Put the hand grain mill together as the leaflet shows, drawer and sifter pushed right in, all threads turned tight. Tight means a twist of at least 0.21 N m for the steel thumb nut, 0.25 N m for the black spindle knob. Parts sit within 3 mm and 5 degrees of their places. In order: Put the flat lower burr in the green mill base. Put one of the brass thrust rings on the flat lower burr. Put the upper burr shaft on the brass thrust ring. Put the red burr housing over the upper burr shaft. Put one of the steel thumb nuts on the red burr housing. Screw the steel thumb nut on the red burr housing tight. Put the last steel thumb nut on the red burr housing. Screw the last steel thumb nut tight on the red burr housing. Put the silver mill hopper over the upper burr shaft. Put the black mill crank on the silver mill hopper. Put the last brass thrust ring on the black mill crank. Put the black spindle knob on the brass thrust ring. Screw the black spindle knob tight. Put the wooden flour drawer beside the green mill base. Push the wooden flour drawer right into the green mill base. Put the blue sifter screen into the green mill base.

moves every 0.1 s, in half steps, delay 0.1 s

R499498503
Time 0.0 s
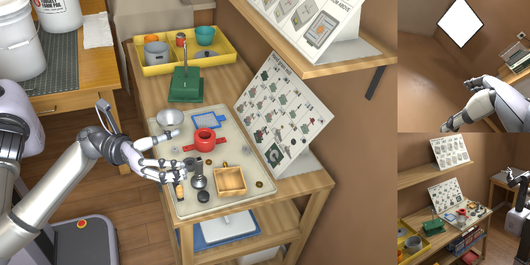C544 R493608350597483515514491401080t513490603i518589604m503590605r489590602e399651321

R497504502499500503500
R494514502498502508500
R488536501499504520500
R483558500498506533500
R476584500498508547500
R470604499498512557500
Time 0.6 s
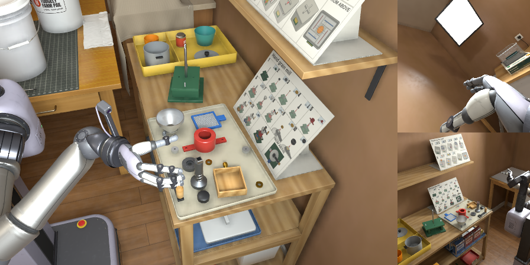C544 R491615349599496513513492401080t513490603i518589604m503590605r489590602e397653321

R467620498498512567500
R467628498498512572500
R467630498499512573500
R467630498501512572500
R469628497502510569500
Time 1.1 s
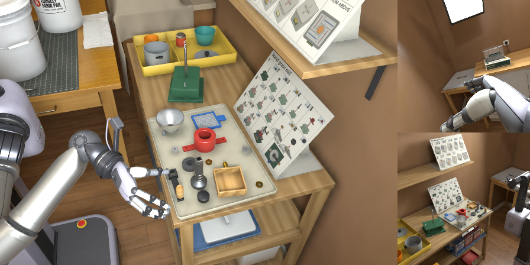C544 R484643348590543505507496400080t513490603i518589604m503590605r489590602e396655320

R472622498502510567500
R476606497502508559500
R480586499502506549500
R484560499501504536500
R490538500501502523500
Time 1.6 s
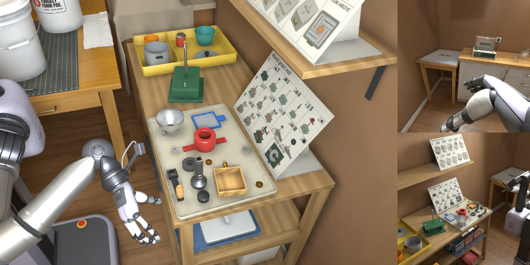C544 R478667347563577501502500400080t513490603i518589604m503590605r489590602e397654321

R496518501501502512500
hold
hold
hold
hold
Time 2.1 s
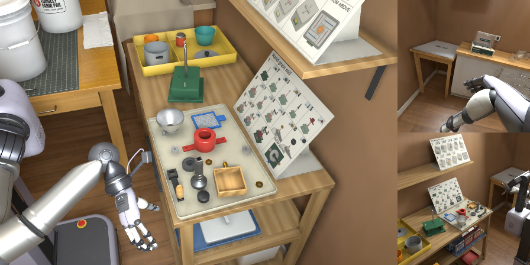C544 R477671347557582500501500400080t513490603i518589604m503590605r489590602e398653321

hold
R499498503
hold
R499498506
hold
R499498503
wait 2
R499496503
R499488503e500490500
R499472503e500474500
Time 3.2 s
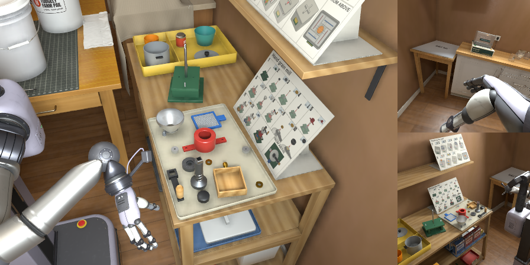C544 R477670347557582500501500400080t513490603i518589604m503590605r489590602e398652321

R499454503e500458500
R498440501e500448500
R498434501e500444500
R498438501e500444500
R499444503e500448500
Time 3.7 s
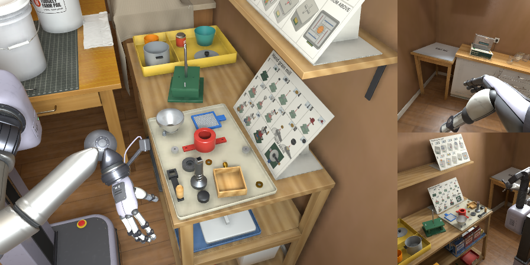C544 R477659347557582500501500400080t513490603i518589604m503590605r489590602e398642321

R499452503e500452500
R499452503e500454500
R501456502e500456500
R499466503e497462499
Re498474501
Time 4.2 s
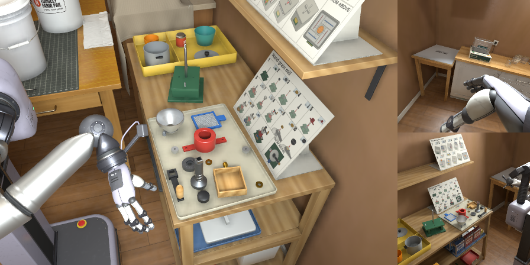C544 R477649347557582500501500400080t513490603i518589604m503590605r489590602e398632321

hold
hold
hold
hold
B503502507
B508507520
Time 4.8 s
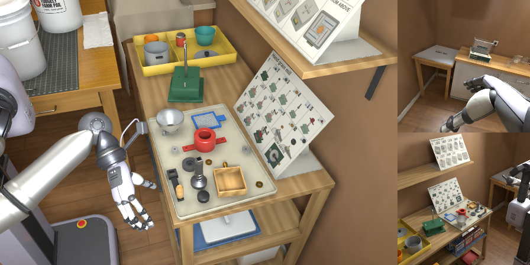C544 R477649347557582500501500400080t513490603i518589604m503590605r489590602e399630322

B515513535
B521519549
B525523561
R503500505 B528527569
B530528574
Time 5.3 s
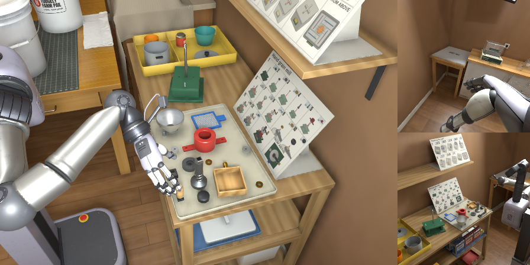C544 R491649375557582508514500401080t513490603i518589604m503590605r489590602e417630338

B530528574
B529527571
B526525565
B522521555
B517516543
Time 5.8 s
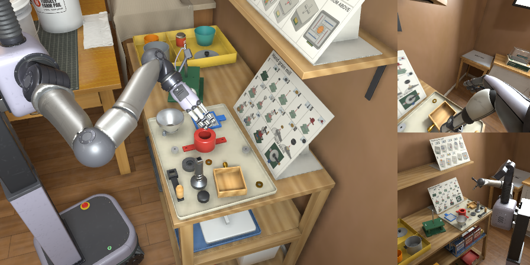C544 R508649431553582522539500408080t513490603i518589604m503590605r489590602e446630376

B512510528
hold
hold
hold
hold
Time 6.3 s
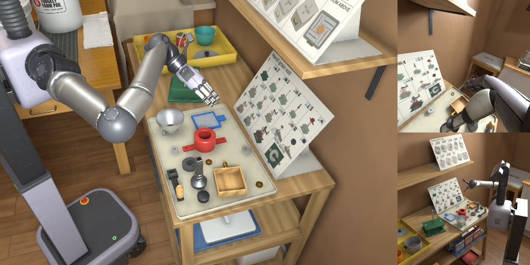C544 R510649451551582527547500412080t513490603i518589604m503590605r489590602e453630391

hold
hold
hold
hold
hold
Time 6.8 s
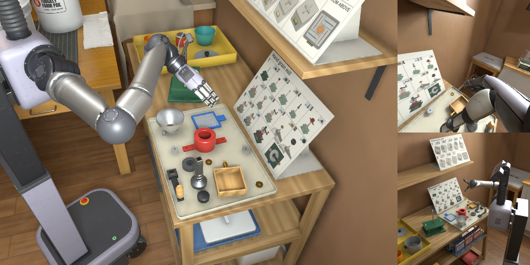C544 R510649451551582527547500412080t513490603i518589604m503590605r489590602e453630391

Ri499500500m500494500r500499500
Ri498500500m500472495r500483501
Ri496500500m501453477r501456489
Ri496500500m502457463r502447464
Rm502476466r502464455
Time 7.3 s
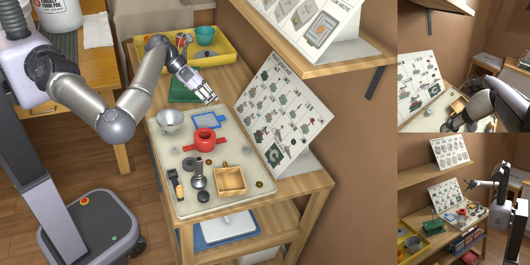C544 R510649451551582527547500412067t513490603i515589604m503551592r490558598e453630391

Rm502493481r501486468
Rm500498494
Rm500499495r500500495
R499500503t500504501i500496501r500501496
R502510503498502501500i500495501
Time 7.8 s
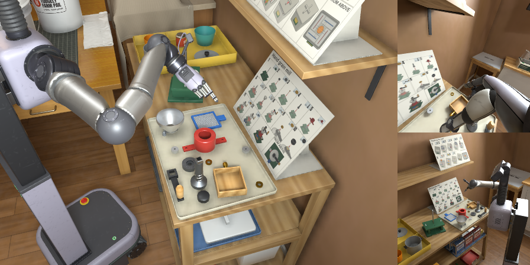C544 R510649451551582527547500412060t513489603i513588604m505537565r491533558e453630391

R508524504499506503500t500505501i500496501
R516550506498510504500t500505501
R523576506497516507500t500511502i500494501m500500498r500500498
R524602503495520511500t500503501i500503500m500500501r501500500
R516620499495524511500t500510501i500495501m500500499r500500499
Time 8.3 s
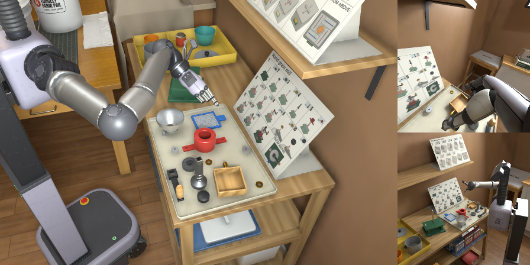C544 R513658451550584523541500409044t513500605i513576607m505537561r491534555e456626394

R499626491495526513500t500516501i500489501m500500497r500500498
R478624481496526512500t500519500i500484501m500500497
R454614471496526512500t500490498i499510497m500500502r500500501
R435606465496526512500t500491499i500511499m500500503
R421596462497526514500t500495499i500502498m500500502
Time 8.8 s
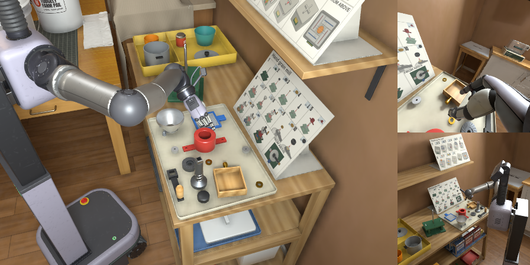C544 R510684447545589511523500403032t513508606i513571608m505536561r492534554e460624400

R415588461497524514500t500499499i500499499m500500501r500500501
R421572467498522511500t500492499i500507498
R433556473500518510500
R454536483500512507500
R473520492
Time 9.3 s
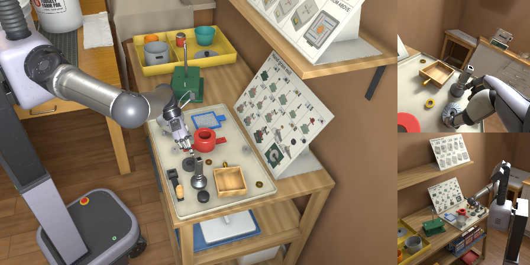C544 R495701440539592503507500400047t513498605i513581605m505536562r492534555e461626400

R486508497
hold
hold
hold
R500508500
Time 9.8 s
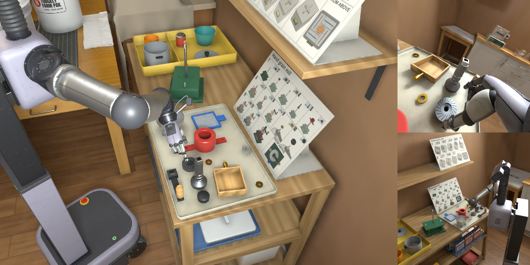C544 R492703439538593502506500400050t513497605i513582605m505536562r492534555e460626400

R501520502
R501538502
R504552502
R506562501498502501500
R506562501
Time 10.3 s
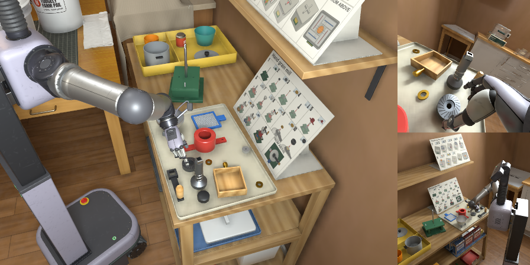C544 R493710439538593502505500400050t513497605i513582605m505536562r492534555e463625404

R504554502
R503542501
R501526502
R501514502
R501506502
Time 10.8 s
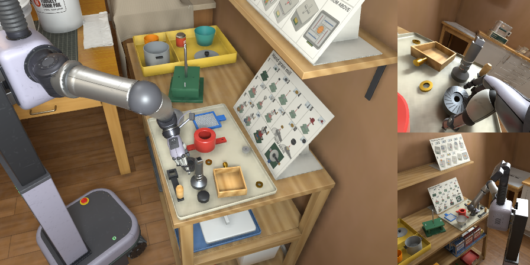C544 R494720439537593501505499400050t513497605i513582605m505536562r492534555e468626413

hold
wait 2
Rt500504500i500495500
Rt500505500i500494500
Ri500495500
Rt500504500i500495500
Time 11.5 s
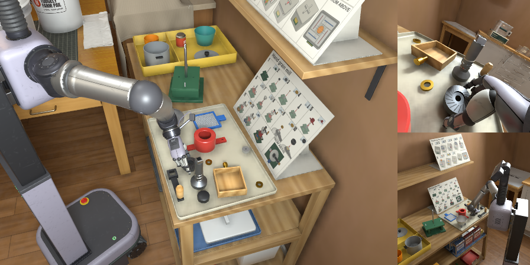C544 R494721439537593501505500400042t513501605i513577605m505536562r492534555e468626414

Rt500504500i500495500
Rt500504500i500495500
Rt500504500i500499500
Rt500503500
Rt500503500i500501500
Rt500501500i500496500
Rt500509500i500487500m500500498r500500499
Rt501518498i502479498m500500497r500500497
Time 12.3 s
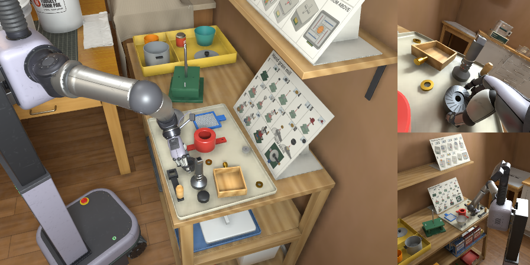C544 R494721439537593501505499400034t513507605i512571605m505536561r492534555e468626414

Rt501521497i502477497
Rt501523497i502477497m500500497
Rm500500497r500500498
R498494501i502477496r500500498
R495488503m500500497r500500498
R491474511500496500500
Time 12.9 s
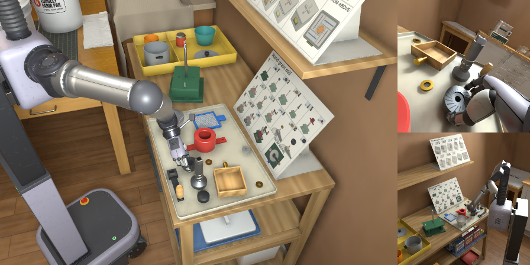C544 R494721439537593501505500400033t512508605i513570605m505536557r492534551e468626414

R481460522500492500500m500500498r500500498
R473442545502484499500m500500498
R463426567500480500500e499484498
R460416590500474500500t503523497m500501498r500501498e508474522
R462414607500470500500e515470546
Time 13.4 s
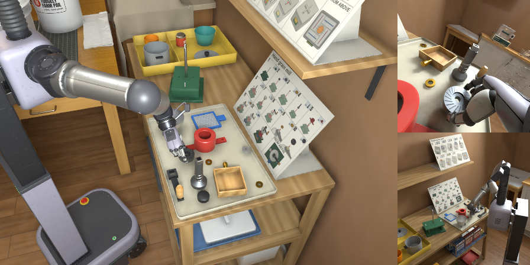C544 R489710447537593505514500401033t512507605i513570605m505537554r492534549e467623413

R465416619499468498500
R468418626499468498500
R473420630500468500500r500501499
R477422632500468500500
R481424635500468500500
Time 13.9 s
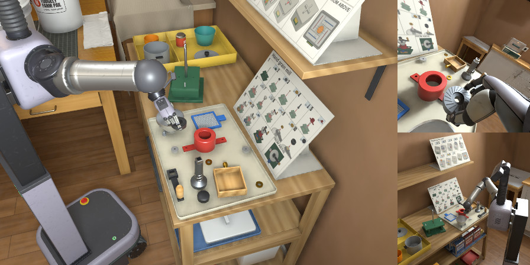C544 R483693473535593513536499407033t513507605i513570605m505537553r492535547e471614430

R483424633500468500500
R485426634500468500500
R490428633500468500500
R493430634500468500500e483472577
R494432633501468502500
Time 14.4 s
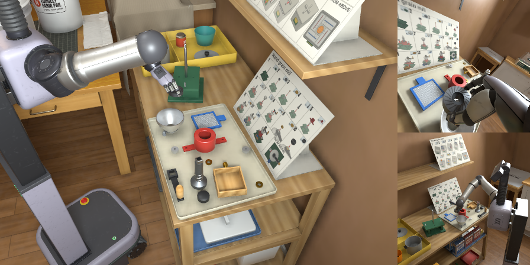C544 R480678502531593520557499418033t513507605i513570605m505537553r492536546e469605450

R497432633501468502500
R501432633502468499500
R505434630502468499500
R509438625502470499500
R513446610502472499500
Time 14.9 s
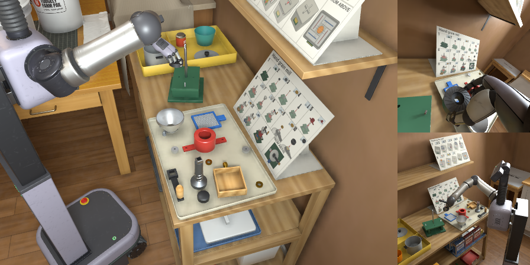C544 R481664530524593527575499433033t513507605i513570605m505537553r492536546e463601466

R516454594502476499500
R517464571502482499500
R515472550502486499500
R512482531
R507488517
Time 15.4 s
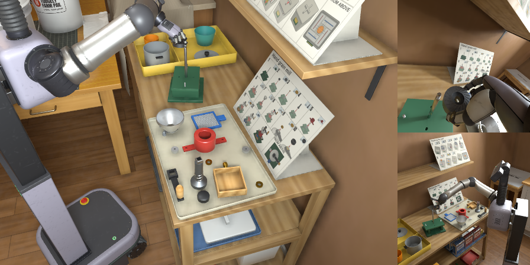C544 R484657548520593530584500445033t513507605i513570605m505537553r492536546e458601474

R503492508502498499500
hold
hold
hold
hold
hold
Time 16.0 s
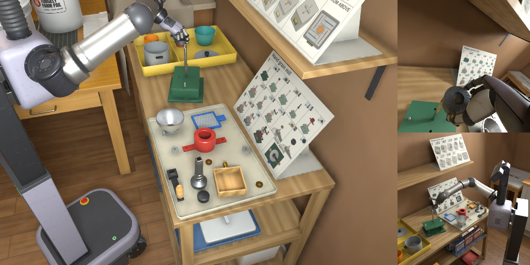C544 R485656550520593531584500446033t513507605i513570605m505537553r492536546e458601475

R495496496
hold
R495496496
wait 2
R502500506502500499500
R507504514505500497500
R514512524507500495500
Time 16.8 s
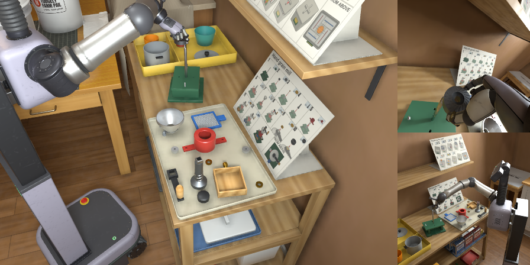C544 R485656550520593531584500446033t513507605i513570605m505537553r492536546e458602475

R517516527508500494500
R513518523507500495500
R506516513
R501514504
R497512499
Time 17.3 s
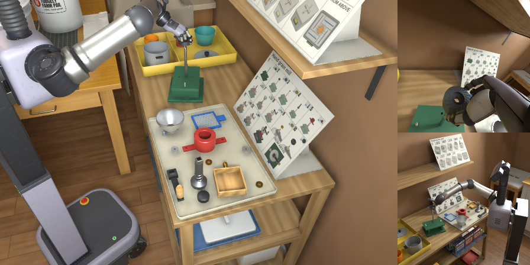C544 R488660554523591535584500446033t513507605i513570605m505537553r492536546e458605478

R497510499502500499500
R497508499
hold
hold
hold
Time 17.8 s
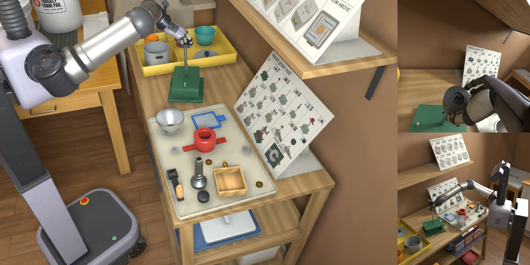C544 R489663555523590536584500446033t513507605i513570605m505537553r492536546e458606478

R497500499
R497504499
R497508499
R497512499503500501500
R497510499
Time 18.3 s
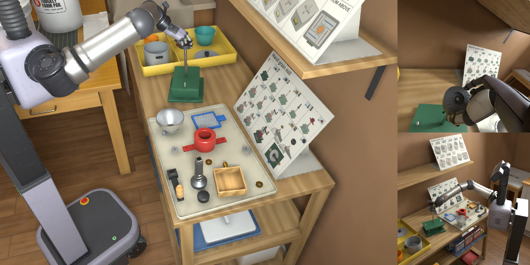C544 R489664555523590536584500446033t513507605i513570605m505537553r492536546e458607478

R497508499t503523497i501478497
R497504499
R498504501
hold
R496502501
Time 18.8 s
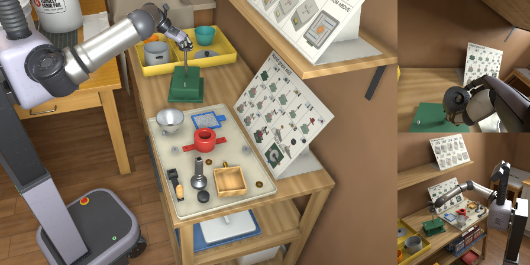C544 R489666555523590537584501446033t514508605i512570605m505537553r492536546e458608479

R494500499
R493500497
R495500496
R498500497
hold
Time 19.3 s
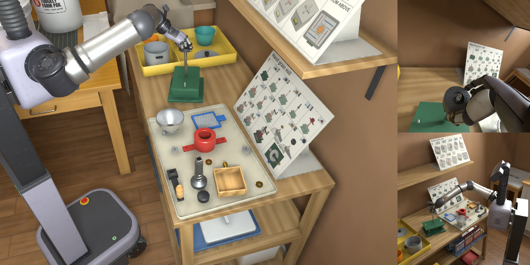C544 R488667555523590537584501446033t514508605i511570605m505537553r492536546e458608479

R497500499t500522496i503478496
R497500499
R497502499
hold
hold
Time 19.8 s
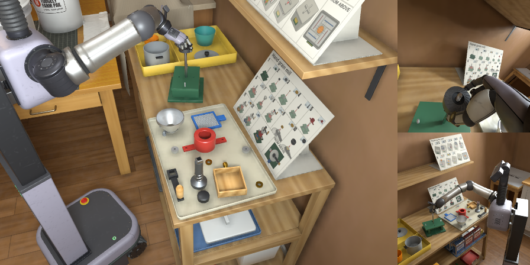C544 R489668555523590537584501446033t513507604i512570605m505537553r492536546e458608479

hold
R497500499
R497506499
R497520499
R497534499
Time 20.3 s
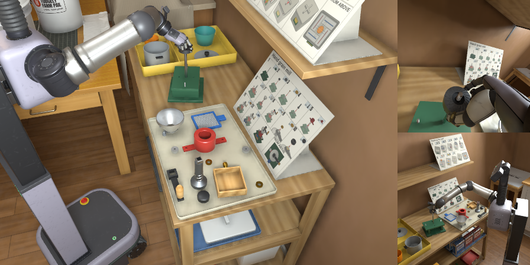C544 R489670555523590537584501446033t512507604i512570605m505537553r492536546e458609479

R497552499
R497564499
R497574499
R497576499
R496578498
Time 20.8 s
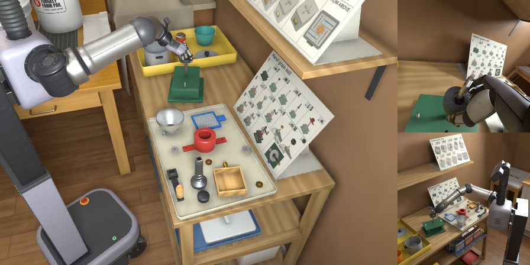C544 R489684555523590537584501446033t512507604i512570605m505537553r492536546e458616482

R496578498
R496572498
R497562499
R497546499e497536507
R497534499
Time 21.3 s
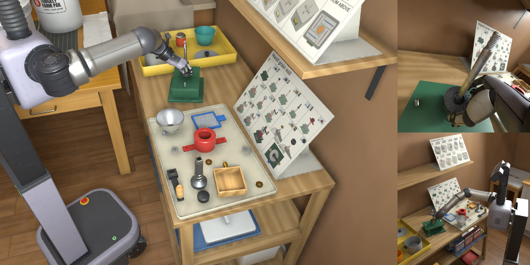C544 R489699555523590537584501446033t512507604i512570605m505537553r492536546e457625485

R496520498
R499512498
hold
hold
hold
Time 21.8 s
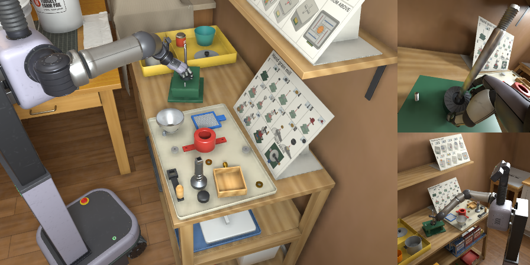C544 R489702555523590537584501446033t512507604i512570605m505537553r492536546e457628485

R497500499t501512499i501489499
Rt500501500i499500500
Rt500499500i500501500
Rt500497500i500502500
Rt500496500i500503500
Rt500493500i500507500m500499502r500499502
Rt500493500i500509500m500500505r500499504
Rt501496500i501509500m500500505r500499504
Ri501502500m500500505r500499505
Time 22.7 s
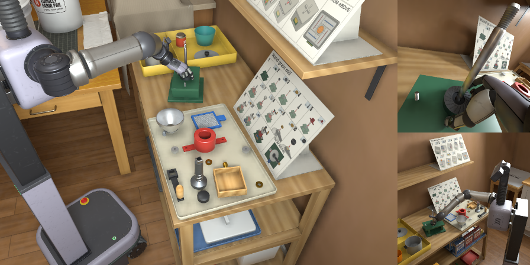C544 R489702555523590537584501446047t512498604i512580605m505537556r492535549e457628485

Rm500500505r500499505
R496494498i500497500
R495490496r500500503
R494480492m500500501
R491470487
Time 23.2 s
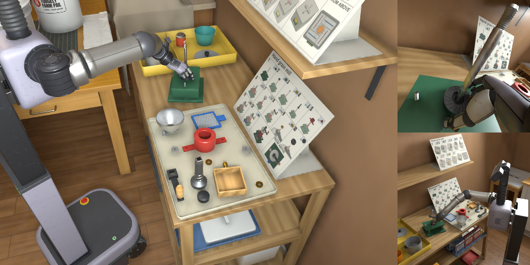C544 R488702554523590537584501446047t513498604i513580605m505537562r492534555e457628485

R489460484
R486456483
R487460485
R489470488
R494480492
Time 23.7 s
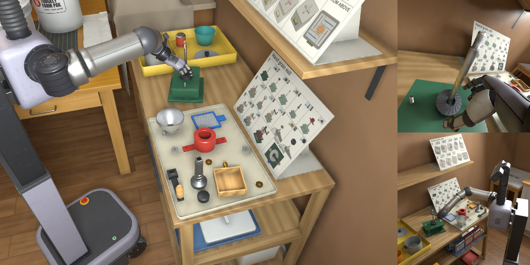C544 R486694551523590537584501446047t513498604i513580605m505537562r492534556e460621481

hold
hold
R497498499
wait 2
Ri500501500
Rt500498500i500503500
Rt500495500i500506499
Rt500493499i500507499
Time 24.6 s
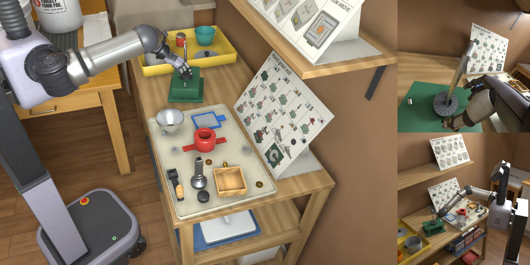C544 R486692550523590537584501446051t513496604i513583605m505537562r492534556e460620480

Rt500494499i500506499
hold
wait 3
R494496487t500509500i500492501
R491494472t500514496i500489497
R489486445497502499500t500515489i500488493
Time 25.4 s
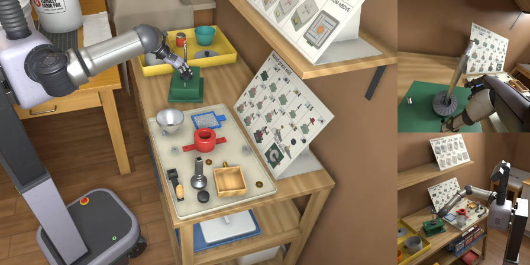C544 R485692549523590537584501446048t513498604i513581605m505537562r492534556e461619479

R488478419t500512487i500488487
R492470389497504502500t500510491i500490490
R496464371497506502500t501509496i501490494
R503458360495506503500t500502499i500500501
R508456356495506503500t500502499i500497499e527466367
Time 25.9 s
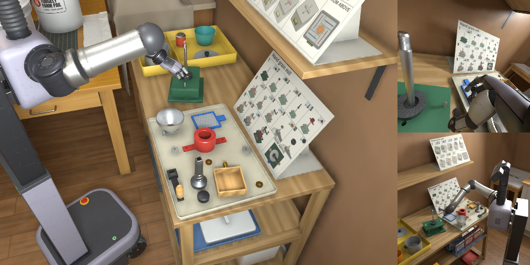C544 R485686526523591535583500444024t514514591i513565592m505537562r492534556e468610461

R514458354495506503500t500502499i500497499
R521462354495506503500t500505499i501494497m500500499r500500498
R526464354495506503500t500499500i500499500m500500501r500500499
R528470354494508502500t500501500i500497500m500500499
R531476355i500501501m500500501r500500501
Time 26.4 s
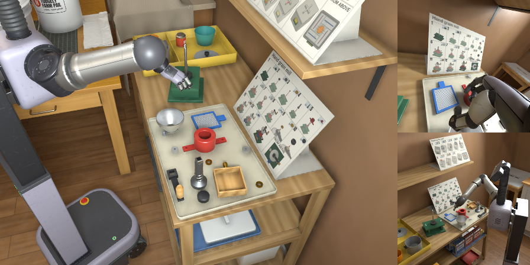C544 R489679498522592531581501441021t513515590i514562591m505537562r492534554e470606435

R534486355494506502500t500501500i500498500e456564331
R537498356495506503500i500501500
R541512358495506503500i500501500
R542532364497506502500
R545550372497508502500
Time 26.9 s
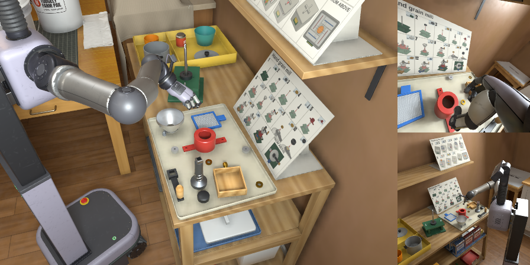C544 R498678464522594528578500438020t513516591i514562592m505537563r492534555e455628394

R547570385495508503500
R547586399494508502500
R543594422494506502500
R538596442
R530582462498504501500
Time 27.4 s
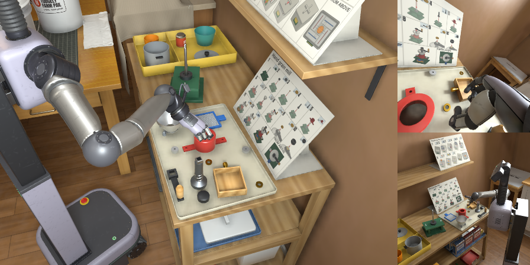C544 R508696444521595524575500434020t513516591i514562592m505537563r492534555e442644384

R520566476
R511542488
R505524494497502499500
R502510499
hold
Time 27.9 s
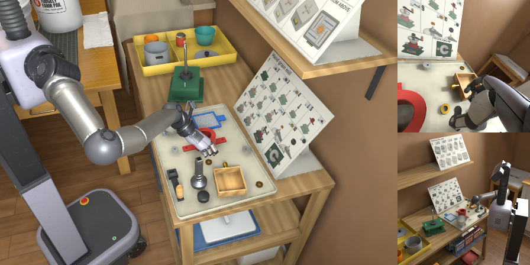C544 R511706440521595523574500433020t513516591i514562592m505537563r492534555e444643385

R501500502500500500500
hold
R498498501
hold
hold
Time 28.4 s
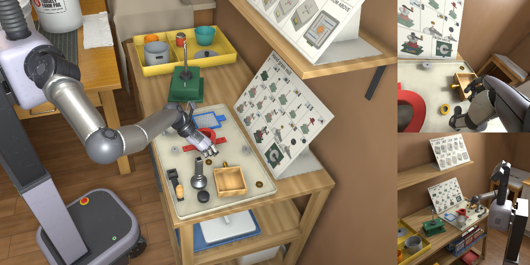C544 R511706440521595523574500433020t513516591i514562592m505537563r492534555e444642386

R499508503
R502520506
R504540509
R505556511e570422549
R506562505e597382588
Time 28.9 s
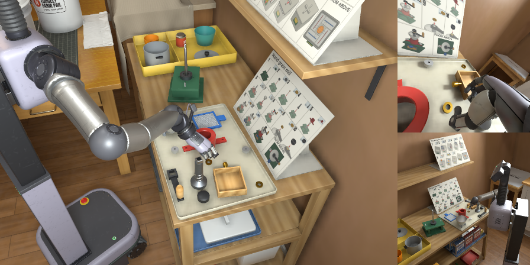C544 R512712441521595523574500433020t513516591i514562592m505537563r492534555e450637389

R505560504e595394607
R503552505
R500544507
R500530507
R499518506
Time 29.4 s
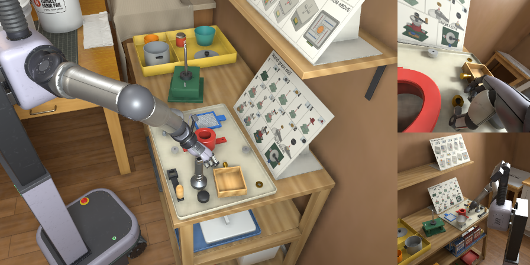C544 R513723442521595523574500433020t513516591i514562592m505537563r492534555e464623406

hold
hold
hold
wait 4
R501500502
hold
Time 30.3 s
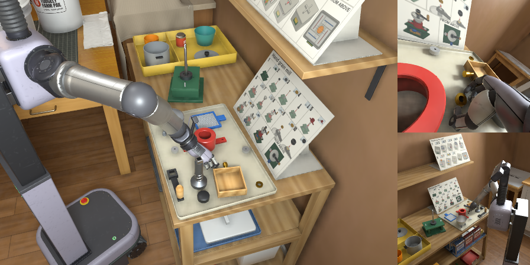C544 R513724442521595523574500433020t513516591i514562592m505537563r492534555e465624408

hold
R498498501
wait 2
Rt501505500i501495500
hold
Ri501495500
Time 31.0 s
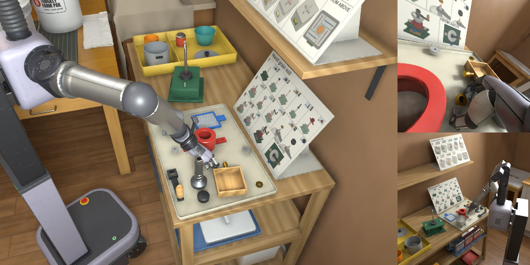C544 R513724442521595523574500433016t514519591i514559592m505537563r492534555e465624408

Ri500495500
Rt500502500i500495500
Ri500495500
Rt500499500i500499500
Rt500501499i501497498m500500499r500500499
Rt500505498i501495497m500500497r500500497
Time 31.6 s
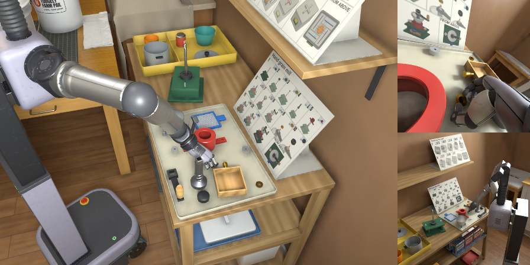C544 R513724442521595523574500433012t514521591i514554592m505537563r492534555e465624408

Rt500506498
Rt501506498i501493498m500500497
Rt500506498m500500497r500500498
R498498501r500500498
R498494501i501493497m500500497r500500498
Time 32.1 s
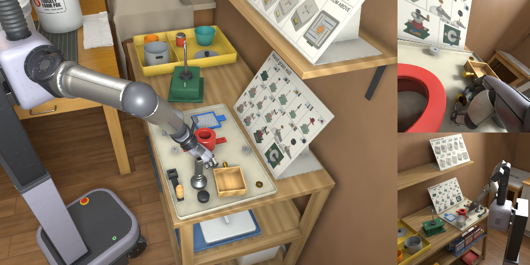C544 R513724442521595523574500433011t515522591i515554592m505537558r492534551e465624408

R494486502
R488474504500498500500m500500498r500500498
R477462509500494500500m500500498
R465454517500490500500
R455452526502488499500m500500498r500501498
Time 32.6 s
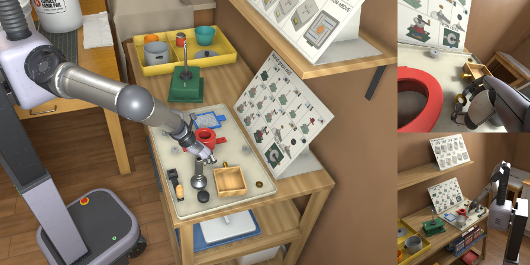C544 R510719443520595523576500435010t514522591i515554592m505537554r492534549e461623401

R443442541502482499500e482468478
R432428559500478500500e500432510
R427414574500474500500e508410529
R428410586498474501500m500501499r500501499e505426528
R435408596500472500500e504442527
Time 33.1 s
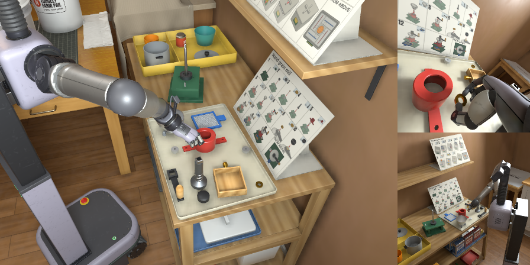C544 R496703456516595527585500448011t514522591i515554592m505537553r492535547e460613401

R442410603498470501500
R448410611500470500500
R454412617500470500500
R459412623500470500500
R464414627500468500500
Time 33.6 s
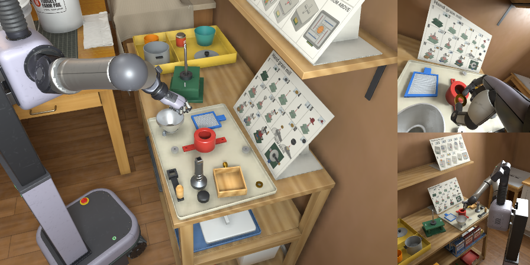C544 R485684479511595529595499467011t514522591i515554592m505538552r492536547e462601412

R470416630501468502500
R475418634501468502500
R481422635501470502500
R488424637500470500500
R496430639500470500500
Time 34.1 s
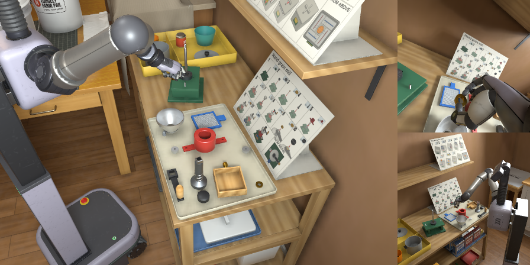C544 R481667507503595530599500489011t514522591i515554592m505538552r492536547e461588432

R504438640500468500500e493482585
R513448639501470502500e497498584
R524460634501470502500
R533476623502474499500
R538490605502476499500
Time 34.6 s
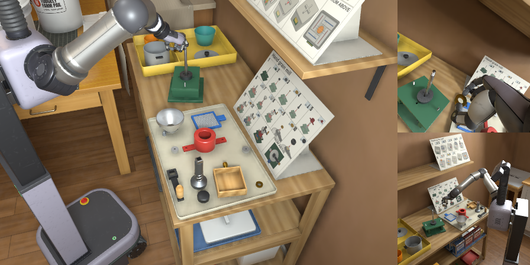C544 R484657536496595530599501511011t514522591i515554592m505538552r492536547e459587450

R538502580502482499500
R537508557502486499500
R529508536502490499500
R518506519
R508502509
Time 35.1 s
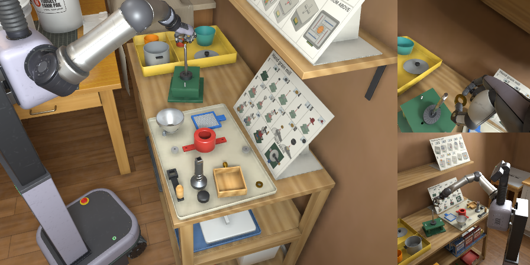C544 R491658549493595529598501522011t514522591i515554592m505538552r492536547e461592459

hold
hold
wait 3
R497502507503500501500
R495504513507500503500
R491510526512500504500
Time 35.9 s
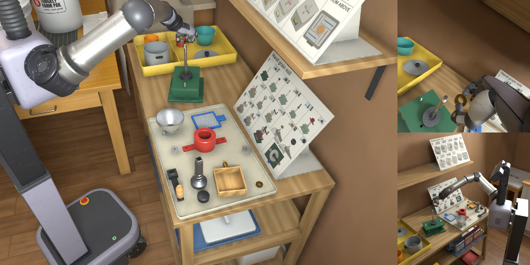C544 R491659550493595530598500522011t514522591i515554592m505538552r492536547e461593460

R491512533517500503500
R491516533515500504500
R493516525512500504500
R495514513
R496514505
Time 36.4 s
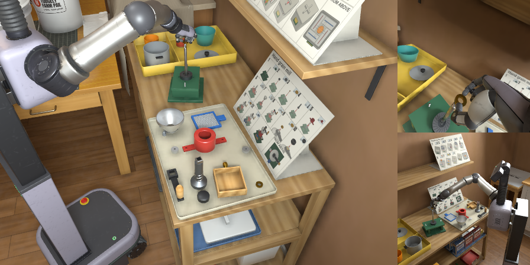C544 R490662556490591539598501522011t514522591i515554592m505538552r492536547e461596463

R497514502502500499500
R497512502
R497510499
R497508499
hold
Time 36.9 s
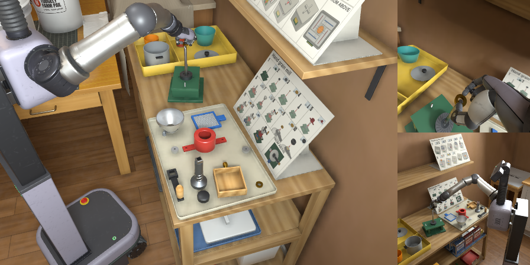C544 R490665557490591540598501522011t514522591i515554592m505538552r492536547e462597464

hold
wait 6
R497500499
R497504499
R496510498
R496514501
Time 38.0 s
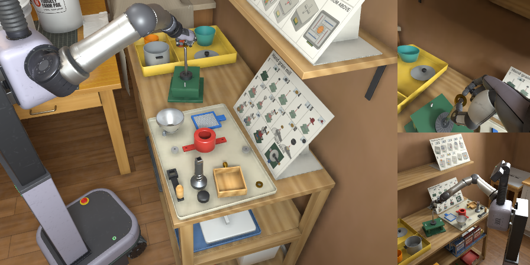C544 R490666556490591540598501522011t514522591i515554592m505538552r492536547e462597464

R496512501
R498510501
R498506501
R500504500501500502500
R498504501
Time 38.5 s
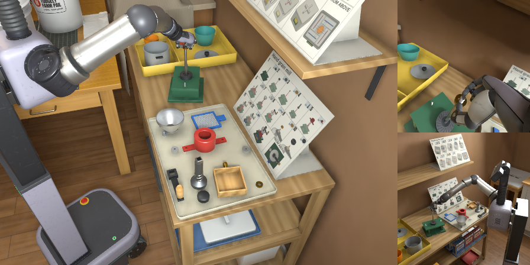C544 R490669556490591540598501522011t514522591i515554592m505538552r492536547e462599465

R497504502
R496504501
R494502499
R496502498
R499502498
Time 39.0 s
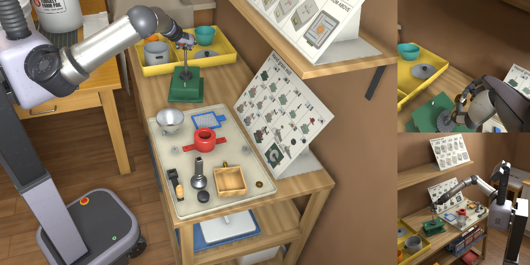C544 R489670556489591541598502522011t514522591i515554592m505538552r492536547e462599465

hold
R498502501
R498502501
R497504502
hold
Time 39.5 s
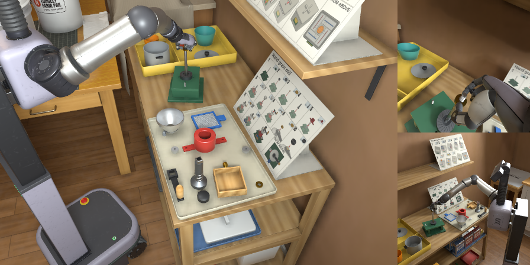C544 R490670556489591541598502522011t514522591i515554592m505538552r492536547e462599465

hold
hold
R497502499
R497510499
R497526499
R497542499
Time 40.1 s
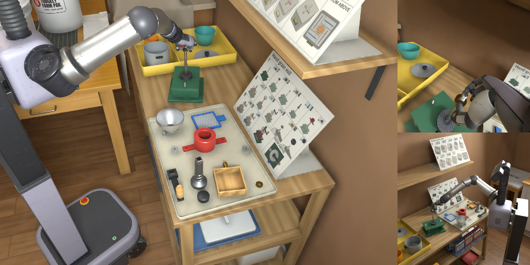C544 R490672556489591541598502522011t514522591i515554592m505538552r492536547e463600465

R498560501
R497574499
R497582499
R497584499
R497580499
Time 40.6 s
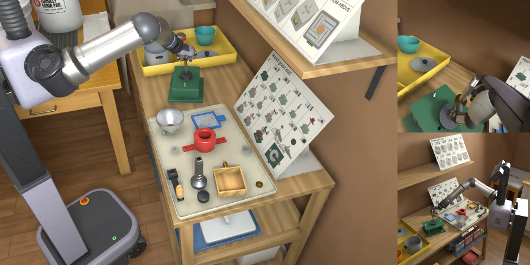C544 R490686556489591541598502522011t514522591i515554592m505538552r492536547e464608470

R497574499
R497558499
R496542501
R498524501
R497514499
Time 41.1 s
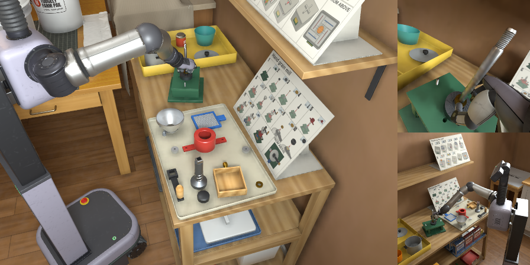C544 R489700556489591541598502522011t514522591i515554592m505538552r492536547e464616473

hold
R497502499
hold
hold
hold
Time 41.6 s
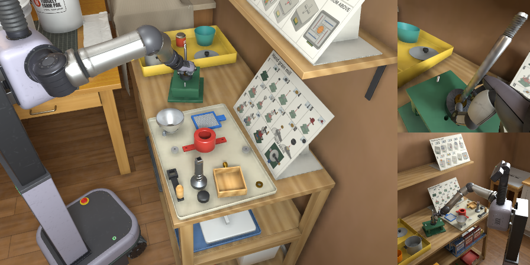C544 R490701556489591541598502522011t514522591i515554592m505538552r492536547e464617473

Rt500503499i500496499
Rt499500500i500499500
Rt500498500i500502500
Rt500497500i500503499
Rt500495500i499507499m500500501r500500501
Ri499506500m500499505r500499504
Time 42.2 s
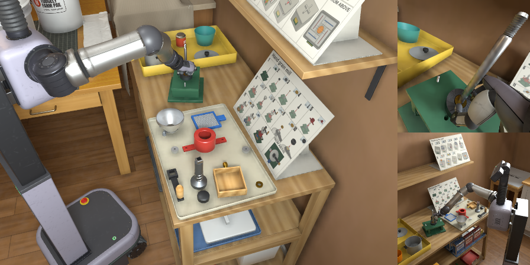C544 R490701556489591541598502522015t514519591i514557592m505538552r492536547e464617473

Rm500498506r500498505
Rt500499499i500502500m500499506r500498506
R499496498m500500505r500499505
R500494493m500500504
R501490484r500500502
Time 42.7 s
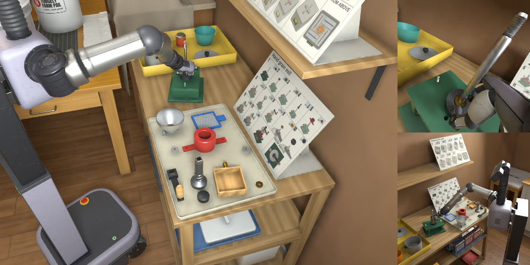C544 R490701556489591541598502522019t514517590i514562592m505536561r492534554e464617473

R503484476
R505480468e513484467
R505476465e514482461
R505480468
R502482474
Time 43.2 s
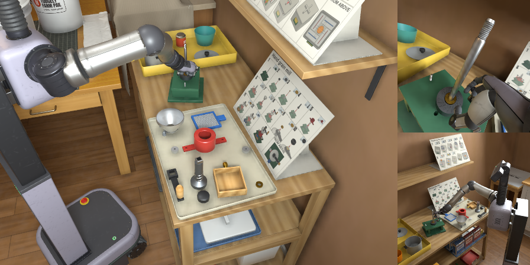C544 R491698550489591541598501522019t514517590i514562592m505536562r492534555e467614466

hold
R498494494
hold
R499498498
hold
hold
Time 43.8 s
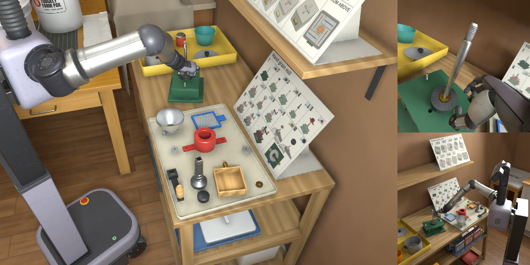C544 R491697548489591541598502522019t514517590i514562592m505536562r492534555e467612464

hold
Rt500499503i500503504m500500504
Rt500492511i501511512m499504519
Rt502481514i501521513m499523537
Rt500476509i503522507m500544537
Rt499481502i505512501m501545523
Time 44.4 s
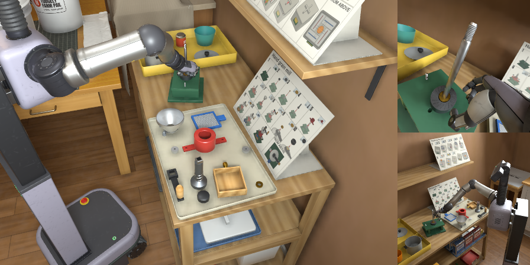C544 R491697548489591541598502522046t515504603i514579605m504546591r492534555e467612464

Rt498490499i502506499m501530508
Ri503503499m501517500
Ri502502500
Rm500504499
hold
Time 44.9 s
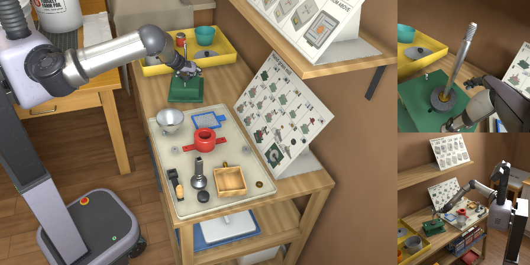C544 R491697548489591541598502522080t513490603i519590604m505589605r492534555e467612464

hold
R498486497499506498500t500513501i500489501m500491500
R498470489497514499500t500517501i500488501m500488500
R498446480494528499500i500488500m500488500
R497424463493542500500t500506500i500490500m500488500
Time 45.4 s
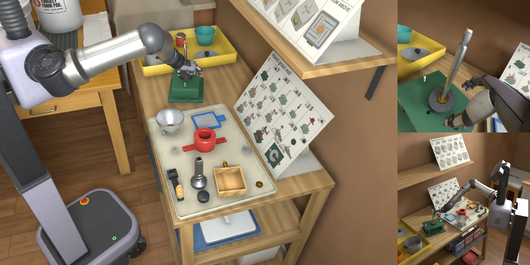C544 R492693546492591540599502515060t513505604i520577605m505578605r492534555e467609463

R499406445490556500500t500504500i500495500m500495500
R499398425488564501500t500503500i500495500m500495500
R501404407487570502500t500506500i500499500m500499500
R503416391487572502500t500513499i500496500m500495499r500500499
R505432377486574505500t500504500i500498500m500498500r500500501
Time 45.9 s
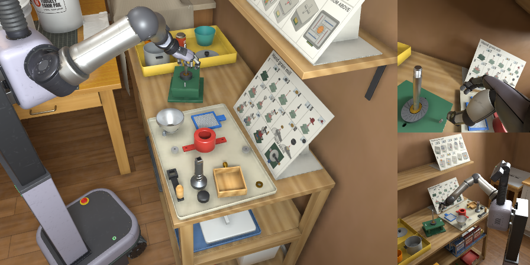C544 R493675533507594534597502475048t513510604i520571605m505571605r492534555e464598459

R509448368486574505500t500497500i500499500e496470442
R510464359487576506500i500501500r500500501
R511476354488576508500
R511488354490576510500
R511498354491576511500
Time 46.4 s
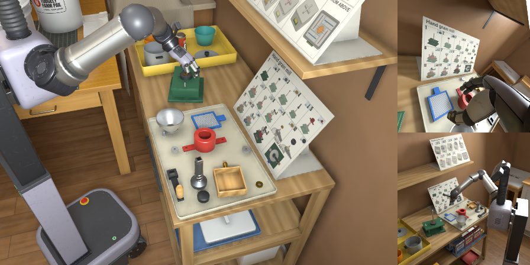C544 R496666503518596519569502428047t513510604i520569605m505570605r492534556e463591446

R511506354491576511500
R511512354492576513500
R511518354494576512500
R513524353495576513500
R514528352497578514500
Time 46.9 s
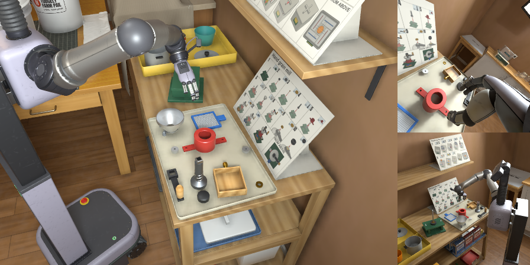C544 R498668472516599505521502402047t513510604i520570605m505570605r492534556e464593431

R513530350497578514500
R513532350499578513500
R511534354501576512500e484544421
R511534361504572512500e482540432
R511530371502568511500e482524449
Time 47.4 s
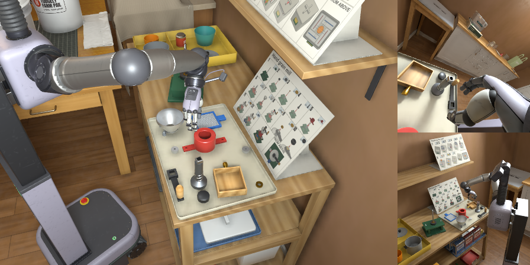C544 R502675437506600499460501408047t513510604i520570605m505570605r492534556e462604409

R508522392504556509500e486508469
R507514415502544506500e490496485
R503508444501528504500e495492496
R502502467499516503500e498494501
R501498487500508500500e499494503
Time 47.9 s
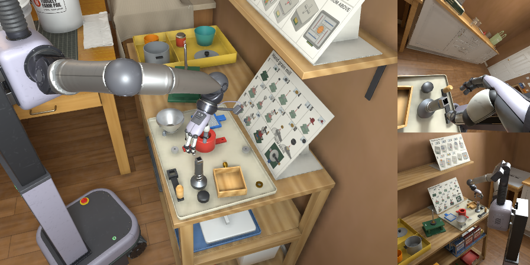C544 R503679419500600500434500425047t513510604i520570605m505570605r492534556e459605405

Re499496503
hold
hold
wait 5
R498508501
R498520501
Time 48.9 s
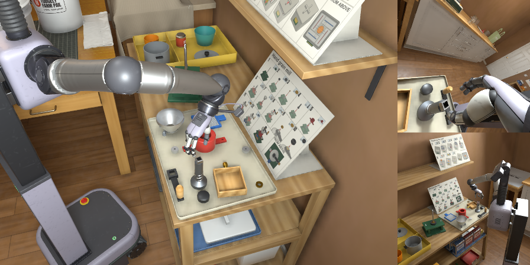C544 R503679419500600500433500426047t513510604i520570605m505570605r492534556e459604405

R499540503
R499556503
R499566503
R498564501
R498554501
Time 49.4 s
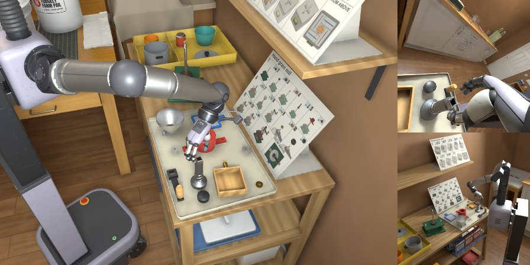C544 R504689419500600500433500426047t513510604i520570605m505570605r492534556e463609408

R498542501500500500500
R497528502
R498516501
hold
hold
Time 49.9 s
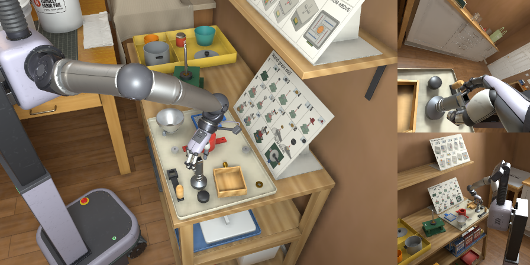C544 R504697419500600500433500426047t513510604i520570605m505570605r492534556e464611410

hold
Rt500505500i500496500m500496500
Rt500506500i500495500m500495500
Ri500495500m500495500
Rt500504500i500495500m500495500
Rt500504500i500495500m500495500
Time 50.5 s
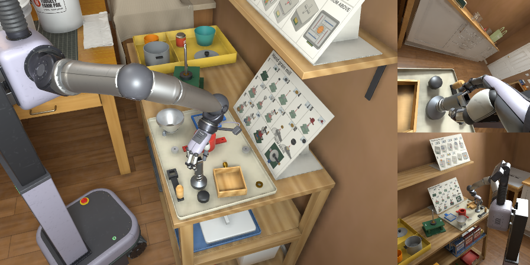C544 R504697419500600500433500426036t513515604i520564605m505564605r492534556e464611410

Ri500495500m500495500
Rt500504500i500495500m500495500
Ri500495500m500495500
Rt500504500i500495500m500495500
Rt500504500i500499500m501500500
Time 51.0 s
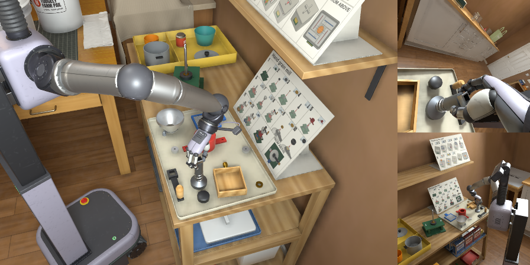C544 R504697419500600500433500426024t513520604i520557606m505557605r492534556e464611410

Rt500504500m500501500
Rt500504499i500496499m500497499
Rt501513496i499490497m499490497r500500498
Rt502522492i498485495m499486494
Rt501517495i498488497m500489496r500500497
Rt501518494
Rr500500498
R497494502t502519494r500500498
R499488506500498500500m499489496r500500498
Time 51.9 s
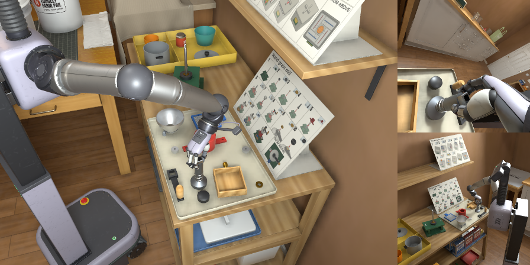C544 R504697419500600500433500426019t513523604i520555605m506556605r492534552e464611410

R497474517500490500500r500500498
R497458534500478500500t502522492i498488496m499488495r500500498
R491438562499460498500t502525490i498487495m500487494r500500498
R488420588500444500500t502526490i498486495m500486494r500501498
R487412611500430500500
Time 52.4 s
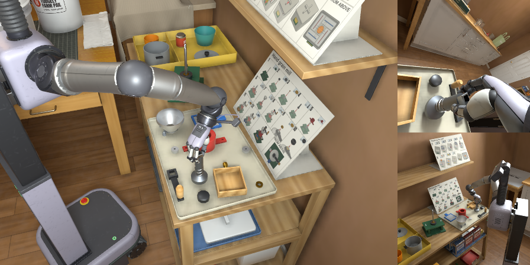C544 R503691426500600500445500417019t513523604i520554605m505555605r492534549e463606412

R485412627500422500500r500501499
R485418634500420500500
R484422635500418500500
R484426635500420500500r500501499
R484430635500420500500
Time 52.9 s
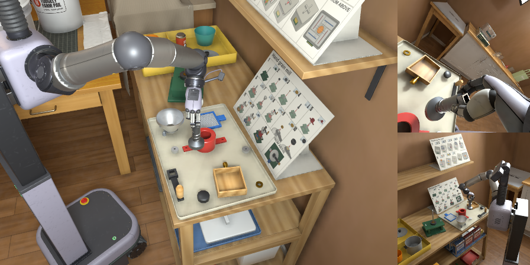C544 R501674452500600499499499400018t513523604i520554605m505555605r492535548e462593424

R485430637500420500500
R484430639501420502500
R484430639503420501500
R483432641503418501500
R483432641502418499500
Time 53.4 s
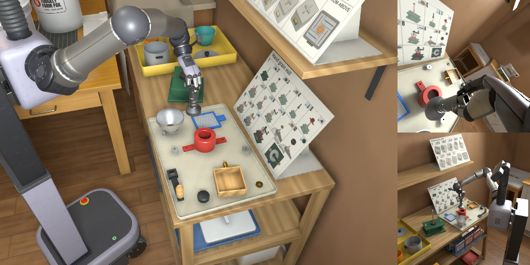C544 R498660482500600500555500417018t513523604i520554605m505555605r492536547e459585439

R483432641500418500500
R484430642500418500500
R485432641502418499500
R484432639503420501500
R485434637503420501500
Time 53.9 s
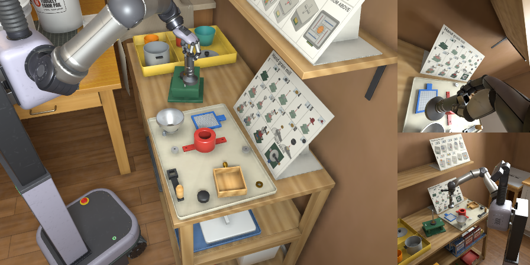C544 R495647512500600499593500464018t513523604i520554605m505555605r492536547e456582451

R484436632502424499500
R487440626502428499500
R487444611502434499500
R488450596503444501500
R492458573503456501500
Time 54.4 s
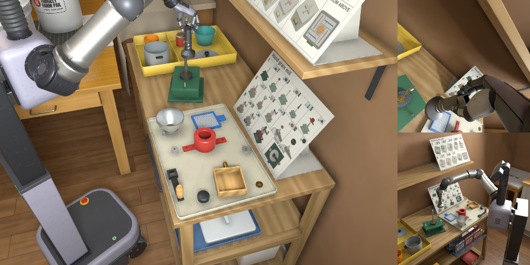C544 R493636539500600498599501517018t513523604i520554605m505555605r492536547e454585462

R494468555503468501500
R497476534502478499500
R496482519502488499500t501526489i499488496
R496488508502494499500
hold
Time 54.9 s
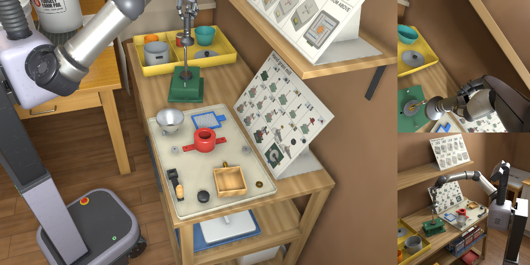C544 R492632549500600499593501536018t513523604i520554605m505555605r492536547e454587466

hold
hold
hold
hold
R495492496
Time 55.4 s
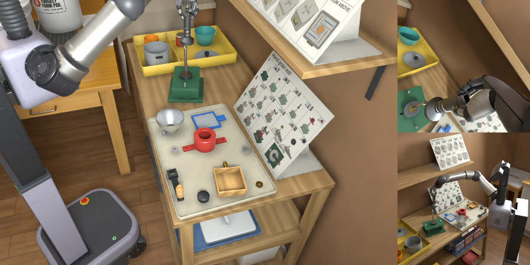C544 R492632549500600500593500537018t513524604i521553605m505555606r492536547e454587466

hold
hold
hold
hold
R494494502
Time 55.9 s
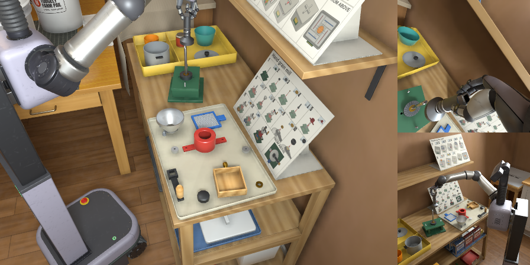C544 R492631549500600500593500537018t513524604i521553605m505555606r492536547e454586466

R492498506500498500500
R489502515502494499500
R486506522501492497500
R485506527501490497500
R483506529501490497500
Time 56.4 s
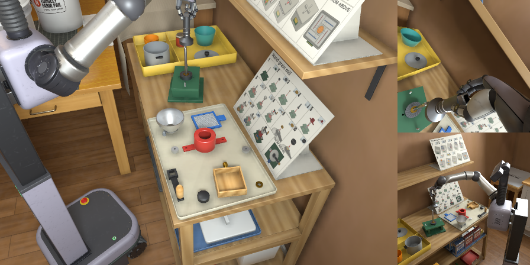C544 R491633552500600500592500540018t513524604i521553605m505555606r492536547e454587468

R487504523501492497500
R490502517501494497500
hold
hold
hold
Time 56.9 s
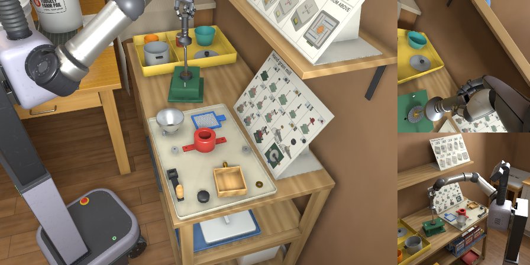C544 R490635556502600500590498544018t513524604i521553605m505555606r492536547e453589470

hold
R496496501
R496498501
R497502502501500497500
R496506501
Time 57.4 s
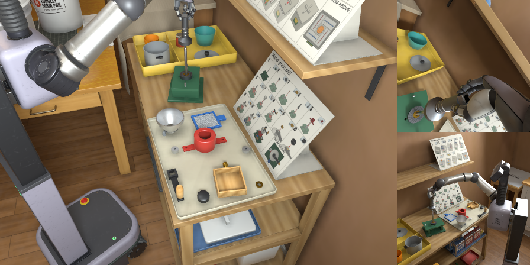C544 R490635556502600500590498544018t513524604i521553605m505555606r492536547e453589471

R496508501
R496508501
R497504499t502525490i497488496m500485493
R496502498
hold
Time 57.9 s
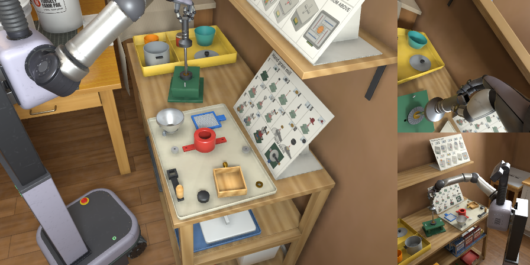C544 R490638557503600500590497544018t513523604i520553605m506555606r492536547e454590471

R496496498
hold
hold
R496496498
R496500498
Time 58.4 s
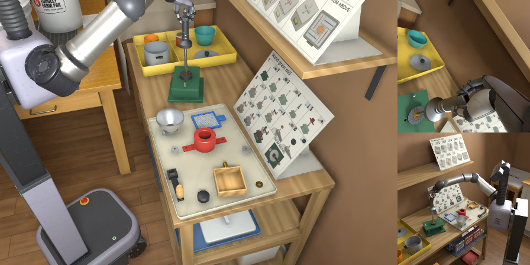C544 R490639557503600500590497544018t513523604i520554605m506555606r492536547e454590471

R495504496
R495508496503498501500
R495508496
R495506496
R496502498
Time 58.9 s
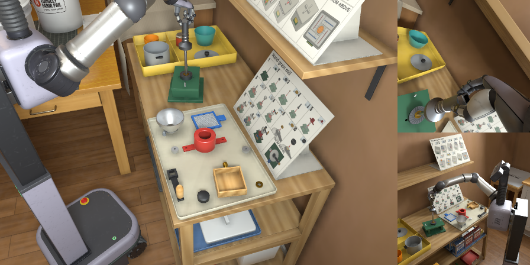C544 R490641556503600501589497545018t513523604i520554605m506555606r492536547e455590470

R497500499
R496498501
R494498502
R493496500
R492496498
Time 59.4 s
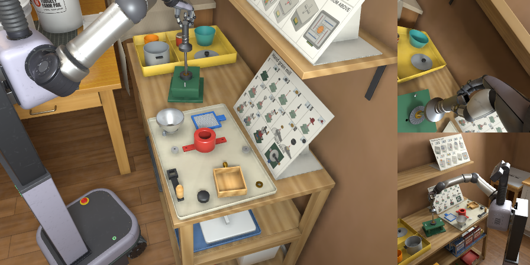C544 R490643556503600501589497545018t513523604i520554605m506555606r492536547e455591470

R495496496
R497496495
R498496497
R497496499
R496498501
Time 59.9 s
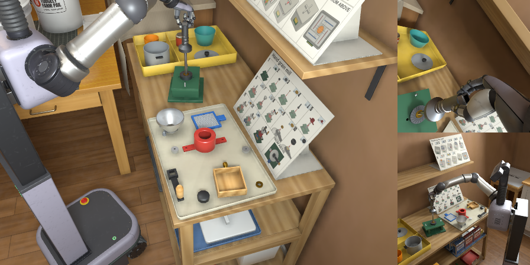C544 R489643556503600501589497545018t513523604i520554605m506555606r492536547e455591470

R496498501
hold
hold
hold
R496498498
R497504499
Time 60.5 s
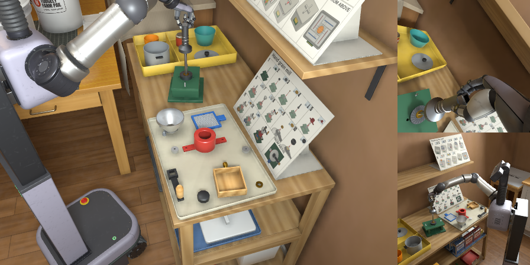C544 R489644556503600501589497545018t513523604i520554605m506555606r492536547e455591470

R497520499
R496536501
R494556499
R494568499
R496576498t503525490m498485492
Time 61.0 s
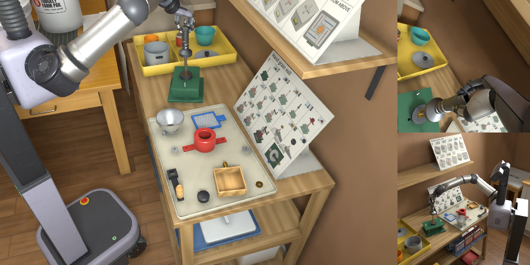C544 R489652556503600501589497545018t513523604i520554605m506555606r492536547e456594471

R497578499
R496574501
R497568499
R496552498
R496538498
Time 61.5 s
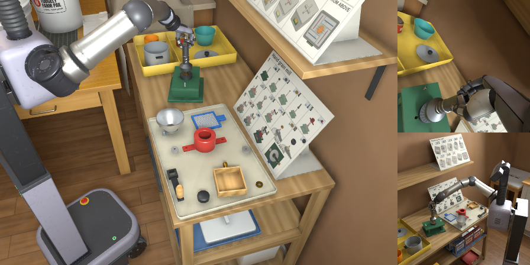C544 R489669556503600501589497545017t515523604i520553605m503554605r492536547e458600474

R496520498t500526490
R497510499
hold
Rt499525489i499489496
hold
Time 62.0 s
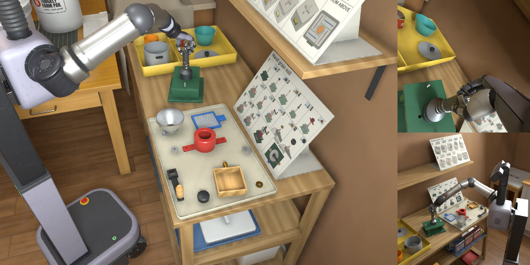C544 R489674556503600502589497545017t515523604i520553605m503554605r492536547e458602475

hold
R497500499t499513496i499495498m501493497
Rt501500500i499501500m500500501
Rt500499500i499502500m500501500
Rt500498500i500503500m499503500
Rt500497500i500504500m500504499
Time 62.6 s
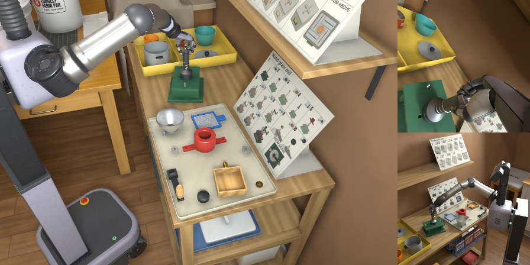C544 R489674556503600502589497545021t515521604i520555605m503556605r492536547e458602475

Rt499493500i500509500m500508500r500499502
Rt499491500i500510500m501509500r500499504
Rt498493500r500498505
Rm501503500r500499505
Rm501501500r500499504
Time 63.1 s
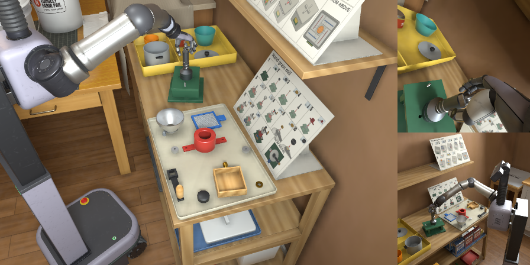C544 R489674556503600501589497545040t513512604i520566605m504566605r492534551e458602475

R498496497r500500503
R500494493
R504490485
R510484479
R514480471
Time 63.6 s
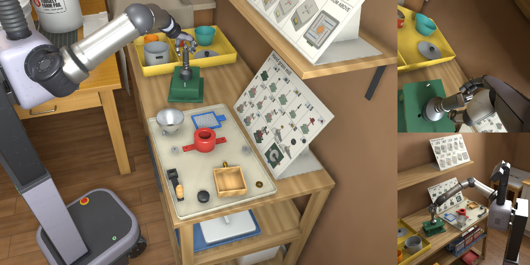C544 R490674555503600501589497545042t513511604i520566605m505566605r492534555e459601474

R515476468
R513480469
R509482477
R505488487
hold
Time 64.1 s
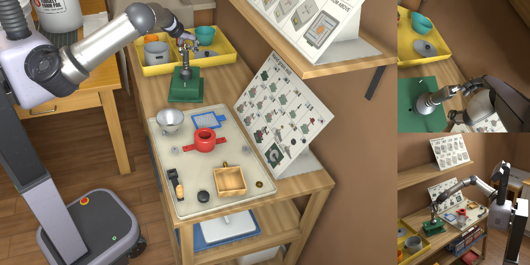C544 R493670549503600502589497545042t513511604i520566605m505566605r492534555e461598467

hold
R499498498
hold
hold
hold
hold
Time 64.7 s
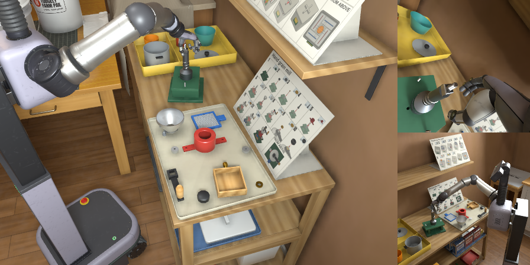C544 R494669549503600501589497545042t513511604i520566605m505566605r492534555e461598467

hold
R498498501
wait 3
Ri500501501
Rt500495501i499507501m500504501r500499505
Rt500487501i499513501m500512501r499502523
Rt500481500i498519499m499519501r498524543
Rt500483498m498519499r498548541
Ri499509498r499549524
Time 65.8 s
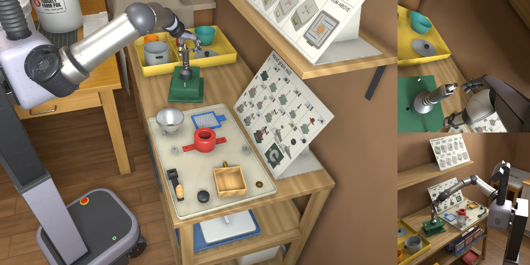C544 R494669549503600501589497545078t513494604i518586605m504584606r490553598e461598467

Rr500530506
Rm500502500r500514498
Rr500509498
hold
hold
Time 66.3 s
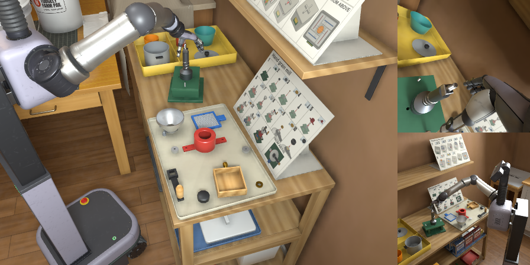C544 R494669549503600501589497545080t513489603i518589604m503590605r490588602e461598467

R498502489504504502500
R500506476507512503500
R504514449513524505500
R508520424519536506500
R511530396527548508500
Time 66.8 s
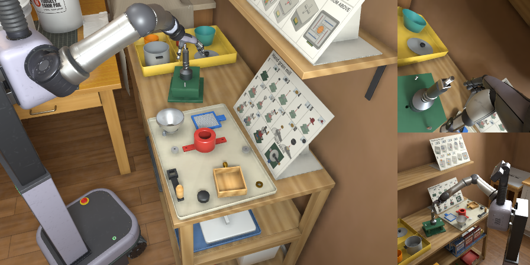C544 R494672542501600508594497534080t513489603i518589604m503590605r490590602e462597461

R513536374533556509500
R512540363538562506500
R512542358539566504500
R509542358540566499500
R510544359539566497500
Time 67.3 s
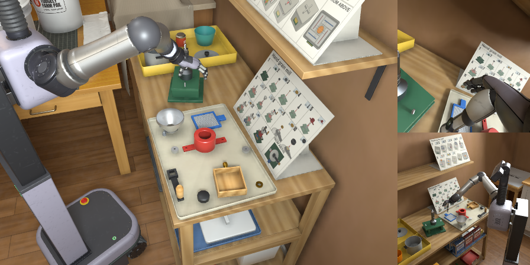C544 R498679517504595531600497494080t513489603i518589604m503590605r490590602e466598443

R508544361540566492500e507560383
R507544362538566488500e500570391
R507544362537568484500e494574402
R508544363535568481500e488570411
R508542371531566478500e486564430
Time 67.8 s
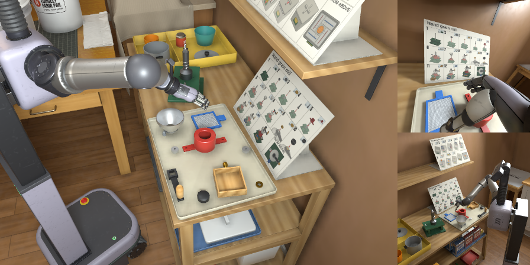C544 R501689485535580549582499443080t513489603i518589604m503590605r490590602e467613415

R507540379527560476500e484560445
R506534399521550478500
R504526422516540481500
R504516449509528489500
R501508470504516492500
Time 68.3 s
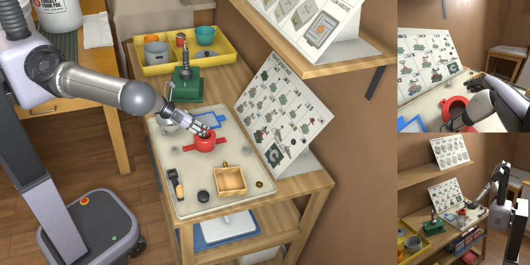C544 R504695464562566543557500418080t513489603i518589604m503590605r490590602e465622407

R499504488502508496500
hold
hold
hold
hold
hold
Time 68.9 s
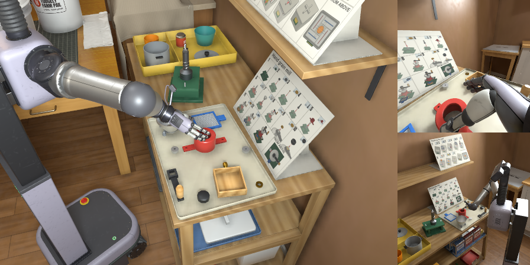C544 R504696462564564542554500416080t513489603i518589604m503590605r490590602e465623407

hold
R499500503
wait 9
R501506502
R505518504
R509536506
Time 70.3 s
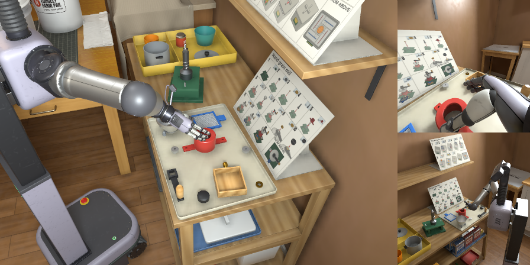C544 R504696462564564542554500416080t513489603i518589604m503590605r490590602e465623408

R513550508
R514560510
R515560511
R511552509
R508540509
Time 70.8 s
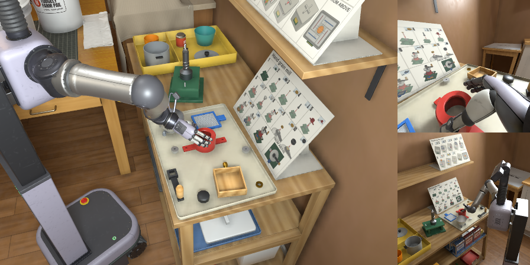C544 R507708464564564542554500416080t513489603i518589604m503590605r490590602e470626420

R505526507
R503514505
R499506503
hold
Ri499499500
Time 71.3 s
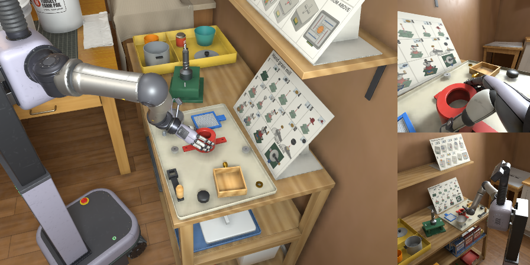C544 R508713465565564542554500416080t513489603i518590604m503590605r490590602e471627423

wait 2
Rt500501501i499499501
hold
Ri499498501
Rt501505502i500494502m500494500r500494500
Rt502513502i500495502m500485501r499487502
Rt503522503m500485500r498485502
Rt503526504m499485500r499485501
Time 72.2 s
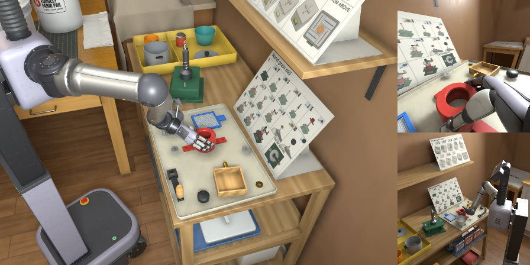C544 R508713465564564542554500416080t513486602i518591603m503585606r489582603e471627424

Ri500495502r499485501
Rt499526505m500484500r500485500
Rt498519502i499493502m500483499r500485500
R499500503m501484499r501485500
Rt498520502i499495501r501486500
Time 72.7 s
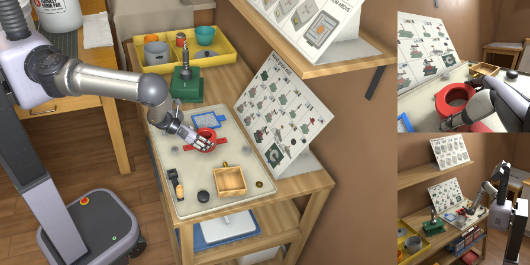C544 R508713464565564541554499416080t515493604i518590604m502583606r487578603e471627424

hold
hold
Rt499516501i500493502m501487500r503489499
Rt500522501i501485503m501486500r503488499
Rt500523501
Rr501489500
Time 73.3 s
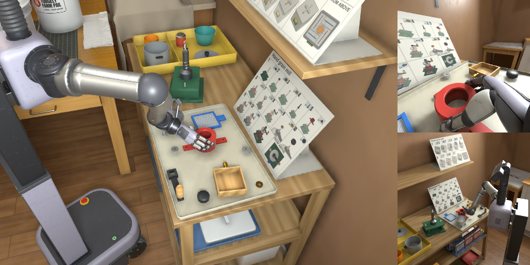C544 R508713465565564541554499416077t515492604i519583605m503582606r488577603e471627424

Ri499489501
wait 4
R498496501
R498490504
R497476509501496502500
R495458521500490500500
R492436535500480500500
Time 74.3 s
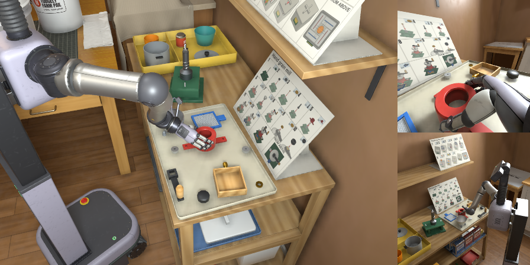C544 R508710466563565543556500417077t515493604i518583605m503582606r488577603e471626422

R488422550501474497500
R484410562502466499500
R482408573499464498500
R482410580499462498500e487466475
R482412583499462498500e489470484
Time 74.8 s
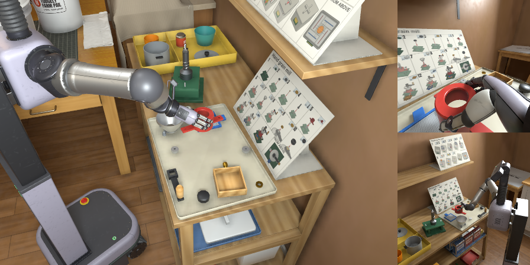C544 R506693480552565556574499432077t516493604i518583605m503582606r488577603e468618416

R481414586500460500500
R481416586502460499500
R481420586502462499500
R481422586501462497500
R481424586499464498500
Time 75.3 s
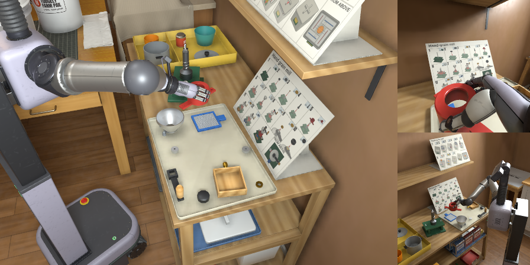C544 R502677498534565568590499456077t516493604i518583605m503582606r488577603e467610416

R482424587499462498500
R482424587500462500500
R482424587502462499500
R481426588502464499500
R480426591501464497500
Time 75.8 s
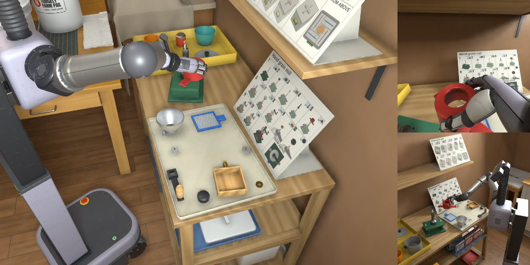C544 R498662517514565575598499482077t516493604i518583605m503582606r488577603e466601422

R480430591499464498500
R480432591499464498500
R483440585500466500500
R484446579502468499500
R484456569502474499500
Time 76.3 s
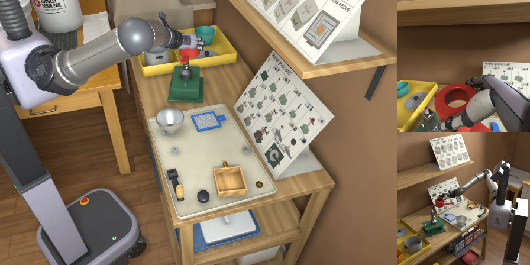C544 R494649537495565576600498508077t516493604i518583605m503582606r488577603e463592434

R486466561502478499500
R488476547502482499500
R489484534502486499500e500498524
R492490520e503502515
R495492511500496500500e501502509
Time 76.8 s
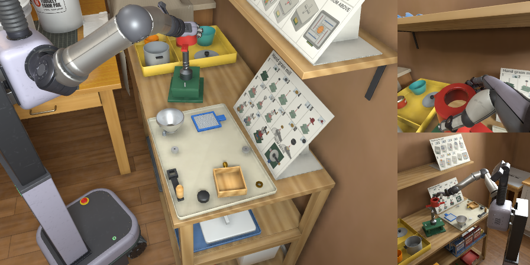C544 R492645547486565575598498521077t516493604i518583605m503582606r488577603e462589441

R496494505e501500504
Re499500503
hold
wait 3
R495494496
hold
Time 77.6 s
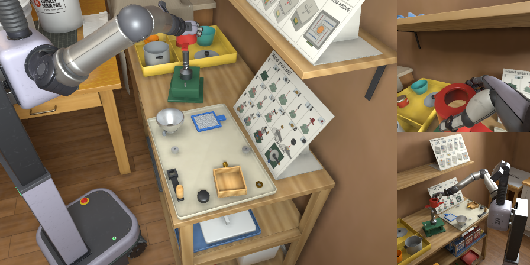C544 R492645547485565574598498522077t516493604i518583605m503582606r488577603e462589442

R493494497
R493494497
hold
hold
hold
R496500505
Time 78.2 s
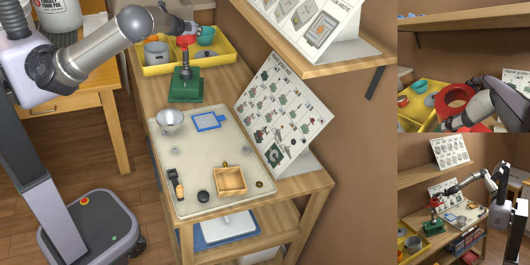C544 R492645547485565574598498522077t516493604i518583605m503582606r488577603e462589441

R495506513501498502500
R493520525501496502500
R491532533501494502500
R491548533503494501500
R492562527
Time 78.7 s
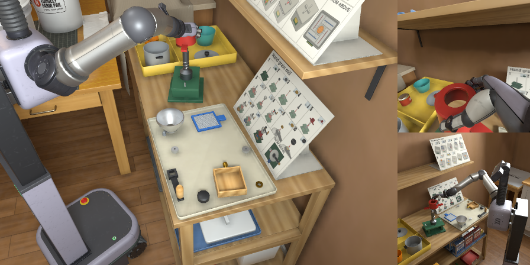C544 R491651552482564574597499525077t516493604i518583605m503582606r488577603e464593446

R493576515
R496586505
R494594499501500502500
R496596498
R496592498
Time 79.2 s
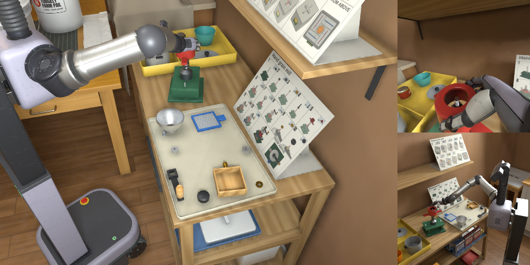C544 R490670554481564575597499525077t516493604i518583605m503582606r488577603e470609449

R497586499
R496572498
R496556498
R496536498
R496522498
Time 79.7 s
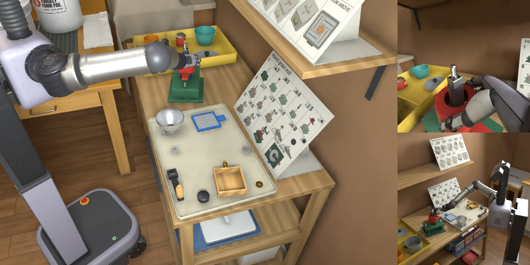C544 R490686554481564575597499525077t516493604i518583605m503582606r488577603e472621451

hold
R497500499
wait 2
R496496498
R496498498501500497500
R496500498
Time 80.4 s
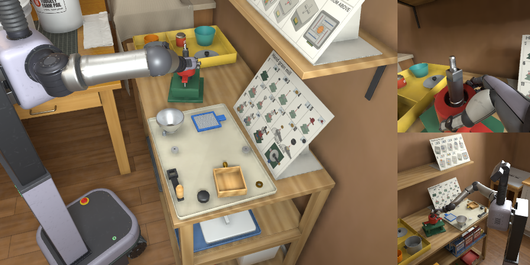C544 R490687554481564575597499525077t516493604i518583605m503582606r488577603e472622451

R497500499
R498502501
R498504501
R497504499
R494502499
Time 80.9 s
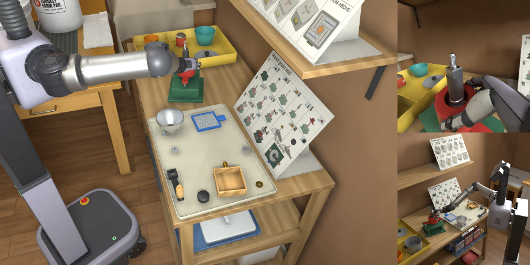C544 R491689555482564575597498525077t516493604i518583605m503582606r488577603e472624452

hold
R493498497
R496498498
R498498497
R501498497
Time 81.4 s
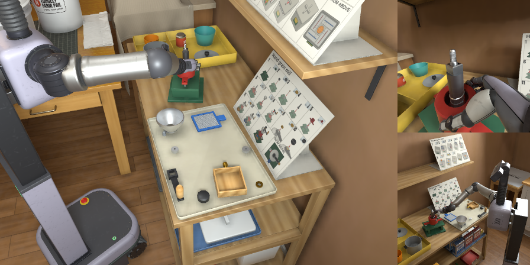C544 R490690554482564575597498525077t516493604i518583605m503582606r488577603e472624452

R500498500
hold
R496498501
R494502499
R496508498
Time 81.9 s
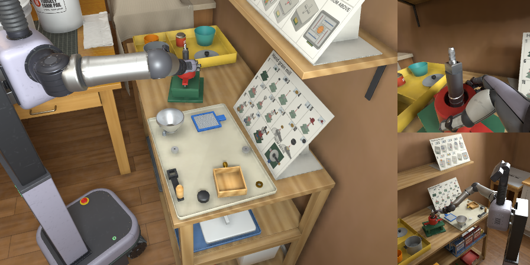C544 R490690554481564575597498525077t516493604i518583605m503582606r488577603e472625452

R496512498
R497512499
R497508499
R497506499
R496504498
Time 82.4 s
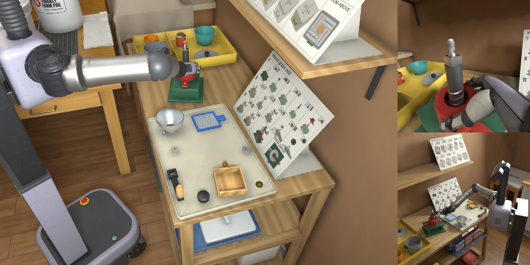C544 R490694555482564575597498525077t516493604i518583605m503582606r488577603e472628453

R496502498
hold
hold
R497502499t499517501i500492501m501490500r501492500
R497500499t500506501i500497500m500497500r500497500
R498494497500498500500t500499500i500501500m500501500r500501500
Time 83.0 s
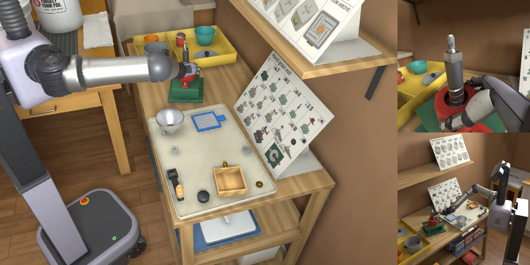C544 R490694554482564575597498525077t516492604i518584605m503582606r488577603e472628453

R502484492t500498500i500502500m500502500r500502500
R504466481500500500500t500497500i500501501m500503500r500503500
R507446471500504500500t500497499i500503500m500504500r500504500e504464461
R510432454497512499500t498498499i500504499m500505500r501507500
R517422440494518499500t497500500r501507500
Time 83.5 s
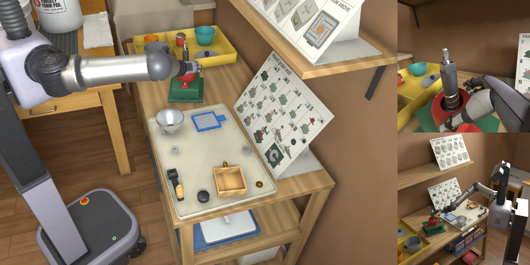C544 R492687550483564575597498524080t516487603i518588605m503587606r488583603e472623447

R523416424492528498500i499501500r501507499
R528412410490536500500t498501500m500501499
R531410401487542499500t499501500
R532408395486546500500r501501500
R534406394484548501500e475448425
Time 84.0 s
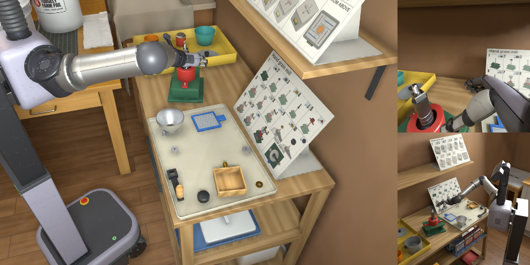C544 R499669531503569572600498498080t513489603i517589604m503589605r489590602e470608432

R534406394485548503500
R535410399486546505500
R534416404488544504500
R528428417488538504500
R522440434491530504500
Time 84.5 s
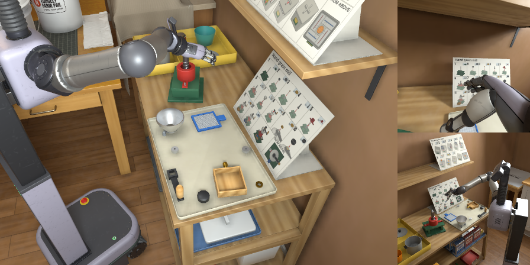C544 R507651509523575561594499466080t513489603i517589604m503590605r490590602e464601418

R514458457494522502500
R509474474496514501500
R505488489
hold
hold
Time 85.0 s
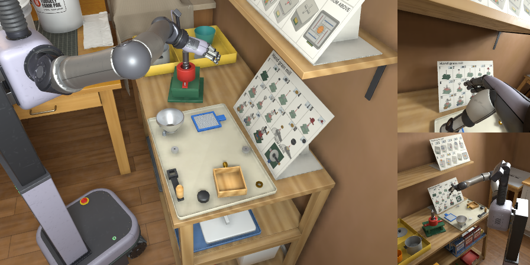C544 R510645503528577556590498457080t513489603i517589604m503590605r490590602e463600415

hold
hold
hold
hold
R499500503
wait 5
B504502500
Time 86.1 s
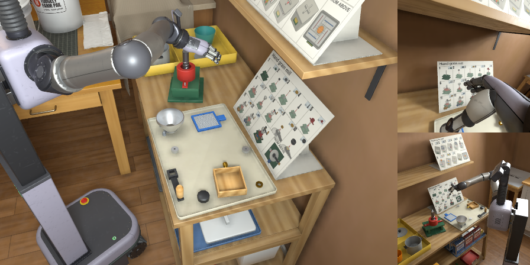C544 R510645503529578556590498457080t513489603i517589604m503590605r490590602e463600416

B514508499
B529516499
B540522498
B545524498
B542523498
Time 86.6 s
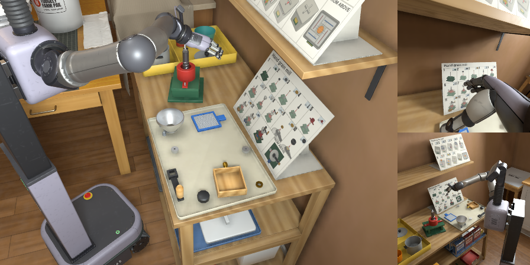C544 R513645513529577557590498456080t513489603i517589604m503590605r490590602e466599427

B532518499
B517509500
hold
R493494490
hold
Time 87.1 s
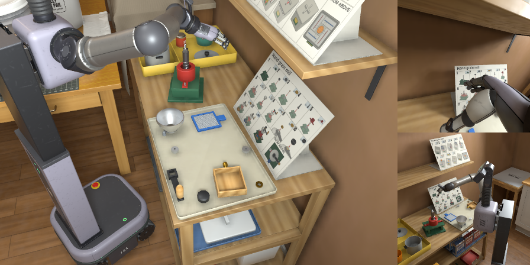C544 R519645528529578556590498456080t513489603i517589604m503590605r490590602e471600440

hold
hold
hold
hold
hold
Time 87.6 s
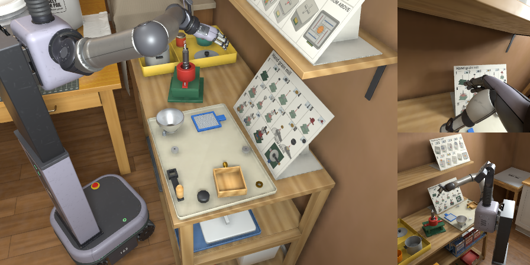C544 R519645528529578556590498456080t513489603i517589604m503590605r490590602e471600441

hold
hold
hold
hold
hold
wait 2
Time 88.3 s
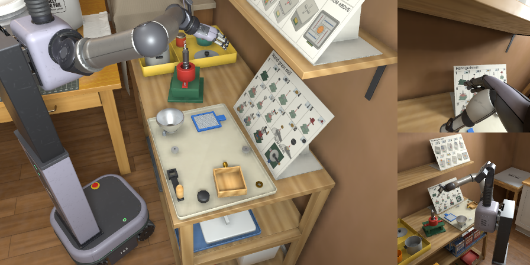C544 R519645528529578556590498456080t513489603i517589604m503590605r490590602e471600441

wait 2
Ri501500500m501500500r500496501
Ri502500500r500476499
Rm502500500r501449481
Rr502450459
Ri501500500r501471459
Rr501493472
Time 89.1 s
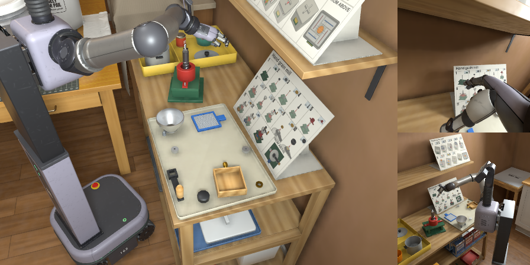C544 R519645528529578556590498456080t513489603i519589604m505590605r491534567e471600441

hold
Rr500500495
hold
hold
R499512496498504501500t500504501i500498501m500498500
R502528489498510501500t500516502i500487501m500489500
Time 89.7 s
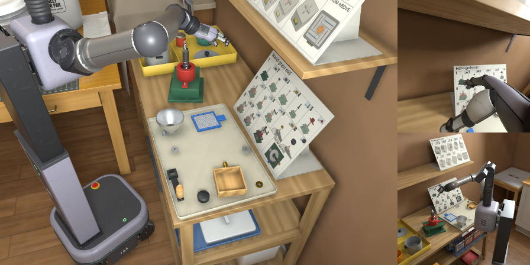C544 R519645528529578556590498456080t513489603i520589604m505590605r491534556e471600441

R507554475495520503500t500517501i500486501m500487500
R512576460493528505500t500514501i500489500m500488500
R521594439492538506500t500510500i500491499m500488500
R526604421490544507500i500496500m500493500
R533604407490548510500i500495500m500495500
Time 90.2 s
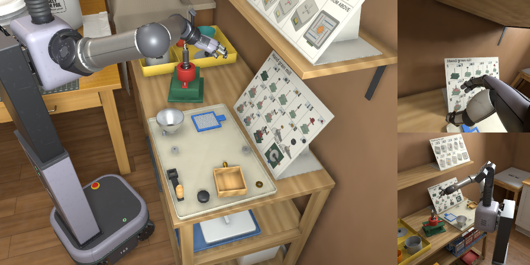C544 R522660520536581547580499441050t513509605i520571605m505572605r491534556e473603443

R537598395490550510500t500502500i500499500m500499500
R539592388491548511500t500509499i500496500m500497500r500500499
R540584385492548510500t500502500i500499500m500498500r501500500
R543576383494548512500t500510498i500494499m500493499r500500498
R544572380494548512500t500496500i500499500m500499500r500500501e504538485
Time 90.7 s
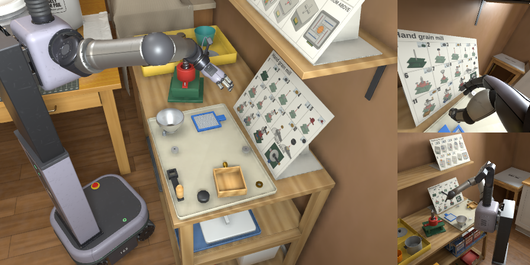C544 R531680496543586528555500416039t513516604i520568605m505568605r492534555e475610442

R544568377494548512500
R544566377494548512500r500500501
R545560382496546512500i500501500
R541556390498542511500
R535546406498536508500
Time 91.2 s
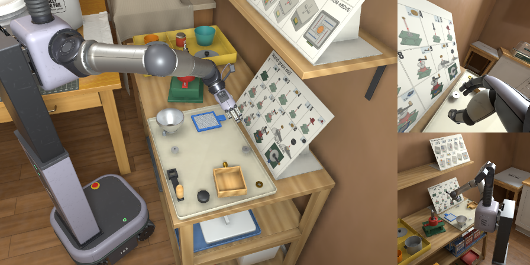C544 R541695470541591510522500403042t513512604i520567605m505567605r492534556e476616441

R527536426499528506500
R518524451499520506500
R510514472499512503500
hold
R499500496
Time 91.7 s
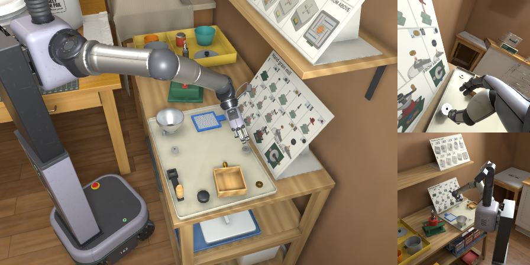C544 R545702456538593502506500400042t513512604i520567605m505567605r492534556e477619443

hold
hold
hold
R498508501
R499518503
R501538502
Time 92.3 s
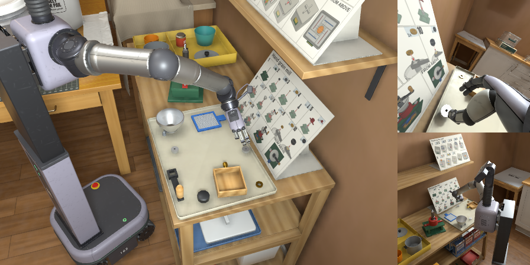C544 R546703456538593502505500400042t513512604i520567605m505567605r492534556e477620443

R504552502
R506562501
R506562501
R506552501
R504540502
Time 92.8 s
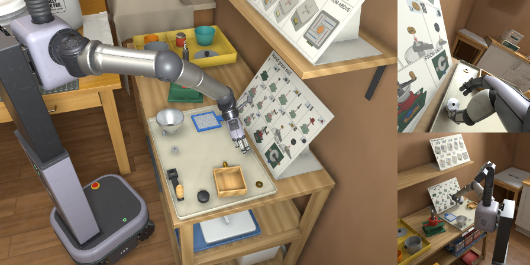C544 R547716456537593502505500400042t513512604i520567605m505567605r492534556e480627451

R501526502500500500500
R500516500
hold
hold
hold
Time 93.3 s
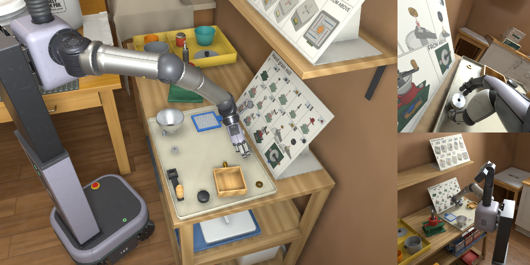C544 R548720456537593502505500400042t513512604i520567605m505567605r492534556e480629454

Rt500505500i500496500m500496500
Ri500495500m500495500
Rt500505500i500495500
Rt500504500i500495500m500495500
Rt500504500i500495500m500495500
Ri500495500m500495500
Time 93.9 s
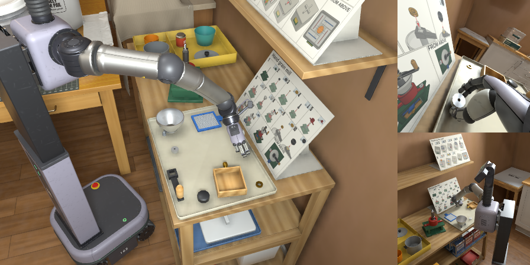C544 R548720456537593502505500400028t513518604i520560605m505560605r492534556e480629454

Rt500504500i500495500m500495500
Rt500504500i500495500m500495500
Rt500499500i500499500m500498500
Rt500508498i499496499m500497499r500500499
Rt501517495i499493497m500494497r500500497
Rt502524493i499489497m500491496
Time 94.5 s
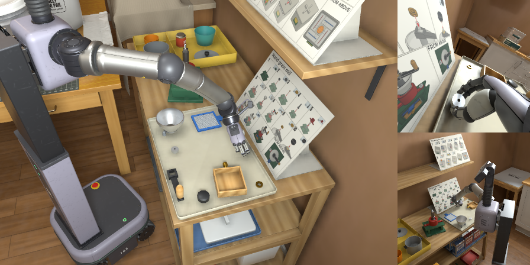C544 R548720456537593502505500400022t513521604i520556605m505556605r492534555e480629454

Rt502522493
Rt502522493i498489497m500490496r500500498
Ri498488496r500500498
R498494501r500500498
R497490502
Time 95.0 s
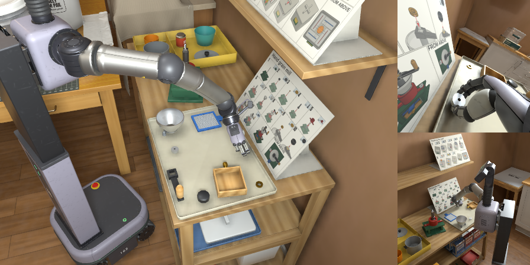C544 R548720456537593502505500400021t513522604i521555605m505555605r492534551e480629454

R493482507500498500500t503522493r500500498
R486476515500494500500
R472468534500484500500
R457462554500476500500r500501498
R440458578500466500500
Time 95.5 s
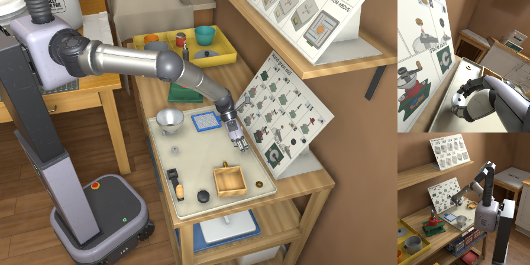C544 R544715461537593505512500401020t513522604i521555605m505555605r492534549e480624450

R428456593500458500500
R422456605500454500500e490468475
R418456607500452500500r500501499e493472486
R420456609500452500500
R420458609500452500500
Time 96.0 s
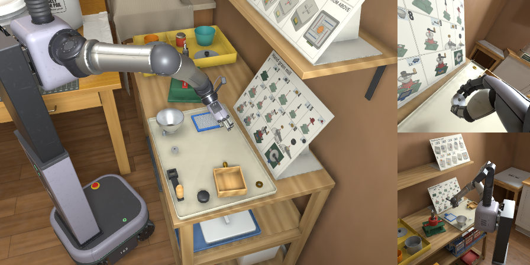C544 R528706482534593516544500410020t513522604i521555605m505555605r492536547e478617446

R421458608500454500500
R420460606500454500500
R420462606501454502500
R420464606501452502500
R420466606501452502500
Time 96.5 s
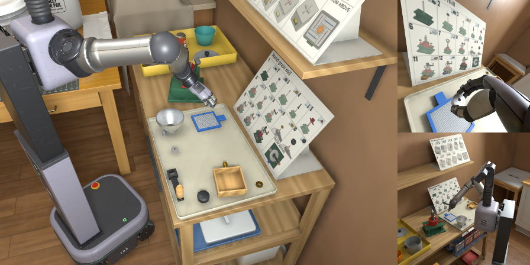C544 R511698506526593527572500430020t513522604i521555605m505555605r492536547e478610453

R420468606500454500500e502480552
R423472604500456500500
R425478600500458500500
R435486589500462500500
R443492576500466500500
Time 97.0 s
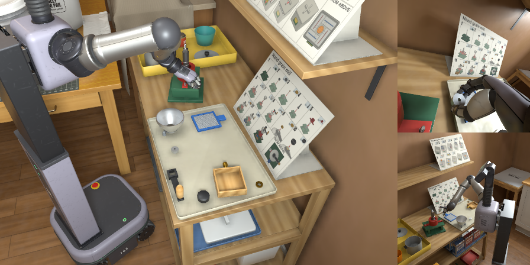C544 R495693527516593533590500457020t513522604i521555605m505555605r492536547e478606466

R456500557501474502500
R468502542501480502500
R479504526
R487502516500494500500t503519494i498491497m499491497
Rt503515496i498492498m499493498
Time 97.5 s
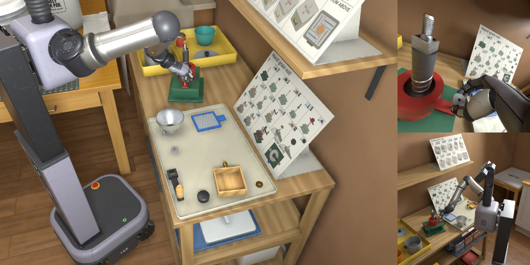C544 R489693536511593535595500469020t513522604i521555605m505555605r492536547e478606473

hold
Rt501516496
hold
hold
R498502501499500498500
R498504501496500498500
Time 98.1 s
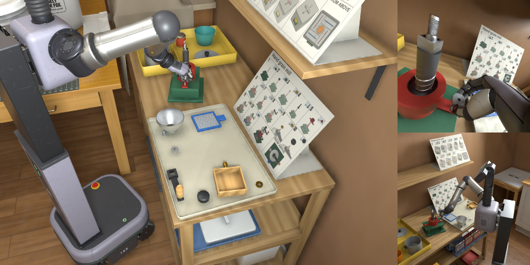C544 R488693537511593535595500470021t515522605i520556605m504555605r492536547e478606473

R498508501494500499500
R499508503493500500500t499516495
R498508501
R498506501
R498504501
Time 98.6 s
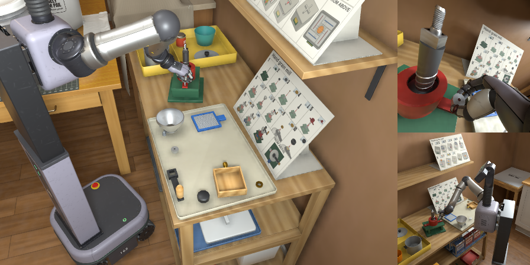C544 R489695537511594532595499470021t514522604i520556605m504555605r492536547e478607476

R498502501
hold
R500500500
R498500501
R499500503
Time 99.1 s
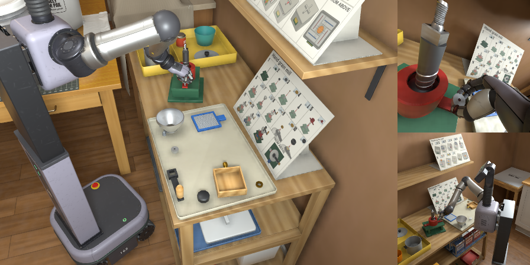C544 R489696537511594532595499470021t513522604i520555605m504555605r492536547e478607476

R495500503
hold
R494498502
R494498499
R496500498
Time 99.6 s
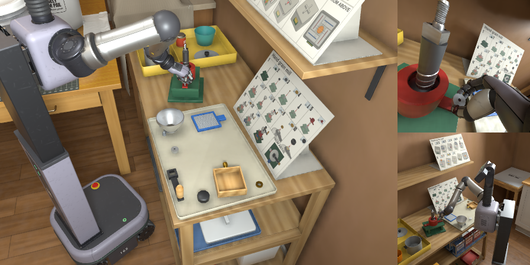C544 R489696537511594532595499470021t513522604i520555605m504556605r492536547e478607476

R499500498
R502500499m501492496
hold
R500500500t501515496m501492497
R497500502
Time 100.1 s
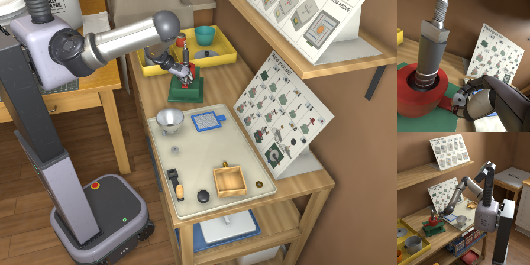C544 R489697537511594532595499470021t513522604i520555605m505556605r492536547e478607476

R497502502
R497504502
hold
hold
R497500499
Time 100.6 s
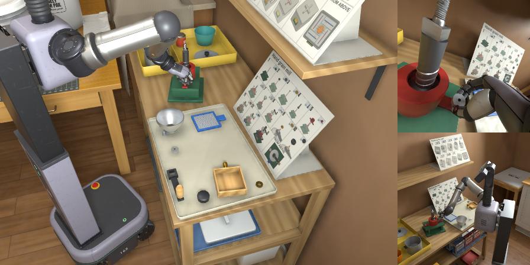C544 R489697537511594532595499470021t513521604i520555605m506556605r492536547e478608477

hold
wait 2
Rt501512497i499494498m499494498
Rt500504499i500498499m500498499
Rt500499500i500501500m500501500
Rt500498500i500502500m501502500
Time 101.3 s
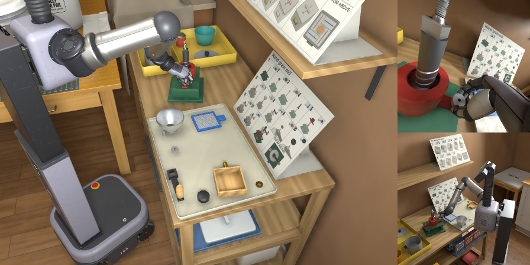C544 R489698537511594532595499470022t513520604i520556605m506556605r492536547e478608476

Rt500497500i500503500m500503500
Rt500496500i500504500m500504500
Rt500492500i500510500m500509500r500499504
Rm500508500r500498505
Rt500496500r500498506
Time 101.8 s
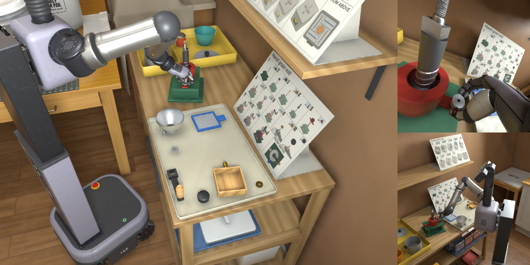C544 R489698537511594532595499470033t513516605i520561605m506561605r492536547e478608476

Rm499502500r500499505
R498498501500498500500
R503500501500490500500r500500502
R507502500500482500500
R513504498500472500500
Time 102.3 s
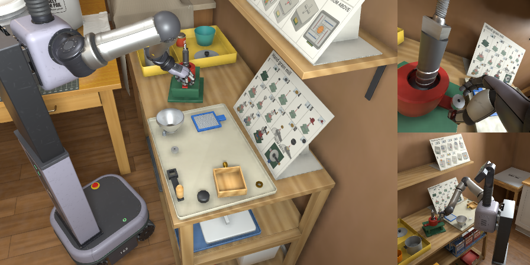C544 R489698537510594532596499473043t512511605i520567605m505567605r492534555e478608475

R516506499500468500500
R516506499501468502500e504506461
R514506500501472502500
R514502510
R518500519502490499500t499503500
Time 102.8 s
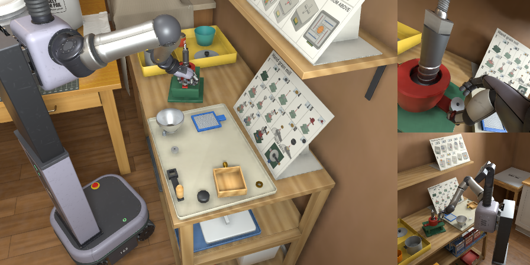C544 R492699537503594534600500492045t513509605i520567605m505567605r492534555e479608469

R523500523t499505500
R531500520t499507500
R535500508t500510500
R536498492t499512499
R530500477t497513499
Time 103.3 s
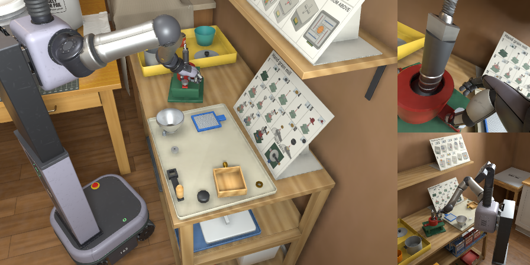C544 R497699541501594535600500497048t516506605i520567605m505567605r492534555e479608470

R521500466t495511499
R506502462t493506499
R491500465t493501500
R479498476t499496501
R471498486t501494501
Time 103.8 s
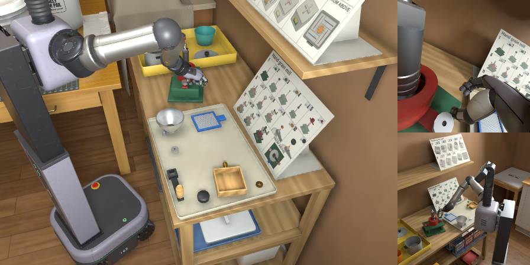C544 R500699534501594535600500497036t510518604i520567605m505567605r492534555e479608464

R466498497t502494501
R466498507
R469498519t502494500
R477498530t503493500
R490498538t505492500
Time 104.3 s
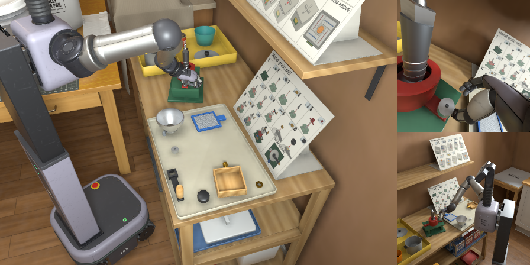C544 R494699533502594534600499497039t508515604i520567605m505567605r492534555e479608466

R502500542t508494501
R518500536500502500500t510499501
R529500524t510504501
R535498508t507507501
R534498493t503509500e503506483
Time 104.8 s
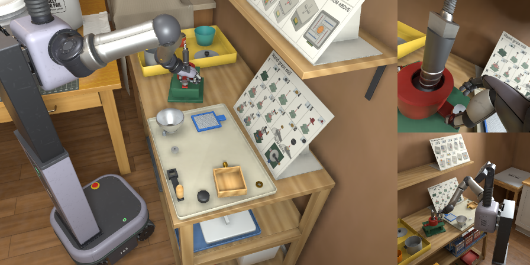C544 R495699540501594534600500497051t516503604i520567605m505567605r492534555e478608471

R528498481t500510500
R520498472t498510500
R506500467t496508500
R493500466t494504500
R479500473t493501500
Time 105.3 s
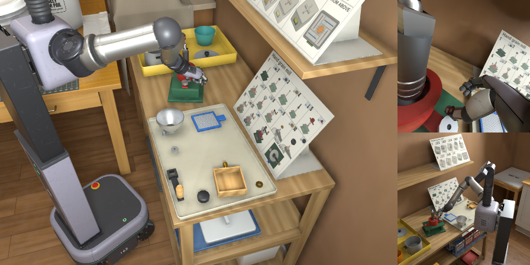C544 R500699536501594534600500496038t519516604i520567605m505567605r492534555e479608465

R470498482t493499500
R466498497t494497500
R466498507t496495500
R470498520t498494500
R477500530t501492500
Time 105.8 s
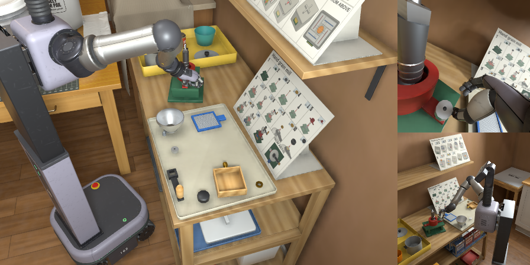C544 R495699533502594535600500496036t508518604i520567605m505567605r492534555e479608464

R489500537t503491501
R503500539t507492501
R519500535t510496501
R530498526t511502501
R536498509t510507501
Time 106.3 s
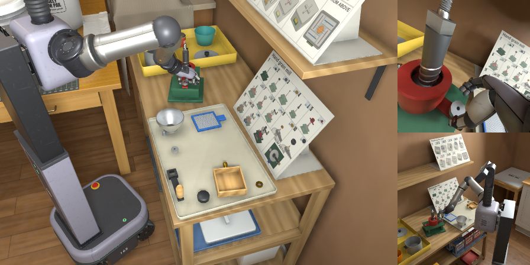C544 R494699539501594534600500497052t510502604i520567605m505567605r492534555e479608470

R535498495t506509501
R525498490t502511500
Rt498511500
R505500497t496509500
Rt495506500
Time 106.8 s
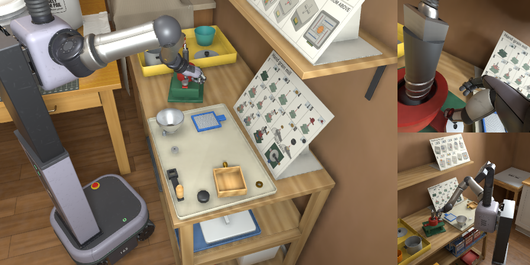C544 R499699539502594535600500496041t520513605i520567605m505567605r492534555e479608469

Rt494502500
Rt495500499
R499498496t495499499
R503498483t496497500
R502498472t496496500
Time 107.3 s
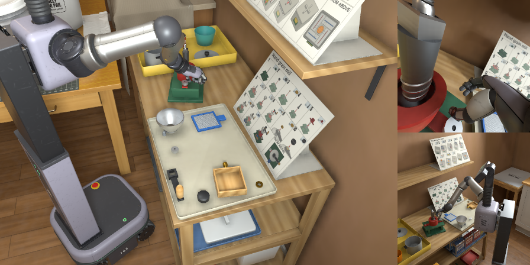C544 R500699539502594535600500496037t514517604i520567605m505567605r492534555e479608468

R496498466t496495500
R484500470t495495500
R474498479t498495500
R467498491t501498500e501504487
R465498502t503498501
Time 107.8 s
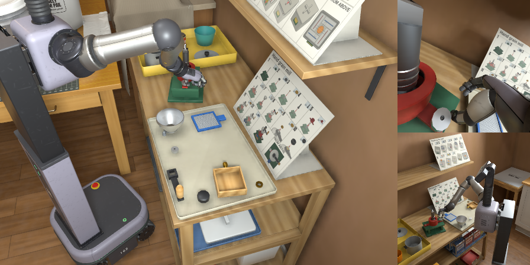C544 R499699533501594535600500496041t510513604i520567605m505567605r492534555e479608464

R467498513t503498501
R474498525t504497501
R485498535t505495501
R498500540t508496501
R513500537t509499500
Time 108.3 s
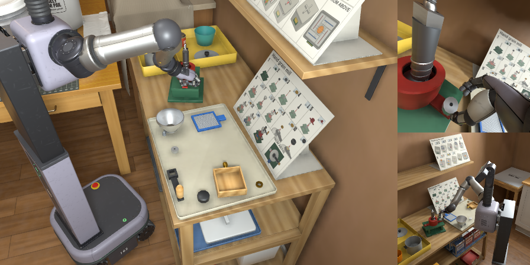C544 R493699535501594534600500496044t507510604i520567605m505567605r492534555e479608466

R525498529t509503500
R532498515t507507500
R534498501t504509500
R533498487t501510500
R526498475t498509500
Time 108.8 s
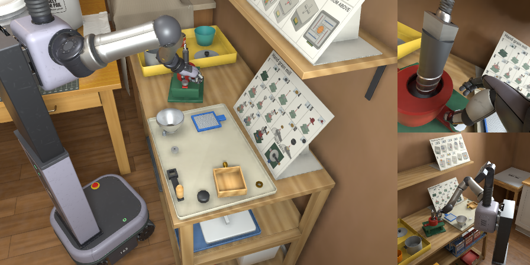C544 R497699540501594535600500496047t520507605i520567605m505567605r492534555e479608469

R515500468t496506500
R499500467t494503500
R485498471t494500500
R474498479t495498500
R467498491t498496500
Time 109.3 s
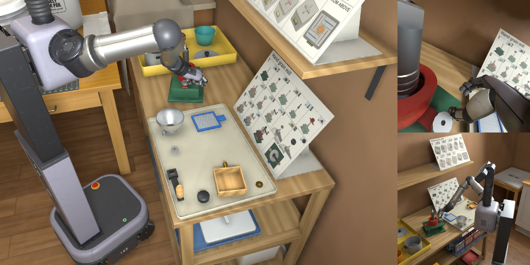C544 R499699534501594535600500496038t514516605i520567605m505567605r492534555e479608463

R465498502t499495500
R466498514t500493500
R471500525t501491500
R482500534t504491501
R496498539t507492501e502508528
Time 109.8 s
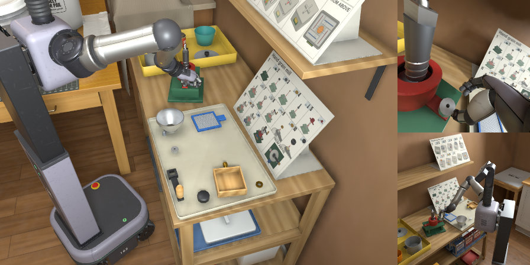C544 R493699534502594534600500496041t506513603i520567605m505567605r492534555e479608466

R512498538t509496501e501506523
R525498529t509501501
R533500516t507505500
R536498502t504508500
R531498488t502510500
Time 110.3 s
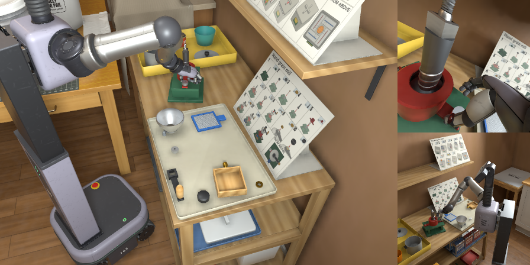C544 R495699540501594534600500496052t515502604i520567605m505567605r492534555e479609470

R525498476t498510500
R515498468t496509500
R501500463t495507500
R486500469t493503500
R474498477t493501500
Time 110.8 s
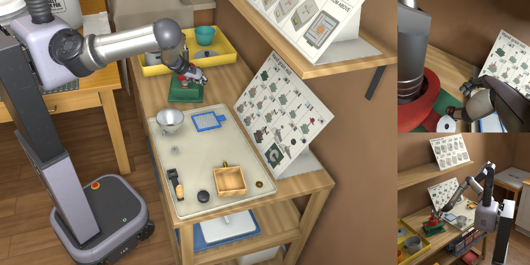C544 R500699535501594535600500496039t517515604i520567605m505567605r492534555e479609464

R467498491t494499500
R465498502t496496500
R469498514t500495500
R474500525t502493501
R484500533t504492501
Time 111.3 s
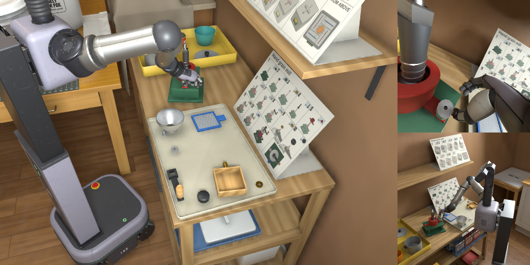C544 R494699533502594535600500496037t507517603i520567605m505567605r492534555e479608465

R496500539t507492501
R505500535t510495501
R508500526t511500501
Rt509505500
Rt505506500
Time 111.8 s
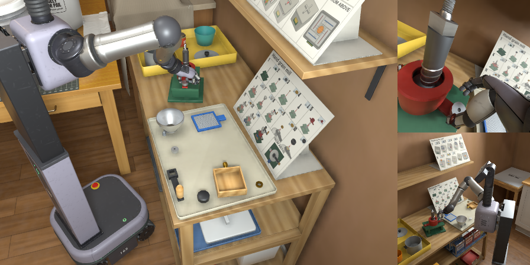C544 R493699539501594534600500496049t515506605i520567605m505567605r492534555e479609470

Rt502505500
Rt499505500
Rt498505500
Rt497505500
R506498501t496505500
R516498506t496505500
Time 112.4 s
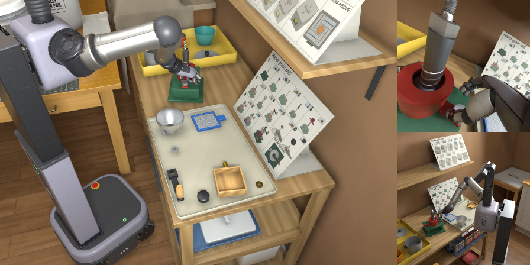C544 R494699540502594535600500496045t517510605i520567605m505567605r492534555e479609470

R527498503t496506500
R534498496t495507499
R531498486t495508499
R525500473t494507499
R511500466t493504499e502506464
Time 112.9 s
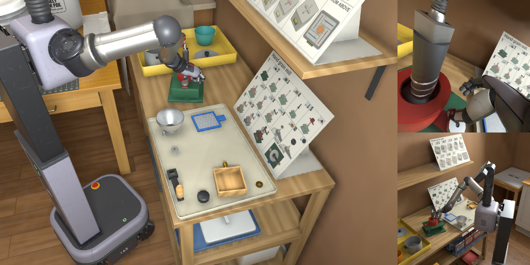C544 R499699539502594535600500496040t516514604i520567605m505567605r492534555e479608468

R496500466t496500500
R483498473t501496500
R475498478t503495501
R469498490
R464500501
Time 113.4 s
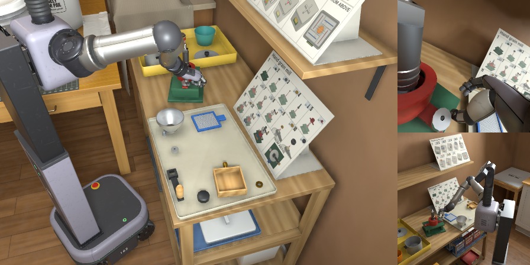C544 R498699533502594535600499496038t512516604i520567605m505567605r492534555e479609462

R466500514t501494500
R469500526t502492500
R482500534t504490501
R496500539t507491501
R512500538t509495501
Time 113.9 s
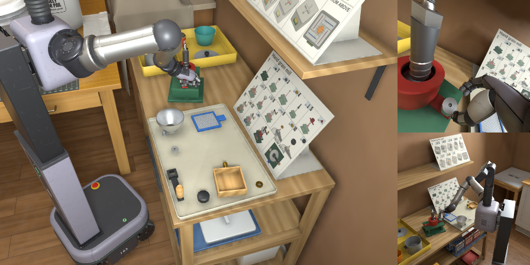C544 R493699535501594534600500496043t506511604i520567605m505567605r492534555e479609466

R523500530t510501501
R531498517t508505501
R533498502t504507500
R530498487t500509500
R522498475t498508500
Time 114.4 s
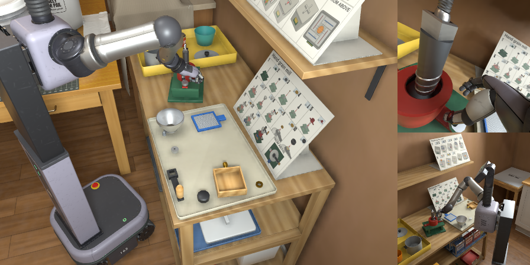C544 R498699540501594535600500496048t519507605i520567605m505567605r492534555e479609469

R510500469t496506500
R497500468t495503500
R483498473t494501500
R474498479t494499500
R466498489t495497500e501504487
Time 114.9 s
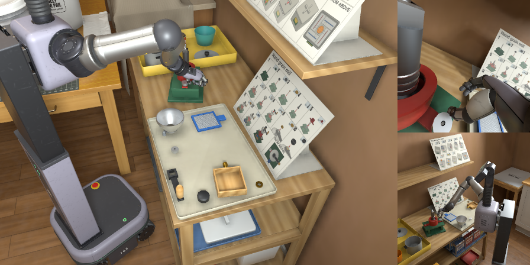C544 R500699534501594535600500496039t516516604i520567605m505567605r492534555e479609464

R464498501
R467498513t499494500
R474498525t501494500
R478498528t504492500
R477498523t506492501
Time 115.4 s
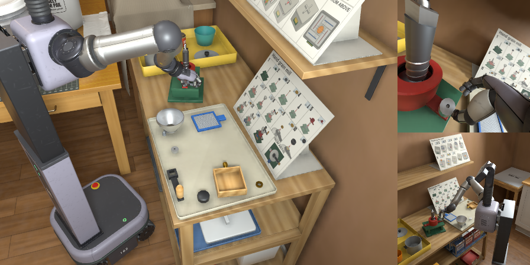C544 R493699534502594534600500496039t506515603i520567605m505567605r492534555e479609465

R475498517500496500500t510494501
R477500509496490498500t509498501
R482500502492480498500t502502500
R488498501489472498500t499503500
R496498501488466496500t498503500
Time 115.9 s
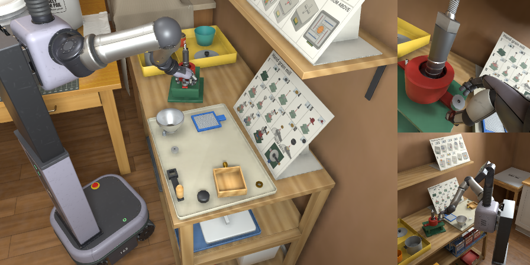C544 R489699537500595532600499504046t515509604i520567605m505567605r492534555e479608468

R498498504488462496500
R499498503485462496500
R501498504485462496500t499501500
R499498503486462497500e495486496
R498498504488462496500
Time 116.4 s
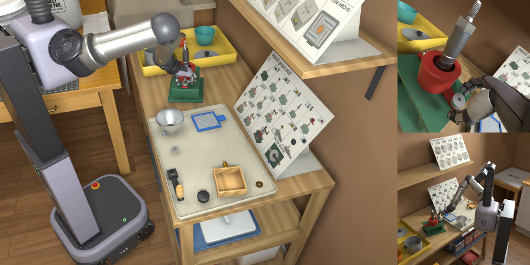C544 R489699537495598521595498531043t513511605i520567605m505567605r492534555e478604467

R498498501488466496500
R499498503491472497500
R498498501493480497500
hold
R498498501
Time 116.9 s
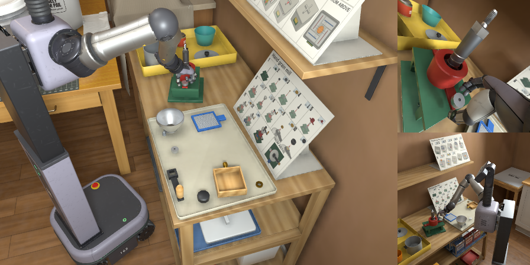C544 R489699537493599513586499551043t512511604i520567605m505567605r492534555e477602468

hold
hold
hold
R497498502498500501500t500505500i500495500m500495500
hold
Rt500505500i500495500m500495500
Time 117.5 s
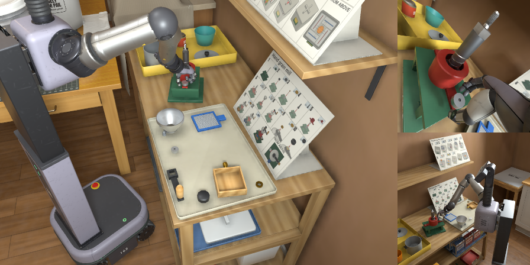C544 R489699537493599512586500551036t512514605i520564605m505563605r492534555e476601468

R498500501t500504500i500495500m500495500
Rt500504500i500495500m500495500
R498500501500502500500t500504500i500495500m500495500
R498498501500512500500t500504500i500495500m500495500
R498498501500526500500t500504500i500495500m500495500
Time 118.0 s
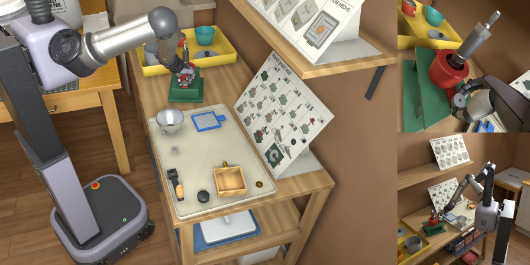C544 R489699537493599512587500550024t513520605i520557605m505557605r492534555e476601469

R496498501500544500500t500500499i500495500m501500500
R496498501500558500500t501507498i499497499m500496498
R496500501500566500500t503521494i498491497m499490496r500500498
R496500498499566498500t504532487i497486494m499483492
R497498499499558498500t506532487i497485494m499483492r500500497
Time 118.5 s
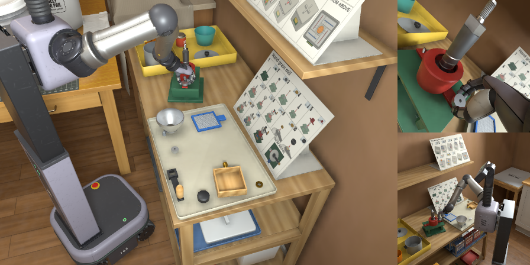C544 R489699537498599514599500512020t510522604i520554605m505555605r492534554e476602477

R497498499499546498500t506524492i498488496m500488495e499510530
R497498499500528500500t507525491m499487495r500500498
R497498499500514500500t508529488i498486495m500485493r500500498
Rt508532486i497484494m499484492r500500498
Rt509533485i497483494m499483492r500500498
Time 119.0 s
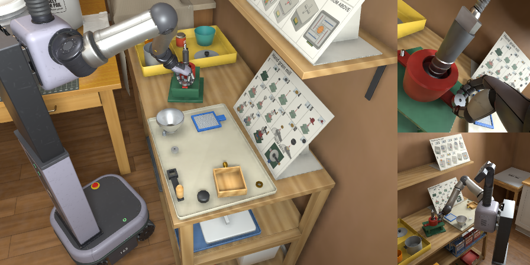C544 R489699537501599514600500491019t510523604i521554605m505555605r492534550e476603481

Rr500501498
Ri497483493r500501498
hold
R498498501500502500500
R498498501500512500500r500501499
R498498501500524500500
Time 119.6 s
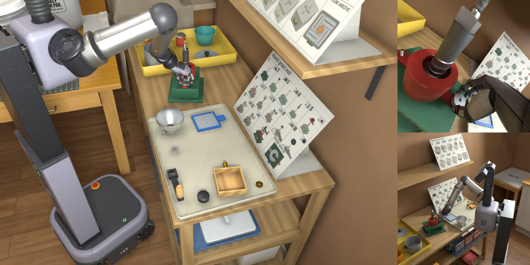C544 R489699537501599514599500490018t510523604i522554605m503554605r492535548e476603481

R498498501500532500500
R498498501500534500500
R498498501500524500500t510533485i495482493
hold
hold
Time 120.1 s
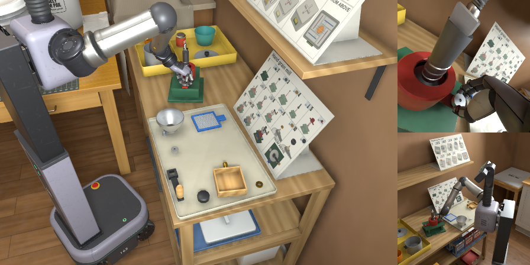C544 R489699537503599513596500472018t509523604i520554605m503554605r492536547e475604484

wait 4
R499498498
hold
hold
R499498498500514500500
R499498498500526500500
R497498499499534498500
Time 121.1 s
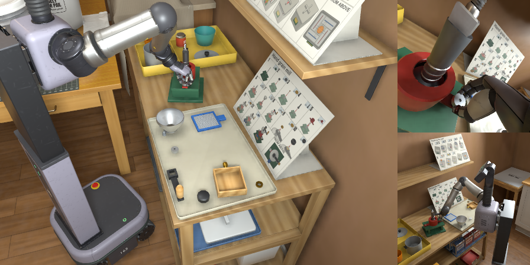C544 R489699537504599513595501468018t510523604i519555605m503553605r492536547e475605485

R498498501499534498500
R498498501500524500500
R499498498500514500500
Rt512534484m502485493
hold
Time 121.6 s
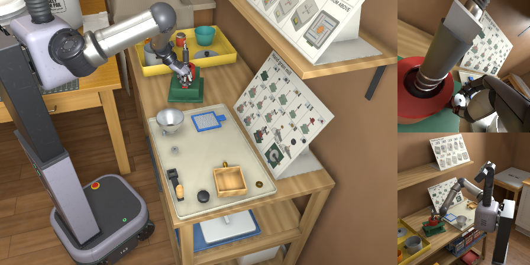C544 R489699537506599512588500452018t509523604i518554605m503553605r492536547e474606488

hold
hold
R499498503t505518495i499490497m499492497
Rt499500500i500499500m499500500
Rt500499500i500501500m500501500
Rt500498500i500503500m500503500
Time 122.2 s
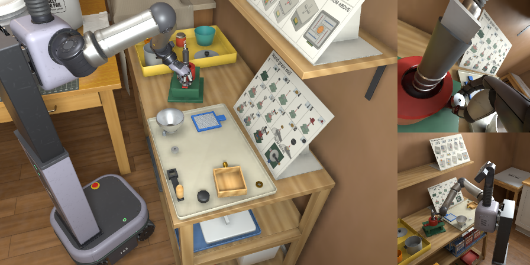C544 R489699537507599512587500452021t509520604i519555605m505555605r492536547e474606488

Rt501497500i499504500m500504500
Rt502493500i500508500m500508500r500499502
Rt503490500i500510500m500510500r500499504
Rt502493500i501507500r500499504
Rt501497500i501504500r500499505
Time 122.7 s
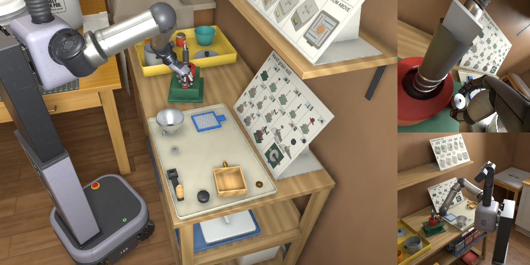C544 R489699537507599512587500451039t511512604i519565606m506564605r492535550e474606488

Rt501500500r500499504
R497498499500492500500r500500503
R497498499500478500500r500500502
R499498498500458500500
R500500500500436500500
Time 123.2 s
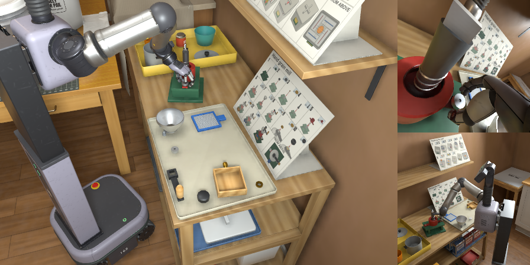C544 R489699537506599512591500458043t512511604i520567605m506567605r492534555e474605487

R500498500500422500500
R500498500500414500500
R497498499500414500500e510490433
R497498499500414500500
R497498499500420500500
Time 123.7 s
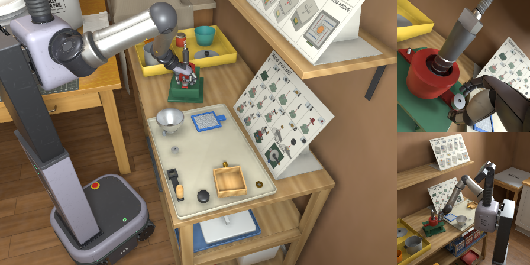C544 R489699537499599513600500508043t513511604i520567605m506567605r492534555e476602478

R500498500501434502500
R498498501501454502500
R498500501500474500500
R498498501502490499500
hold
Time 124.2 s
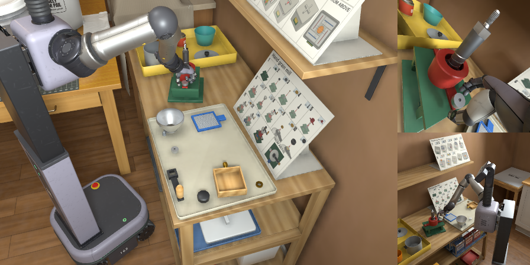C544 R489699537493599512586501550043t513511604i520567605m506567605r492534555e476601469

hold
hold
Rt500504500i500496500m500496500
Rt500505500i500495500m500495500
Rt500505500i500495500m500495500
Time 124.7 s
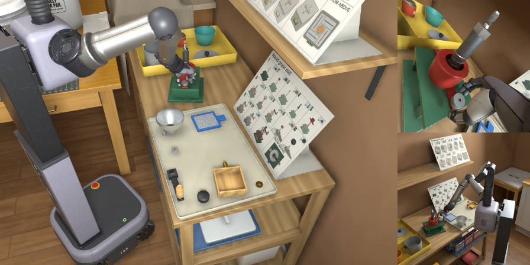C544 R489699537493599512586500551037t513514604i520564606m506564605r492534555e477601468

Rt500504500i500494500m500495500
Rt500504500i500494500m500495500
R498498501500502500500t500504500i500494500m500495500
R498498501500508500500t500504500i500494500m500495500
R498498501500516500500t500504500i500496500m500495500
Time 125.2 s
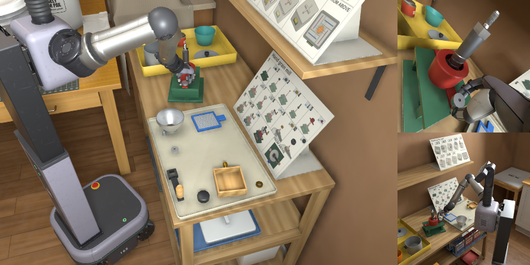C544 R489699537493599512587500550024t513519604i520556606m505557605r492534555e477601468

R496500501500528500500t500501500i500500499m500494500
R496500501500538500500t501506499i500495499m500497499
R496500501500538500500t502520494i499488496m499491495r500500498
R496500501500530500500t504532487i498482494m499486492
R496498501499518498500t506534485i497481493m499484492r500500497
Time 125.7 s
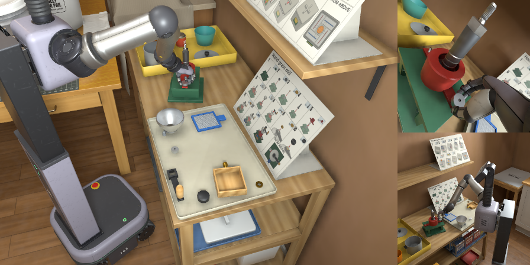C544 R489700537496599514596500529019t510522604i521554605m505554605r492534554e476602472

Rt507534485i496481493m499483493
R498498501t508533485m499483492r500500498
Rt509533485i496480492r500500498
Rr500500498
hold
R497498499500506500500t510534485r500500498
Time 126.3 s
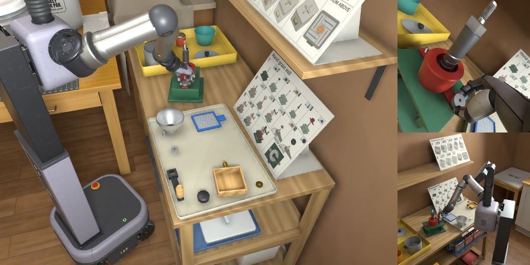C544 R489699537497599513597500526018t509522604i519554606m504554605r492534550e476602474

R497498499500518500500
R497498499500526500500
R497498499500532500500t511534484r500501498
R497498499500528500500
hold
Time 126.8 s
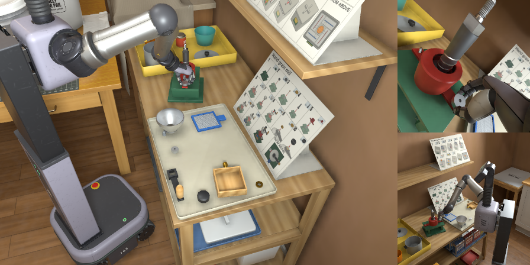C544 R489699537498599514599500514018t507522604i519553605m504554605r492534548e476602476

Rt514534484r500501499
hold
hold
Rt509519495i499490497m500491497
Rt499500500i500499500m500499500
Rt500498500i500502500m500501500
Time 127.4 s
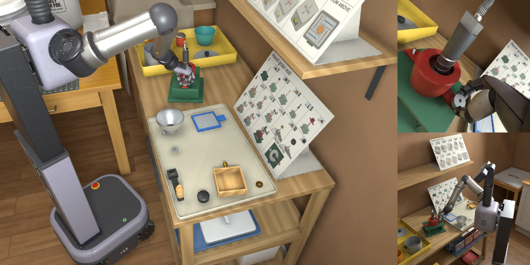C544 R489699537499599514600500507019t506522604i520553606m504554606r492536547e476602478

Rt500497500i499503500m500502500
Rt501497499i499504499m500503499
Rt502494500i499508500m500508500r500499502
Rt504495501i500509500r500498505
Rt505497501i501505500m501505500r500498505
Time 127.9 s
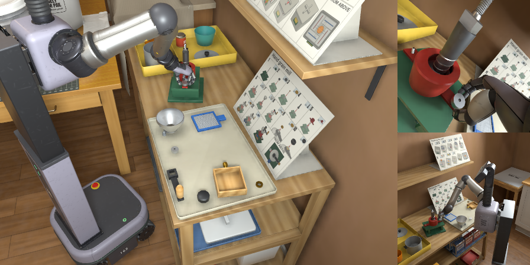C544 R489699537499599514600500507034t508515604i519562606m504562606r492534549e476602478

Rr500499505
Rt503500500r500500504
R498496501
R498492501r500500502
R498480497
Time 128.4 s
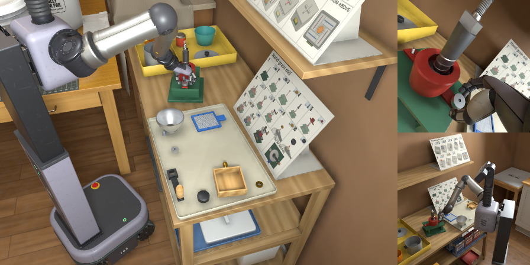C544 R489699537499599514600500507036t512515604i520563605m505564605r492534555e476602477

R497466492r500500501
R497454485e495474465
R497446478e493472454
R497448478e493474454
R496458481
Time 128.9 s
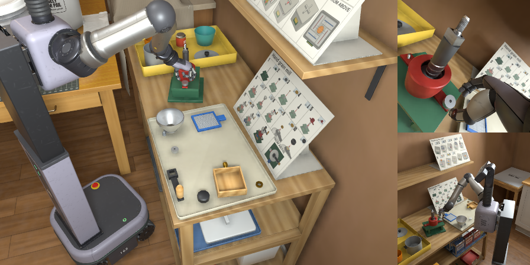C544 R489690534499599514600500507036t512515604i520563605m505564605r492534556e474597470

R496474488
hold
R499494498
hold
hold
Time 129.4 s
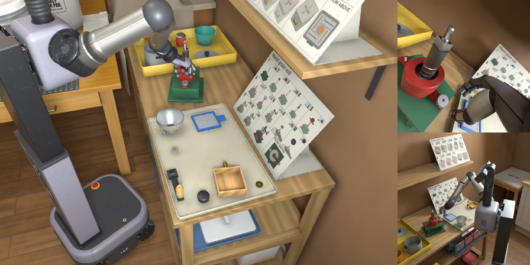C544 R489687532499599514600500507036t512515604i520563605m505564605r492534556e474595467

hold
R496500491497504499500t500497500i500504500m500504500
R495502479496508501500
R494504453490516500500i500503500m500503500
R492506428486522500500
R490508400478530500500
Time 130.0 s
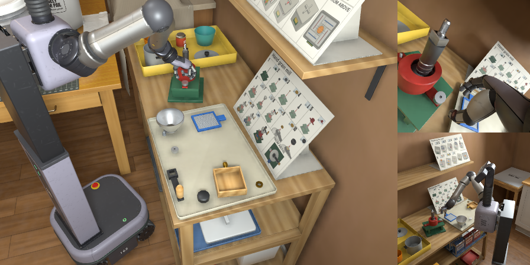C544 R488687527500599511600500501042t512512604i520567605m505567605r492534556e473594465

R488512380475538503500
R487514368472542505500
R487516365470542506500
R486518364471542508500e497508446
R487520365472542509500
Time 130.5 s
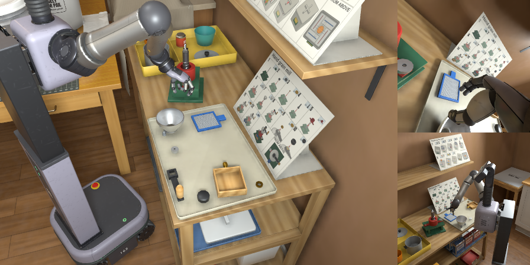C544 R486690503498600495597501476042t512512604i520567605m505567605r492534556e473593458

R488524363474544511500
R489528364474544511500
R489534371475542513500
R492538382476538514500
R493538405480532514500
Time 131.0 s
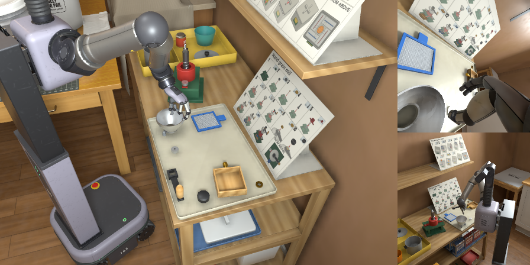C544 R484696471484596477583501445042t512512604i520567605m505567605r492534556e471597445

R494534429485526510500
R497524456490516507500
R499514477494510502500
R499506491
hold
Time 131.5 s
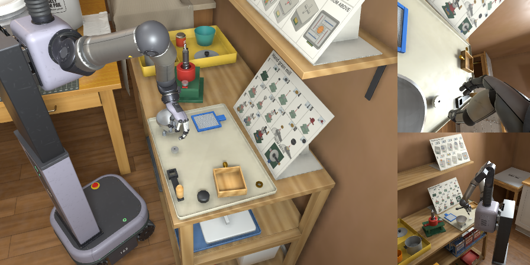C544 R483702459475593472574500433042t512512604i520567605m505567605r492534556e472600443

R498500501500500500500
hold
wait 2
R497508499
R497518499e508520497
R493538497
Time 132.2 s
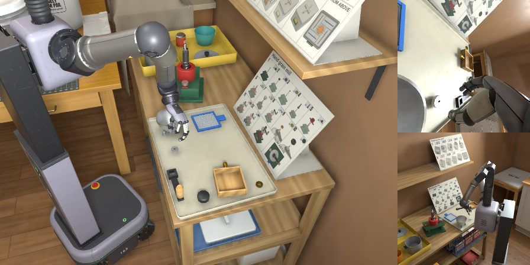C544 R483704458475593472574500432042t512512604i520567605m505567605r492534556e473602443

R492554496
R491562494
R492562496
R493552497
R493540497
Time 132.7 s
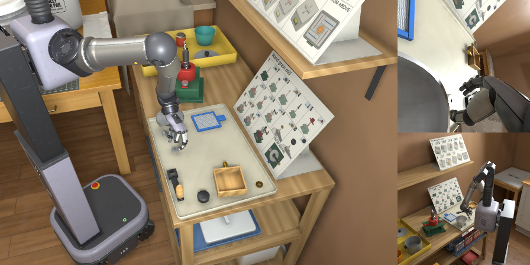C544 R481716457474593472574500432042t512512604i520567605m505567605r492534556e477611447

R496526498
R497516499
hold
hold
hold
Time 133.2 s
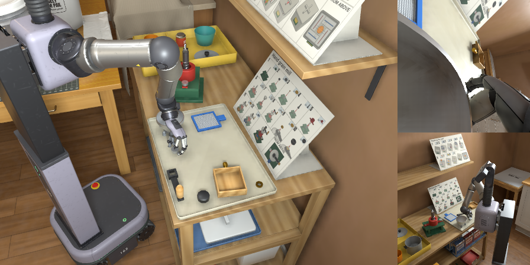C544 R481720457475593472574500433042t512512604i520567605m505567605r492534556e478614448

Rt500505500i500496500m500496500
Rt500506500i500495500m500495500
Ri500495500m500495500
Rt500504500i500495500m500495500
Rt500503500i500495500m500495500
Rt500503500i500495500m500495500
Rt500504500i500495500m500495500
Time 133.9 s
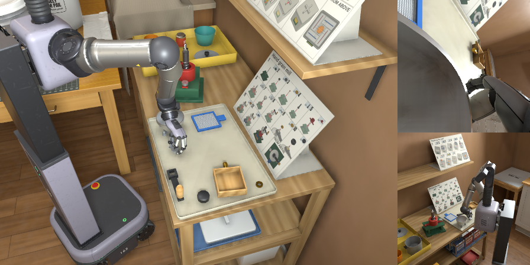C544 R481720457475593472574500433027t512519604i520559605m505559605r492534556e478614448

Ri500495500m500495500
Rt500499500i500499500m500499500
Rt501508498i499496499m500496498r500500499
Rt502517495i499493497m500493496r500500497
Rt502524493i498490497m500490496
Rt502522493
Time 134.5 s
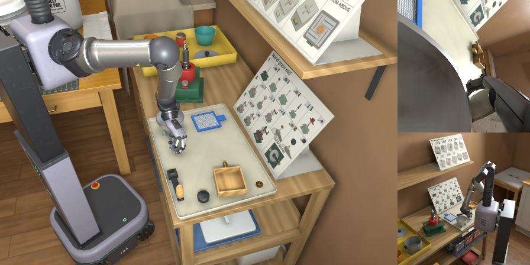C544 R481720457475593472574500433022t513521604i520555605m505555605r492534554e478614448

Ri498489497m499490497r500500498
Rr500500498
R500496500i499488496m499489496r500500498
R500490500
R502478503500498500500r500500498
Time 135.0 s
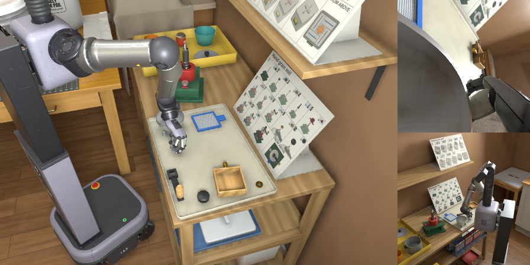C544 R481720457475593472574500433020t513522604i520556605m505555605r492534551e478613448

R508464509500496500500
R519444521500492500500
R534426535500486500500m500490496r500501498e483452492
R548410552500480500500e481444496
R560402566500478500500e479442505
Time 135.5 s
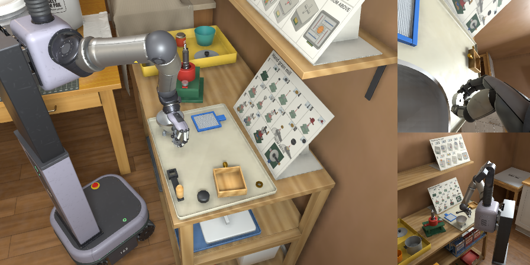C544 R485710461476593471578500437020t513522604i520555605m505555605r492534548e475605446

R563400578500476500500e482444520
R563404588499474498500r500501499e487452531
R558412598499474498500
R555420608500474500500
R551430616500474500500
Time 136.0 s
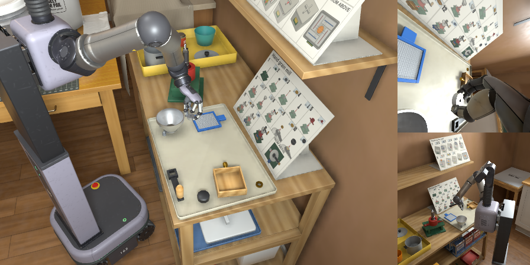C544 R499690478482593467588500452020t513522604i520555605m505555605r492535547e472594453

R547438621500474500500
R541448630500474500500
R537454635500474500500
R529464638500474500500
R523472639500474500500
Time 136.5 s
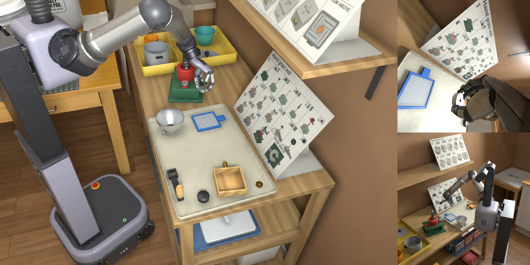C544 R509678505488592464595500470020t513522604i520555605m505555605r492536547e472592471

R516482640502474499500
R509490640502474499500
R502500640502476499500
R494506640502476499500
R484516639502474499500
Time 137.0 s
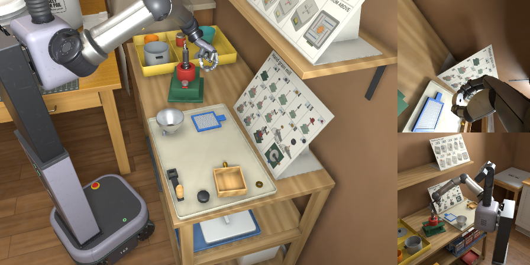C544 R512675534495592462599500487020t513522604i520555605m505555605r492536547e469598493

R473524637502474499500
R461534631502474499500
R451540623502474499500
R442546606502476499500
R433548590502476499500
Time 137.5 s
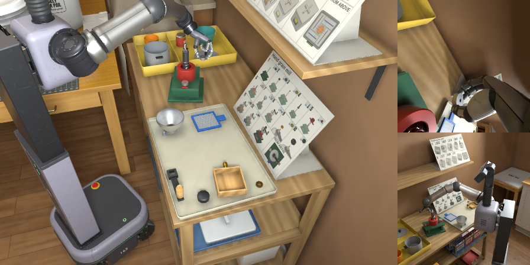C544 R506682563502593462600501506020t513522604i520555605m505555605r492536547e461611512

R431548565500480500500
R432544547500482500500
R443536527500486500500
R455526516502490499500
R470516506502494499500
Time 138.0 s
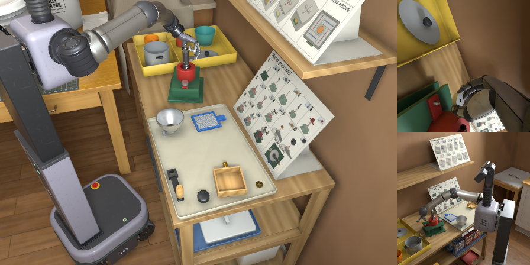C544 R493691575507592463598501520020t513522604i520555605m505555605r492536547e455617519

R481508504
hold
hold
hold
R498502497
R498506497
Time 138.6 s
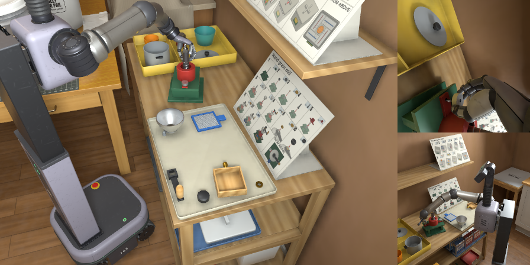C544 R490693576508593463598500522020t513522604i520555605m505555605r492536547e455617519

R499510496
R498510497
R498508497
R499506498
R499504498
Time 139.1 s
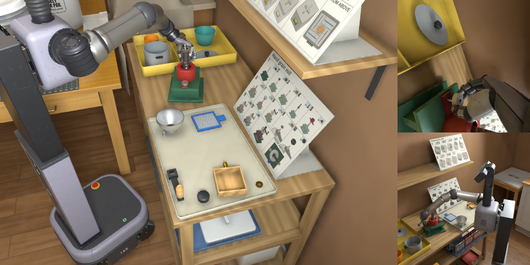C544 R490696575508593463598500521020t513522604i520555605m505555605r492536547e455618519

hold
hold
R500500500
R498500501
R497500502
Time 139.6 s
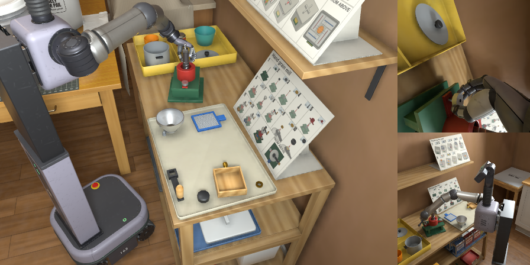C544 R490696575508593463598500521020t513522604i520555605m505555605r492536547e455619519

R496500501
R494500499
hold
R497498495
R499498496t501521493r500501500
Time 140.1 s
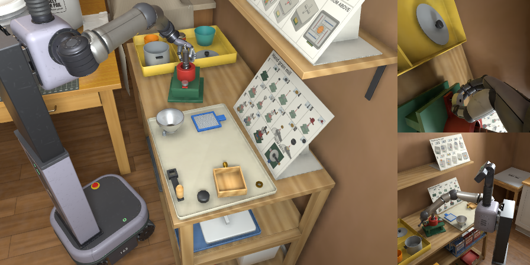C544 R490697575508593463598500522020t513522604i520555605m505555605r492536547e455619520

R501498497
R502498499
R501498502
R498500501
hold
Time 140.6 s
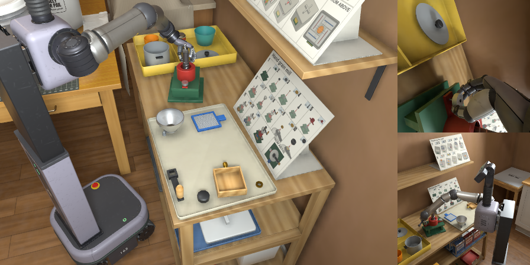C544 R490697575508593463598500521020t512522604i520555605m505555605r492536547e455619520

R497504499
R497504499
R497504499
hold
hold
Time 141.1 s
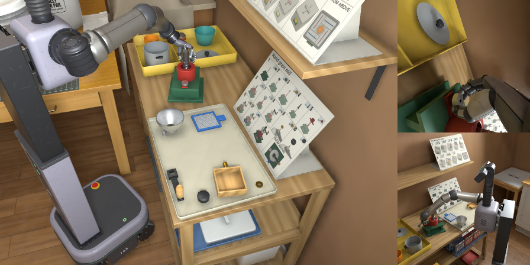C544 R490698575508593463598500521020t512522604i520555605m505555605r492536547e455620520

hold
Rt502516495i498491498m500493497
Rt500505499i499497499m500497499
Rt500499500i500501500m500501500
Rt500498500i500502500m500502500
Rt500498500i500503500m500503500
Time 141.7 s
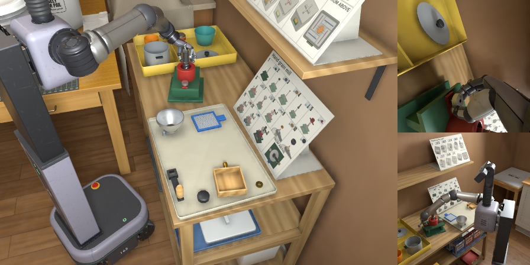C544 R490698575508593463598500522022t512520604i520556605m505556605r492536547e455620520

Rt500497500i500504500m500504500
Rt500491500i500509500m500510500r500499504
Rt501492500r500497505
Rt501495500r500498505
Rr500499505
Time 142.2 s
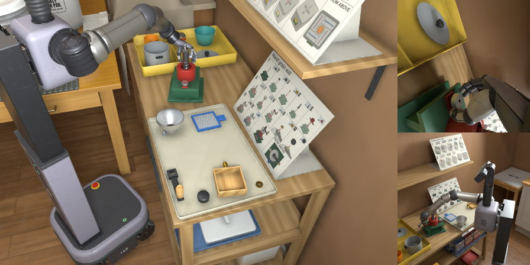C544 R490698575508593463598500522039t512513604i520565605m505565605r492535550e455620520

Ri500501500
R506500501r500500503
R514504503503498501500
R519506504506498501500
R521506505
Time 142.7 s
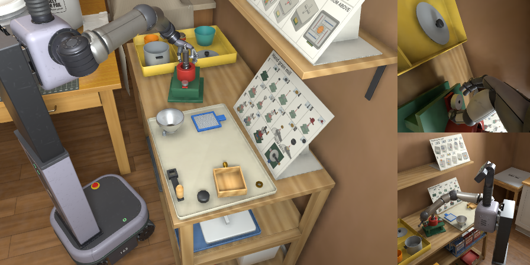C544 R491698576508593464598500522043t513511604i520567605m505567605r492534555e455621519

R515504514506500501500
R513502525
R518500529t502506500
R524500525t503508500
R532500515t503510500
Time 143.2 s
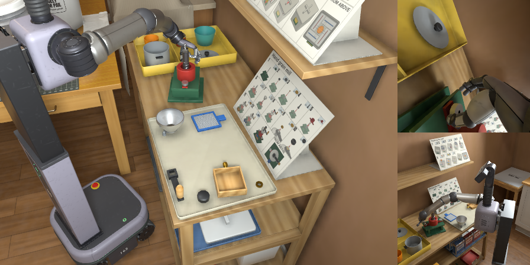C544 R495699579507594467597501522050t512505604i520567605m505567605r492534555e453626521

R534500501t501511500
R533500487t499511500
R526498475t497508500
R513498469t498501500
R500496468t499496500
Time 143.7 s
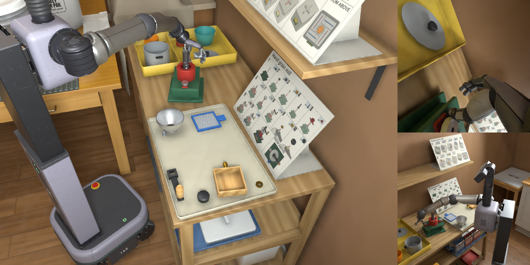C544 R501699578507594467598500522037t514517604i520567605m505567605r492534555e455627520

R485498471t499495500
R475498474t499494500
R464500483t498492500
R458500495t499489501
R459500511t501487501
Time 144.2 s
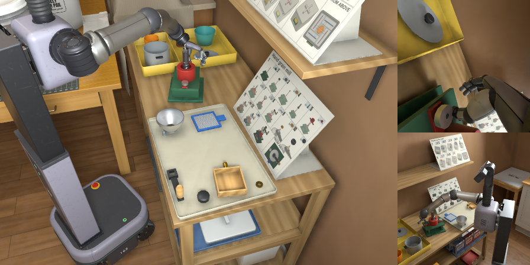C544 R499699573508594467598500522035t510519604i520567605m505567605r492534555e458620517

R464500525t504487501
R478500535t506490500
R491500540t509496500
R508500536t508501500
R520500525t505505500
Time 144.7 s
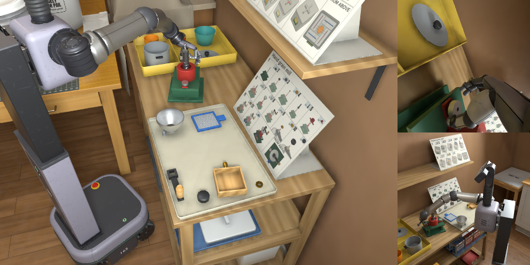C544 R494699578507594467597500522051t513503604i520567605m505567605r492534555e454625521

R528498512t502506500
R532498500t498506500
R528498488t497506501
R523498477t495506500
R515498468t494505500
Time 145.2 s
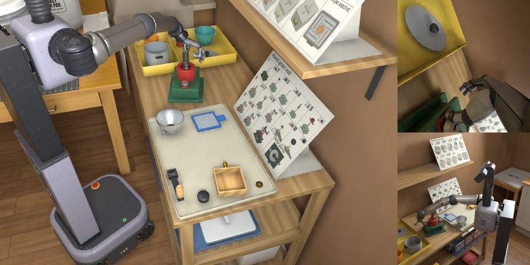C544 R500699580507594467598500522044t517510605i520567605m505567605r492534555e454628521

R504498463t493503500
R488498465t493500500
R475498471t494497500
R464500483t496495500
R461500496t498493500
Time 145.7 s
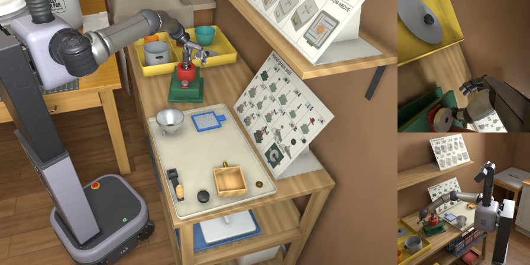C544 R501699574508594467598500522036t511518604i520567605m505567605r492534555e458622517

R462500512t501491501
R467500523t504490501
R477500533t507491501
R489500537t509494500
R505498535t511499500
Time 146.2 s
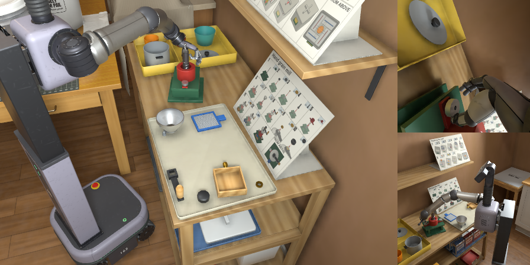C544 R494699576507594467597500522049t505505604i520567605m505567605r492534555e455623520

R519498528t510505500
R529498514t507508500
R531500503t503507500
R522500497t499506500
Rt496503501
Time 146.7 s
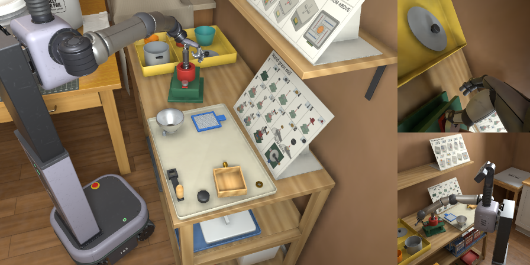C544 R499699581507594467598500522044t518510604i520567605m505567605r492534555e453629522

hold
Rt497500500
Rt498500500
hold
R501498494t498499500
R507498485
R509498474
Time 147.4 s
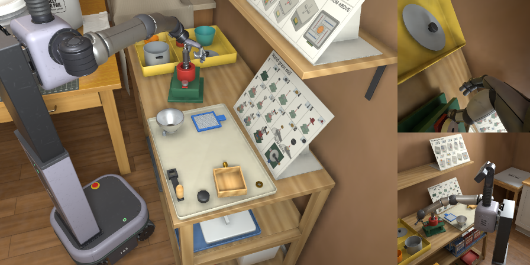C544 R500699580507594467598500522042t514512605i520567605m505567605r492534555e453629521

R506498467
R495496465t496498500
R482498466t495496500
R469498476t495493500
R460500488t497491500
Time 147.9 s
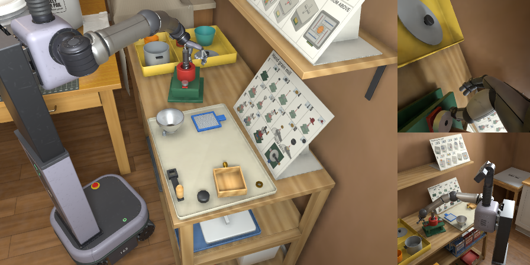C544 R501699575508594467598500522037t513517604i520567605m505567605r492534555e458623518

R460500506t500490500
R465500519t503490500
R474500530t505492500
R486500536500500500500t507496500
R499498537t509500500
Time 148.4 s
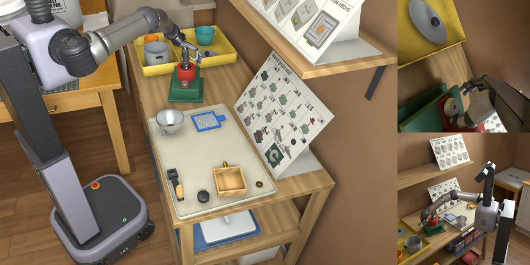C544 R494699576507594467597500522049t507505604i520567605m505567605r492534555e456622519

R514498531t508504501
R526498521t506506500
R533500509t503508500
R531498496t501507500
R526498482t498507500
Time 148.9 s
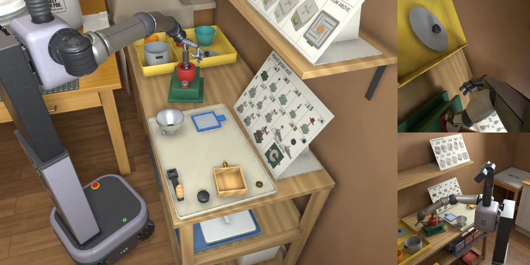C544 R498699581507594466597501522047t517507604i520567605m505567605r492534555e452628522

R518498473t497503500
R508498465t495501500
R495498467t495499500
R481498469t495497501
R470500477t494495501
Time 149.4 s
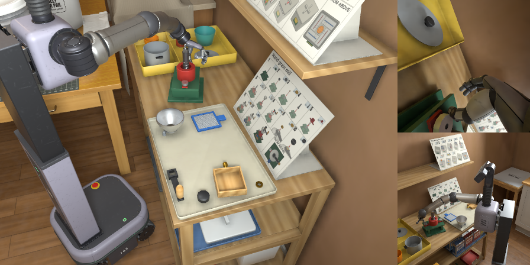C544 R502699575508594467598500522037t515517604i520567605m505567605r492534555e458623518

R460500488t495492501
R459500504t498490500
R462500519t501490500
R472500529t504491500
R484500537t507494501
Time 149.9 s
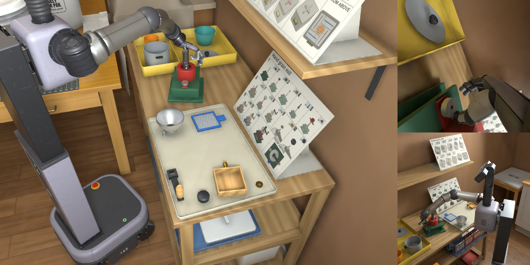C544 R496699574508594466597500522042t505512604i520567605m505567605r492534555e458621517

R499498537t510498501
R514498534t510503501
R525498522t508507500
R532500507t505510500
R532500493t501508500
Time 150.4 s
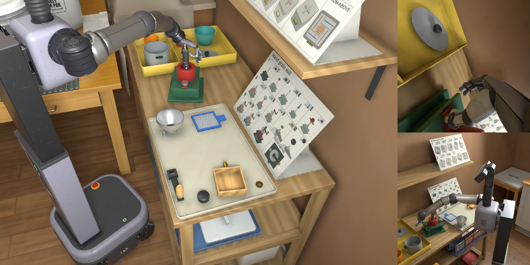C544 R496699580507594466597500522049t515505605i520567605m505567605r492534555e453627522

R526498482t498507500
R516498474t496504500
R507496468t495501500
R493496468t496499500
R481498469t495497500
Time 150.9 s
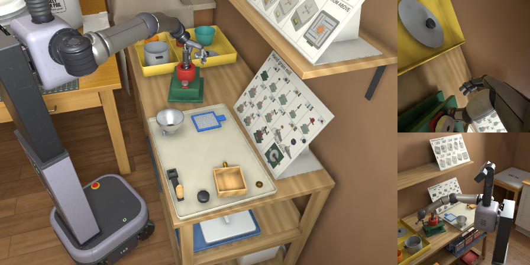C544 R502699577508594467598500522039t517515604i520567605m505567605r492534555e456627519

R470500477t495495500e508466490
R460500488t496492500
R459500504t498490500
R464500518t501489501
R472500529t504490501
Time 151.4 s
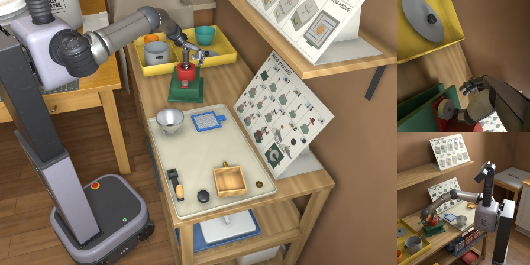C544 R497699573508594467597500522038t508516604i520567605m505567605r492534555e458620517

R485500535t506492501
R494500533t508497500
Rt509502500
Rt507506500
Rt503507500
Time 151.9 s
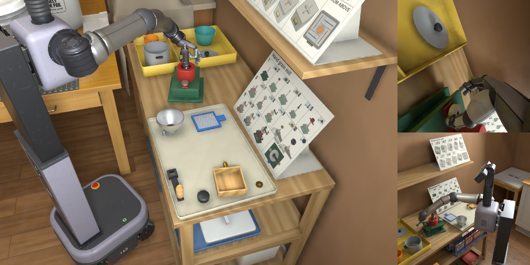C544 R494699579507594466597500522050t514504604i520567605m505567605r492534555e454625521

Rt499506500
Rt497506500
R500498500t497506500
R509498506t497506500
R520498511t497506500
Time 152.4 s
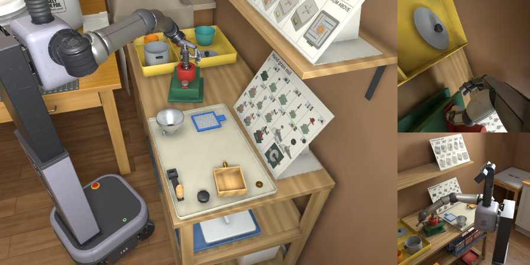C544 R494699579507594467597500522046t515508604i520567605m505567605r492534555e453625521

R530498508t497507500
R533498499t496508500
R533498487t496509500
R528498474t494508500
R515498468
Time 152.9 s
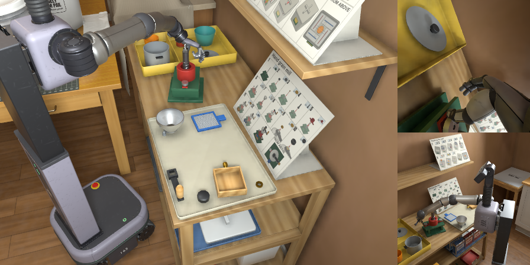C544 R500699580507594466598500522039t513515605i520567605m505567605r492534555e454628521

R501498466t500497500
R485498471t502495500
R476498475
R468498485t502495500
R462500494t501493500
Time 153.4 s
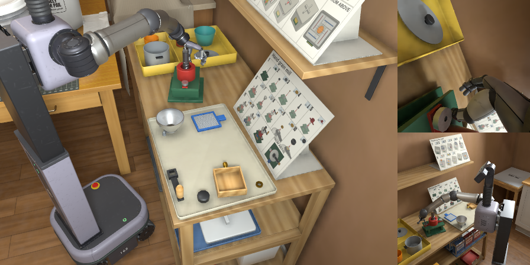C544 R500699574508594467597500522036t511518604i520567605m505567605r492534555e458621517

R461500510t503491500
R465500524t504490500
R476500536t506491501
R490500541t509494501
R507500539t510500501
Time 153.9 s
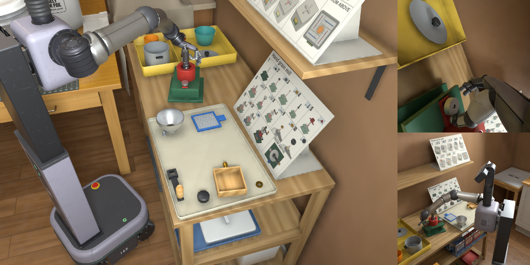C544 R494699576508594467597500523049t508505604i520567605m505567605r492534555e455623520

R520498530t508505500
R529500514t503506500
R530498498t500506500
R527498486t496504500
R523498477t495503500
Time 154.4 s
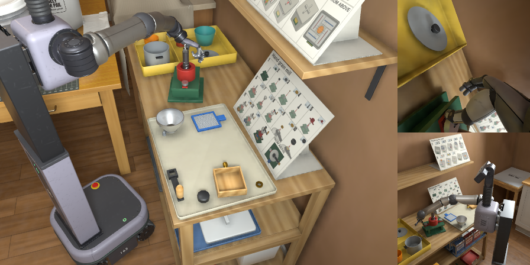C544 R499699581507594467597501522045t519509605i520567605m505567605r492534555e453629522

R514498471t493502500
R502498464t493501500
R487498467t493499500
R474498472t494497500
R464500483
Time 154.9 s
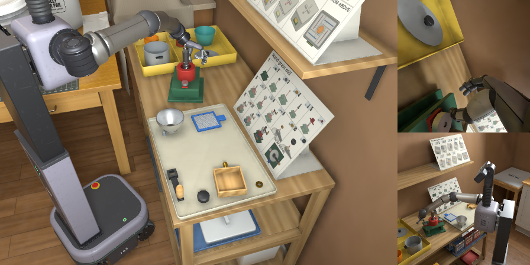C544 R501699575508594467598500522038t512517604i520567605m505567605r492534555e458622517

R461500496t498493500
R465500509t501494500
R468500520t503492500
R469498519t506494501
R472498512t509497501
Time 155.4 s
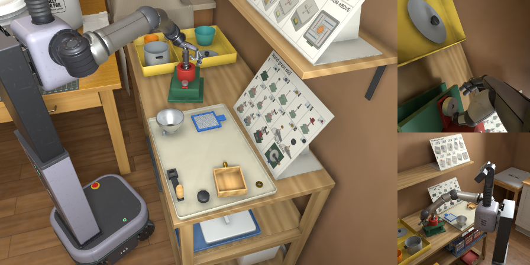C544 R495699574508594466597500522044t504510604i520567605m505567605r492534555e457621518

R473498504503494501500t510500501
R478498496504486502500t504503500
R485496493508474504500t500503500
R491498494512468506500t499503500
R495498496512464506500
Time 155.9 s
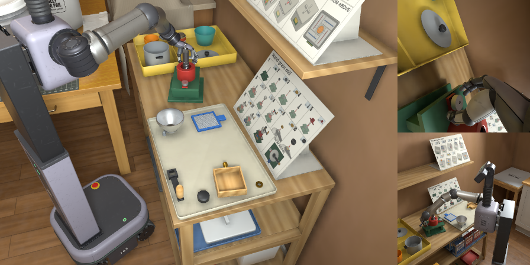C544 R490699575509595470595501532044t513510605i520567605m505567605r492534555e459616515

R496498498513462508500
R498498497513462508500
R498498497513462508500
R497498495512462506500
R498498497512462506500
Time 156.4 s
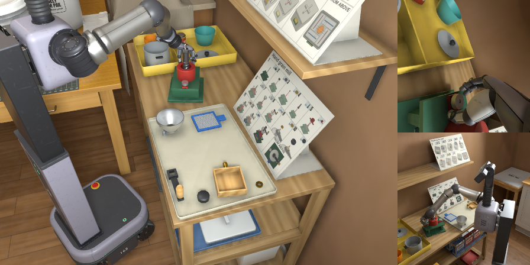C544 R490699575511598481584502554043t513511605i520567605m505567605r492534555e464611509

R498498497511468505500
R498498497508476504500
R496498498505486504500
R497498499
hold
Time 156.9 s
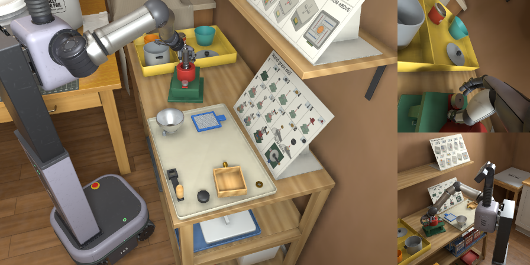C544 R490699575510599490570500572043t513511605i520567605m505567605r492534555e468609502

hold
hold
Rt500504500i500496500m500496500
R498500501t500505500i500495500m500495500
Ri500495500m500495500
Rt500505500i500495500m500495500
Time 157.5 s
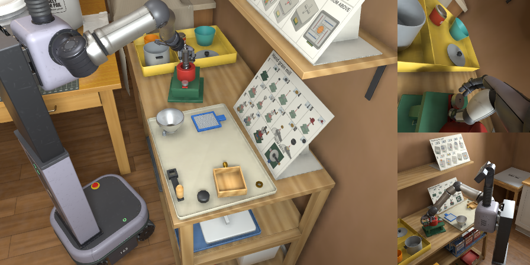C544 R490699575510599490570500572035t513515605i520562605m505563605r492534555e468609502

Rt500504500i500495500m500495500
R497498499501502497500t500504500i500495500m500495500
R497498499501512497500t500504500i500495500m500495500
R498498501500526500500t500505500i500495500m500495500
R498498501500544500500t499502500i500495500m500495500
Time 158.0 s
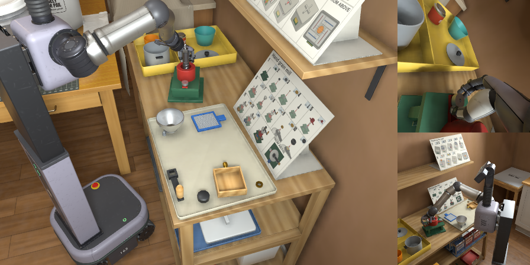C544 R490699575510599490574500568023t513520605i520556606m505556606r492534555e467609504

R498498501500556500500t500507498i499497499m500497498
R498498501500564500500t502521494i498491497m500491496r500500498
R500498500500566500500t505533486i497486494m499485492
R500498500500560500500t506535484i497484494m499482492r500500497
R499498498499548498500t507535484i497483494m499481492
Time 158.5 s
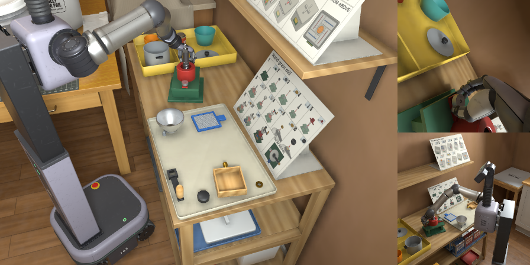C544 R490700575504599487595500530019t511522604i520553605m504555605r492534553e463613511

R499496498r500500498
R499496498500514500500m501481491r500500498
Ri498483493r500500498
hold
Rr500500498
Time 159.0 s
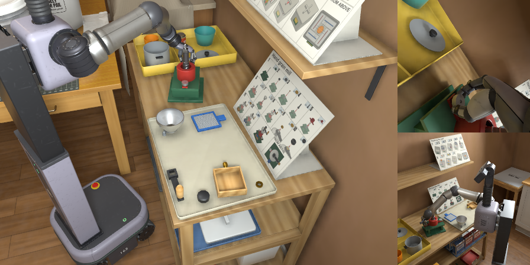C544 R490699575502599486599500517019t511522604i520553605m509555605r492534550e461615513

hold
hold
Rt508535483r500501498
hold
R496496498
hold
Rm495481490r500501499
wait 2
Rt507534484i497482493m505487494
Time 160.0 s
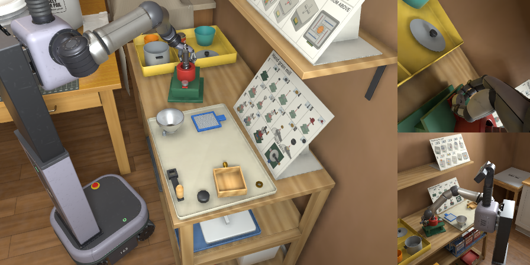C544 R490699575502599486598500517017t513523604i520554605m499552604r492536547e461615513

R500496500500506500500
R500496500500518500500
R498496501500528500500
R498498504500534500500t504534484i497480492m501485492
R498498504502530499500
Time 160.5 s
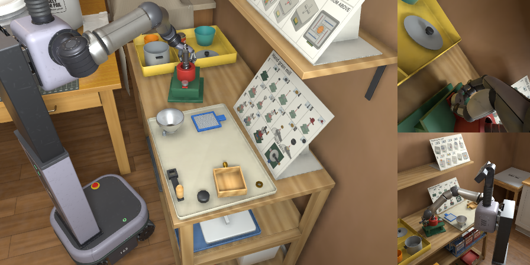C544 R490699574501599486600500510019t514523604i519556605m504553605r492536546e461616514

hold
hold
hold
R497496502500502500500
hold
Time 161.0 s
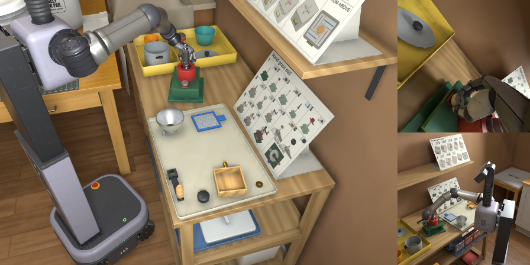C544 R490699575500599486600500497019t511523604i519555605m504554605r492536546e459618516

hold
R497496502500512500500
R497496502500524500500
R499496503500532500500
R498496501500534500500
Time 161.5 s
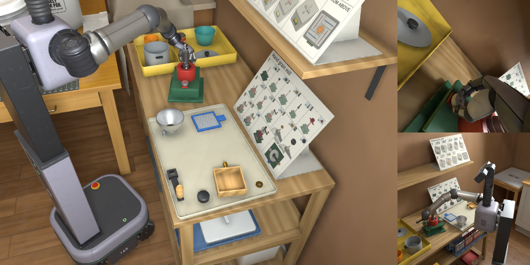C544 R490699575498599486599500486018t509523604i518555605m505554605r492536546e458620517

R498496501500524500500t511534484i499481493
hold
hold
hold
Rt512535483i496483493
hold
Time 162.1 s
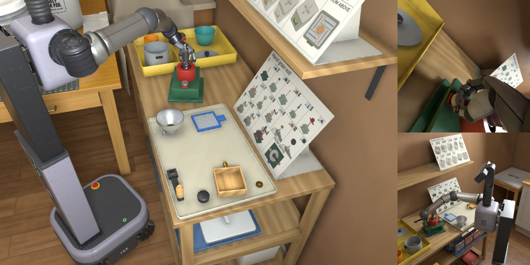C544 R490699575497599486597500476018t509523604i522553605m505554605r492536546e456622519

Rt507519494i497491497m500492497
Rt499500500i499500500m500499500
Rt500498500i500501500m500501500
Rt500498500i501503500m500502500
Rt501497500i501504500m500503500
Rt502493500i500508500m500508500r500499502
Rt503490500i499510500m500514500r500499504
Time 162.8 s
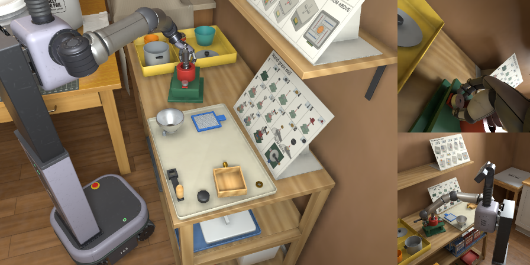C544 R490699575497599486597500476028t509518604i522559605m505559605r492536547e456622519

Rt503493500i498508500m500510500r500500505
Rm500504500r500499505
Rt502500500r500499504
R497498499500494500500i499501500r500499504
R497498499500478500500
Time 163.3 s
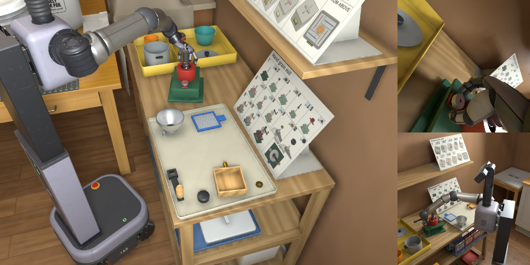C544 R490699575497599486597500477043t512511604i520567605m505568605r492534554e456622519

R497498499500458500500
R496498498500436500500
R496498498500422500500
R496498498500416500500
R494498499501414502500
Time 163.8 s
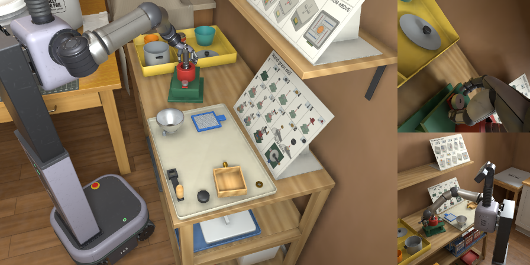C544 R490699575503599486598500521043t513512604i520567605m505568605r492534555e462614512

R494498499501412502500
R494498499501420502500
R496498498500434500500
R496498498500454500500
hold
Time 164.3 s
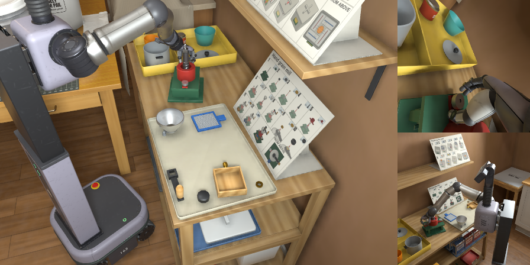C544 R490699575510599490573500569043t513512604i520567605m505568605r492534555e467609503

R497498499
R497500499500498500500
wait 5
R498500501
hold
hold
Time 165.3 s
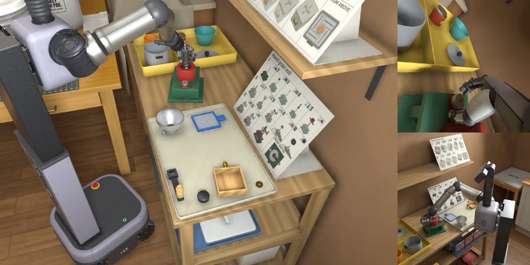C544 R490699575510599490570500572043t513512604i520567605m505568605r492534555e468609503

hold
R499498498t500504500i500496500m500496500
Rt500505500i500495500m500495500
Rt500505500i500495500m500495500
Rt500504500i500495500m500495500
Rt500504500i500495500m500495500
Ri500495500m500495500
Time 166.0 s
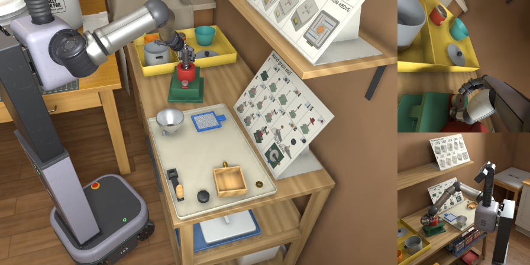C544 R490699575510599490570500572031t513517604i520561605m505561605r492534555e468609503

R497498499500508500500t500504500i500495500m500495500
R498498501500516500500t500504500i500495500m500495500
R498498501500528500500t500504500i500497500m500495500
R498498501500538500500t500506499i500497499m500497499
R498498501502538499500t502520494i499491497m500491496r500500498
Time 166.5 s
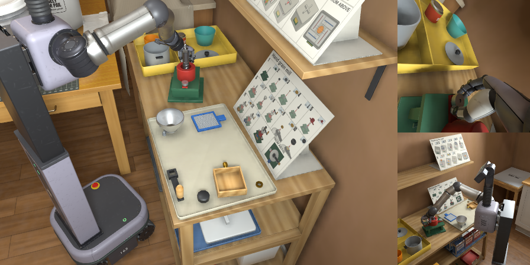C544 R490699575509599489577500564023t512520605i520556606m505555606r492534555e466610505

R496498501502530499500t505532487i498485495m499486493
R497498499500518500500t506534484i497484494m499484492r500500497
Rt508535484i497482494m499483492
R498496501i497482493r500500498
Rr500500498
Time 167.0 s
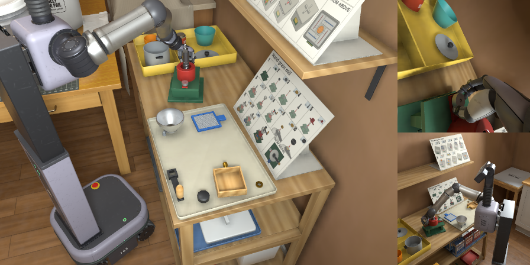C544 R490700575507599488587500550018t509523604i520554605m504554605r492534552e465611507

Rt510534484i497482493r500500498
hold
Rr500500498
R498496501500502500500
R498498501500512500500
R498498501500522500500t510535483r500501498
R498498501499530498500
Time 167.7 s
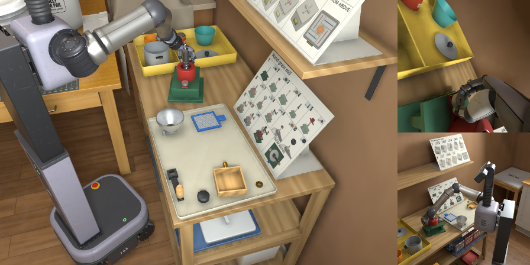C544 R490700575506599488588500547018t509522604i520554605m503553605r492534549e465611508

R498496501499530498500
R498496501499522498500t512535483r500501499
R498496501500512500500
hold
hold
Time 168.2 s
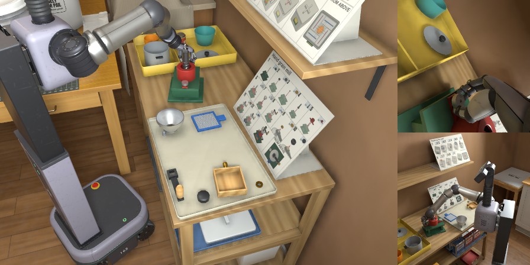C544 R490700575505599487594500533018t508522604i521553605m503554605r492536547e463612510

R498498501500512500500t514535483i496482493
R498498501500524500500
R498496501500532500500
R498496501500532500500
R497496499500522500500t515536482
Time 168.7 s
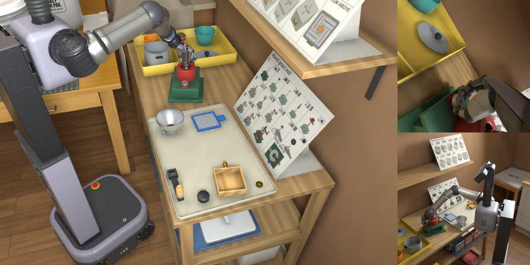C544 R490700575503599487597500524018t508522604i518554605m503554605r492536547e462614512

hold
hold
R497498499499504498500
hold
hold
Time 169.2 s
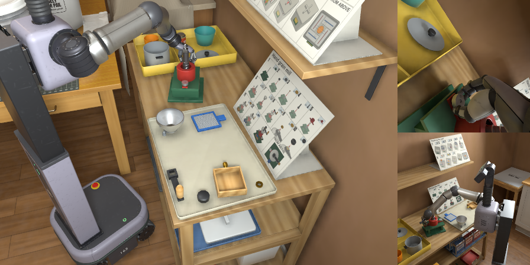C544 R490700575502599486599500515018t509522604i518554605m503554605r492536547e461615513

R497496499500502500500
Rt509520494i499490497m501492497
Rt500499500i500499500m500499500
Rt500498500i500501500m500501500
R497498499t500498500i499503500m499502500
Rt501497500i499504500m499504500
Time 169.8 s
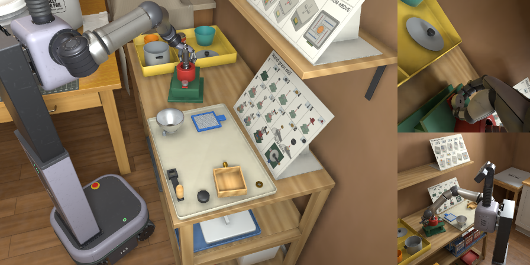C544 R490699575502599486599500514024t508519604i518556606m503556605r492536547e461615513

Rt502493500i500508500m500508500r500499502
Rt503494500i501508500m501508500r500499504
Rt503497500i502504500m502505500r500499505
Rt503500500r500499505
Rr500499504
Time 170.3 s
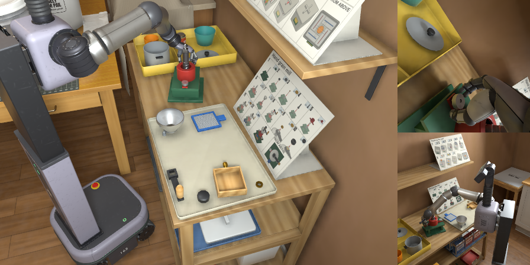C544 R490699575502599486599500514037t511514604i520564606m504564606r492534552e461615513

R498496501t501501500r500499503
R498490501r500500502
R499480503
R498466508
R499454513
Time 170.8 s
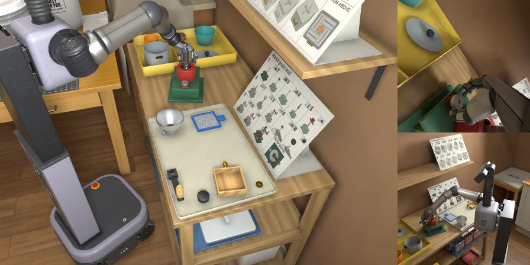C544 R490697576502599486599500514036t512515604i520564606m505564606r492534555e461614513

R499444520
R499446523
R496458519
R497472514
hold
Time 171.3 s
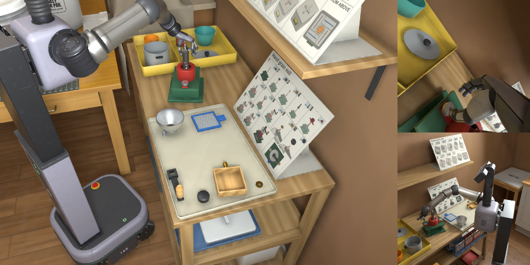C544 R490687580502599486599500514036t512515604i520564606m505564606r492534555e459611514

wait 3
Rt500499500i500501500
Rt500494501i500508501m500504500r500499505
Rt500485501i499516501m500512501r499502523
Rt500479500i498522499m499520501r498524543
Rt501481498i498515498m499521499r496548541
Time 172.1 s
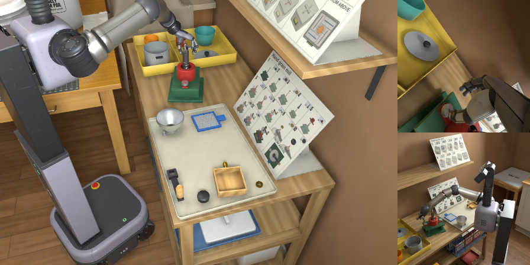C544 R490687580502599486599500514055t512505605i519575607m505571606r492533570e459611514

Rt501488498i499510498r499549524
Rr500530506
Rr501515498
Rr500509498
R493492497502502499500t500508501i500492500m500491500r500495499
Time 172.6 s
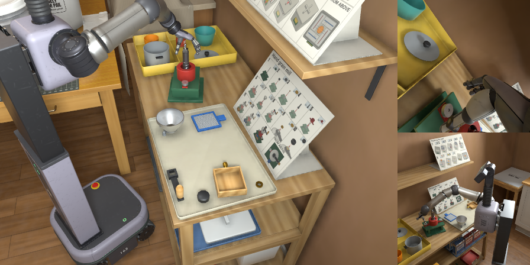C544 R490687580502599486599500514080t513490603i518588605m504589605r490584604e459611514

R485480493501508497500t500516501i500488500m500487500r500489500
R471456483502516496500i500488500m499487500
R453430474503528493500t500512500i500489500m499488500r500489500
R435406462503538491500t499512500i500487500m500488500r500489500
R418390452503546486500t499508500i500488500m500488500r500489500
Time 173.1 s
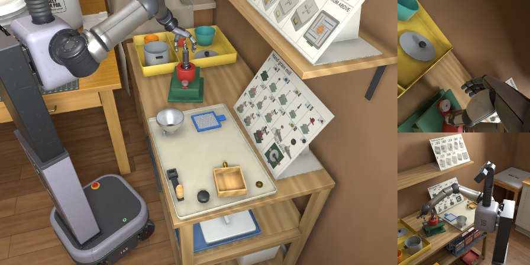C544 R486679577503599488600497503052t513507605i518572605m503572605r490573603e457602512

R408386440501552484500t500505500i500495500m500495500r500495500
R401392427500554486500t500503500i500497500m500495500r500495500
R399406414500554486500t500503500
R399426402498554487500t500501500i500499500m500500501e461430471
R404450392495554486500t501508499i500494499m500498500e461436471
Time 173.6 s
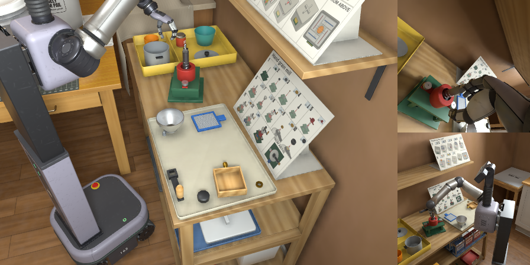C544 R468659565508599488595488470035t512514605i518563605m503563605r490564603e451588508

R409476383495554486500t500502500i500499500m500499500e451438475
R423506378494552487500t501508499i500496499m500496499e461454478
R438534375494552487500t500498500i500502500m500500499
R455558375492552488500m500501500
R473578380492552488500
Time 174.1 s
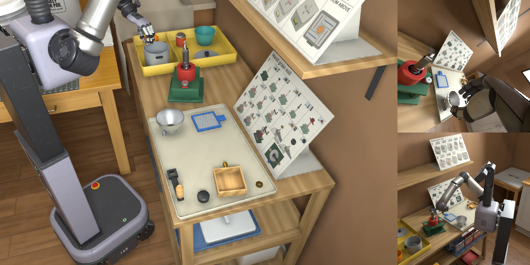C544 R450656538513597481573478435027t513520604i518559605m503561605r490563603e443577503

R492592389490552490500
R509602397490550490500
R531606408489550491500
R555608418489550491500
R578602434487552492500
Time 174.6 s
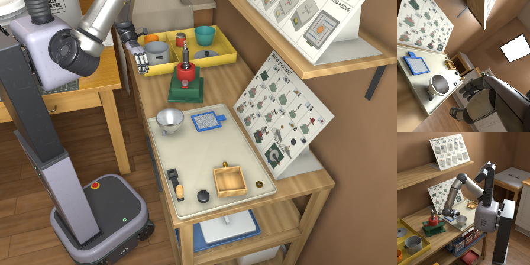C544 R451677515511595470542468415031t513517604i518561605m503562605r490563603e450586507

R600590451488550494500
R605570469488546494500
R600548482491538494500
R578528493494526495500
R549512498497516495500
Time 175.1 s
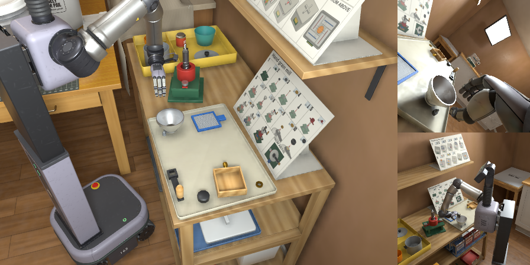C544 R471693506503591459510459409031t513517604i518561605m503562605r490563603e462602506

R524504500498508497500
hold
hold
hold
R498506497
R497518492
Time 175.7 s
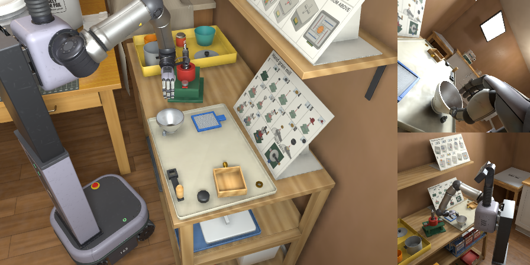C544 R476694506502591458504458409031t513517604i518561605m503562605r490563603e463604506

R499534484
R500548478
R500556476
R500556476
R500548478e505532507
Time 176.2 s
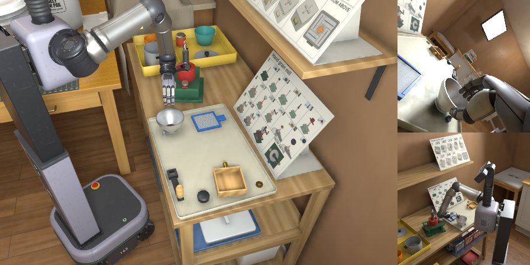C544 R476703502502591458504458410031t513517604i518561605m503562605r490563603e465610507

R499538481
R498524487
R497514492
hold
hold
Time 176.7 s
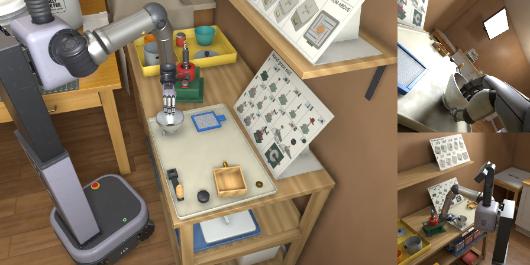C544 R476710499502591458504458409031t513517604i518561605m503562605r490563603e465614508

hold
Rt500504500i500497500m500496500r500495500
R498498501i500496500m500495500r500494499
Rt500504500m500495500r500494499
Rt500504500i500496500m500495500r500494500
Rm500495500
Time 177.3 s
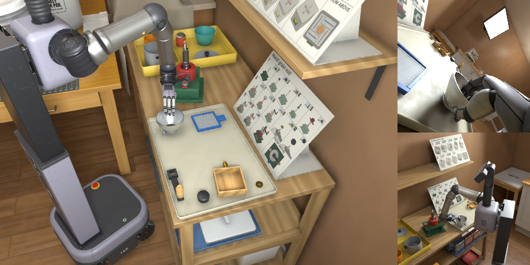C544 R476710499502591458504458409023t513521604i518557605m503557605r490557602e465614508

Rt500503500i500497500m500495500r500495500
Rt500503500i500497500m500495500r500494500
Rt500503500i500496500m500495500r500495500
Rt500504500m500495500r500495500
Rt499504500i500496500m500495500r500494500
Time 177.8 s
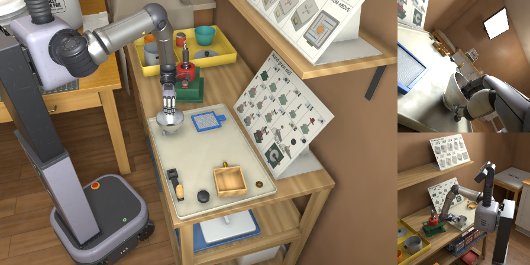C544 R476710499502591458504458409012t513525604i518552605m503549605r490549602e465614508

Rt499504500i500496500m500495500r500495500
Rt500504500i500496500m500495500r500496500
Rt500504500i500496500m500496500r500500499
Rt500505500i500496500
Rt500499500i500496500
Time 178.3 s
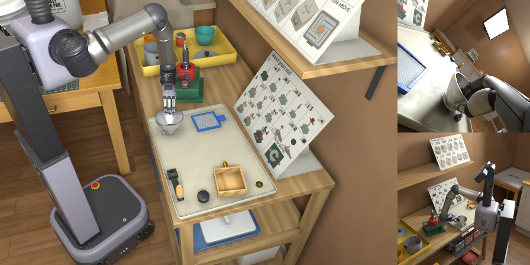C544 R476710499502591458504458409002t513530605i518547605m503543606r490544602e465614508

Ri500496500
Rt501514495i499494497m501495497r500499500
Rt503528487i499489494m501492495r500498499
Rt504532484i499487493m501491495r501497499
Rt504529485m500490495r501496498
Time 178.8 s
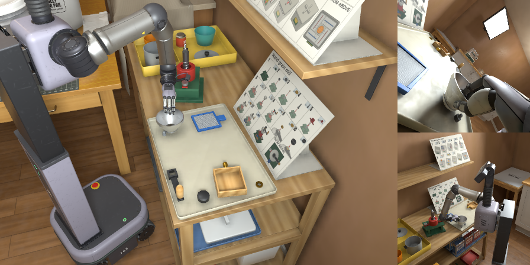C544 R476710499502591458504458409000t513533604i518544604m504542605r489544602e465614508

Ri499486493
R497496499t503528485r500498499
R496490501501498502500t502529484i501487493
R490472507500494500500
R483454514498488501500
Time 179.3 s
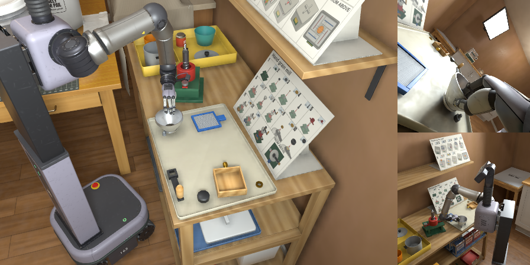C544 R476709499502591458505458409000t515533604i518543604m507542605r490542601e465613508

R473430531496480501500
R464412547494472502500
R462398565494466502500t500530483i499484491m498489493
R466392577494462502500t500531482i499483491
R475390590493458500500
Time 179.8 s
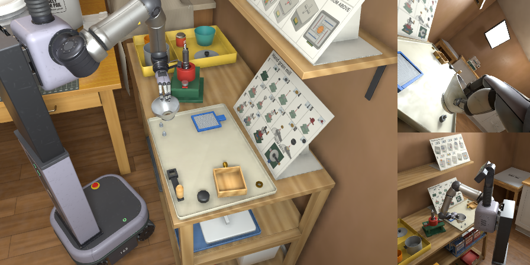C544 R471695506508590457519456412000t515534604i517544604m506542605r490542601e460602510

R480390598491456501500
R488390606491456501500
R493390609491456501500e438460519
R499394612492456498500t499530482m503489493
R507398612493456497500
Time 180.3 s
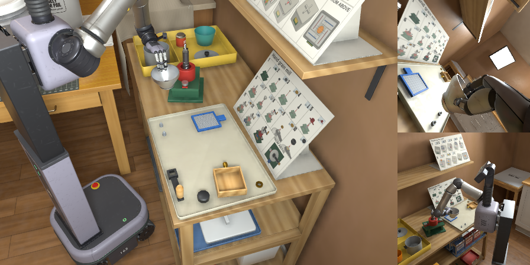C544 R468672527521588457546452425000t515534604i518544604m502541605r490542601e447591513

R512406606493458497500
R518412600493460497500t498530482m502488493
R524424588493464497500
R526436577495470496500
R526452560496476498500
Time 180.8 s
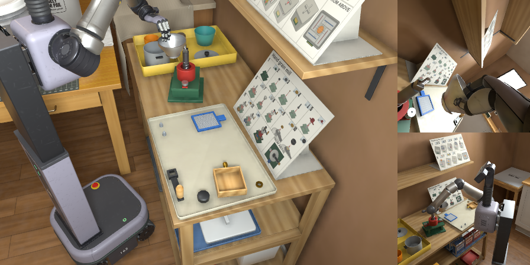C544 R472652550535585461565448445000t515534604i518544604m503541605r490542601e438587516

R523466545498482497500t497530482r500499500
R518478526499488498500
R510486515499492498500
hold
Rt496530482m501488492r500498499
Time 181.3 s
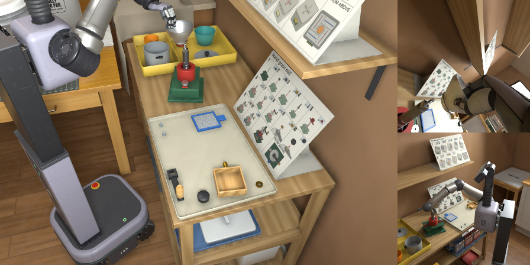C544 R477645559540584464571446455000t515534604i518544604m503541605r490542601e436588518

hold
hold
R503502505
R508506512
R518514522498502501500t495530482m501487492
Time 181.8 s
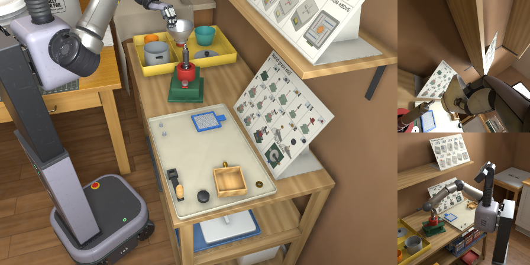C544 R478645560541584464571446455000t514534604i518544604m504541605r489542601e436589519

R522524529497502502500
R522540529495502503500
R516558523497502502500
R509576513
R503588505
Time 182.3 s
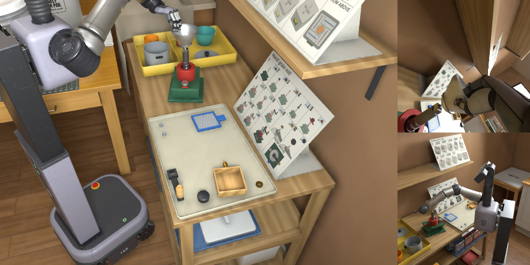C544 R482655566538584461571446455000t514534604i518544604m503541605r489542601e438600524

R500590500t494530482m501487491
R497586499
R497572499
R497558499
R499538498
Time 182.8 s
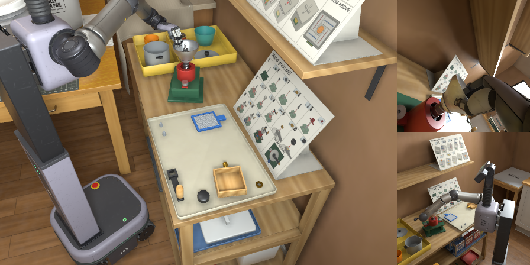C544 R482672566539584461571446455000t514534604i518544604m504541605r489542601e439611528

R497524499
Rt493529482
R497504499
hold
hold
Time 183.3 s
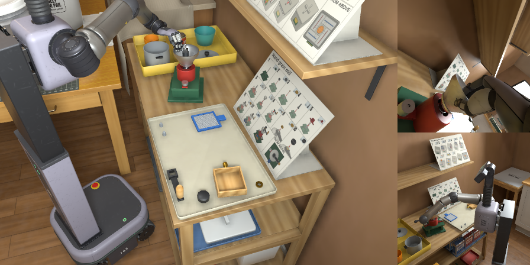C544 R482676566539584461571446455000t513534604i518543604m504541605r489543601e439614528

hold
hold
R496500498i499485492
hold
R495502496
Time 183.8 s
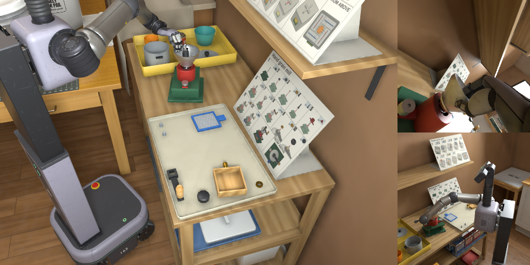C544 R482676566539584461571446455000t511533604i517543604m504541605r489543601e439614528

R496502498
R496504498
R497504499
R499504498
R497504499
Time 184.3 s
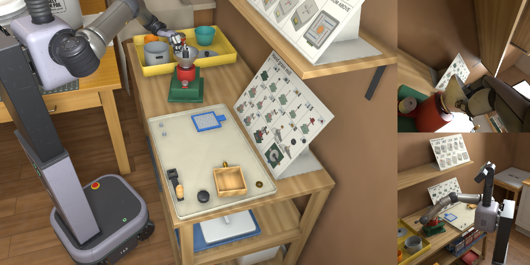C544 R481677566539584461571446455000t510533603i516543604m504542605r489543601e439614528

hold
R494502499t497530483m501486491
R496502498
R498502497
hold
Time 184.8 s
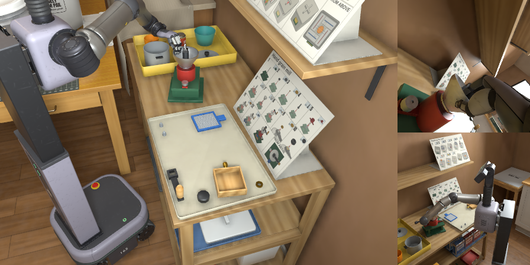C544 R481678565539584461571446455000t510533604i516543604m503541605r489543601e439615529

R499500498
R500502500
R498504501
R497506499
R497506499
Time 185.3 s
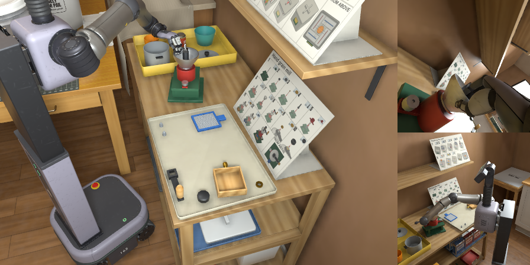C544 R481679565538584461571446455000t510533604i516543604m503541605r489543601e439616529

hold
R499502498502498499500
hold
Rt498530483
hold
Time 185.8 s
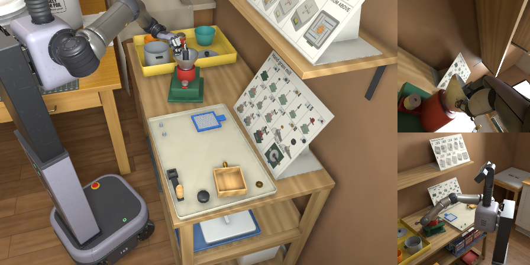C544 R481680565539584462572446455000t510533604i516543604m503541605r489543601e439616529

hold
Rt498516494i500492497m501492496r500499500
Rt499500500i500499500m500499500r500499500
Rt500499500i500502500m500501500r500502500
Rt499498500i500503500m499503500r500503500
Rt499497499i500504499m499504499r500504500
Rt500494499i500508500m499510499r500508500
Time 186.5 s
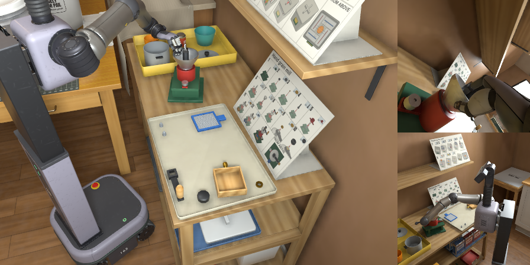C544 R481680565539584462572446455001t511531604i516545604m504543605r489545602e439616529

Rt501494500i501508501m500509500r500508500
Rt502497501i501505502
Ri501502501m500503501
hold
R497496502
R493490505
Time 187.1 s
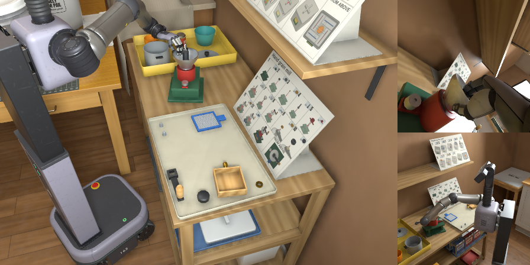C544 R481680565539584462572446455015t512525605i517553605m503554605r489554602e439616529

R487478509
R481462515
R475450520
R471446522
R475450520e491488504
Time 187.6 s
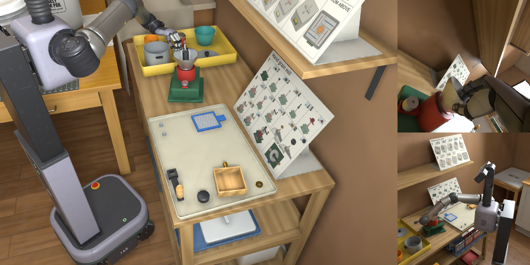C544 R478674568539584462572446455015t512525605i517554605m503554605r489554602e436613529

R481462515e498496501
R490476510
hold
hold
hold
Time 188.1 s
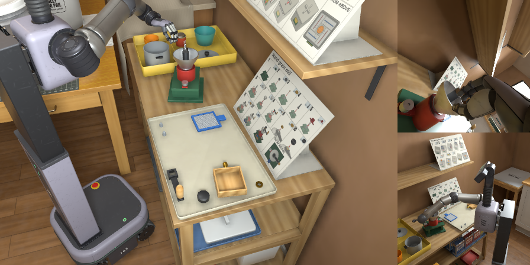C544 R475668571539584462572446455015t512525605i517554605m503554605r489554602e436612529

hold
Rt500499500i500502500
Rt500491501i501511502m500506501r501496498
Rt500479502i502522502m501517502r501485488
Rt500470500i502530499m501528501r502478469
Rt501472498m502529499r502485460
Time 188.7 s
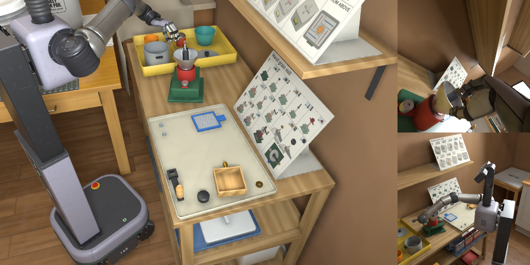C544 R475667571539584462572446455042t512512607i519569608m504564607r490544594e436612529

Ri501515497m501520498r501494470
Rm501510498r500502485
Rt500497499r500501494
Rr500501497
R499494491500502500500t500512501i500492501m500492500
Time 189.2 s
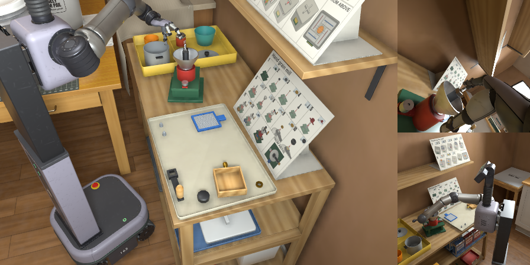C544 R475667571539584462572446455080t513490603i520588605m505590605r492534556e436612529

R498488480501504502500t500516501i500488501m500488500
R503482454504508502500t500514501i500489500m500488500
R504476422508514504500t500511500m500488500
R509476389509518506500t500506500i500494499m500489500
R508480363513522508500t500505500i500496500m500495500e544396423
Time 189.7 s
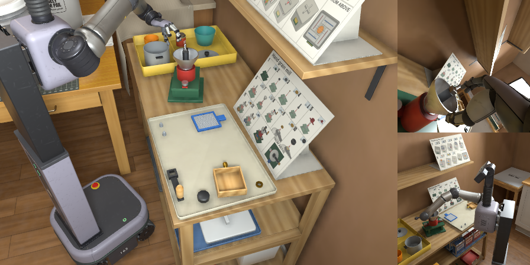C544 R476664560535586463569449449052t513508605i520574605m505572605r492534556e443602523

R509490348513526508500i500495500m500496500e525394420
R508500339515528507500t499500500i500501500m500499500e520404416
R507510337515528507500t500509499i500496500m500495499r500500499
R509518336515528507500t500501500i500497500m500499500r500500499
R509524336515528507500t501508499i500494499m500495499
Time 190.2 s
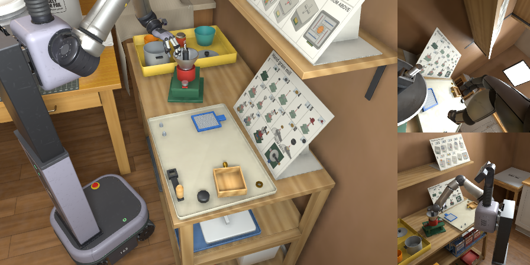C544 R478665527524591467561459432040t513514604i520569606m505567605r492534555e450583504

R509528333516530506500t500497500i500499500m500501500r500500501
R508530335515530504500t500497500r500500501
R508532335517530503500
R509534336516528501500
R509538336516528501500
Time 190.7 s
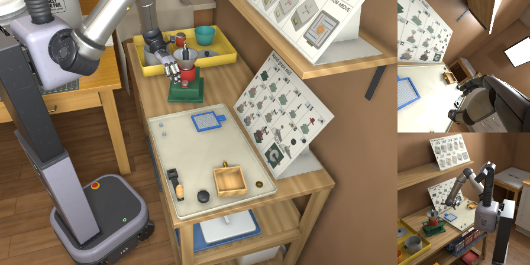C544 R480672492515595474546470416043t513512604i520568606m505567605r492534556e458577480

R509538336516528501500
R507540337517528500500e504498386
R505540338516528499500
R505540341515528497500
R504542344515528497500e483492446
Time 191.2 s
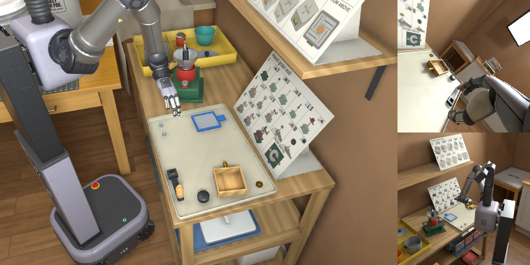C544 R482681458511598484528482406043t513512604i520568606m505568605r492534556e459576456

R505542346515528497500e487488499
R507540345514528495500e500494539
R510536345513528494500e519510545
R512534348513528494500e527526511
R512532351513526494500
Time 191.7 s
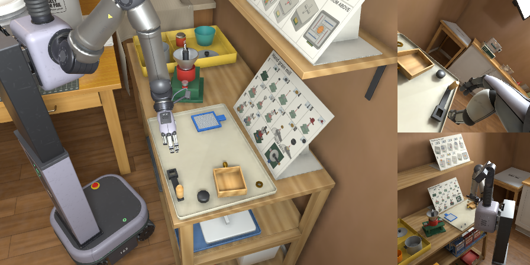C544 R483690426511599494507493400043t513512604i520568606m505568605r492534556e460577458

R509528368511524495500
R504524390508520494500
R503516420504514495500e519528475
R502508450502508496500e518522495
R502502474
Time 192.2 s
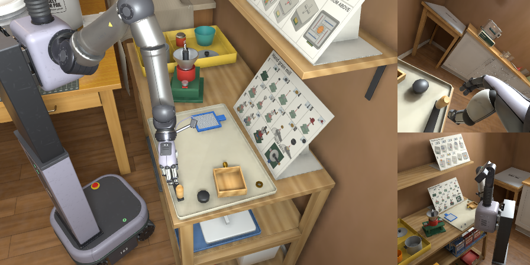C544 R485696405513599499494500400043t513512604i520568606m505568605r492534556e463582449

R500500490500502500500
hold
hold
R499498503
hold
hold
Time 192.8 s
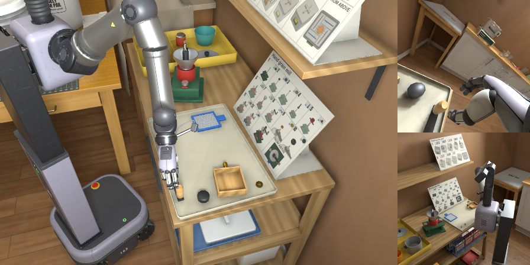C544 R485696402514599499492500400043t513512604i520568606m505568605r492534556e465584450

hold
hold
R499498503
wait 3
R499508503
R501520504
R503542505
R505558504
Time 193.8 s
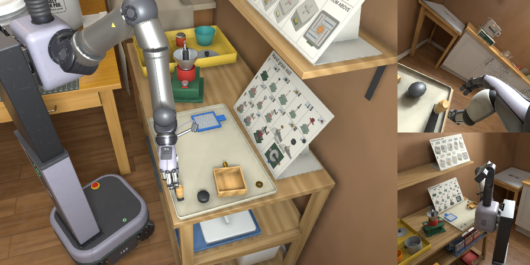C544 R485697403513599499492500400043t513512604i520568606m505568605r492534556e465585450

R507568503
R506566501
R506558501
R504546502
R504530502
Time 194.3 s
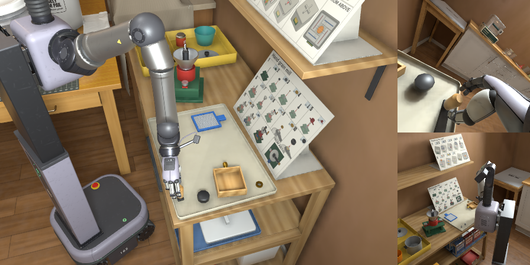C544 R487711403513599499492500400043t513512604i520568606m505568605r492534556e470597441

R502516503
R501506502
hold
R498500501
hold
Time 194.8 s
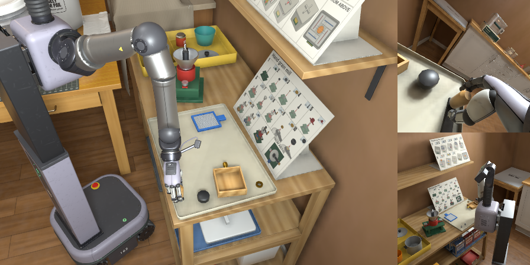C544 R488715403514599499492500400043t513512604i520568606m505568605r492534556e471599440

hold
Rt500509500i500492500m500492500
Rt500512500i500488500m500489500
Rt500512500i500488500m500489500
Rt500510500i500494500m500490500
Rt500498500i500494500m500496500
Rt500499499i500498499m500501500
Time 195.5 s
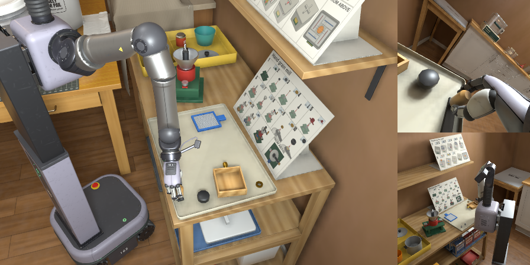C544 R487715403514599499492500400020t513523605i520556606m505555605r492534556e471599440

Rt501513496i499492498m500495498r500500499
Rt503527490i498488496m500489495r500500497
Rt502523492i498490496m500491496
Rt502522492i498489496m499491496
Rt502523491i498487495m499490495r500500498
Ri498487496r500500498
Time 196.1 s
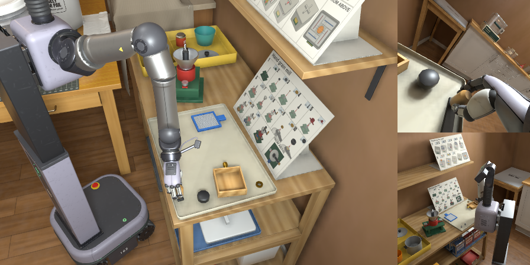C544 R488715403513599499492500400017t513524604i520554605m505554605r492534553e471600440

Rr500500498
Rr500500498
R498496501
R498492501m500489496r500500498
R498484511
R498472526500502500500
R497456553502504499500r500501498e490458531
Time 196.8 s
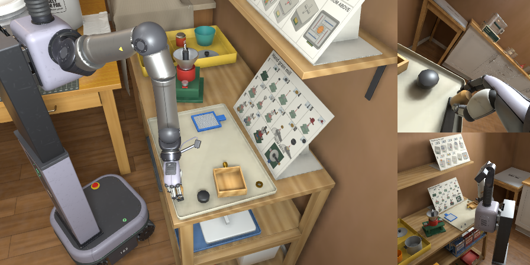C544 R487714404513599499492500400017t513524604i520554605m505554605r492534549e471598441

R497440580502506499500t503524490i498486495m500488494e484442547
R497428604502508499500t503528488i498485494m499487493e478430559
R495420620500510500500t504531486i498483494m499485493r500501499e469426565
R495418630500510500500t504532484i498483493m499484492
R495416634501510502500m500485493r500501500
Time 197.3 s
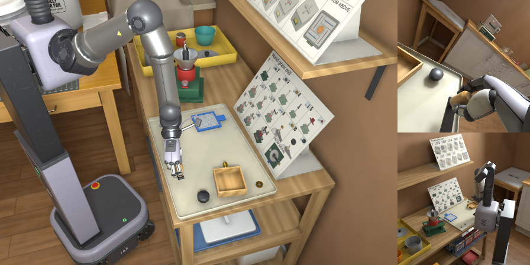C544 R487700423514599498487500401016t512524604i520553605m504554604r492535547e465584453

R495416634503510501500
R495416634503510501500
R494418635503510501500
R495418637503510501500
R496418639503512501500t505530486
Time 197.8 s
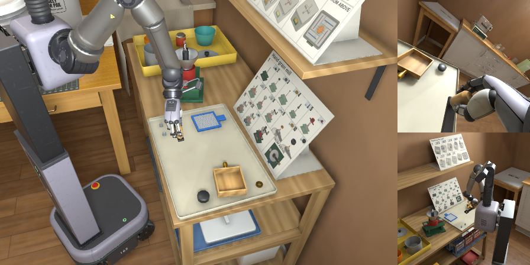C544 R486683451515599498480501402016t512525604i521553605m504554605r492536547e455572460

R497418640503512501500
R495420642501512502500
R497422643503510501500t505529487i497484494m500486493
R495426644503510501500
R495428644503510501500
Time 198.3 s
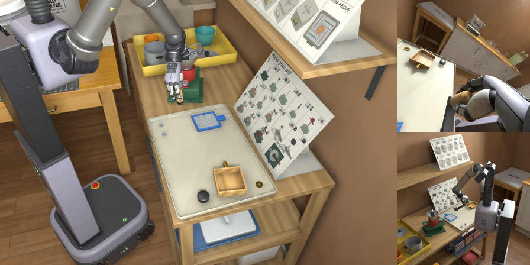C544 R486667480514599497472501404015t512525604i521553605m504554604r492536547e451569469

R497432643503510501500t505528488m501487494
R495436642503510501500
R496446639503510501500e511524565
R494454633503510501500t505527488i496485494e514532566
R495468620503508501500m500488494
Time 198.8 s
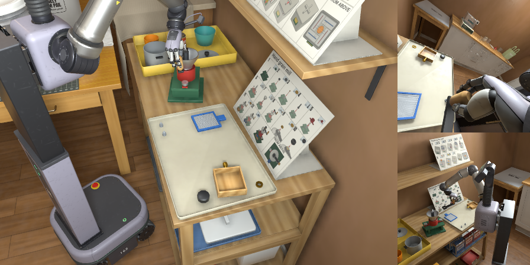C544 R485653510514599497465502406016t512525604i522553605m504553604r492536547e452572483

R497480604503508501500
R495494584i496484494
R495502564502504499500t505528488m501487494
R496506544t505529487i496483494
R497506524502502499500
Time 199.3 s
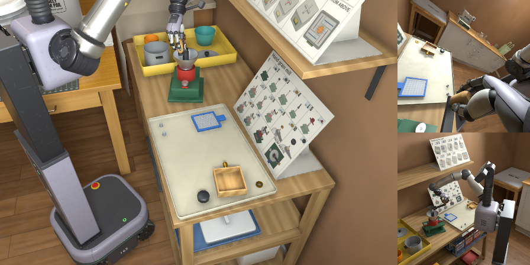C544 R485651529514599497460502408016t513525604i521554605m505553604r492536547e453579495

R496504512
Rt504528488m499487494
hold
Rt504527489i496484494
hold
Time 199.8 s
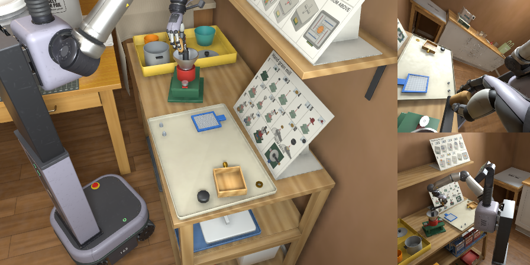C544 R485652532514599497460503408016t513525604i521554605m505553604r492536547e453580497

hold
Rt504527489m500489495
hold
R496496498
hold
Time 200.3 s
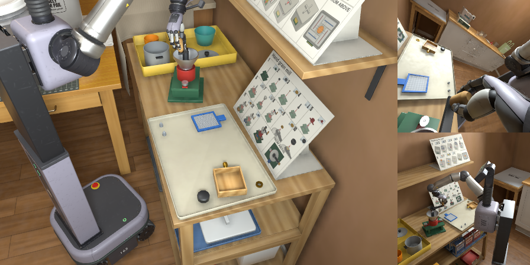C544 R485652532514599497460503408016t513524604i519554605m504553604r492536547e453580497

hold
hold
R498500497503510505500
R499502496507518510500
R502510492508524512500e535518476
R502516492508524512500e537520477
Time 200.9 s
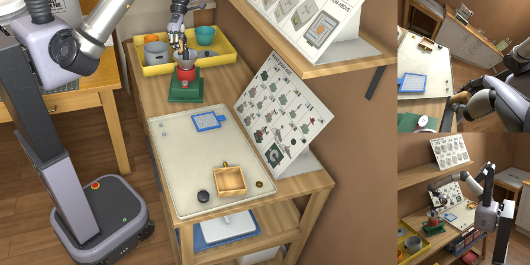C544 R485653531509600499452503412016t513524604i519554605m504553604r492536547e456581495

R501520494e532520480
R498522497t503528488m501489494e524518489
R496520501e517516493
R496516501e515514494
hold
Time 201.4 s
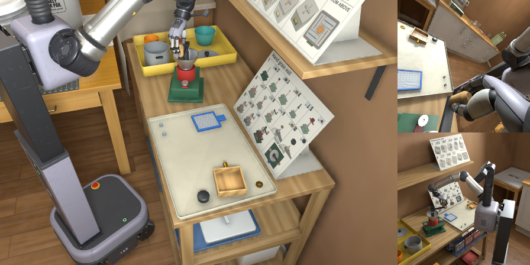C544 R485658530506600500446503416017t513524604i519554605m505553604r492536547e461585492

hold
hold
hold
R497500499504504502500
R498506497509506506500
R501512494514510510500
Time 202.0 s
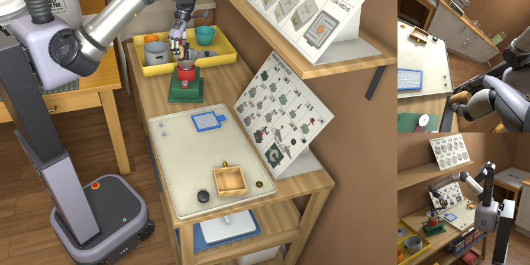C544 R485659530505600501446504416017t513524604i519554605m506553604r492536547e462586491

R502516492516512513500e528516466
R502514492516512513500e528518464
R500512493512510511500e528520466
R499510496509508506500
R497508499
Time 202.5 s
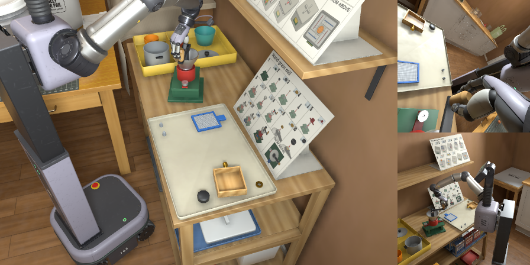C544 R486662529498599511439507421017t513524604i519554605m506553604r492536547e467589485

R496508501503498501500
R496506501502490499500
R496502501502480499500
R497500499502472496500
R497498502502466496500t503529487i498483493m499488494
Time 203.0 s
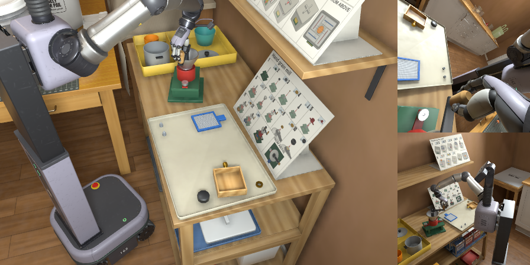C544 R486664529496599513443508418017t513524604i519554605m506553604r492536547e468590484

R497496502502468496500
R495496503501478497500
R496498505502492499500t501531486i498481493m499487494
R497498507500502500500t500531485i498480492
R498498508498508501500
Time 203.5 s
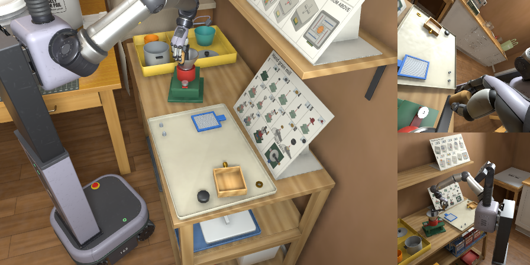C544 R486664530496599513457510410016t515525604i520555605m504553604r492536547e467589485

R497498507493514497500
R495496506488520494500
R492496506485524489500t501529487
R492498506485524489500
R492500503489512491500
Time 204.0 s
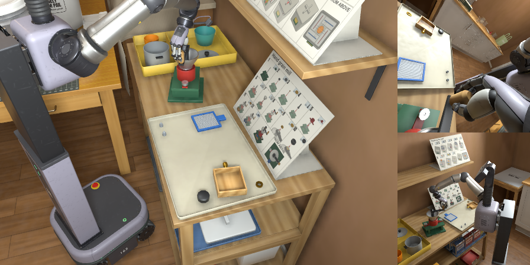C544 R486664530500600508448507415015t513525604i522554605m504552604r492536547e466590488

R496502501495498496500t502527488i496483493m501488494
hold
R497498499500498500500t502526489m501489494
R496496501500504500500m501489495
hold
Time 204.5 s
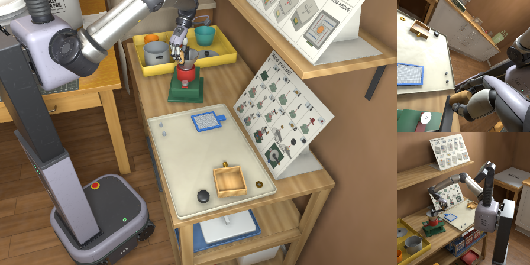C544 R485665531503600503445504416016t513525604i522554605m505553604r492536547e466590490

hold
R497498499
hold
Rt502525490m499490496
hold
R498498501499498498500
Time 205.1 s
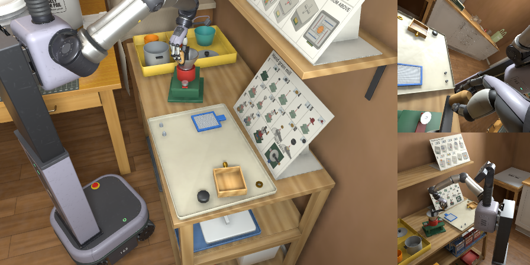C544 R485665531503600503444504417016t513525604i522554605m505553605r492536547e466590490

R501498502499494498500
R506498501500488500500m500489495
R510496500500484500500t502526489
R512496499500482500500
R512498499500484500500t502527488i495482493m500488494
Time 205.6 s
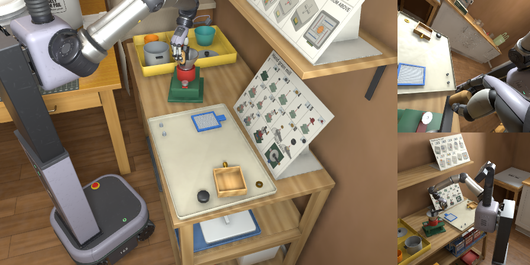C544 R487665530503600503451504413016t513525604i522554605m505553605r492536547e466591491

R507498500500488500500
hold
R498498501t503529487m499488494
Rt503530486
Rt503531486i498481492m499487493
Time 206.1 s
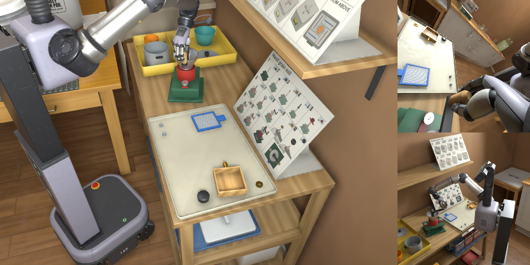C544 R488665530503600503455504411016t513524604i519555605m506553605r492536547e466591491

Ri498480492m499486493
hold
hold
Rt501517495i499490497m500493497
Rt501500500i501500500m501500500
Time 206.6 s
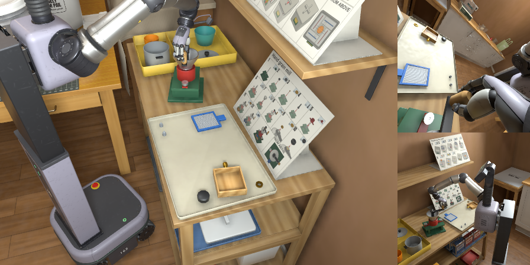C544 R488665530503600503455504411017t513524604i519555605m505553605r492536547e466591491

Rt500499500i500501500m500502500
Rt500498500i500502500m500503500
Rt499497500i499503500m500504500
Rt500492500i500507500m500508500r500499502
Rt500491500i500510499m500509500r500499504
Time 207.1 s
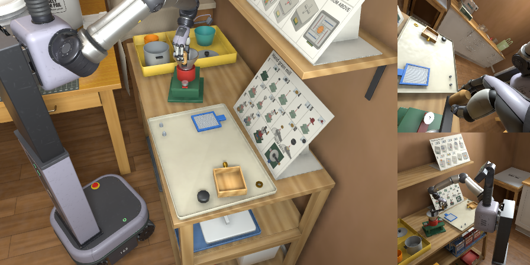C544 R488665530503600503455504411027t513520604i519561606m505559605r492536547e466591491

Rt500493500i501508499r500499504
Ri501502499r500499505
Ri501499500r500499504
R497496499r500499504
R497490499
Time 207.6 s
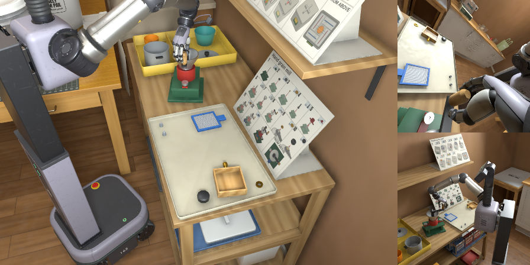C544 R488665530503600503455504411040t513513604i520566605m505565605r492534554e466591491

R497480499
R497466499
R497458499
R496452501
R496458501
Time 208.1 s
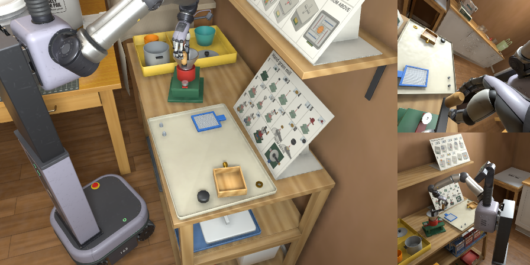C544 R488658530503600503455504411040t513513604i520566605m505565605r492534555e465588490

R498466501
R498478501
hold
hold
hold
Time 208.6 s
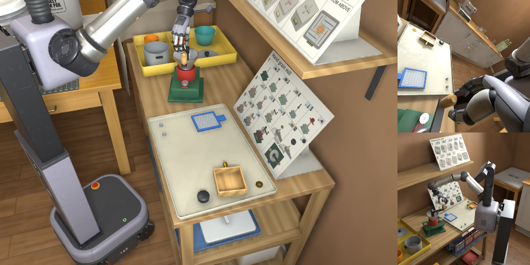C544 R488654530503600503455504411040t513513604i520566605m505565605r492534555e464587489

hold
Rt500499500i500501500
Rt500494501i498507501m499490496
Rt500486501i496515501m499477482
Rt500481499i494519499m500473466
Rt500483498i495516498m500483468
Rt500489498i496509498m501493479
Rm501499490
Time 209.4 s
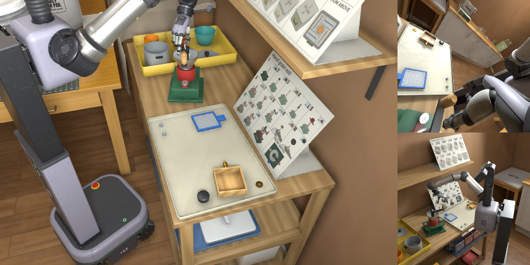C544 R488654530503600503455504411056t513493604i514587604m505537570r492534555e464587489

Rm500499495
Rm500500496
R500500493499500498500t500509500i500493501m500500498
R506500484499498498500t500514496i500488496
R519504460498494497500t500515489i500488493
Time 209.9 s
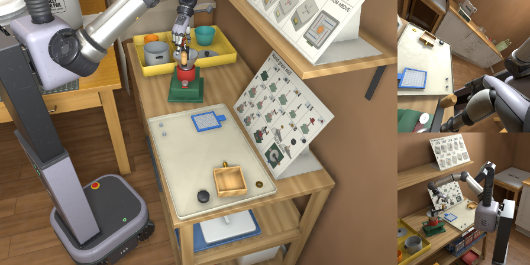C544 R489654530503600503455504411053t513494604i513584605m505537563r492534555e464587489

R533512436497488495500t500512487i500490488
R549522406496482491500t500511491i500491489e511486442
R562534385495478489500t501509495i501490493
R567544371494476487500t500503499i500497497
R569552367494476487500t501503499i501497499
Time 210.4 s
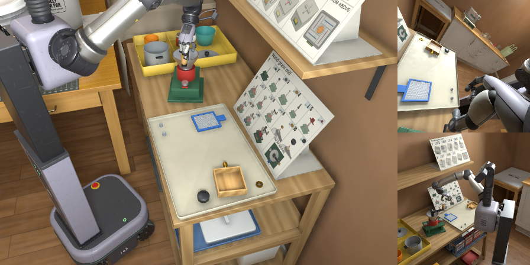C544 R497657516508600501464504407026t513513591i513567592m505537563r492534555e466585480

R570556369495476486500t500501500
R569558370495476486500t500504499i501495499m500500498r500500498
R567560371495474486500t500499500i500499500m500499500r500501500
R566562374495474486500t500501500i500497500m500500499r500500499
R566562374495476486500i499500500m500500501r500500501
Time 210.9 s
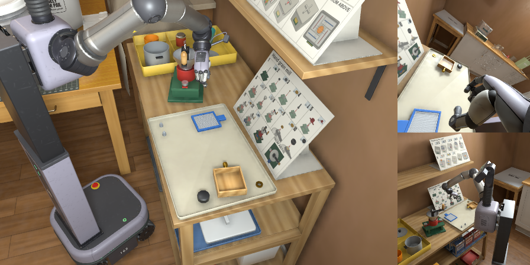C544 R513670488517599500481503402020t513516590i514562591m505537561r492534554e469587462

R566562374497476485500i500498500e505524441
R566562374497476485500i500501500e504528442
R568564373499474484500
R569566370499474484500
R570566369499474484500
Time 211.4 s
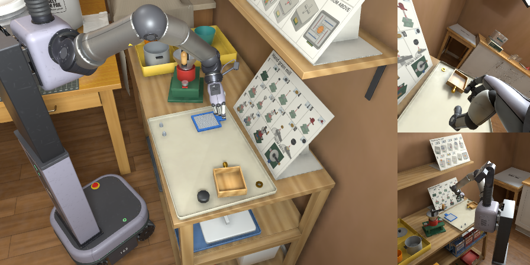C544 R529685458527596503502502400020t513517590i514562591m505537562r492534555e471595446

R570566369499476484500
R570566372499476484500
R566564377499476484500
R562558385500478486500
R555550399501480487500
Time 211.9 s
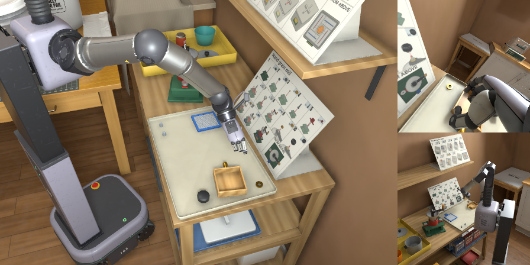C544 R543698434535594508519501402020t513517590i514563591m505537562r492534555e472605437

R544538416502484489500
R532526437500488490500
R520514459
R511506478
hold
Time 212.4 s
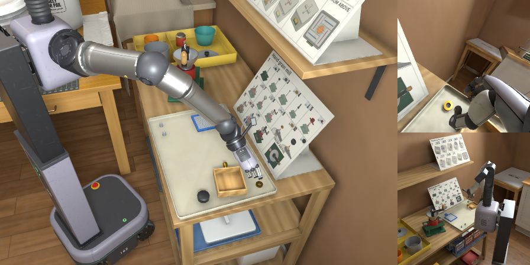C544 R552707417540591513530501405020t513517590i514563591m505537562r492534555e472617431

hold
hold
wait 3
R499498503
hold
hold
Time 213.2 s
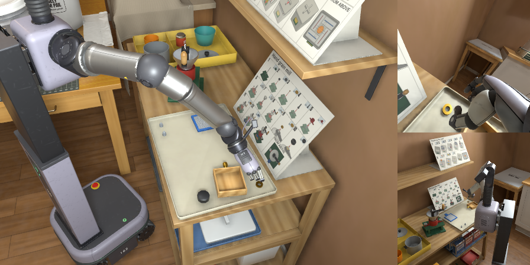C544 R553707416540591513530500405020t513517590i514563591m505537562r492534555e472617432

hold
R499506503
R502516503500498500500
R507536503
R509550503
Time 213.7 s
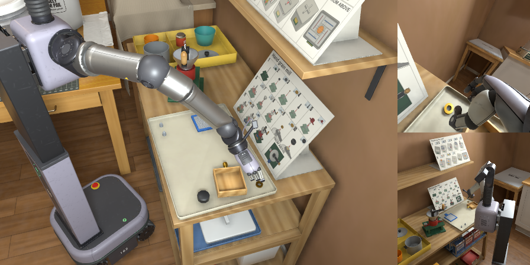C544 R553710416540591513531500405020t513517590i514563591m505537562r492534555e473620433

R511560502
R511560505
R508552504
R503540505
R499526503
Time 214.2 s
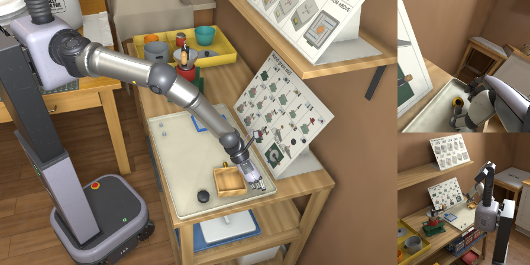C544 R556722417540591513531500405020t513517590i514563591m505537562r492534555e477631440

R499514503
hold
R498500501
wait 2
Rt501505500i501495500
hold
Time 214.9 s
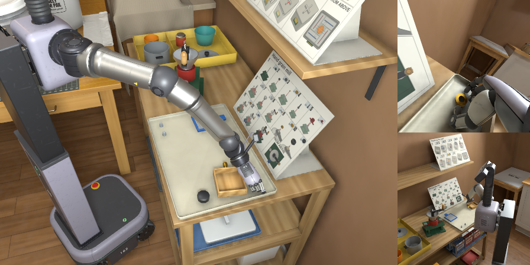C544 R556724417540591513531500405020t513517590i514563591m505537562r492534555e477633442

hold
Ri500496500
Rt500501500i500496500
Rt500502500i500496500
Rt500499500i500500501
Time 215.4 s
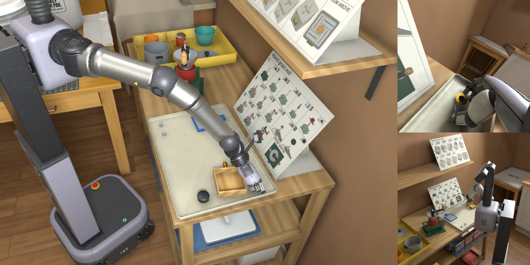C544 R556724417540591513531500405012t514521591i514556591m505537562r492534555e477633442

Rt500501499i500498499m500500499
Rt500504498i501496498m500500497r500500498
Rt500506498i501494497
Ri501495498m500500497r500500497
Rt501506498i501493498m500500497
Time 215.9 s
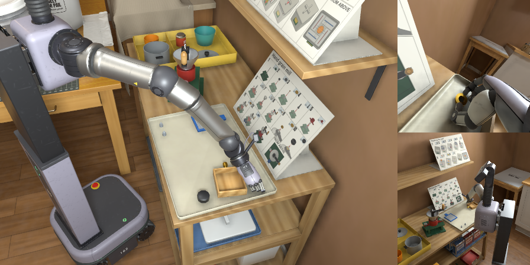C544 R556724417540591513531500405010t514522590i515555591m505537559r492534553e477633442

R498496501r500500498
R498494501m500500497r500500498
R499486506t500506498r500500498
R499478513500498500500
R499466530499496498500m500500498r500500498
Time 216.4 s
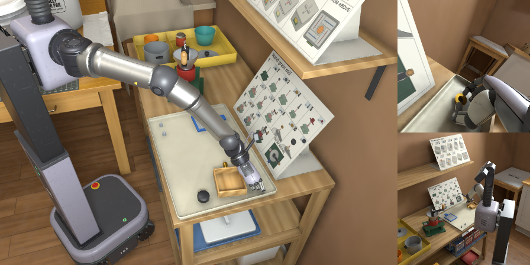C544 R556723418540591513531500405010t514522591i515555592m505537556r492534550e477631441

R498456550500494500500
R494446577500490500500
R488438598500486500500m500501498r500501498
R479432614500484500500
R470428622500484500500
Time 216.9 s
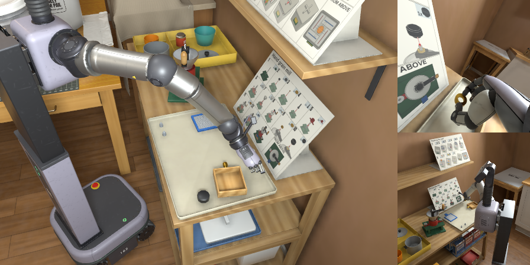C544 R555712434539591516538500408011t514522591i515555592m505537553r492535548e476619440

R461428624500482500500
R456428623500482500500r500501499
R453426622500482500500e486438507
R450426622500482500500
R445428621500482500500
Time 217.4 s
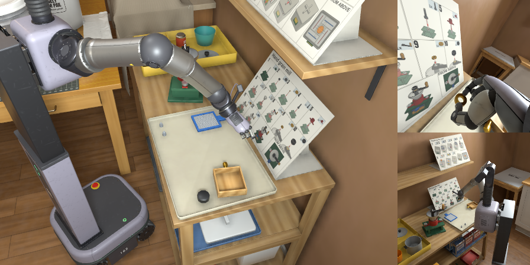C544 R547698457537591520549500413011t514522591i515555592m505538552r492536547e474607441

R442430620500482500500
R441430618501482502500
R441432618501482502500
R440432617501482502500
R437434616500484500500e487458538
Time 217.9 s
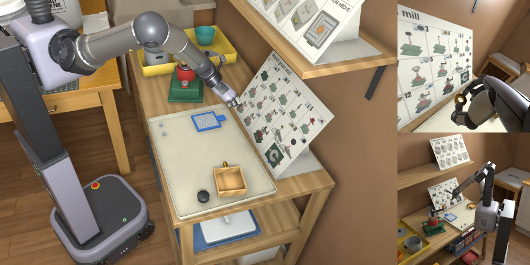C544 R535683483534590525560500420011t514522591i515555592m505538552r492536546e471595446

R436434615500484500500
R433436614500482500500
R431438615500482500500
R427440616500482500500
R424444615501482502500
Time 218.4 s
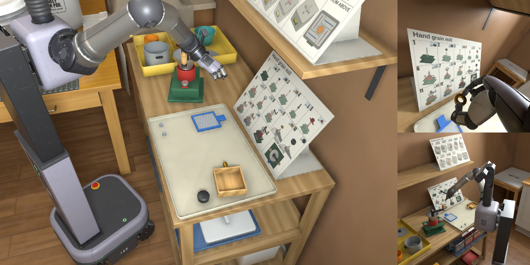C544 R520668510531590530570500429011t514522591i515555592m505538552r492536546e467585458

R423446614501482502500
R419450612501482502500
R415456609500482500500
R413464603500482500500
R414472598500484500500
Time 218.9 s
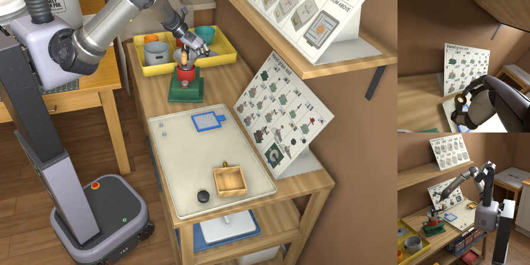C544 R505659531526591533578500437011t514522591i515555592m505538552r492536546e463579469

R418482586500486500500
R425494571500488500500
R436502551500490500500
R449506535501492502500
R466506521
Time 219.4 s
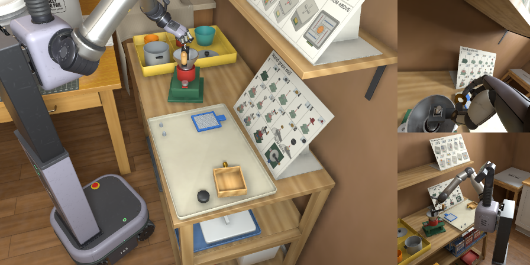C544 R488657548523591536584500445011t514522591i515555592m505538552r492536546e457577483

R479506512501496502500
R487504506
hold
hold
hold
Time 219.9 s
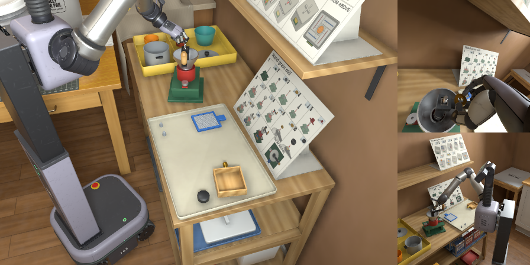C544 R485658550522591536585501447011t514522591i515555592m505538552r492536546e457577485

hold
hold
hold
R499498498
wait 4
R501502504499500498500
R504504509501500497500
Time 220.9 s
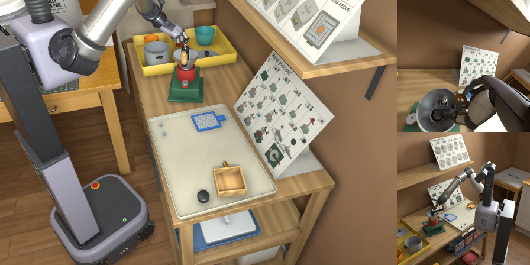C544 R485658549522591536585501447011t514522591i515555592m505538552r492536546e457577484

R511508519501500494500
R515512526503500493500
R518516529503500493500
R515518526
R512516518502500496500
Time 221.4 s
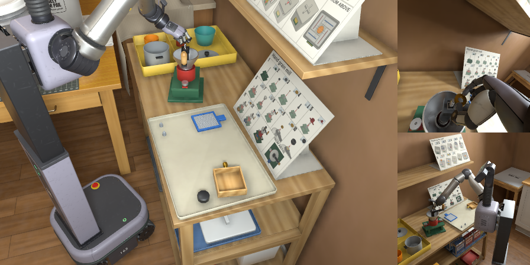C544 R489661554525589537585498447011t514522591i515555592m505538552r492536546e457580490

R508514512
R502512506
R499508503
R498504501
R500502500
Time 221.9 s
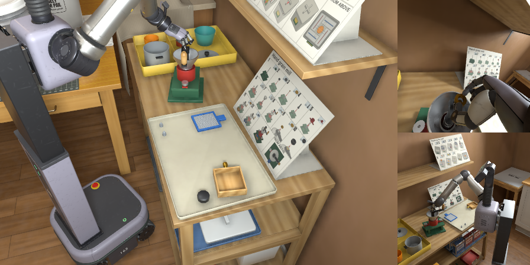C544 R490664556526589538585498447011t514522591i515555592m505538552r492536546e458581492

R498502501
R496502501
R496502501
R496504498
hold
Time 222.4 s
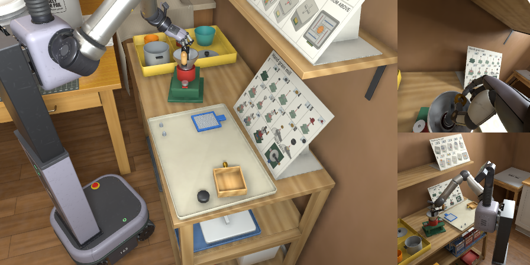C544 R490664556526589538585498447011t514522591i515555592m505538552r492536546e458582492

R499502498
R499502498
R498504501
R498508501
R498512501
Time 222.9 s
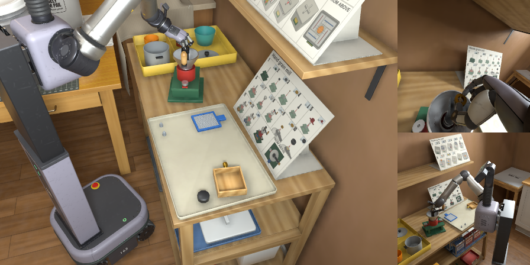C544 R490666556526589538585498447011t514522591i515555592m505538552r492536546e458582493

R498514501
R498514501
R498512501
R497510499
hold
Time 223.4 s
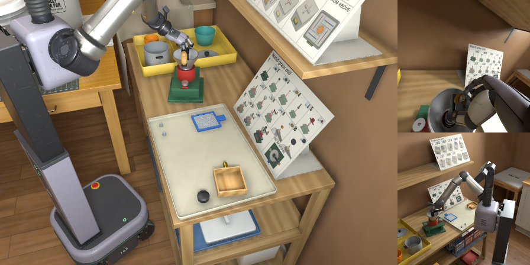C544 R490668556526589538585498447011t514522591i515555592m505538552r492536546e458584494

hold
hold
hold
Rt501505498i501495498
Rt500502499i500498499
Rt500499500i500501500
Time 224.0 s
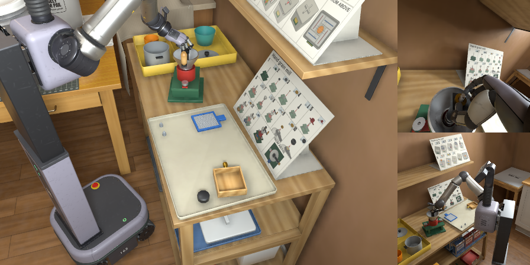C544 R490669556526589538585498447011t515522591i515555592m505538552r492536546e458584494

Rt500498500i500502500
Rt499496500i499504500
Rt499495500i499505500
Rt499496500i499505500m500499504r500499504
Rm500500505r500498506
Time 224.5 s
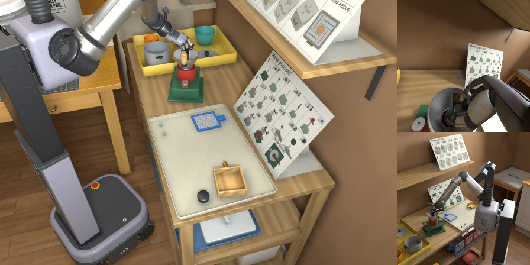C544 R490669556526589538585498447017t514518591i514559592m505538553r492536546e459584494

Rm500500506r500498507
Rm500500505
Rm500500504r500500503
R495494496m500499503
R490490490
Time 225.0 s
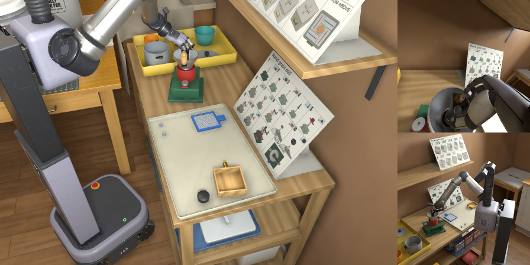C544 R490669556526589538585498447020t514516591i514561592m505537561r492534554e458584494

R483480475m500500501r500500501
R475470464500502500500m500500501
R466454448498506501500
R463444433497510502500
R464440416493516505500
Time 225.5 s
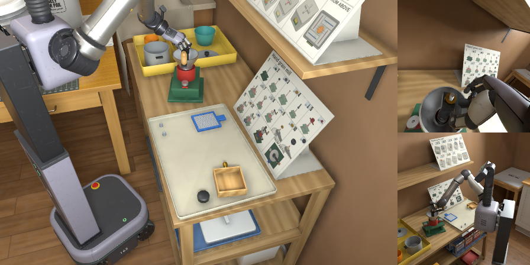C544 R486663549527589537584498445019t514516591i514561592m505536562r492534555e456577486

R471444401492522506500
R485462386490526507500
R501484378491526508500
R516512375491526508500
R528534381491526508500
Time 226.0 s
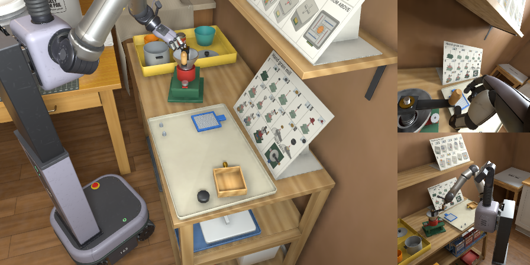C544 R482655526528592528574498433019t514516591i514561592m505536562r492534555e455572468

R537554392491526508500
R543566407493526507500
R547576427493524507500
R546580444493522507500
R543572461495518506500
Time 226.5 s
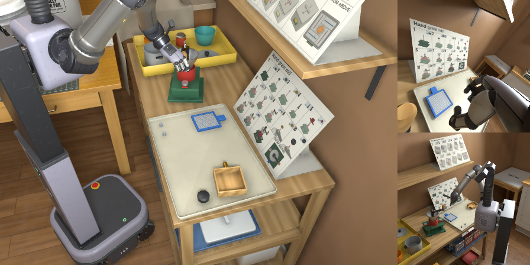C544 R491668505526595519561499420019t514516591i514561592m505536562r492534555e462578461

R535562473496516505500
R524542486
R513526494498506501500
hold
R500502500
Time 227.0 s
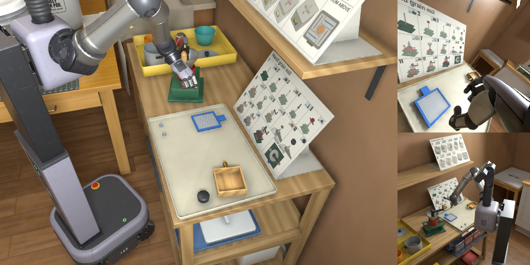C544 R497679500525596514553499415019t514516591i514561592m505536562r492534555e466583464

hold
hold
B496497496
B487491484
B476484471
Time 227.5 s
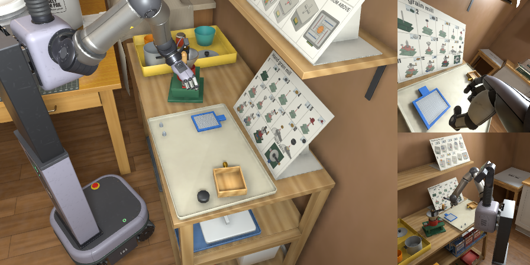C544 R498679496525596513552498414019t514516591i514561592m505536562r492534555e465583460

Rt500501500 B472482466
B477485473
hold
hold
hold
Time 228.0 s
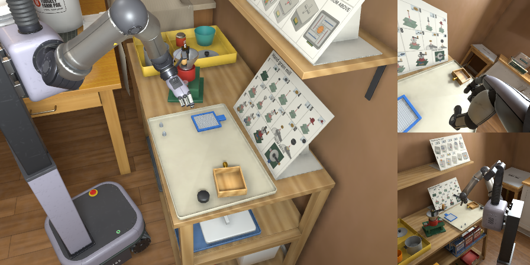C544 R495679475526596512545499411019t514517591i514561592m505536562r492534555e461583443

hold
hold
hold
hold
hold
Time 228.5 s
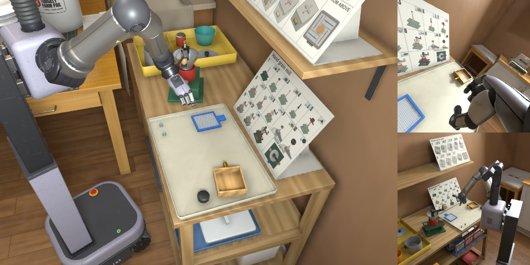C544 R495679476526596512545499411019t514517591i514561592m505536562r492534555e461583443

hold
hold
hold
Ri500501500
Rt500497504i500505505m500500505
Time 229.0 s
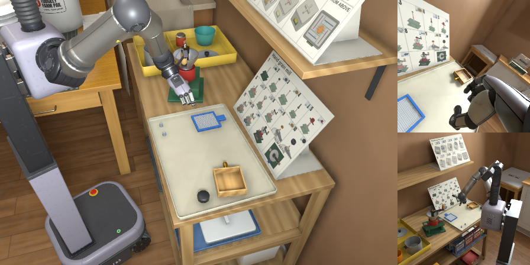C544 R495679476526596512545499411019t514517591i514562592m505536562r492534555e461583443

Rt500489511i501514512m499505521
Rt501479513i503522512m499525538
Rt500477508i505519507m500544535
Rt499483502i505510502m501544521
Ri504505499m501532505
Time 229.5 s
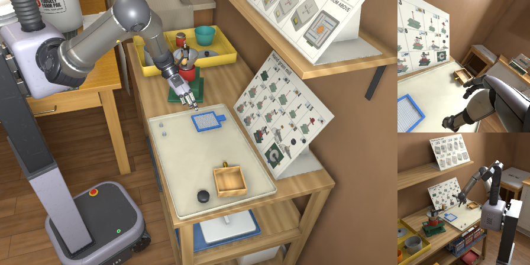C544 R495679476526596512545499411074t514493604i518587605m505574605r492534555e461583443

Rm501516500
hold
Rt500499500
R499500498t500505501i500491501m500493500
R499502488498504501500t500511501i500486501m500487500
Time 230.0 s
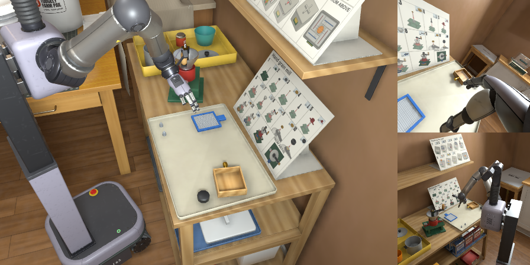C544 R495679476526596512545499411080t513490603i520589604m506589605r492534555e461583443

R502506472499508503500t500513501i500493501m500487500
R507514447499516506500i500495500m500495500
R513522420498522508500t500499501i500499500
R518530395495528511500t500510500i500485500m500487500
R521536379495532513500t499503498i500495500m500495500
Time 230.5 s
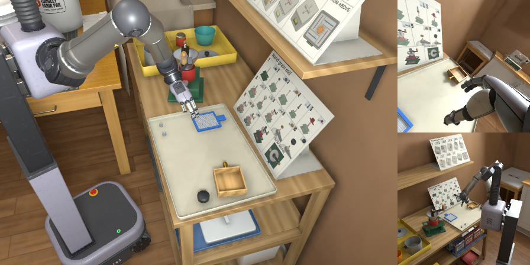C544 R497683464523597508535499406060t513502606i520574606m505575605r492534555e461585436

R521538369496536515500t500501499i500502500m500501500
R521538364497536514500t500496499m500506500
R521538364497536514500
R521540364497536514500
R522540366499536516500
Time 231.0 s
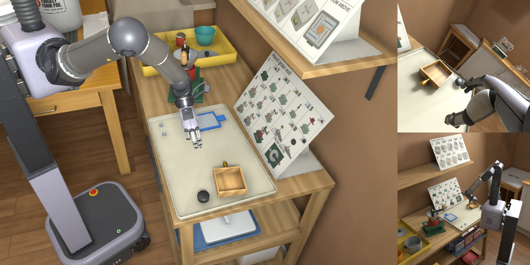C544 R502691435513599501509500400059t513503605i520576606m506575605r492534555e461591423

R521538369500536514500
R520536374500534514500
R517532384501532512500
R514528403500526510500
R511520427500520507500
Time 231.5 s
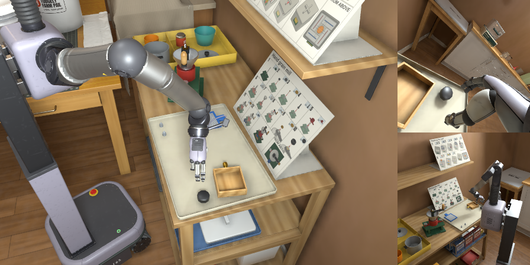C544 R506699408502600500484501401059t513503605i520576606m506575605r492534555e461600414

R507512454501512504500
R503506473499508503500
hold
hold
hold
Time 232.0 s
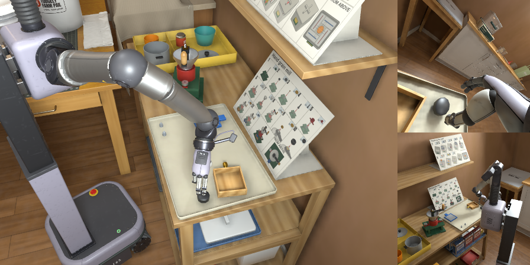C544 R507701402500600500478500402059t513503605i520576606m506575605r492534555e461603412

hold
hold
hold
R499498503
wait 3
R497506502
R497518502
R498538504
R499554503500498500500
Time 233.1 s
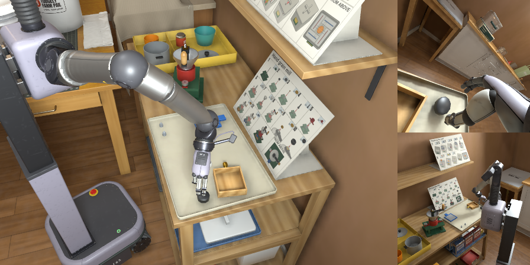C544 R507704402500600500478500402059t513503605i520576606m506575605r492534555e462605412

R498562501
R498562501
R498552501
R498542501
R498528501
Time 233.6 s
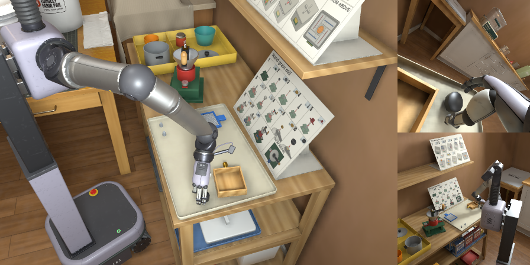C544 R507716402500600500479500402059t513503605i520576606m505575605r492534555e465615413

R498516501
hold
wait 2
Rt500502500i500497500m500496500
Rt500503500i500496500m500495500
Rm500495500
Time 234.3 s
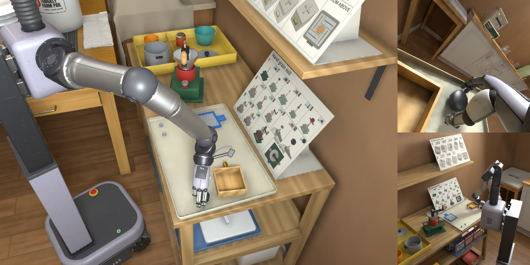C544 R507719402500600500479500402057t513504605i520574606m505574605r492534555e466617414

Rt500503500i500496500m500495500
Rt500503500i500496500m500495500
Ri500496500m500495500
Rt500503500i500496500m500495500
Rt500503500i500495500m500495500
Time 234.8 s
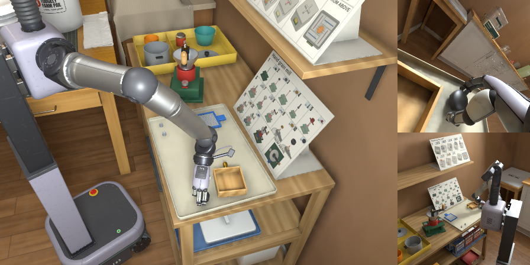C544 R507719402500600500479500402046t513508605i520568606m505566605r492534555e466617414

Rt500503500i500495500m500495500
Rt500504500i500495500m500495500
Rt500504500i500494500m500495500
Rt500500499i500494500m500499500
Ri500494500
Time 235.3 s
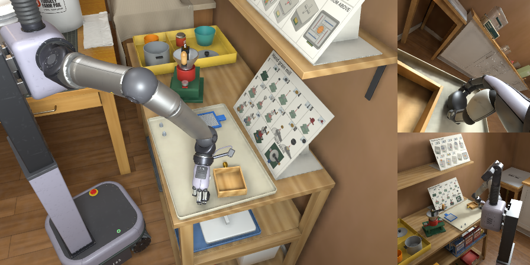C544 R507719402500600500479500402037t513511605i520561606m505560606r492534555e466617414

Rt500506499i500498499m500497499
Rt500514499i499497499m500494498r500500498
Rt501513499
Rt501513499i499495499m500494498r500500497
Ri499494499
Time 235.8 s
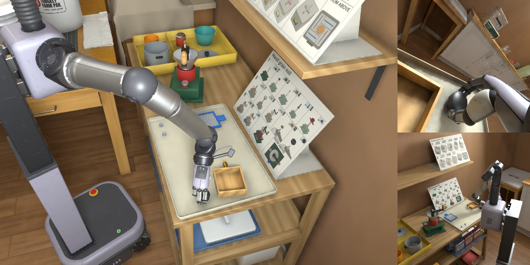C544 R507719402500600500479500402034t513512604i520560606m505559605r492534554e466617414

Rr500500498
R498494501r500500498
R501490504r500500498
R504476517500492500500e495486496
R511462534500484500500r500500498e494478499
R518444561500470500500
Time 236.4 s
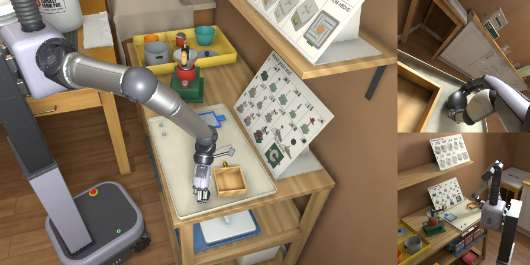C544 R508717403500600500480500402034t513512605i520560606m506559605r492534550e466616413

R523432583500458500500
R524422605500448500500r500501498
R521418619500442500500t500513498m499493498
R514416626500440500500t501514498i500493498
R509414630500438500500t501515497r500501499
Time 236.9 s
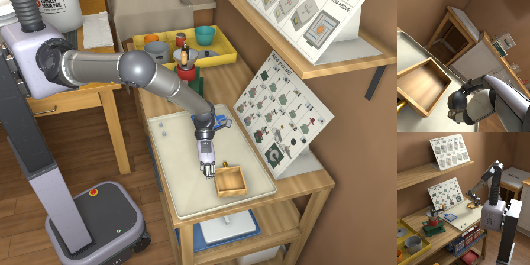C544 R513702423500600500515500401034t513512605i520560606m505559605r492535548e465602419

R504414633500438500500
R503416634500438500500r500501499
R498418635500436500500t500514498m500492498
R496420636500436500500
R492422637502438499500
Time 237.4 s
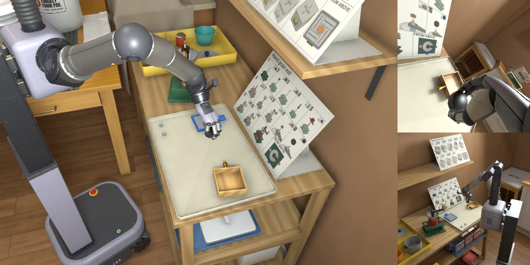C544 R514684451500600500558500418033t513513604i520559605m505559605r492536546e462590428

R489424636500438500500
R488424634501438502500t501516498i499493499m500492497
R487426636501438502500
R484430635503440501500t501517497i499492498m500491497
R482432636502440499500
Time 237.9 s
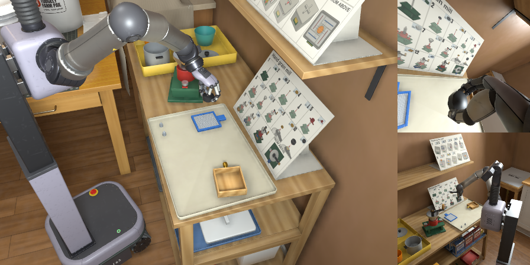C544 R512668480500600500588500453033t513513605i520559605m505559605r492536546e460583436

R479434638500440500500
R477436640500438500500
R472440643500436500500
R469444645502436499500
R466450648503436501500
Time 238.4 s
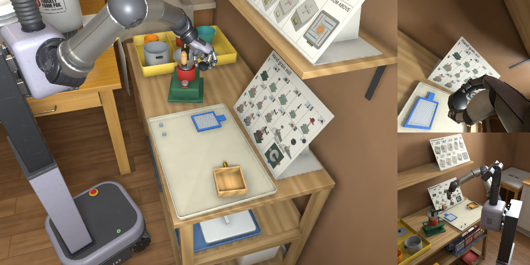C544 R508655510500600499600500497033t513513604i521559605m505559605r492536546e459580447

R461460648501436502500
R455476643501438502500
R452490635500442500500
R450508614502448499500
R453520593502454499500
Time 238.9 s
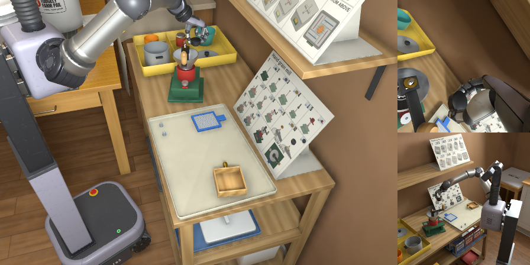C544 R499649540499600499591501541033t513513604i521559605m505559605r492536546e460583462

R459528564502464499500
R468528542503474501500
R477522523501484502500
R485514513501490502500
hold
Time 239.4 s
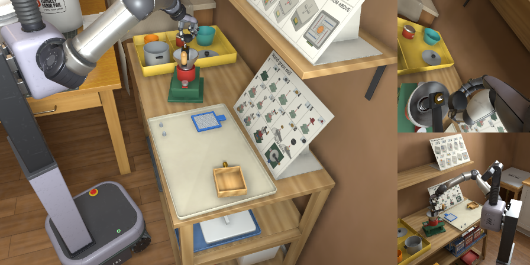C544 R492654552499600500580501560033t513513604i521559605m505559605r492536546e461587467

hold
hold
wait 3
R496498498
hold
hold
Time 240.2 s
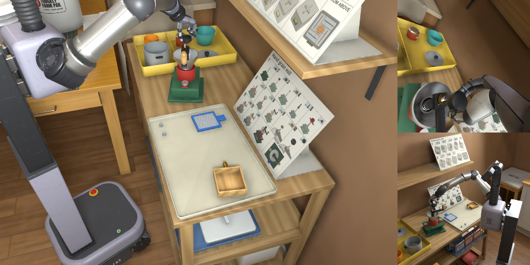C544 R491655552499600500579501561033t513513604i521559605m505559605r492536546e461587467

hold
R496500508501500497500
R491504516502500496500
R489508522504500495500
R487512523
R490516517502500496500
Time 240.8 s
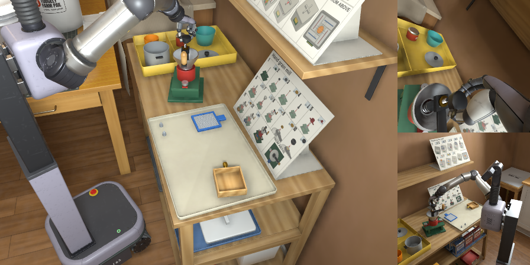C544 R491656555501600501579498561033t513513604i521559605m505559605r492536546e460587469

R494518509
R497520502
R497518499
R497516499
R497512499
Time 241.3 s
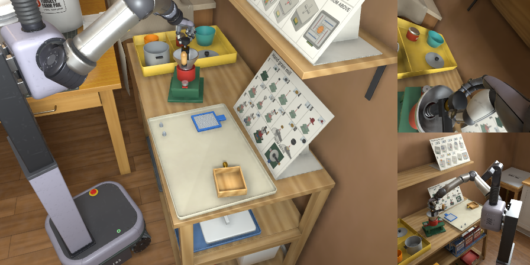C544 R490660556502600502579497561033t513513604i521559605m505559605r492536546e460588472

hold
hold
Rt501514498i498493499m500492497
Rt501511498i498494499m500493497
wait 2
R497500499500512500500
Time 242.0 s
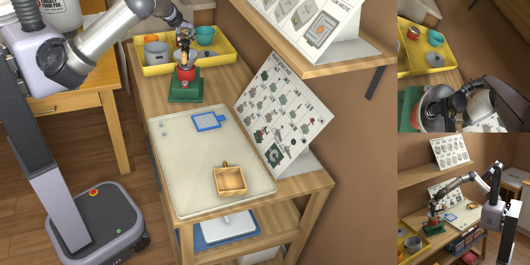C544 R490662556502600502579497561034t513512604i520559605m505559605r492536546e461588472

R497500499500526500500
R497498499500546500500
R497498499500560500500
R497498499502570499500t501514498
R497498499502574499500t500512499i499494499
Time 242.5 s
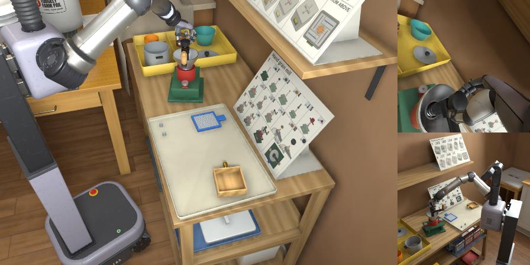C544 R490662556502600501594498533034t513513604i520559605m505559605r492536546e456587479

R497498499501574497500
R497498499499572498500t501512499
R497498499499562498500
R497498499500548500500
R497498499500528500500
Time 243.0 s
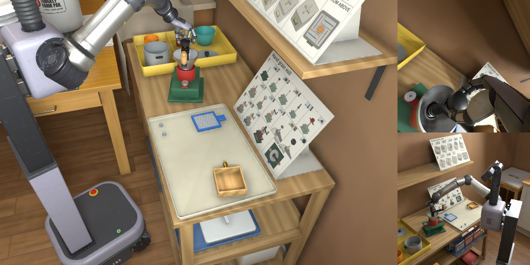C544 R490662556503600500599497484034t512513604i520559605m505559605r492536546e451591489

Rt502513498
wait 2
Rt502510499i499495499m500494498
Rt501503500i500498500m500498500
Rt500499500i500501500m500501500
R497500499t500498500i500502500m500502500
Rt500497500i500503500m500503500
Rt500496500i500504500m500504500
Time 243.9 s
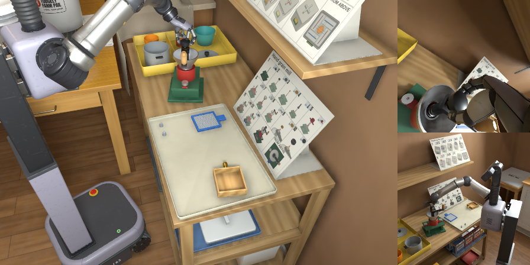C544 R490662556503600500598497479038t512510604i520562606m505562605r492536546e451592491

Ri500508500m500508500r500499504
R497498499t501500500i500506500m500506500r500499505
Rr500500506
Rr500499505
Rr500499504
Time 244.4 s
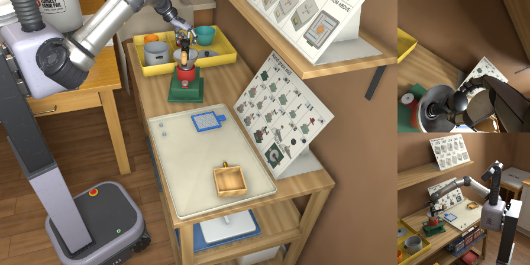C544 R490662556503600500598497479047t512509604i520569606m505569606r492535553e451592491

R504496499
R511496498499500503500
R514496495
R515496497501500504500
R518496509t500503500
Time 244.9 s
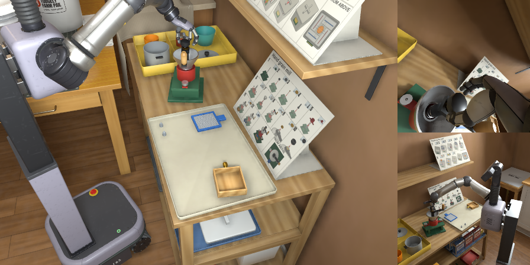C544 R492661556501600500598499479050t513505604i520569606m505569606r492534555e452592490

R525496522t500505500
R536496524t501508501
R543496517t502511501
R548498499t501513500
R544498482t499513500
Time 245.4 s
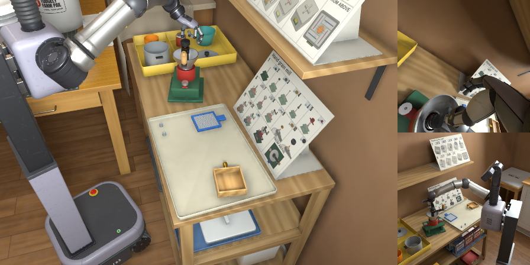C544 R498661560500600500598500479049t516506605i520569606m505569606r492534555e453598493

R532498466t497510499
R515498455500500500500t495505499
R495496455t496501499
R482498459t498496500e503464469
R468498471t500494501
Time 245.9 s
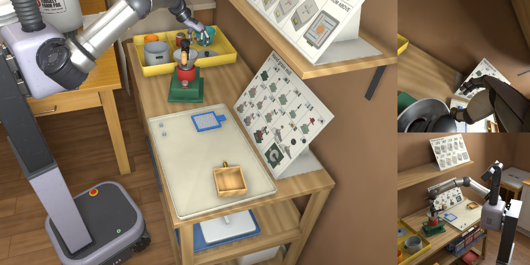C544 R502661551500600500598500479039t512516604i520569606m505569606r492534555e456594487

R460498484t501493501
R454500500t501491501
R454500517t502489501
R460500537t503488500
R472500548t506489500
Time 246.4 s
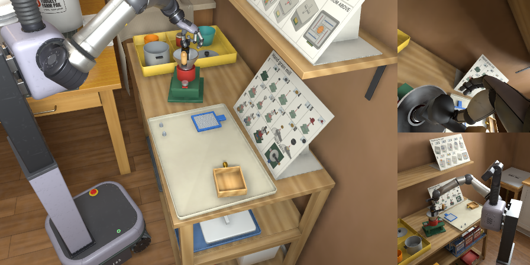C544 R494661550500600500598500479045t506511604i520569606m505569606r492534555e453590487

R493500553t510492500
R514500549t511498500
R533500533t509503500
R541500518t505506500
R542498498t502506500
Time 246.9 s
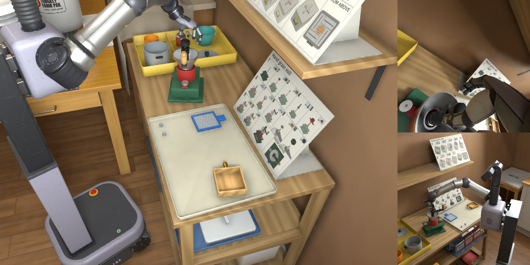C544 R497661559500600500598500479053t518503604i520569606m505569606r492534555e452597493

R536498482t499506501
R527498469t497506501
R516498460t496505500
R497498456t494503500
R479498456t493500500
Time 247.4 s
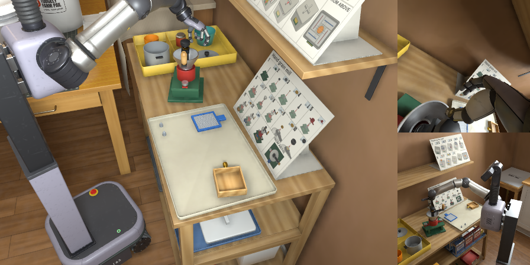C544 R503661555500600500598500479043t518512605i520569606m505569606r492534555e455597491

R464498469t493498500
R454500483t494495500
R452500501t497493500
R455500519t499492500
R463500535t502492500
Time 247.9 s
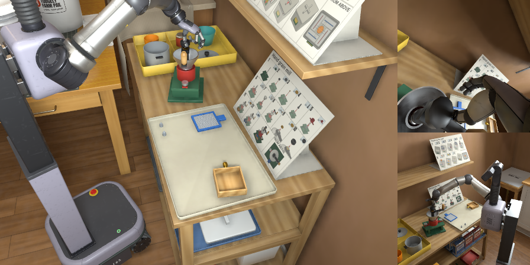C544 R496661549500600500598500479042t507514604i520569606m505569606r492534555e454591486

R476498546t505491500
R494498551t509493501
R511498548t512498501
R531500537t513503501
R544500521t510507501
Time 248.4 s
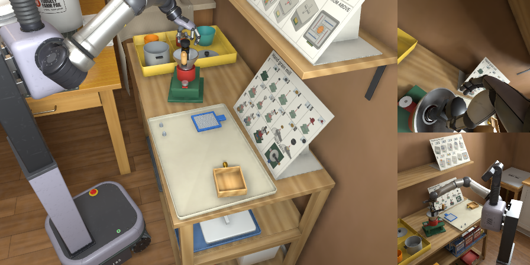C544 R493661558500600500598500479055t510500604i520569606m505569606r492534555e452594491

R546500500t505509500
R539498483t501508500
R526498467t499507500
R513498459t497505500
R497498456t495502500e506466467
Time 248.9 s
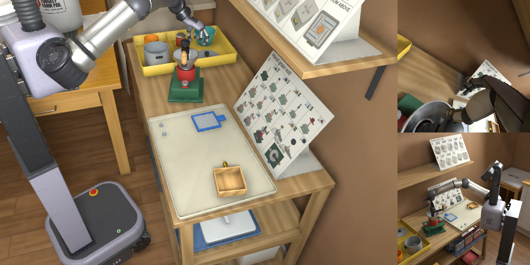C544 R503662555500600500598500479043t519513604i520569606m505569606r492534555e455597490

R482498459t494499500
R467498469t493497500
R454500483t494494500
R451500502t496493501
R453500520t499491501
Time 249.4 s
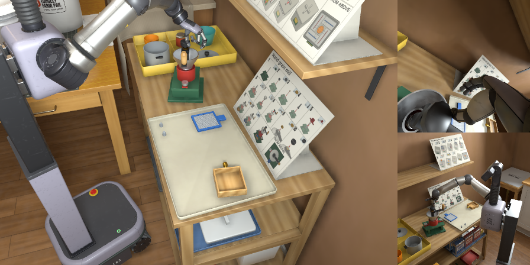C544 R497662549500600500598500479041t509515604i520569606m505569606r492534555e454591485

R463498535t501491501
R476500546t505491500
R494498551t509493500
R510500549t511498501
R515500533t512504501
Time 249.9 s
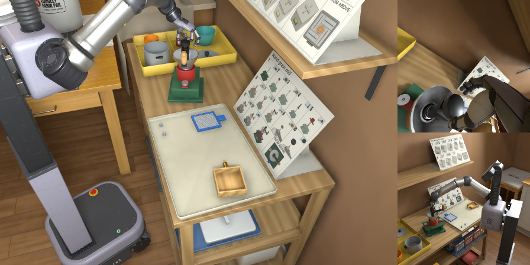C544 R493662557500600500598500479055t508500604i520569606m505569606r492534555e452594491

Rt509507501
R505498504t505509500
Rt502508500
Rt499507500
Rt497506500
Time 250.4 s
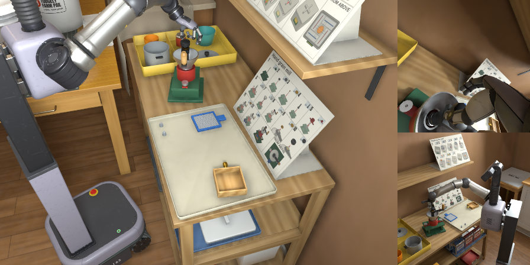C544 R495662559500600500598500479048t519508605i520569606m505569606r492534555e452596493

R507498500t496506500
R523498501t495506500
R535498498t495506499
R543498488t494506499
R538500474t494506499
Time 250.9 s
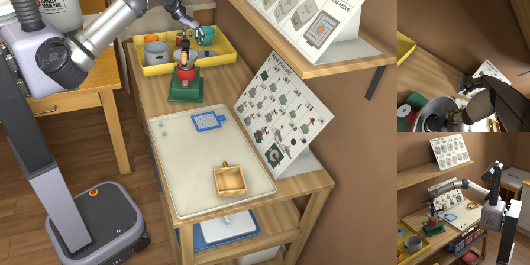C544 R499662559500600500598500479045t516511604i520569606m505569606r492534555e453598494

R524498461t494504500
R507498454t493503500
R488498455t494499500
R473498465t497497500
R462498477t499496500
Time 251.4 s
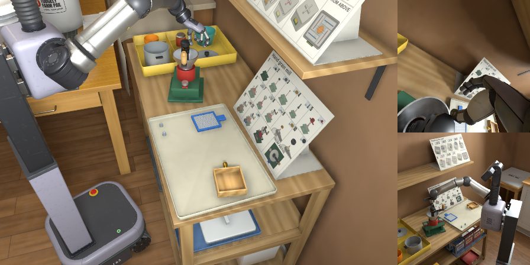C544 R501662551500600500598500479041t509515604i520569606m505569606r492534555e455593487

R455500492t501495500
R454498510t502494501
R459500526t504493501
R470498540t505492501
R485500549t508493501
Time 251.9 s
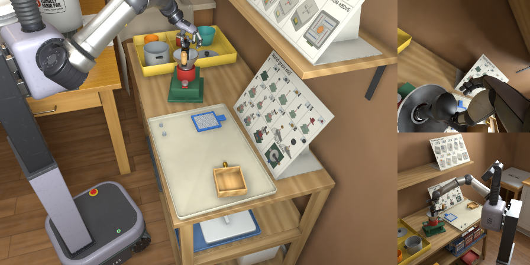C544 R494662551500600500598500479046t504509604i520569606m505569606r492534555e453591487

R504498551t511496501
R524500542t513502501
R539500529t511506500
R546500510t507509500
R542498490t502508500
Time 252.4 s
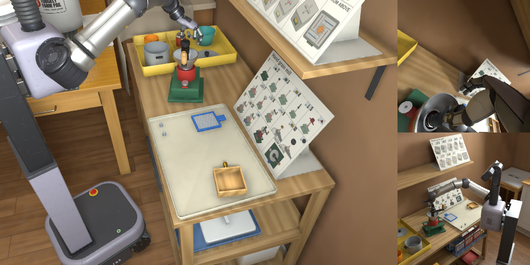C544 R498662559500600500598500479050t518506604i520569606m505569606r492534555e453598494

R532498476t499506500
R521496464t497505500
R505498458
R489498456t494501500
R472500463t494498500
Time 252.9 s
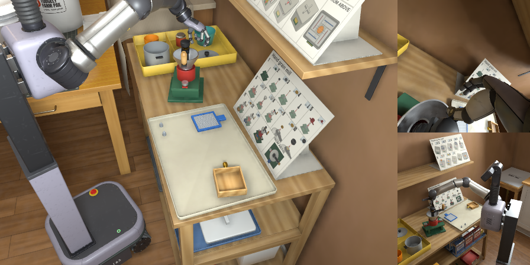C544 R503662552500600500598500479040t518516604i520569606m505569606r492534555e456595488

R460500477t493495500e492466481
R454500493t495493500
R452500511t497491500
R458500527t500490500
R468500542t503489501
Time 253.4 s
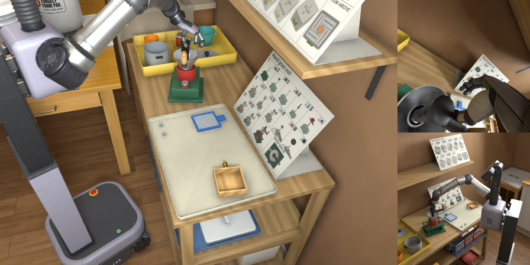C544 R496662549500600500598500479041t507515603i520569606m505569606r492534555e454590486

R485498549t507491501
R504498551t510495501
R522500543t512501501
R536500528t511505501
R544500511t508508501
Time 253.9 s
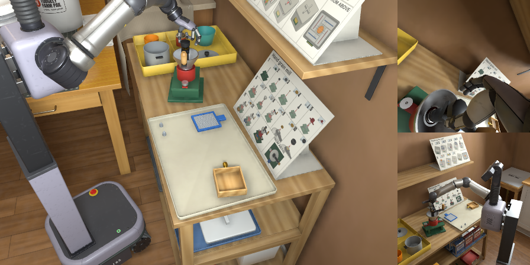C544 R495662559500600500598500479055t515500604i520569606m505569606r492534555e452596493

R543498492t503509500
R535498476t500509500
R521496464t497507500
R507498457t496504500
R489498456t494502500
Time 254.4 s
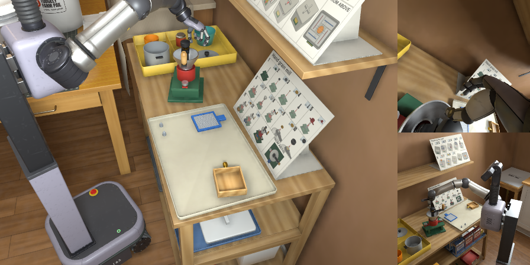C544 R503662554500600500598500479042t519513604i520569606m505569606r492534555e455596490

R472500463t494499500
R459500475t494496500
R451500492t495494500
R452500511t497491500
R459500528t500490500
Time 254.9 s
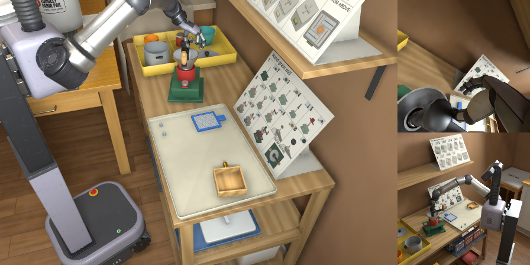C544 R497662549500600500598500479040t508516604i520569606m505569606r492534555e455591485

R470498540t503490500
R485498549t507491501
R504498551t510495501
R522498543t512500501
R538500530t511505501
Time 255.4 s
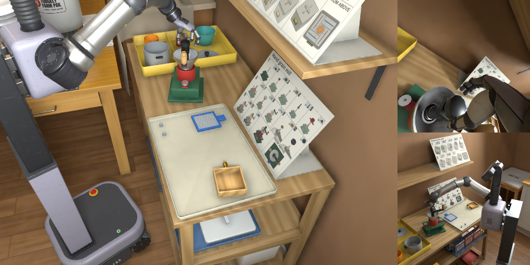C544 R494662557500600500598500479056t510500604i520569606m505569606r492534555e452595492

R546500510t508508501
R545498491t503509500
R533498475t500508500
R521496464t497507500
R505498458t496504500
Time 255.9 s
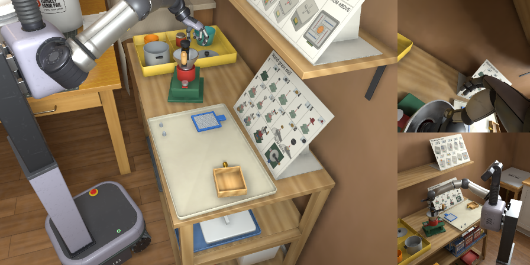C544 R502662557500600500598500479046t520510604i520569606m505569606r492534555e454599493

R489498456t494501500
R481500465t494499500
Rt493496500
Rt495494500
Rt497493500
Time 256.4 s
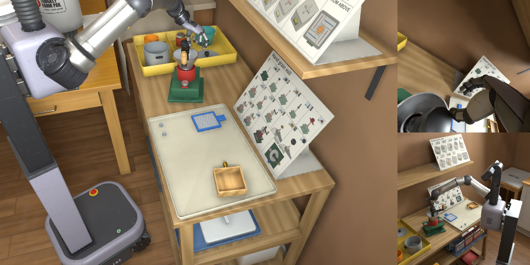C544 R501662550500600500598500479041t511514604i520569606m505569606r492534555e456593486

Rt499493500
R496498501t500493500
R491498501t501493500
R477498499t502493500e489488502
R464498498
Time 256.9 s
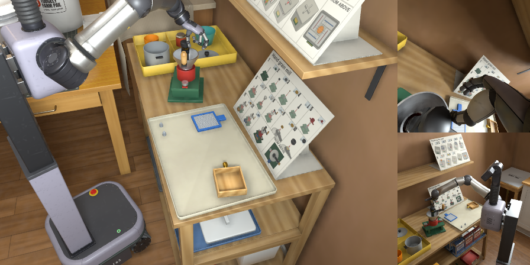C544 R501662549500600500598500479044t510512604i520569606m505569606r492534555e456593486

R454498507t503493500
R453498520t505492501
R464498537
R477500548t508494501
R496500551t510497500
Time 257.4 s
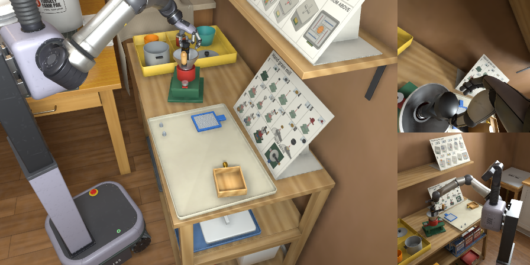C544 R493662552500600500598500479052t507503604i520569606m505569606r492534555e453592489

R513500547t511501500
R532498532t508506500
R540498516t504507500
R542498498t501507500
R537498484t498507500
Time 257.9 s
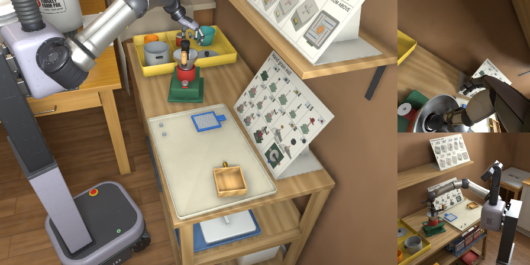C544 R498662559500600500598500479050t519505604i520569606m505569606r492534555e452597494

R527498469t497505500
R516498460t495504500
R497498456t494502500
R481498458t493500500
R464498469t493497500
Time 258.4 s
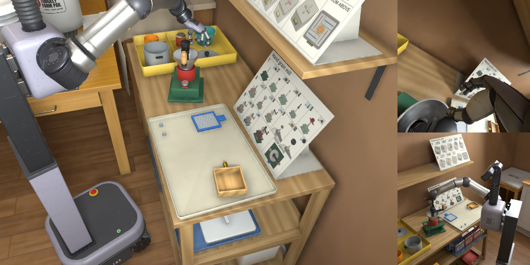C544 R502662552500600500598500479040t515516604i520569606m505569606r492534555e456595488

R454500483t495494501
R451500502t497492501
R455500519t500491501
R463500535t503492500
R475500544t506492500
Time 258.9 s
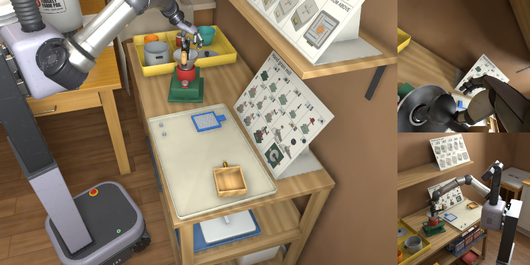C544 R494663551500600500598500479044t504511604i520569606m505569606r492534555e454591487

R494500551t509493500
R511500548t512498501
R531500537t513503501
R544498521t512507501
R546500500t507509500
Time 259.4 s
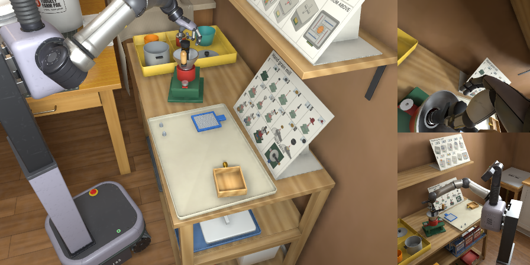C544 R497663559500600500598500479053t517503604i520569606m505569606r492534555e453598493

R539498483t502508500
R527498469t499506500
R514498461t497504500
R497498456t496502500
R481498458t494500500
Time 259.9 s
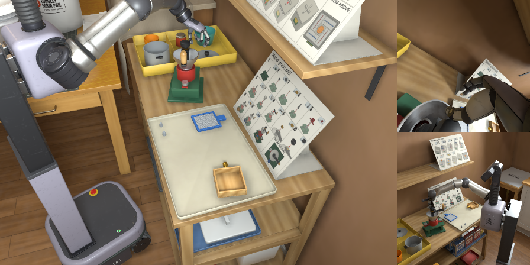C544 R503663554500600500598500479042t520514604i520569606m505569606r492534555e456596489

R464498469t493497500e494464477
R454500483t492495500
R449500504t494492500
R452500521t497490501
R463500535t501490501
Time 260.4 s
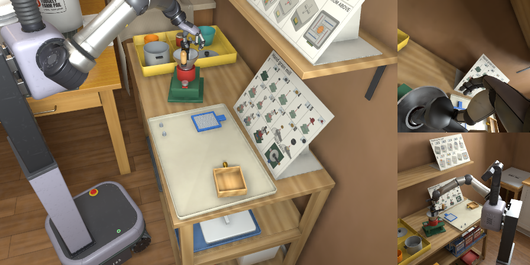C544 R496663550500600500598500479041t506515604i520569606m505569606r492534555e454591486

R475500544t505490501
R494500551t509492501
R512500550t512497501
R531500537t513502501
R541500520t512507501
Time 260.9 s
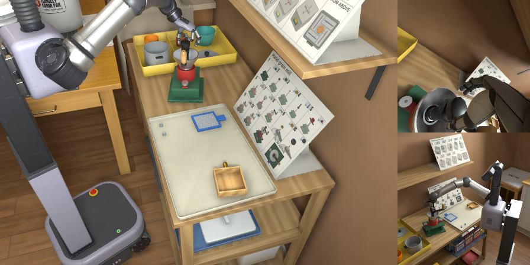C544 R495663558500600500598500479057t512499604i520569606m505569606r492534555e452596493

R544500501t507510500
R539498483t502510500
R527498469t499508500
R513498459t497505500
R497498456t496503500
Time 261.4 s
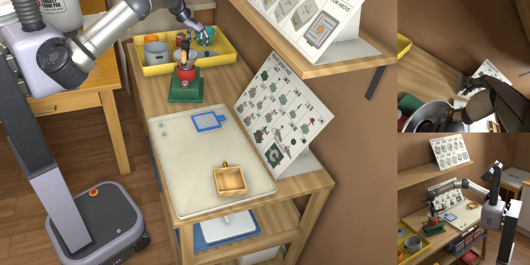C544 R503663555500600500598500479043t520512604i520569606m505569606r492534555e455598491

R482498459t494500500
R465498471t492497500
R454500483t492494500
R450500501t494492500
R452500518t498490501
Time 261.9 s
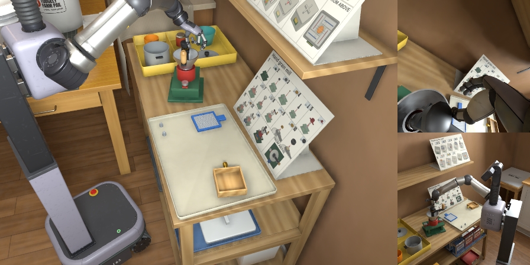C544 R498663549500600500598500479040t509516604i520569606m505569606r492534555e455591485

R463500535t501490501
R475500544t504490501
R483500539t508492501
Rt512497501
R498500511t512502501
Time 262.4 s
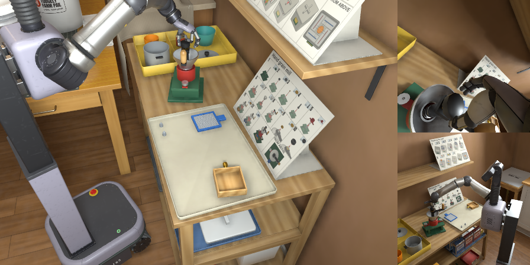C544 R492663555500600500598500479054t509502604i520569606m505569606r492534555e453593490

Rt509504500
Rt505506500
Rt503507500
R496498501t501508500
R488498504500498500500t500509500
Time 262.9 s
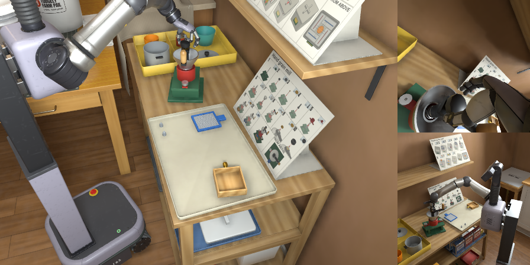C544 R492663555500600500598500479052t516503604i520569606m505569606r492534555e452593490

R483498504500484500500t499510500
R483498504500460500500
R487496502500436500500t498507500
R492496498500420500500e524472443
R496498498500410500500t497503500
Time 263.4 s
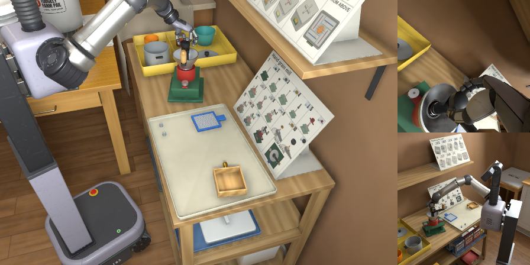C544 R490663556500600500600500510043t516512605i520569606m505569606r492534555e454590484

R498498497500404500500t496501499
R499498498500410500500
R497498499500424500500t498500500
R498498501500446500500t499499500
Rt499499500
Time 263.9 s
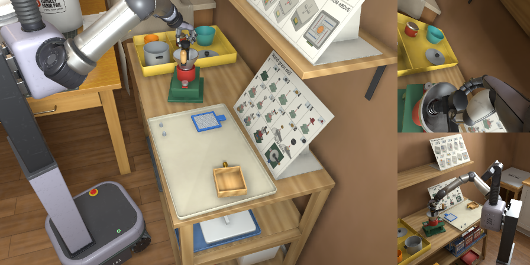C544 R490663556501600499577500564044t512512604i520569606m505569606r492534555e462590472

Rt499499500
Rt500498500
hold
R497500499
Rt501505501i500496500m500495500
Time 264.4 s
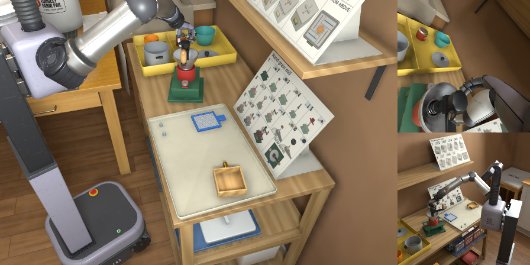C544 R490663556500600500573500568046t512510604i520569606m505569606r492534555e462590471

Ri500495500
Rt501505500m500494500
Rt500499500i500494500m500494500
Ri500494500m500494500
Ri500494500m500499500
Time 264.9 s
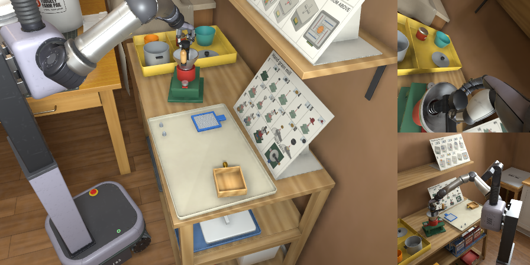C544 R490663556500600500574500568037t512512605i520562606m505561606r492534555e463590471

Rt501515498i499495499m500495498
Rt503529493i499489497m500489496r500500498
Rt504539486i498484495m500484493
R497498499500510500500t505536486i498483494r500500498
R497498502500524500500t505537486i498480494m499481493r500500498
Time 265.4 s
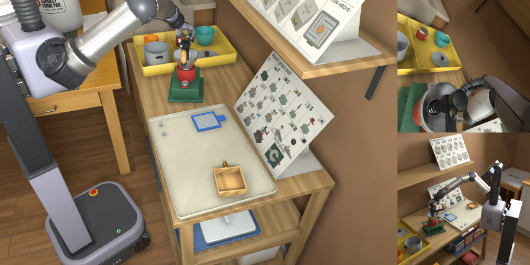C544 R490663556500600500574500567031t511516604i520561605m506560605r492534553e462590471

R497498502500544500500r500500498
R497498502502558499500r500500498
R497498502502568499500
R498498501500570500500t507537486r500500498
R498498501500572500500
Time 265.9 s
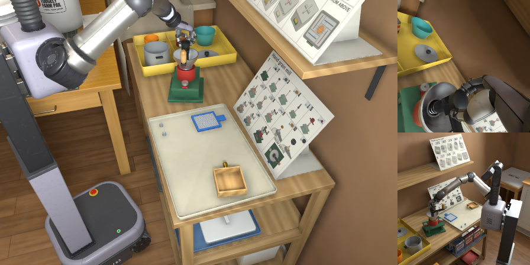C544 R490663556500600500595500533031t510516604i521560605m504559605r492534551e457588479

R497498502500572500500
R497498502499572498500t508537485r500501498
R497498502499570498500
R497498502500560500500
R498498504500546500500
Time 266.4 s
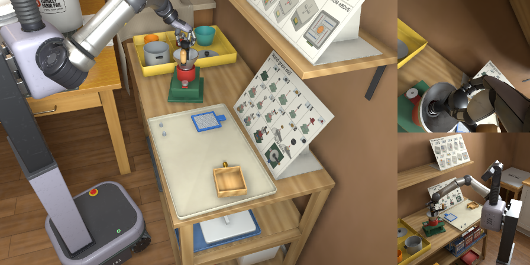C544 R489663556500600500598500482031t511516604i521560605m504559605r492535548e452592490

R499498503500528500500r500501499
hold
hold
hold
R499498503502514499500
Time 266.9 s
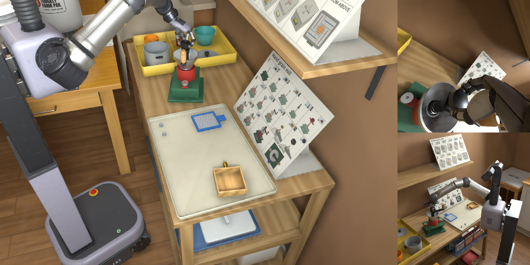C544 R489663556500600499595500470031t511516604i521560605m504559605r492536547e451594493

R499498503502528499500t508537485i496480493
R499498503500548500500
R499498503500564500500
R499498503500574500500
R501498504502574499500
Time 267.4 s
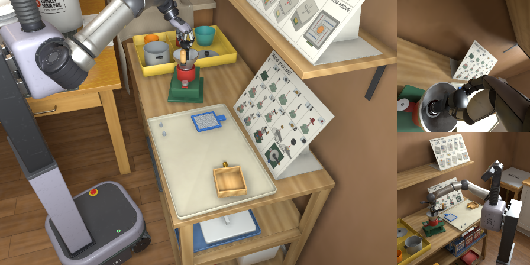C544 R489663556500600500580500440031t513516605i519561605m504559605r492536547e448601500

R501498504502566499500
R501498504500552500500
R499498503500532500500
hold
hold
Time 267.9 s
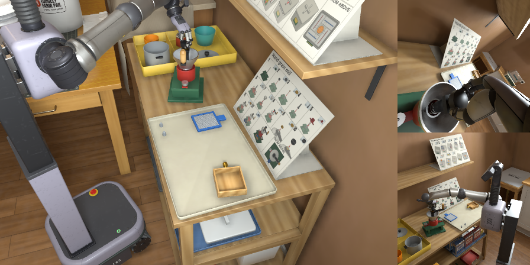C544 R489663556500600500555500417031t513516604i519561605m504559606r492536547e444614507

Rt505536485
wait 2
Rt502519496i500489498m501490497
Rt501500500i500499500m500499500
Rt500499500i500502500m500501500
Rt500498500i499503500m500502500
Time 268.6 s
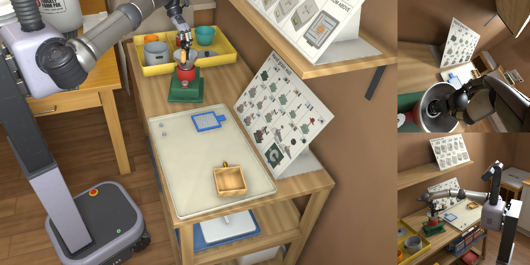C544 R489663556500600500554500416035t513514605i519563606m503561606r492536547e444615508

R501498502t500497500i499503500m500503500
Rt501492499i500507499m500507499r500499502
Rt500494500i501507500m501509499r500499504
Rt500497500i501503500m502506499r500499504
Rt500501500m502502500r500499505
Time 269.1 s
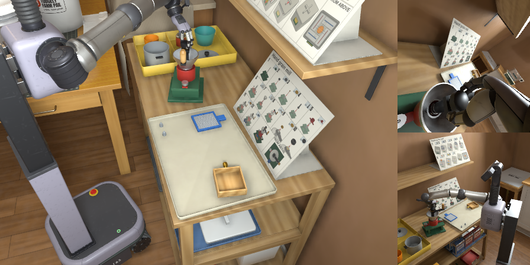C544 R490663556500600500554500416050t513507604i519571606m504570605r492535550e444615508

Ri501498500m501499500r500499504
R497498499500492500500r500499504
R497498499500476500500t500501500
R499498498500452500500
R499498498500428500500e524406447
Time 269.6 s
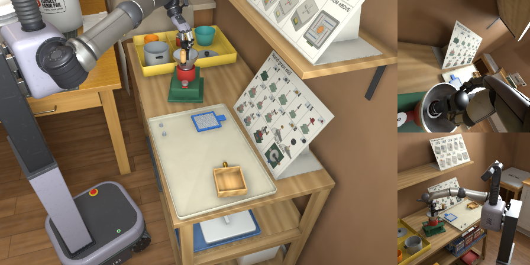C544 R490663556500600500564499423047t513509604i520569606m505570605r492534555e446609505

R498496497500412500500
R496496498500406500500
R496498498500404500500
R494498499500404500500
R496498501500402500500
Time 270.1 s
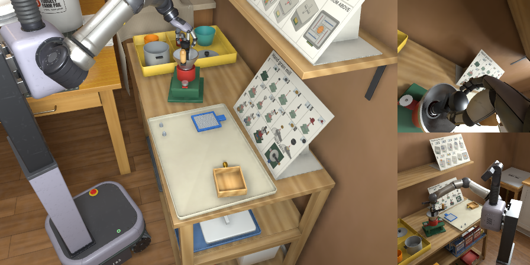C544 R490663556501600500598499480047t513509604i520569606m505570605r492534555e451592491

R496498501501404502500
R497498499499404503500
R497500499498404501500
R499498498500412500500
R497498499502426499500
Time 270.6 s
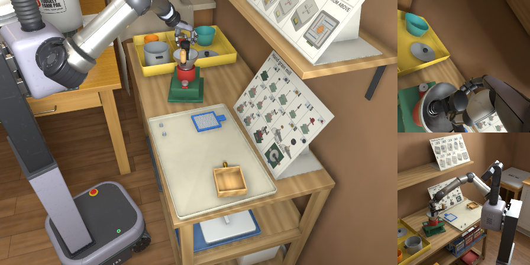C544 R490663556500600499587500549047t513509604i520569606m505570605r492534555e459589476

R499498498502448499500
R498498501500470500500
hold
hold
hold
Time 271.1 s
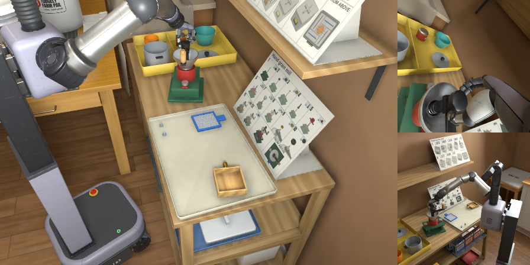C544 R490663556501600500573500568047t513509604i520569606m505570605r492534555e463590471

hold
Rt500504500i500496500m500496500
Rt500505500i500495500m500495500
Rt500505500i500495500m500495500
Rt500504500i500494500m500495500
Rt500499500i500494500m500495500
Ri500494500m500495500
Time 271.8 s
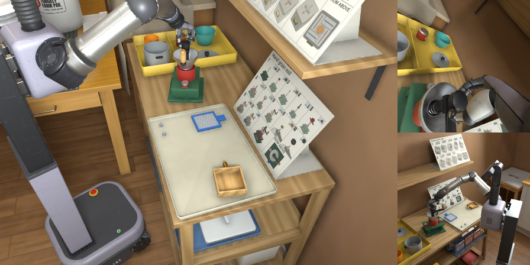C544 R490663556500600500573500568037t513513604i520562606m505564605r492534555e463590471

Rt500508499i499497499m500497499
Rt501524495i499491497m500492497r500500498
R496498498t503536489i498485496m499487495
Rt503536487i498483495m499484494r500500497
R497498499500502500500t503536487i498481495m500483494
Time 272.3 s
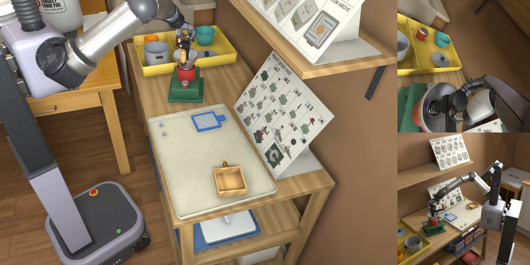C544 R490663556500600500573500568032t513516604i520561605m505561605r492534554e463590471

R498498501500512500500i498480494r500500498
R498498501500524500500r500500498
R498498501500542500500r500500498
R498498501500558500500
R498498501500568500500t506535486i496481494r500500498
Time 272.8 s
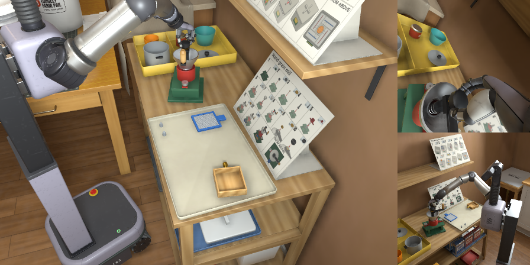C544 R490663556500600500581500559032t511516604i522560605m506561605r492534551e461589473

R498498501500572500500t507533488i496483495m499484494r500500498e463494555
R498498501500572500500t507528492i497486496m499487496
R498496501500570500500t508531490i497484496m499485495r500501498
R498498501500570500500t509534487i497482495m499484494
R497498499500568500500t509536486i497481494m499483493
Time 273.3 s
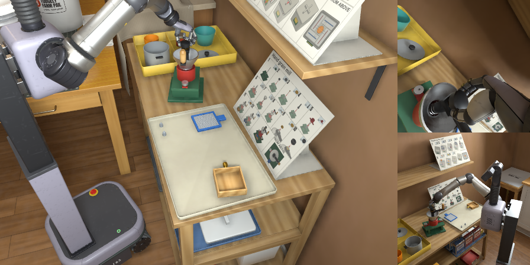C544 R490663556500600500600500507032t510516604i521560605m506561605r492534548e453590486

R497498499500560500500r500501499
R498498501500546500500t510536486
R498496501498528501500i496481494r500501500
hold
hold
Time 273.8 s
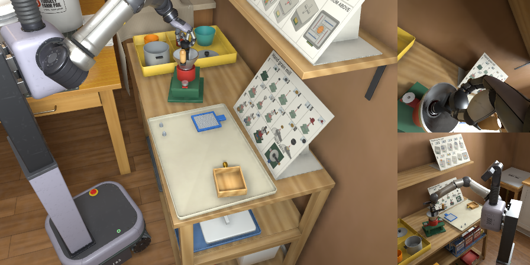C544 R489663556500600500596500472031t509516604i521560605m505561605r492536547e450593493

R497498499500502500500t512536486
hold
hold
hold
R498496501500514500500t512536486m499483494
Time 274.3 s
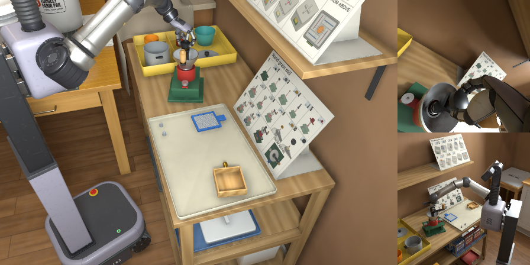C544 R489663556501600500596499471031t510516604i521560605m505561605r492536547e450593493

R498496501500528500500
R498498501500540500500
R498498501500540500500t513536485
R498498501500530500500
hold
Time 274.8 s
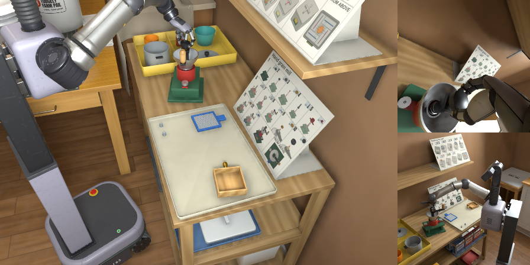C544 R489663556500600500588499453031t510516604i521560605m505561605r492536547e449598497

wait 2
Rt511528492i497484496m500487496
Rt504510499i499495499m500495499
Rt500499500i500501500m500501500
Rt500498500i500502500m500502500
Rt501498500i500503500m500503500
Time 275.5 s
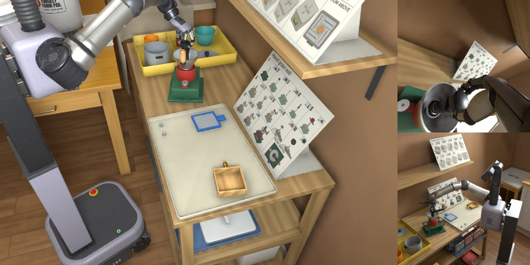C544 R490663556501600500586499449035t509514604i521561606m505562605r492536547e448598498

R497498499t501497500i500504500m500504500
Rt502491500i499509500m500511500r500499504
Rt502493500i499507500m500508500r500498505
Rt502497500m500503500r500498505
Rr500499505
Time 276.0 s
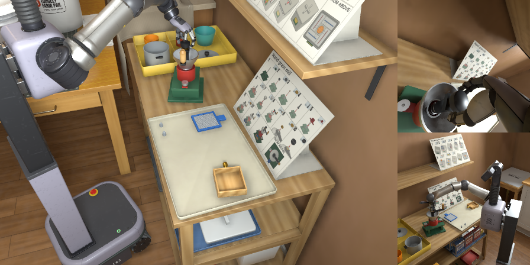C544 R489663556500600500586499449052t511506604i521570606m505572605r492534551e448598498

hold
R497492499t501501500m501499500
R497484499
R497468499
R499456498
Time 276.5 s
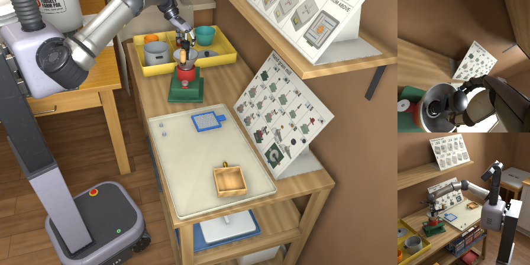C544 R489662556500600500586499448050t512508604i520570606m506571606r492534555e448598498

R499448498
R499446498
R497456499
R497468499
R497482499
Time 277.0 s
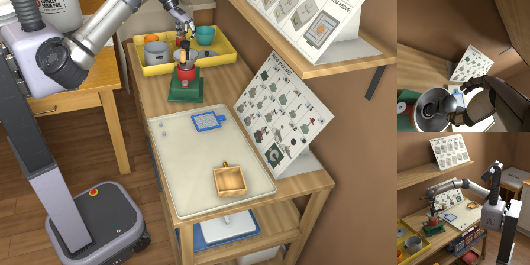C544 R490652556500600500586499448050t513508604i520570606m506571606r492534555e447594496

hold
hold
hold
R509500492t500504500i500496500m500496500
R520500479498496501500t500511500i500489500m500489500
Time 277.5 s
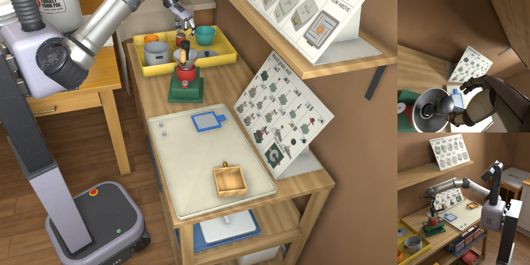C544 R490651556500600500586499449048t513508604i520570606m506570606r492534555e447594496

R539506454497492502500t500509499i499496499m500495499
R552510430495488503500t500502500i500497500m500497500
R561520405495484503500t500503500i500497500m500497500e540466424
R564528388492482503500
R559538374492482503500t500502500i500498500m500499500
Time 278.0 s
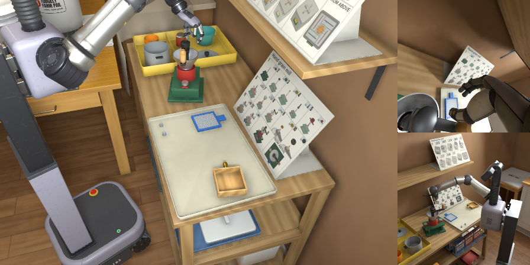C544 R499653543499600497589500455033t513516604i520562606m506562605r492534555e453590488

R553546369492482503500t501514497i499492498m499493498r500500499
R547550363491480504500t500501500i500499500m500499500r500500501
R543554361491480504500t500508499i499495499m500495499r500500499
R537554360491480504500t499495502i500503501m500502501r500500501
R533556361492480503500t500496501
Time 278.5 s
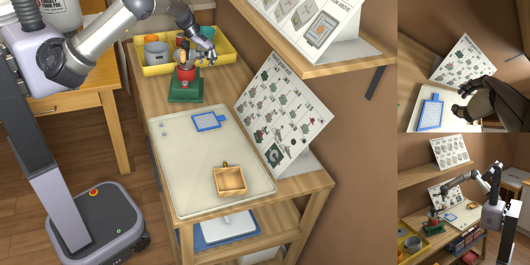C544 R511664515497599490595500469020t513524604i520556605m505557605r492534555e461586466

R531556362489480502500
R528558364489480502500
R523558365489480502500
R521558364491480501500
R518558364491480501500
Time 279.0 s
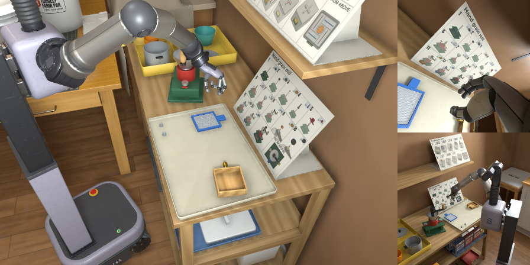C544 R518677482497598482599500485027t513519605i520559606m505559605r492534556e464588441

R515558363490480500500
R511558361490480500500
R507558362490480500500
R502558362490482500500
R496558364490482500500
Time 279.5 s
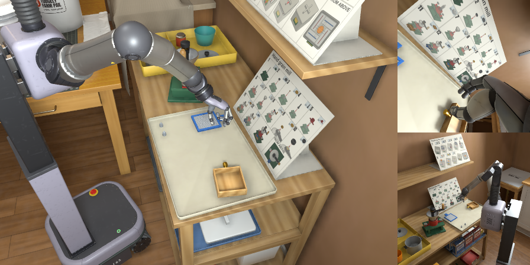C544 R521690452500597476600499500027t513519605i520559606m505559605r492534556e462594422

R489554371490482500500
R484548382493482500500e482510459
R480538404493486500500e488500479
R481526426494490499500e493496493
R483516454494494499500e496496498
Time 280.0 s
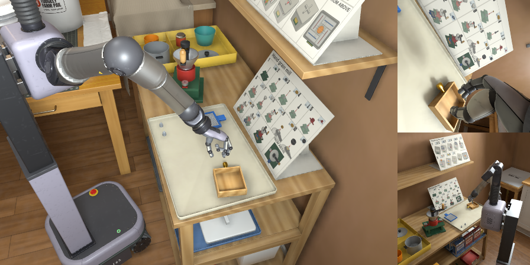C544 R519700428504596471599500511027t513519605i520559606m505559605r492534556e459596414

R488508472497496499500e498496501
hold
R497500495
hold
hold
hold
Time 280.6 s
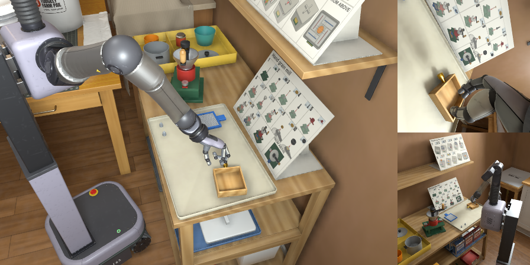C544 R517701424504595470599500513027t513519605i520559606m505559605r492534556e458595414

hold
hold
R499498503
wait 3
R498506501
R498518501
R500540500
R501556497
R499564496
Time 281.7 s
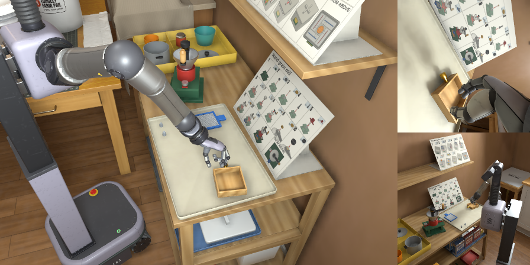C544 R518707424504595470599500513027t513519605i520559606m505559605r492534556e460601412

R499562496
R499554496
R498542497e500550478
R498528497e499538484
R499516498e496522488
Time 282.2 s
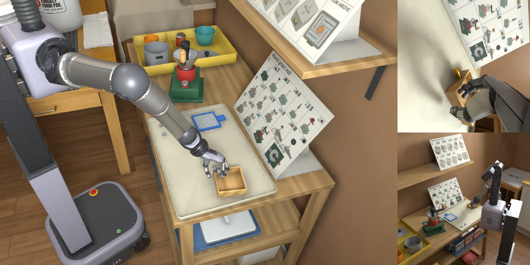C544 R518718423504595470599500513027t513519605i520559606m505559605r492534556e461612408

Re499512496
hold
hold
Rt500506500i500495500m500495500
Ri500494500
Rt500506500i500494500m500495500
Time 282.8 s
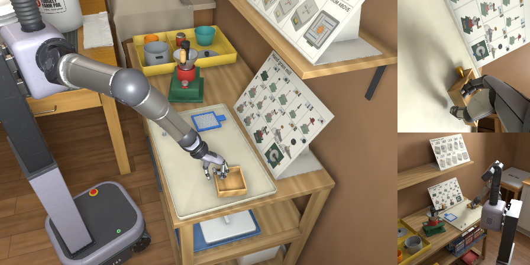C544 R518719423504595470599500513023t513521605i520557606m505557606r492534556e461613408

Rt500505500i500494500m500494500
Rt500505500i500494500m500495500
Rt500505500i500494500m500494500
Rt500505500i500493500m500494500
Rt500505500i500493500m500494500
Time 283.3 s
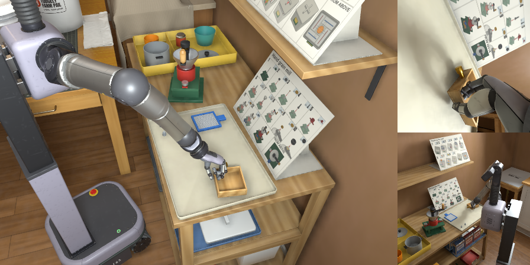C544 R518719423504595470599500513006t513529605i520548606m505549606r492534556e461613408

Rm500494499
Rt500508497i499495498m500497498r500500499
Rt502521490i497489494m499492494r500500498
Rt504533482i496484492m499487491r500500497
Rt505534480i495483491m499485491
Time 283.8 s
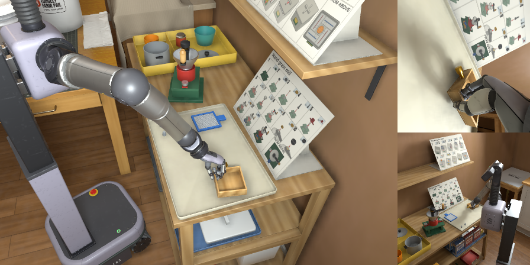C544 R518719423504595470599500513000t513531605i520544606m505545605r492534555e461613408

Ri496482491r500500498
Rr500500498
Rr500500498
Rm499485491r500500498
R498494501
R498490501499500498500r500500498
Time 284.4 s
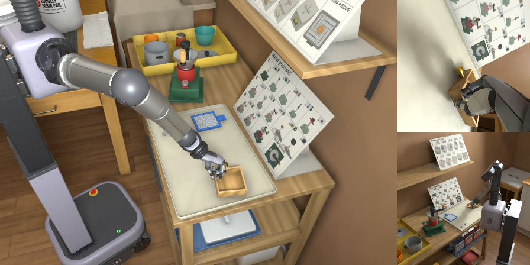C544 R518719423504595470599500513000t513533604i519544606m505544605r492534550e461614407

R498480501500500493500
R496470501501500487500
R496460501502500482500r500501499
R496454501502500479500e491468501
R496460501502500482500t504531482i496481490m498484489r500501499e496468508
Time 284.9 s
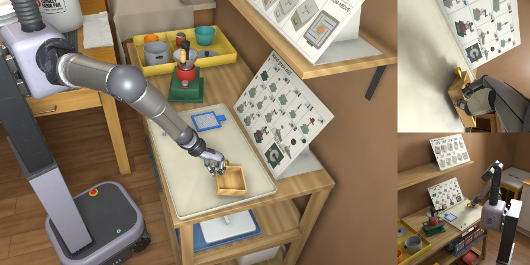C544 R518714423512595470599492513000t513534604i519545606m506545605r492534549e460610407

R497468502501500487500e499470513
R497482502e500486507
R499490503501500497500m498483489r500501499e499494503
hold
hold
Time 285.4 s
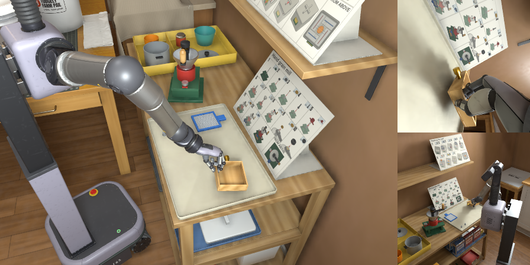C544 R518709423518594471598485513000t512534603i519545606m506546605r492536547e459605408

hold
R496496508499496498500e503498505
R491496518499494498500e506492513
R482494537499486498500e509488520
R475492556499480498500
R469490572499474498500
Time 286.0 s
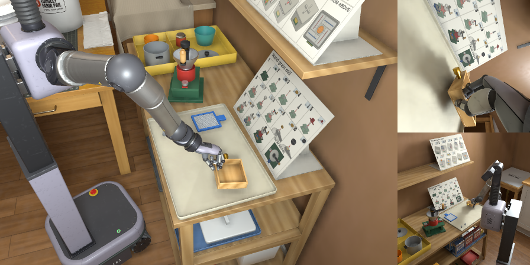C544 R517709425520594472597484516000t512534603i519545606m506546605r492536547e460604410

R465490583499472498500
R465492587499468498500t506530483m498482489
R465492587499468498500e506506505
R464494585501466497500
R461494585501466497500
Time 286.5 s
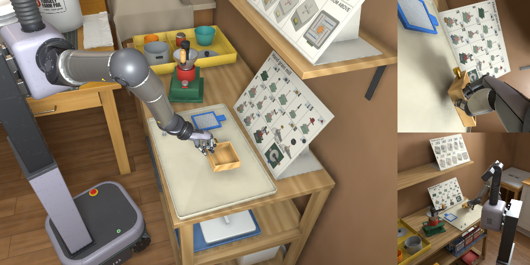C544 R509707444527593476591484539000t513534604i519545606m505546605r492536547e462604413

R460494586501462497500
R458492587499460496500
R454492588502456496500e507514503
R450494586502454496500e506516501
R445494582502452496500e504516499
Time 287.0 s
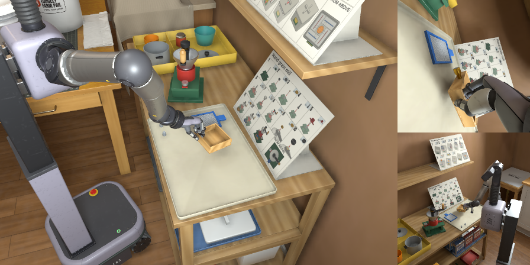C544 R501706462535593485575481563000t513534604i519545606m505545605r492536547e463606415

R442494579503450498500
R441494572503448498500
R439496566503446498500
R434496560503444498500
R431498555504444499500
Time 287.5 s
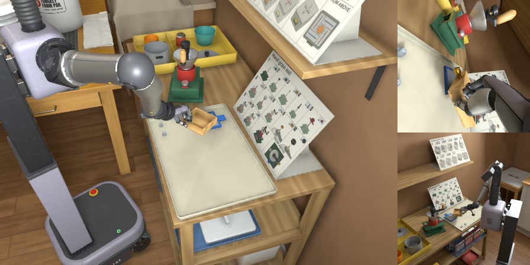C544 R489705478539592501546479586000t513534604i519545606m505545605r492536547e465608416

R429498552504444499500e498516487
R426500548503446501500e499520488
R425502547503448501500
R425504547503448501500m498482487
R425506549503450501500
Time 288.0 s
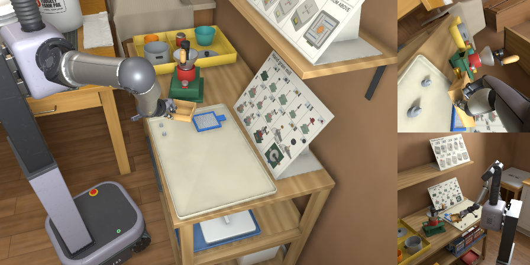C544 R474706489535592518509477597000t513534604i519545606m505545605r492536547e465611415

R426506551503454501500
R428508554501458502500
R430510560501464502500
R434512567501472502500
R438514576503478501500
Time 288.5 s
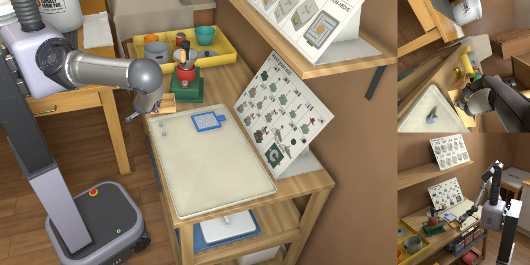C544 R458708501527592529478476595000t513534604i519545606m506545605r492536547e471615426

R447514582
R455514587503496501500
R466512591503504501500e514526612
R473512594503512501500
R481510593503518501500
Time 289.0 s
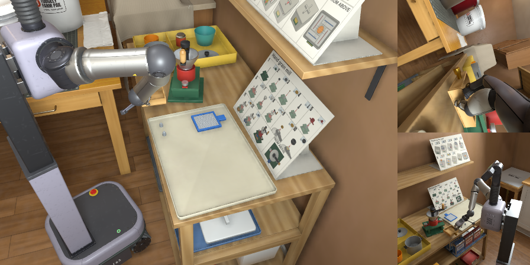C544 R449711519525591532473475593000t513534604i519545606m506545605r492536547e476619450

R488510591502522499500
R495508581500522500500
R498506572502522499500
R501502558502520499500
R501500543502516499500
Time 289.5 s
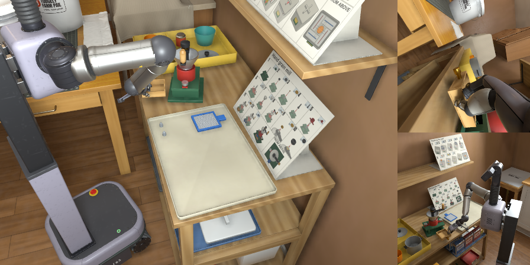C544 R447713537530591528488474596000t513534604i519545606m506545605r492536547e473622469

R501500533499512498500
R502500528499510498500t505529483
R503500525500510500500
R500500522502508499500
R500498517502506499500
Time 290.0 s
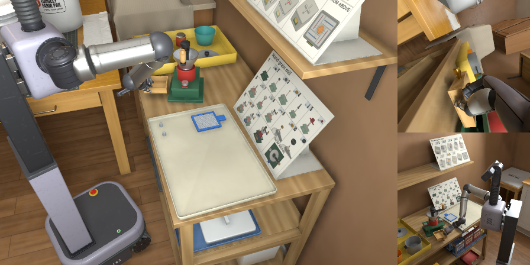C544 R448714544532591525497475597000t513534604i519545606m506545605r492536547e471623475

R498498511502504499500
R499498506
hold
hold
hold
hold
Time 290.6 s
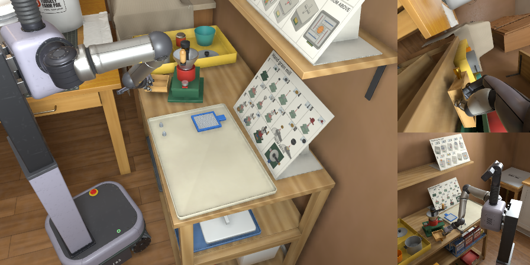C544 R448714545533591525499474597000t513534603i519545606m506545605r492536547e471624477

hold
R499500498
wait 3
R501500502
R506502501
R510504500
R514506500502498499500
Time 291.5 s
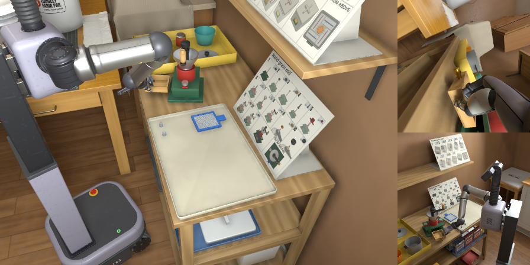C544 R449714545533591525499474597000t513534603i519545606m506545605r492536547e471624476

R517508500
R517506500t505529484m498481487
R513504501
R507502500
hold
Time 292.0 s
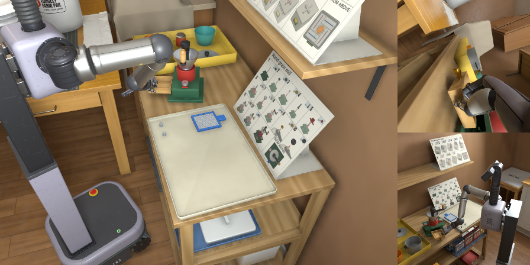C544 R453716545533591526498473596000t513534604i519545606m505545605r492536547e472625475

R500500500
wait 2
R498498501
hold
R501498502499498498500
hold
R501500502499496498500
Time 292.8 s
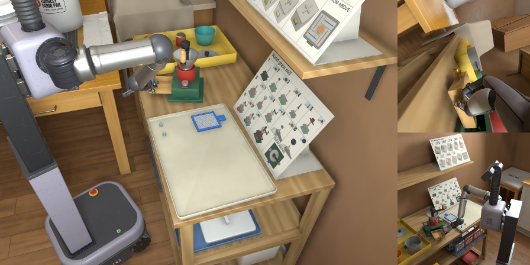C544 R453716545534591526497474596000t513534604i519545606m505545605r492536547e472625475

R501500502
R504500499
R507498500
R509498499e503504491
R509498499e503504491
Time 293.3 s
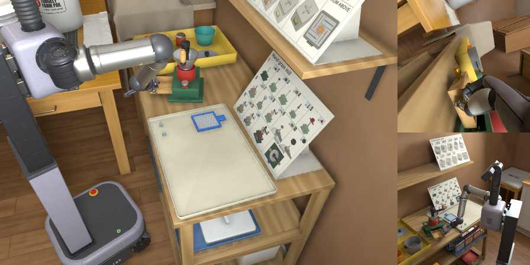C544 R455716545534591526496474596000t513534604i519545606m505545605r492536547e472625474

R510498500e503502491
R510498500e503498493
R511498502e503498493
R510498500
hold
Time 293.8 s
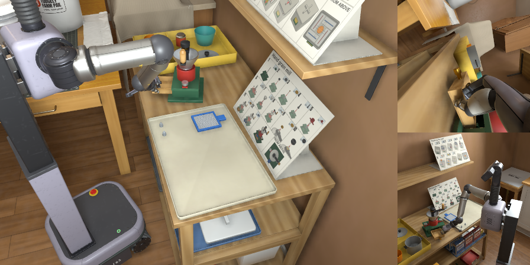C544 R457716545534591526496474596000t513534604i519545606m505545605r492536547e472625473

hold
hold
R502498499
R506498501
R514498500t504528485
R522498500
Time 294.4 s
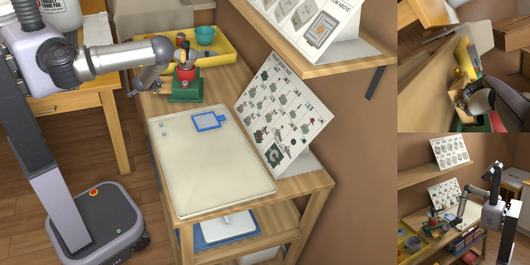C544 R458716545533591526496474596000t513534604i519545606m505545605r492536547e473625472

R528498498
R530498498
R529498500
R526498499
R522498500
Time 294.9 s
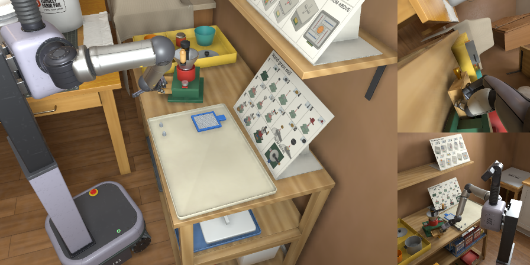C544 R464716545534591526496474596000t513533604i519544606m505545605r492536547e473624469

R514498500
hold
hold
hold
Rt503522490i497486493m499486491
Rt501508497i499495498m500495497
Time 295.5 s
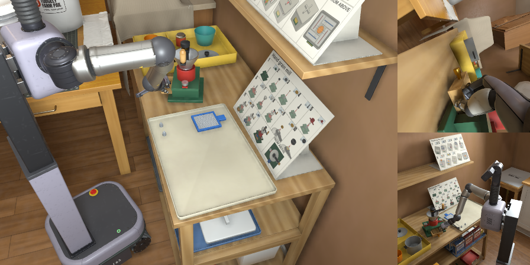C544 R467716545534591526496474596000t513533604i520544606m505545605r492536547e474624468

Rt500499500i500501500m500501500
R498498501498500501500t500498500i499502500m500502500
Rt500497500i500503500m500503500
R498500501t500496500i500504500m500504500
Rt500491500i499509500m500508500r500499504
Rt500493501i500508500
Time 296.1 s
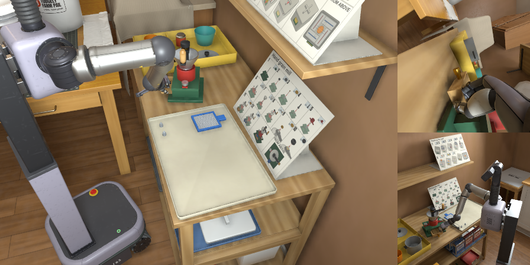C544 R467716545533591525496475597006t513529604i520548606m505549605r492536547e474624469

Rr500500505
Rt500499500r500499505
R497498499
R496490501r500499503
R493480500
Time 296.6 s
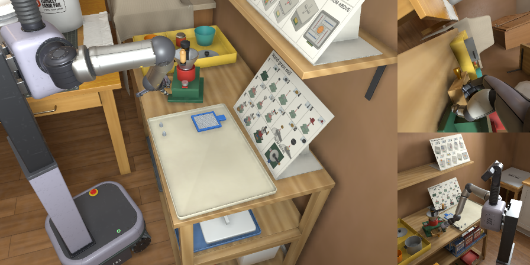C544 R467716545533591525496475597020t513523604i520556606m505555605r492534554e474623469

R485466503499500498500
R474458508496502498500
R455460519487504495500e476448550
R438470530478508493500
R422484539470510489500
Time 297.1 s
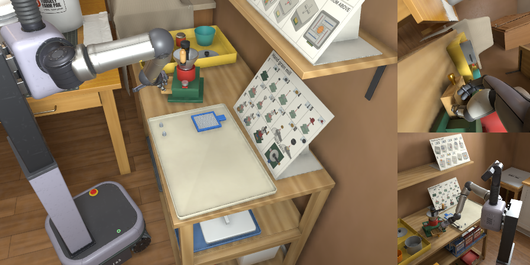C544 R462710547535591521497479598020t513523604i520556606m505555605r492534555e470615475

R417498542468512488500
R426516537470510489500
R443530527477508491500
R475540513485504496500
R503540505
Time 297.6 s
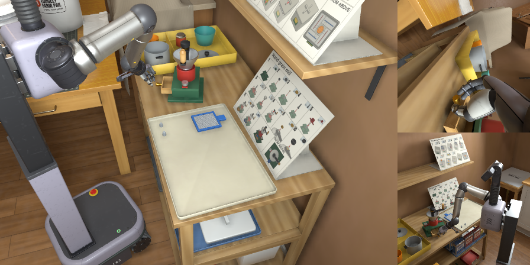C544 R448712554542591500503498600020t513523604i520556606m505556605r492534555e456611497

R529528500
R543514499
R549504498
R554500497
R549498498
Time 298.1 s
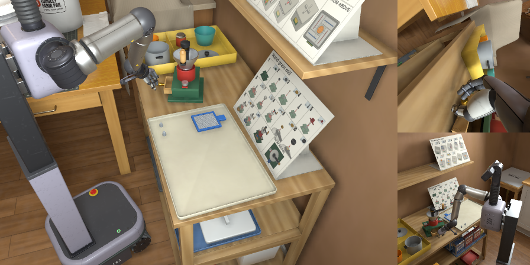C544 R454716554542591498504501600020t513523604i520556606m505555605r492534555e457613496

R542498498e516504481
R530498498
R523498499
R516498499
R510498500
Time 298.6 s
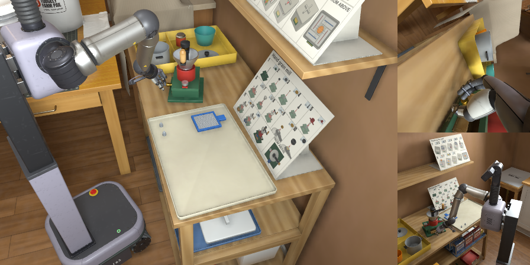C544 R463716553542591498504501600020t513523604i520556606m505555605r492534555e460613492

hold
hold
hold
R497498499t500491500i500508499m500510500
R490494500502502499500t500486500i500513499m499517499
R479482495503508501500m499519499
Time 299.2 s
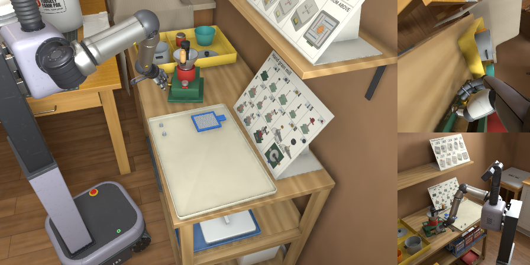C544 R464716553542591498503501600027t513519604i520560605m506560605r492534555e460613492

R468466485502516503500t500493500i500507500m499510499
R462446470503528505500m500500501
R463430453505540507500
R472420434506554508500m501496501e499436467
R484420416504562509500e504436453
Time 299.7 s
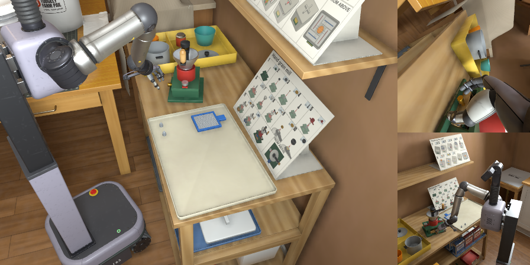C544 R457707548539592494521498598047t512510604i520569605m505571605r492534555e459603490

R497424405504568509500e509440443
R511430400504570509500
R526436400504572509500
R538438403503570508500
R551440412503570508500
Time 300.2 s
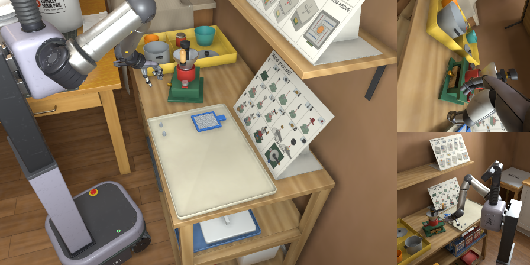C544 R458691527525595481566497575047t513509604i520569605m506569605r492534555e461592476

R563440422502570506500
R575440436503570505500
R586438448502570503500e506480428
R596440460504570502500
R606440471506570501500
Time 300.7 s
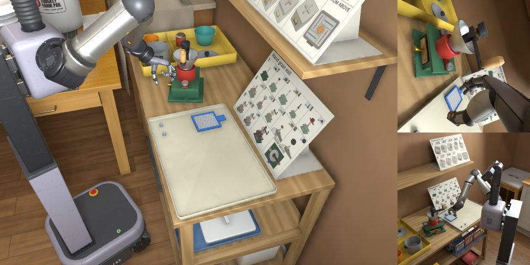C544 R473679512510596475594499533047t513509604i520569605m506569605r492534555e462586459

R612444483507572500500
R618448492508576497500
R621458499509580496500
R623468505510582493500
R621484507510584490500
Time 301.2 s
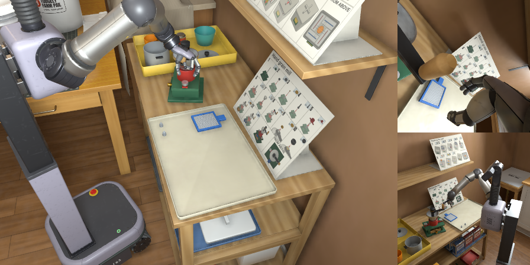C544 R495669509498598478599499484047t513509604i520569605m506569605r492534555e463587458

R617500504511588488500
R605524498510590486500
R594546491510592486500
R574564483509584484500
R557572480507574485500
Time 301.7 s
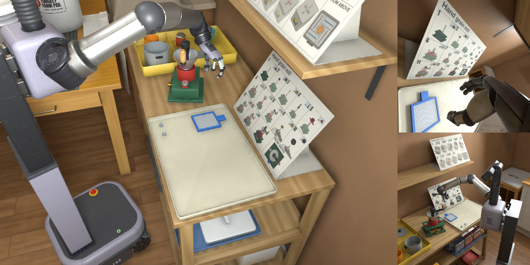C544 R521672509494599490563496423047t513509604i520569605m506569605r492534555e468605475

R537566479504556488500
R521554481503540491500
R508536487503524493500
R502520492
R499508496501506497500
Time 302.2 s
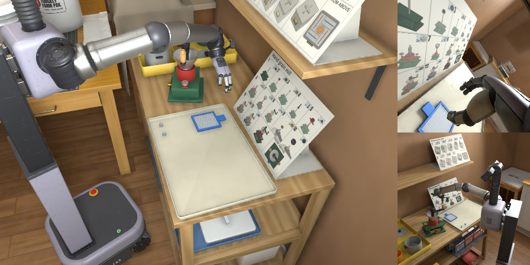C544 R528685506498600495532496405047t513509604i520569605m506569605r492534555e469619480

R499502498
hold
hold
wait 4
R496496501
hold
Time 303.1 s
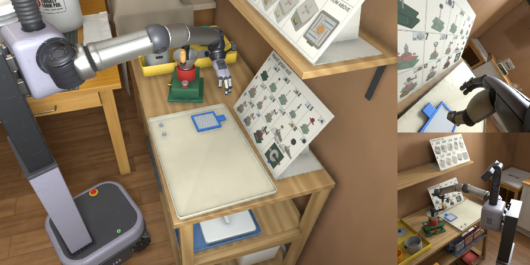C544 R528685505498600495531495405047t513509604i520569605m506569605r492534555e469619480

hold
hold
hold
R498506501e500512500
R498524501e498528501
R497544499e499546503
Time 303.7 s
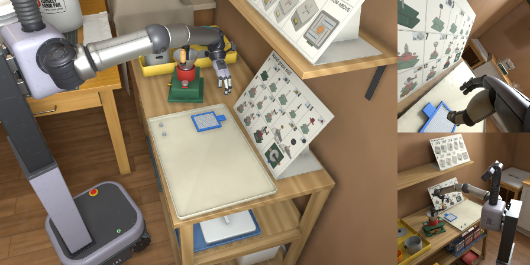C544 R528687505498600495531496405047t513509604i520569605m506569605r492534555e469621480

R497558499e499558503
R497564502e498562501
R496564501e501564502
R496554501e500558500
R497538499e502544499
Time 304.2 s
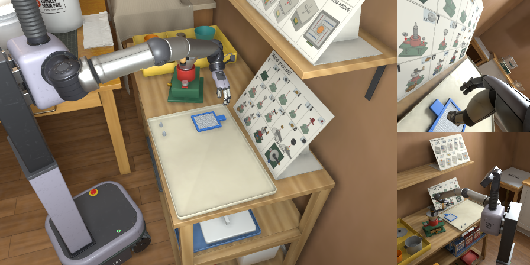C544 R528700505498600495531495405047t513509604i520569605m506569605r492534555e469634481

Re501524497
hold
hold
hold
hold
R497508499
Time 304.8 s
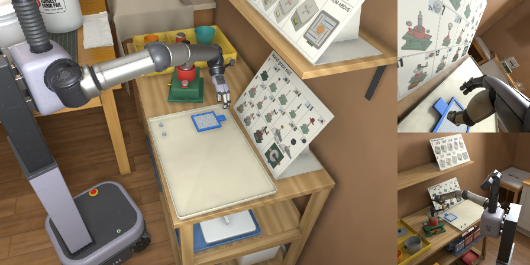C544 R528703505498600495531495405047t513509604i520569605m506569605r492534555e469637480

R496520498
R495540496
R497556495500498500500
R497564495
R497566495
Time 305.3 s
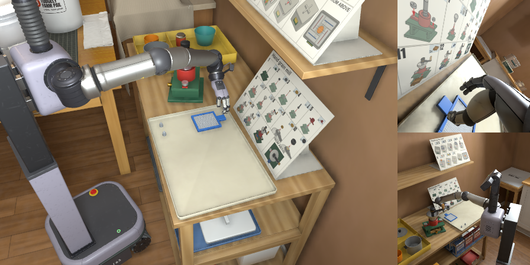C544 R528711504498600495531495405047t513509604i520569605m506569605r492534555e469642481

R496556498500500500500
R496544498
R497528499
R497516499
hold
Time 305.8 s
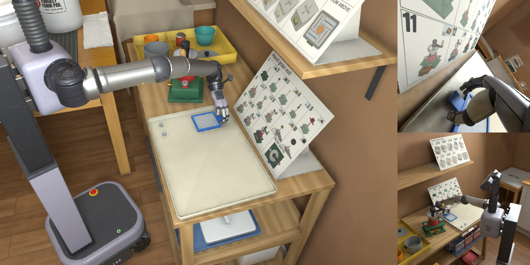C544 R528721504498600495531495405047t512509604i520569605m506569605r492534555e468649482

hold
R497502499
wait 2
Rt500508500i500492500m500491500
R497500499t500512500i500488500m500488500
Ri500488500m500488500
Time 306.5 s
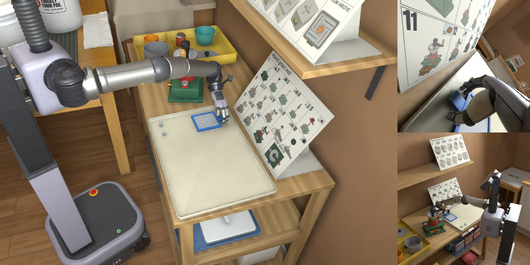C544 R528721504498600495531496405041t512511604i520566605m506565606r492534555e468649482

Rt500510500i500495500m500494500
Rt501500500i500497500m500499500
Rt501512497i499495498m499494497r500500499
R497498499t503525491i498488496m499487494r500500497
R497492499t504535485i498484494m499483492
R496482498t504533486
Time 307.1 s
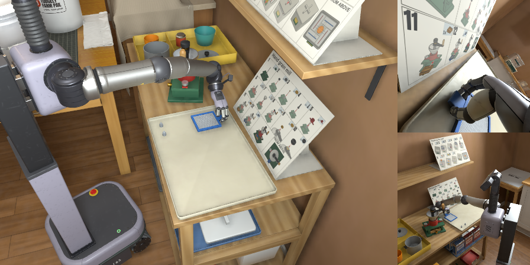C544 R528721504498600495531496405024t512520604i519557605m505557605r492534554e468649482

R497472495t504533486i498482494m499482492r500500498
R495462493r500500498
R494460492t503530488i498484495m499483493r500500498
R494464492t502526491i499487497m500486495r500500498
R495472493t501523493i500489497m501488496r500500498
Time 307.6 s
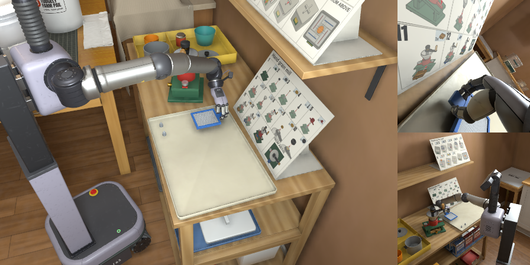C544 R527715503498600495531496405023t513520604i519557605m504556605r492534551e470642479

R495482496t501520494i500490497m501489496r500500498
Rt501516496i499491498m500490497r500501498
Rt501514497i499493499m499492497
Rt501512497i499495499m499493497
Rr499501499
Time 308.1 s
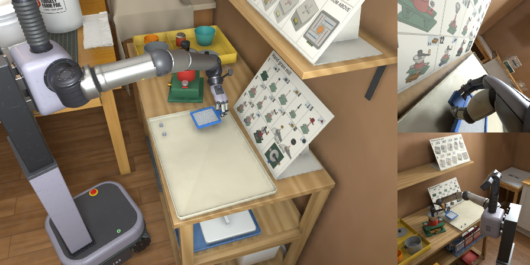C544 R527712502498600495531496405025t512519604i520556605m505557606r492535548e470640478

hold
Rt501518495i499492498m500491497
Rt502526492i499488497m500487495r500501500
R499498498500496500500t503528490i499487496m500486494
R501496497500490500500t503529490i498486496m499485494
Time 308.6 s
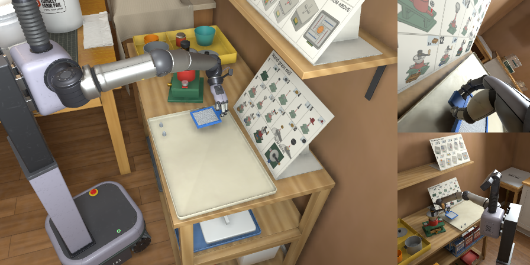C544 R527712502498600495532496405024t512519604i520556605m506556605r491536547e470640478

R503494493500478500500t503527491i498487496
R504494488501462502500t503525492i498488496m498486495
R505492482501446502500t502522494i499490497m499488496
R504490478501434502500t502518496i499492498m500491497
R502490479501430502500t501515497i500494499m500492497
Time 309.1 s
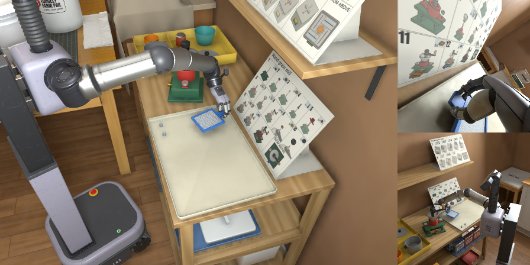C544 R528711499499600495558496418024t512519604i520556605m505556606r491536547e472631470

R498490480501428502500t501512497i500495499m500493497
R490492482499426503500t501510498i500496499m500494498
R481492484499426503500t501508498i499497499m500495498
R469492487499428503500t501511498i499496499m500494498
R454494493499430503500t502516496i499494498m499492497
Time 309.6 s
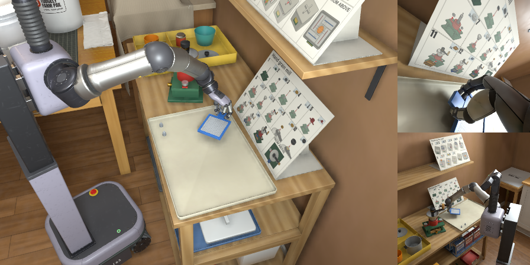C544 R527710495500600494592497460025t512518604i520556605m506556606r491536547e472621455

R437496500499434503500t502522494i499491498m499490496
R420496507499440503500t502523493m499489495
R409496516498448501500t502524493i499490497m499488495
R399496523498456501500t502522493
R395498531498466501500t502521494
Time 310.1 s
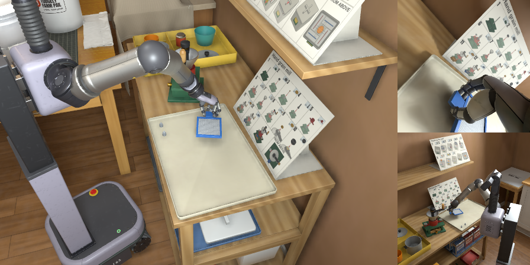C544 R513710497502600494600498500024t512519604i520556605m505556606r491536547e470616446

R394498537499474503500t502520495i499491498m500489496
R393496542501480502500t502519495
R392496545498482501500t502518495i499492498m500490496
R393496549498484501500t502516496i499493498m500491497
R397496551498486501500t501514497i499494498m500492497
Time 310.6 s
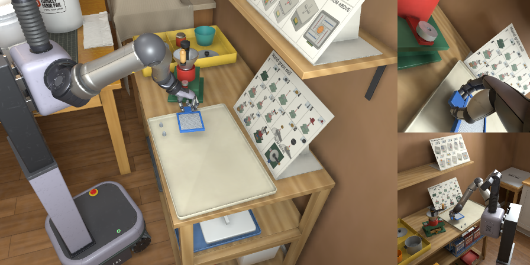C544 R488709506502600494598499519024t512519604i520556605m505556606r491536547e468611452

R403494553499488503500t501513497
R407494552499488503500
R410492552498488501500t501516496i499493498
R412492556500486500500t502519495i499492498m499490496e485500563
R410492560500484500500t502521495i499491498m499489496
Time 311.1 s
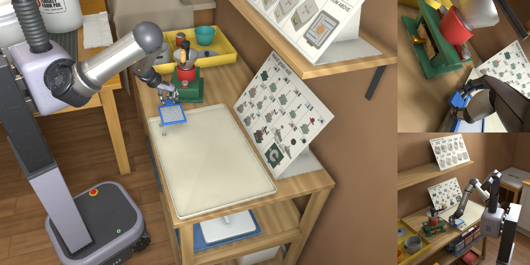C544 R470708516502600493596500527025t512518604i520556605m506556606r491536547e466609462

R411492564498482501500t502521494m499489495
R408490568498480501500
R409488572498476501500t502519495m500489496
R410490574501470502500
R417490577501464502500t501518496i499492498m500490497
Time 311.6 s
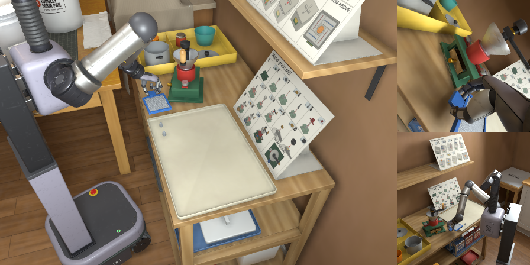C544 R449706531503600493590501543024t512519604i520556605m506556606r491536547e459609480

R424492577500458500500t501517496m499491496
R432492578500450500500t501515496i499493498e475508541
R445494572501444497500t501514497m499492497e483510529
R460496566502438499500i499494498
R475500556503434498500t502516496i499494498
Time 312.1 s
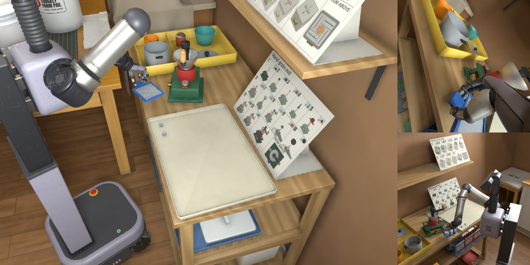C544 R436705547506600494569500573025t512518605i520556605m505556606r491536547e454611489

R490502548503432498500t502517496m500491497
R502504538503434498500t502519495i499492498m500490496
R508504529503438498500t502520495i499491498
R512504518504446499500m499489496
R512504514504458499500
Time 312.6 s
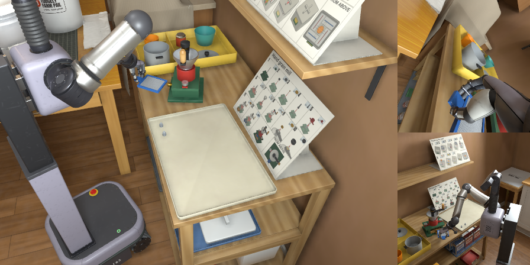C544 R436706556509600500528498596024t512519605i520556605m506556606r491536547e456612486

R510502508503468501500t501519495m499490496
R509502506502476499500
R508502504502480499500t501517496i499493498m499491496
R507502503502482499500t501516496
R504500502500486500500
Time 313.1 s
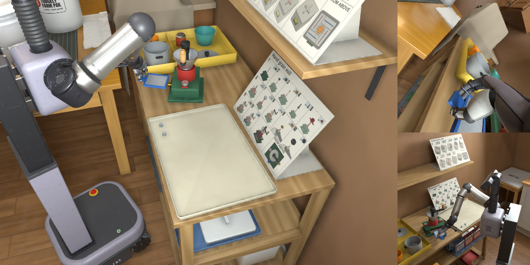C544 R438707557509600503508496600024t512518605i520556605m505556606r491536547e458612484

R504500502500490500500
Rt502518495
hold
Rt502519495i499492498m500490496
hold
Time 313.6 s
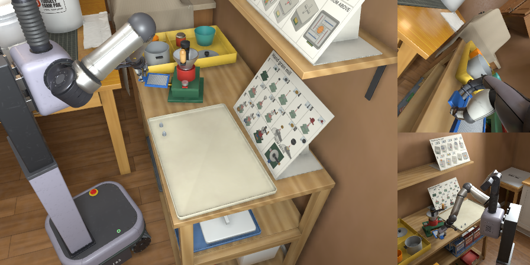C544 R439707557508600504504496600024t512519604i520556605m506556606r491536547e458612484

Rt501520495i499491498
Rt501519495
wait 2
Rt501517496i499492498
Ri499493498m499491496
R500500500t501516496
Rm499491497
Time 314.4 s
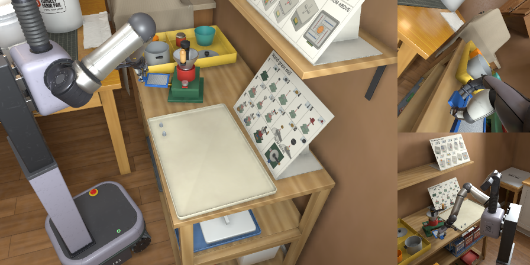C544 R439707557508600504504496600024t512518604i520556605m506556606r491536547e458612484

hold
Rt501518496
hold
hold
R501500502499498496500t501516496m500491496
R504500502500498493500
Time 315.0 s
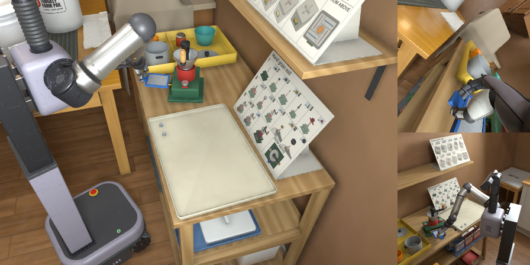C544 R439707557508600504504496600024t512519605i520556605m505556606r491536547e458612484

R511502505500498490500t501515496i500494498
R513502505500500490500e504506502
R514502503e504506499
R510500500t502519495i499492498m499490496
R504500499501500497500t502523494i499491498m499489496
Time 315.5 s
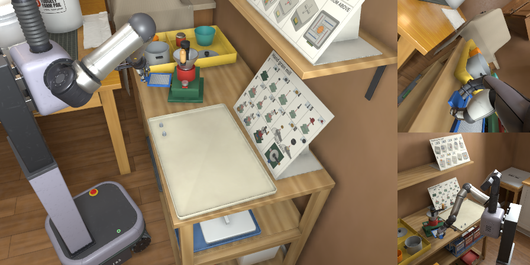C544 R442708558514599504503496600025t512518604i520556605m506556606r491536547e459613484

Rt502524493i498490497m499488495
Rt502523493
R498498501t502521494i499491497
Rt502520495i499491498m500489496
Rt502519495
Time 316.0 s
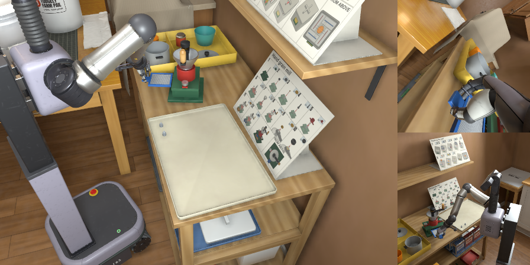C544 R442708558515599504503496600024t512519604i520556605m505556606r491536547e459613484

Rt502518495i499492498m500490496
Rt501516496i499493498m499491496
Rt501513497i499495499m499492497
hold
R500500500499500498500t501514497i500494499
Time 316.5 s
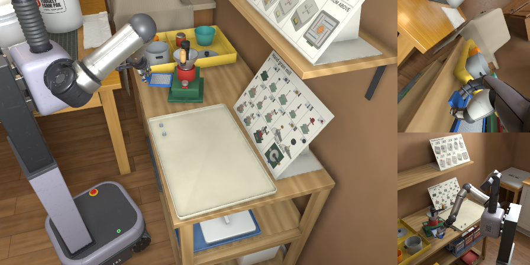C544 R442708558515599504503496600025t512518604i520556605m505556606r491536547e459613484

R500500500499500496500t501516496i500493498
R502500499m500491496
R502498499
R504498499
R507498500t501517496
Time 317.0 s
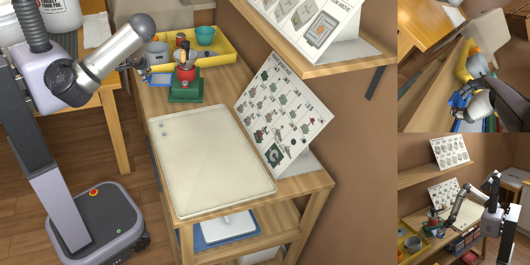C544 R443708558517599504503496600025t512518604i520556605m506556606r491536547e458613484

R507498500t502518495i499493498m499490496
R507498500t502519495
R507498500t502518495
R507500500t502519495i498492498
R507500500
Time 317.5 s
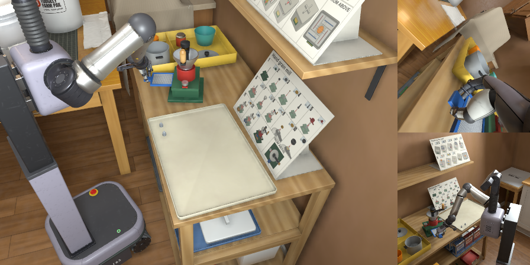C544 R445708558517599504503496600024t512518604i520556605m506556606r491536547e458613484

R507500500
R504498499
Rt502520495
hold
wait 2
Rt501519495
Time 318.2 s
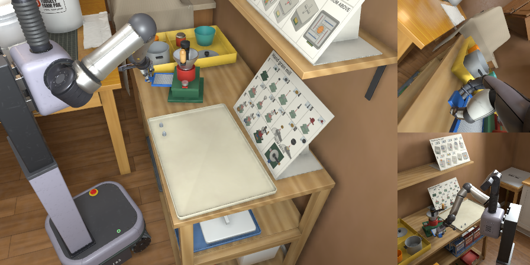C544 R446708558517599504503496600024t512519604i519556605m506556606r491536547e459613484

R502498499
R506498498
R514500500
R524500500
R536500499
R547498497499500498500
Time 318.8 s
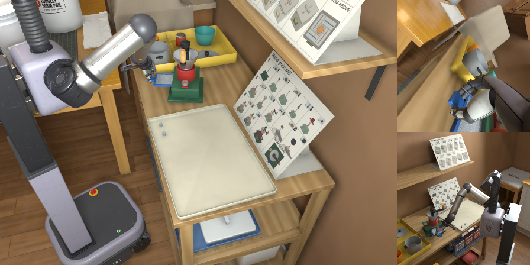C544 R450708558517599504503496600024t512519604i519556605m506556606r491536547e459613483

R552498498499500496500t501518496
R555498499500502493500
R553498500500502490500
R552498498500502486500
R548500499500500486500t501517495i500493498
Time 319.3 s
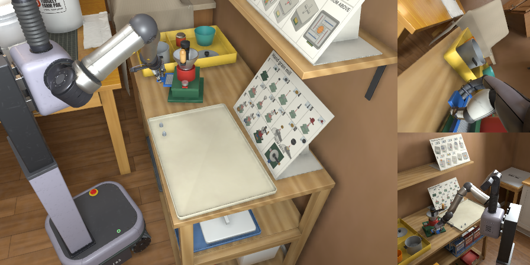C544 R461708558521598503503496600024t512518605i519556605m506556606r491536547e460612481

R542500498498500487500t501516496m499491496
R532498500499500491500i500494498
R523498499t501517496
R516498499t501519495i499493498m499490496
R510498500t502521494i499492498
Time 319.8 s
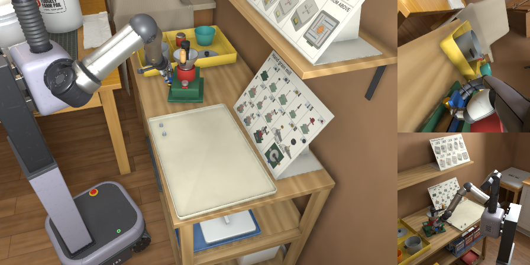C544 R469708557528596503503496600025t512518605i520556605m505556606r491536547e460612481

R504498499t502522494i498491498m499489495
hold
R500498500
Rt502520494
hold
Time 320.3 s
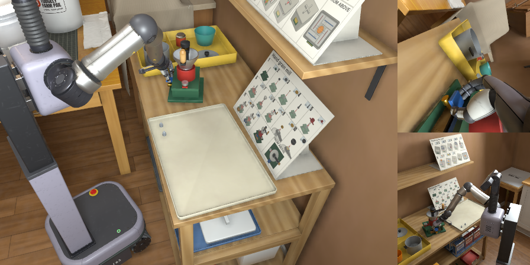C544 R470708557528596503503496600024t512519604i519556605m505556606r491536547e460612481

Rt501519495m500489496
hold
R500500500
Ri500492498m500490496
R502502499t501518495
R503502501t500517496i499493498
hold
Rt500516496m499491496
hold
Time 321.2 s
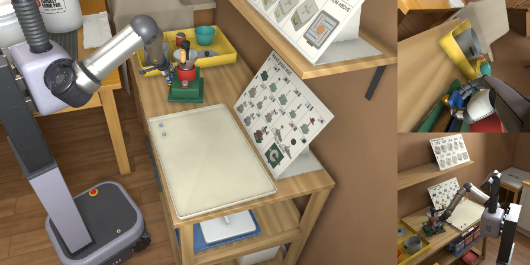C544 R470708557527596503503496600024t512518605i520556605m505556606r491536547e460613481

Rt500517496
Rt501519495m500490496
Rt501520495i500492498
Rt500510498i500496499m500495498
Rt500499500i499500500m499500500
Rt500498500i499502500m499502500
Rt500497500i499503500m499503500
Rt500497500i500504500m500504500
Rt500494500i500508500m500509500r500499502
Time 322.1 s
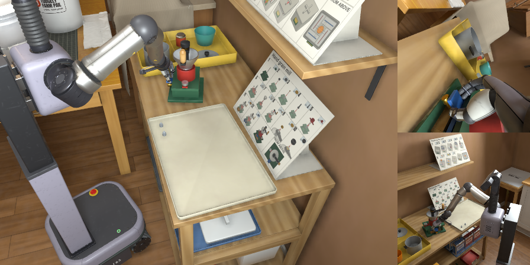C544 R471708557528596503503496600031t512515605i519559605m505559606r491536547e460613481

Rt500494500i500509500m500512499r500498505
Rt500496500m500512499r500498506
Rm501508499r500499505
Ri501502500m501503500r500499503
Rm500498500r500500502
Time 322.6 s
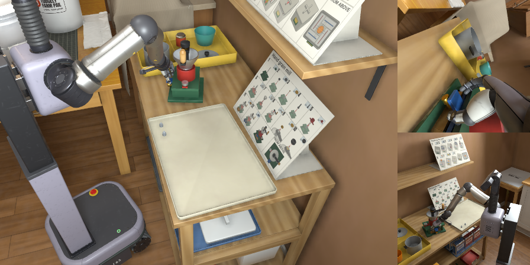C544 R471708557528596503503496600048t512509605i519568605m506573605r491534554e460613481

Rm500496500
hold
Rt500501500
R496498501
R492496498e505504494
R483494500e505502494
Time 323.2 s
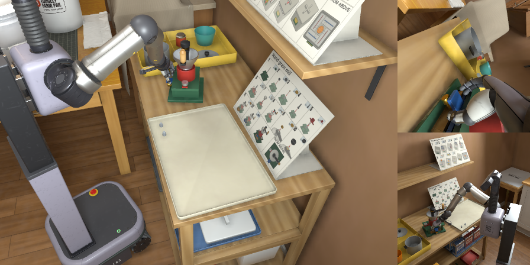C544 R470708557528596503503496600046t512510605i520569605m506569605r491534555e460613481

R474494501e502498496
R461488500e494490502
R450482498501500497500e488482504
R442470494501500494500
R434460489500500493500
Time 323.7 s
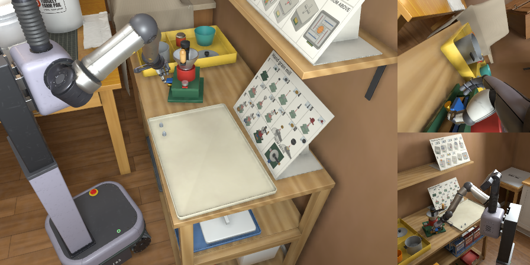C544 R463705557529596503503496600046t512510605i520569605m506569605r491534555e459610481

R431448484500500490500
R429438481499500488500
R430428476498500487500
R433420473498500487500e436426481
R437418473498500487500e436430474
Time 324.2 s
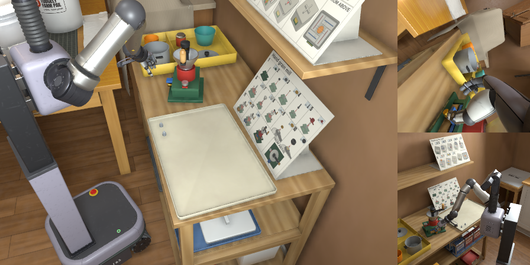C544 R449692553537593503503496600046t512510605i520569605m506569605r491534555e449597479

R447422473499500488500
R461436478
R473452485499500496500
R484470491
R491484497
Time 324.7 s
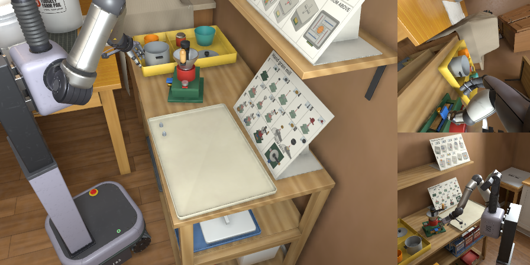C544 R441679548542591503503496600046t512510605i520569605m506569605r491534555e439587473

hold
hold
hold
R500500500
hold
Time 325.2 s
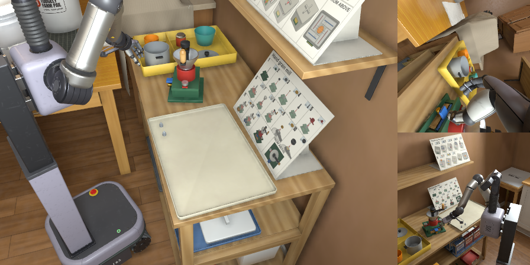C544 R440678548542591503503496600046t512510605i520569605m506569605r491534555e438586473

hold
hold
hold
hold
hold
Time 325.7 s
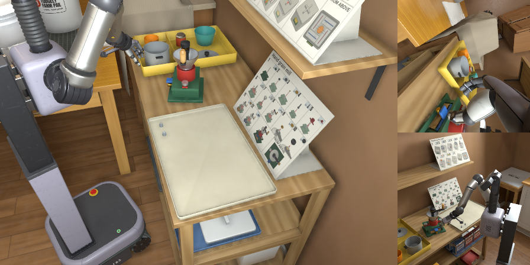C544 R440678548542591503503496600046t512510605i520569605m506569605r491534555e438586473

done
